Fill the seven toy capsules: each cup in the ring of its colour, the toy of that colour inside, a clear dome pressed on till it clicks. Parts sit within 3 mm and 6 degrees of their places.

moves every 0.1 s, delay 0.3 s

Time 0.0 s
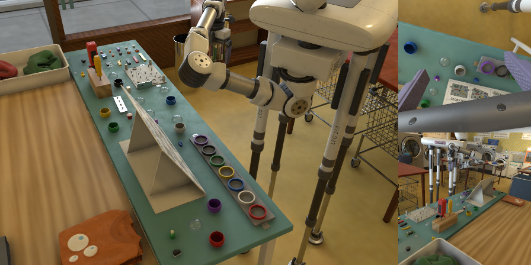C537 R515668598501600500582500443110e498633513

hold
B499499500
B496496500
B492491500
B489487500
B485483500
B481479500
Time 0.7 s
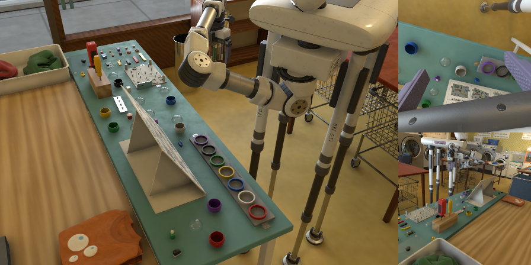C537 R515668600500600500582500443110e497633515

B478475500
B475471500
B472468501
B470465501
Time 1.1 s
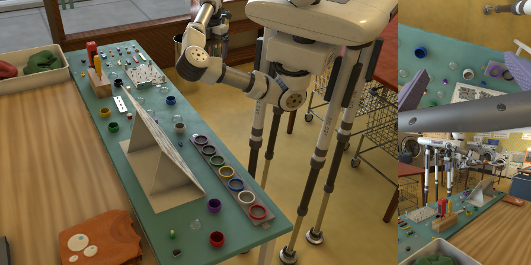C537 R512668610500600500582500443110e495633523

B468463500
B466461500
B464459500
B463458501
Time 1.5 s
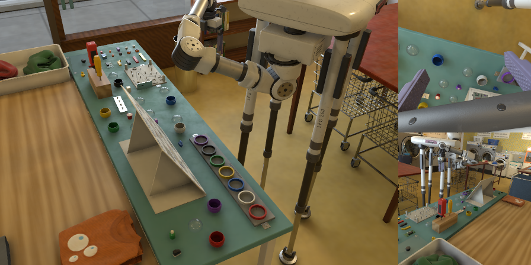C537 R508668628500600500582500443110e491633541

B462457501
B462457500
B462457500
B462457500
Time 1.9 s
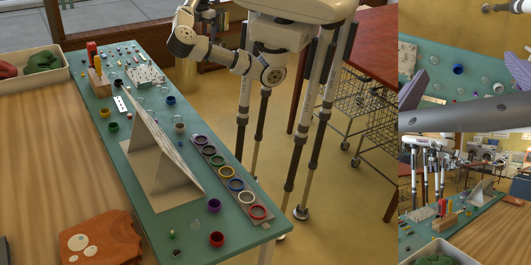C537 R502668652501600500582500443110e485633564

B463457500
B464459500
B465461501
B467463501
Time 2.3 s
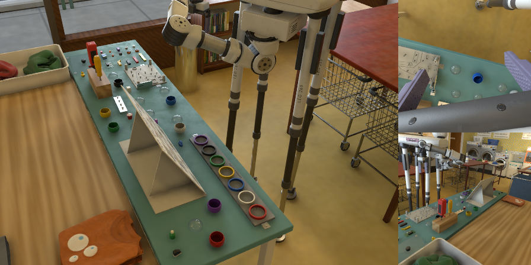C537 R496668676501600500582500443110e479633588

B470465500
B473468500
B475472500
B478475500
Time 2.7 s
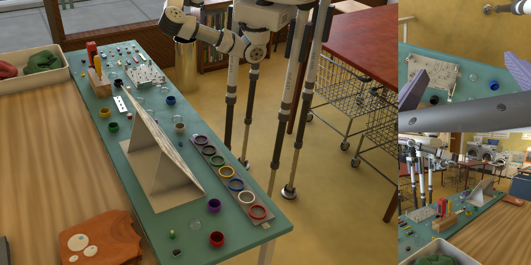C537 R490668698501600500582500443110e474633611

B481479500
B484483500
B488487500
B492491500
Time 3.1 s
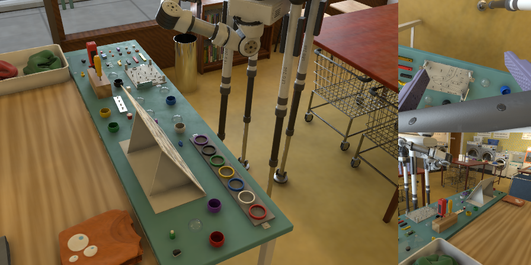C537 R486668715501600500582500443110e469633630

B496495501
hold
hold
hold
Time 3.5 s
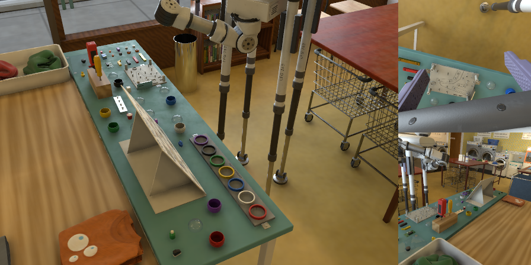C537 R484668720501600500582499443110e468633635

hold
hold
R491506494500501500460
R480512487500503500460
R469518481500504500460
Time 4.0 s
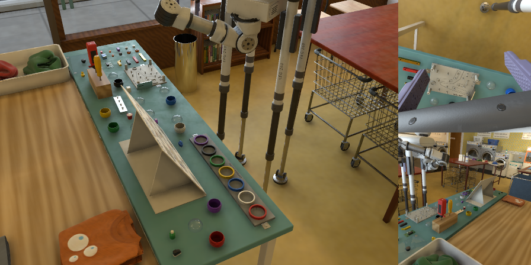C537 R484668720501600500582500443110e468633635

R462522477500504500500e505507469
R460523475500504500460e507505468
R460523474500504501469
R459524475500504500500
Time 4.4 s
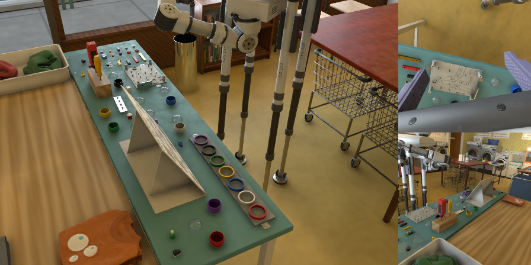C537 R474674714501600500580499440099e468638625

R459524475500504500500e507506477
R459523474500504501500e509501478
R460522474500504501500
R459524475500504500500
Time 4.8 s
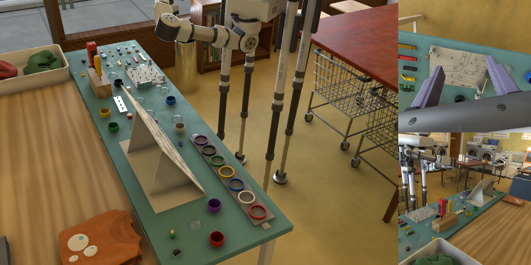C537 R457684703501600500576499435061e470643614

R459524475500504500500
R460524475500504501500
R460523475500504501500
R459523475500504501500
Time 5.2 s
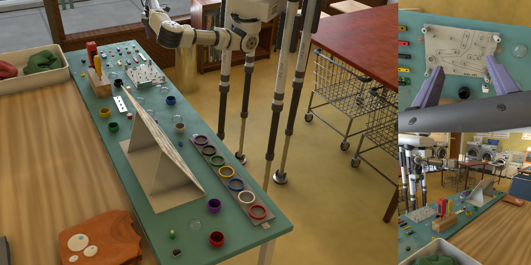C537 R439695691501600500571499430061e472649607

R459524475500504501500
R459524474499504501500
R459523475500504501500
R460525476500504501500
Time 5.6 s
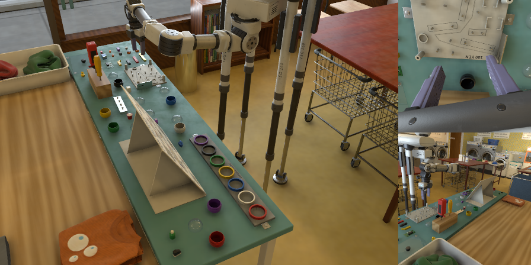C537 R424704681501600501567500426061e472654606

R464528478500503501500
R476528486500503500500
R488526494500503500500
R495515499
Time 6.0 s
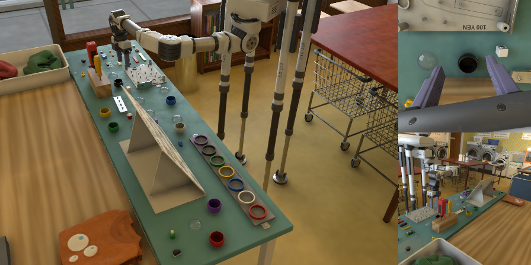C537 R406715670501600500563500422061e470660607

R499505500
hold
hold
R501508499
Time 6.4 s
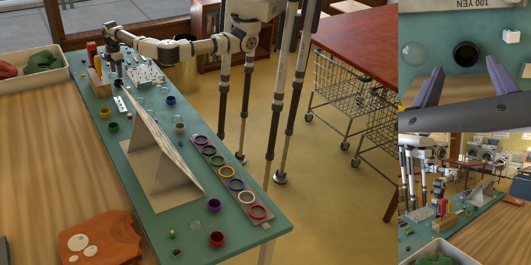C537 R399726665501600500560500420061e469665609

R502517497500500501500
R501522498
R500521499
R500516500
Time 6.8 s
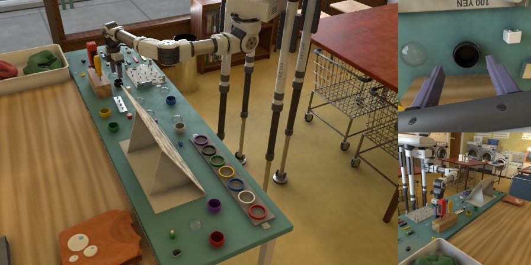C537 R400728665500600500560500420061e470667608

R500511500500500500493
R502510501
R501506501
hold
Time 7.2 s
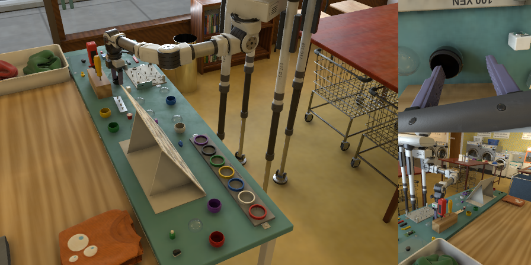C537 R400734664499600500560501420061e470670607

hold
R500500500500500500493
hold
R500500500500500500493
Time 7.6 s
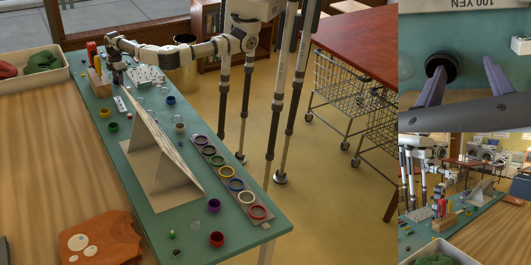C537 R400737665500600500560500420054e470671608

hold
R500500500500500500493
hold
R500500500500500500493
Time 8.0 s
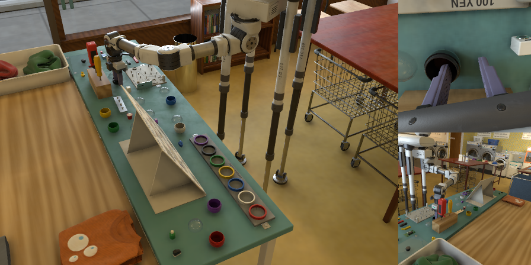C537 R400737665500600500560500420040e470671608

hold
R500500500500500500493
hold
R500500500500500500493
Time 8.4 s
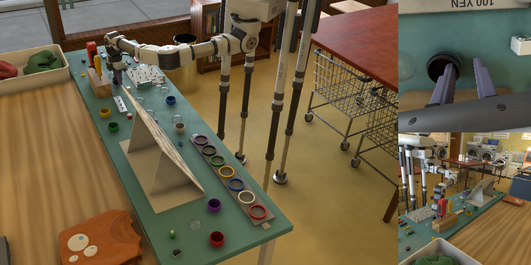C537 R400737665500600500560500420026e470671608

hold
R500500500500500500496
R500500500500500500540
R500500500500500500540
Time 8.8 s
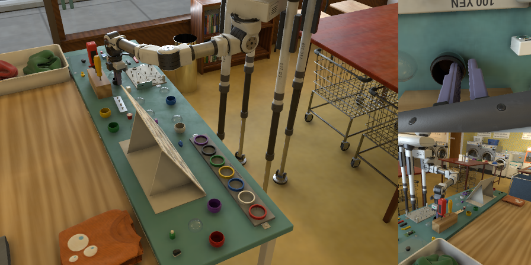C537 R400737665500600500560500420012e470671608

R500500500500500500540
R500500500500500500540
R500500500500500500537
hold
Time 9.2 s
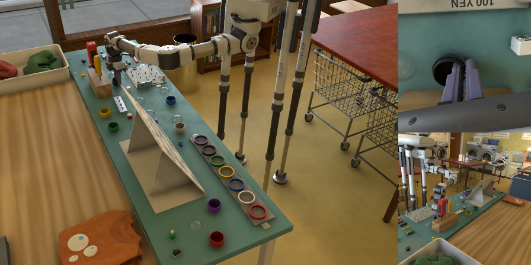C537 R400737665500600500560500420010e470671608

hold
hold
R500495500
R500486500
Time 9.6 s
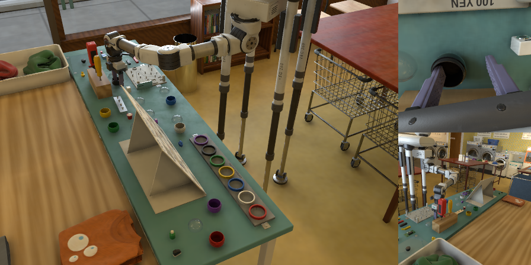C537 R400737665500600500560500420061e470671608

R500479500
R500476500
R500480500
R501490500
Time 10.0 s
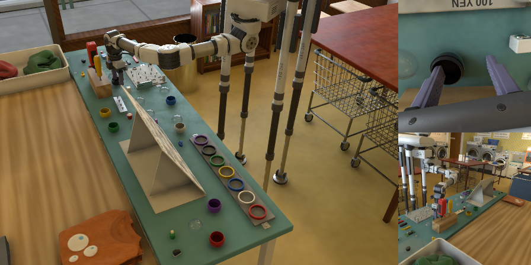C537 R400735665500600500560500420061e470669607

hold
hold
R498493502
R496488505
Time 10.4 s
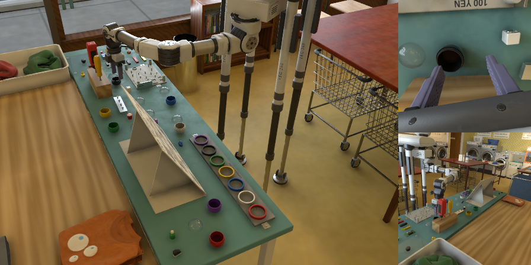C537 R400727665500600500560500420061e470665607

R493493510
R490503513
R492511511
R496514505
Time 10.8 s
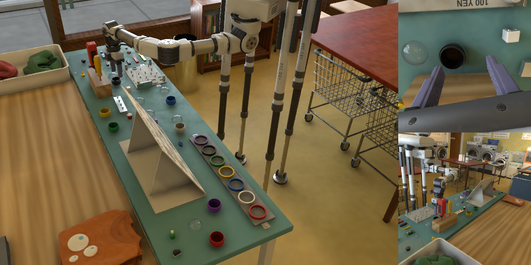C537 R399724666500600500560500420061e469664608

R498509501500500500500
hold
hold
hold
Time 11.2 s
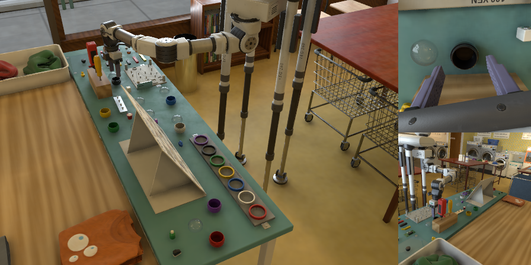C537 R396728670500600500560500420061e467666614

R501511500
R501522500
R501522499
R500515499500500500493
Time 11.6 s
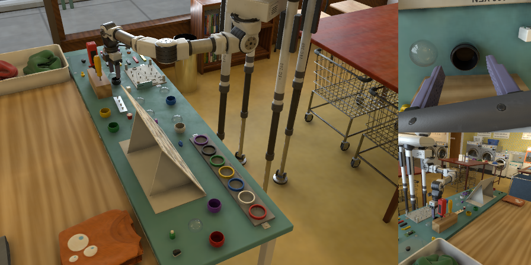C537 R396730670500600500560500420061e467667614

R500508500
R500504501
R500502500
hold
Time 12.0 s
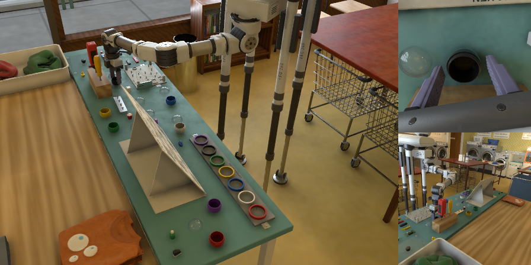C537 R396737670500600500560500420061e467670614

hold
hold
R500500500500500500493
hold
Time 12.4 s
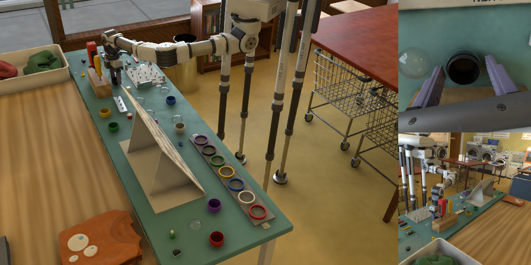C537 R396737670500600500560500420054e467671614

R500500500500500500493
hold
hold
R500488500
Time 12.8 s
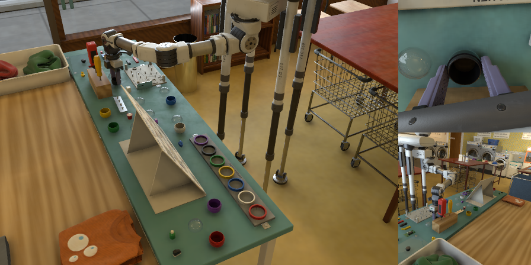C537 R396737670500600500560500420047e467671614

R500475500
R501464500500498500500
R504460498500497500500
R517466490500496500500e508485482
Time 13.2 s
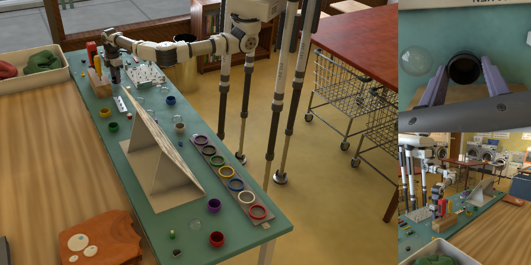C537 R396732670500600500560500420047e467668614

R531477481499495499500e516491468
R539488474500494499500
R543497470500494499500
R543501468500494499500
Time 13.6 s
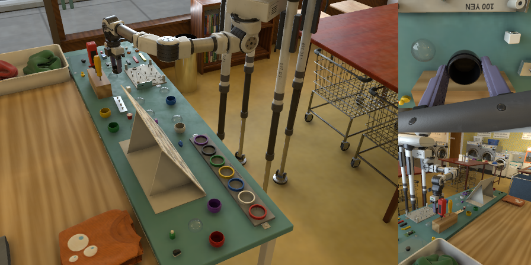C537 R401719667499600500564500423047e469662610

R542501466500494499500
R541501464500495499500
R540501463500495499500
R539501462500494499500
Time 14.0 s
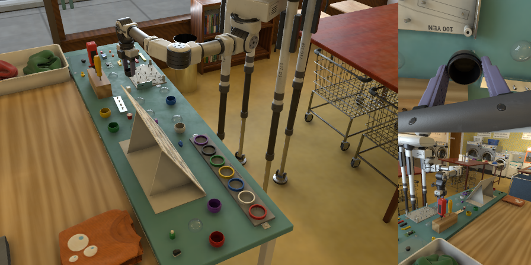C537 R419717654500600500570500429047e480661591

R538501461500494499500
R536501460500494499500e545505471
R535501459500494499500
R534501458500495499500
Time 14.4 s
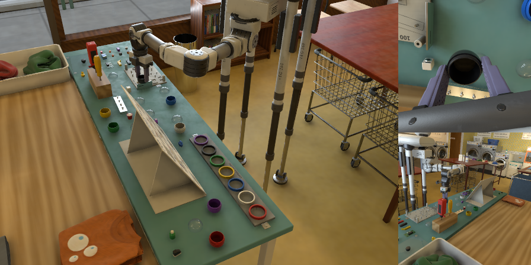C537 R437717638500600500576500435047e497660575

R533500457500495500500
R532500457500494500500
R531500457499494499500
R530500457499495499500
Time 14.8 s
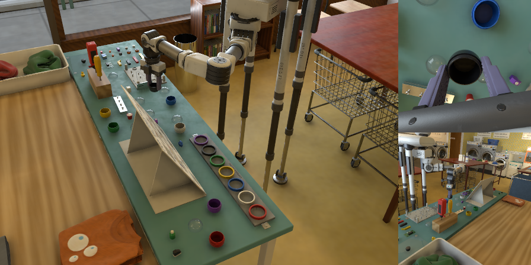C537 R454717618500600500582501442047e524662562

R530500456500495500500
R530500456500494500500
R530500456500494499500e549504501
R529500455500494499500e544505504
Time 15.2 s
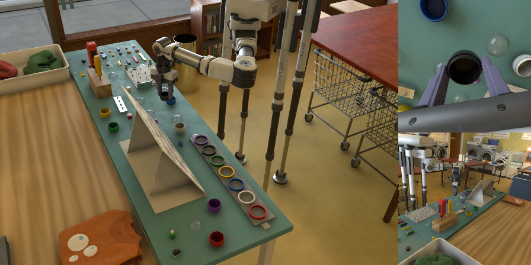C537 R466717601500600500586500448047e541662558

R529500455500494500500
R529499456499495500500
R529499456499495500500
R529500456500494500500
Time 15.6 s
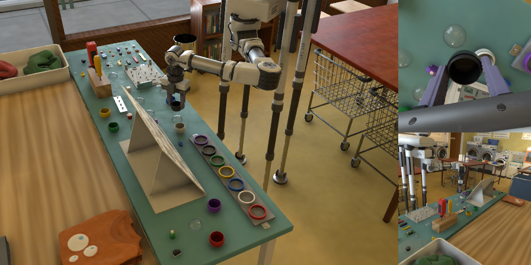C537 R479717582500600500590500457047e563664559

R530500456500494500500
R531500456499495499500
R531499457499494499500
R532500458500494500500
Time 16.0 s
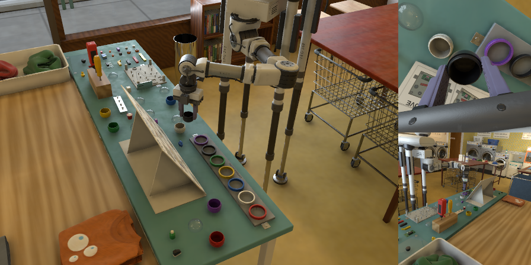C537 R494717560499600501594501465047e584665564

R531502460500495500500
R524510470499495500500e514509507
R515516481499496500500
R506512491
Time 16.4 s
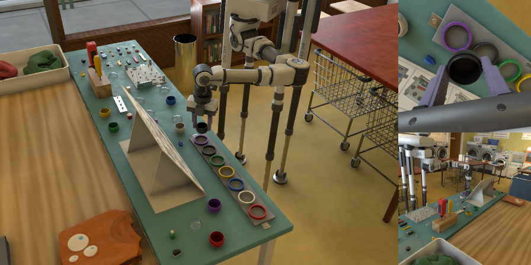C537 R506717544500600501596500472047e592664568

R502504497500499500500
hold
hold
R498515501
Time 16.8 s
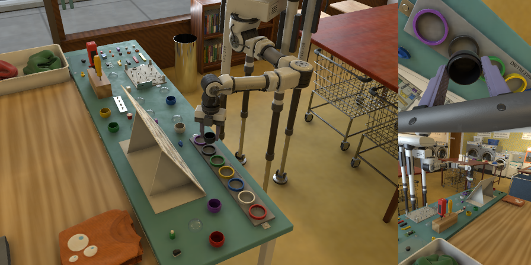C537 R512721537500600500597500476047e596668570

R498530501
R499529500
R500519499
R500511500
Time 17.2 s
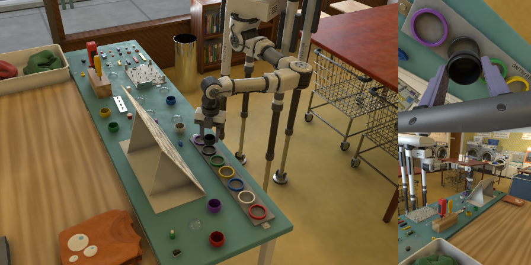C537 R511728537500600500597500477047e595671570

R500507501
R500504500
R500501500
hold
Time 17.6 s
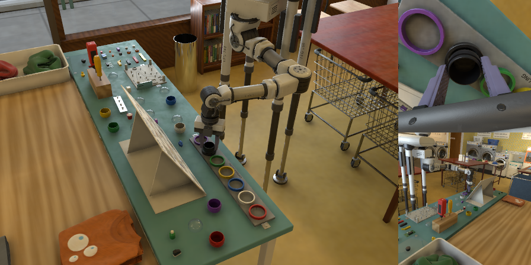C537 R511734537500600500597500477047e595673570

hold
R500500500500500500512
hold
hold
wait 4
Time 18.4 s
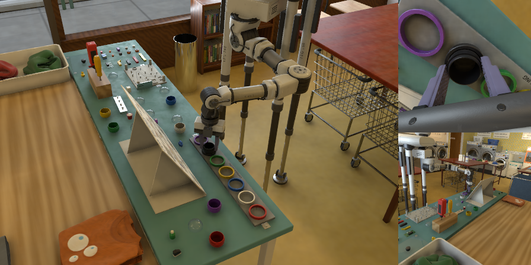C537 R511734537500600500597500477047e595674570

hold
R500488500
R499476501
R495469506
R490469512500500500503
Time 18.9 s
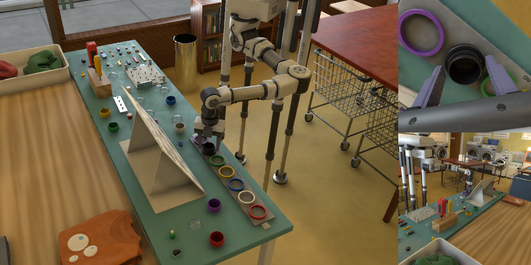C537 R511732537500600500597500477059e596673570

R482480523
R474492533e483498491
R470498537e478502489
R469500537
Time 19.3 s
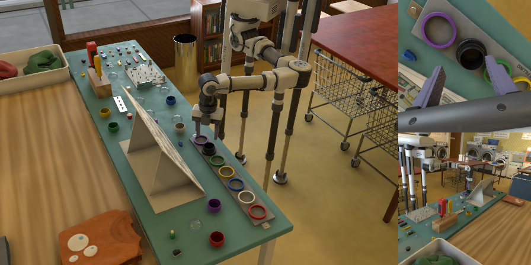C537 R507721543500600500597500477061e593667568

R469501537
R470502538
R471504537
R473509534
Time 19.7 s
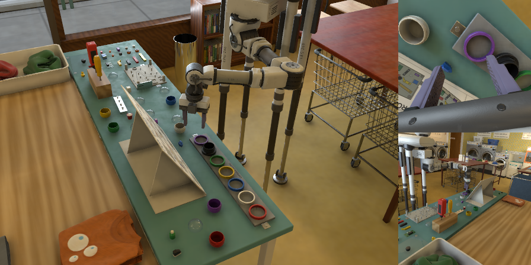C537 R493720559500600500597500477062e583667564

R482516522
R491521510
R497514503
R500505501
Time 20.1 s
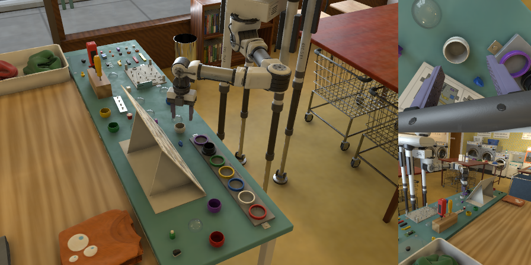C537 R483723572500600499597500477062e573667561

hold
hold
hold
R500500500500500499500
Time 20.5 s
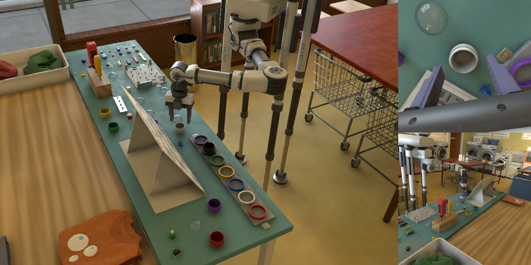C537 R482728573500600500597500477062e571670560

R499505499
R498515498
R498519498e499512500
R499517500e498514501
R500512500500500500493e500509501
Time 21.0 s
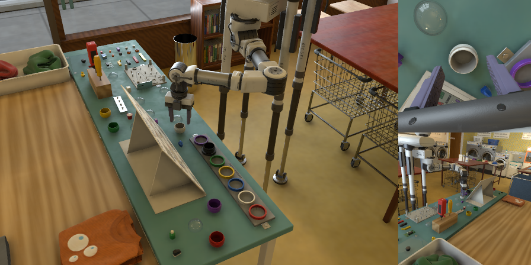C537 R481731573501600500597499477062e570671560

R500506500e501501500
R500502499
hold
R500500500
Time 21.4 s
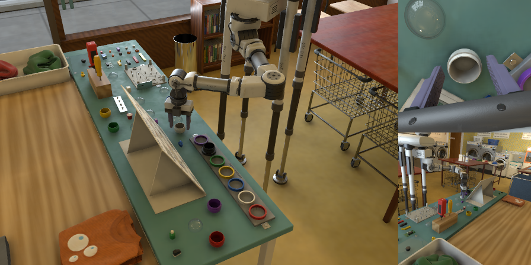C537 R481736573501600500597499477062e570674560

R500500500500500500493
hold
R500500500500500500493
hold
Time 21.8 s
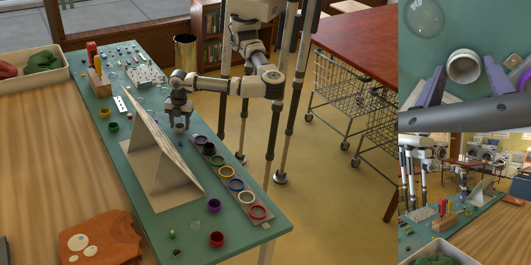C537 R481736573501600500597499477049e570674560

hold
hold
R500489500
R500476500
R500465500500498500500
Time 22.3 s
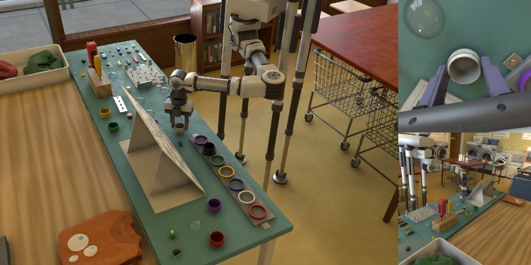C537 R481736573501600500597499477047e570674560

R501460497500495500500
R509465485500493500500
R518475472500493500500e520492505
R524487462500492500500
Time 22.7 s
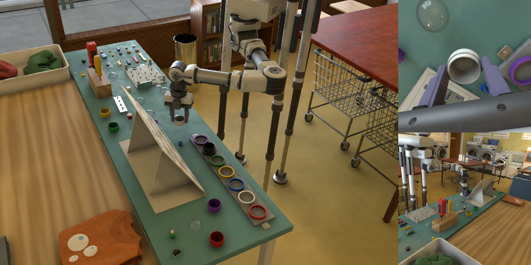C537 R481725572500600500598500479047e570669560

R526496457500492500500
R527500455500492499500
R527500455500492499500
R527500455499492500500
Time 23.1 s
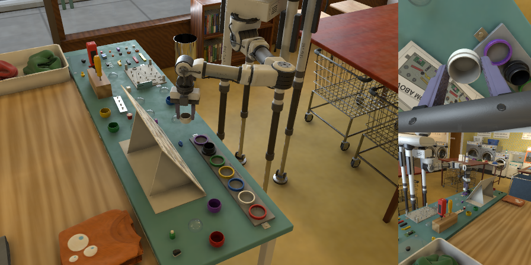C537 R491716557500600500600500492047e580665563

R527499455499492500500
R527499455500492500500
R526499455500492500500
R527500455499492500500
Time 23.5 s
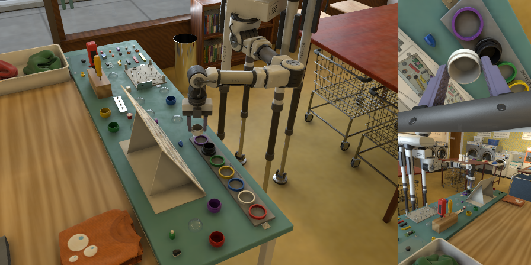C537 R501716540501600500600499503047e586664565

R527500456499492500500
R527499456499492500500
R526499455499492500500
R526500455499492500500
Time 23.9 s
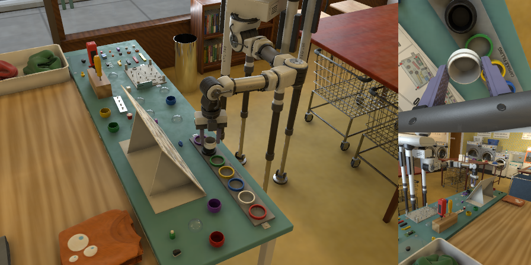C537 R514716520501600501599499515047e589664567

R526500455499492500500
R527499455499492499500
R526499455499492499500
R526500455499492500500
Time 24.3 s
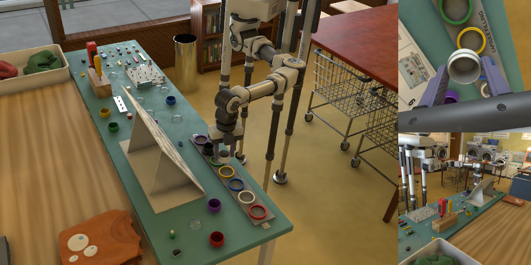C537 R526716501500600501596499527047e588663566

R525502457499492500500
R519510468499493500500
R511516480499494500500
R504512490
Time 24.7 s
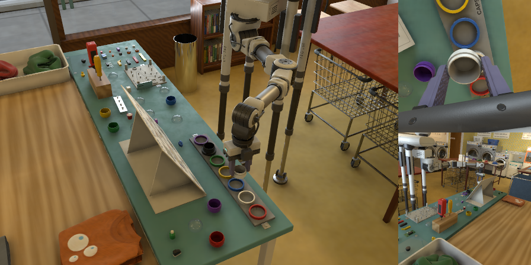C537 R539716479501600501592499540047e575662561

hold
hold
R500500500
R500503500
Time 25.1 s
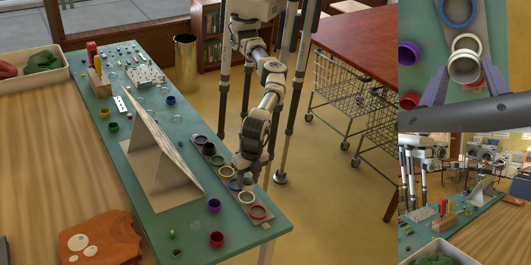C537 R542721474501600500589499545047e569664560

R502518501
R504533503
R503531502
R501521500
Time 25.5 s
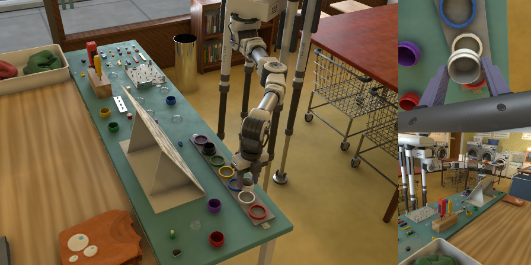C537 R543724474501600500590499545047e570666560

R501512500
R500507500
R500503500
hold
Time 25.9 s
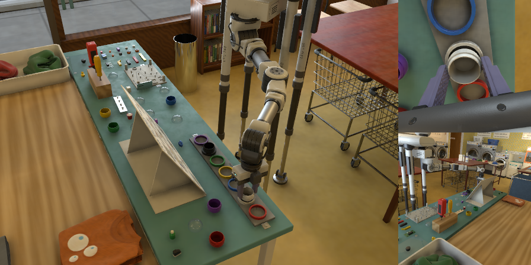C537 R544734475501600500590499545047e571671560

hold
R500500500500500500511
hold
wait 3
R500499500
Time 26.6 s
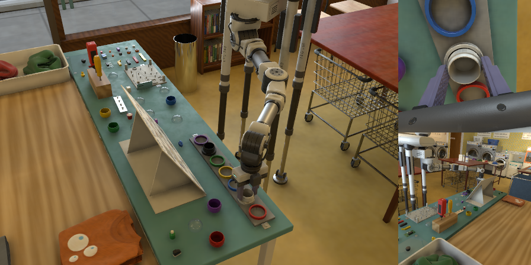C537 R544735475501600500590499545047e571671560

hold
hold
hold
R500489500
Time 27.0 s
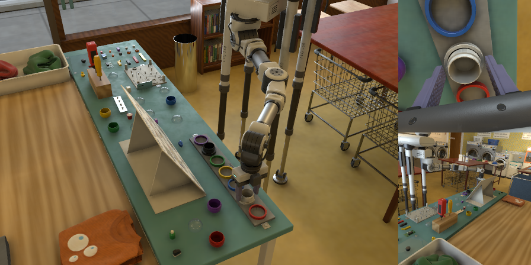C537 R544735475501600500590499545058e571671560

R498477503
R491472514
R483475527500500499503e525493506
R476479538
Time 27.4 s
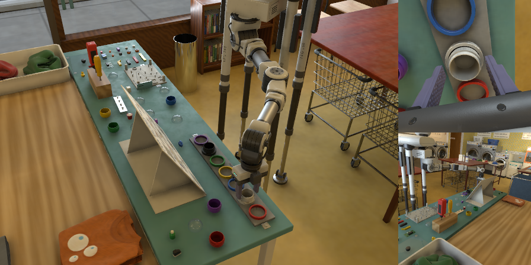C537 R543731475501600500590499545058e572670560

R473484544
R472489547
R472493549
R471495548502500500500
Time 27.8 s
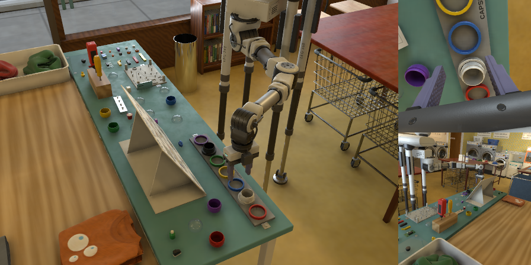C537 R533720490502600499590499544061e584666564

R470496548
R469496548
R468496547
R467496546501499500500
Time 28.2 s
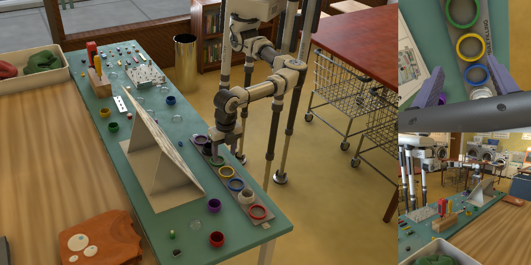C537 R521717510502600500590499544061e590665567

R467496546
R466497545501500500500
R466497545e480500492
R465497545e479502492
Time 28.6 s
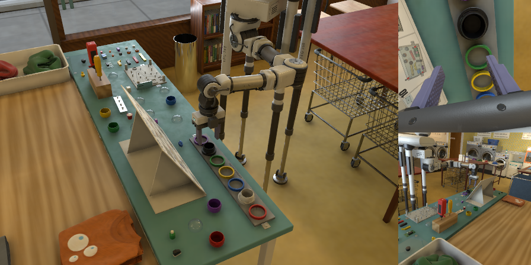C537 R508715528502600500589498545061e589664566

R465498543e473499491
R464498542e471497491
R463497542e467496491
R463499542e463498492
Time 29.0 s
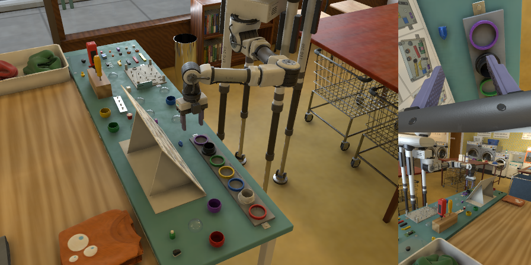C537 R491714549502600500589498545061e579663562

R463498541e461499493
R462499541
R461499540
R461499539
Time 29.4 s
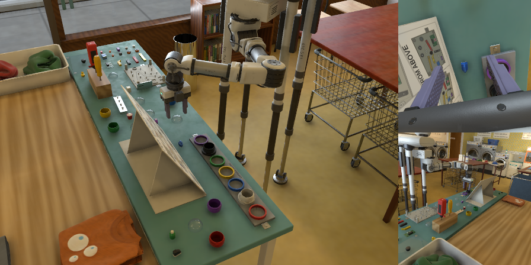C537 R477713565502600501589498545061e567662559

R459500537500500501500
R455504527
R451509514
R450513497500500501500
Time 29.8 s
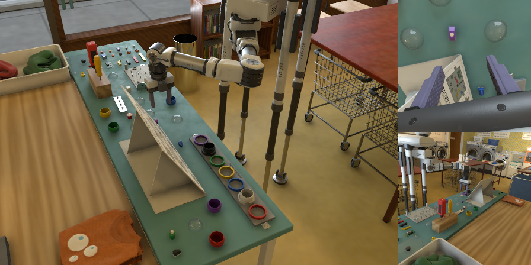C537 R460712583502600501589498545061e547660558

R451517484
R452518478
R453519476
R454518476499501502500
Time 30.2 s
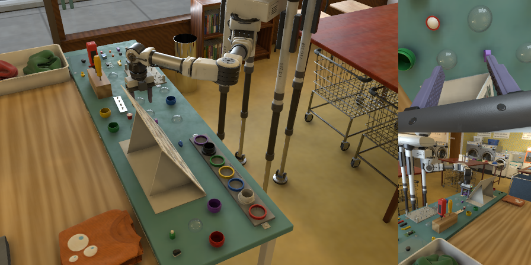C537 R436718585502600501589498545061e522662562

R458517478
R467513483
R478509488500500501500
R490504492
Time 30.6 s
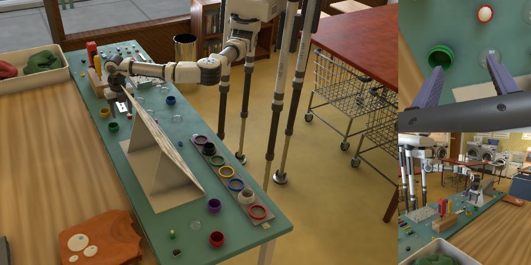C537 R416726575501600500589499545061e505666570

R497502496
hold
R500500500
R501501500
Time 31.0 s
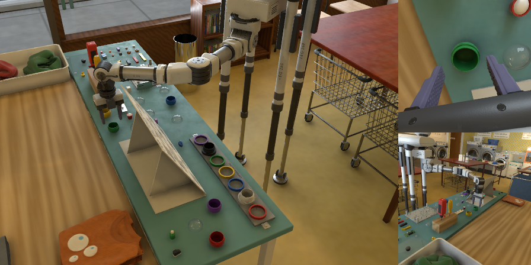C537 R410728572501600500589499545061e500667573

R501510500
R502519501
R501520501
R501515500499500501493
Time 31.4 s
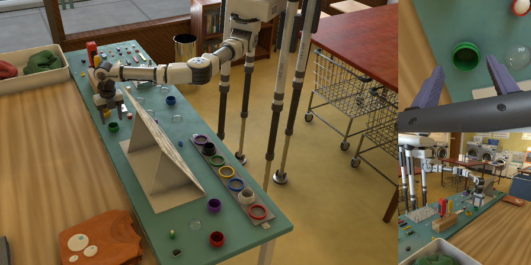C537 R411730572501600500590499545061e500668573

R500509500
R500504499500500500500
R500501499500500500493
R500500500
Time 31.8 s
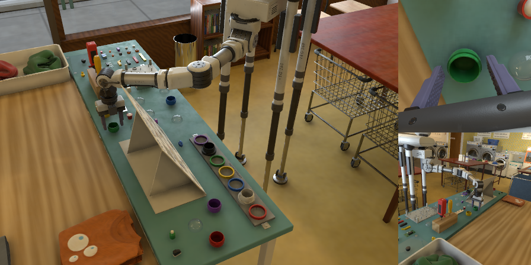C537 R411737573500600499589500545060e501671573

R500500500500500500493
hold
hold
R500488500
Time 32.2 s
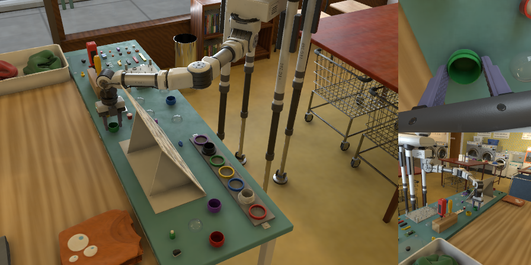C537 R411737572500600499589500545048e501671573

R502476502
R511469510e510487493
R521468518e517487489
R530467522e525485486
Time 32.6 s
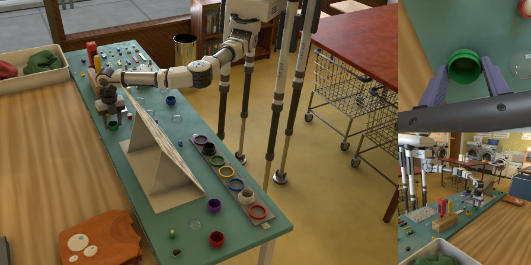C537 R411732573500600499589500545047e501669572

R537468522e530485485
R544473519e533486485
R549479513e538491485
R552484507
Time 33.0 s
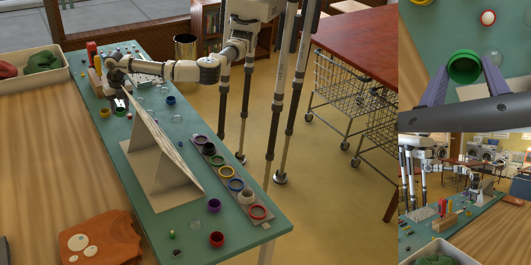C537 R421720580499600499589501545047e509664568

R554487501500500498500
R554490494
R553492487
R552495479
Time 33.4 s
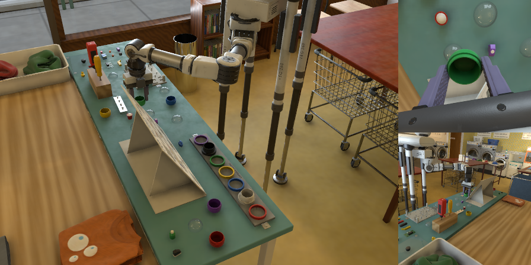C537 R445710585499600499589501545047e531659560

R550498474
R546501469
R542502465
R539504461
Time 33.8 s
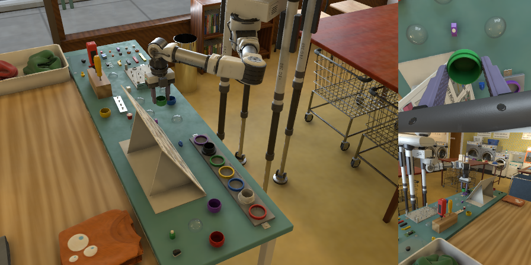C537 R465707578500600499590501545047e549658558

R537506459
R535507457e535509509
R533508456e530509509
R530508455e525508508
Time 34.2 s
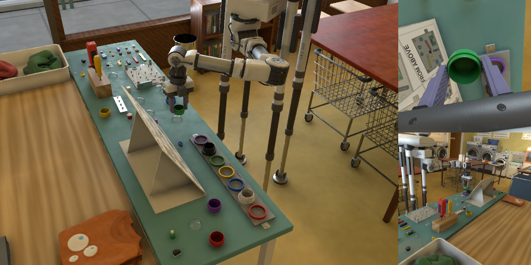C537 R485709561500600499590500545047e574661561

R529509454
R531512456
R533514459
R535515464
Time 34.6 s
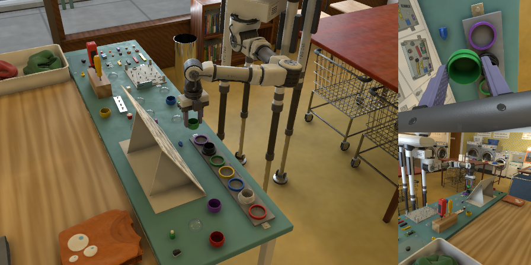C537 R499713541500600500590500545047e585664565

R535515470
R528512478
R520508485
R510504493
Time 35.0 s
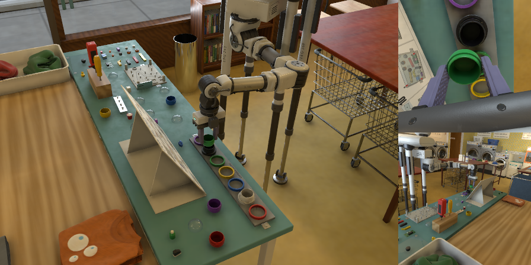C537 R512719527500600500590500545047e591667567

hold
hold
R499515499
R499529499
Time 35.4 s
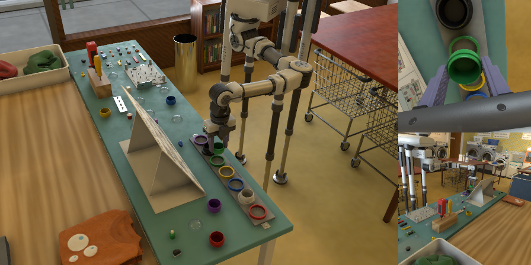C537 R520722522500600499590500545047e596668570

R500529499
R500519500
R500512500
R500507500
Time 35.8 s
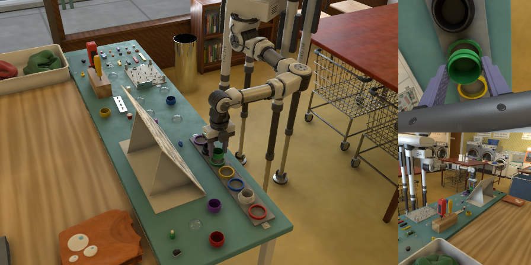C537 R519730521500600500590500545047e595671570

R500503500
hold
hold
R500500500500500500511
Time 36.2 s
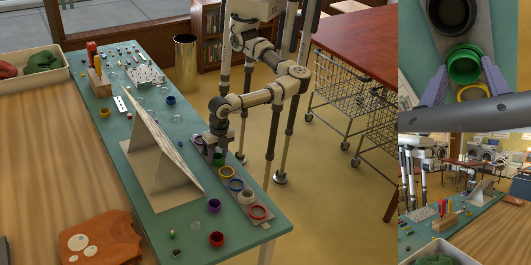C537 R519734521500600499590500545047e595674570

hold
hold
hold
hold
hold
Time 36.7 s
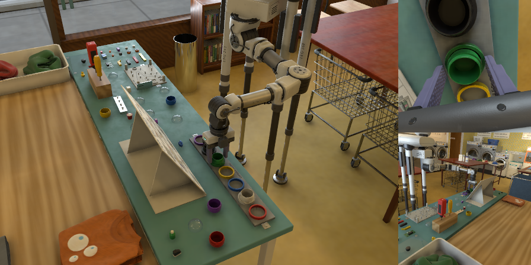C537 R519734521500600499590500545058e595674570

R500488500e500500500
R499476501e501493500
R495469507
R489468515500499500493
R479479526
R471493536
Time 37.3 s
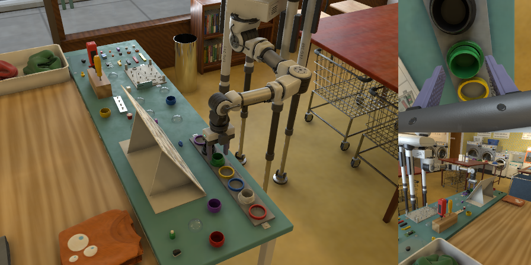C537 R519729521500600499589500545058e595673570

R467500541
R467500541
R468500541501500500493
R468501541
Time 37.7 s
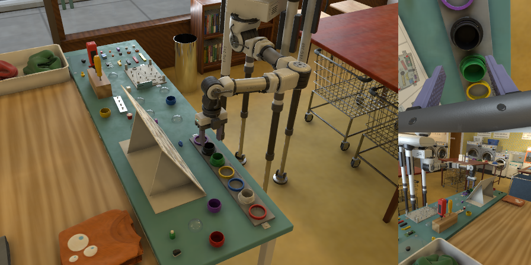C537 R511720532500600499589500545058e593668568

R467501541500499501493e474503490
R467500541e472504491
R468500541501500500494e468501490
R468500541501500500500e464498491
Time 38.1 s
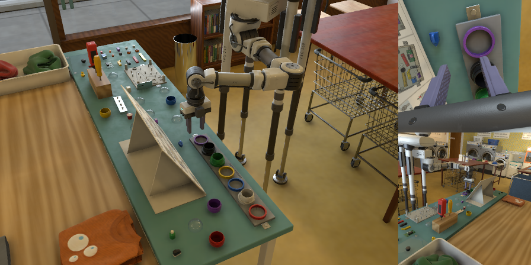C537 R496720550501600499589500546044e585668564

R467501541e463501491
R467499540
R468501541500499500500
R467499541
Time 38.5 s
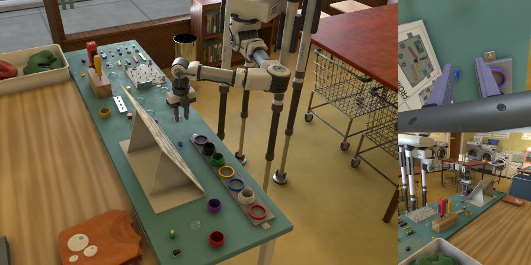C537 R482720568500600499589500546031e571668560

R467500541e454502499
R467500541501500501500
R467501541
R467500541
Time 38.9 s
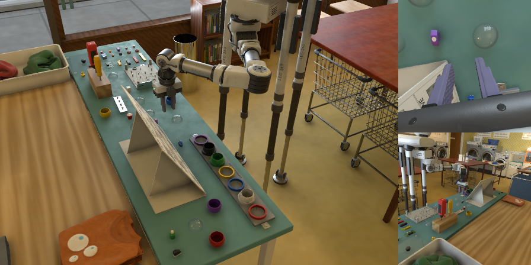C537 R465720588501600499588500547031e547667558

R467500541500499500500
R468500541
R468499541
R467499541e454502520
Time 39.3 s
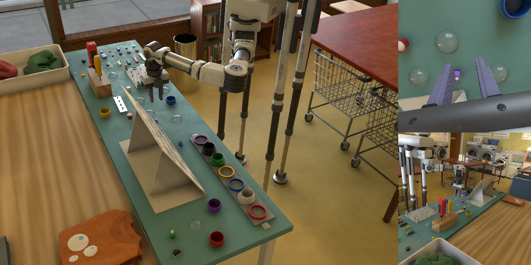C537 R452720604500600500588500547031e531667560

R467500541
R467500541501499501500
R467500541
R467500541
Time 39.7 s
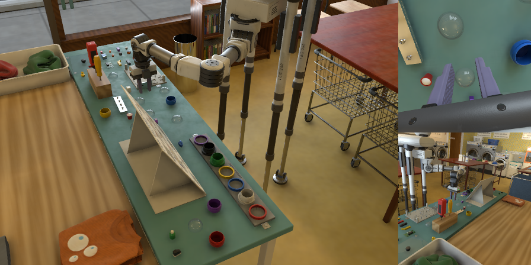C537 R436720624501600499588500548031e504666570

R468503540
R471507537
R480516525500499501500
R490522511
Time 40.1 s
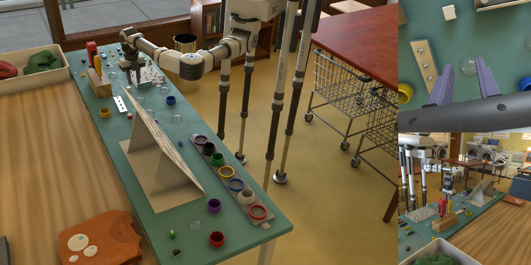C537 R422721642501600500587500549031e487665584

R497516502
hold
hold
hold
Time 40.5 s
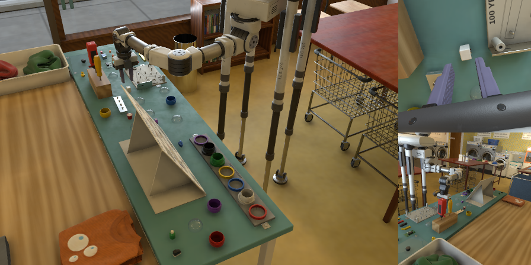C537 R414727650500600500587500550031e481668590

R500500500
R500501500
R501507501500501500500
R501514502500502500500
R501516501
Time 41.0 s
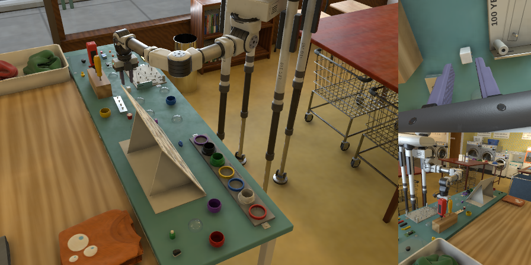C537 R414728651500600500587500550031e481669590

R501514500500500500496
R500509500
R500504500
hold
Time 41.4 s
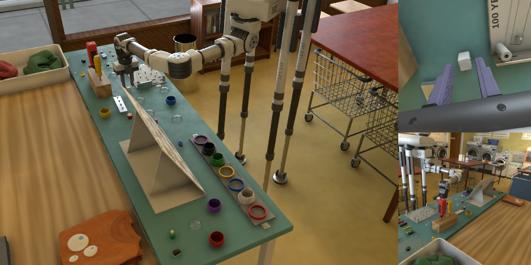C537 R415734651500600500588500548031e481671590

R500501500
R500500500500500500496
R500500500
R500500500500500500496
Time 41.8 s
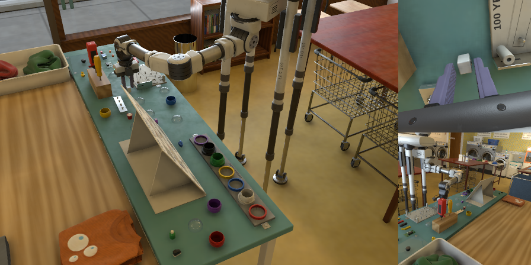C537 R415735651500600500587500548027e481672590

Re500503500
R500500500500500500496
hold
R500498500500500500496
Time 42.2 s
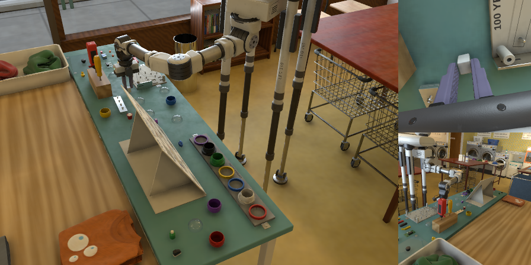C537 R415736651500600500587500549019e481673590

R500488500
R500476500
R501465500
R503460497
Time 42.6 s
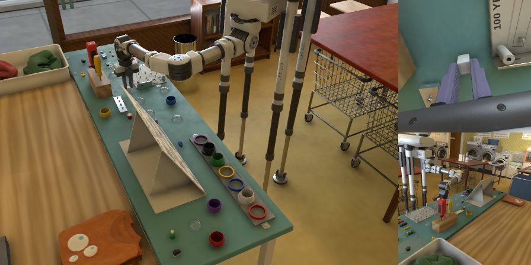C537 R415735651500600500587500548017e481673590

R512466483500501499500
R522477469
R529489460e535499466
R531497456e539503466
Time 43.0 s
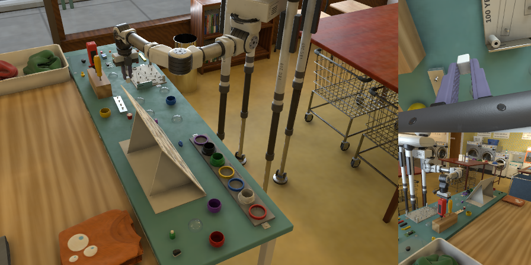C537 R416719650499600500588501548017e482666589

R531500455e540504469
R532500456
R532501456
R532501455
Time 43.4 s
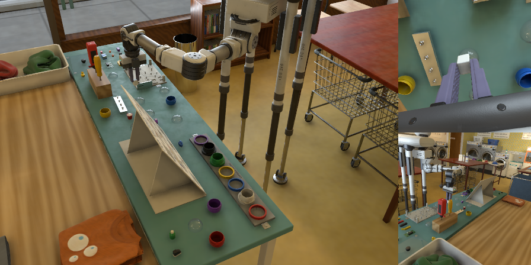C537 R428715632500600500588500548017e495664576

R532500455
R532501456499501500500
R532501456
R532500455
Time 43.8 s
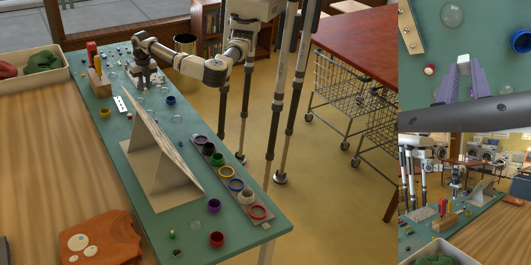C537 R444715610500600500588500548017e521665563

R532500455500500499500e546505493
R532500456
R531500456
R531500456
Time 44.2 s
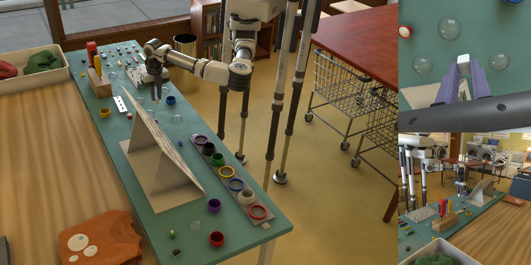C537 R459715591499600500588501547017e542666558

R532500455
R532500455
R531499456500501500500
R531499456
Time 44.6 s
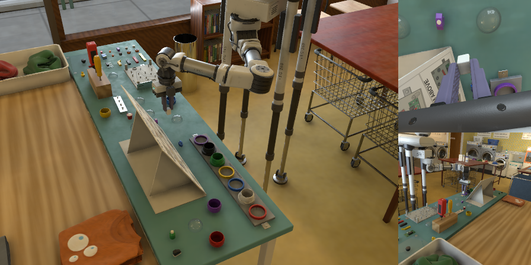C537 R471715574500600500588500547017e557667558

R531500455e529502507
R532500455
R532500455
R531499456
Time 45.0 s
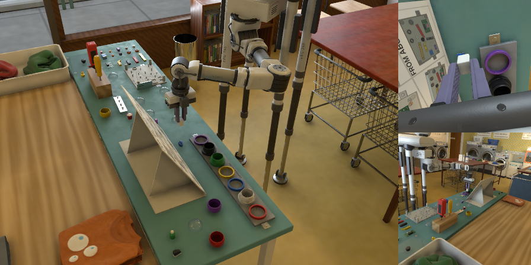C537 R487715552499600500589500546017e576668561

R531500456
R532500455
R532500455
R531499456499501500500
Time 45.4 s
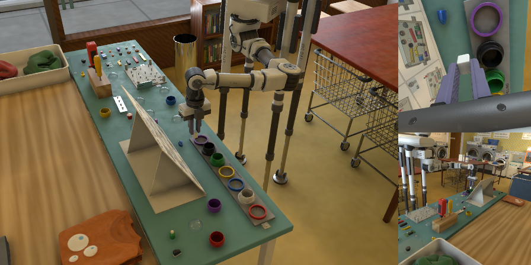C537 R499715535499600500589500546017e583668564

R531499456
R531500455e499501499
R531500455
R531500456
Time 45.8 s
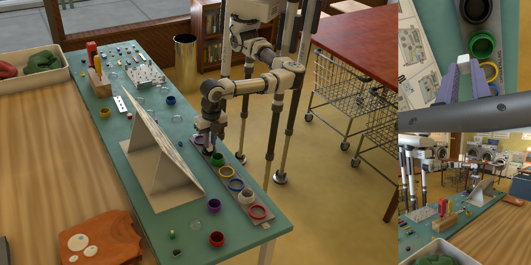C537 R513715516499600500589500545017e587667566

R531499456
R531499455
R531501455499500500500
R528503457
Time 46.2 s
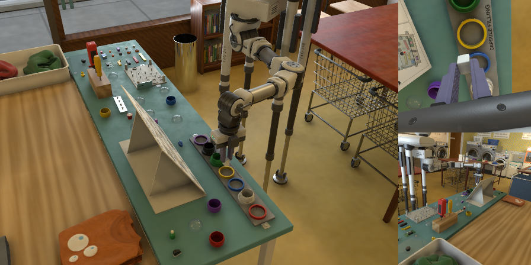C537 R528715496499600501589500545017e586666565

R521511468
R512517481
R505513491
R500504497499501500500
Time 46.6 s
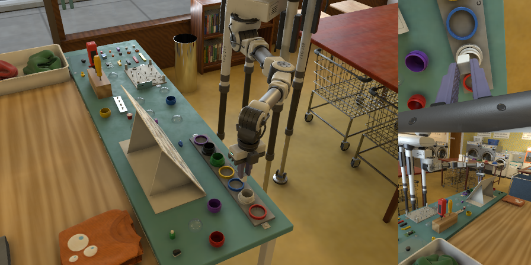C537 R541716478499600501589501545017e577664562

hold
hold
R501509500
R502518500
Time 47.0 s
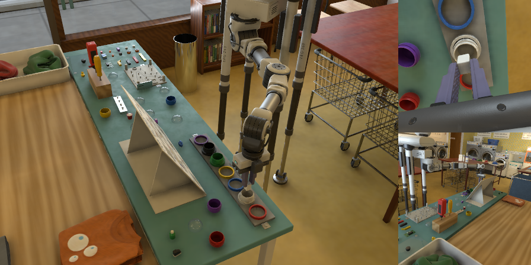C537 R543721475499600500590501544017e572666560

R501521500
R500519500
R500515500
R500510500
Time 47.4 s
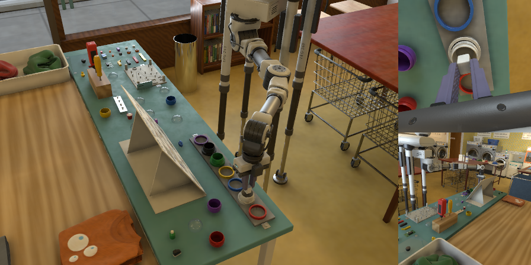C537 R544726475499600500590501544017e573668560

hold
R500501500
hold
hold
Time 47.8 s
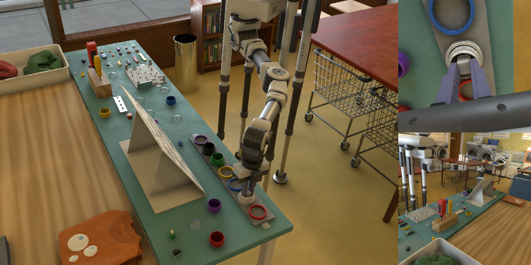C537 R544731475499600500590501544017e573671561

R500500500500500500510
R500500500500500500506
hold
hold
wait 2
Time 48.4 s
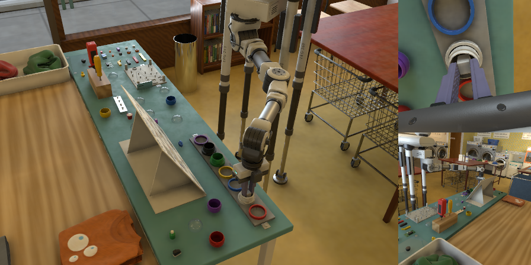C537 R544731475499600500590501544027e573671561

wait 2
R500489500
R499476500
R499463503500501500500
R497460508500503500538
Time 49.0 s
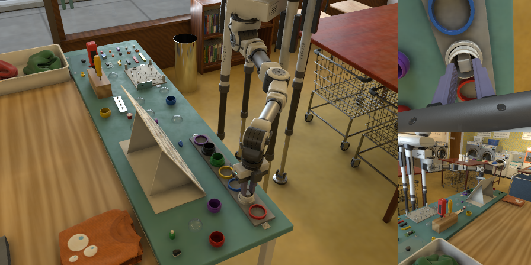C537 R544731475499600500590501544023e573671561

R490470524500504500500
R483485541500504500500
R480496549501505500500e536506514
R478500551501505500500e528508511
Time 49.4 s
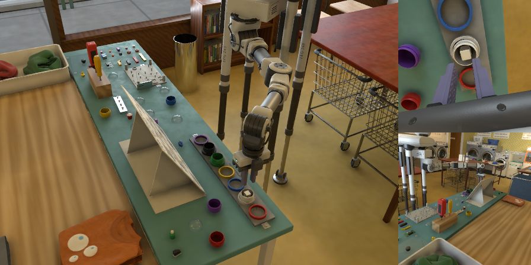C537 R543717476499600499591501542023e575664561

R475501551501505500500e522507510
R474500550501505500500
R473503549501505500500
R471502548501505500500
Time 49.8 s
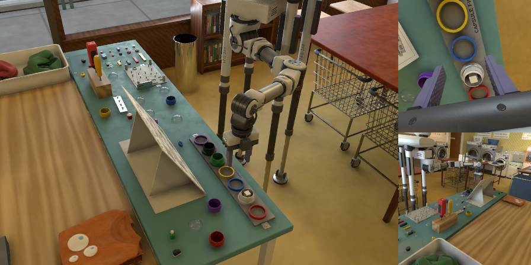C537 R534713496500600499593501536061e590665567

R469502547501505500500
R468501546501505500500
R466501545501505500500
R465501544501505500500e486504492
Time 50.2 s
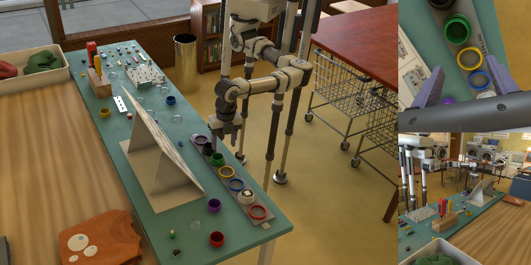C537 R521713519500600499596500528061e595666569

R464501543501505500500e481504491
R463501541501505500500e477502489
R461501540501505500500
R460500538501505501500
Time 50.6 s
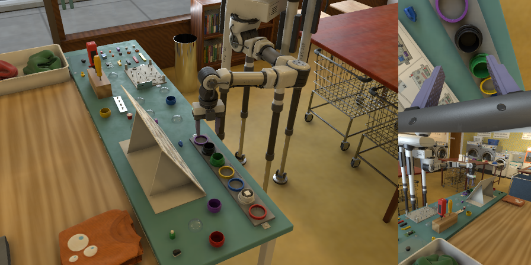C537 R506713539500600499598500521061e589667566

R459500537500505501500
R458500536500505500500
R456500534501505500500
R455500532501505500500
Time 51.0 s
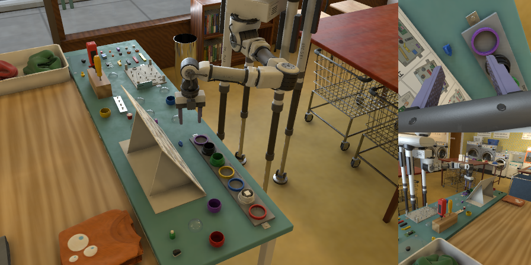C537 R488713555500600500599500513061e575666561

R454500530500505500500e452501495
R454500529500505501500
R452500528500505501500
R451500527500505500500
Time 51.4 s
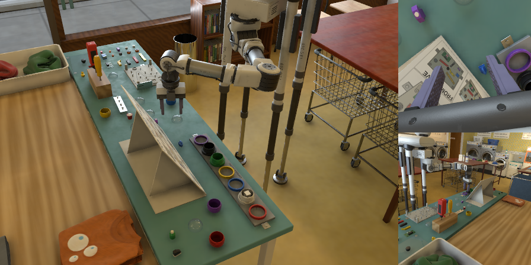C537 R471713568500600500600500507061e560665558

R451499525500505500500
R450499523500505501500
R449499522500505501500
R448500520500505501500
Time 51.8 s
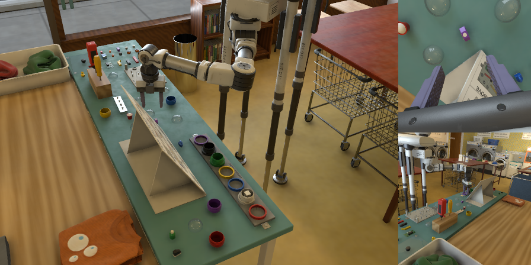C537 R447713582501600500600499498061e531664560

R448500519500505501500
R447499517500505501500
R447499515500505501500
R448502514500505501500
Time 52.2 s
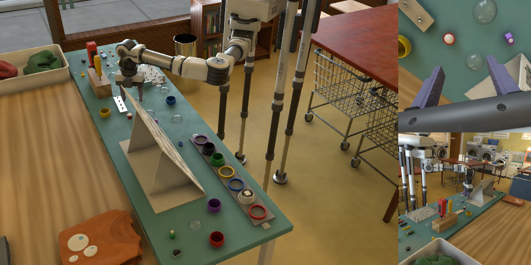C537 R428713590501600500600499491061e514662565

R457516511500505501500
R468529507499505501500
R482534502499504501500
R494531499500503501500
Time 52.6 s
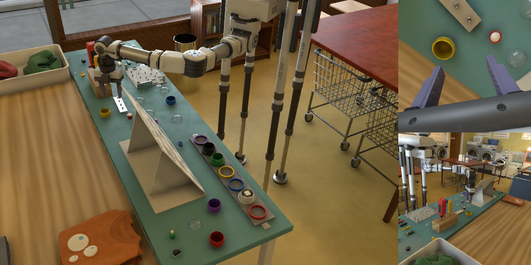C537 R405714597501600501599500484061e493662579

R500518498500502501500
R501506499
hold
hold
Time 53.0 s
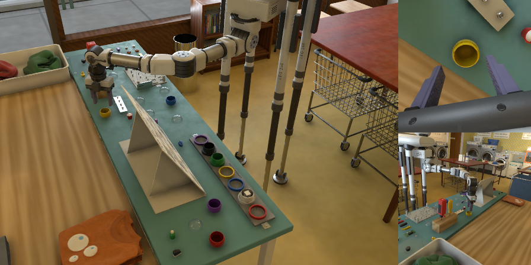C537 R396728599500600500597500477061e485668585

hold
hold
R500500499
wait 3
R501511501
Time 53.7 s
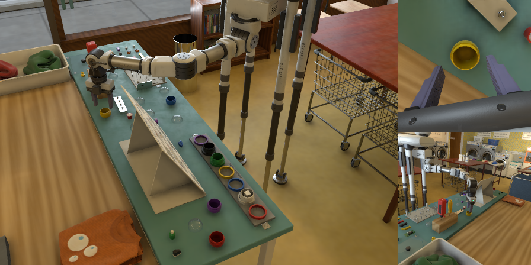C537 R396728599500600500597500477061e486668585

R502521502e499513500
R501521501e501514500
R500515500500500500493
R500508500
R500504500
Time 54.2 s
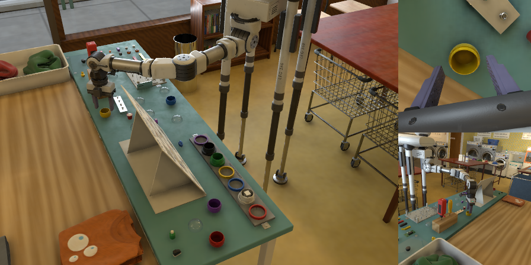C537 R397734599500600500597500477061e486672585

R500502500
R500501500500500500493
R500500500500500500493
R500499500500500500493
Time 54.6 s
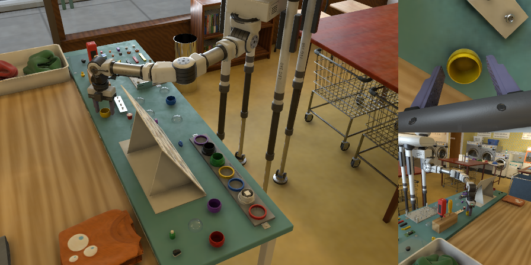C537 R397737599500600500597500477054e486674585

hold
R500500500500500500493
hold
hold
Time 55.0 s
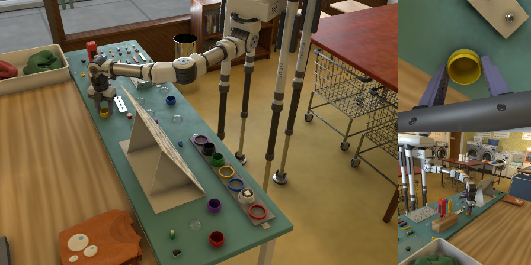C537 R397737599500600500597500477047e486674585

R500488500
R501475500
R501463500
R505459500
R521466499
R539478497
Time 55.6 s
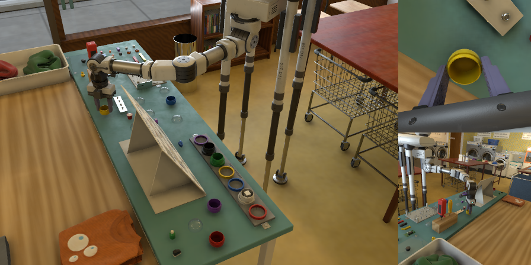C537 R397730599500600500597500477047e486669585

R549490494
R554497492
R555501491
R555502489500500498500e546505476
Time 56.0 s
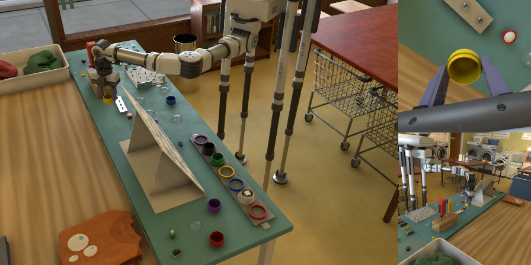C537 R406718599499600500597501477047e494664578

R554501487e548505479
R554501485e549506482
R553501483e553505484
R552501481e553504488
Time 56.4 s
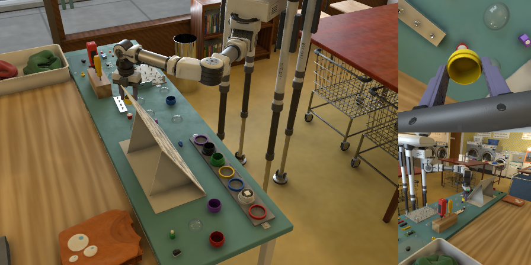C537 R432717594500600499597500477047e519665563

R551501478e555501492
R550501476e557502495
R549501473e555503499
R547501471e554503503
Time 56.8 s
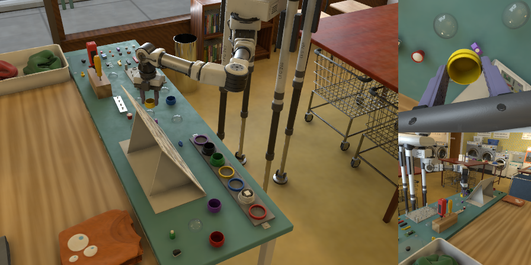C537 R452717588500600499597500477047e537666559

R546500469e552502506
R544500467e549502509
R542500465
R540500463
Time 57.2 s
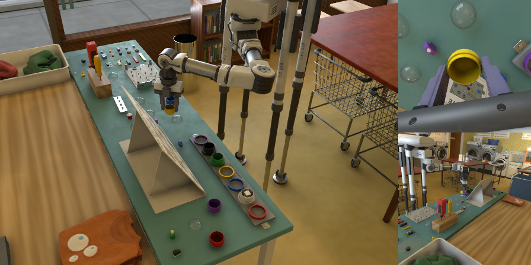C537 R473717576500600500597500477047e561667558

R538500461
R537500460
R535500458
R533499456
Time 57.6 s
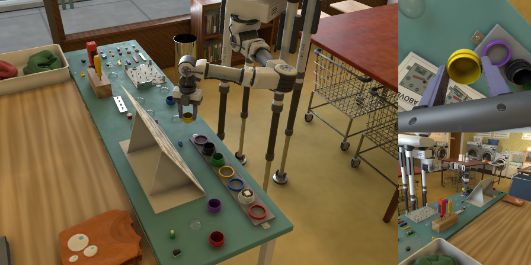C537 R494717559500600500597500477047e585668565

R531499454
R529499453
R527500452
R525500452
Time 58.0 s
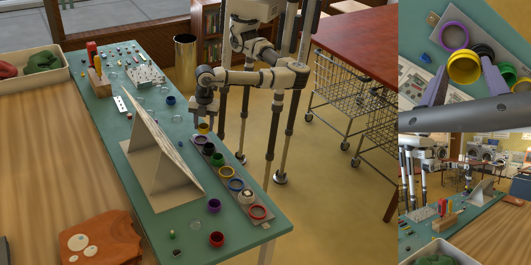C537 R508717543500600500597500477047e593668569

R523500451
R521502452499500500500
R515510464
R508517477
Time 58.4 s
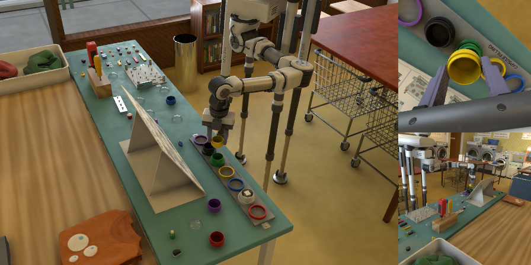C537 R521717520500600501597500477047e595667569

R503513489
hold
hold
hold
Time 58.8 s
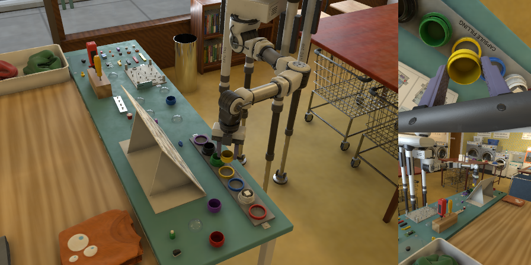C537 R528722506500600500597500477047e593669568

R499516499e499511500
R498530499e498518500
R498529500e498516500
R500519500
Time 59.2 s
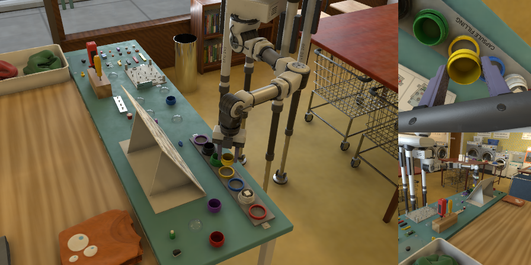C537 R528722506500600500597500477047e592671568

R500512500
R500507500
R500503500
hold
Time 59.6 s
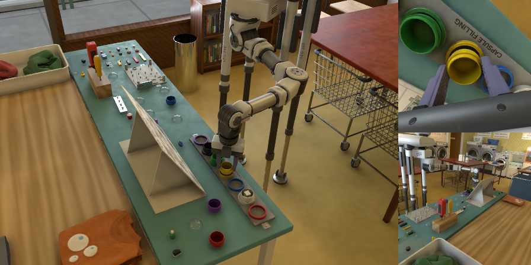C537 R527733506500600500597500477047e592676568

hold
R500500500500500500512
hold
hold
hold
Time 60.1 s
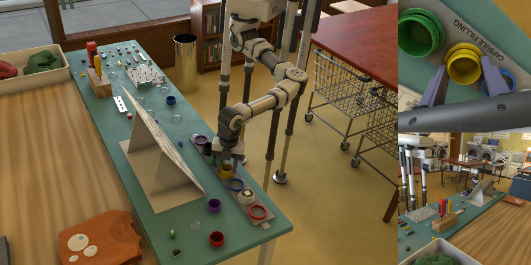C537 R527735506500600500597500477047e592676568

hold
hold
R500488500
R499476501
R495469507
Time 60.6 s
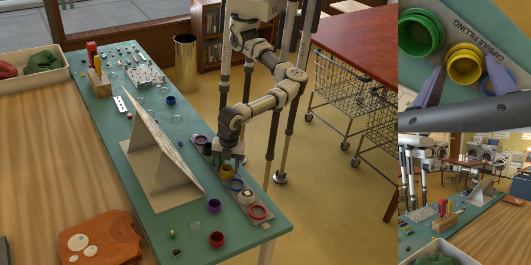C537 R527735506500600500597500477059e592676568

R489469515500501500503
R480479528
R473492539
R470499544501501500500
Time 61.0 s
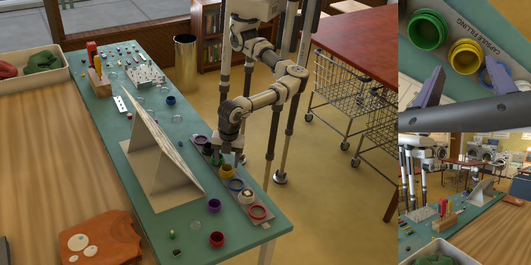C537 R526726507500600500597500477059e592672568

R470501545501501500503e496504498
R470501545500501500503e491507496
R470501545500502500503e489505495
R470501545
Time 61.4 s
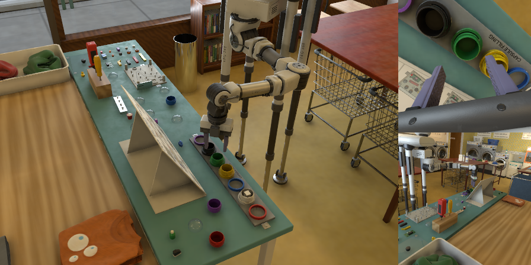C537 R514720524500600500597500475059e592670568

R471501546501501500500
R471500546
R472500546501501500500
R472500546
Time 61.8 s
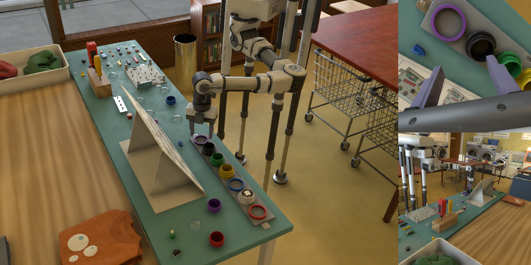C537 R502721542500600499596500474062e588671566

R472501546500501500500
R472501545500502500500e469503491
R472500545
R472500546501501501500
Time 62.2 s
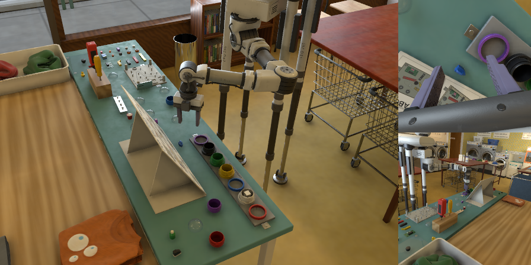C537 R489720562500600500596500473062e579670562

R472500546
R472500546500501500500
R471500545500502500500e451501499
R471500545
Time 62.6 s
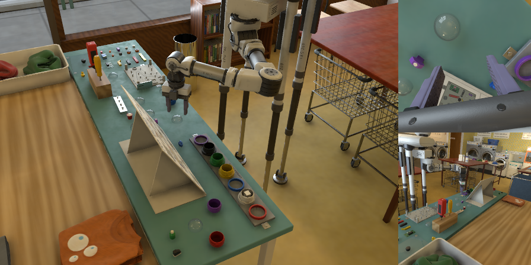C537 R477720582500600499596500471062e563670559

R471500545501501500500
R470500545
R469500545501501501500
R469500544500502501500
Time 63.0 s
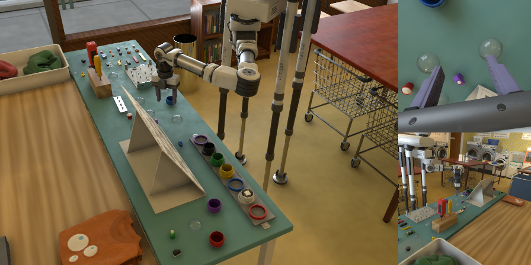C537 R463720604500600499595499469062e536670559

R469500543e450501519
R469500543500501500500
R468500543
R467500543501501501500
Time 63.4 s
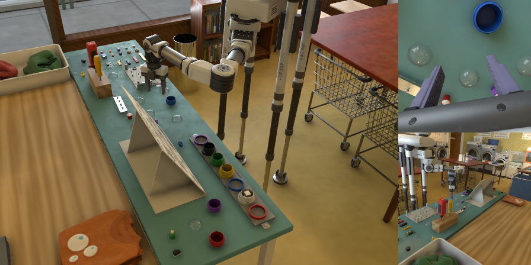C537 R451721621500600500594500467062e519668563

R466499542501502501500
R465499541
R464499541500501501500
R464500540500501501500
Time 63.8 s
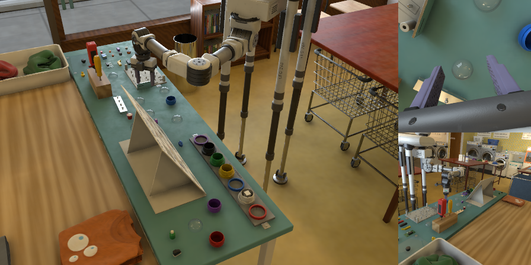C537 R436721640501600500594499466062e498668575

R463499539e467501541
R461499538500501501500
R460499538501502501500
R460499537
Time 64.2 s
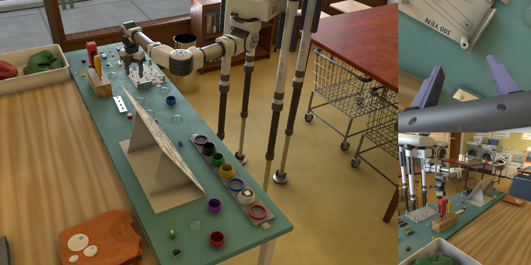C537 R421721658501600500593499464062e480666591

R460500535500501501500
R459504533500501501500
R462510529
R475519518500501501500
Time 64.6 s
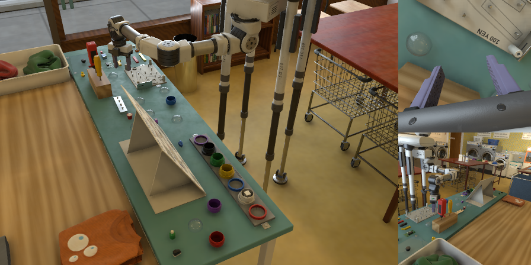C537 R402721676501600500593499463062e465666617

R489524507
R496517500501501501500
R499506499
hold
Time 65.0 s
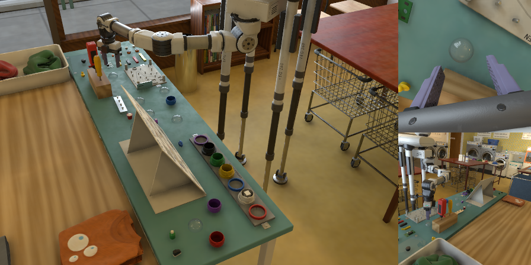C537 R389725686501600499592499461062e461667633

hold
R500514500
R501526500
R501525500499500500500
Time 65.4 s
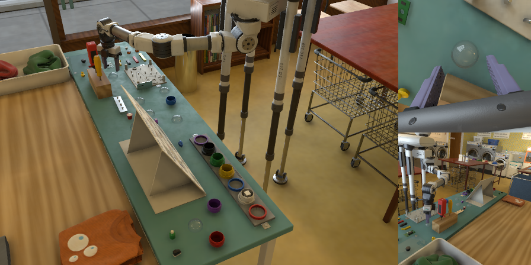C537 R388730686500600500592500461062e461669633

R500516500499500500460
R500509500500500500460
R500504500500500501460
hold
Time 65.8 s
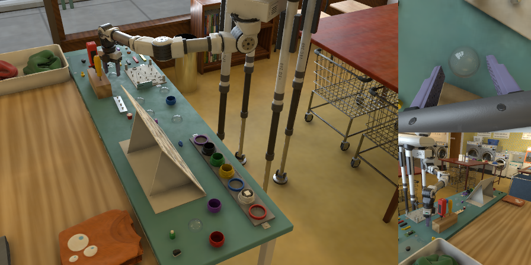C537 R389738686500600500592500461062e461673633

R500500500500500500460
R500500500500500500490
R500500500500500500490
R500500500500500500490
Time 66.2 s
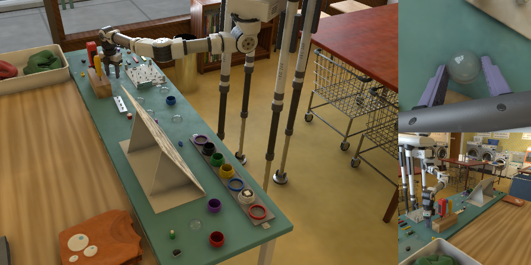C537 R389740686500600499592500460048e461674633

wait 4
R500488500
R500475500
R501463499500499500500
R505459498500498499500
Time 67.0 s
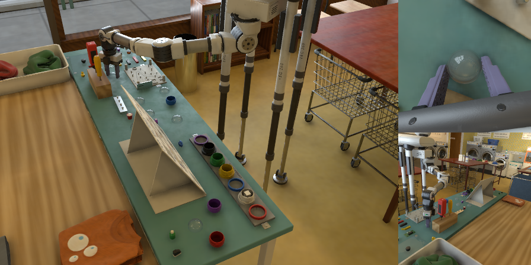C537 R389740686500600499592500460048e461674633

R519466490500497499500
R535479481500496500500e510494456
R544490474500496500500
R547497472500496499500
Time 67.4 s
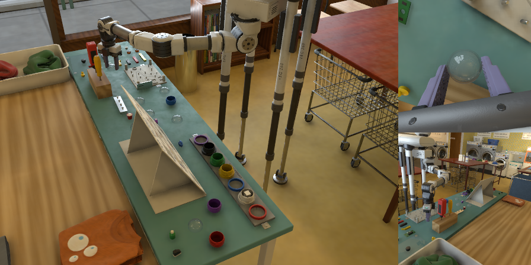C537 R390726686500600499592500462048e461667632

R547501470500496499500
R547502469500496499500
R546501467500496499500e527505456
R544501466500496499500e530506459
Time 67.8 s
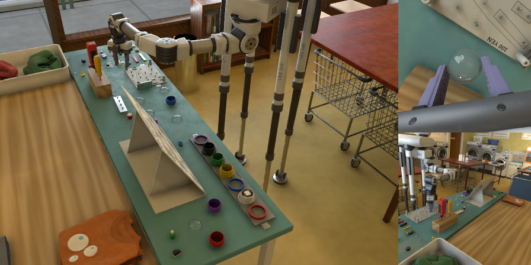C537 R407720676499600499595501467048e468666610

R543501464500496499500
R542502463500496498500
R541501462500496499500
R540501461500496499500
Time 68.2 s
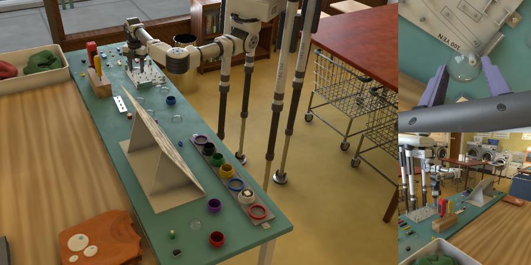C537 R429720661499600500596501474048e484667586

R538501459500496499500
R537501458500496499500e550504470
R536501458500496499500e552506474
R535501457500496499500e556505477
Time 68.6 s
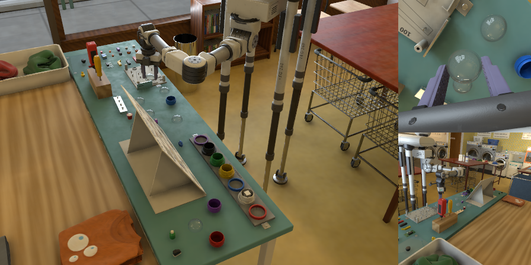C537 R444720646499600500598501479048e498668574

R534500456499496499500e558504480
R533500455499496499500e560504484
R531500454500496500500e561503490
R530499454500496500500
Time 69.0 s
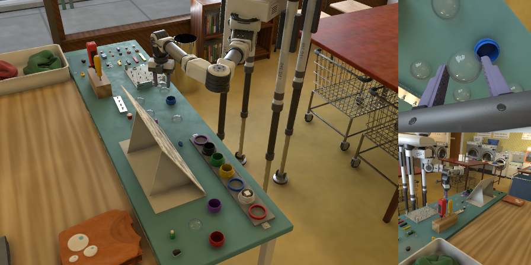C537 R460720628499600500599501485048e522670562

R530501454500496499500
R529501453500496499500
R528500452499496500500
R527499452499496500500
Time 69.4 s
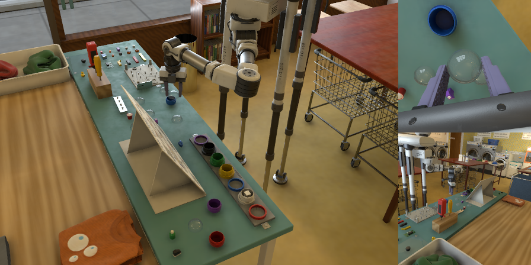C537 R476720606499600500600501492048e555671558

R526499452500496500500e544504511
R525500452500496499500e539504511
R525500452499496499500e534503512
R525499451499496500500e528499512
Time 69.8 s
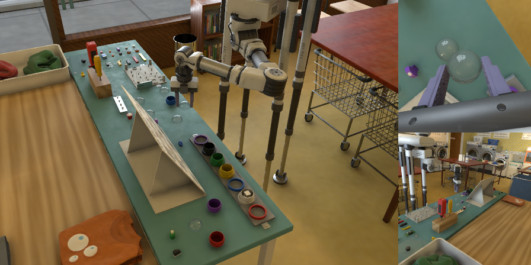C537 R488720585499600500600501498048e577672562

R524500451500496500500
R523500450500496500500
R523499450499496500500
R523499451499496500500
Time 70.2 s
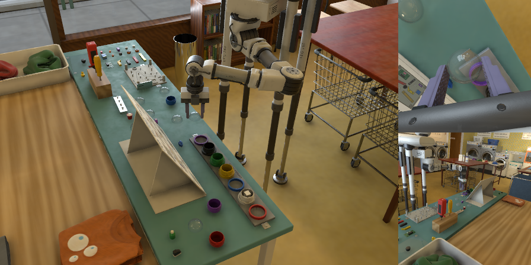C537 R498720566500600499600500503048e588672566

R523499450499496500500
R523500450499496500500
R523500450499496500500
R523499450499496500500
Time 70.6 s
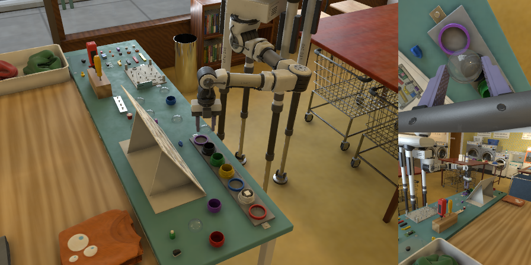C537 R510720542500600500600500510048e596671570

R523499450499496500500
R522499450499496500500
R522499450499496500500
R523499451499496500500
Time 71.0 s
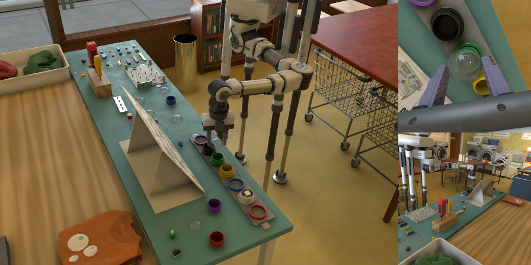C537 R520720523500600499599501515048e596670570

R523499451499496500500
R523500450499496500500
R524501450499496500500
R523503453499497500500
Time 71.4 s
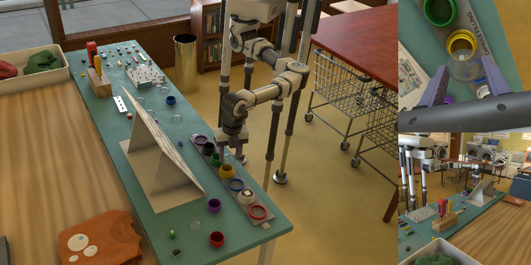C537 R532720499499600499598501522048e589668566

R516510465499497499500
R509517479499497499500
R503513491
R500505497
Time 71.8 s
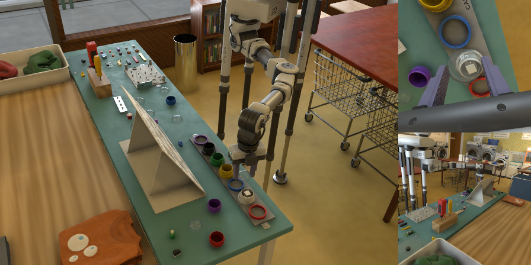C537 R543721478499600500596501527048e576667561

R499500500
hold
R499502500
R498509499
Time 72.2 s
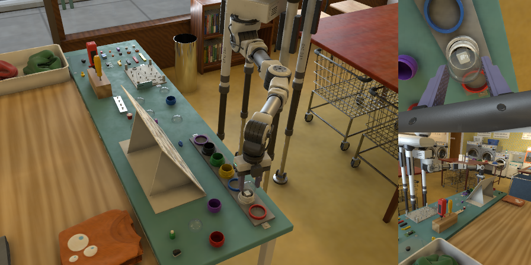C537 R544725475500600499596500529048e574668561

R497515499
R498513500
R499508500
R500507500
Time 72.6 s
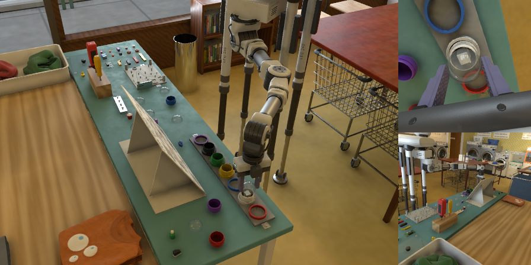C537 R544727475500600499596500529048e573669561

R500508500
R500506500
hold
hold
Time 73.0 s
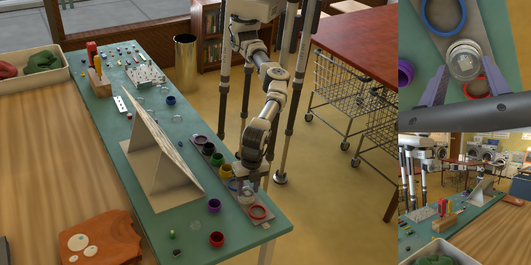C537 R543731475500600499596500529048e573671561

R500506500
R500508500
R500510500
R500512500
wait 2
R499507500
R499503500
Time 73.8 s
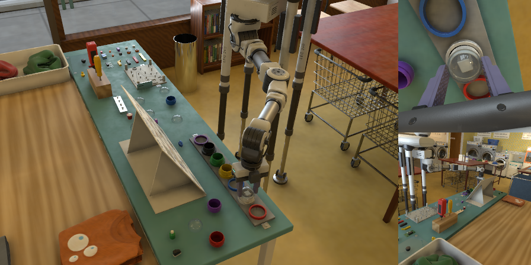C537 R543732475500600498596500529048e573672561

R499500500
R499498500
R500497501
hold
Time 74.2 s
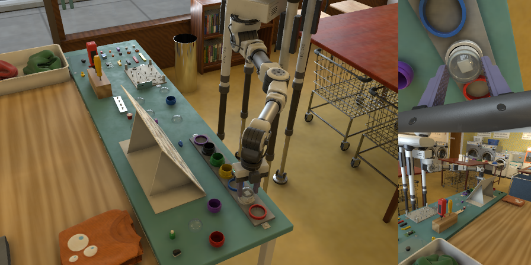C537 R543732475500600499596500529048e573672561

R500499500
hold
hold
R500502500
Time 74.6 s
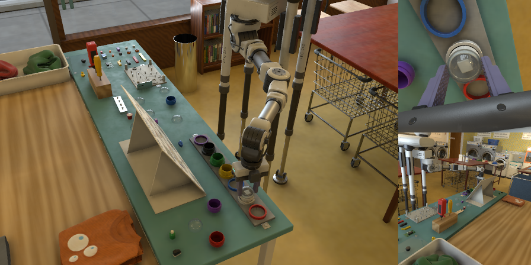C537 R543731475500600499596500529048e573671561

R500504500500500500511
R500504500
hold
hold
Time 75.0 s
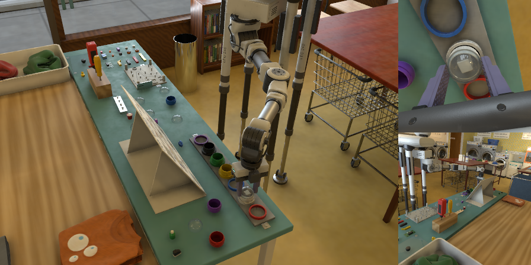C537 R543732475500600499596500529048e573672561

hold
hold
hold
hold
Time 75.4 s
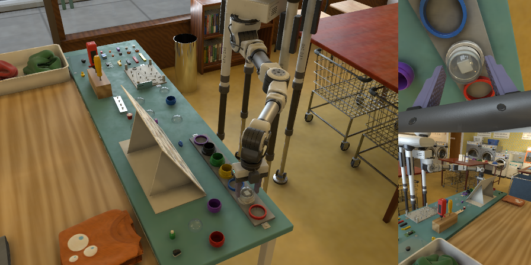C537 R543732475500600499596500529059e573672561

R500488500
R500477500
R500473501
R500476501501500500500
R500485500
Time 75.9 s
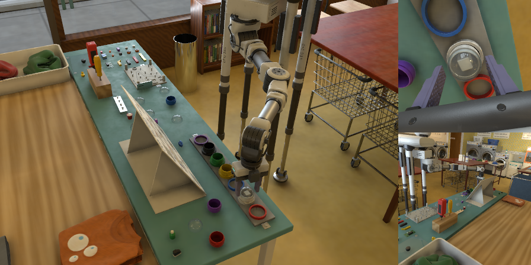C537 R543727475500600499596500529059e573669561

hold
hold
hold
hold
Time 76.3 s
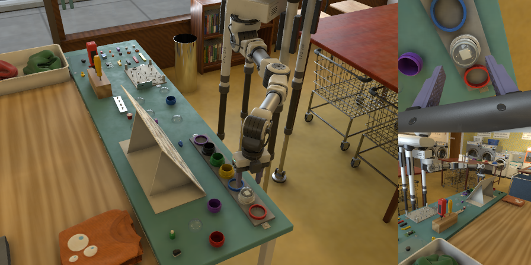C537 R543721475500600500596500529059e572666560

hold
B499497500
B495492500
B492485500
B488479500
B485474500
B483470500
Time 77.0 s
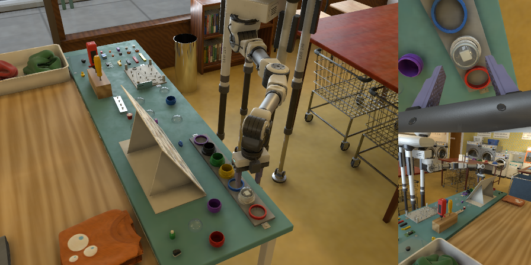C537 R543721476500600500596500529059e571666562

B481466500
B479463500
B478461500
B477459501
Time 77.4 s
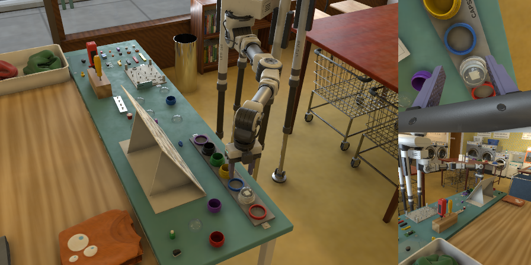C537 R537721487500600500596500529059e566666573

B477459501
B477459500
B478461500
B480463500
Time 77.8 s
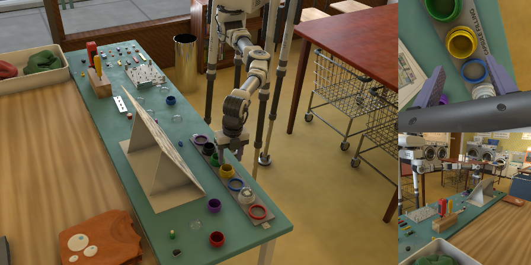C537 R528721507500600500596500529059e555666595

B482467500
B484471500
B486475500
B489480500
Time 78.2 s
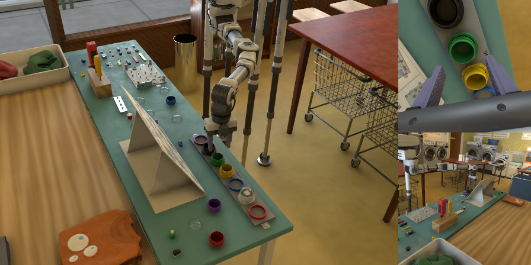C537 R519721525500600500596500529059e547666612

B492486500
B495493500
hold
hold
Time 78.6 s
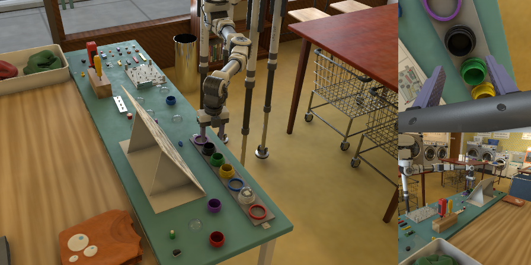C537 R514721535500600500596500529059e542666621

hold
hold
hold
hold
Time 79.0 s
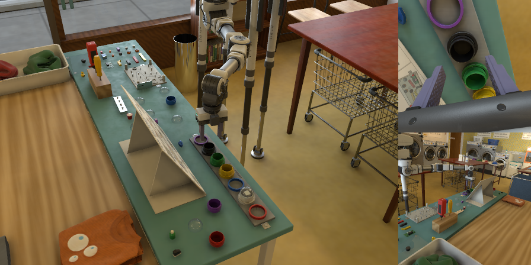C537 R514721536500600500596500529059e542666622

R494499511500500500467
R487498524
R480494537
R475491545
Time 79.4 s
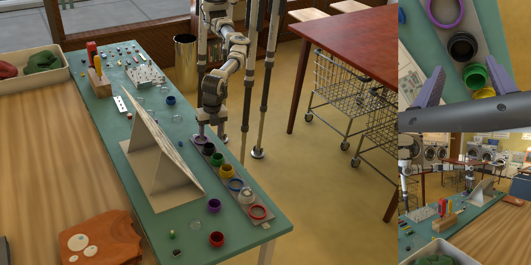C537 R513721537500600500596500529059e544666622

R473490548
R473489548501499500500
R472489548
R471490548
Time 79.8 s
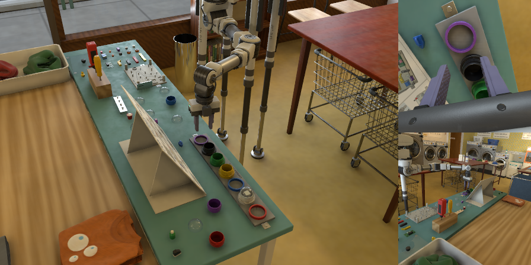C537 R504718553500600499596500529030e557665627

R471491548
R471491548e502500501
R470492547
R469493547501499500500
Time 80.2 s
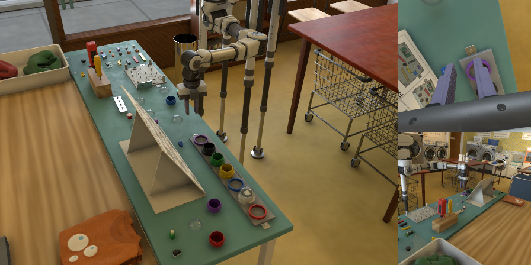C537 R493714571500600499595500530026e561664629

R469493547
R469493547
R469494547
R469495547
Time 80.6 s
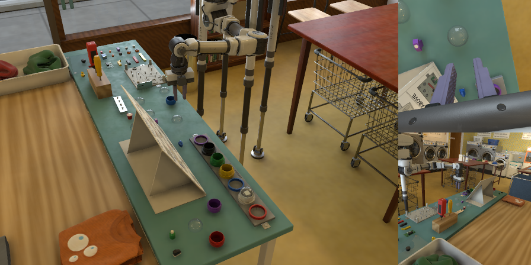C537 R480710591500600499595500530026e561663629

R468495546501499500500
R468496545
R467497545e468499490
R467497545e465498491
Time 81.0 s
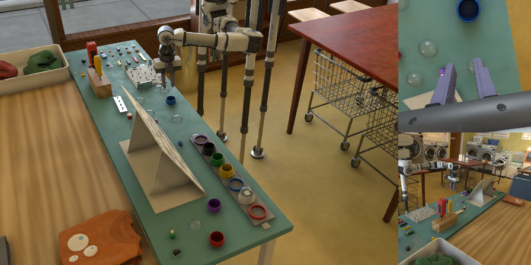C537 R466707612500600499595500531026e554660626

R467498544
R467499544500499500500
R466500544
R465500544
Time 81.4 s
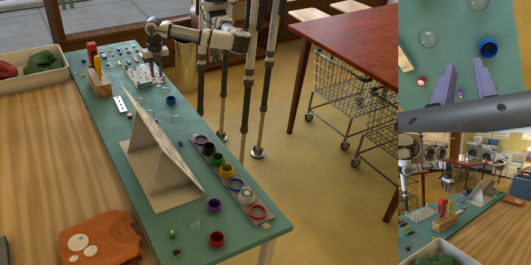C537 R450705634501600500595500532026e535658621

R465501543501499501500
R465502543
R465503542
R464503542
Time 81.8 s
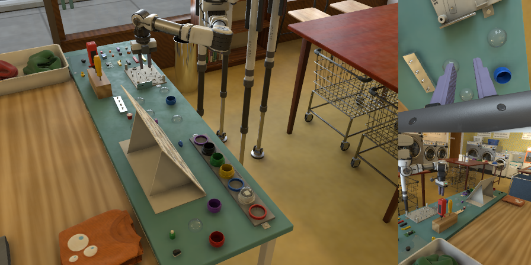C537 R436705650501600499595499532026e520655620

R463504542500499501500e448502514
R463505542
R463507541
R463507540
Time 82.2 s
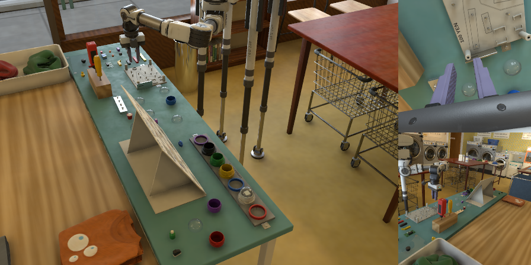C537 R419707671501600500594500533026e492653625

R462507539501499501500
R461509538
R458511533
R455513525
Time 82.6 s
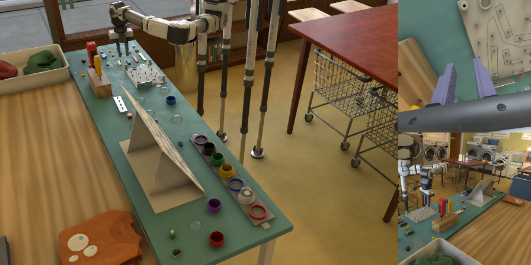C537 R404709687500600500594500534026e475654632

R452516508
R450518492500499501500
R450518482
R451518478
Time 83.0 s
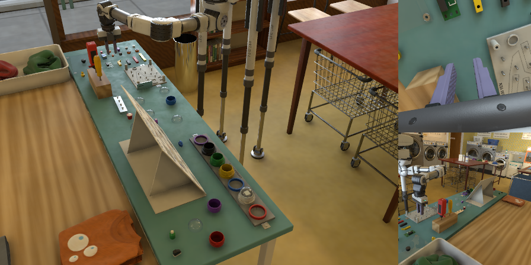C537 R386714701501600500594499535026e457656646

R453518478500500501500
R457517479
R466513483
R477508488
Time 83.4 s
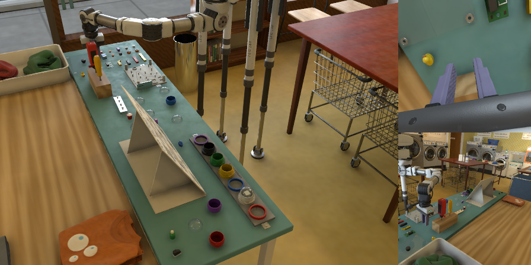C537 R365722695501600500593499536026e446661658

R488504493
hold
hold
hold
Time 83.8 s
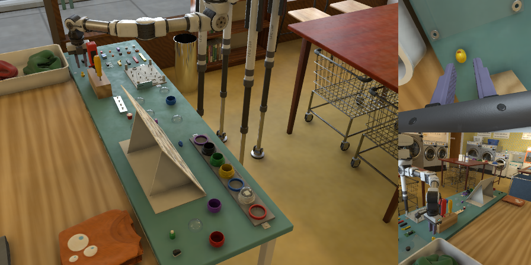C537 R350728689501600500593499536026e438666672

R501510499
R501520499500499500500
R501521499
R500515499500500500494
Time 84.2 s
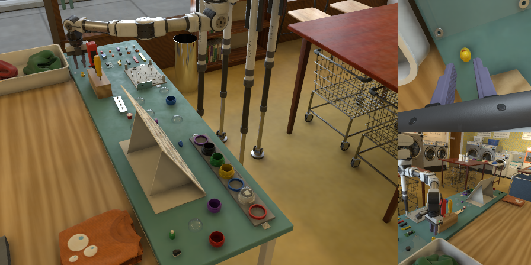C537 R349729688500600500593500536026e438667672

R500509500
R500504500
R500501500500500501494
hold
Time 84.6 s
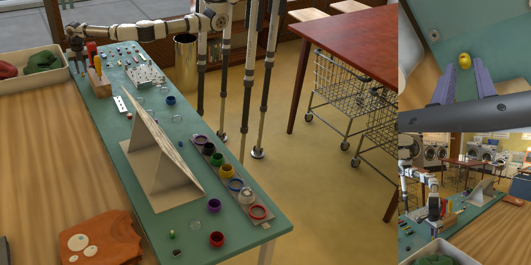C537 R350736688500600500593500537026e438670672

R500500500500500500495
hold
hold
hold
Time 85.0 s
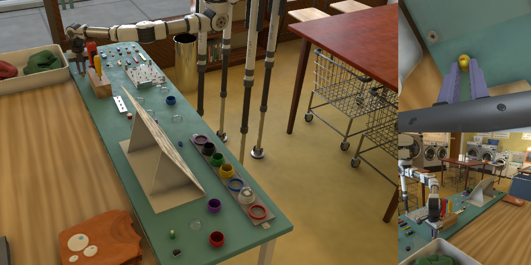C537 R350737688500600500593500537012e438670672

R500488500500500500496
R500475500
R500464500
R501458500
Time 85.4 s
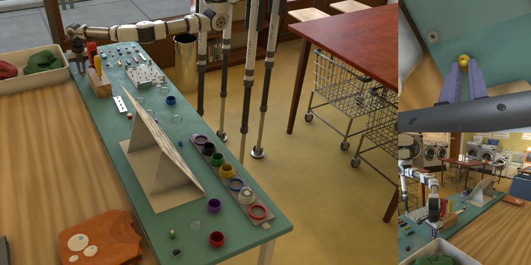C537 R350737688500600500593500536011e438670672

R501451500
R502448502
R510453507
R519462514
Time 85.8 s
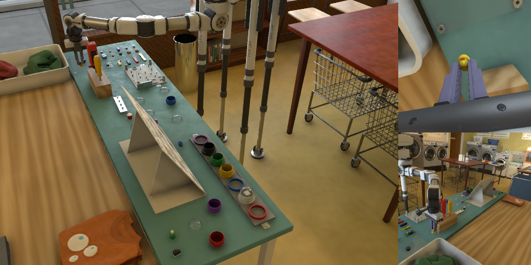C537 R350717688500600500593500537011e439660671

R531478520
R542493525
R547500527
R549502525
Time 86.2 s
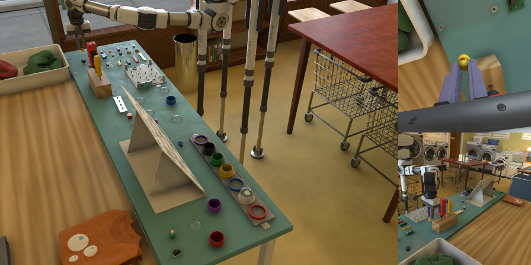C537 R357701693499600499593501537011e443651666

R550502522
R549501519e517500479
R541501515
R531501510500500499500
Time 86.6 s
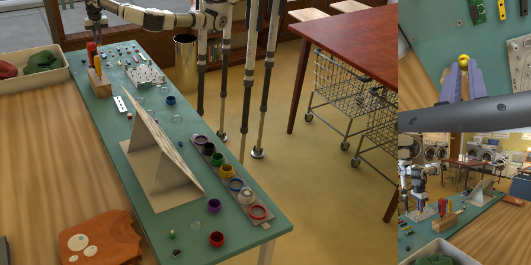C537 R375701703499600500593501537011e450649656

R517501505
hold
hold
hold
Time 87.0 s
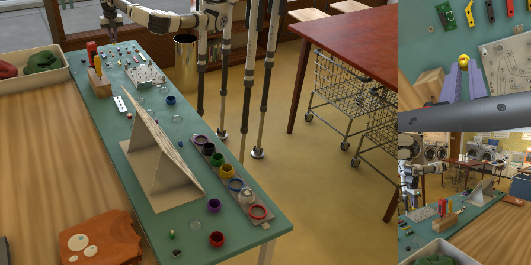C537 R392701709499600500593501537011e457649648

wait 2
R500500500 B501501500
B502503500
B503506500
B505509500
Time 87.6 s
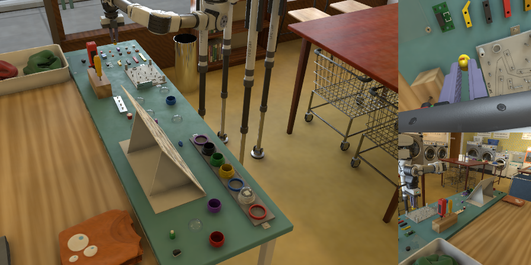C537 R392701709500600500593501537011e457649648

B508513500
B510516500
B511518500
B513521500
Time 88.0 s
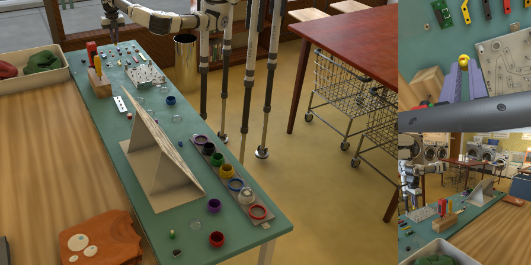C537 R393701707500600500593501537011e458649645

B515524500
B516527500
B517529500
B519531500
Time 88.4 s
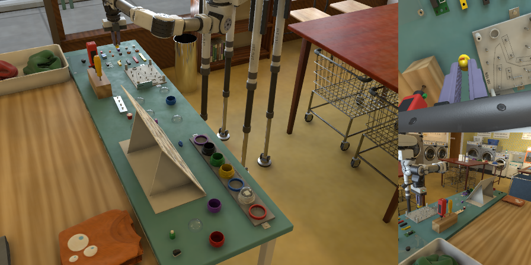C537 R397701697500600500593501537011e463649634

B521533500
B522536499
B523538499
B524539500
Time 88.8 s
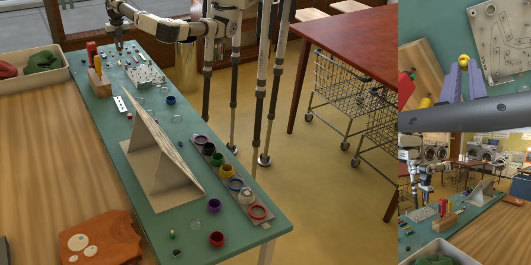C537 R404701683499600500593501537011e470649619

B524540500
B525542500
B526543500
B527544500
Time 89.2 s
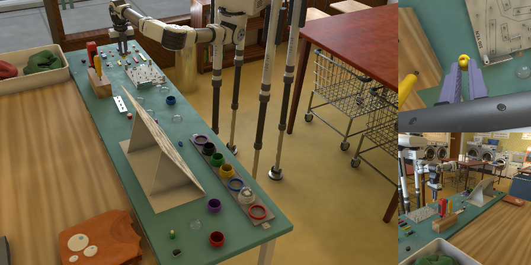C537 R410701668499600500593501536011e476649606

B527544500
B527545500
B527545500
B527545500
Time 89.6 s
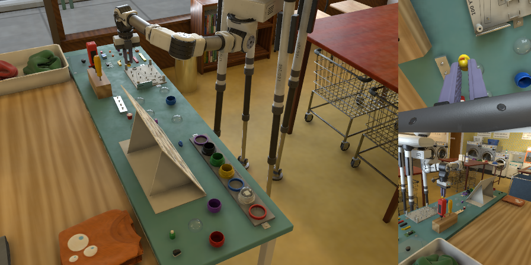C537 R420701648499600500593501536011e485649586

B527544500
B527544499
B527543499
B526543500
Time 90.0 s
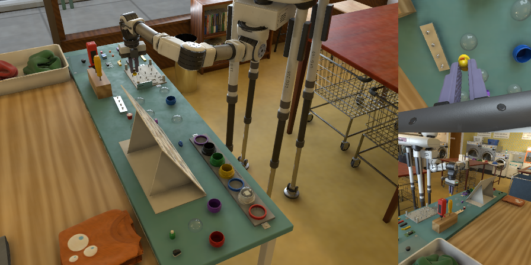C537 R429701627499600500593501536011e494649565

B525542500
B524540500
B524538500
B523536500
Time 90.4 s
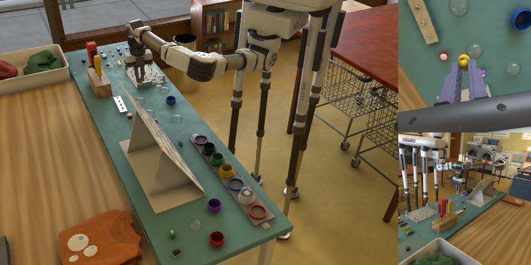C537 R438701606500600500593501536011e503649545

B521535500
B519533500
B518530500
B517528500
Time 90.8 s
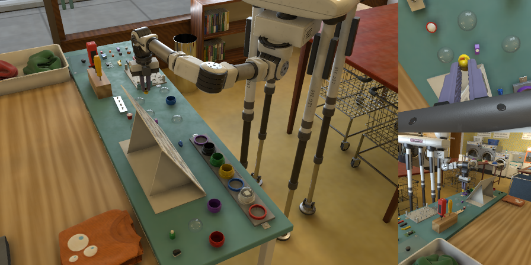C537 R447701586499600500593501536011e513649522

B516526500
B514523500
B512520500
B510517500
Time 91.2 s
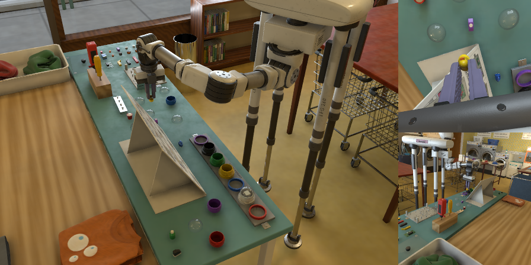C537 R453701574499600500593501536011e518649512

B509514500
B507511500
B505508500
B503504500
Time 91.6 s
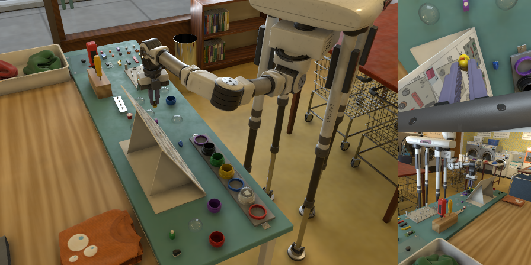C537 R457701563499600500593501536011e523649501

hold
hold
hold
hold
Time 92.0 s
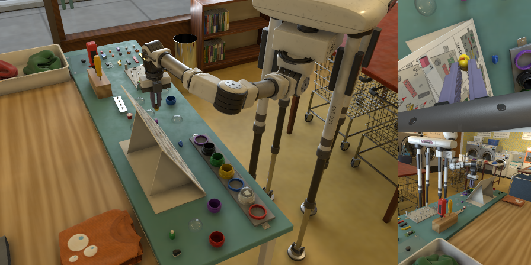C537 R459701560499600500593501536011e524649498

hold
hold
R512502497500498500500
R525505493500496500500
R537507486500494500500
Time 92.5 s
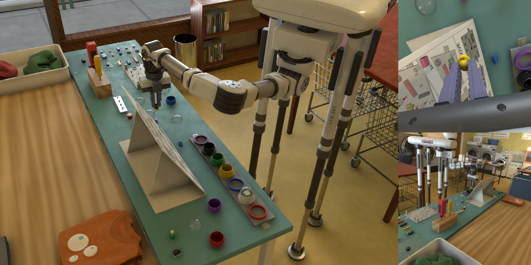C537 R459701560499600500593501536011e524649498

R544508481500493499500
R546509476500493499500
R545510472500493499500
R542510469500493499500
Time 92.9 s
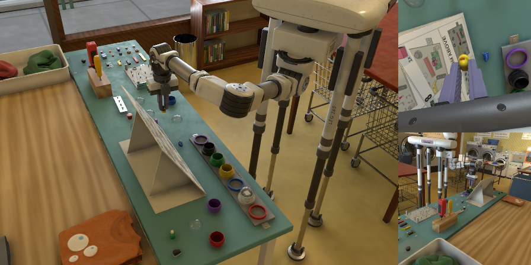C537 R471703556499600500590501543011e535649489

R540510466500492499500
R538510464500492499500
R536509462500493499500
R535509461500493499500e554511486
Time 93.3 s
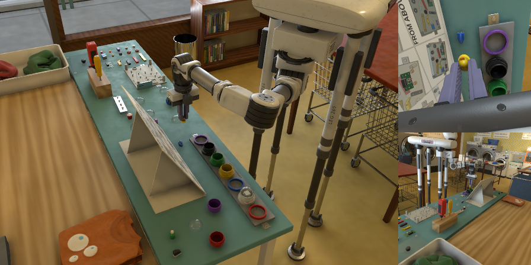C537 R490707544499600500585501552011e555650477

R535509461500493499500
R534509461500493500500
R534509461499493500500
R536511462499493499500
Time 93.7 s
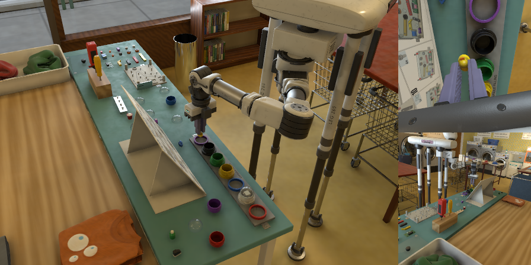C537 R504710530500600500580500560011e573653472

R535512466500493499500
R526516475500494500500
R516519486500495500500
R507513493
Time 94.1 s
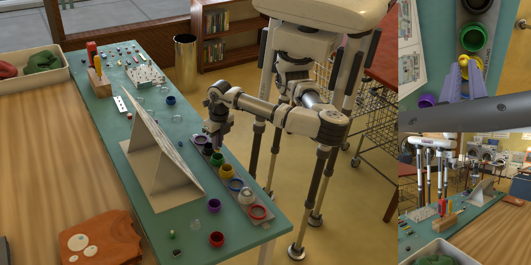C537 R522715511500600500572500569011e605658472

hold
hold
hold
hold
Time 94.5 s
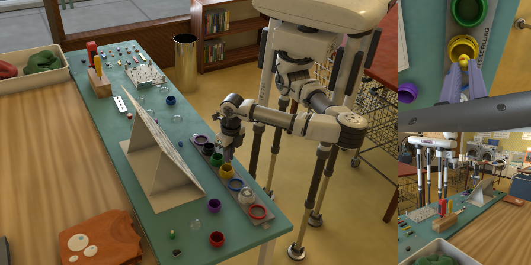C537 R528721505500600500568500573011e612661473

R500501500500499500500
R499501501
R499500501
hold
hold
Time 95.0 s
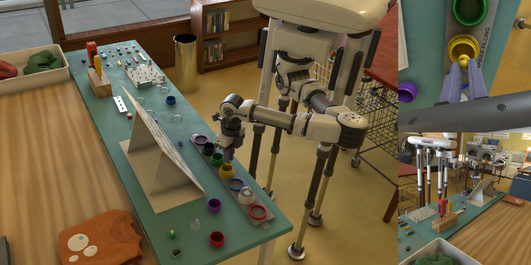C537 R528722505500600500567500574011e612661473

hold
R499507500
R497515500
R497517500
R499516500
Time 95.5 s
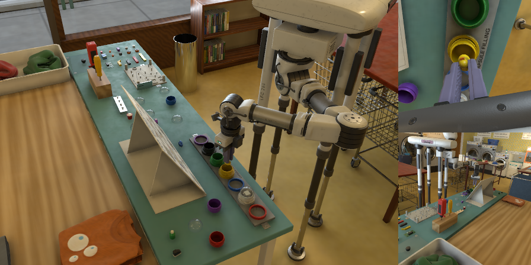C537 R527722506500600500567500574011e612661473

R500515500
R500513500
R500509500
R500505500
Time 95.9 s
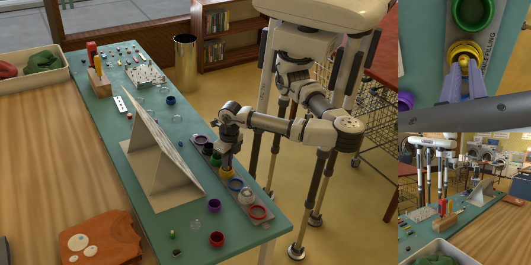C537 R527730506500600500567500574011e610665473

R501502500
hold
hold
hold
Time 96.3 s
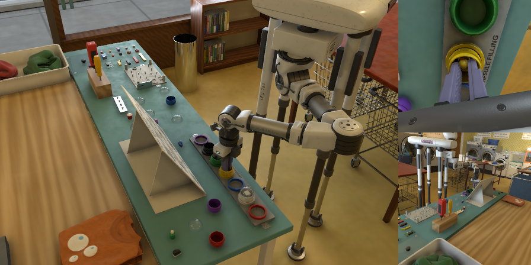C537 R527733506500600500567500574011e610666473

hold
R499501500500500500510
R499501500500500500503
hold
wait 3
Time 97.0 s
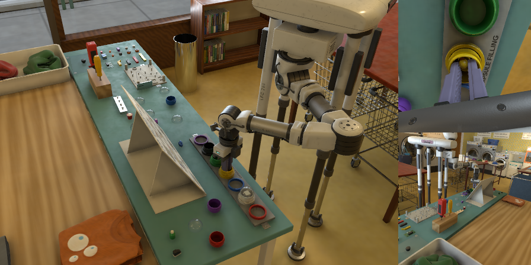C537 R527733506500600500567500574011e610667473

hold
R500494500
R500487500e501498500
R501481500
R499478503
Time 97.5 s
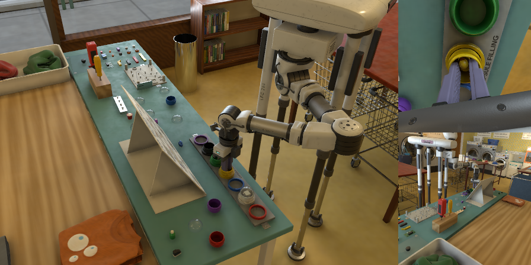C537 R527733506500600500567500574014e610667473

R494478513
R487480526500500500540
R482489537500500500540
R479497544500500500540
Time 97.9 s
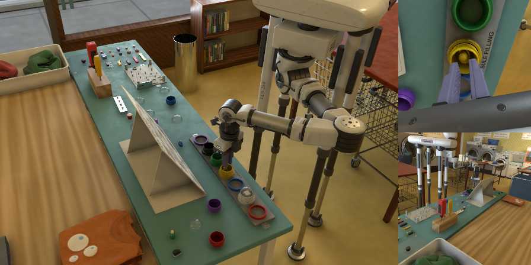C537 R526724507500600500567500574014e608662472

R477500546500500500540
R477500546500500500533
R477500547
R477500547
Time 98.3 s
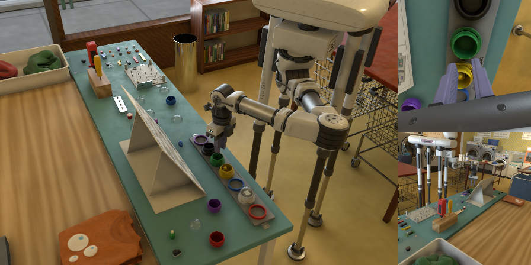C537 R519720521500600500567501574028e593660470

R477500546
R478500546
R478500547
R477499547
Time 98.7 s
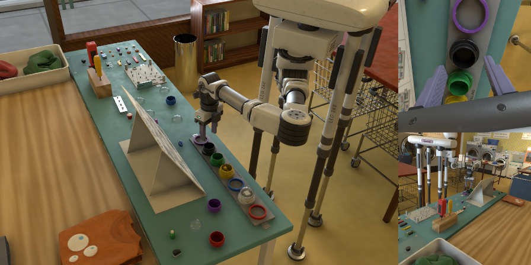C537 R508720544500600499567500574054e560657474

R477499546
R477500546
R477500547
R477500547
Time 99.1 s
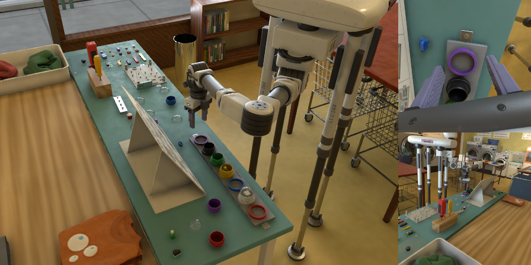C537 R499720562500600499567500574061e541656483

R478499547501501501500e465504539
R478499546
R477499546501500500500
R477499547
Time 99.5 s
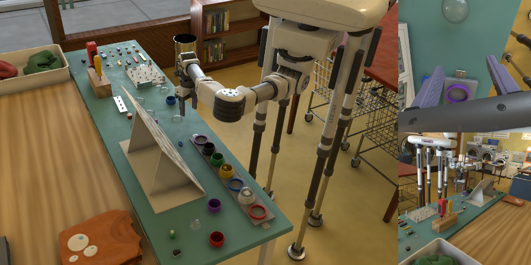C537 R489720582501600499567500574061e521655499

R478500547
R478501546
R477504545
R479508542501500501500
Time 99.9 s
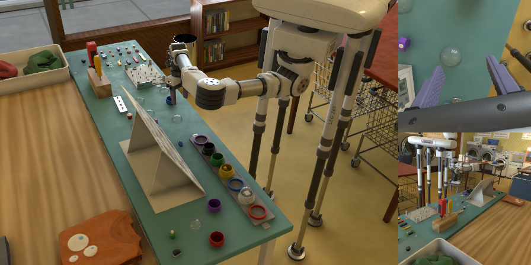C537 R477720605501600499567500574061e506657523

R486516528
R493522512
R498516503
R499506500
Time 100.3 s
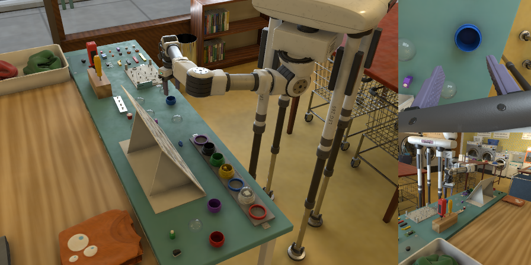C537 R468722624501600500567500574061e499659540

hold
hold
R501511500
R502521501
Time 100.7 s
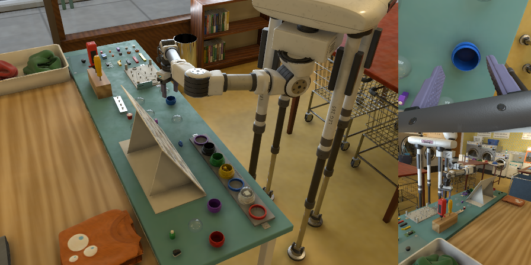C537 R467728625500600500567500574061e499661541

R502521501
R501515500500500500493
R500509500
R499504500
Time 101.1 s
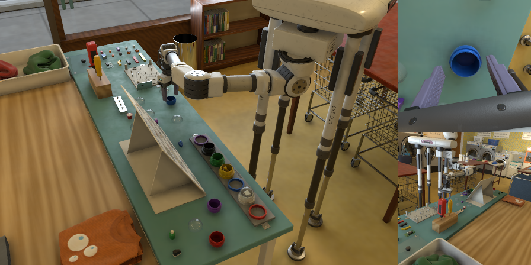C537 R468734625500600500568500574061e499664541

hold
R500500500500500500493
hold
R500500500500500500493
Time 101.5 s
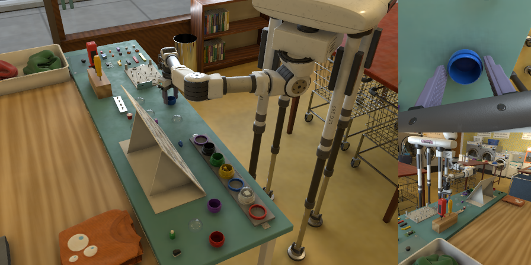C537 R468737625500600500568500574054e499666542

hold
hold
R500489500
R500476500
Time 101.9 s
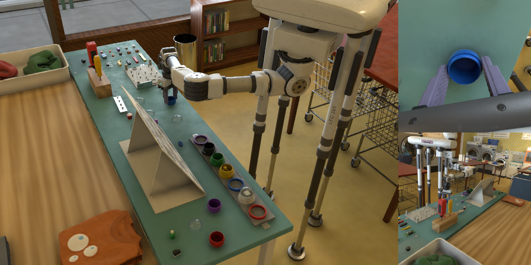C537 R468737625500600500568500574048e499666542

R501464499
R502460496
R506466482
R510476467e510491467
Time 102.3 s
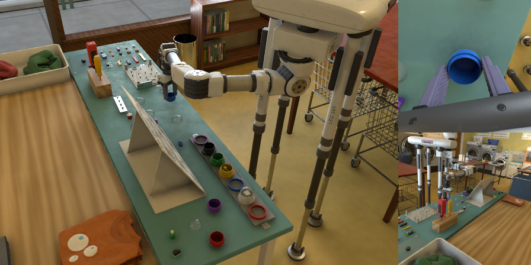C537 R468728625500600500567500574047e499661541

R513488456
R515497451
R517500450
R517501450
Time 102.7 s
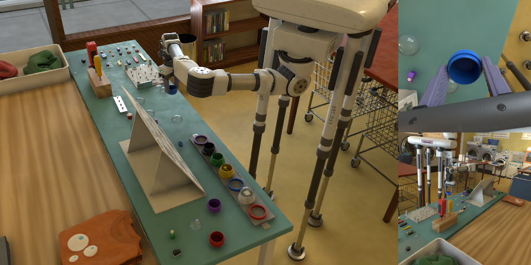C537 R471717616500600500567500574047e502656533

R518501450
R519501450499500499500
R519501450
R519500451
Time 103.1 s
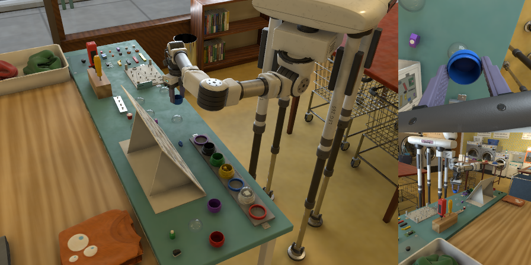C537 R478716594500600501567500574047e511656513

R521500452
R522501452
R522501452
R522500452e548506471
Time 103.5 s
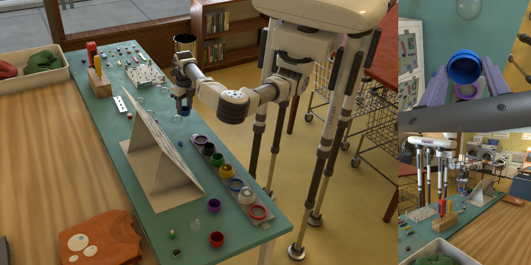C537 R488716570500600500568500574047e531655490

R523500453
R523500453
R524500453
R525500454
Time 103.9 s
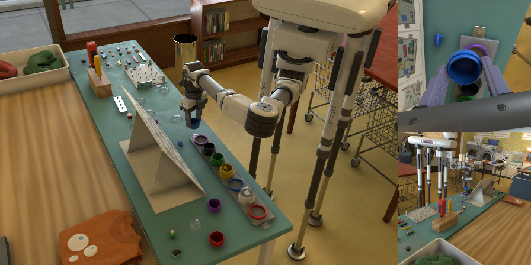C537 R498716549500600501568500574047e553657477

R525500454
R525500454
R526500455
R527500456
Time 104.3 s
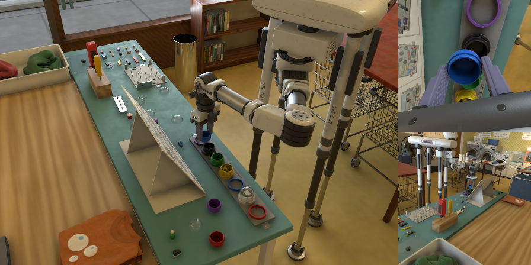C537 R509716528500600501567500574047e578659471

R528500456499500499500
R528500456e550507508
R529501456
R528503458
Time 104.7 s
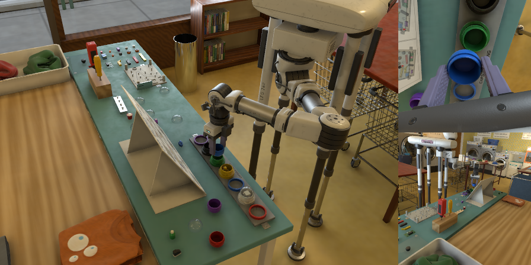C537 R521716509500600500568500574047e603660471

R521509469
R513515481
R506512491
hold
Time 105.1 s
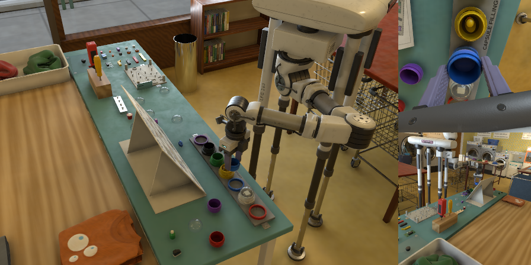C537 R533718492500600500568500574047e621664476

hold
hold
R499515501
R499528501
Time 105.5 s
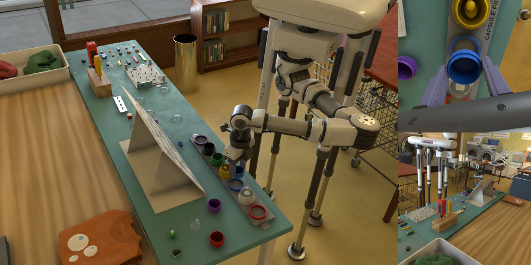C537 R534721490501600500568500574047e623665477

R500527501
R500518500
R500511500
R500507500
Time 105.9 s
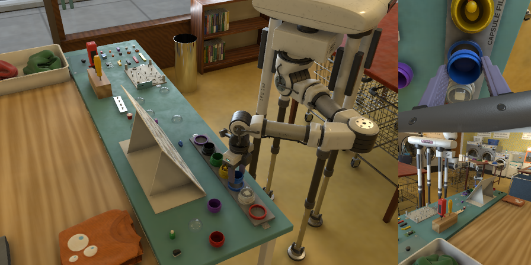C537 R534730490501600500568500574047e623669477

R500504500
hold
hold
R500500500500500500511
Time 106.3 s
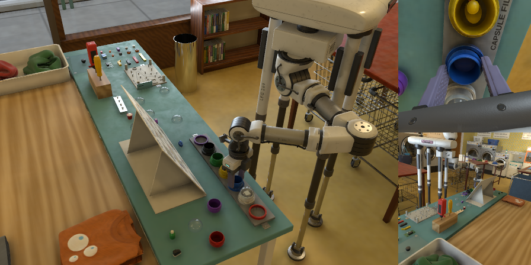C537 R534734490501600500568500574047e623671477

hold
hold
R500499500
hold
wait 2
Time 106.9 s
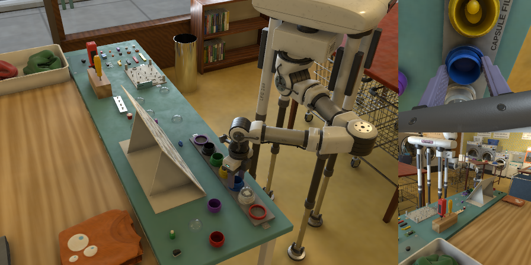C537 R534734490501600500568500574059e623671477

hold
R500489500
R500477499500501500500
R497469492500506500500
R492468481500511500493
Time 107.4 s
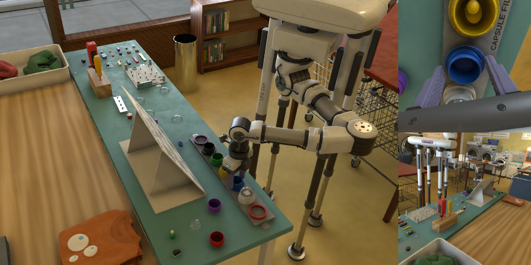C537 R534733490501600500568500574058e623671477

R484479467501515500500e487493495
R478493456501517500500e482501493
R473499452500518500493e475503491
R470499453499518500500
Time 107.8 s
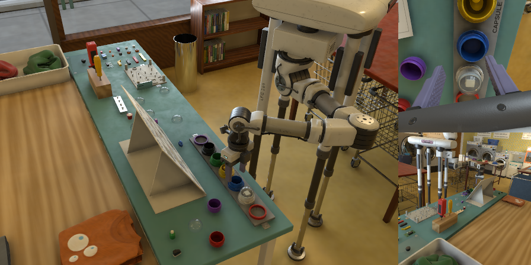C537 R532720484500600500576500565058e622665477

R466500456499519500493
R463501458500519500500
R460500461499519501493
R458500464499518501500
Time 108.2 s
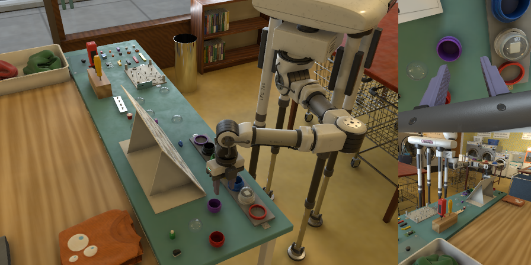C537 R520719464500600500590499543039e611665473

R455500468499518500493
R452501470499519500500
R451505474499519501500
R454509478499518501500
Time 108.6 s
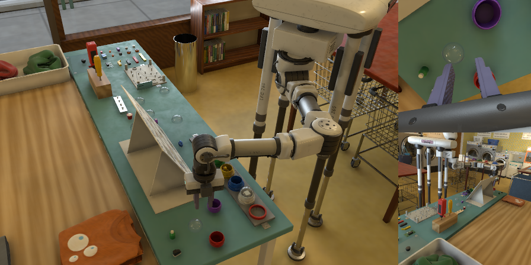C537 R500719446500600501599499512024e587664470

R469518486499516501500
R485524494499513500500
R495518498499508500500
hold
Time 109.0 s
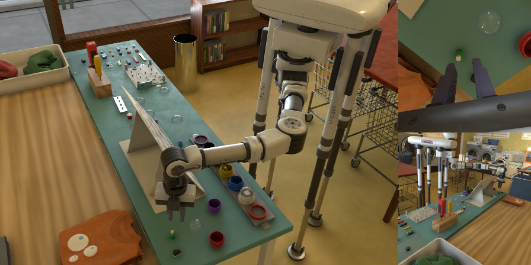C537 R482724436500600501599500485024e565666472

hold
hold
R501508499
R502515499499500500500
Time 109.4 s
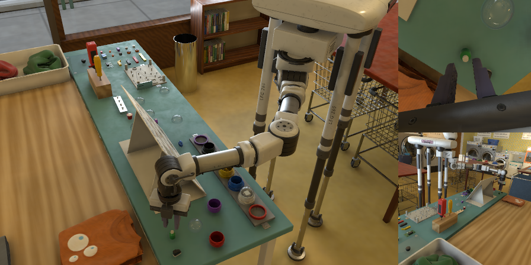C537 R481728436500600501598500478024e563668473

R502516499
R500513500500500500496
R500509500
R500505500
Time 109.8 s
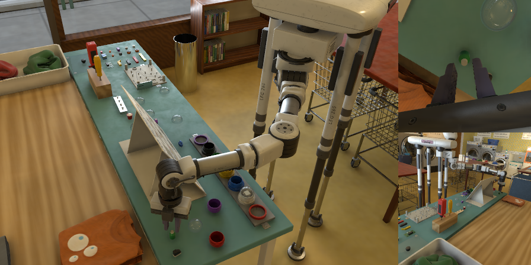C537 R482733436500600500598500478024e564670473

R500501499500499500496
R500500500
R500500500500500500496
hold
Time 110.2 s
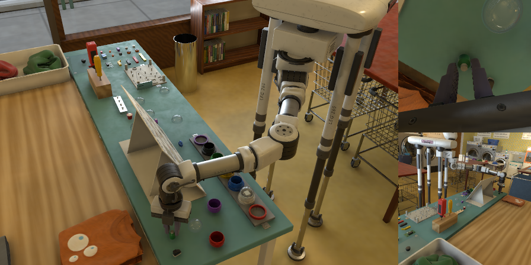C537 R482735436500600500598500478017e564672473

R500500500500500500497
hold
R500500500500500500497
hold
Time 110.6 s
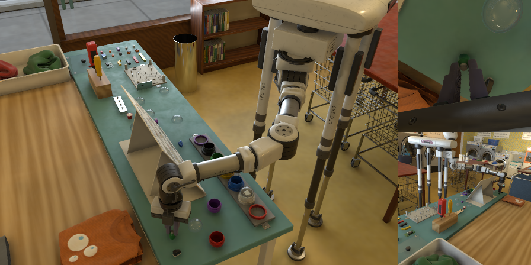C537 R482735436500600500598500479010e564672473

R500498500
R500488500
R500476501
R501464501
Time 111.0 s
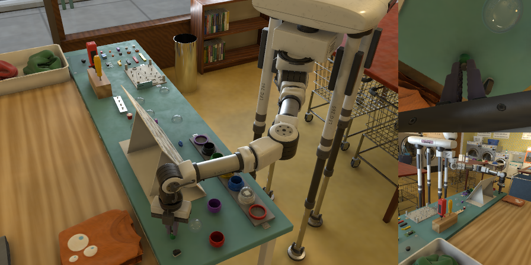C537 R482735436500600500598500479008e564672473

R505458502500499500500
R520465508500498500500
R535478516500498500500
R544489523500497500500e554498493
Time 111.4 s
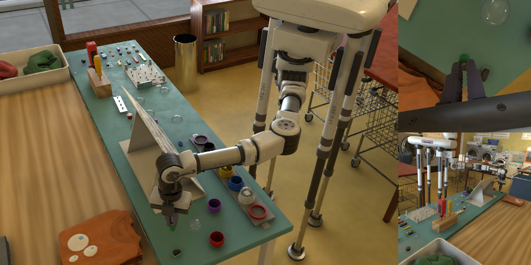C537 R482721436500600500598500479008e565664472

R546497530e555502496
R543502536501498499500e550505499
R537502542501497499500e544502502
R530502548501497499500e534501503
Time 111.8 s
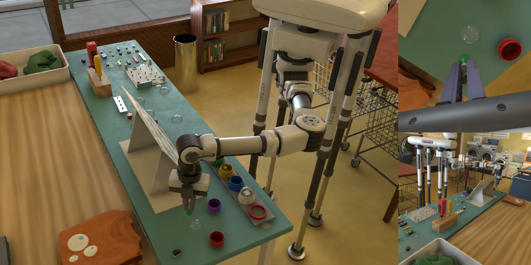C537 R497715444500600499598500483008e580662470

R524502551501497499500
R517501553
R512502555501498500500
R508501556501497500500
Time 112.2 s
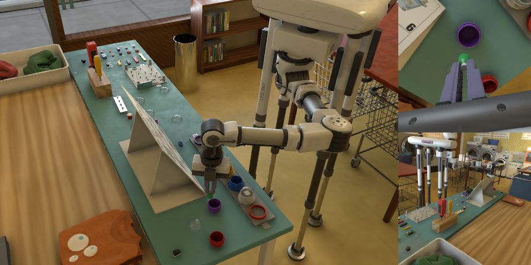C537 R512715463500600499599500486008e600662471

R505501557501497500500
R503501557501498500500
R503502557501498500500
R504502557501497499500e479500497
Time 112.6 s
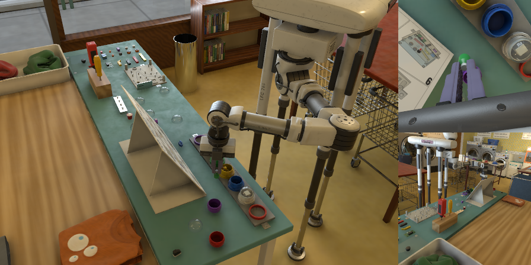C537 R517715489500600499600500491008e605661472

R504503554
R503509541501498500500
R503515527
R502511513501499500500
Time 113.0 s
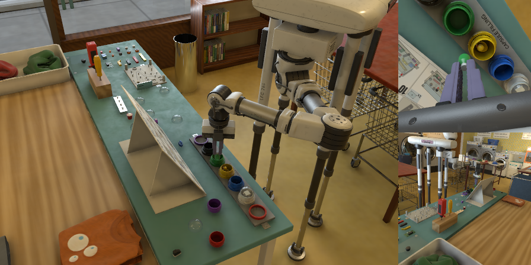C537 R518715511501600499600499494008e599661471

R500504504
R500501501500500500500
hold
R500501500
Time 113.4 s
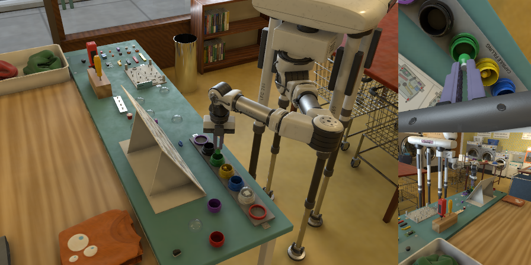C537 R519719521500600500600500496008e593662470

R500507500
R500514501
R500517501
R500517500
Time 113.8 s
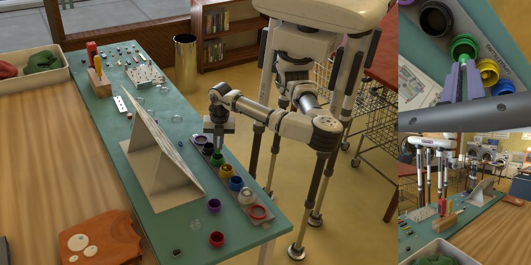C537 R519720521500600500600500496008e593662470

R500515500
R500513500
R500509499
R500504499
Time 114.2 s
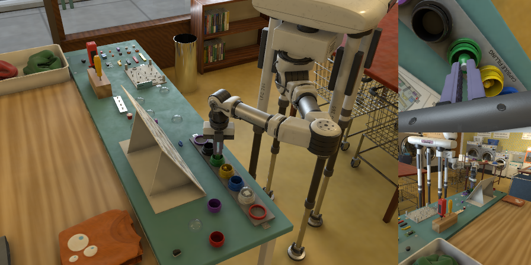C537 R519727521501600500600499496008e592665470

hold
R499501500
hold
R500500500
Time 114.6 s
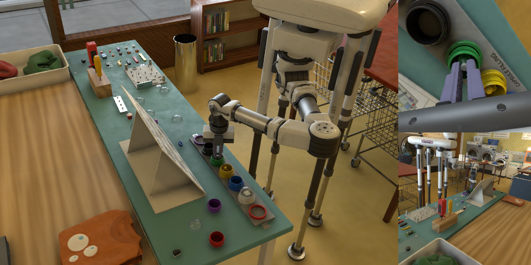C537 R519731521500600500600500496008e592667470

hold
hold
hold
R501501499500500500504
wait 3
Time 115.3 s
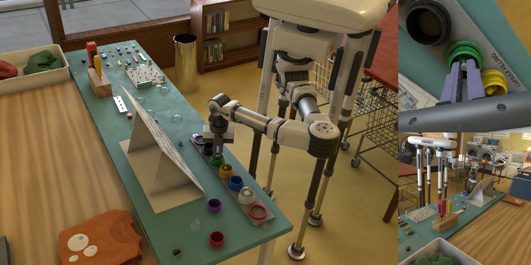C537 R519731521500600500600500496008e592667470

hold
hold
R500494500
R500487500
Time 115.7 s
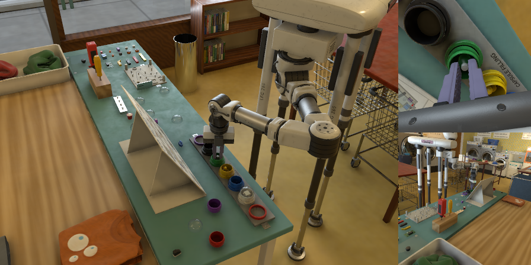C537 R519731521500600500600500496012e593667470

R500481501
R497479503500499500500
R486481511500497500500
R473486520500494500506
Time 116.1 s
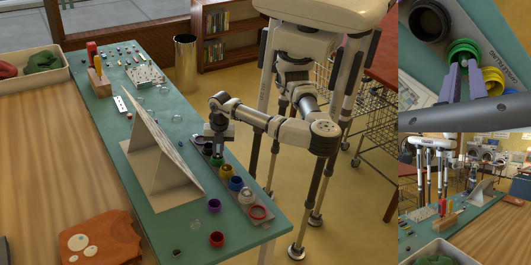C537 R519726521500600500600500496012e593665470

R464493528500491500500e446497503
R459498532500490500500
R457499533500490501500
R458500532500489501500
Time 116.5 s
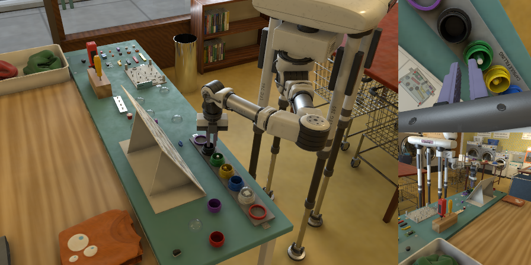C537 R509720529501600499600499505018e577661470

R459503531501489501500
R462508529501490501500
R474516520500491501500
R487522510500492501500
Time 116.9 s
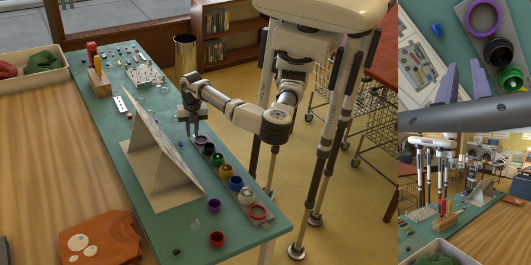C537 R492720541501600499598499519018e557660475

R496516502
hold
hold
R500500500500500500500
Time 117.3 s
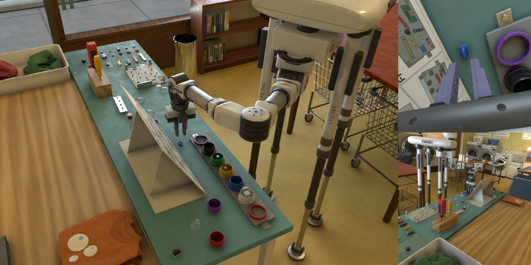C537 R483728548500600500595500531018e543663482

R500502500
R500511500500499500500
R500520501500498500500
R500520501
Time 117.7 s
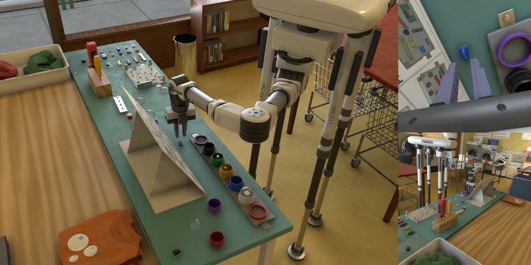C537 R483728548500600500595500531018e543663481

R500515500500499500496e500511499
R500509500
R500504499
hold
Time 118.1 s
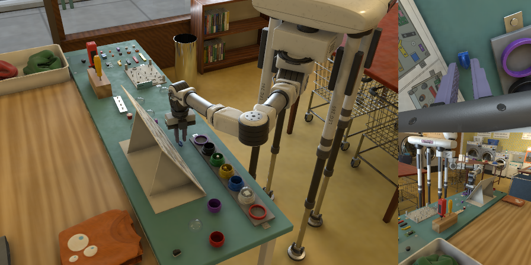C537 R483735548500600500594500533018e542666482

R501501500500500500496
hold
R500500500500500500497
hold
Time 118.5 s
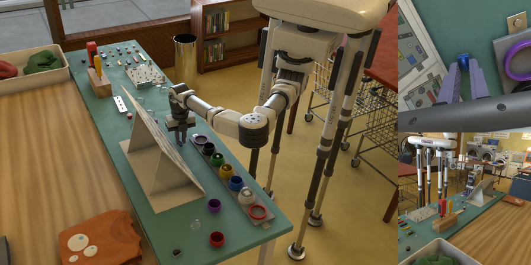C537 R483737548500600500594500533010e542668482

R500500500500500500497
R500500500
hold
R500498500500500500506
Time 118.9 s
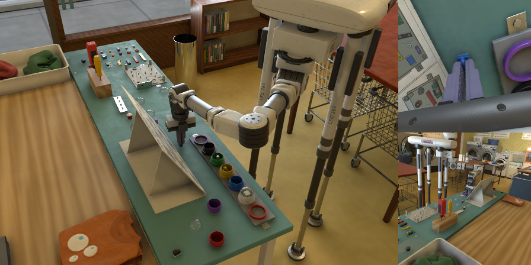C537 R483737548500600500594500533004e542668481

R500488500
R500477500
R500467500
R503462498
R511466488500501500500
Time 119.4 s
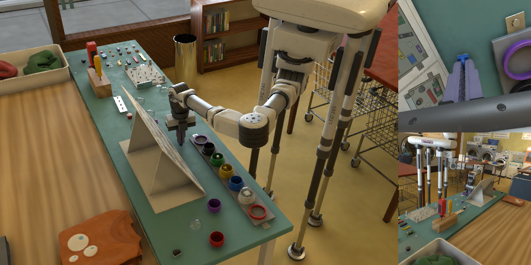C537 R483733548500600500594500533004e543666481

R521475477
R528487468
R532496464
R533500462500501499500e551506484
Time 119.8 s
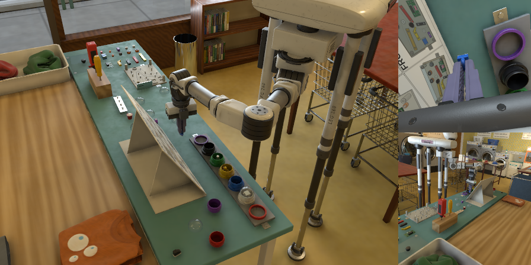C537 R485720546500600500594500533004e546659480

R533500462
R533500463
R533500463
R533500462
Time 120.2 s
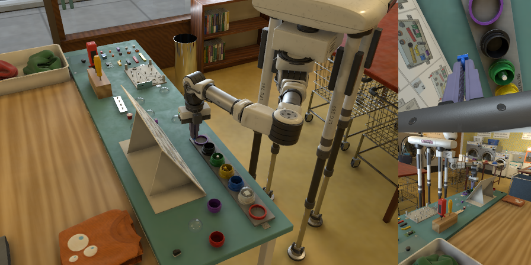C537 R498716531499600500595500532004e567659472

R533500462
R533501462499501499500
R532501463
R532501463
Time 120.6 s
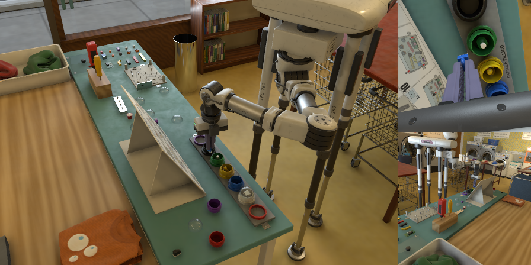C537 R513716515499600500595500532004e591661470

R531503464
R524510473
R514516484
R506512493
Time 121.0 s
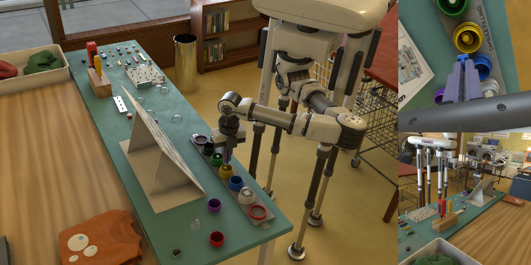C537 R527716498500600500595500531004e614662474

R501504498500501500500e502507500
Re500505500
hold
hold
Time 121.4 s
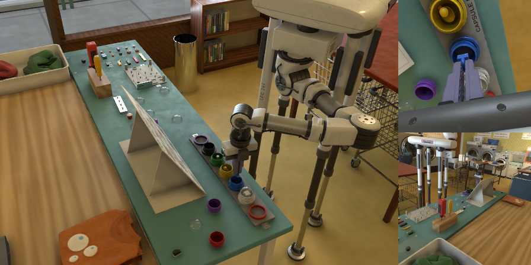C537 R535721490500600500595500531004e624665477

hold
hold
R500509500
R500517499
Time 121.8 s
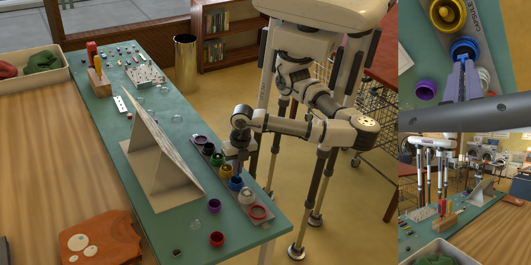C537 R534721490500600500595500530004e623666477

R500519499
R500517499
R500515500
R500513500
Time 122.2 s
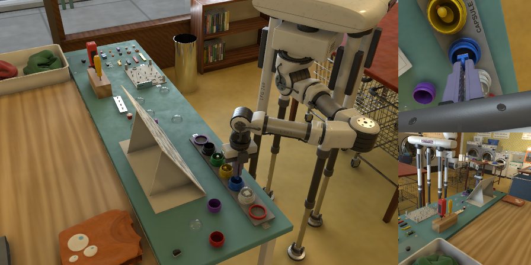C537 R534726490500600500595500530004e624669477

R500509500
R500505500
hold
hold
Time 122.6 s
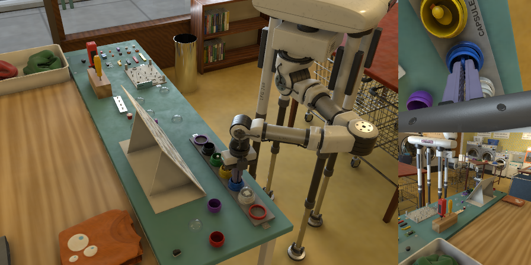C537 R534732490500600500595500530004e624671477

hold
R500500500
R499501500500499500510
R499501500500499500508
R500501500500500500500
hold
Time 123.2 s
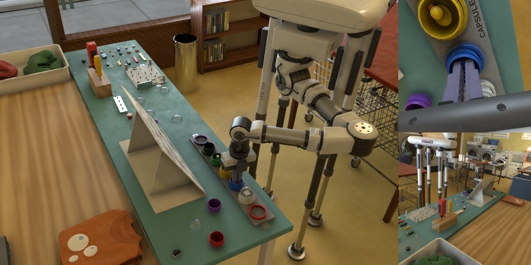C537 R534733490500600500595500530004e623672477

hold
hold
hold
hold
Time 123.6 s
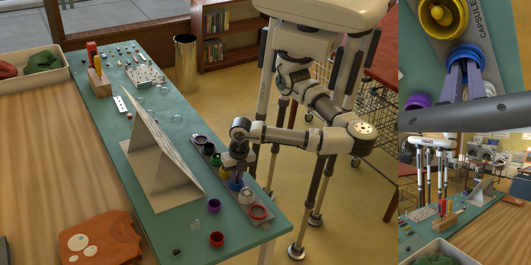C537 R534734490500600500595500531012e623672477

R500493500
R500486500
R500481500
R499479498
R496477488500501500500
R492478476500502500540
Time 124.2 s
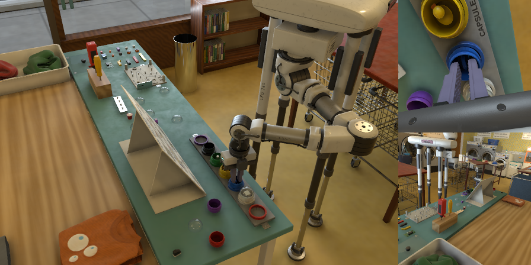C537 R534731490500600500595500531012e623670477

R488486464500503500540
R486495456500504500540
R485499453500504500540e484504494
R485500452500503500527
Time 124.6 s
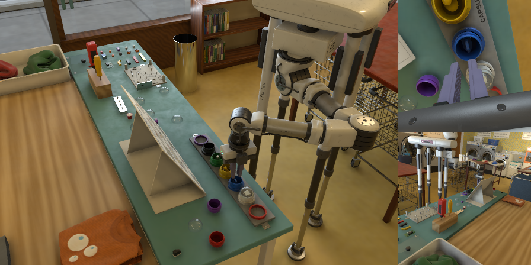C537 R532720483500600500596500529013e621665476

R485500452500503500500
R485500452499504500500
R484500452499504501500
R484501452499503501500
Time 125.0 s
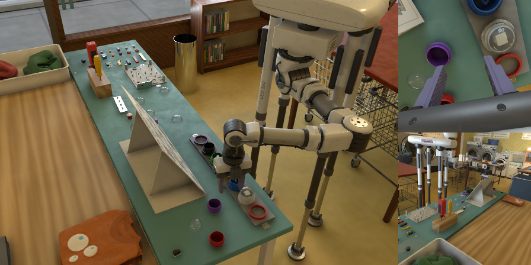C537 R526720462500600501597499524061e613665474

R485504453499503500500
R487509457499504500500
R491517472499503500500
R496522487499502500500
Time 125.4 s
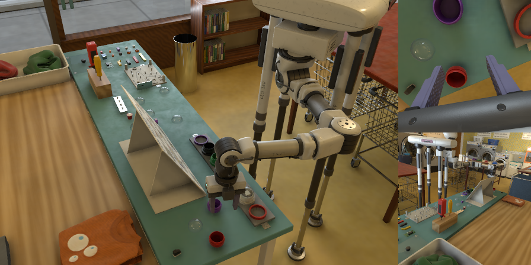C537 R519720441500600501598500518061e602665471

R499516496
hold
hold
hold
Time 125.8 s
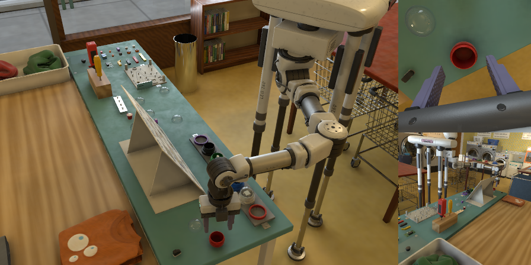C537 R516726431500600501599499514061e597667470

R499511499
R499522499
R499522499
R499516500500501500493
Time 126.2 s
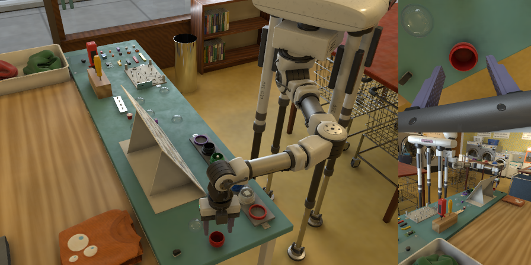C537 R516728431500600500599500514061e597668470

R500509500
R500504500
hold
hold
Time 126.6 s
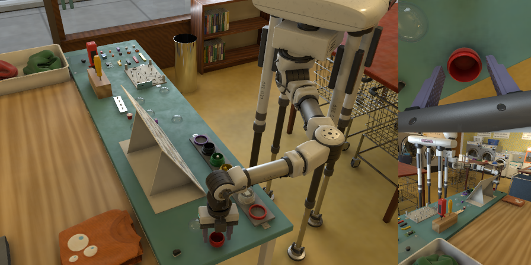C537 R516737431500600500599500513061e597672470

R500500500500500501493
hold
R500500500500500500493
hold
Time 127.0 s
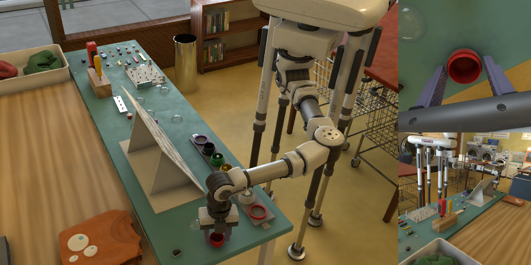C537 R516737431500600500599500513048e597673470

hold
hold
R500489500
R500476501
R501465501
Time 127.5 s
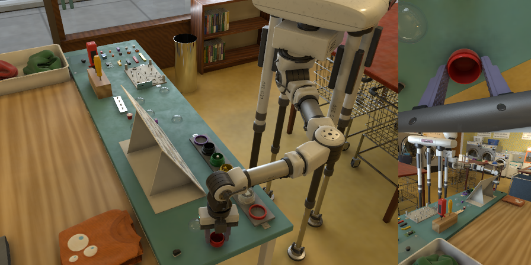C537 R516737431500600500599500513047e597673470

R503462502
R513466510
R524474519
R532486525
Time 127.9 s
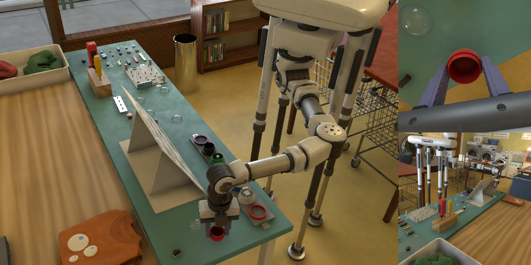C537 R516728431500600500599500513047e597668470

R537497529
R539501531e543503513
R539501531e544505516
R539502531501500499500e540505517
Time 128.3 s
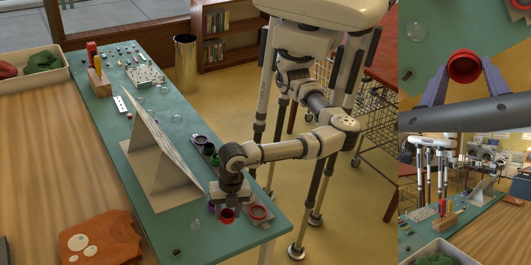C537 R527716440499600499599501513047e614662474

R538505530
R529511523
R518516514
R507512506
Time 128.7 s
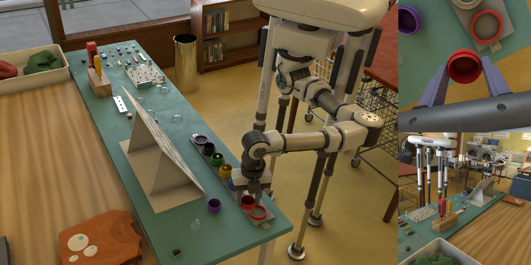C537 R544717453500600499599500513047e632664481

R502505502
hold
hold
R500515500
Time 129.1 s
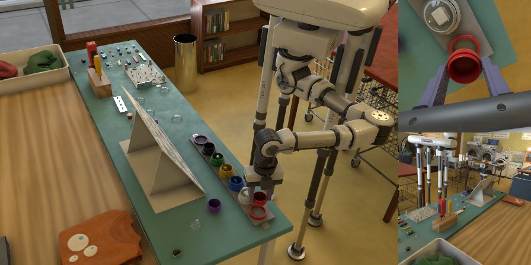C537 R550721458500600500599500513047e636666484

R500529500
R500528499
R500519499
R500512500
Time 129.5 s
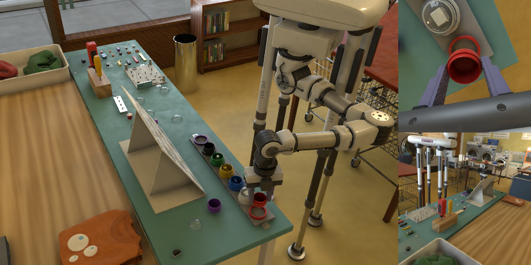C537 R550726459500600500599500513047e636669484

R500507500
R500503500
R500501500
hold
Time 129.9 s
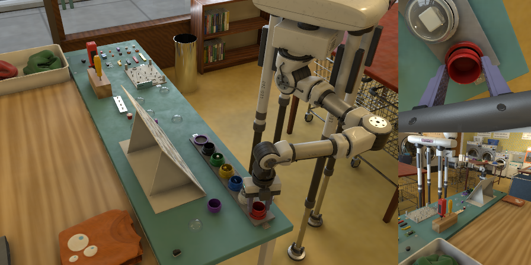C537 R550734459500600500599500513047e636672485

hold
R500500500500500500511
hold
hold
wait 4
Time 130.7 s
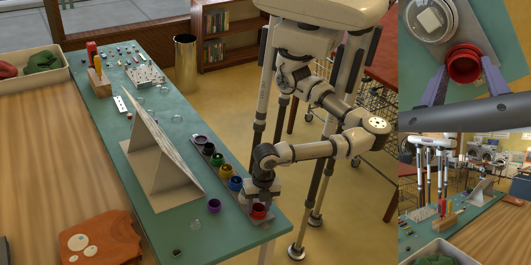C537 R550734458500600500599500513051e637672485

hold
R500489500
R499476500
R491469499500501500500
R480468496500503500503
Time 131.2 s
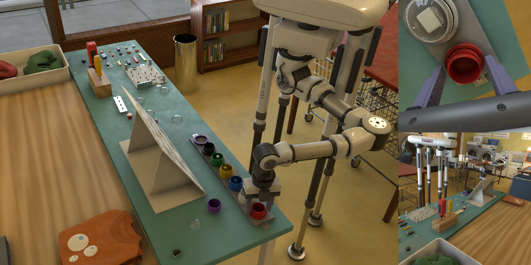C537 R550734458500600500599500513058e637672485

R465479492500504500500
R453492489500504500500e455499478
R447499488500504500500
R446500488500504500500
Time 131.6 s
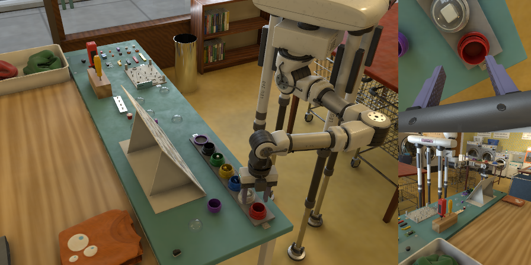C537 R544721457500600500599500510058e633666482

R446500488500504500500
R446501488500504501500
R448505488499504501500
R453511489499504501500
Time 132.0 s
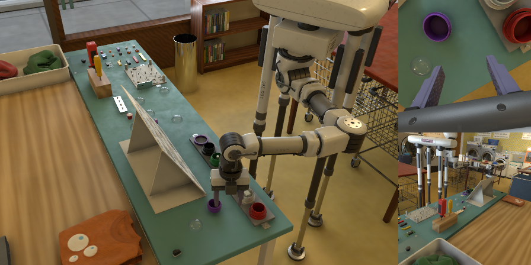C537 R521720452500600500600499504061e612665473

R470520492499504501500
R488525496499503500500
R498517498500502500500
R500506499
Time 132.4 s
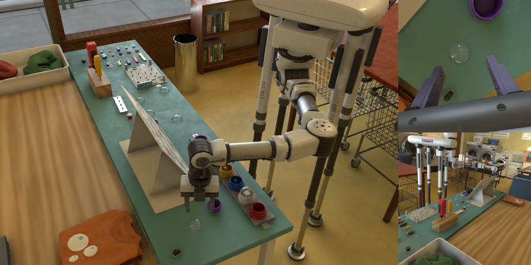C537 R500725447500600500600500497061e587666470

hold
hold
hold
hold
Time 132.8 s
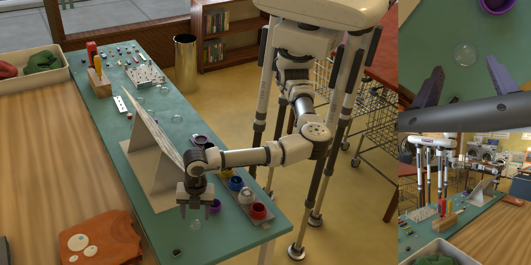C537 R499729446500600500600500496061e586669470

R500513500
R501525500499500500500
R501525500
R500516500500500500460
R500509500500500500460
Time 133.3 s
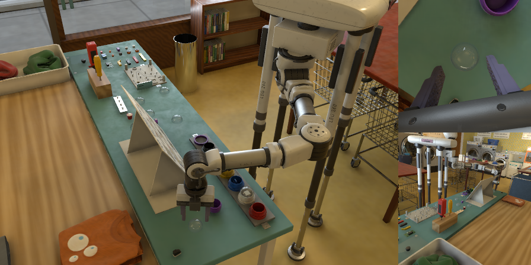C537 R499733446500600500600500496061e586670470

R500504500500500500460
R500501500500500500460
R500500500500500500460
R500500500500500500490
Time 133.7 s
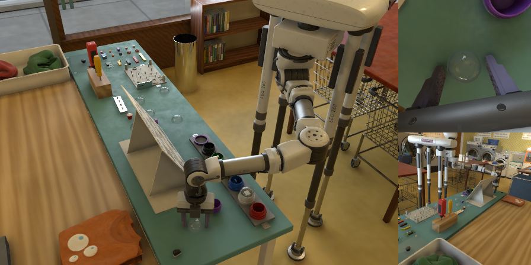C537 R499740446500600500600500496048e586673470

R500500500500500500490
R500500500500500500490
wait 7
R500488500
R500476500
R501465501500499500500
R504461502500498500500e505484498
R515466509500497500500
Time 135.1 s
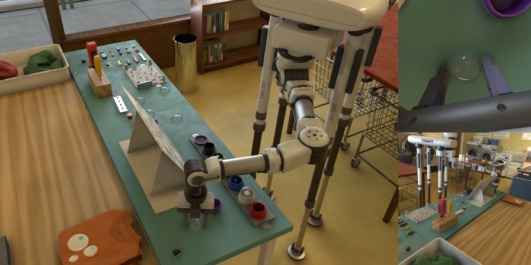C537 R499738446500600500600500496048e586672470

R529476517500496500500
R538488524500496500500
R540497529501497500500
R538501534501497499500
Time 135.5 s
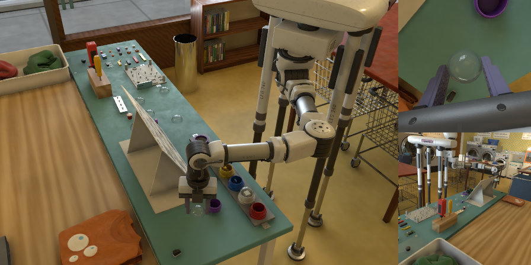C537 R502723448500600499600500498048e590666470

R536502538501496499500
R532502541501496499500
R528502544501496500500e527504509
R524502546501496500500e522506508
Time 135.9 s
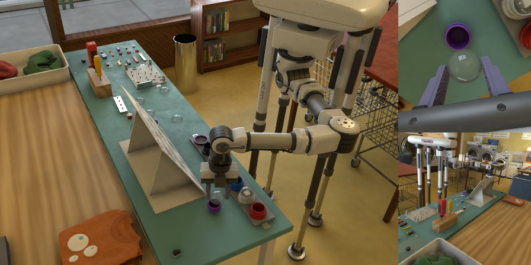C537 R520719462500600499600500504048e612664473

R520504545501497499500
R514511535500497499500
R508517523
R503512511501499500500
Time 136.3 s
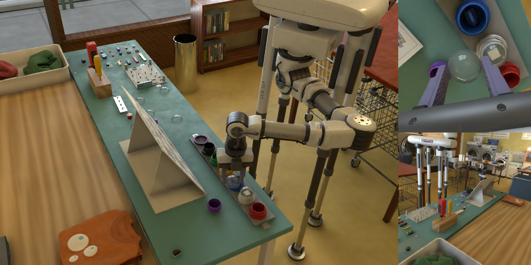C537 R532719481500600499599500510048e622665477

hold
R500500501
hold
R500501500
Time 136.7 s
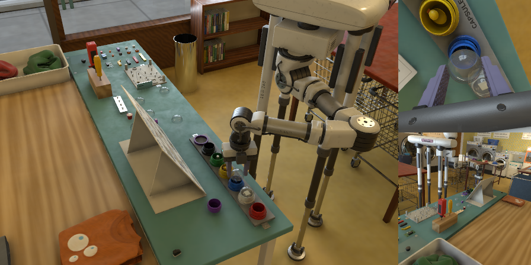C537 R534724490500600499599500513048e623667477

R499507500
R499513501
R499512501
R500508500
R500507500
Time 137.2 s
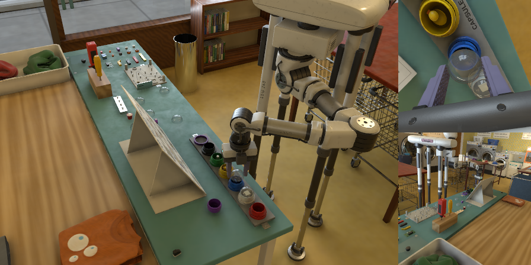C537 R534725490500600499599500513047e623668477

R500507500e500507500
R500505500
hold
hold
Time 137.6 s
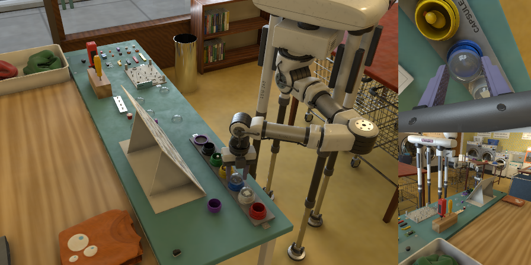C537 R534730490500600499599500513048e623670477

hold
R500506500
R500508500
R500510500
R500512500
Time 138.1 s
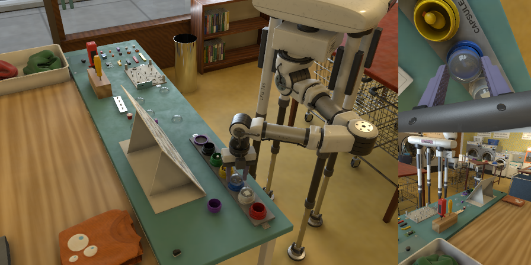C537 R534730490500600499599500513048e623671477

R500512500
R500510500
R500504500
R500500500
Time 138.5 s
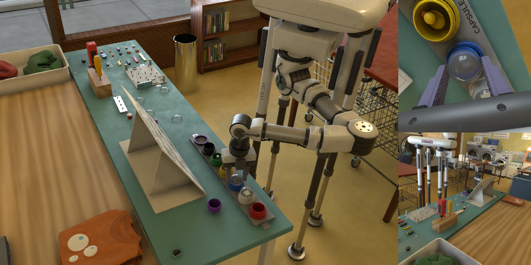C537 R534731490500600499599500513048e623671477

R500497500
R500495500
R500496500
hold
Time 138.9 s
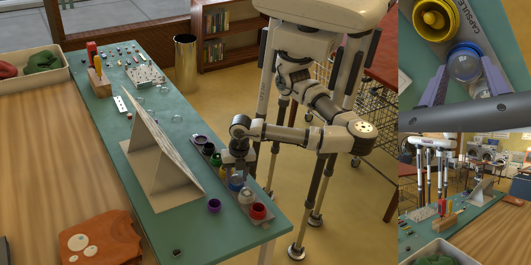C537 R534731490500600499599500513047e623671477

hold
R500503501
R500506501500499500511
R500505500
R500502500
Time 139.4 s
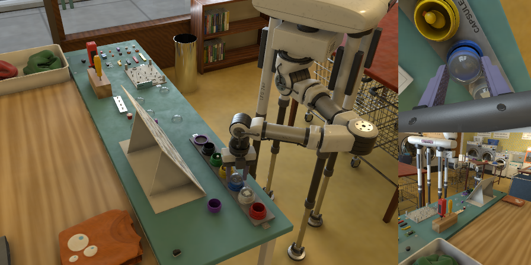C537 R534730490500600499599500513047e623671477

hold
hold
hold
hold
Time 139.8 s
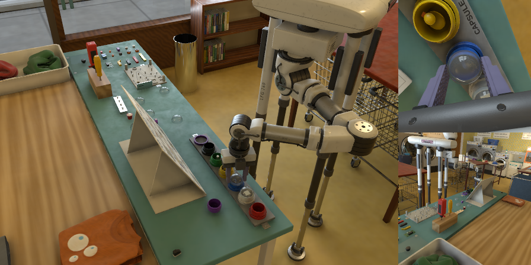C537 R534731490500600499599500514054e623671477

hold
R500489500
R499477498
R495472488500497500500
R489475476500492500503
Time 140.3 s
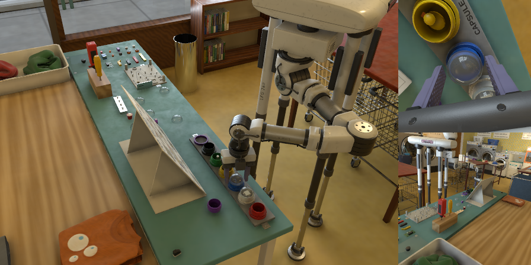C537 R534730490500600499599500514058e623670477

R479485466500489500500
R469495460500487501500e471501490
R464502460500486501500
R465508463500487500500
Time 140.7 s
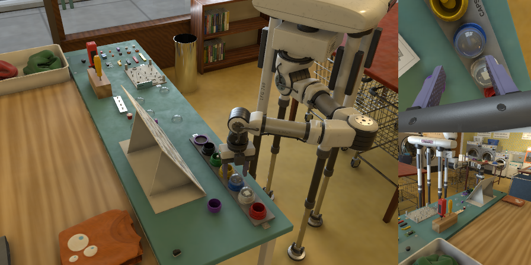C537 R529720481500600499597500524058e619665475

R475517475500488500500
R488523488500490501500
R496516496499494501500
hold
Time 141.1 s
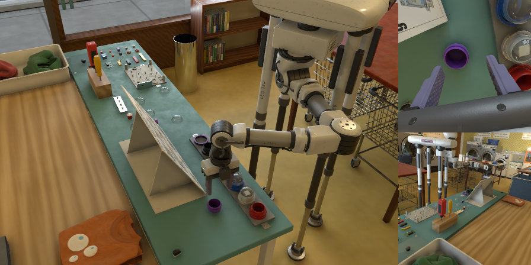C537 R516723466501600501591499542061e605667471

hold
hold
R500512499
R499522499
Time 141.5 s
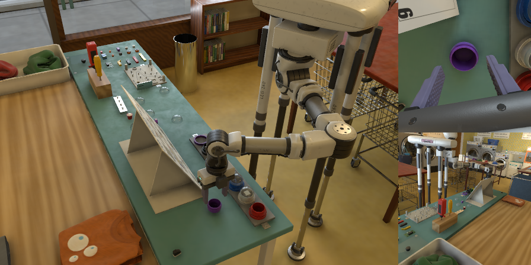C537 R515727465500600500588500547061e605669471

R499522500
R500515500500500500493
R500509500
R500504500
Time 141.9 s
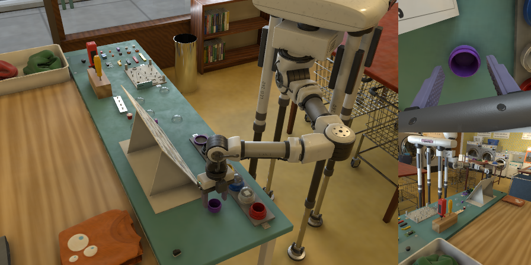C537 R515734465500600500588500547061e604672471

R500501500500500500493
hold
R500500500500500500493
hold
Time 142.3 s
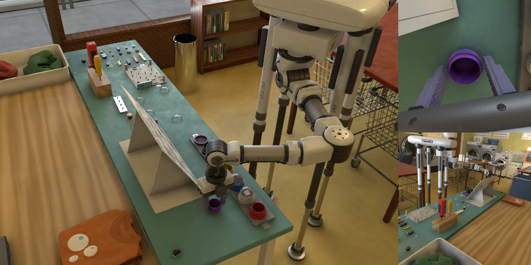C537 R515737465500600500588500547049e604673471

hold
R500489500
R500476500
R500463501
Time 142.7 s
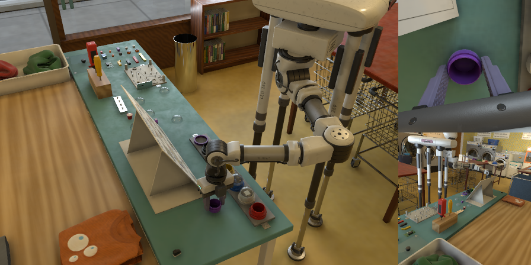C537 R515737465500600500588500547047e604673472

R500458505
R498466522
R495478539e494493499
R494489549
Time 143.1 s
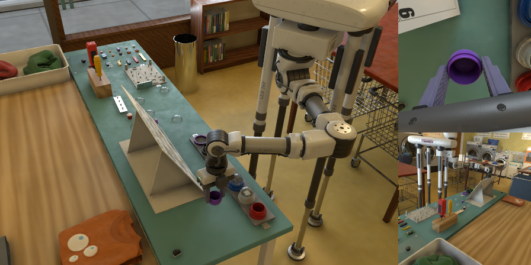C537 R515722466500600500588500547047e605666471

R494497554
R494501555
R493501555
R493501555
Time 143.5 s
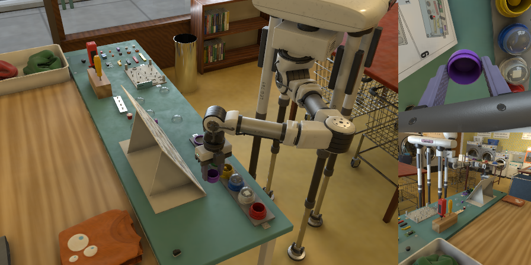C537 R512716482500600499588500547047e602663471

R493500556
R494500556
R494500555
R493501555
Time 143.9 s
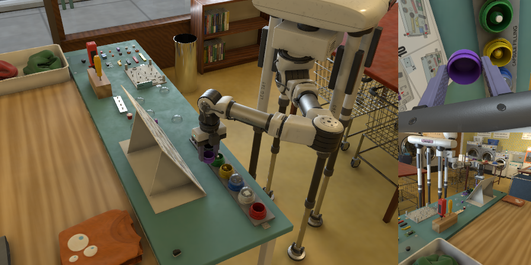C537 R509716507500600499588500547047e593662470

R493501555e453499507
R493501555500501500500e450499510
R493502552e450500513
R495510539e462502512
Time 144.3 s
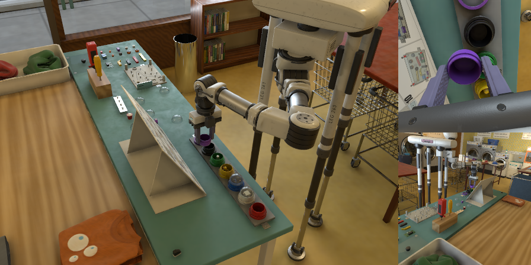C537 R506717531500600500588500547047e576660471

R497517525501500500500e477506508
R499512511e490506504
Re498503501
R500500500
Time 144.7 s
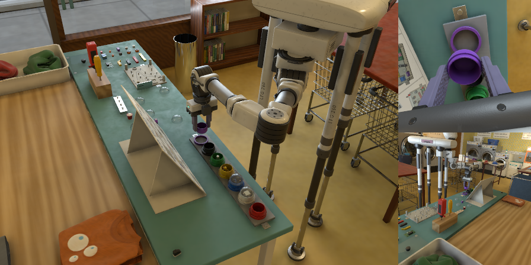C537 R503721552500600499589500546047e553661477

hold
R500502500
R500514501
R500526502
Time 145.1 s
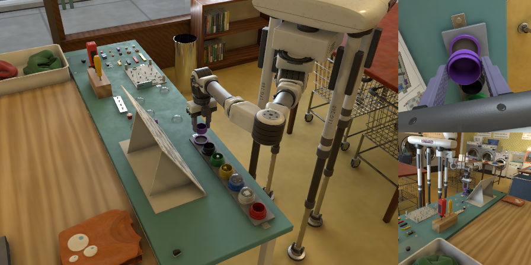C537 R503722552500600500589500546047e552661477

R500526501
R500519500
R500512500
R500507500
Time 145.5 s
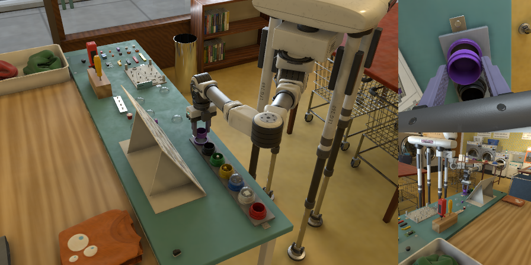C537 R503729553500600500589500546047e552664477

R500503500
hold
hold
R500500500500500500511
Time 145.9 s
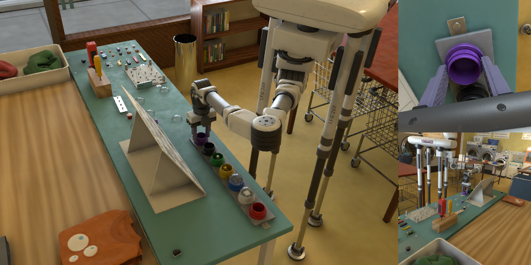C537 R503734553500600500589500546047e551667477

hold
hold
hold
hold
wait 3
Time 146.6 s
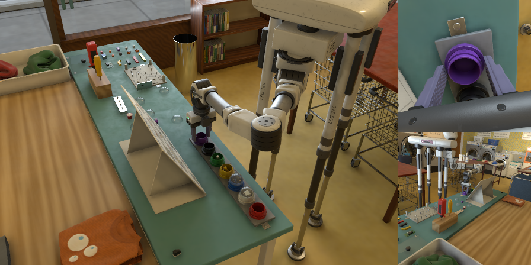C537 R503734553500600500589500546058e551667477

R500488500
R499476501
R495469506
R488469513500500500503
R477480523
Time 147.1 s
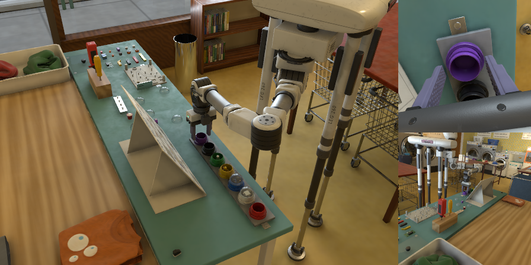C537 R503729553500600500589500546058e551664477

R469492533e457499524
R465498537
R464500537
R465500537
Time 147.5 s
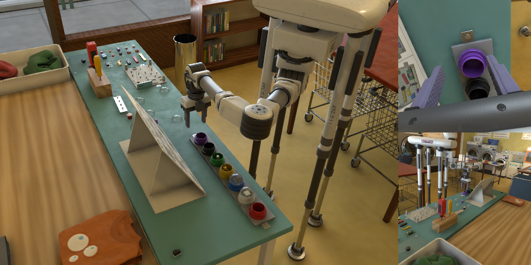C537 R496720560500600500589500546061e544660481

R465500538
R465500537
R464499537501500501500
R464499537
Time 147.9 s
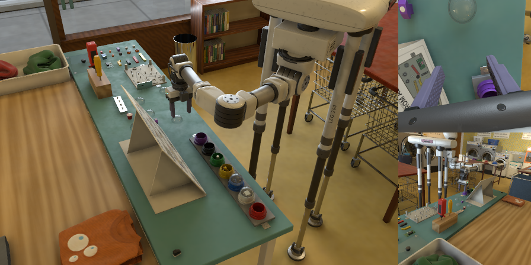C537 R480720576501600500589500546061e524660495

R465500537
R465500537
R464500537
R464500537
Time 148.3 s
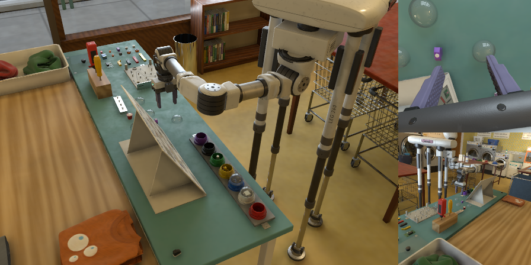C537 R465720593501600500589499546061e511660512

R464499537
R464499536
R465501536
R466507535501500501500
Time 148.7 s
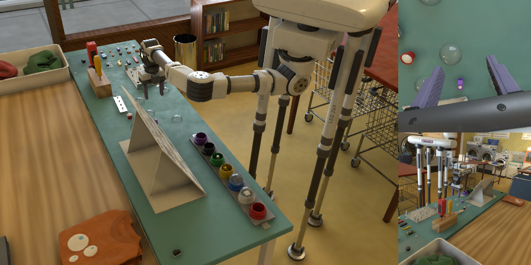C537 R447720611501600500589499546061e500660538

R469514531
R480522518
R492525506
R497517500
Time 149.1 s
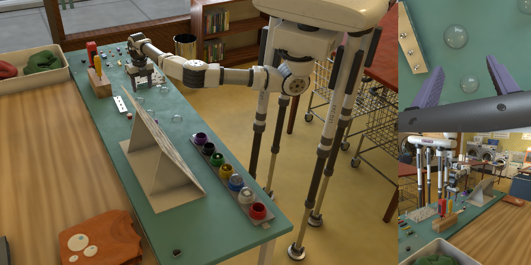C537 R434722624501600500589499546061e497661557

hold
hold
hold
R499514498
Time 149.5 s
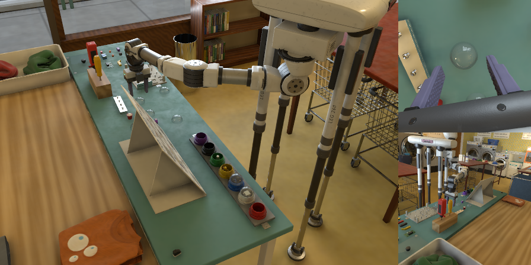C537 R431730627500600500589500546061e497666566

R499527498
R499526499
R500516499500500500460
R500509499500500500460
R500505500500500500460
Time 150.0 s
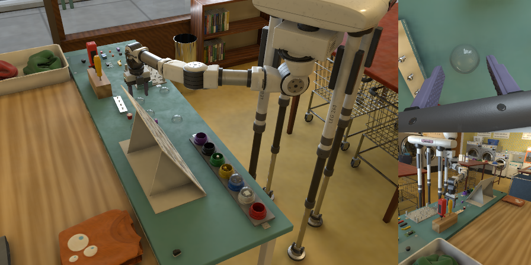C537 R431737627500600500589500546061e497670566

hold
hold
hold
hold
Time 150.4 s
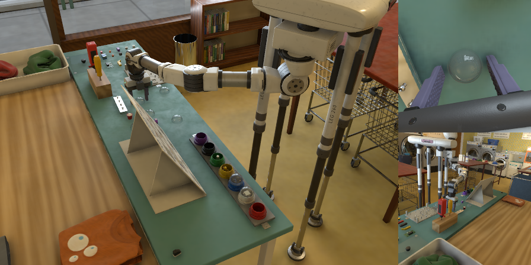C537 R431740627500600500589500546061e497672567

hold
R500500500500500500460
R500500500500500500490
R500500500500500500490
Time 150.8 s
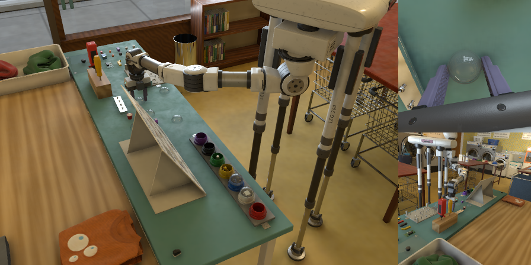C537 R431740627500600500589500546048e497672567

R500500500500500500490
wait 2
R500488500
R500475499
R501464499
R504460497
R515466487
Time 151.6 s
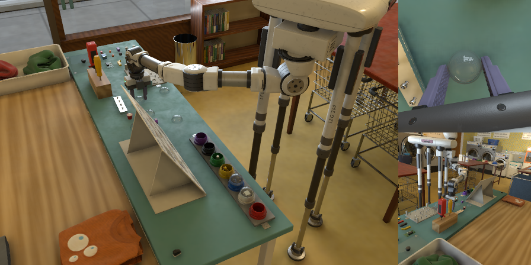C537 R431735627500600500589500546048e497669566

R526477475e501490453
R533489466
R537497462
R539501461499500499500
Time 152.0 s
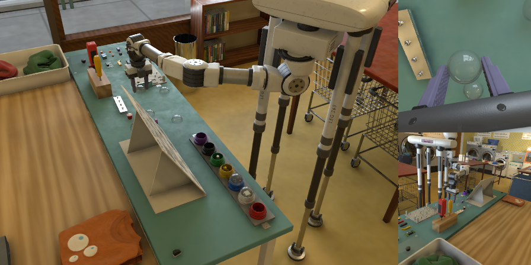C537 R437721621499600500589500546048e497662554

R538502461
R537501460
R537501460
R537501460
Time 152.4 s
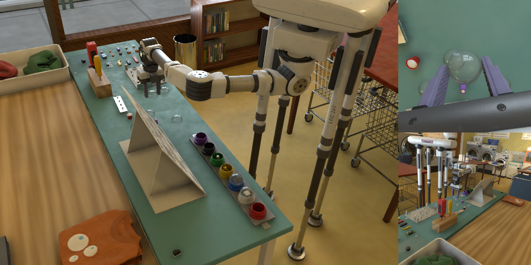C537 R451720607499600500589501546048e501661535

R536501459
R535501458e529503458
R535501458
R534502458
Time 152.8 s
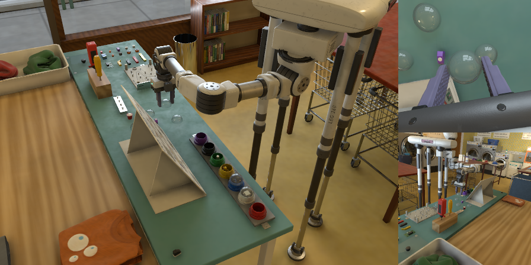C537 R467720590499600500589501546048e510660514

R533501458
R533501457
R533501457
R532501456
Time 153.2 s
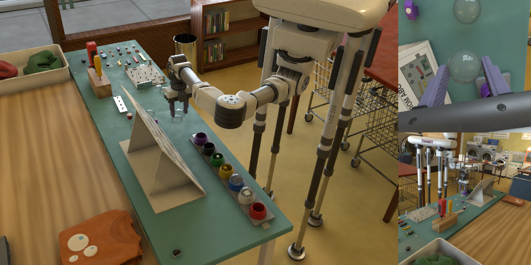C537 R482720572499600500589500546048e524660495

R531500456499500499500
R531500456e554505476
R530501456e558506479
R529501455
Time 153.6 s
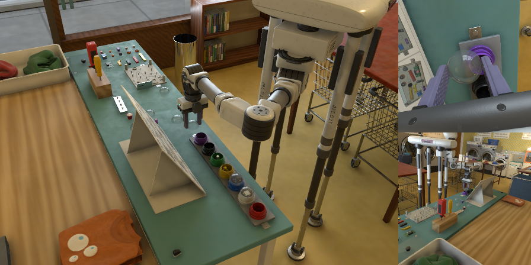C537 R498720551499600500589500546048e551660478

R529500455500500499500
R528500455
R527500454
R527501454
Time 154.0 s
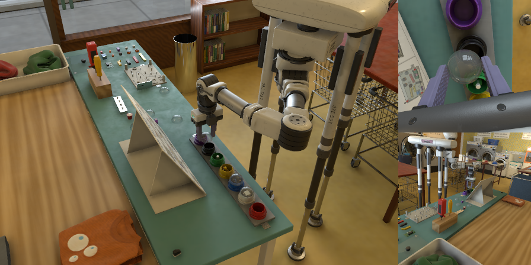C537 R509720534500600500589500546048e571662471

R525503456
R519509466
R512513477
R506510489
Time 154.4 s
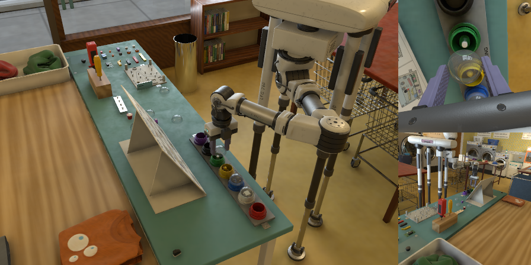C537 R523720512500600501589500546048e604663471

R502504497
hold
hold
R500507500
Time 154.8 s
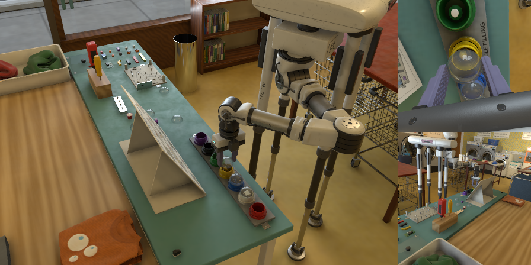C537 R526724505500600500589500546048e610665473

R500513500
R500512500
R500507500
R500507500
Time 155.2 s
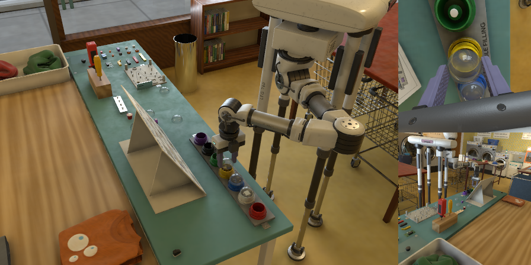C537 R526727506500600500589500546048e610667473

R500508500
R500505500
R500503500
hold
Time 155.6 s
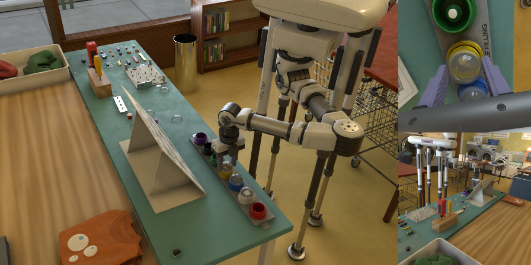C537 R526730506500600500589500546048e610668473

hold
R500505500
R500508500
R500510500e501509500
R500511500
R500511500
R500509500
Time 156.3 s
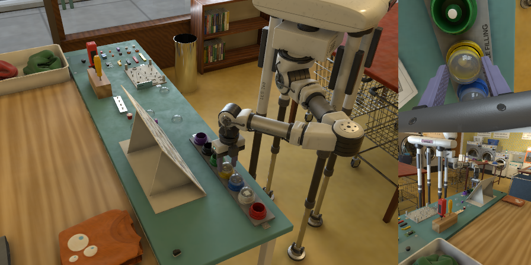C537 R526731506500600500589500546048e610668473

R500504500
R500500500
R500497500
R500495500
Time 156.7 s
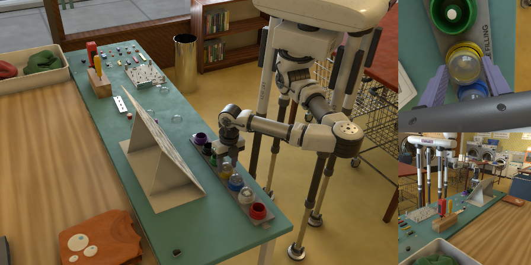C537 R527731506500600500589500546048e610670473

R500495501
hold
R500500500
hold
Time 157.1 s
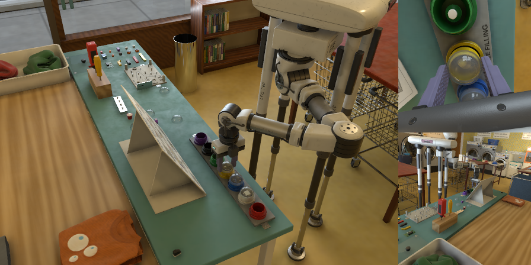C537 R526730506500600500589500546048e610669473

R500501500
R500504500
R500507500500500500511
hold
R500502500
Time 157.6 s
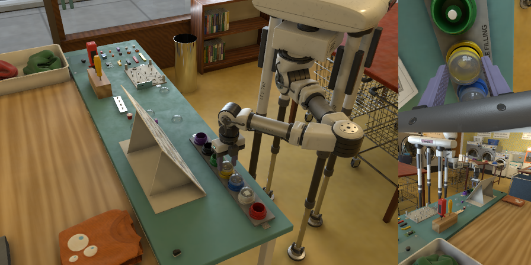C537 R526730506500600500589500546048e610669473

hold
hold
hold
R500488500
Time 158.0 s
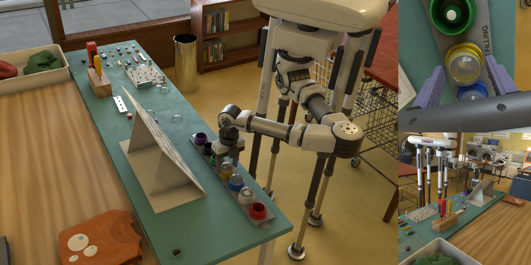C537 R527732506500600500589500546059e610670473

R499477502
R495472511500499500500
R489474523500499500480
R481484536500499500500
R476495545500498500500
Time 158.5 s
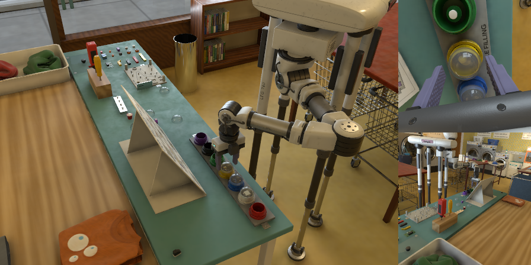C537 R526727506500600500589500546059e610667473

R472500547500498500500e437499497
R471501547501498500500
R469500546501498500500
R468500544
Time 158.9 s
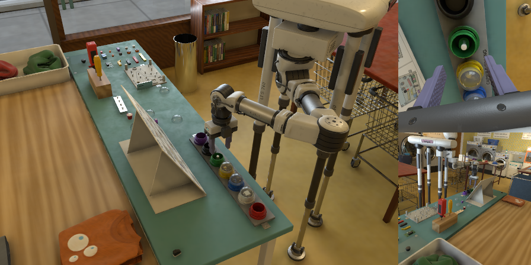C537 R517719523500600499587500549042e586662470

R466500543500499501500
R464500542500498501500
R463499541500498500500
R462499539501498500500e448501529
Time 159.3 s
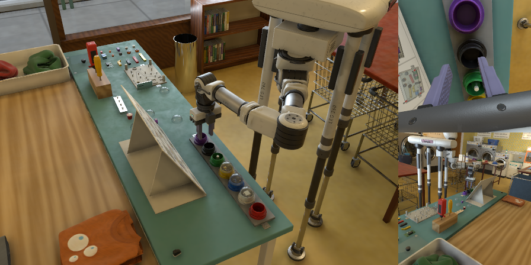C537 R503720543501600500586500551039e558660475

R460499537501498501500e454504529
R458500536
R456500534500498501500
R455500532
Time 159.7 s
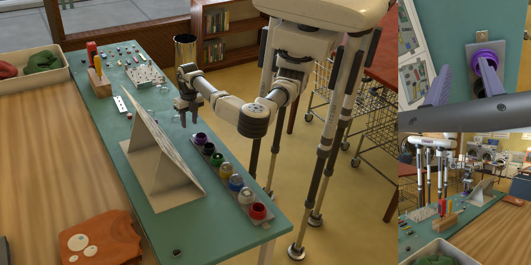C537 R489720558501600500585499553039e539660484

R454499530500498501500
R453499529501498501500
R452499527501498501500
R451500525
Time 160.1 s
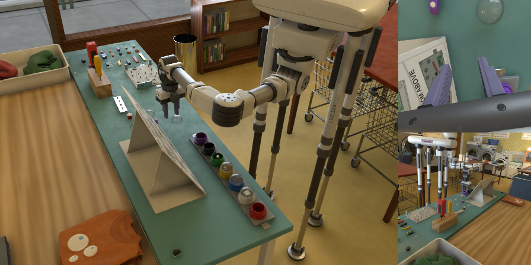C537 R470720573501600500583499555039e521660499

R450499523500499501500
R449500521500498501500
R449504519500498501500
R452509517500498501500
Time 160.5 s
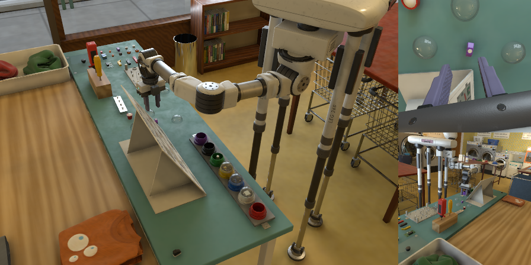C537 R449720585501600500582499558039e508660517

R468518510
R485524503500499501500
R495517498
hold
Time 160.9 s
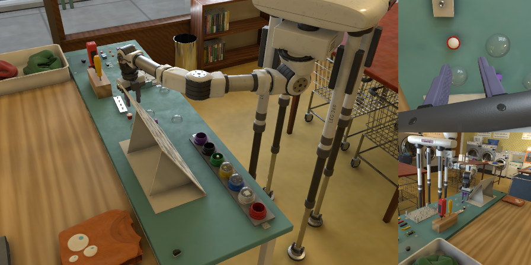C537 R426722595501600500580499560039e498663543

hold
hold
hold
R499510499
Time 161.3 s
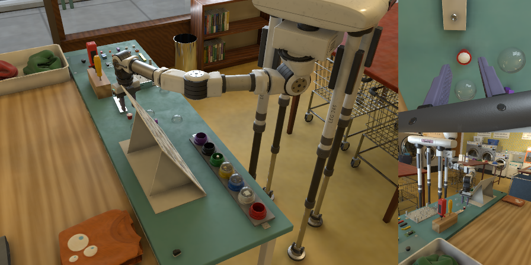C537 R424728595501600500579500561039e498665544

R499519498
R500520499501500500500
R500515500501500501496
R500509500
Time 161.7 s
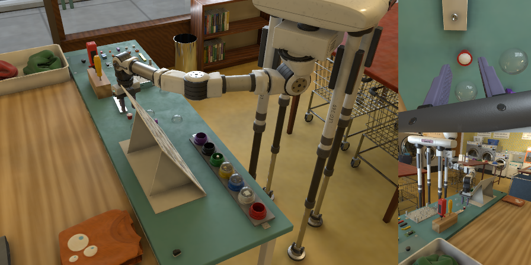C537 R424732595501600500579500561039e498667544

R500504500
R500502500
R500501500500500500496
hold
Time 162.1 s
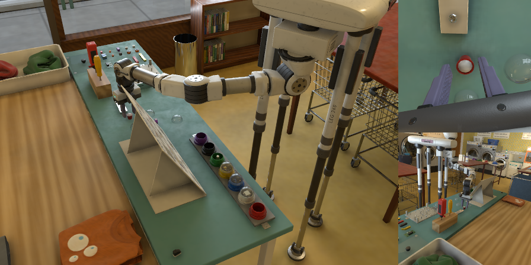C537 R424737594500600501579500561035e498670543

R500500500500500500496
hold
R500500500500500500496
hold
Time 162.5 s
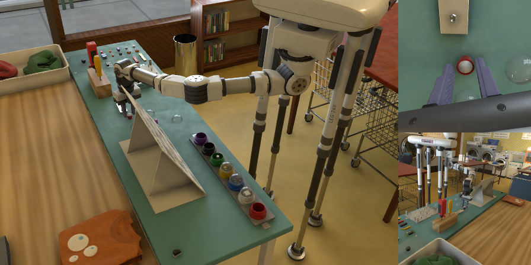C537 R424737594500600501579500561027e498670543

R500500500500500500496
R500498500
R500489500
R501477500
R501464500500498500500
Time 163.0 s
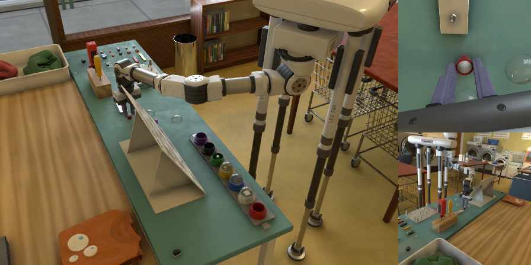C537 R424737594500600501579500561024e498670543

R504458499500497499500
R519465495500496499500
R536476491500495500500e510489462
R546488486500495500500e515494453
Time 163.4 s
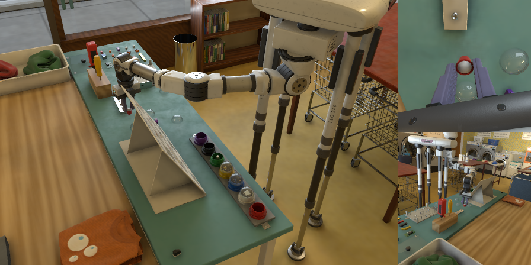C537 R424728594499600501579500562024e498665543

R551497484500495499500e518497453
R552501482500494499500e520499455
R551502479500494499500
R550502475500495498500
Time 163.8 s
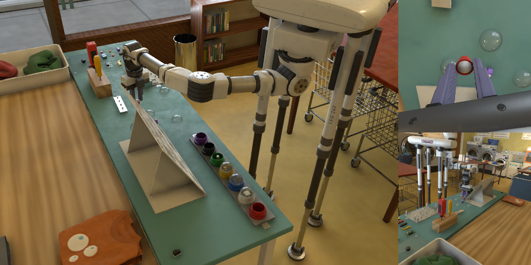C537 R437716591499600500574501567024e503659528

R548502473500495498500
R546501470500494499500
R545501468500494499500
R543501465500495499500
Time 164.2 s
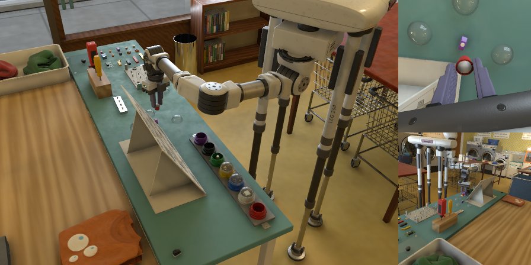C537 R462716581499600500568500573024e516658505

R541501463500495499500
R539501461500495499500e545503465
R537501459500495499500e548506468
R536502458500494499500
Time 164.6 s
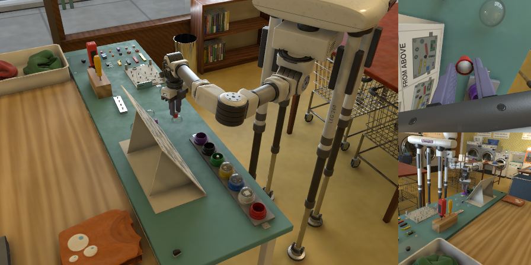C537 R481716567499600501562500579024e533657489

R534502457500494499500
R532501456499495499500
R531500455499495499500
R529500454500495500500
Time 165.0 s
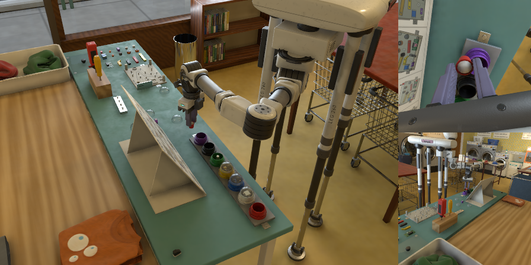C537 R497716549499600501555500584024e555659476

R528500453500495500500
R527500453500495500500
R526501453500495500500
R526501452500494499500e554508505
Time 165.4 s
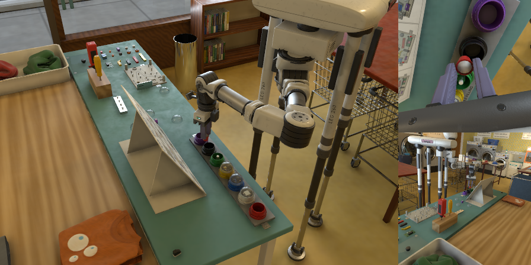C537 R509716532499600501549500587024e576660471

R526500452499494499500
R525500452499495500500
R525500452500495500500
R525500452500495500500
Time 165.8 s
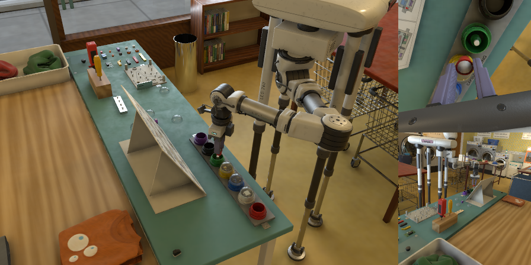C537 R522717509499600501541499591024e608663472

R525500452499494500500
R525500453499494499500
R526500453500495499500
R527500453500495500500
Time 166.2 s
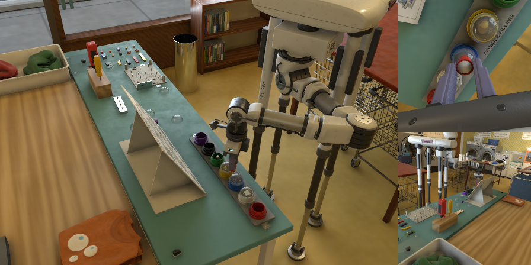C537 R533717488499600501534500594024e625664478

R526502455499495500500
R520509466499495500500
R513515479499496500500
R506511490
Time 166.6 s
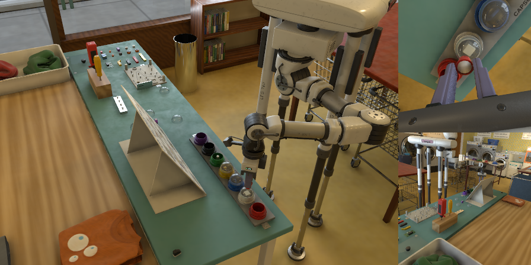C537 R544717470499600501527499596024e633664482

R501504497
R500501500500500500500
R500500500
R500501500
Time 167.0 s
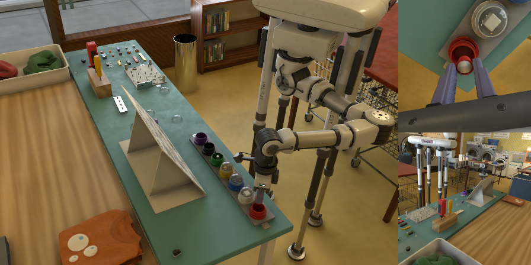C537 R550721459499600500522500598024e637666485

R499507499
R499513499e500510500
R500516499
R500516499
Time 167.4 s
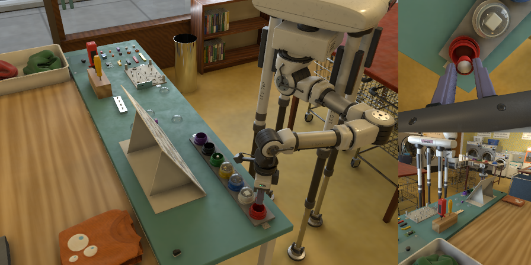C537 R550722459499600500522500598024e637666485

R500513500
R500509500
hold
R500501500
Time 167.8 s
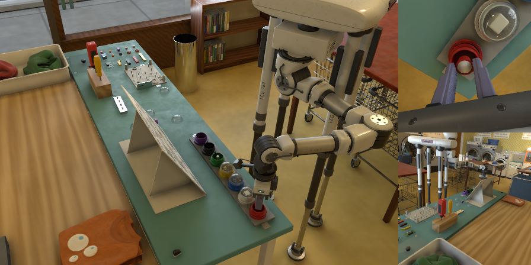C537 R550729459499600500522500598024e637671485

hold
hold
R500500500500500500510
R500500500500500500505
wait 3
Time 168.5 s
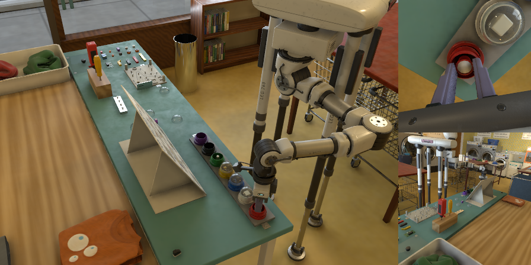C537 R550730459499600500522500598024e637671485

hold
hold
hold
R500488501
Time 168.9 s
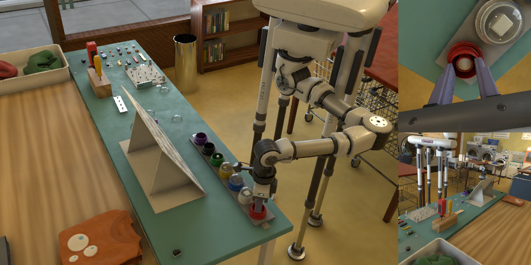C537 R550730459499600500522500598029e637671485

R498477499500499500500
R487475493500495500500
R475480486500491500496
R464488480500487500500
R458496476500485500500
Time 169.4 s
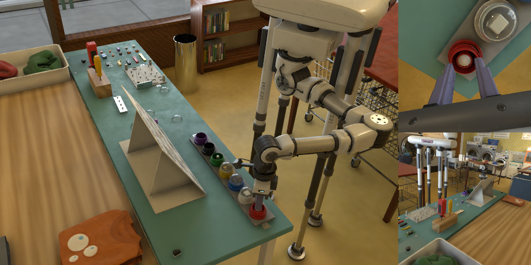C537 R550725458499600500521500598029e637669484

R456499475500485500500
R456500475500484500500e455502485
R456500475499484500500
R455500474499484501500
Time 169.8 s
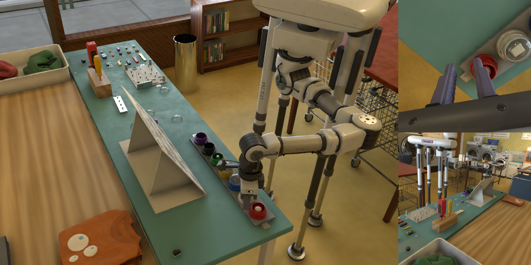C537 R536720450500600500503500600025e622665477

R455500474499484501500
R456500474500485500500
R456500474500485500500
R456501475499484500500
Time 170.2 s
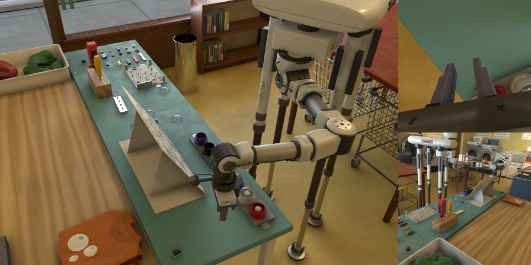C537 R514720438500600501476499597025e595665470

R457504475499484501500
R460509477499485501500
R473518485499486500500
R488523493499489500500
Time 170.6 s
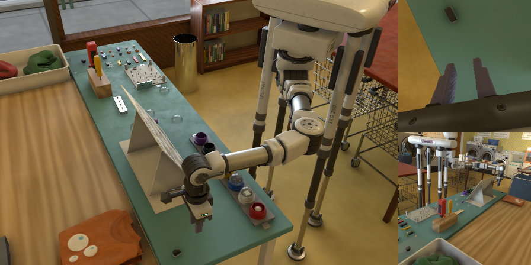C537 R498720428500600501457499590025e576664470

R498517497499493500500
hold
hold
hold
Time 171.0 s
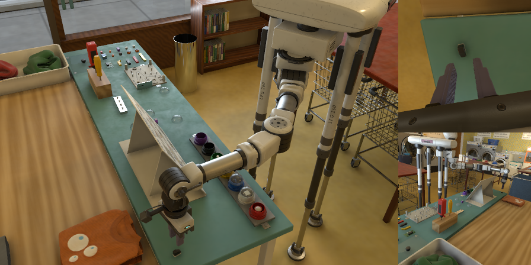C537 R486728421500600501438499579025e558668474

R500513498499502500500
R501525497499503500500
R500525498
R500517499500501500496
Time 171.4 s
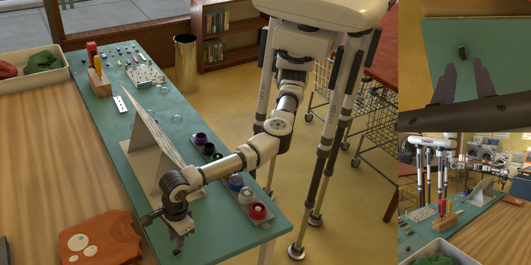C537 R486728421500600500438500578025e559668474

R500508500
R500504500
hold
R500501500500500500496
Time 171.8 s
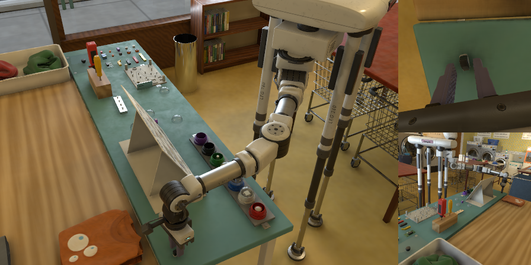C537 R486738420500600500440500580025e558673475

hold
R501500500500500500496
hold
R500500500500500500496
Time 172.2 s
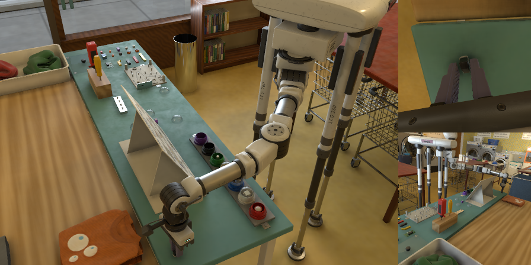C537 R486739420500600500440500580017e558673475

hold
R500500500500500500497
R500498500
R500488500
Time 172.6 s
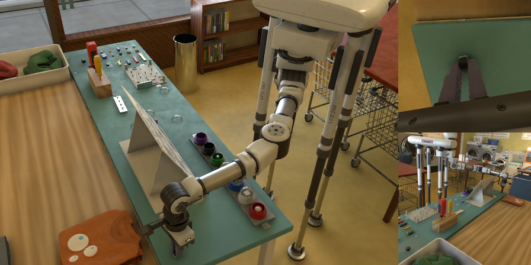C537 R486739420500600500440500580011e558673475

R500476500
R501465501500503500500
R503460503500507500500
R515465513500509500500
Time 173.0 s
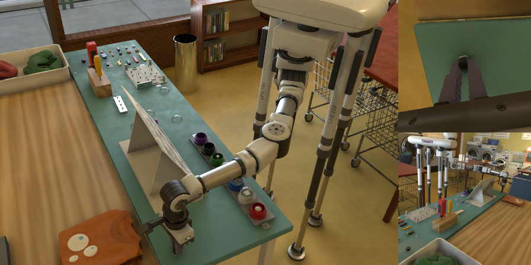C537 R486735420500600500440500580011e558672475

R528476523500510500500
R536488530500511500500
R538497536501511499500e556502494
R538501540501511499500e552506497
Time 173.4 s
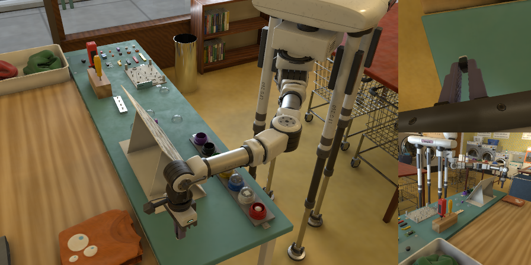C537 R492719426500600499451501587011e571663471

R536502541501511500500
R533501543501511500500
R530502545501511499500
R527502547501511499500
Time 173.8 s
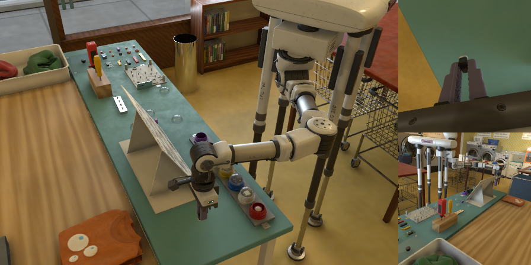C537 R506718440500600499464501593011e589664470

R524502549501511499500
R519501551501511499500
R515501552501511500500
R511501553501511500500
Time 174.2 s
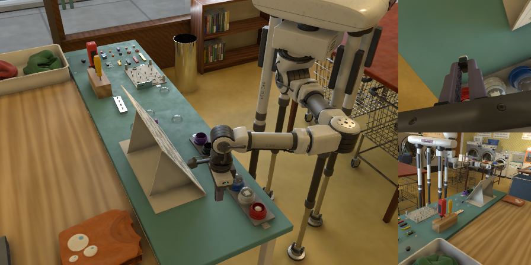C537 R520718462500600499482501598011e609664472

R507501554501511499500
R502501554501511499500e492503498
R498501554501511500500e484505496
R494501553501511500500
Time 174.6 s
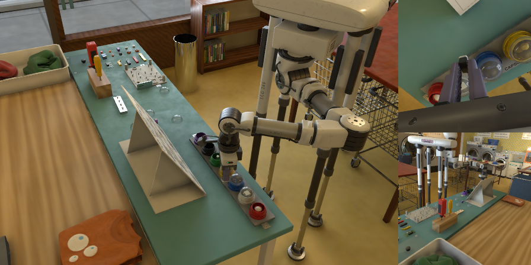C537 R524718482499600499497501600011e614664474

R491500553501511500500
R487502553501511499500
R484500551500511500500
R482501550500511500500
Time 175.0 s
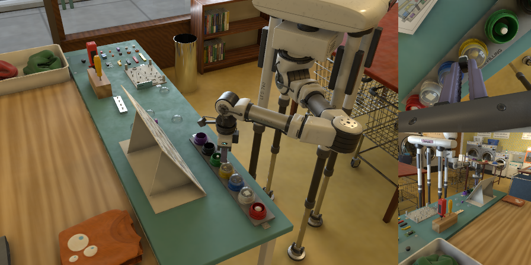C537 R523718505499600499513501599011e608664472

R481502548501510500500
R484508537501509500500
R489514523501508500500
R495510511
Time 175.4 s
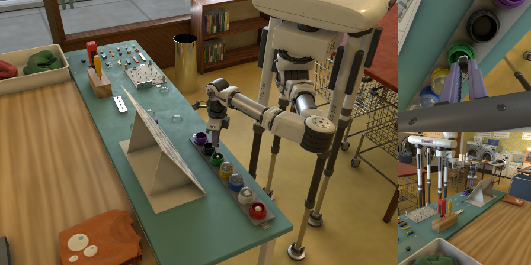C537 R515718528500600499530501595011e587662470

hold
hold
R500500500
R499502500500501500494
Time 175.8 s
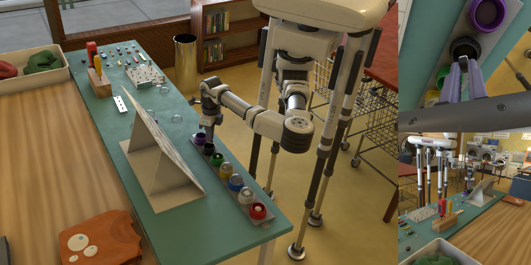C537 R511722537500600500538500593011e573664471

R499509501500501500494
R498515501500500500494e497512500
R499518500
R499517500
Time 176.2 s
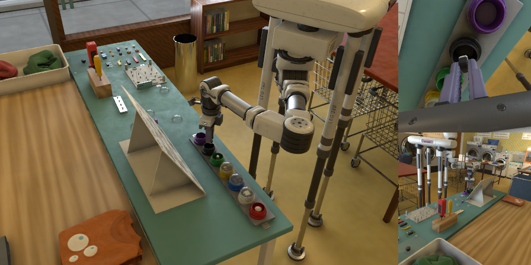C537 R511724537500600500539500592011e572665471

R500515500
R500512500
R500508500
R500505500
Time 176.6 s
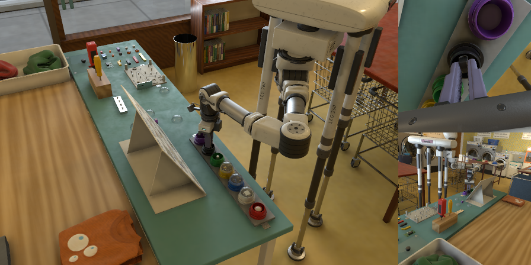C537 R511731537500600500539500592011e572669471

hold
hold
hold
R500501500
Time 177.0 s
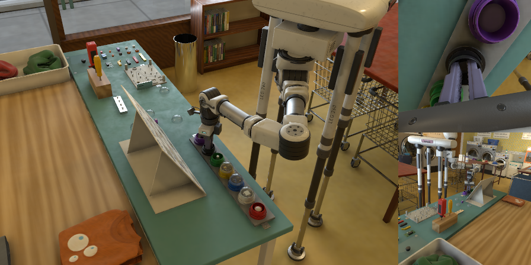C537 R511734537500600500539500592011e572670471

R501501500500500500510
R501501500500500500503
hold
hold
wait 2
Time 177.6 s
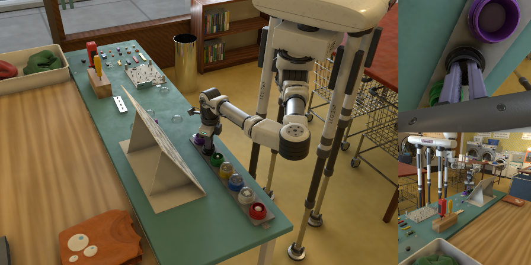C537 R511734537500600500539500592011e572671471

hold
R500493500
R500486500
R500481500
R498478502
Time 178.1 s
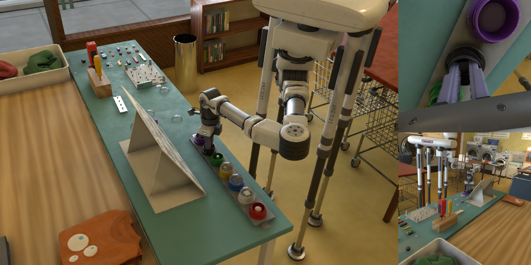C537 R511734537500600500539500592014e572671471

R491476509500505500500
R483476517500510500511
R474484528500514500500
R468494536500516500500
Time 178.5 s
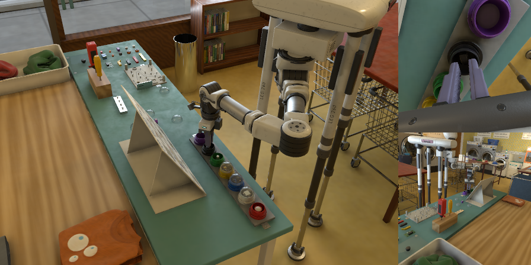C537 R511727537500600500538500592014e572666471

R465499539500516500500
R466500540500516500500e448504525
R466500540500517501500
R466500539500517501500
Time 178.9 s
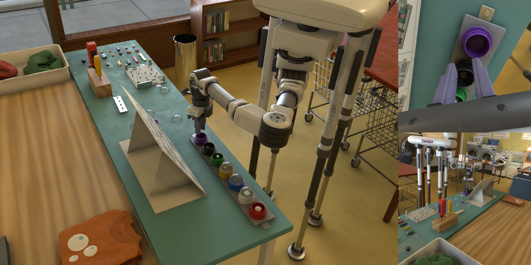C537 R500720548500600500556500583025e554662476

R465500537500516500500
R462500536501516500500
R459499533501517501500
R457500529500517501500
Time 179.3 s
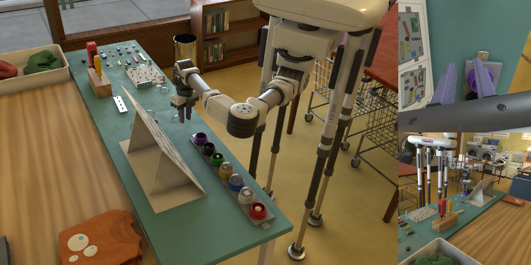C537 R485720566500600499575501567025e532663489

R455503523500517501500
R457508518500516501500
R471517510500514500500
R486522504501512500500
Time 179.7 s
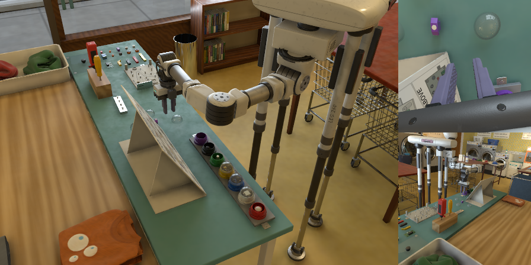C537 R465720581500600499590500543025e513663508

R495516500501507501500
hold
hold
hold
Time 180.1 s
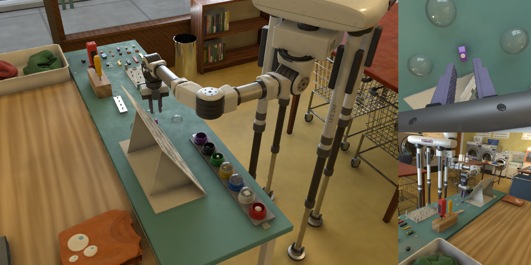C537 R455726585501600500597499525025e509666514

R500510500
R500519500500501500500
R500520500
R500515500500500500496e501511499
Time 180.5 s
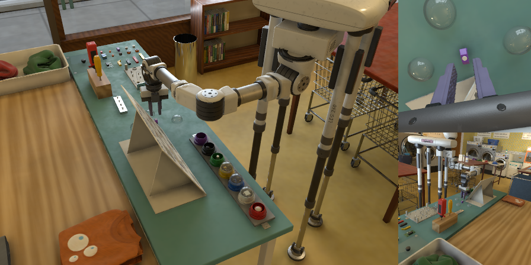C537 R454728585500600500597500523025e510666514

R500509500
R500504500
hold
R500500500500500500496
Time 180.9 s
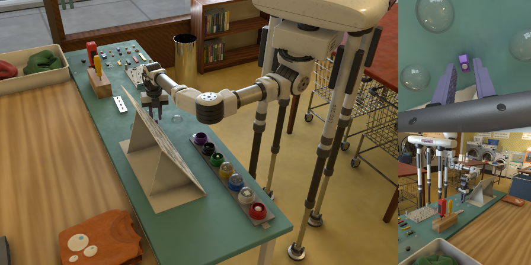C537 R454736585500600500597500523025e510671514

R500500500
R500500500500500500496
hold
R500500500500500500496
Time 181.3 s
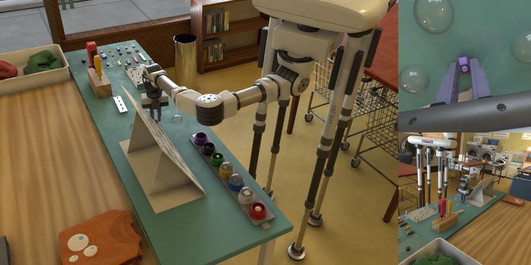C537 R454737585500600500597500523017e510671514

hold
hold
R500488500
R501476500500500500497
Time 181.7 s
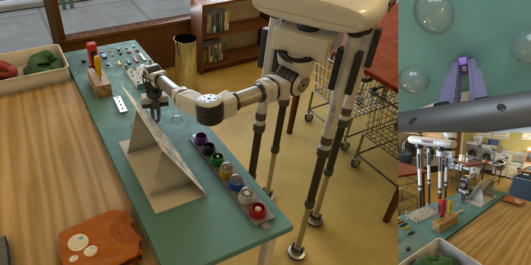C537 R454737585500600500597500523011e510671514

R501465500
R504460498500499500500
R517466492500498500500
R531476486
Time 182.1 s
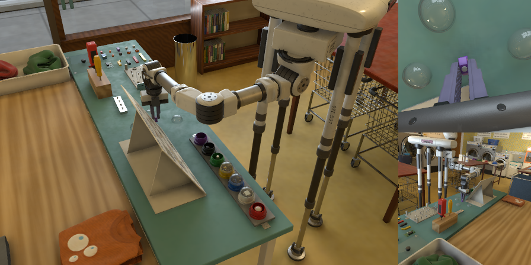C537 R455730585500600500597500523011e510667514

R540487480500499500500
R544497476499498500500
R545501473499498499500e530503465
R545501471500498499500
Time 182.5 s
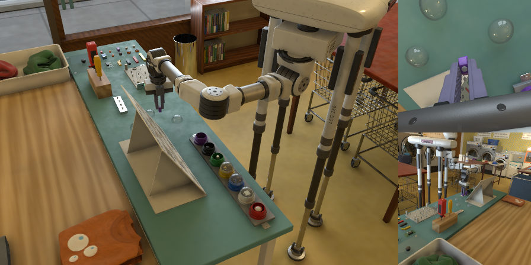C537 R461717582499600500597501525011e514661508

R544502470
R543502468500499499500
R541502467500498499500
R538504467500498499500
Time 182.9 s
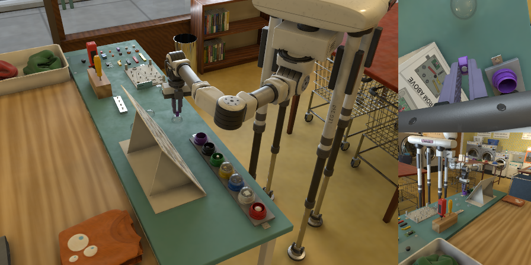C537 R481716571499600500596501527011e527661493

R528510474
R517516484500499499500e524512487
R508512492e510509496
Re503502499
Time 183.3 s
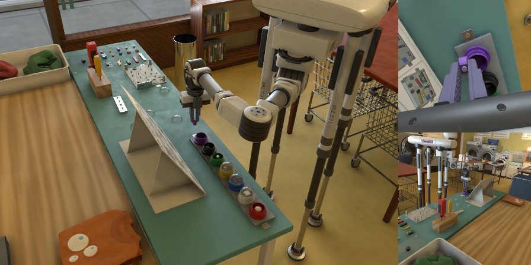C537 R500717555499600500596501530011e549663478

hold
hold
R500509501500500500494
R500517501500500500494
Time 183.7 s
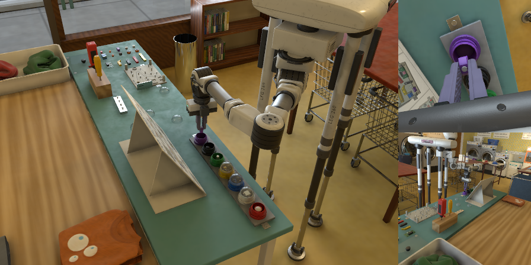C537 R503721553500600500595500530011e552665477

R500519501500500500494
R499517500
R500515500
R500512500
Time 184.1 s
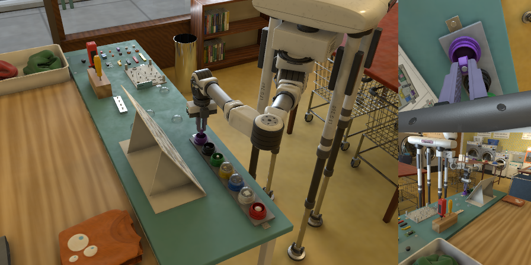C537 R503724553500600500595500530011e552666477

R500508500
R500505500
hold
hold
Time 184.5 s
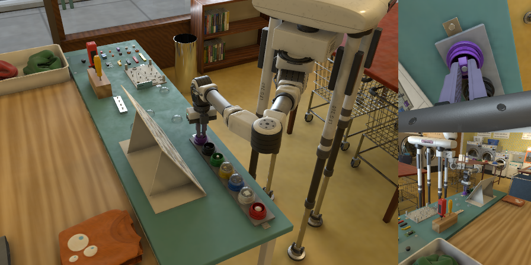C537 R503731553500600500595500530011e552669477

hold
R500501500
R500501500500500500510
R500501500500500500504
hold
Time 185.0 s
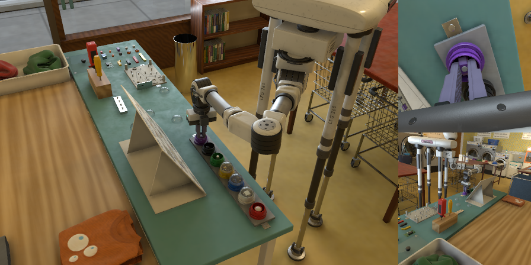C537 R503732553499600500595500530011e552670477

hold
hold
hold
hold
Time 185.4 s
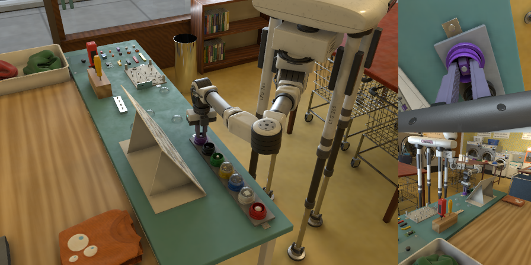C537 R503733553499600500595501530016e552670477

hold
R500493500
R500487500
R501481500
R500478502e497493501
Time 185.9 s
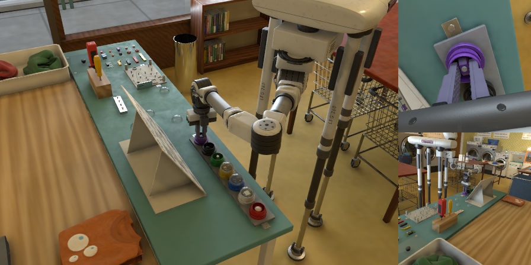C537 R503732553500600500595500530015e552670477

R494478514
R487482527500500500540
R483490538500500500540
R480496544500500500540
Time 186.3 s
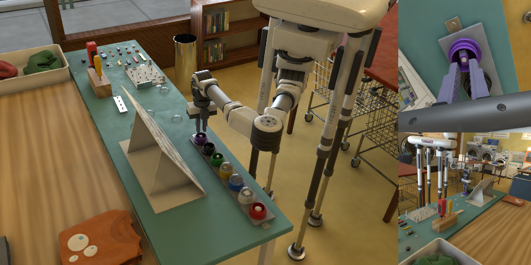C537 R502723555499600500595501530015e549666478

R479499547500500500540
R479500547500500500540
R479500547500500500535
R479500547
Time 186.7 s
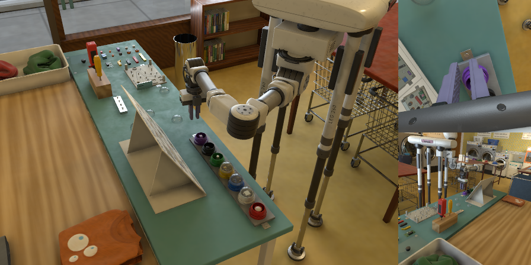C537 R495720571500600500595500530018e534664487

R479500547501500501500e468502542
R479499546e472503542
R479499546
R479499547
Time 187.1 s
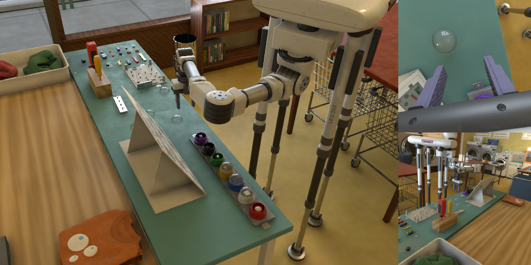C537 R485720591500600499595500530056e516662504

R479500547
R479500547
R478499546
R478499546
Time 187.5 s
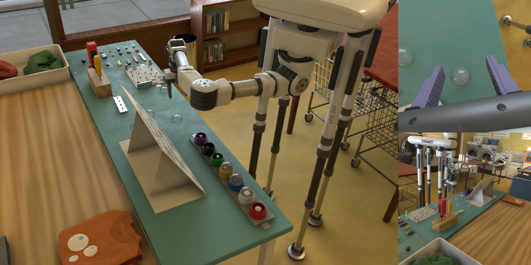C537 R476720612500600499595500530061e505663524

R479500547
R479501547501500500500
R480506544
R482513539
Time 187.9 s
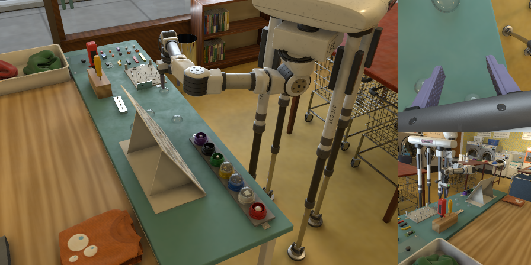C537 R466720635500600499595500530061e497662551

R488521524
R494524509
R497517500
hold
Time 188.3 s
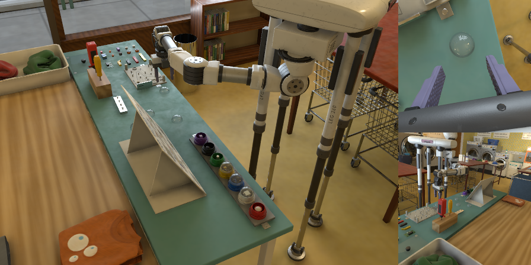C537 R459725651501600499595499530061e497665570

hold
hold
R500514500
R501526500
R501525500
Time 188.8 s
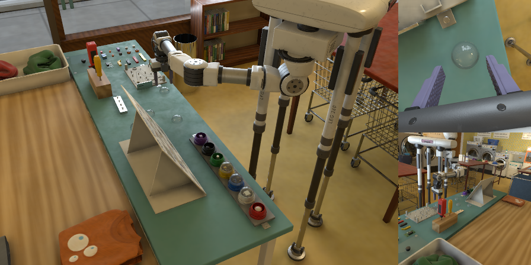C537 R458730651500600500595500530061e497667570

R500516500500500500460
R500509500500500500460
R500504500501500500460
hold
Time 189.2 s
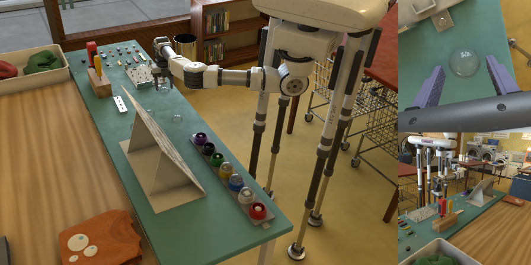C537 R458738651500600500595500530061e497671570

R500500500500500500460
R500500500500500500490
R500500500500500500490
R500500500500500500490
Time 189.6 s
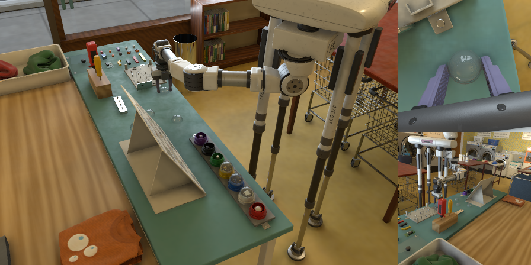C537 R458740651500600500595500530048e497672570

hold
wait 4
R500488500
R500475500
R500464499
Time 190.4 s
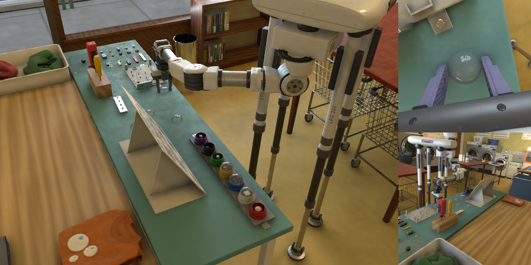C537 R458740651500600500595500530047e497672570

R502460495
R508466482e498487479
R515477467e498491462
R519489456e501494449
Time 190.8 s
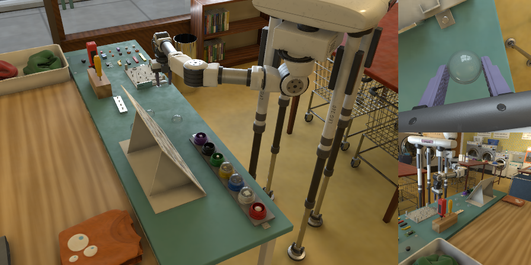C537 R458726650500600500595500530047e497665568

R522498452499500500500e504498447
R522501451e507500448
R522501451e510501449
R522502450
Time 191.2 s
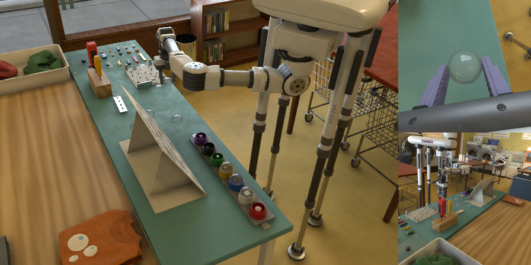C537 R465720636499600501595500530047e497663554

R522501450
R522501451
R522501451
R523501450
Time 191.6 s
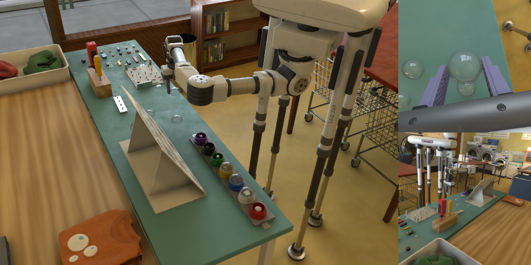C537 R475720614499600500595501530047e502663531

R523501450
R522501451
R522501451
R522501451499500499500e541504459
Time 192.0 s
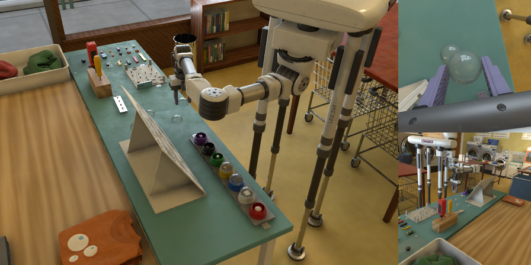C537 R485720593499600501595501530047e512663510

R522501451
R522502451
R521503453500500499500
R516509464
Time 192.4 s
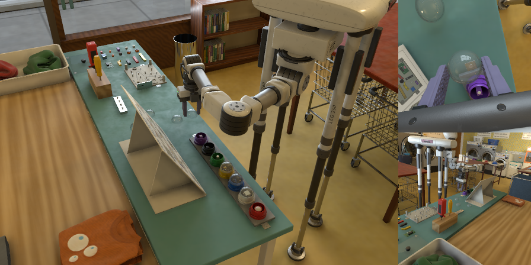C537 R494720572499600501595501530047e529663491

R511515477
R505511489
R501504497
hold
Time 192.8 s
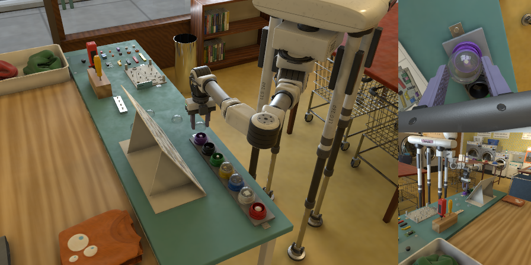C537 R502722554500600501595500531047e549665478

hold
R499507500
R499513500
R499512501
R499508501
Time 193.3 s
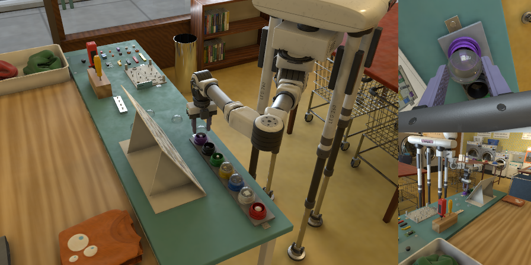C537 R503725553500600500595500530047e552667477

R500507500
R500508499
hold
R500503500
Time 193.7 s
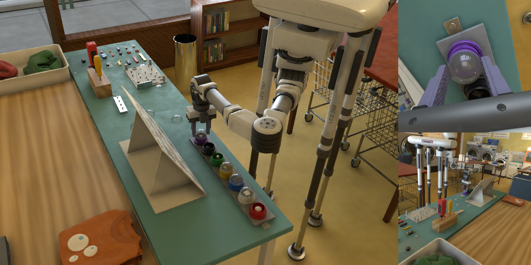C537 R503729553500600501595500530047e552669477

hold
hold
R500506500
R500508500
R500510500
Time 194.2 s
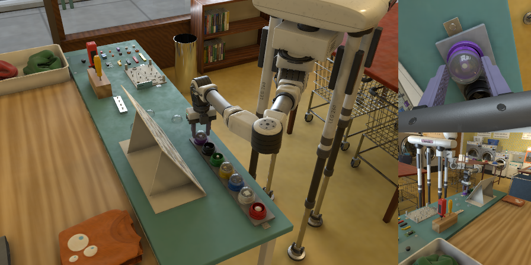C537 R503730553500600501595500530047e552670477

R500512500
hold
hold
R500504500
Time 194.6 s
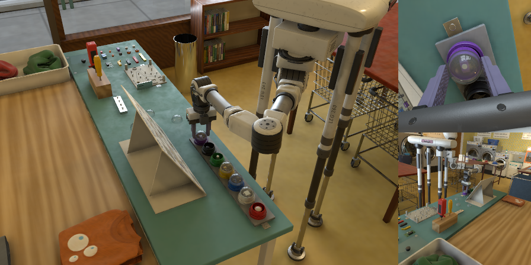C537 R503731553500600500595500530048e552670477

R500500500
R500497500e500501500
R500495500e500501500
R501496500
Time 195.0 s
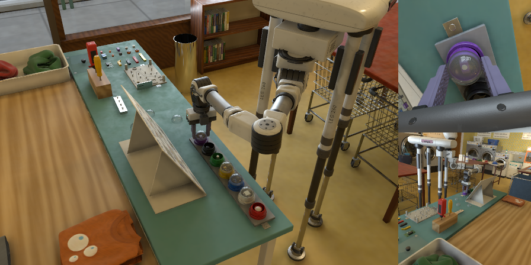C537 R503731553500600500595500530047e552670477

hold
hold
hold
R499504500
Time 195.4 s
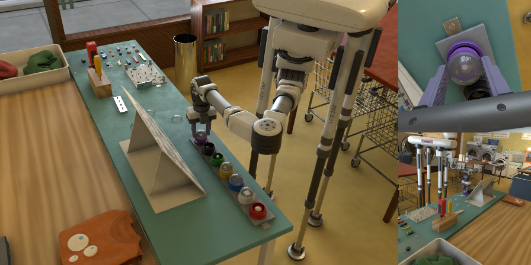C537 R503730553500600501595500530047e552670477

R499507500500500500511
R500505500
hold
hold
hold
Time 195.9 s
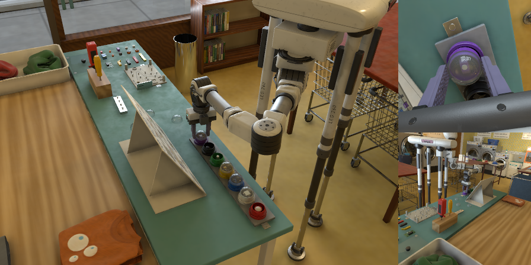C537 R503731553500600500595500530047e552671477

hold
R500488501
R499477502
R496473510
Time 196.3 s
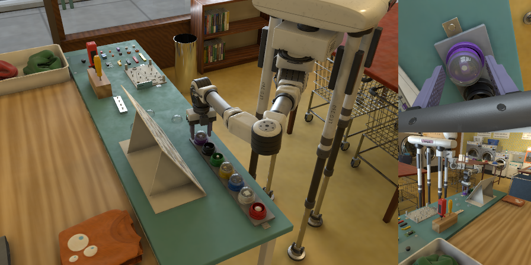C537 R503732553500600500595500530058e552671477

R491475520500500500503
R485484531
R480494538
R476499542
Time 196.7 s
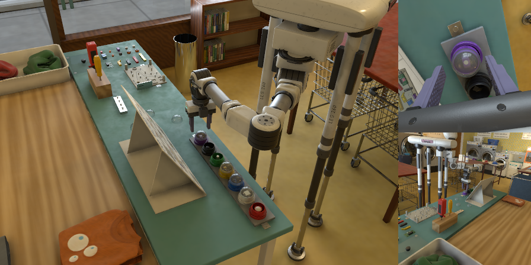C537 R501721557500600501595500530058e547665479

R474500541e457500535
R472500540e461501536
R471501538e466501535
R471506535e470505534
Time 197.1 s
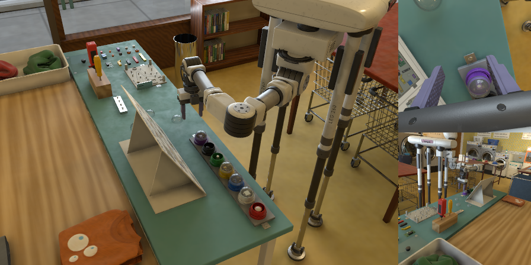C537 R491720574500600500595500530061e527663492

R473513530e476506530
R483521518e486509519
R492523506
R498514501
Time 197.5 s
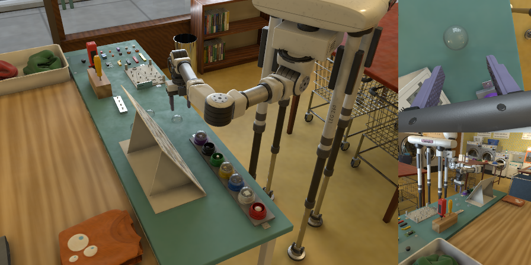C537 R478722590501600500595499531061e514665507

R500506500
hold
hold
R501513500
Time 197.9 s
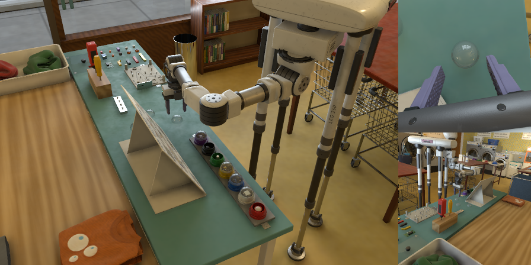C537 R476729591500600500595500530061e513668509

R501526501
R500525500
R500516500500500500460
R500509500500500500460
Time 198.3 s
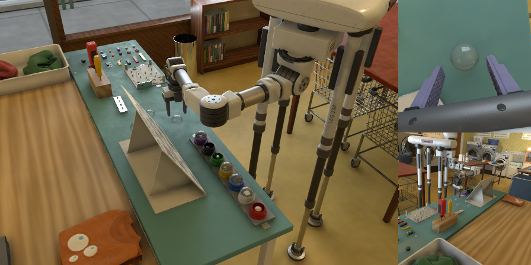C537 R477735592500600500595500530061e513671509

R500504500500500500460
hold
hold
R500500500500500500460
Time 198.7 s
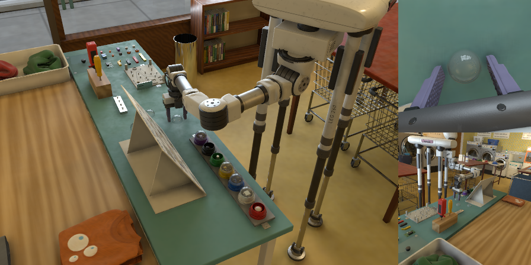C537 R477739592500600500595500530061e513673509

R500500500500500500490
R500500500500500500490
R500500500500500500490
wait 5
R500488500
R500476500
R501466500500499500500
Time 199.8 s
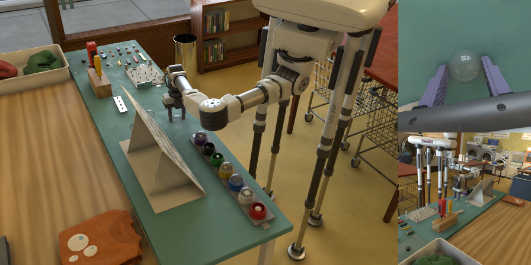C537 R477740592500600500595500530048e513673509

R502463498
R508467487500498500500
R515475474500497500500e518489477
R521486465500497499500e526498468
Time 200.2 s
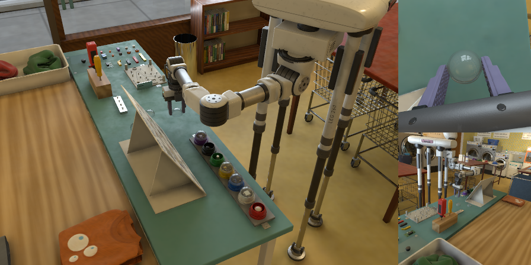C537 R477728591500600500595500531048e513668509

R524495461500497499500
R525500459499497500500
R526501459499497500500
R526501458500496499500
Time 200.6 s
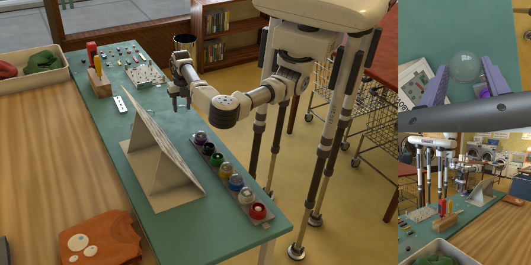C537 R485719577500600501593500536048e524663496

R525501458500496499500
R525500459499497499500
R525500459499497499500
R525501459500497500500e554506478
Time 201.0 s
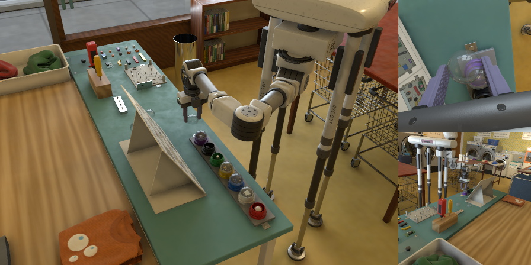C537 R495719562500600501592500540048e537664485

R524504461500497500500
R518511471
R511516482499498499500
R505511492
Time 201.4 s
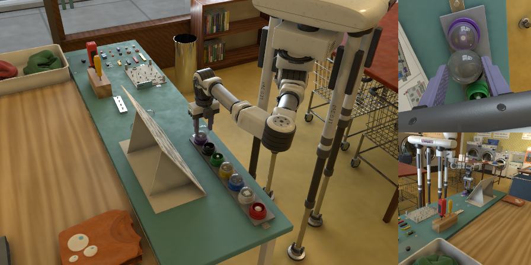C537 R508720542499600500589500545048e566666472

hold
hold
R500507500
R500515500
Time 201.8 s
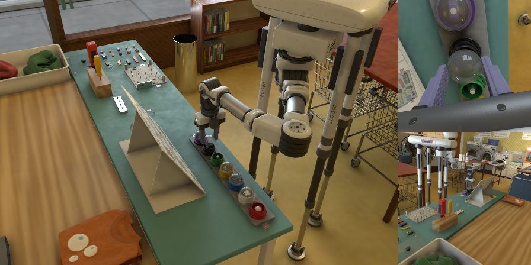C537 R511724537500600500589500546048e572668471

R500513500
R500508500
R500507500
R500508500
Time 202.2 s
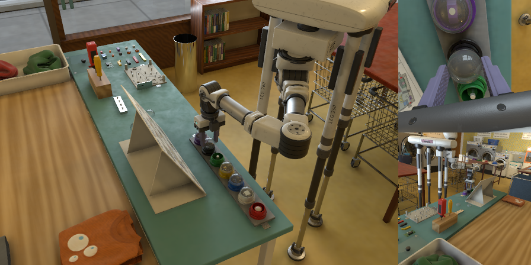C537 R511728537500600500589500546048e572669471

hold
hold
R500506500
R500508499
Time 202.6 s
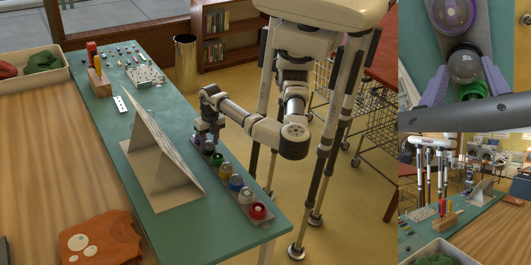C537 R511730537500600500589500546048e572670471

R500510499
R500511500
R500511500
R500509500
R500504500
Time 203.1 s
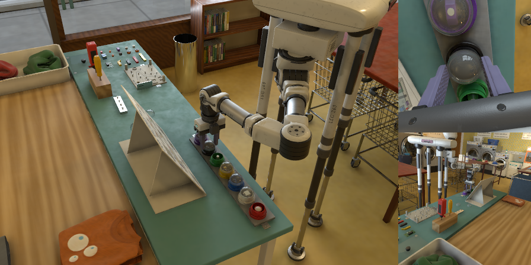C537 R511731537500600499589500546048e572671471

R500499500
R500497500
R500495500
R500495500
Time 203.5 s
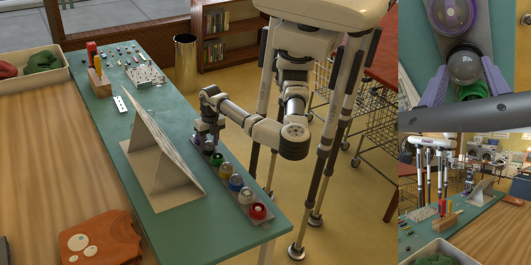C537 R511731537500600500589500546048e572671471

R500498500
hold
hold
hold
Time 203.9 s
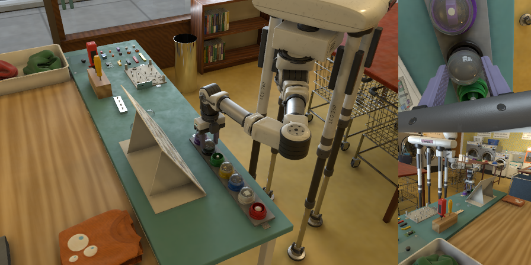C537 R511730537500600500589500546048e572670471

R500504500
R500507501500500500511
R500505501
R500502500
hold
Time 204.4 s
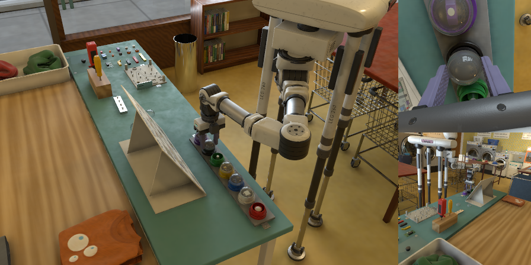C537 R511731537500600500589500546048e572670471

hold
hold
hold
hold
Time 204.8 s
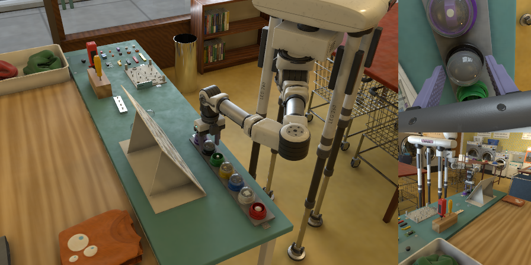C537 R511732537500600500589500546059e572671471

R500488500e501497499
R499476502e497492500
R491472510
R481475519500500500503
R470484529
R463494536
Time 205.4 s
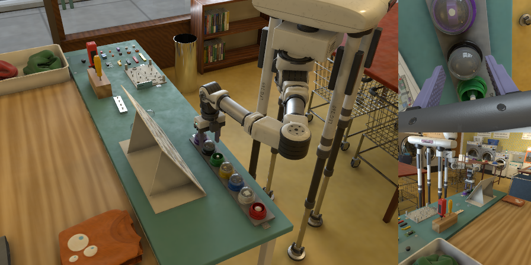C537 R511727537500600500589500546059e571669471

R461500539
R460500540e446502528
R460500540501500501500e450501532
R460500540e455500533
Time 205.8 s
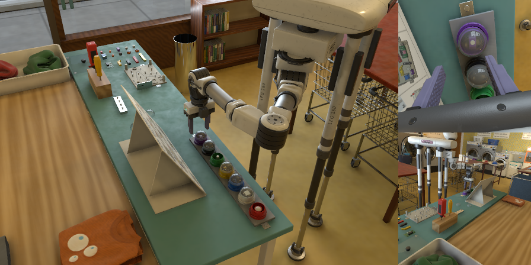C537 R499719549500600499589500546059e552664477

R460500539
R460499539
R460500539
R460500539
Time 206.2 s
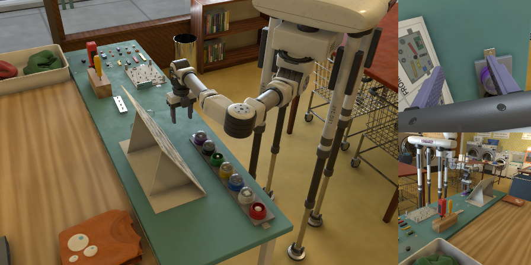C537 R481720566501600500589499546062e530664490

R460500539
R460501539501500501500
R461505538
R465512534
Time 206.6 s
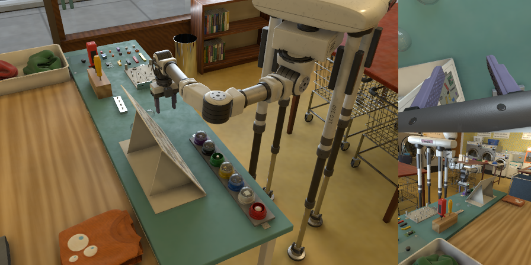C537 R464719583501600500589499546062e513663508

R477521521
R490526508
R497517500
R500506499
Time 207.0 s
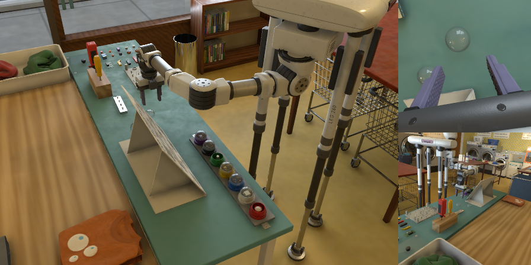C537 R448722599501600500589499546062e503664528

hold
hold
R499515500
R499528500
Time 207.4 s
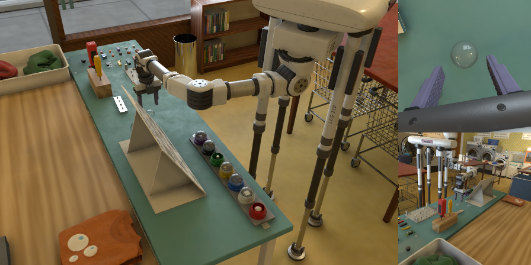C537 R445729601500600500589500546062e501667531

R499526500
R499516500500500500460
R500509500500500500460
R500504500500500501460
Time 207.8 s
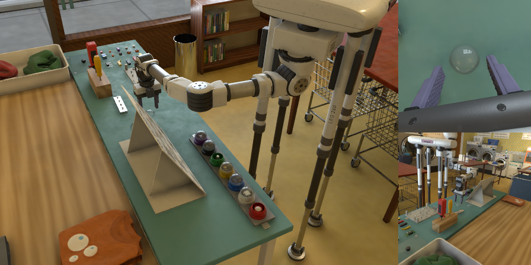C537 R445735602500600500589500546062e501670532

hold
R500500500500500500460
R500500500500500499490
R500500500500500500490
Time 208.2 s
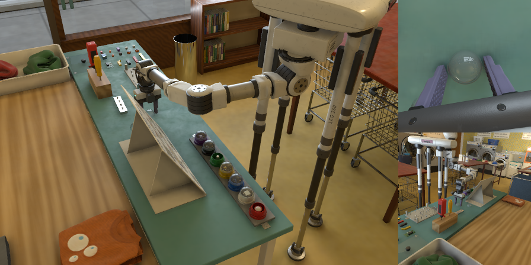C537 R445740602500600500589500546047e501673532

R500500500500500500490
hold
hold
hold
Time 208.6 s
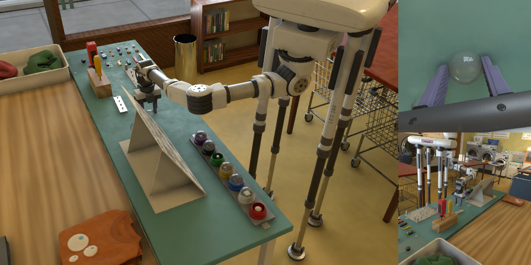C537 R445740602500600500589500546047e501673532

hold
R500488500e501498498
R500476500
R501464499
R504459497
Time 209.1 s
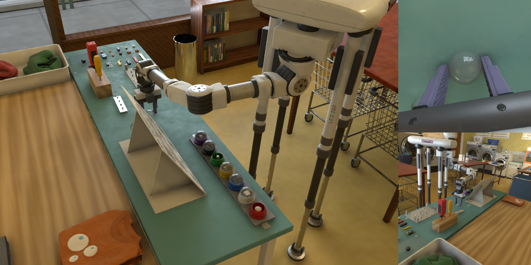C537 R445738602500600500589500546047e502672532

R517466488
R530478477
R538489469
R541498466
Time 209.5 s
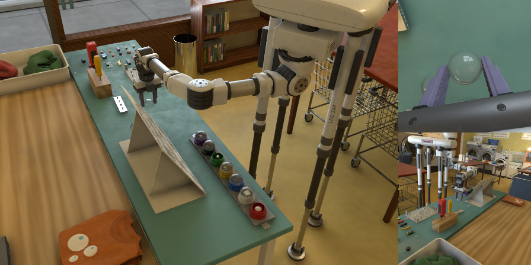C537 R446724601500600500589500546047e502666530

R541501464
R541501463
R540501462e532503460
R539502462e535506461
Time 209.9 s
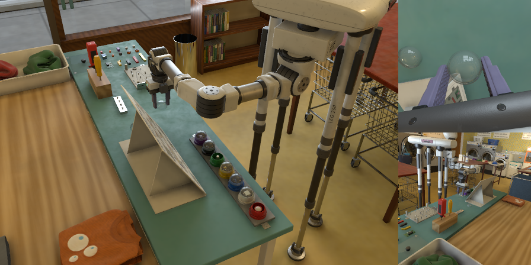C537 R463720587499600500589500546047e510663513

R539502461
R538501460499500499500
R537501459
R536501458
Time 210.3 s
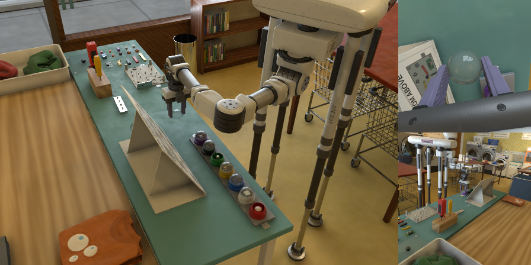C537 R482720569499600501589500546047e529664491

R535501457
R533501457e556506475
R532501457
R531501456
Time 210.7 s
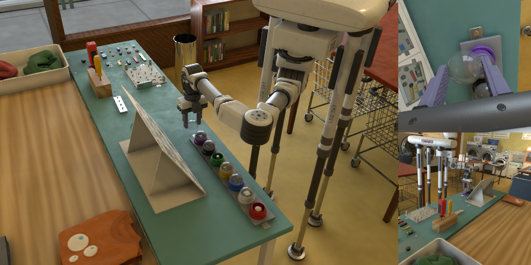C537 R496720553499600500589501546047e544664481

R531501455
R529502457
R521509467
R513515478
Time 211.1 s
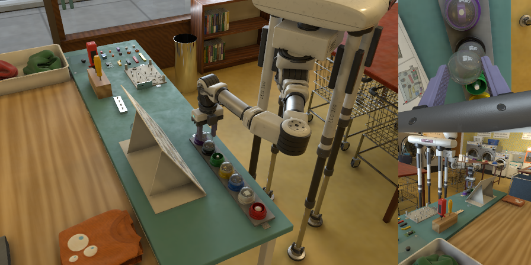C537 R512720532499600500589500546047e578666470

R506511489
hold
hold
hold
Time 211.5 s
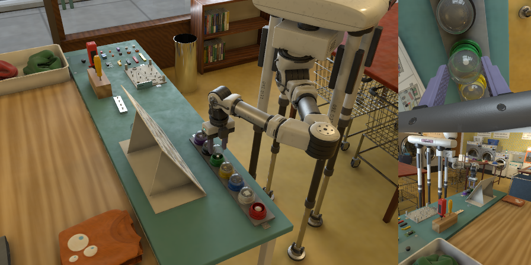C537 R519724521500600500589500546047e593669470

R499507500
R500513499e500511501
R500512499e500511501
R500508500e501505500
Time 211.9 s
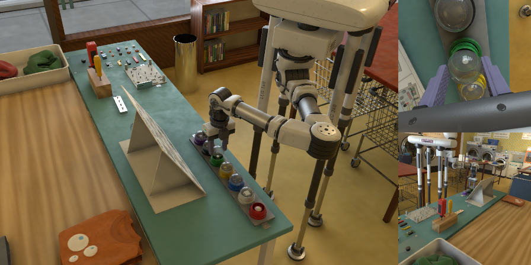C537 R519725521500600500589500546047e593669470

R500507500
R500508500
hold
hold
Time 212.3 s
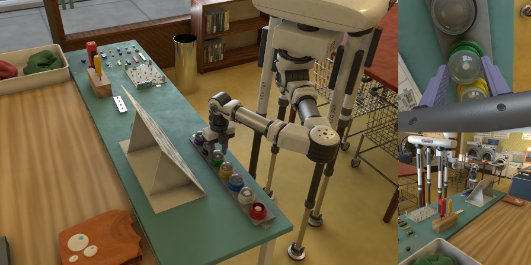C537 R518730521500600500589500546047e593672470

R500506500
R500508500
R500510500
R500512500
hold
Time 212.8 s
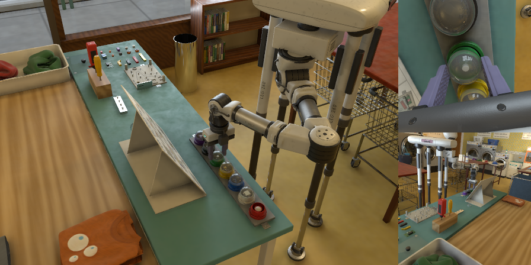C537 R518731521499600500589501546047e593673470

hold
R500504499
R500500500
R500497500
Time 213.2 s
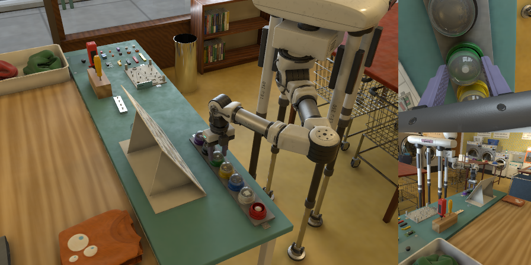C537 R519732521499600500589501546047e593673470

R500495500
R500496500
hold
hold
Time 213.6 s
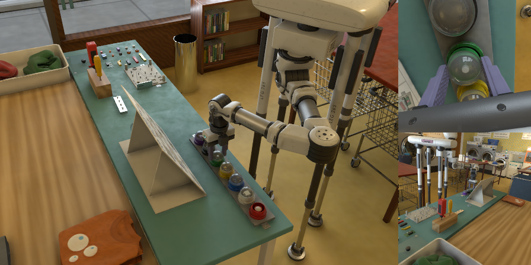C537 R519731521500600500589500546047e593673470

R500503501
R500507501500500500512
hold
R500502500
hold
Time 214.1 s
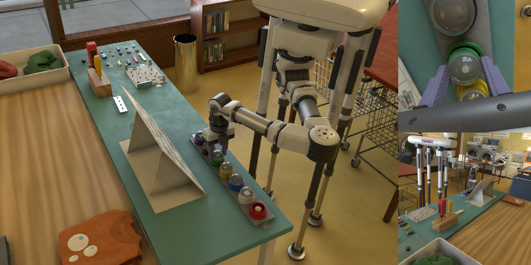C537 R519731522500600500589500546047e593673470

hold
hold
hold
hold
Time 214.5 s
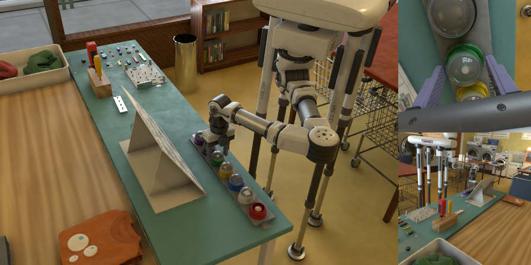C537 R519732522500600500589500546059e593673470

R500488500
R499476502
R492471512500499499500
R484470524500498499500
R476475534500498500500
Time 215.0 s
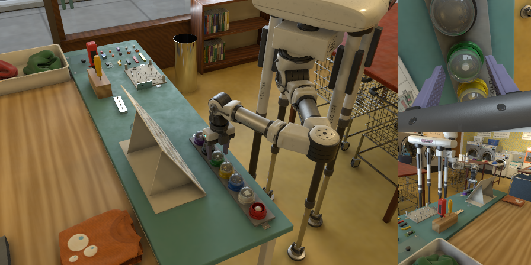C537 R518728522499600500589500546059e593672470

R472483541
R469489544500499500500e436492513
R467493544e437494518
R466496544500499501500e441496521
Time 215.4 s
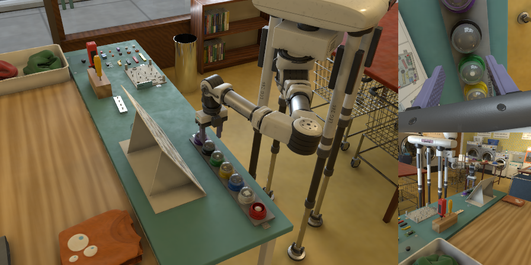C537 R509716536500600500588500548059e571663471

R465496543
R464498542500498501500
R462499540501496500500
R460499539501494500500
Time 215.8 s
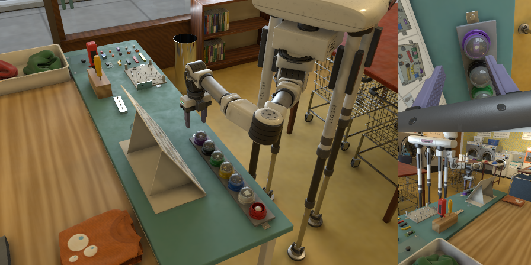C537 R494714555500600499587500550059e544660481

R459500537500492501500
R458501535500490501500
R456503533501488501500
R453504529501486501500e471505537
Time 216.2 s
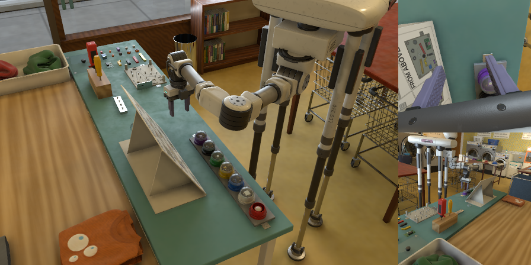C537 R477713572501600499582500557059e524658496

R451506526500485501500e472506541
R450508522500484501500
R448510518501484501500
R448513510501483501500
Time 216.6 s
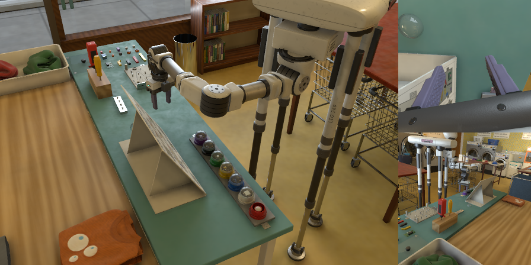C537 R459715583501600500571500570059e513659509

R452518500500483501500
R469522482500486501500
R488524467500489501500
R499520465500492501500
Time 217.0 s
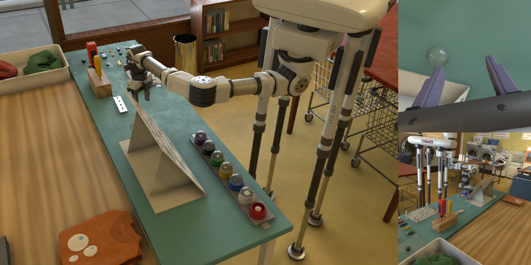C537 R437720590501600500551499586059e503661527

R503513475
R502506487500499500500
R501502496
hold
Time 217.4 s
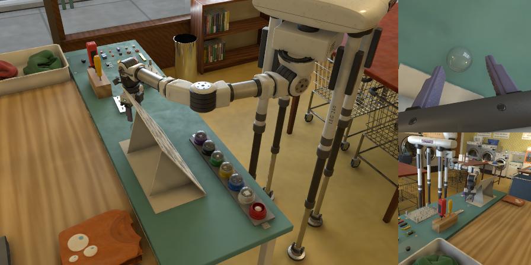C537 R433729578500600500538500592059e505666523

hold
R500514498
R500526498
R500525499
R500516500500500501460
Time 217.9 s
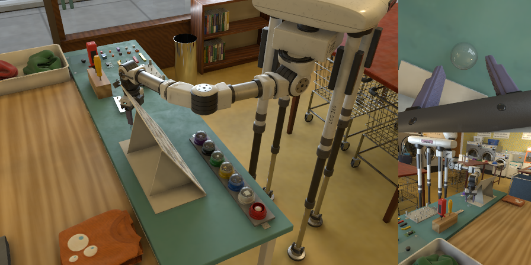C537 R433730577500600500538500592059e505668523

R500509500500500501460
R500504500500500500460
hold
R501500500500500500460
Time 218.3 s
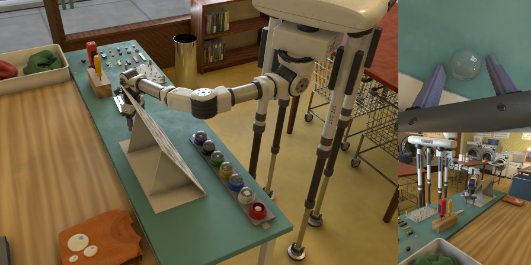C537 R433740576500600500538500592059e505672522

R501500500500500500490
R500500499500500500490
R500500500500500500490
hold
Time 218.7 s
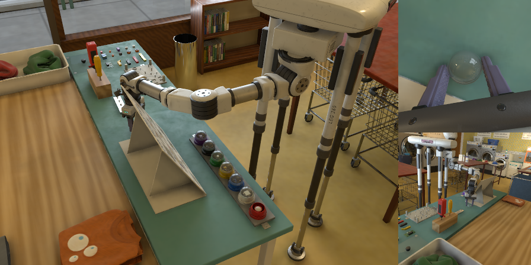C537 R433740576500600500538500592048e505672522

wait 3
R500489500
R500477502
R502472516
R504472532
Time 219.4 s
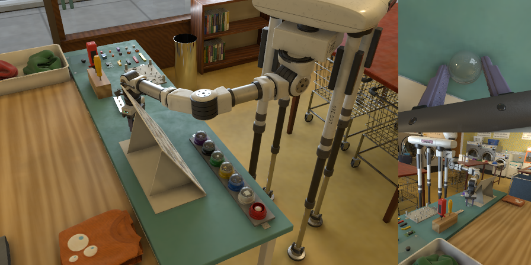C537 R433738576500600500538500592048e505671522

R506470541
R510469539
R522473519
R534478496
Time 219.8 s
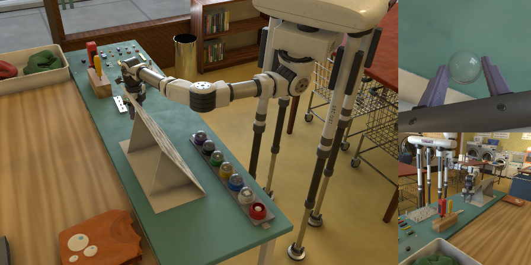C537 R434728585500600500538500592048e504666526

R540486476e519495457
R541492466500500499500e523498454
R541496461e527498454
R541497460e531500454
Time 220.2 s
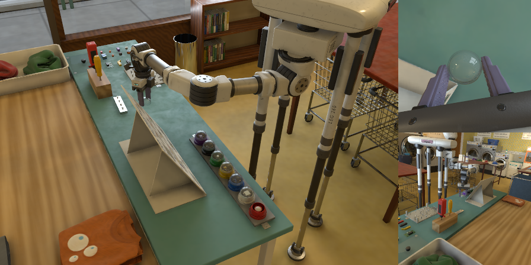C537 R445716591499600500538500592048e504660525

R540497459
R540497459
R539498459
R538498458
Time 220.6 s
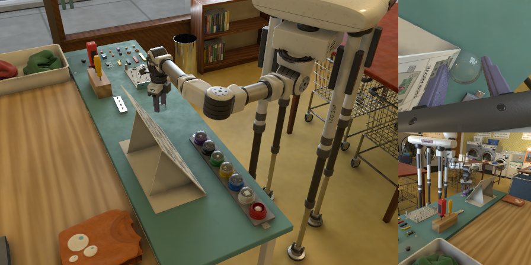C537 R465714572499600500538500593048e520659500

R538499457
R538499457
R538499458
R537500457e554505476
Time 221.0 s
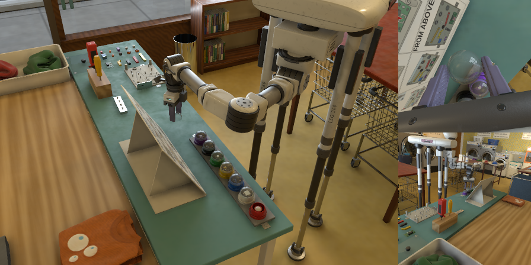C537 R482712555499600500538500593048e538658484

R536501456499500499500e556507479
R535501456e558506483
R535501456e561505487
R535502456e561508492
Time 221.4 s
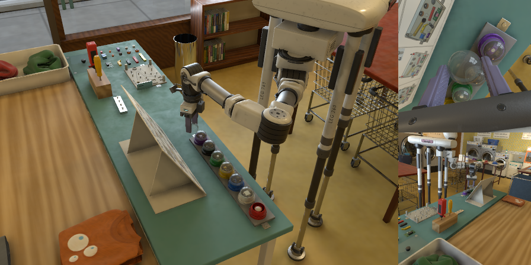C537 R498712536499600500538500592048e562660473

R534502456500500499500
R533502456
R532503455
R532503455
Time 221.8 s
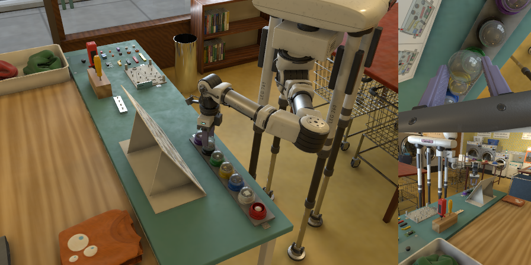C537 R513713517500600500538500592048e589663470

R531504455
R531504454
R530504454
R530505454e536507515
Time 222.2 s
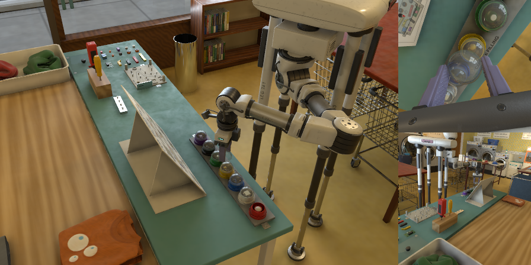C537 R526714500500600500538500592048e608665472

R529506454e531509516
R528506453
R525510455
R521516460
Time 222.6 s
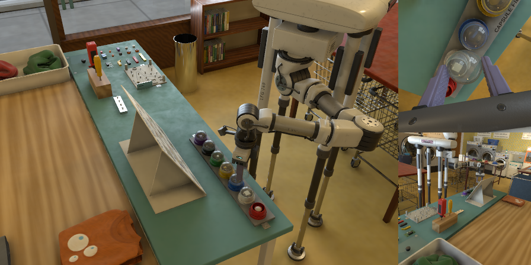C537 R539716480500600500538500592048e627668479

R513517470
R506515482
R502509492
hold
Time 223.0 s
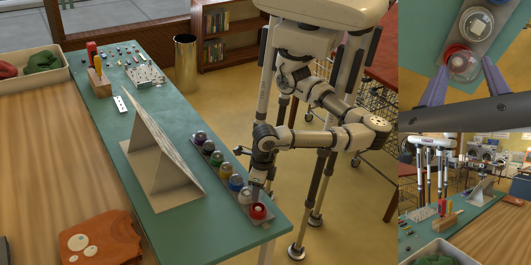C537 R550722461500600501538499592048e636672484

hold
hold
R499507500
R498514500
R499512500
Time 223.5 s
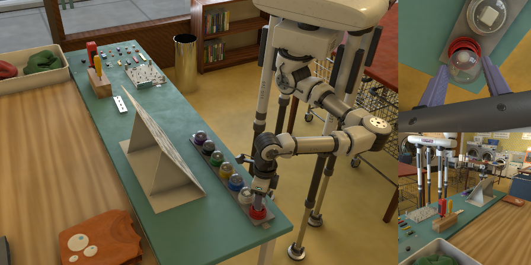C537 R551725459500600500538500592048e636673485

R499507500
R500507500
R500508500
R500506500
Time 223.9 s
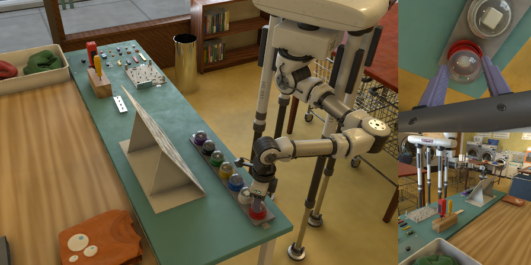C537 R550729459500600500538500592048e636675485

hold
hold
R500505500
R500507500
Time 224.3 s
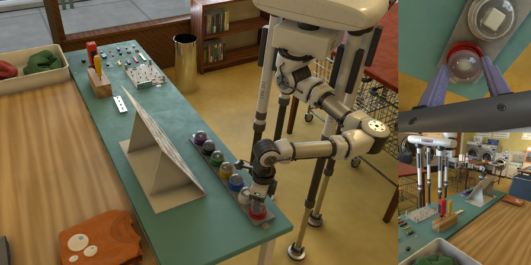C537 R550731459500600500538500592048e636676485

R500510499
R500511499
R500511500
R500510500
R500506500
R500501500
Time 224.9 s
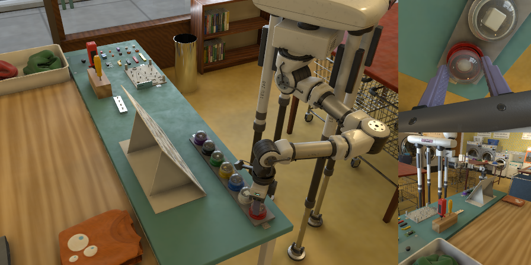C537 R550731459500600499538501592048e636676485

R500499500
R500496500
hold
hold
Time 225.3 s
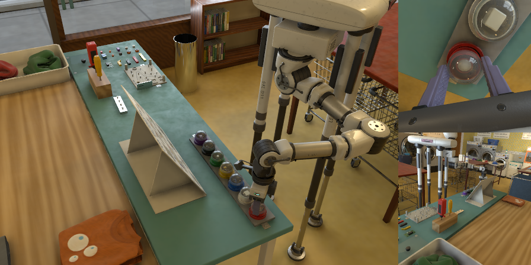C537 R550731459500600500538500592048e636676485

hold
R500503501
R500505501500500500511
hold
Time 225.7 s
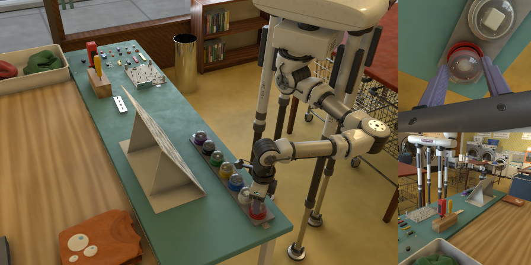C537 R550730459500600500538500592048e636675485

hold
hold
hold
hold
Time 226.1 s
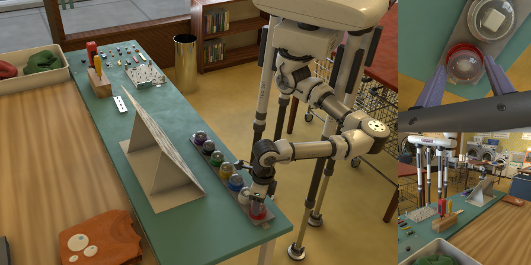C537 R550731459500600500538500592059e636676485

R500489500
R500476500
R500467501
R501463501500500500531e498484498
R503459502e502480500
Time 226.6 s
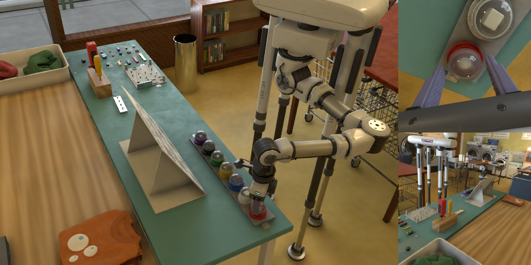C537 R550726459500600500538500592059e636673484

R508459505e507466505
R521472511e520469515
R533487517
R533496517
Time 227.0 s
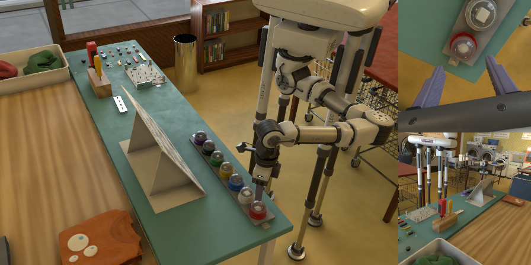C537 R551711460500600500538500592059e636667484

R525499513
R513501507
R504501502
hold
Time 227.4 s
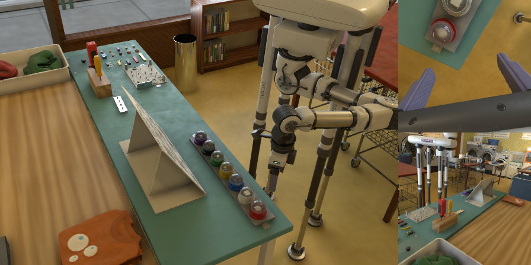C537 R564705466500600499538501593090e647659493

hold
hold
hold
hold
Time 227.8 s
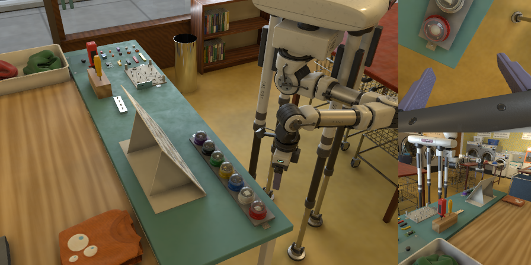C537 R565705467500600500538500592090e650659495

hold
hold
hold
hold
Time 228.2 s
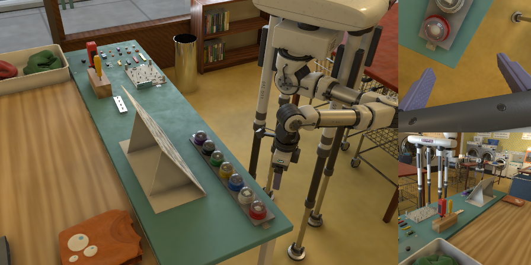C537 R565705467500600500538500592090e650659495

hold
hold
hold
hold
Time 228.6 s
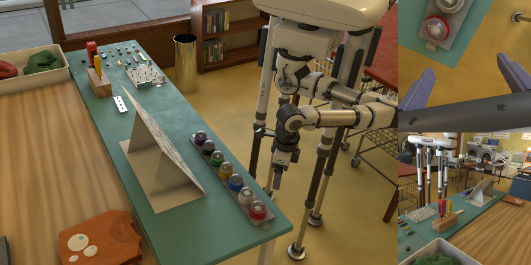C537 R565705467500600500538500592090e650659495

done
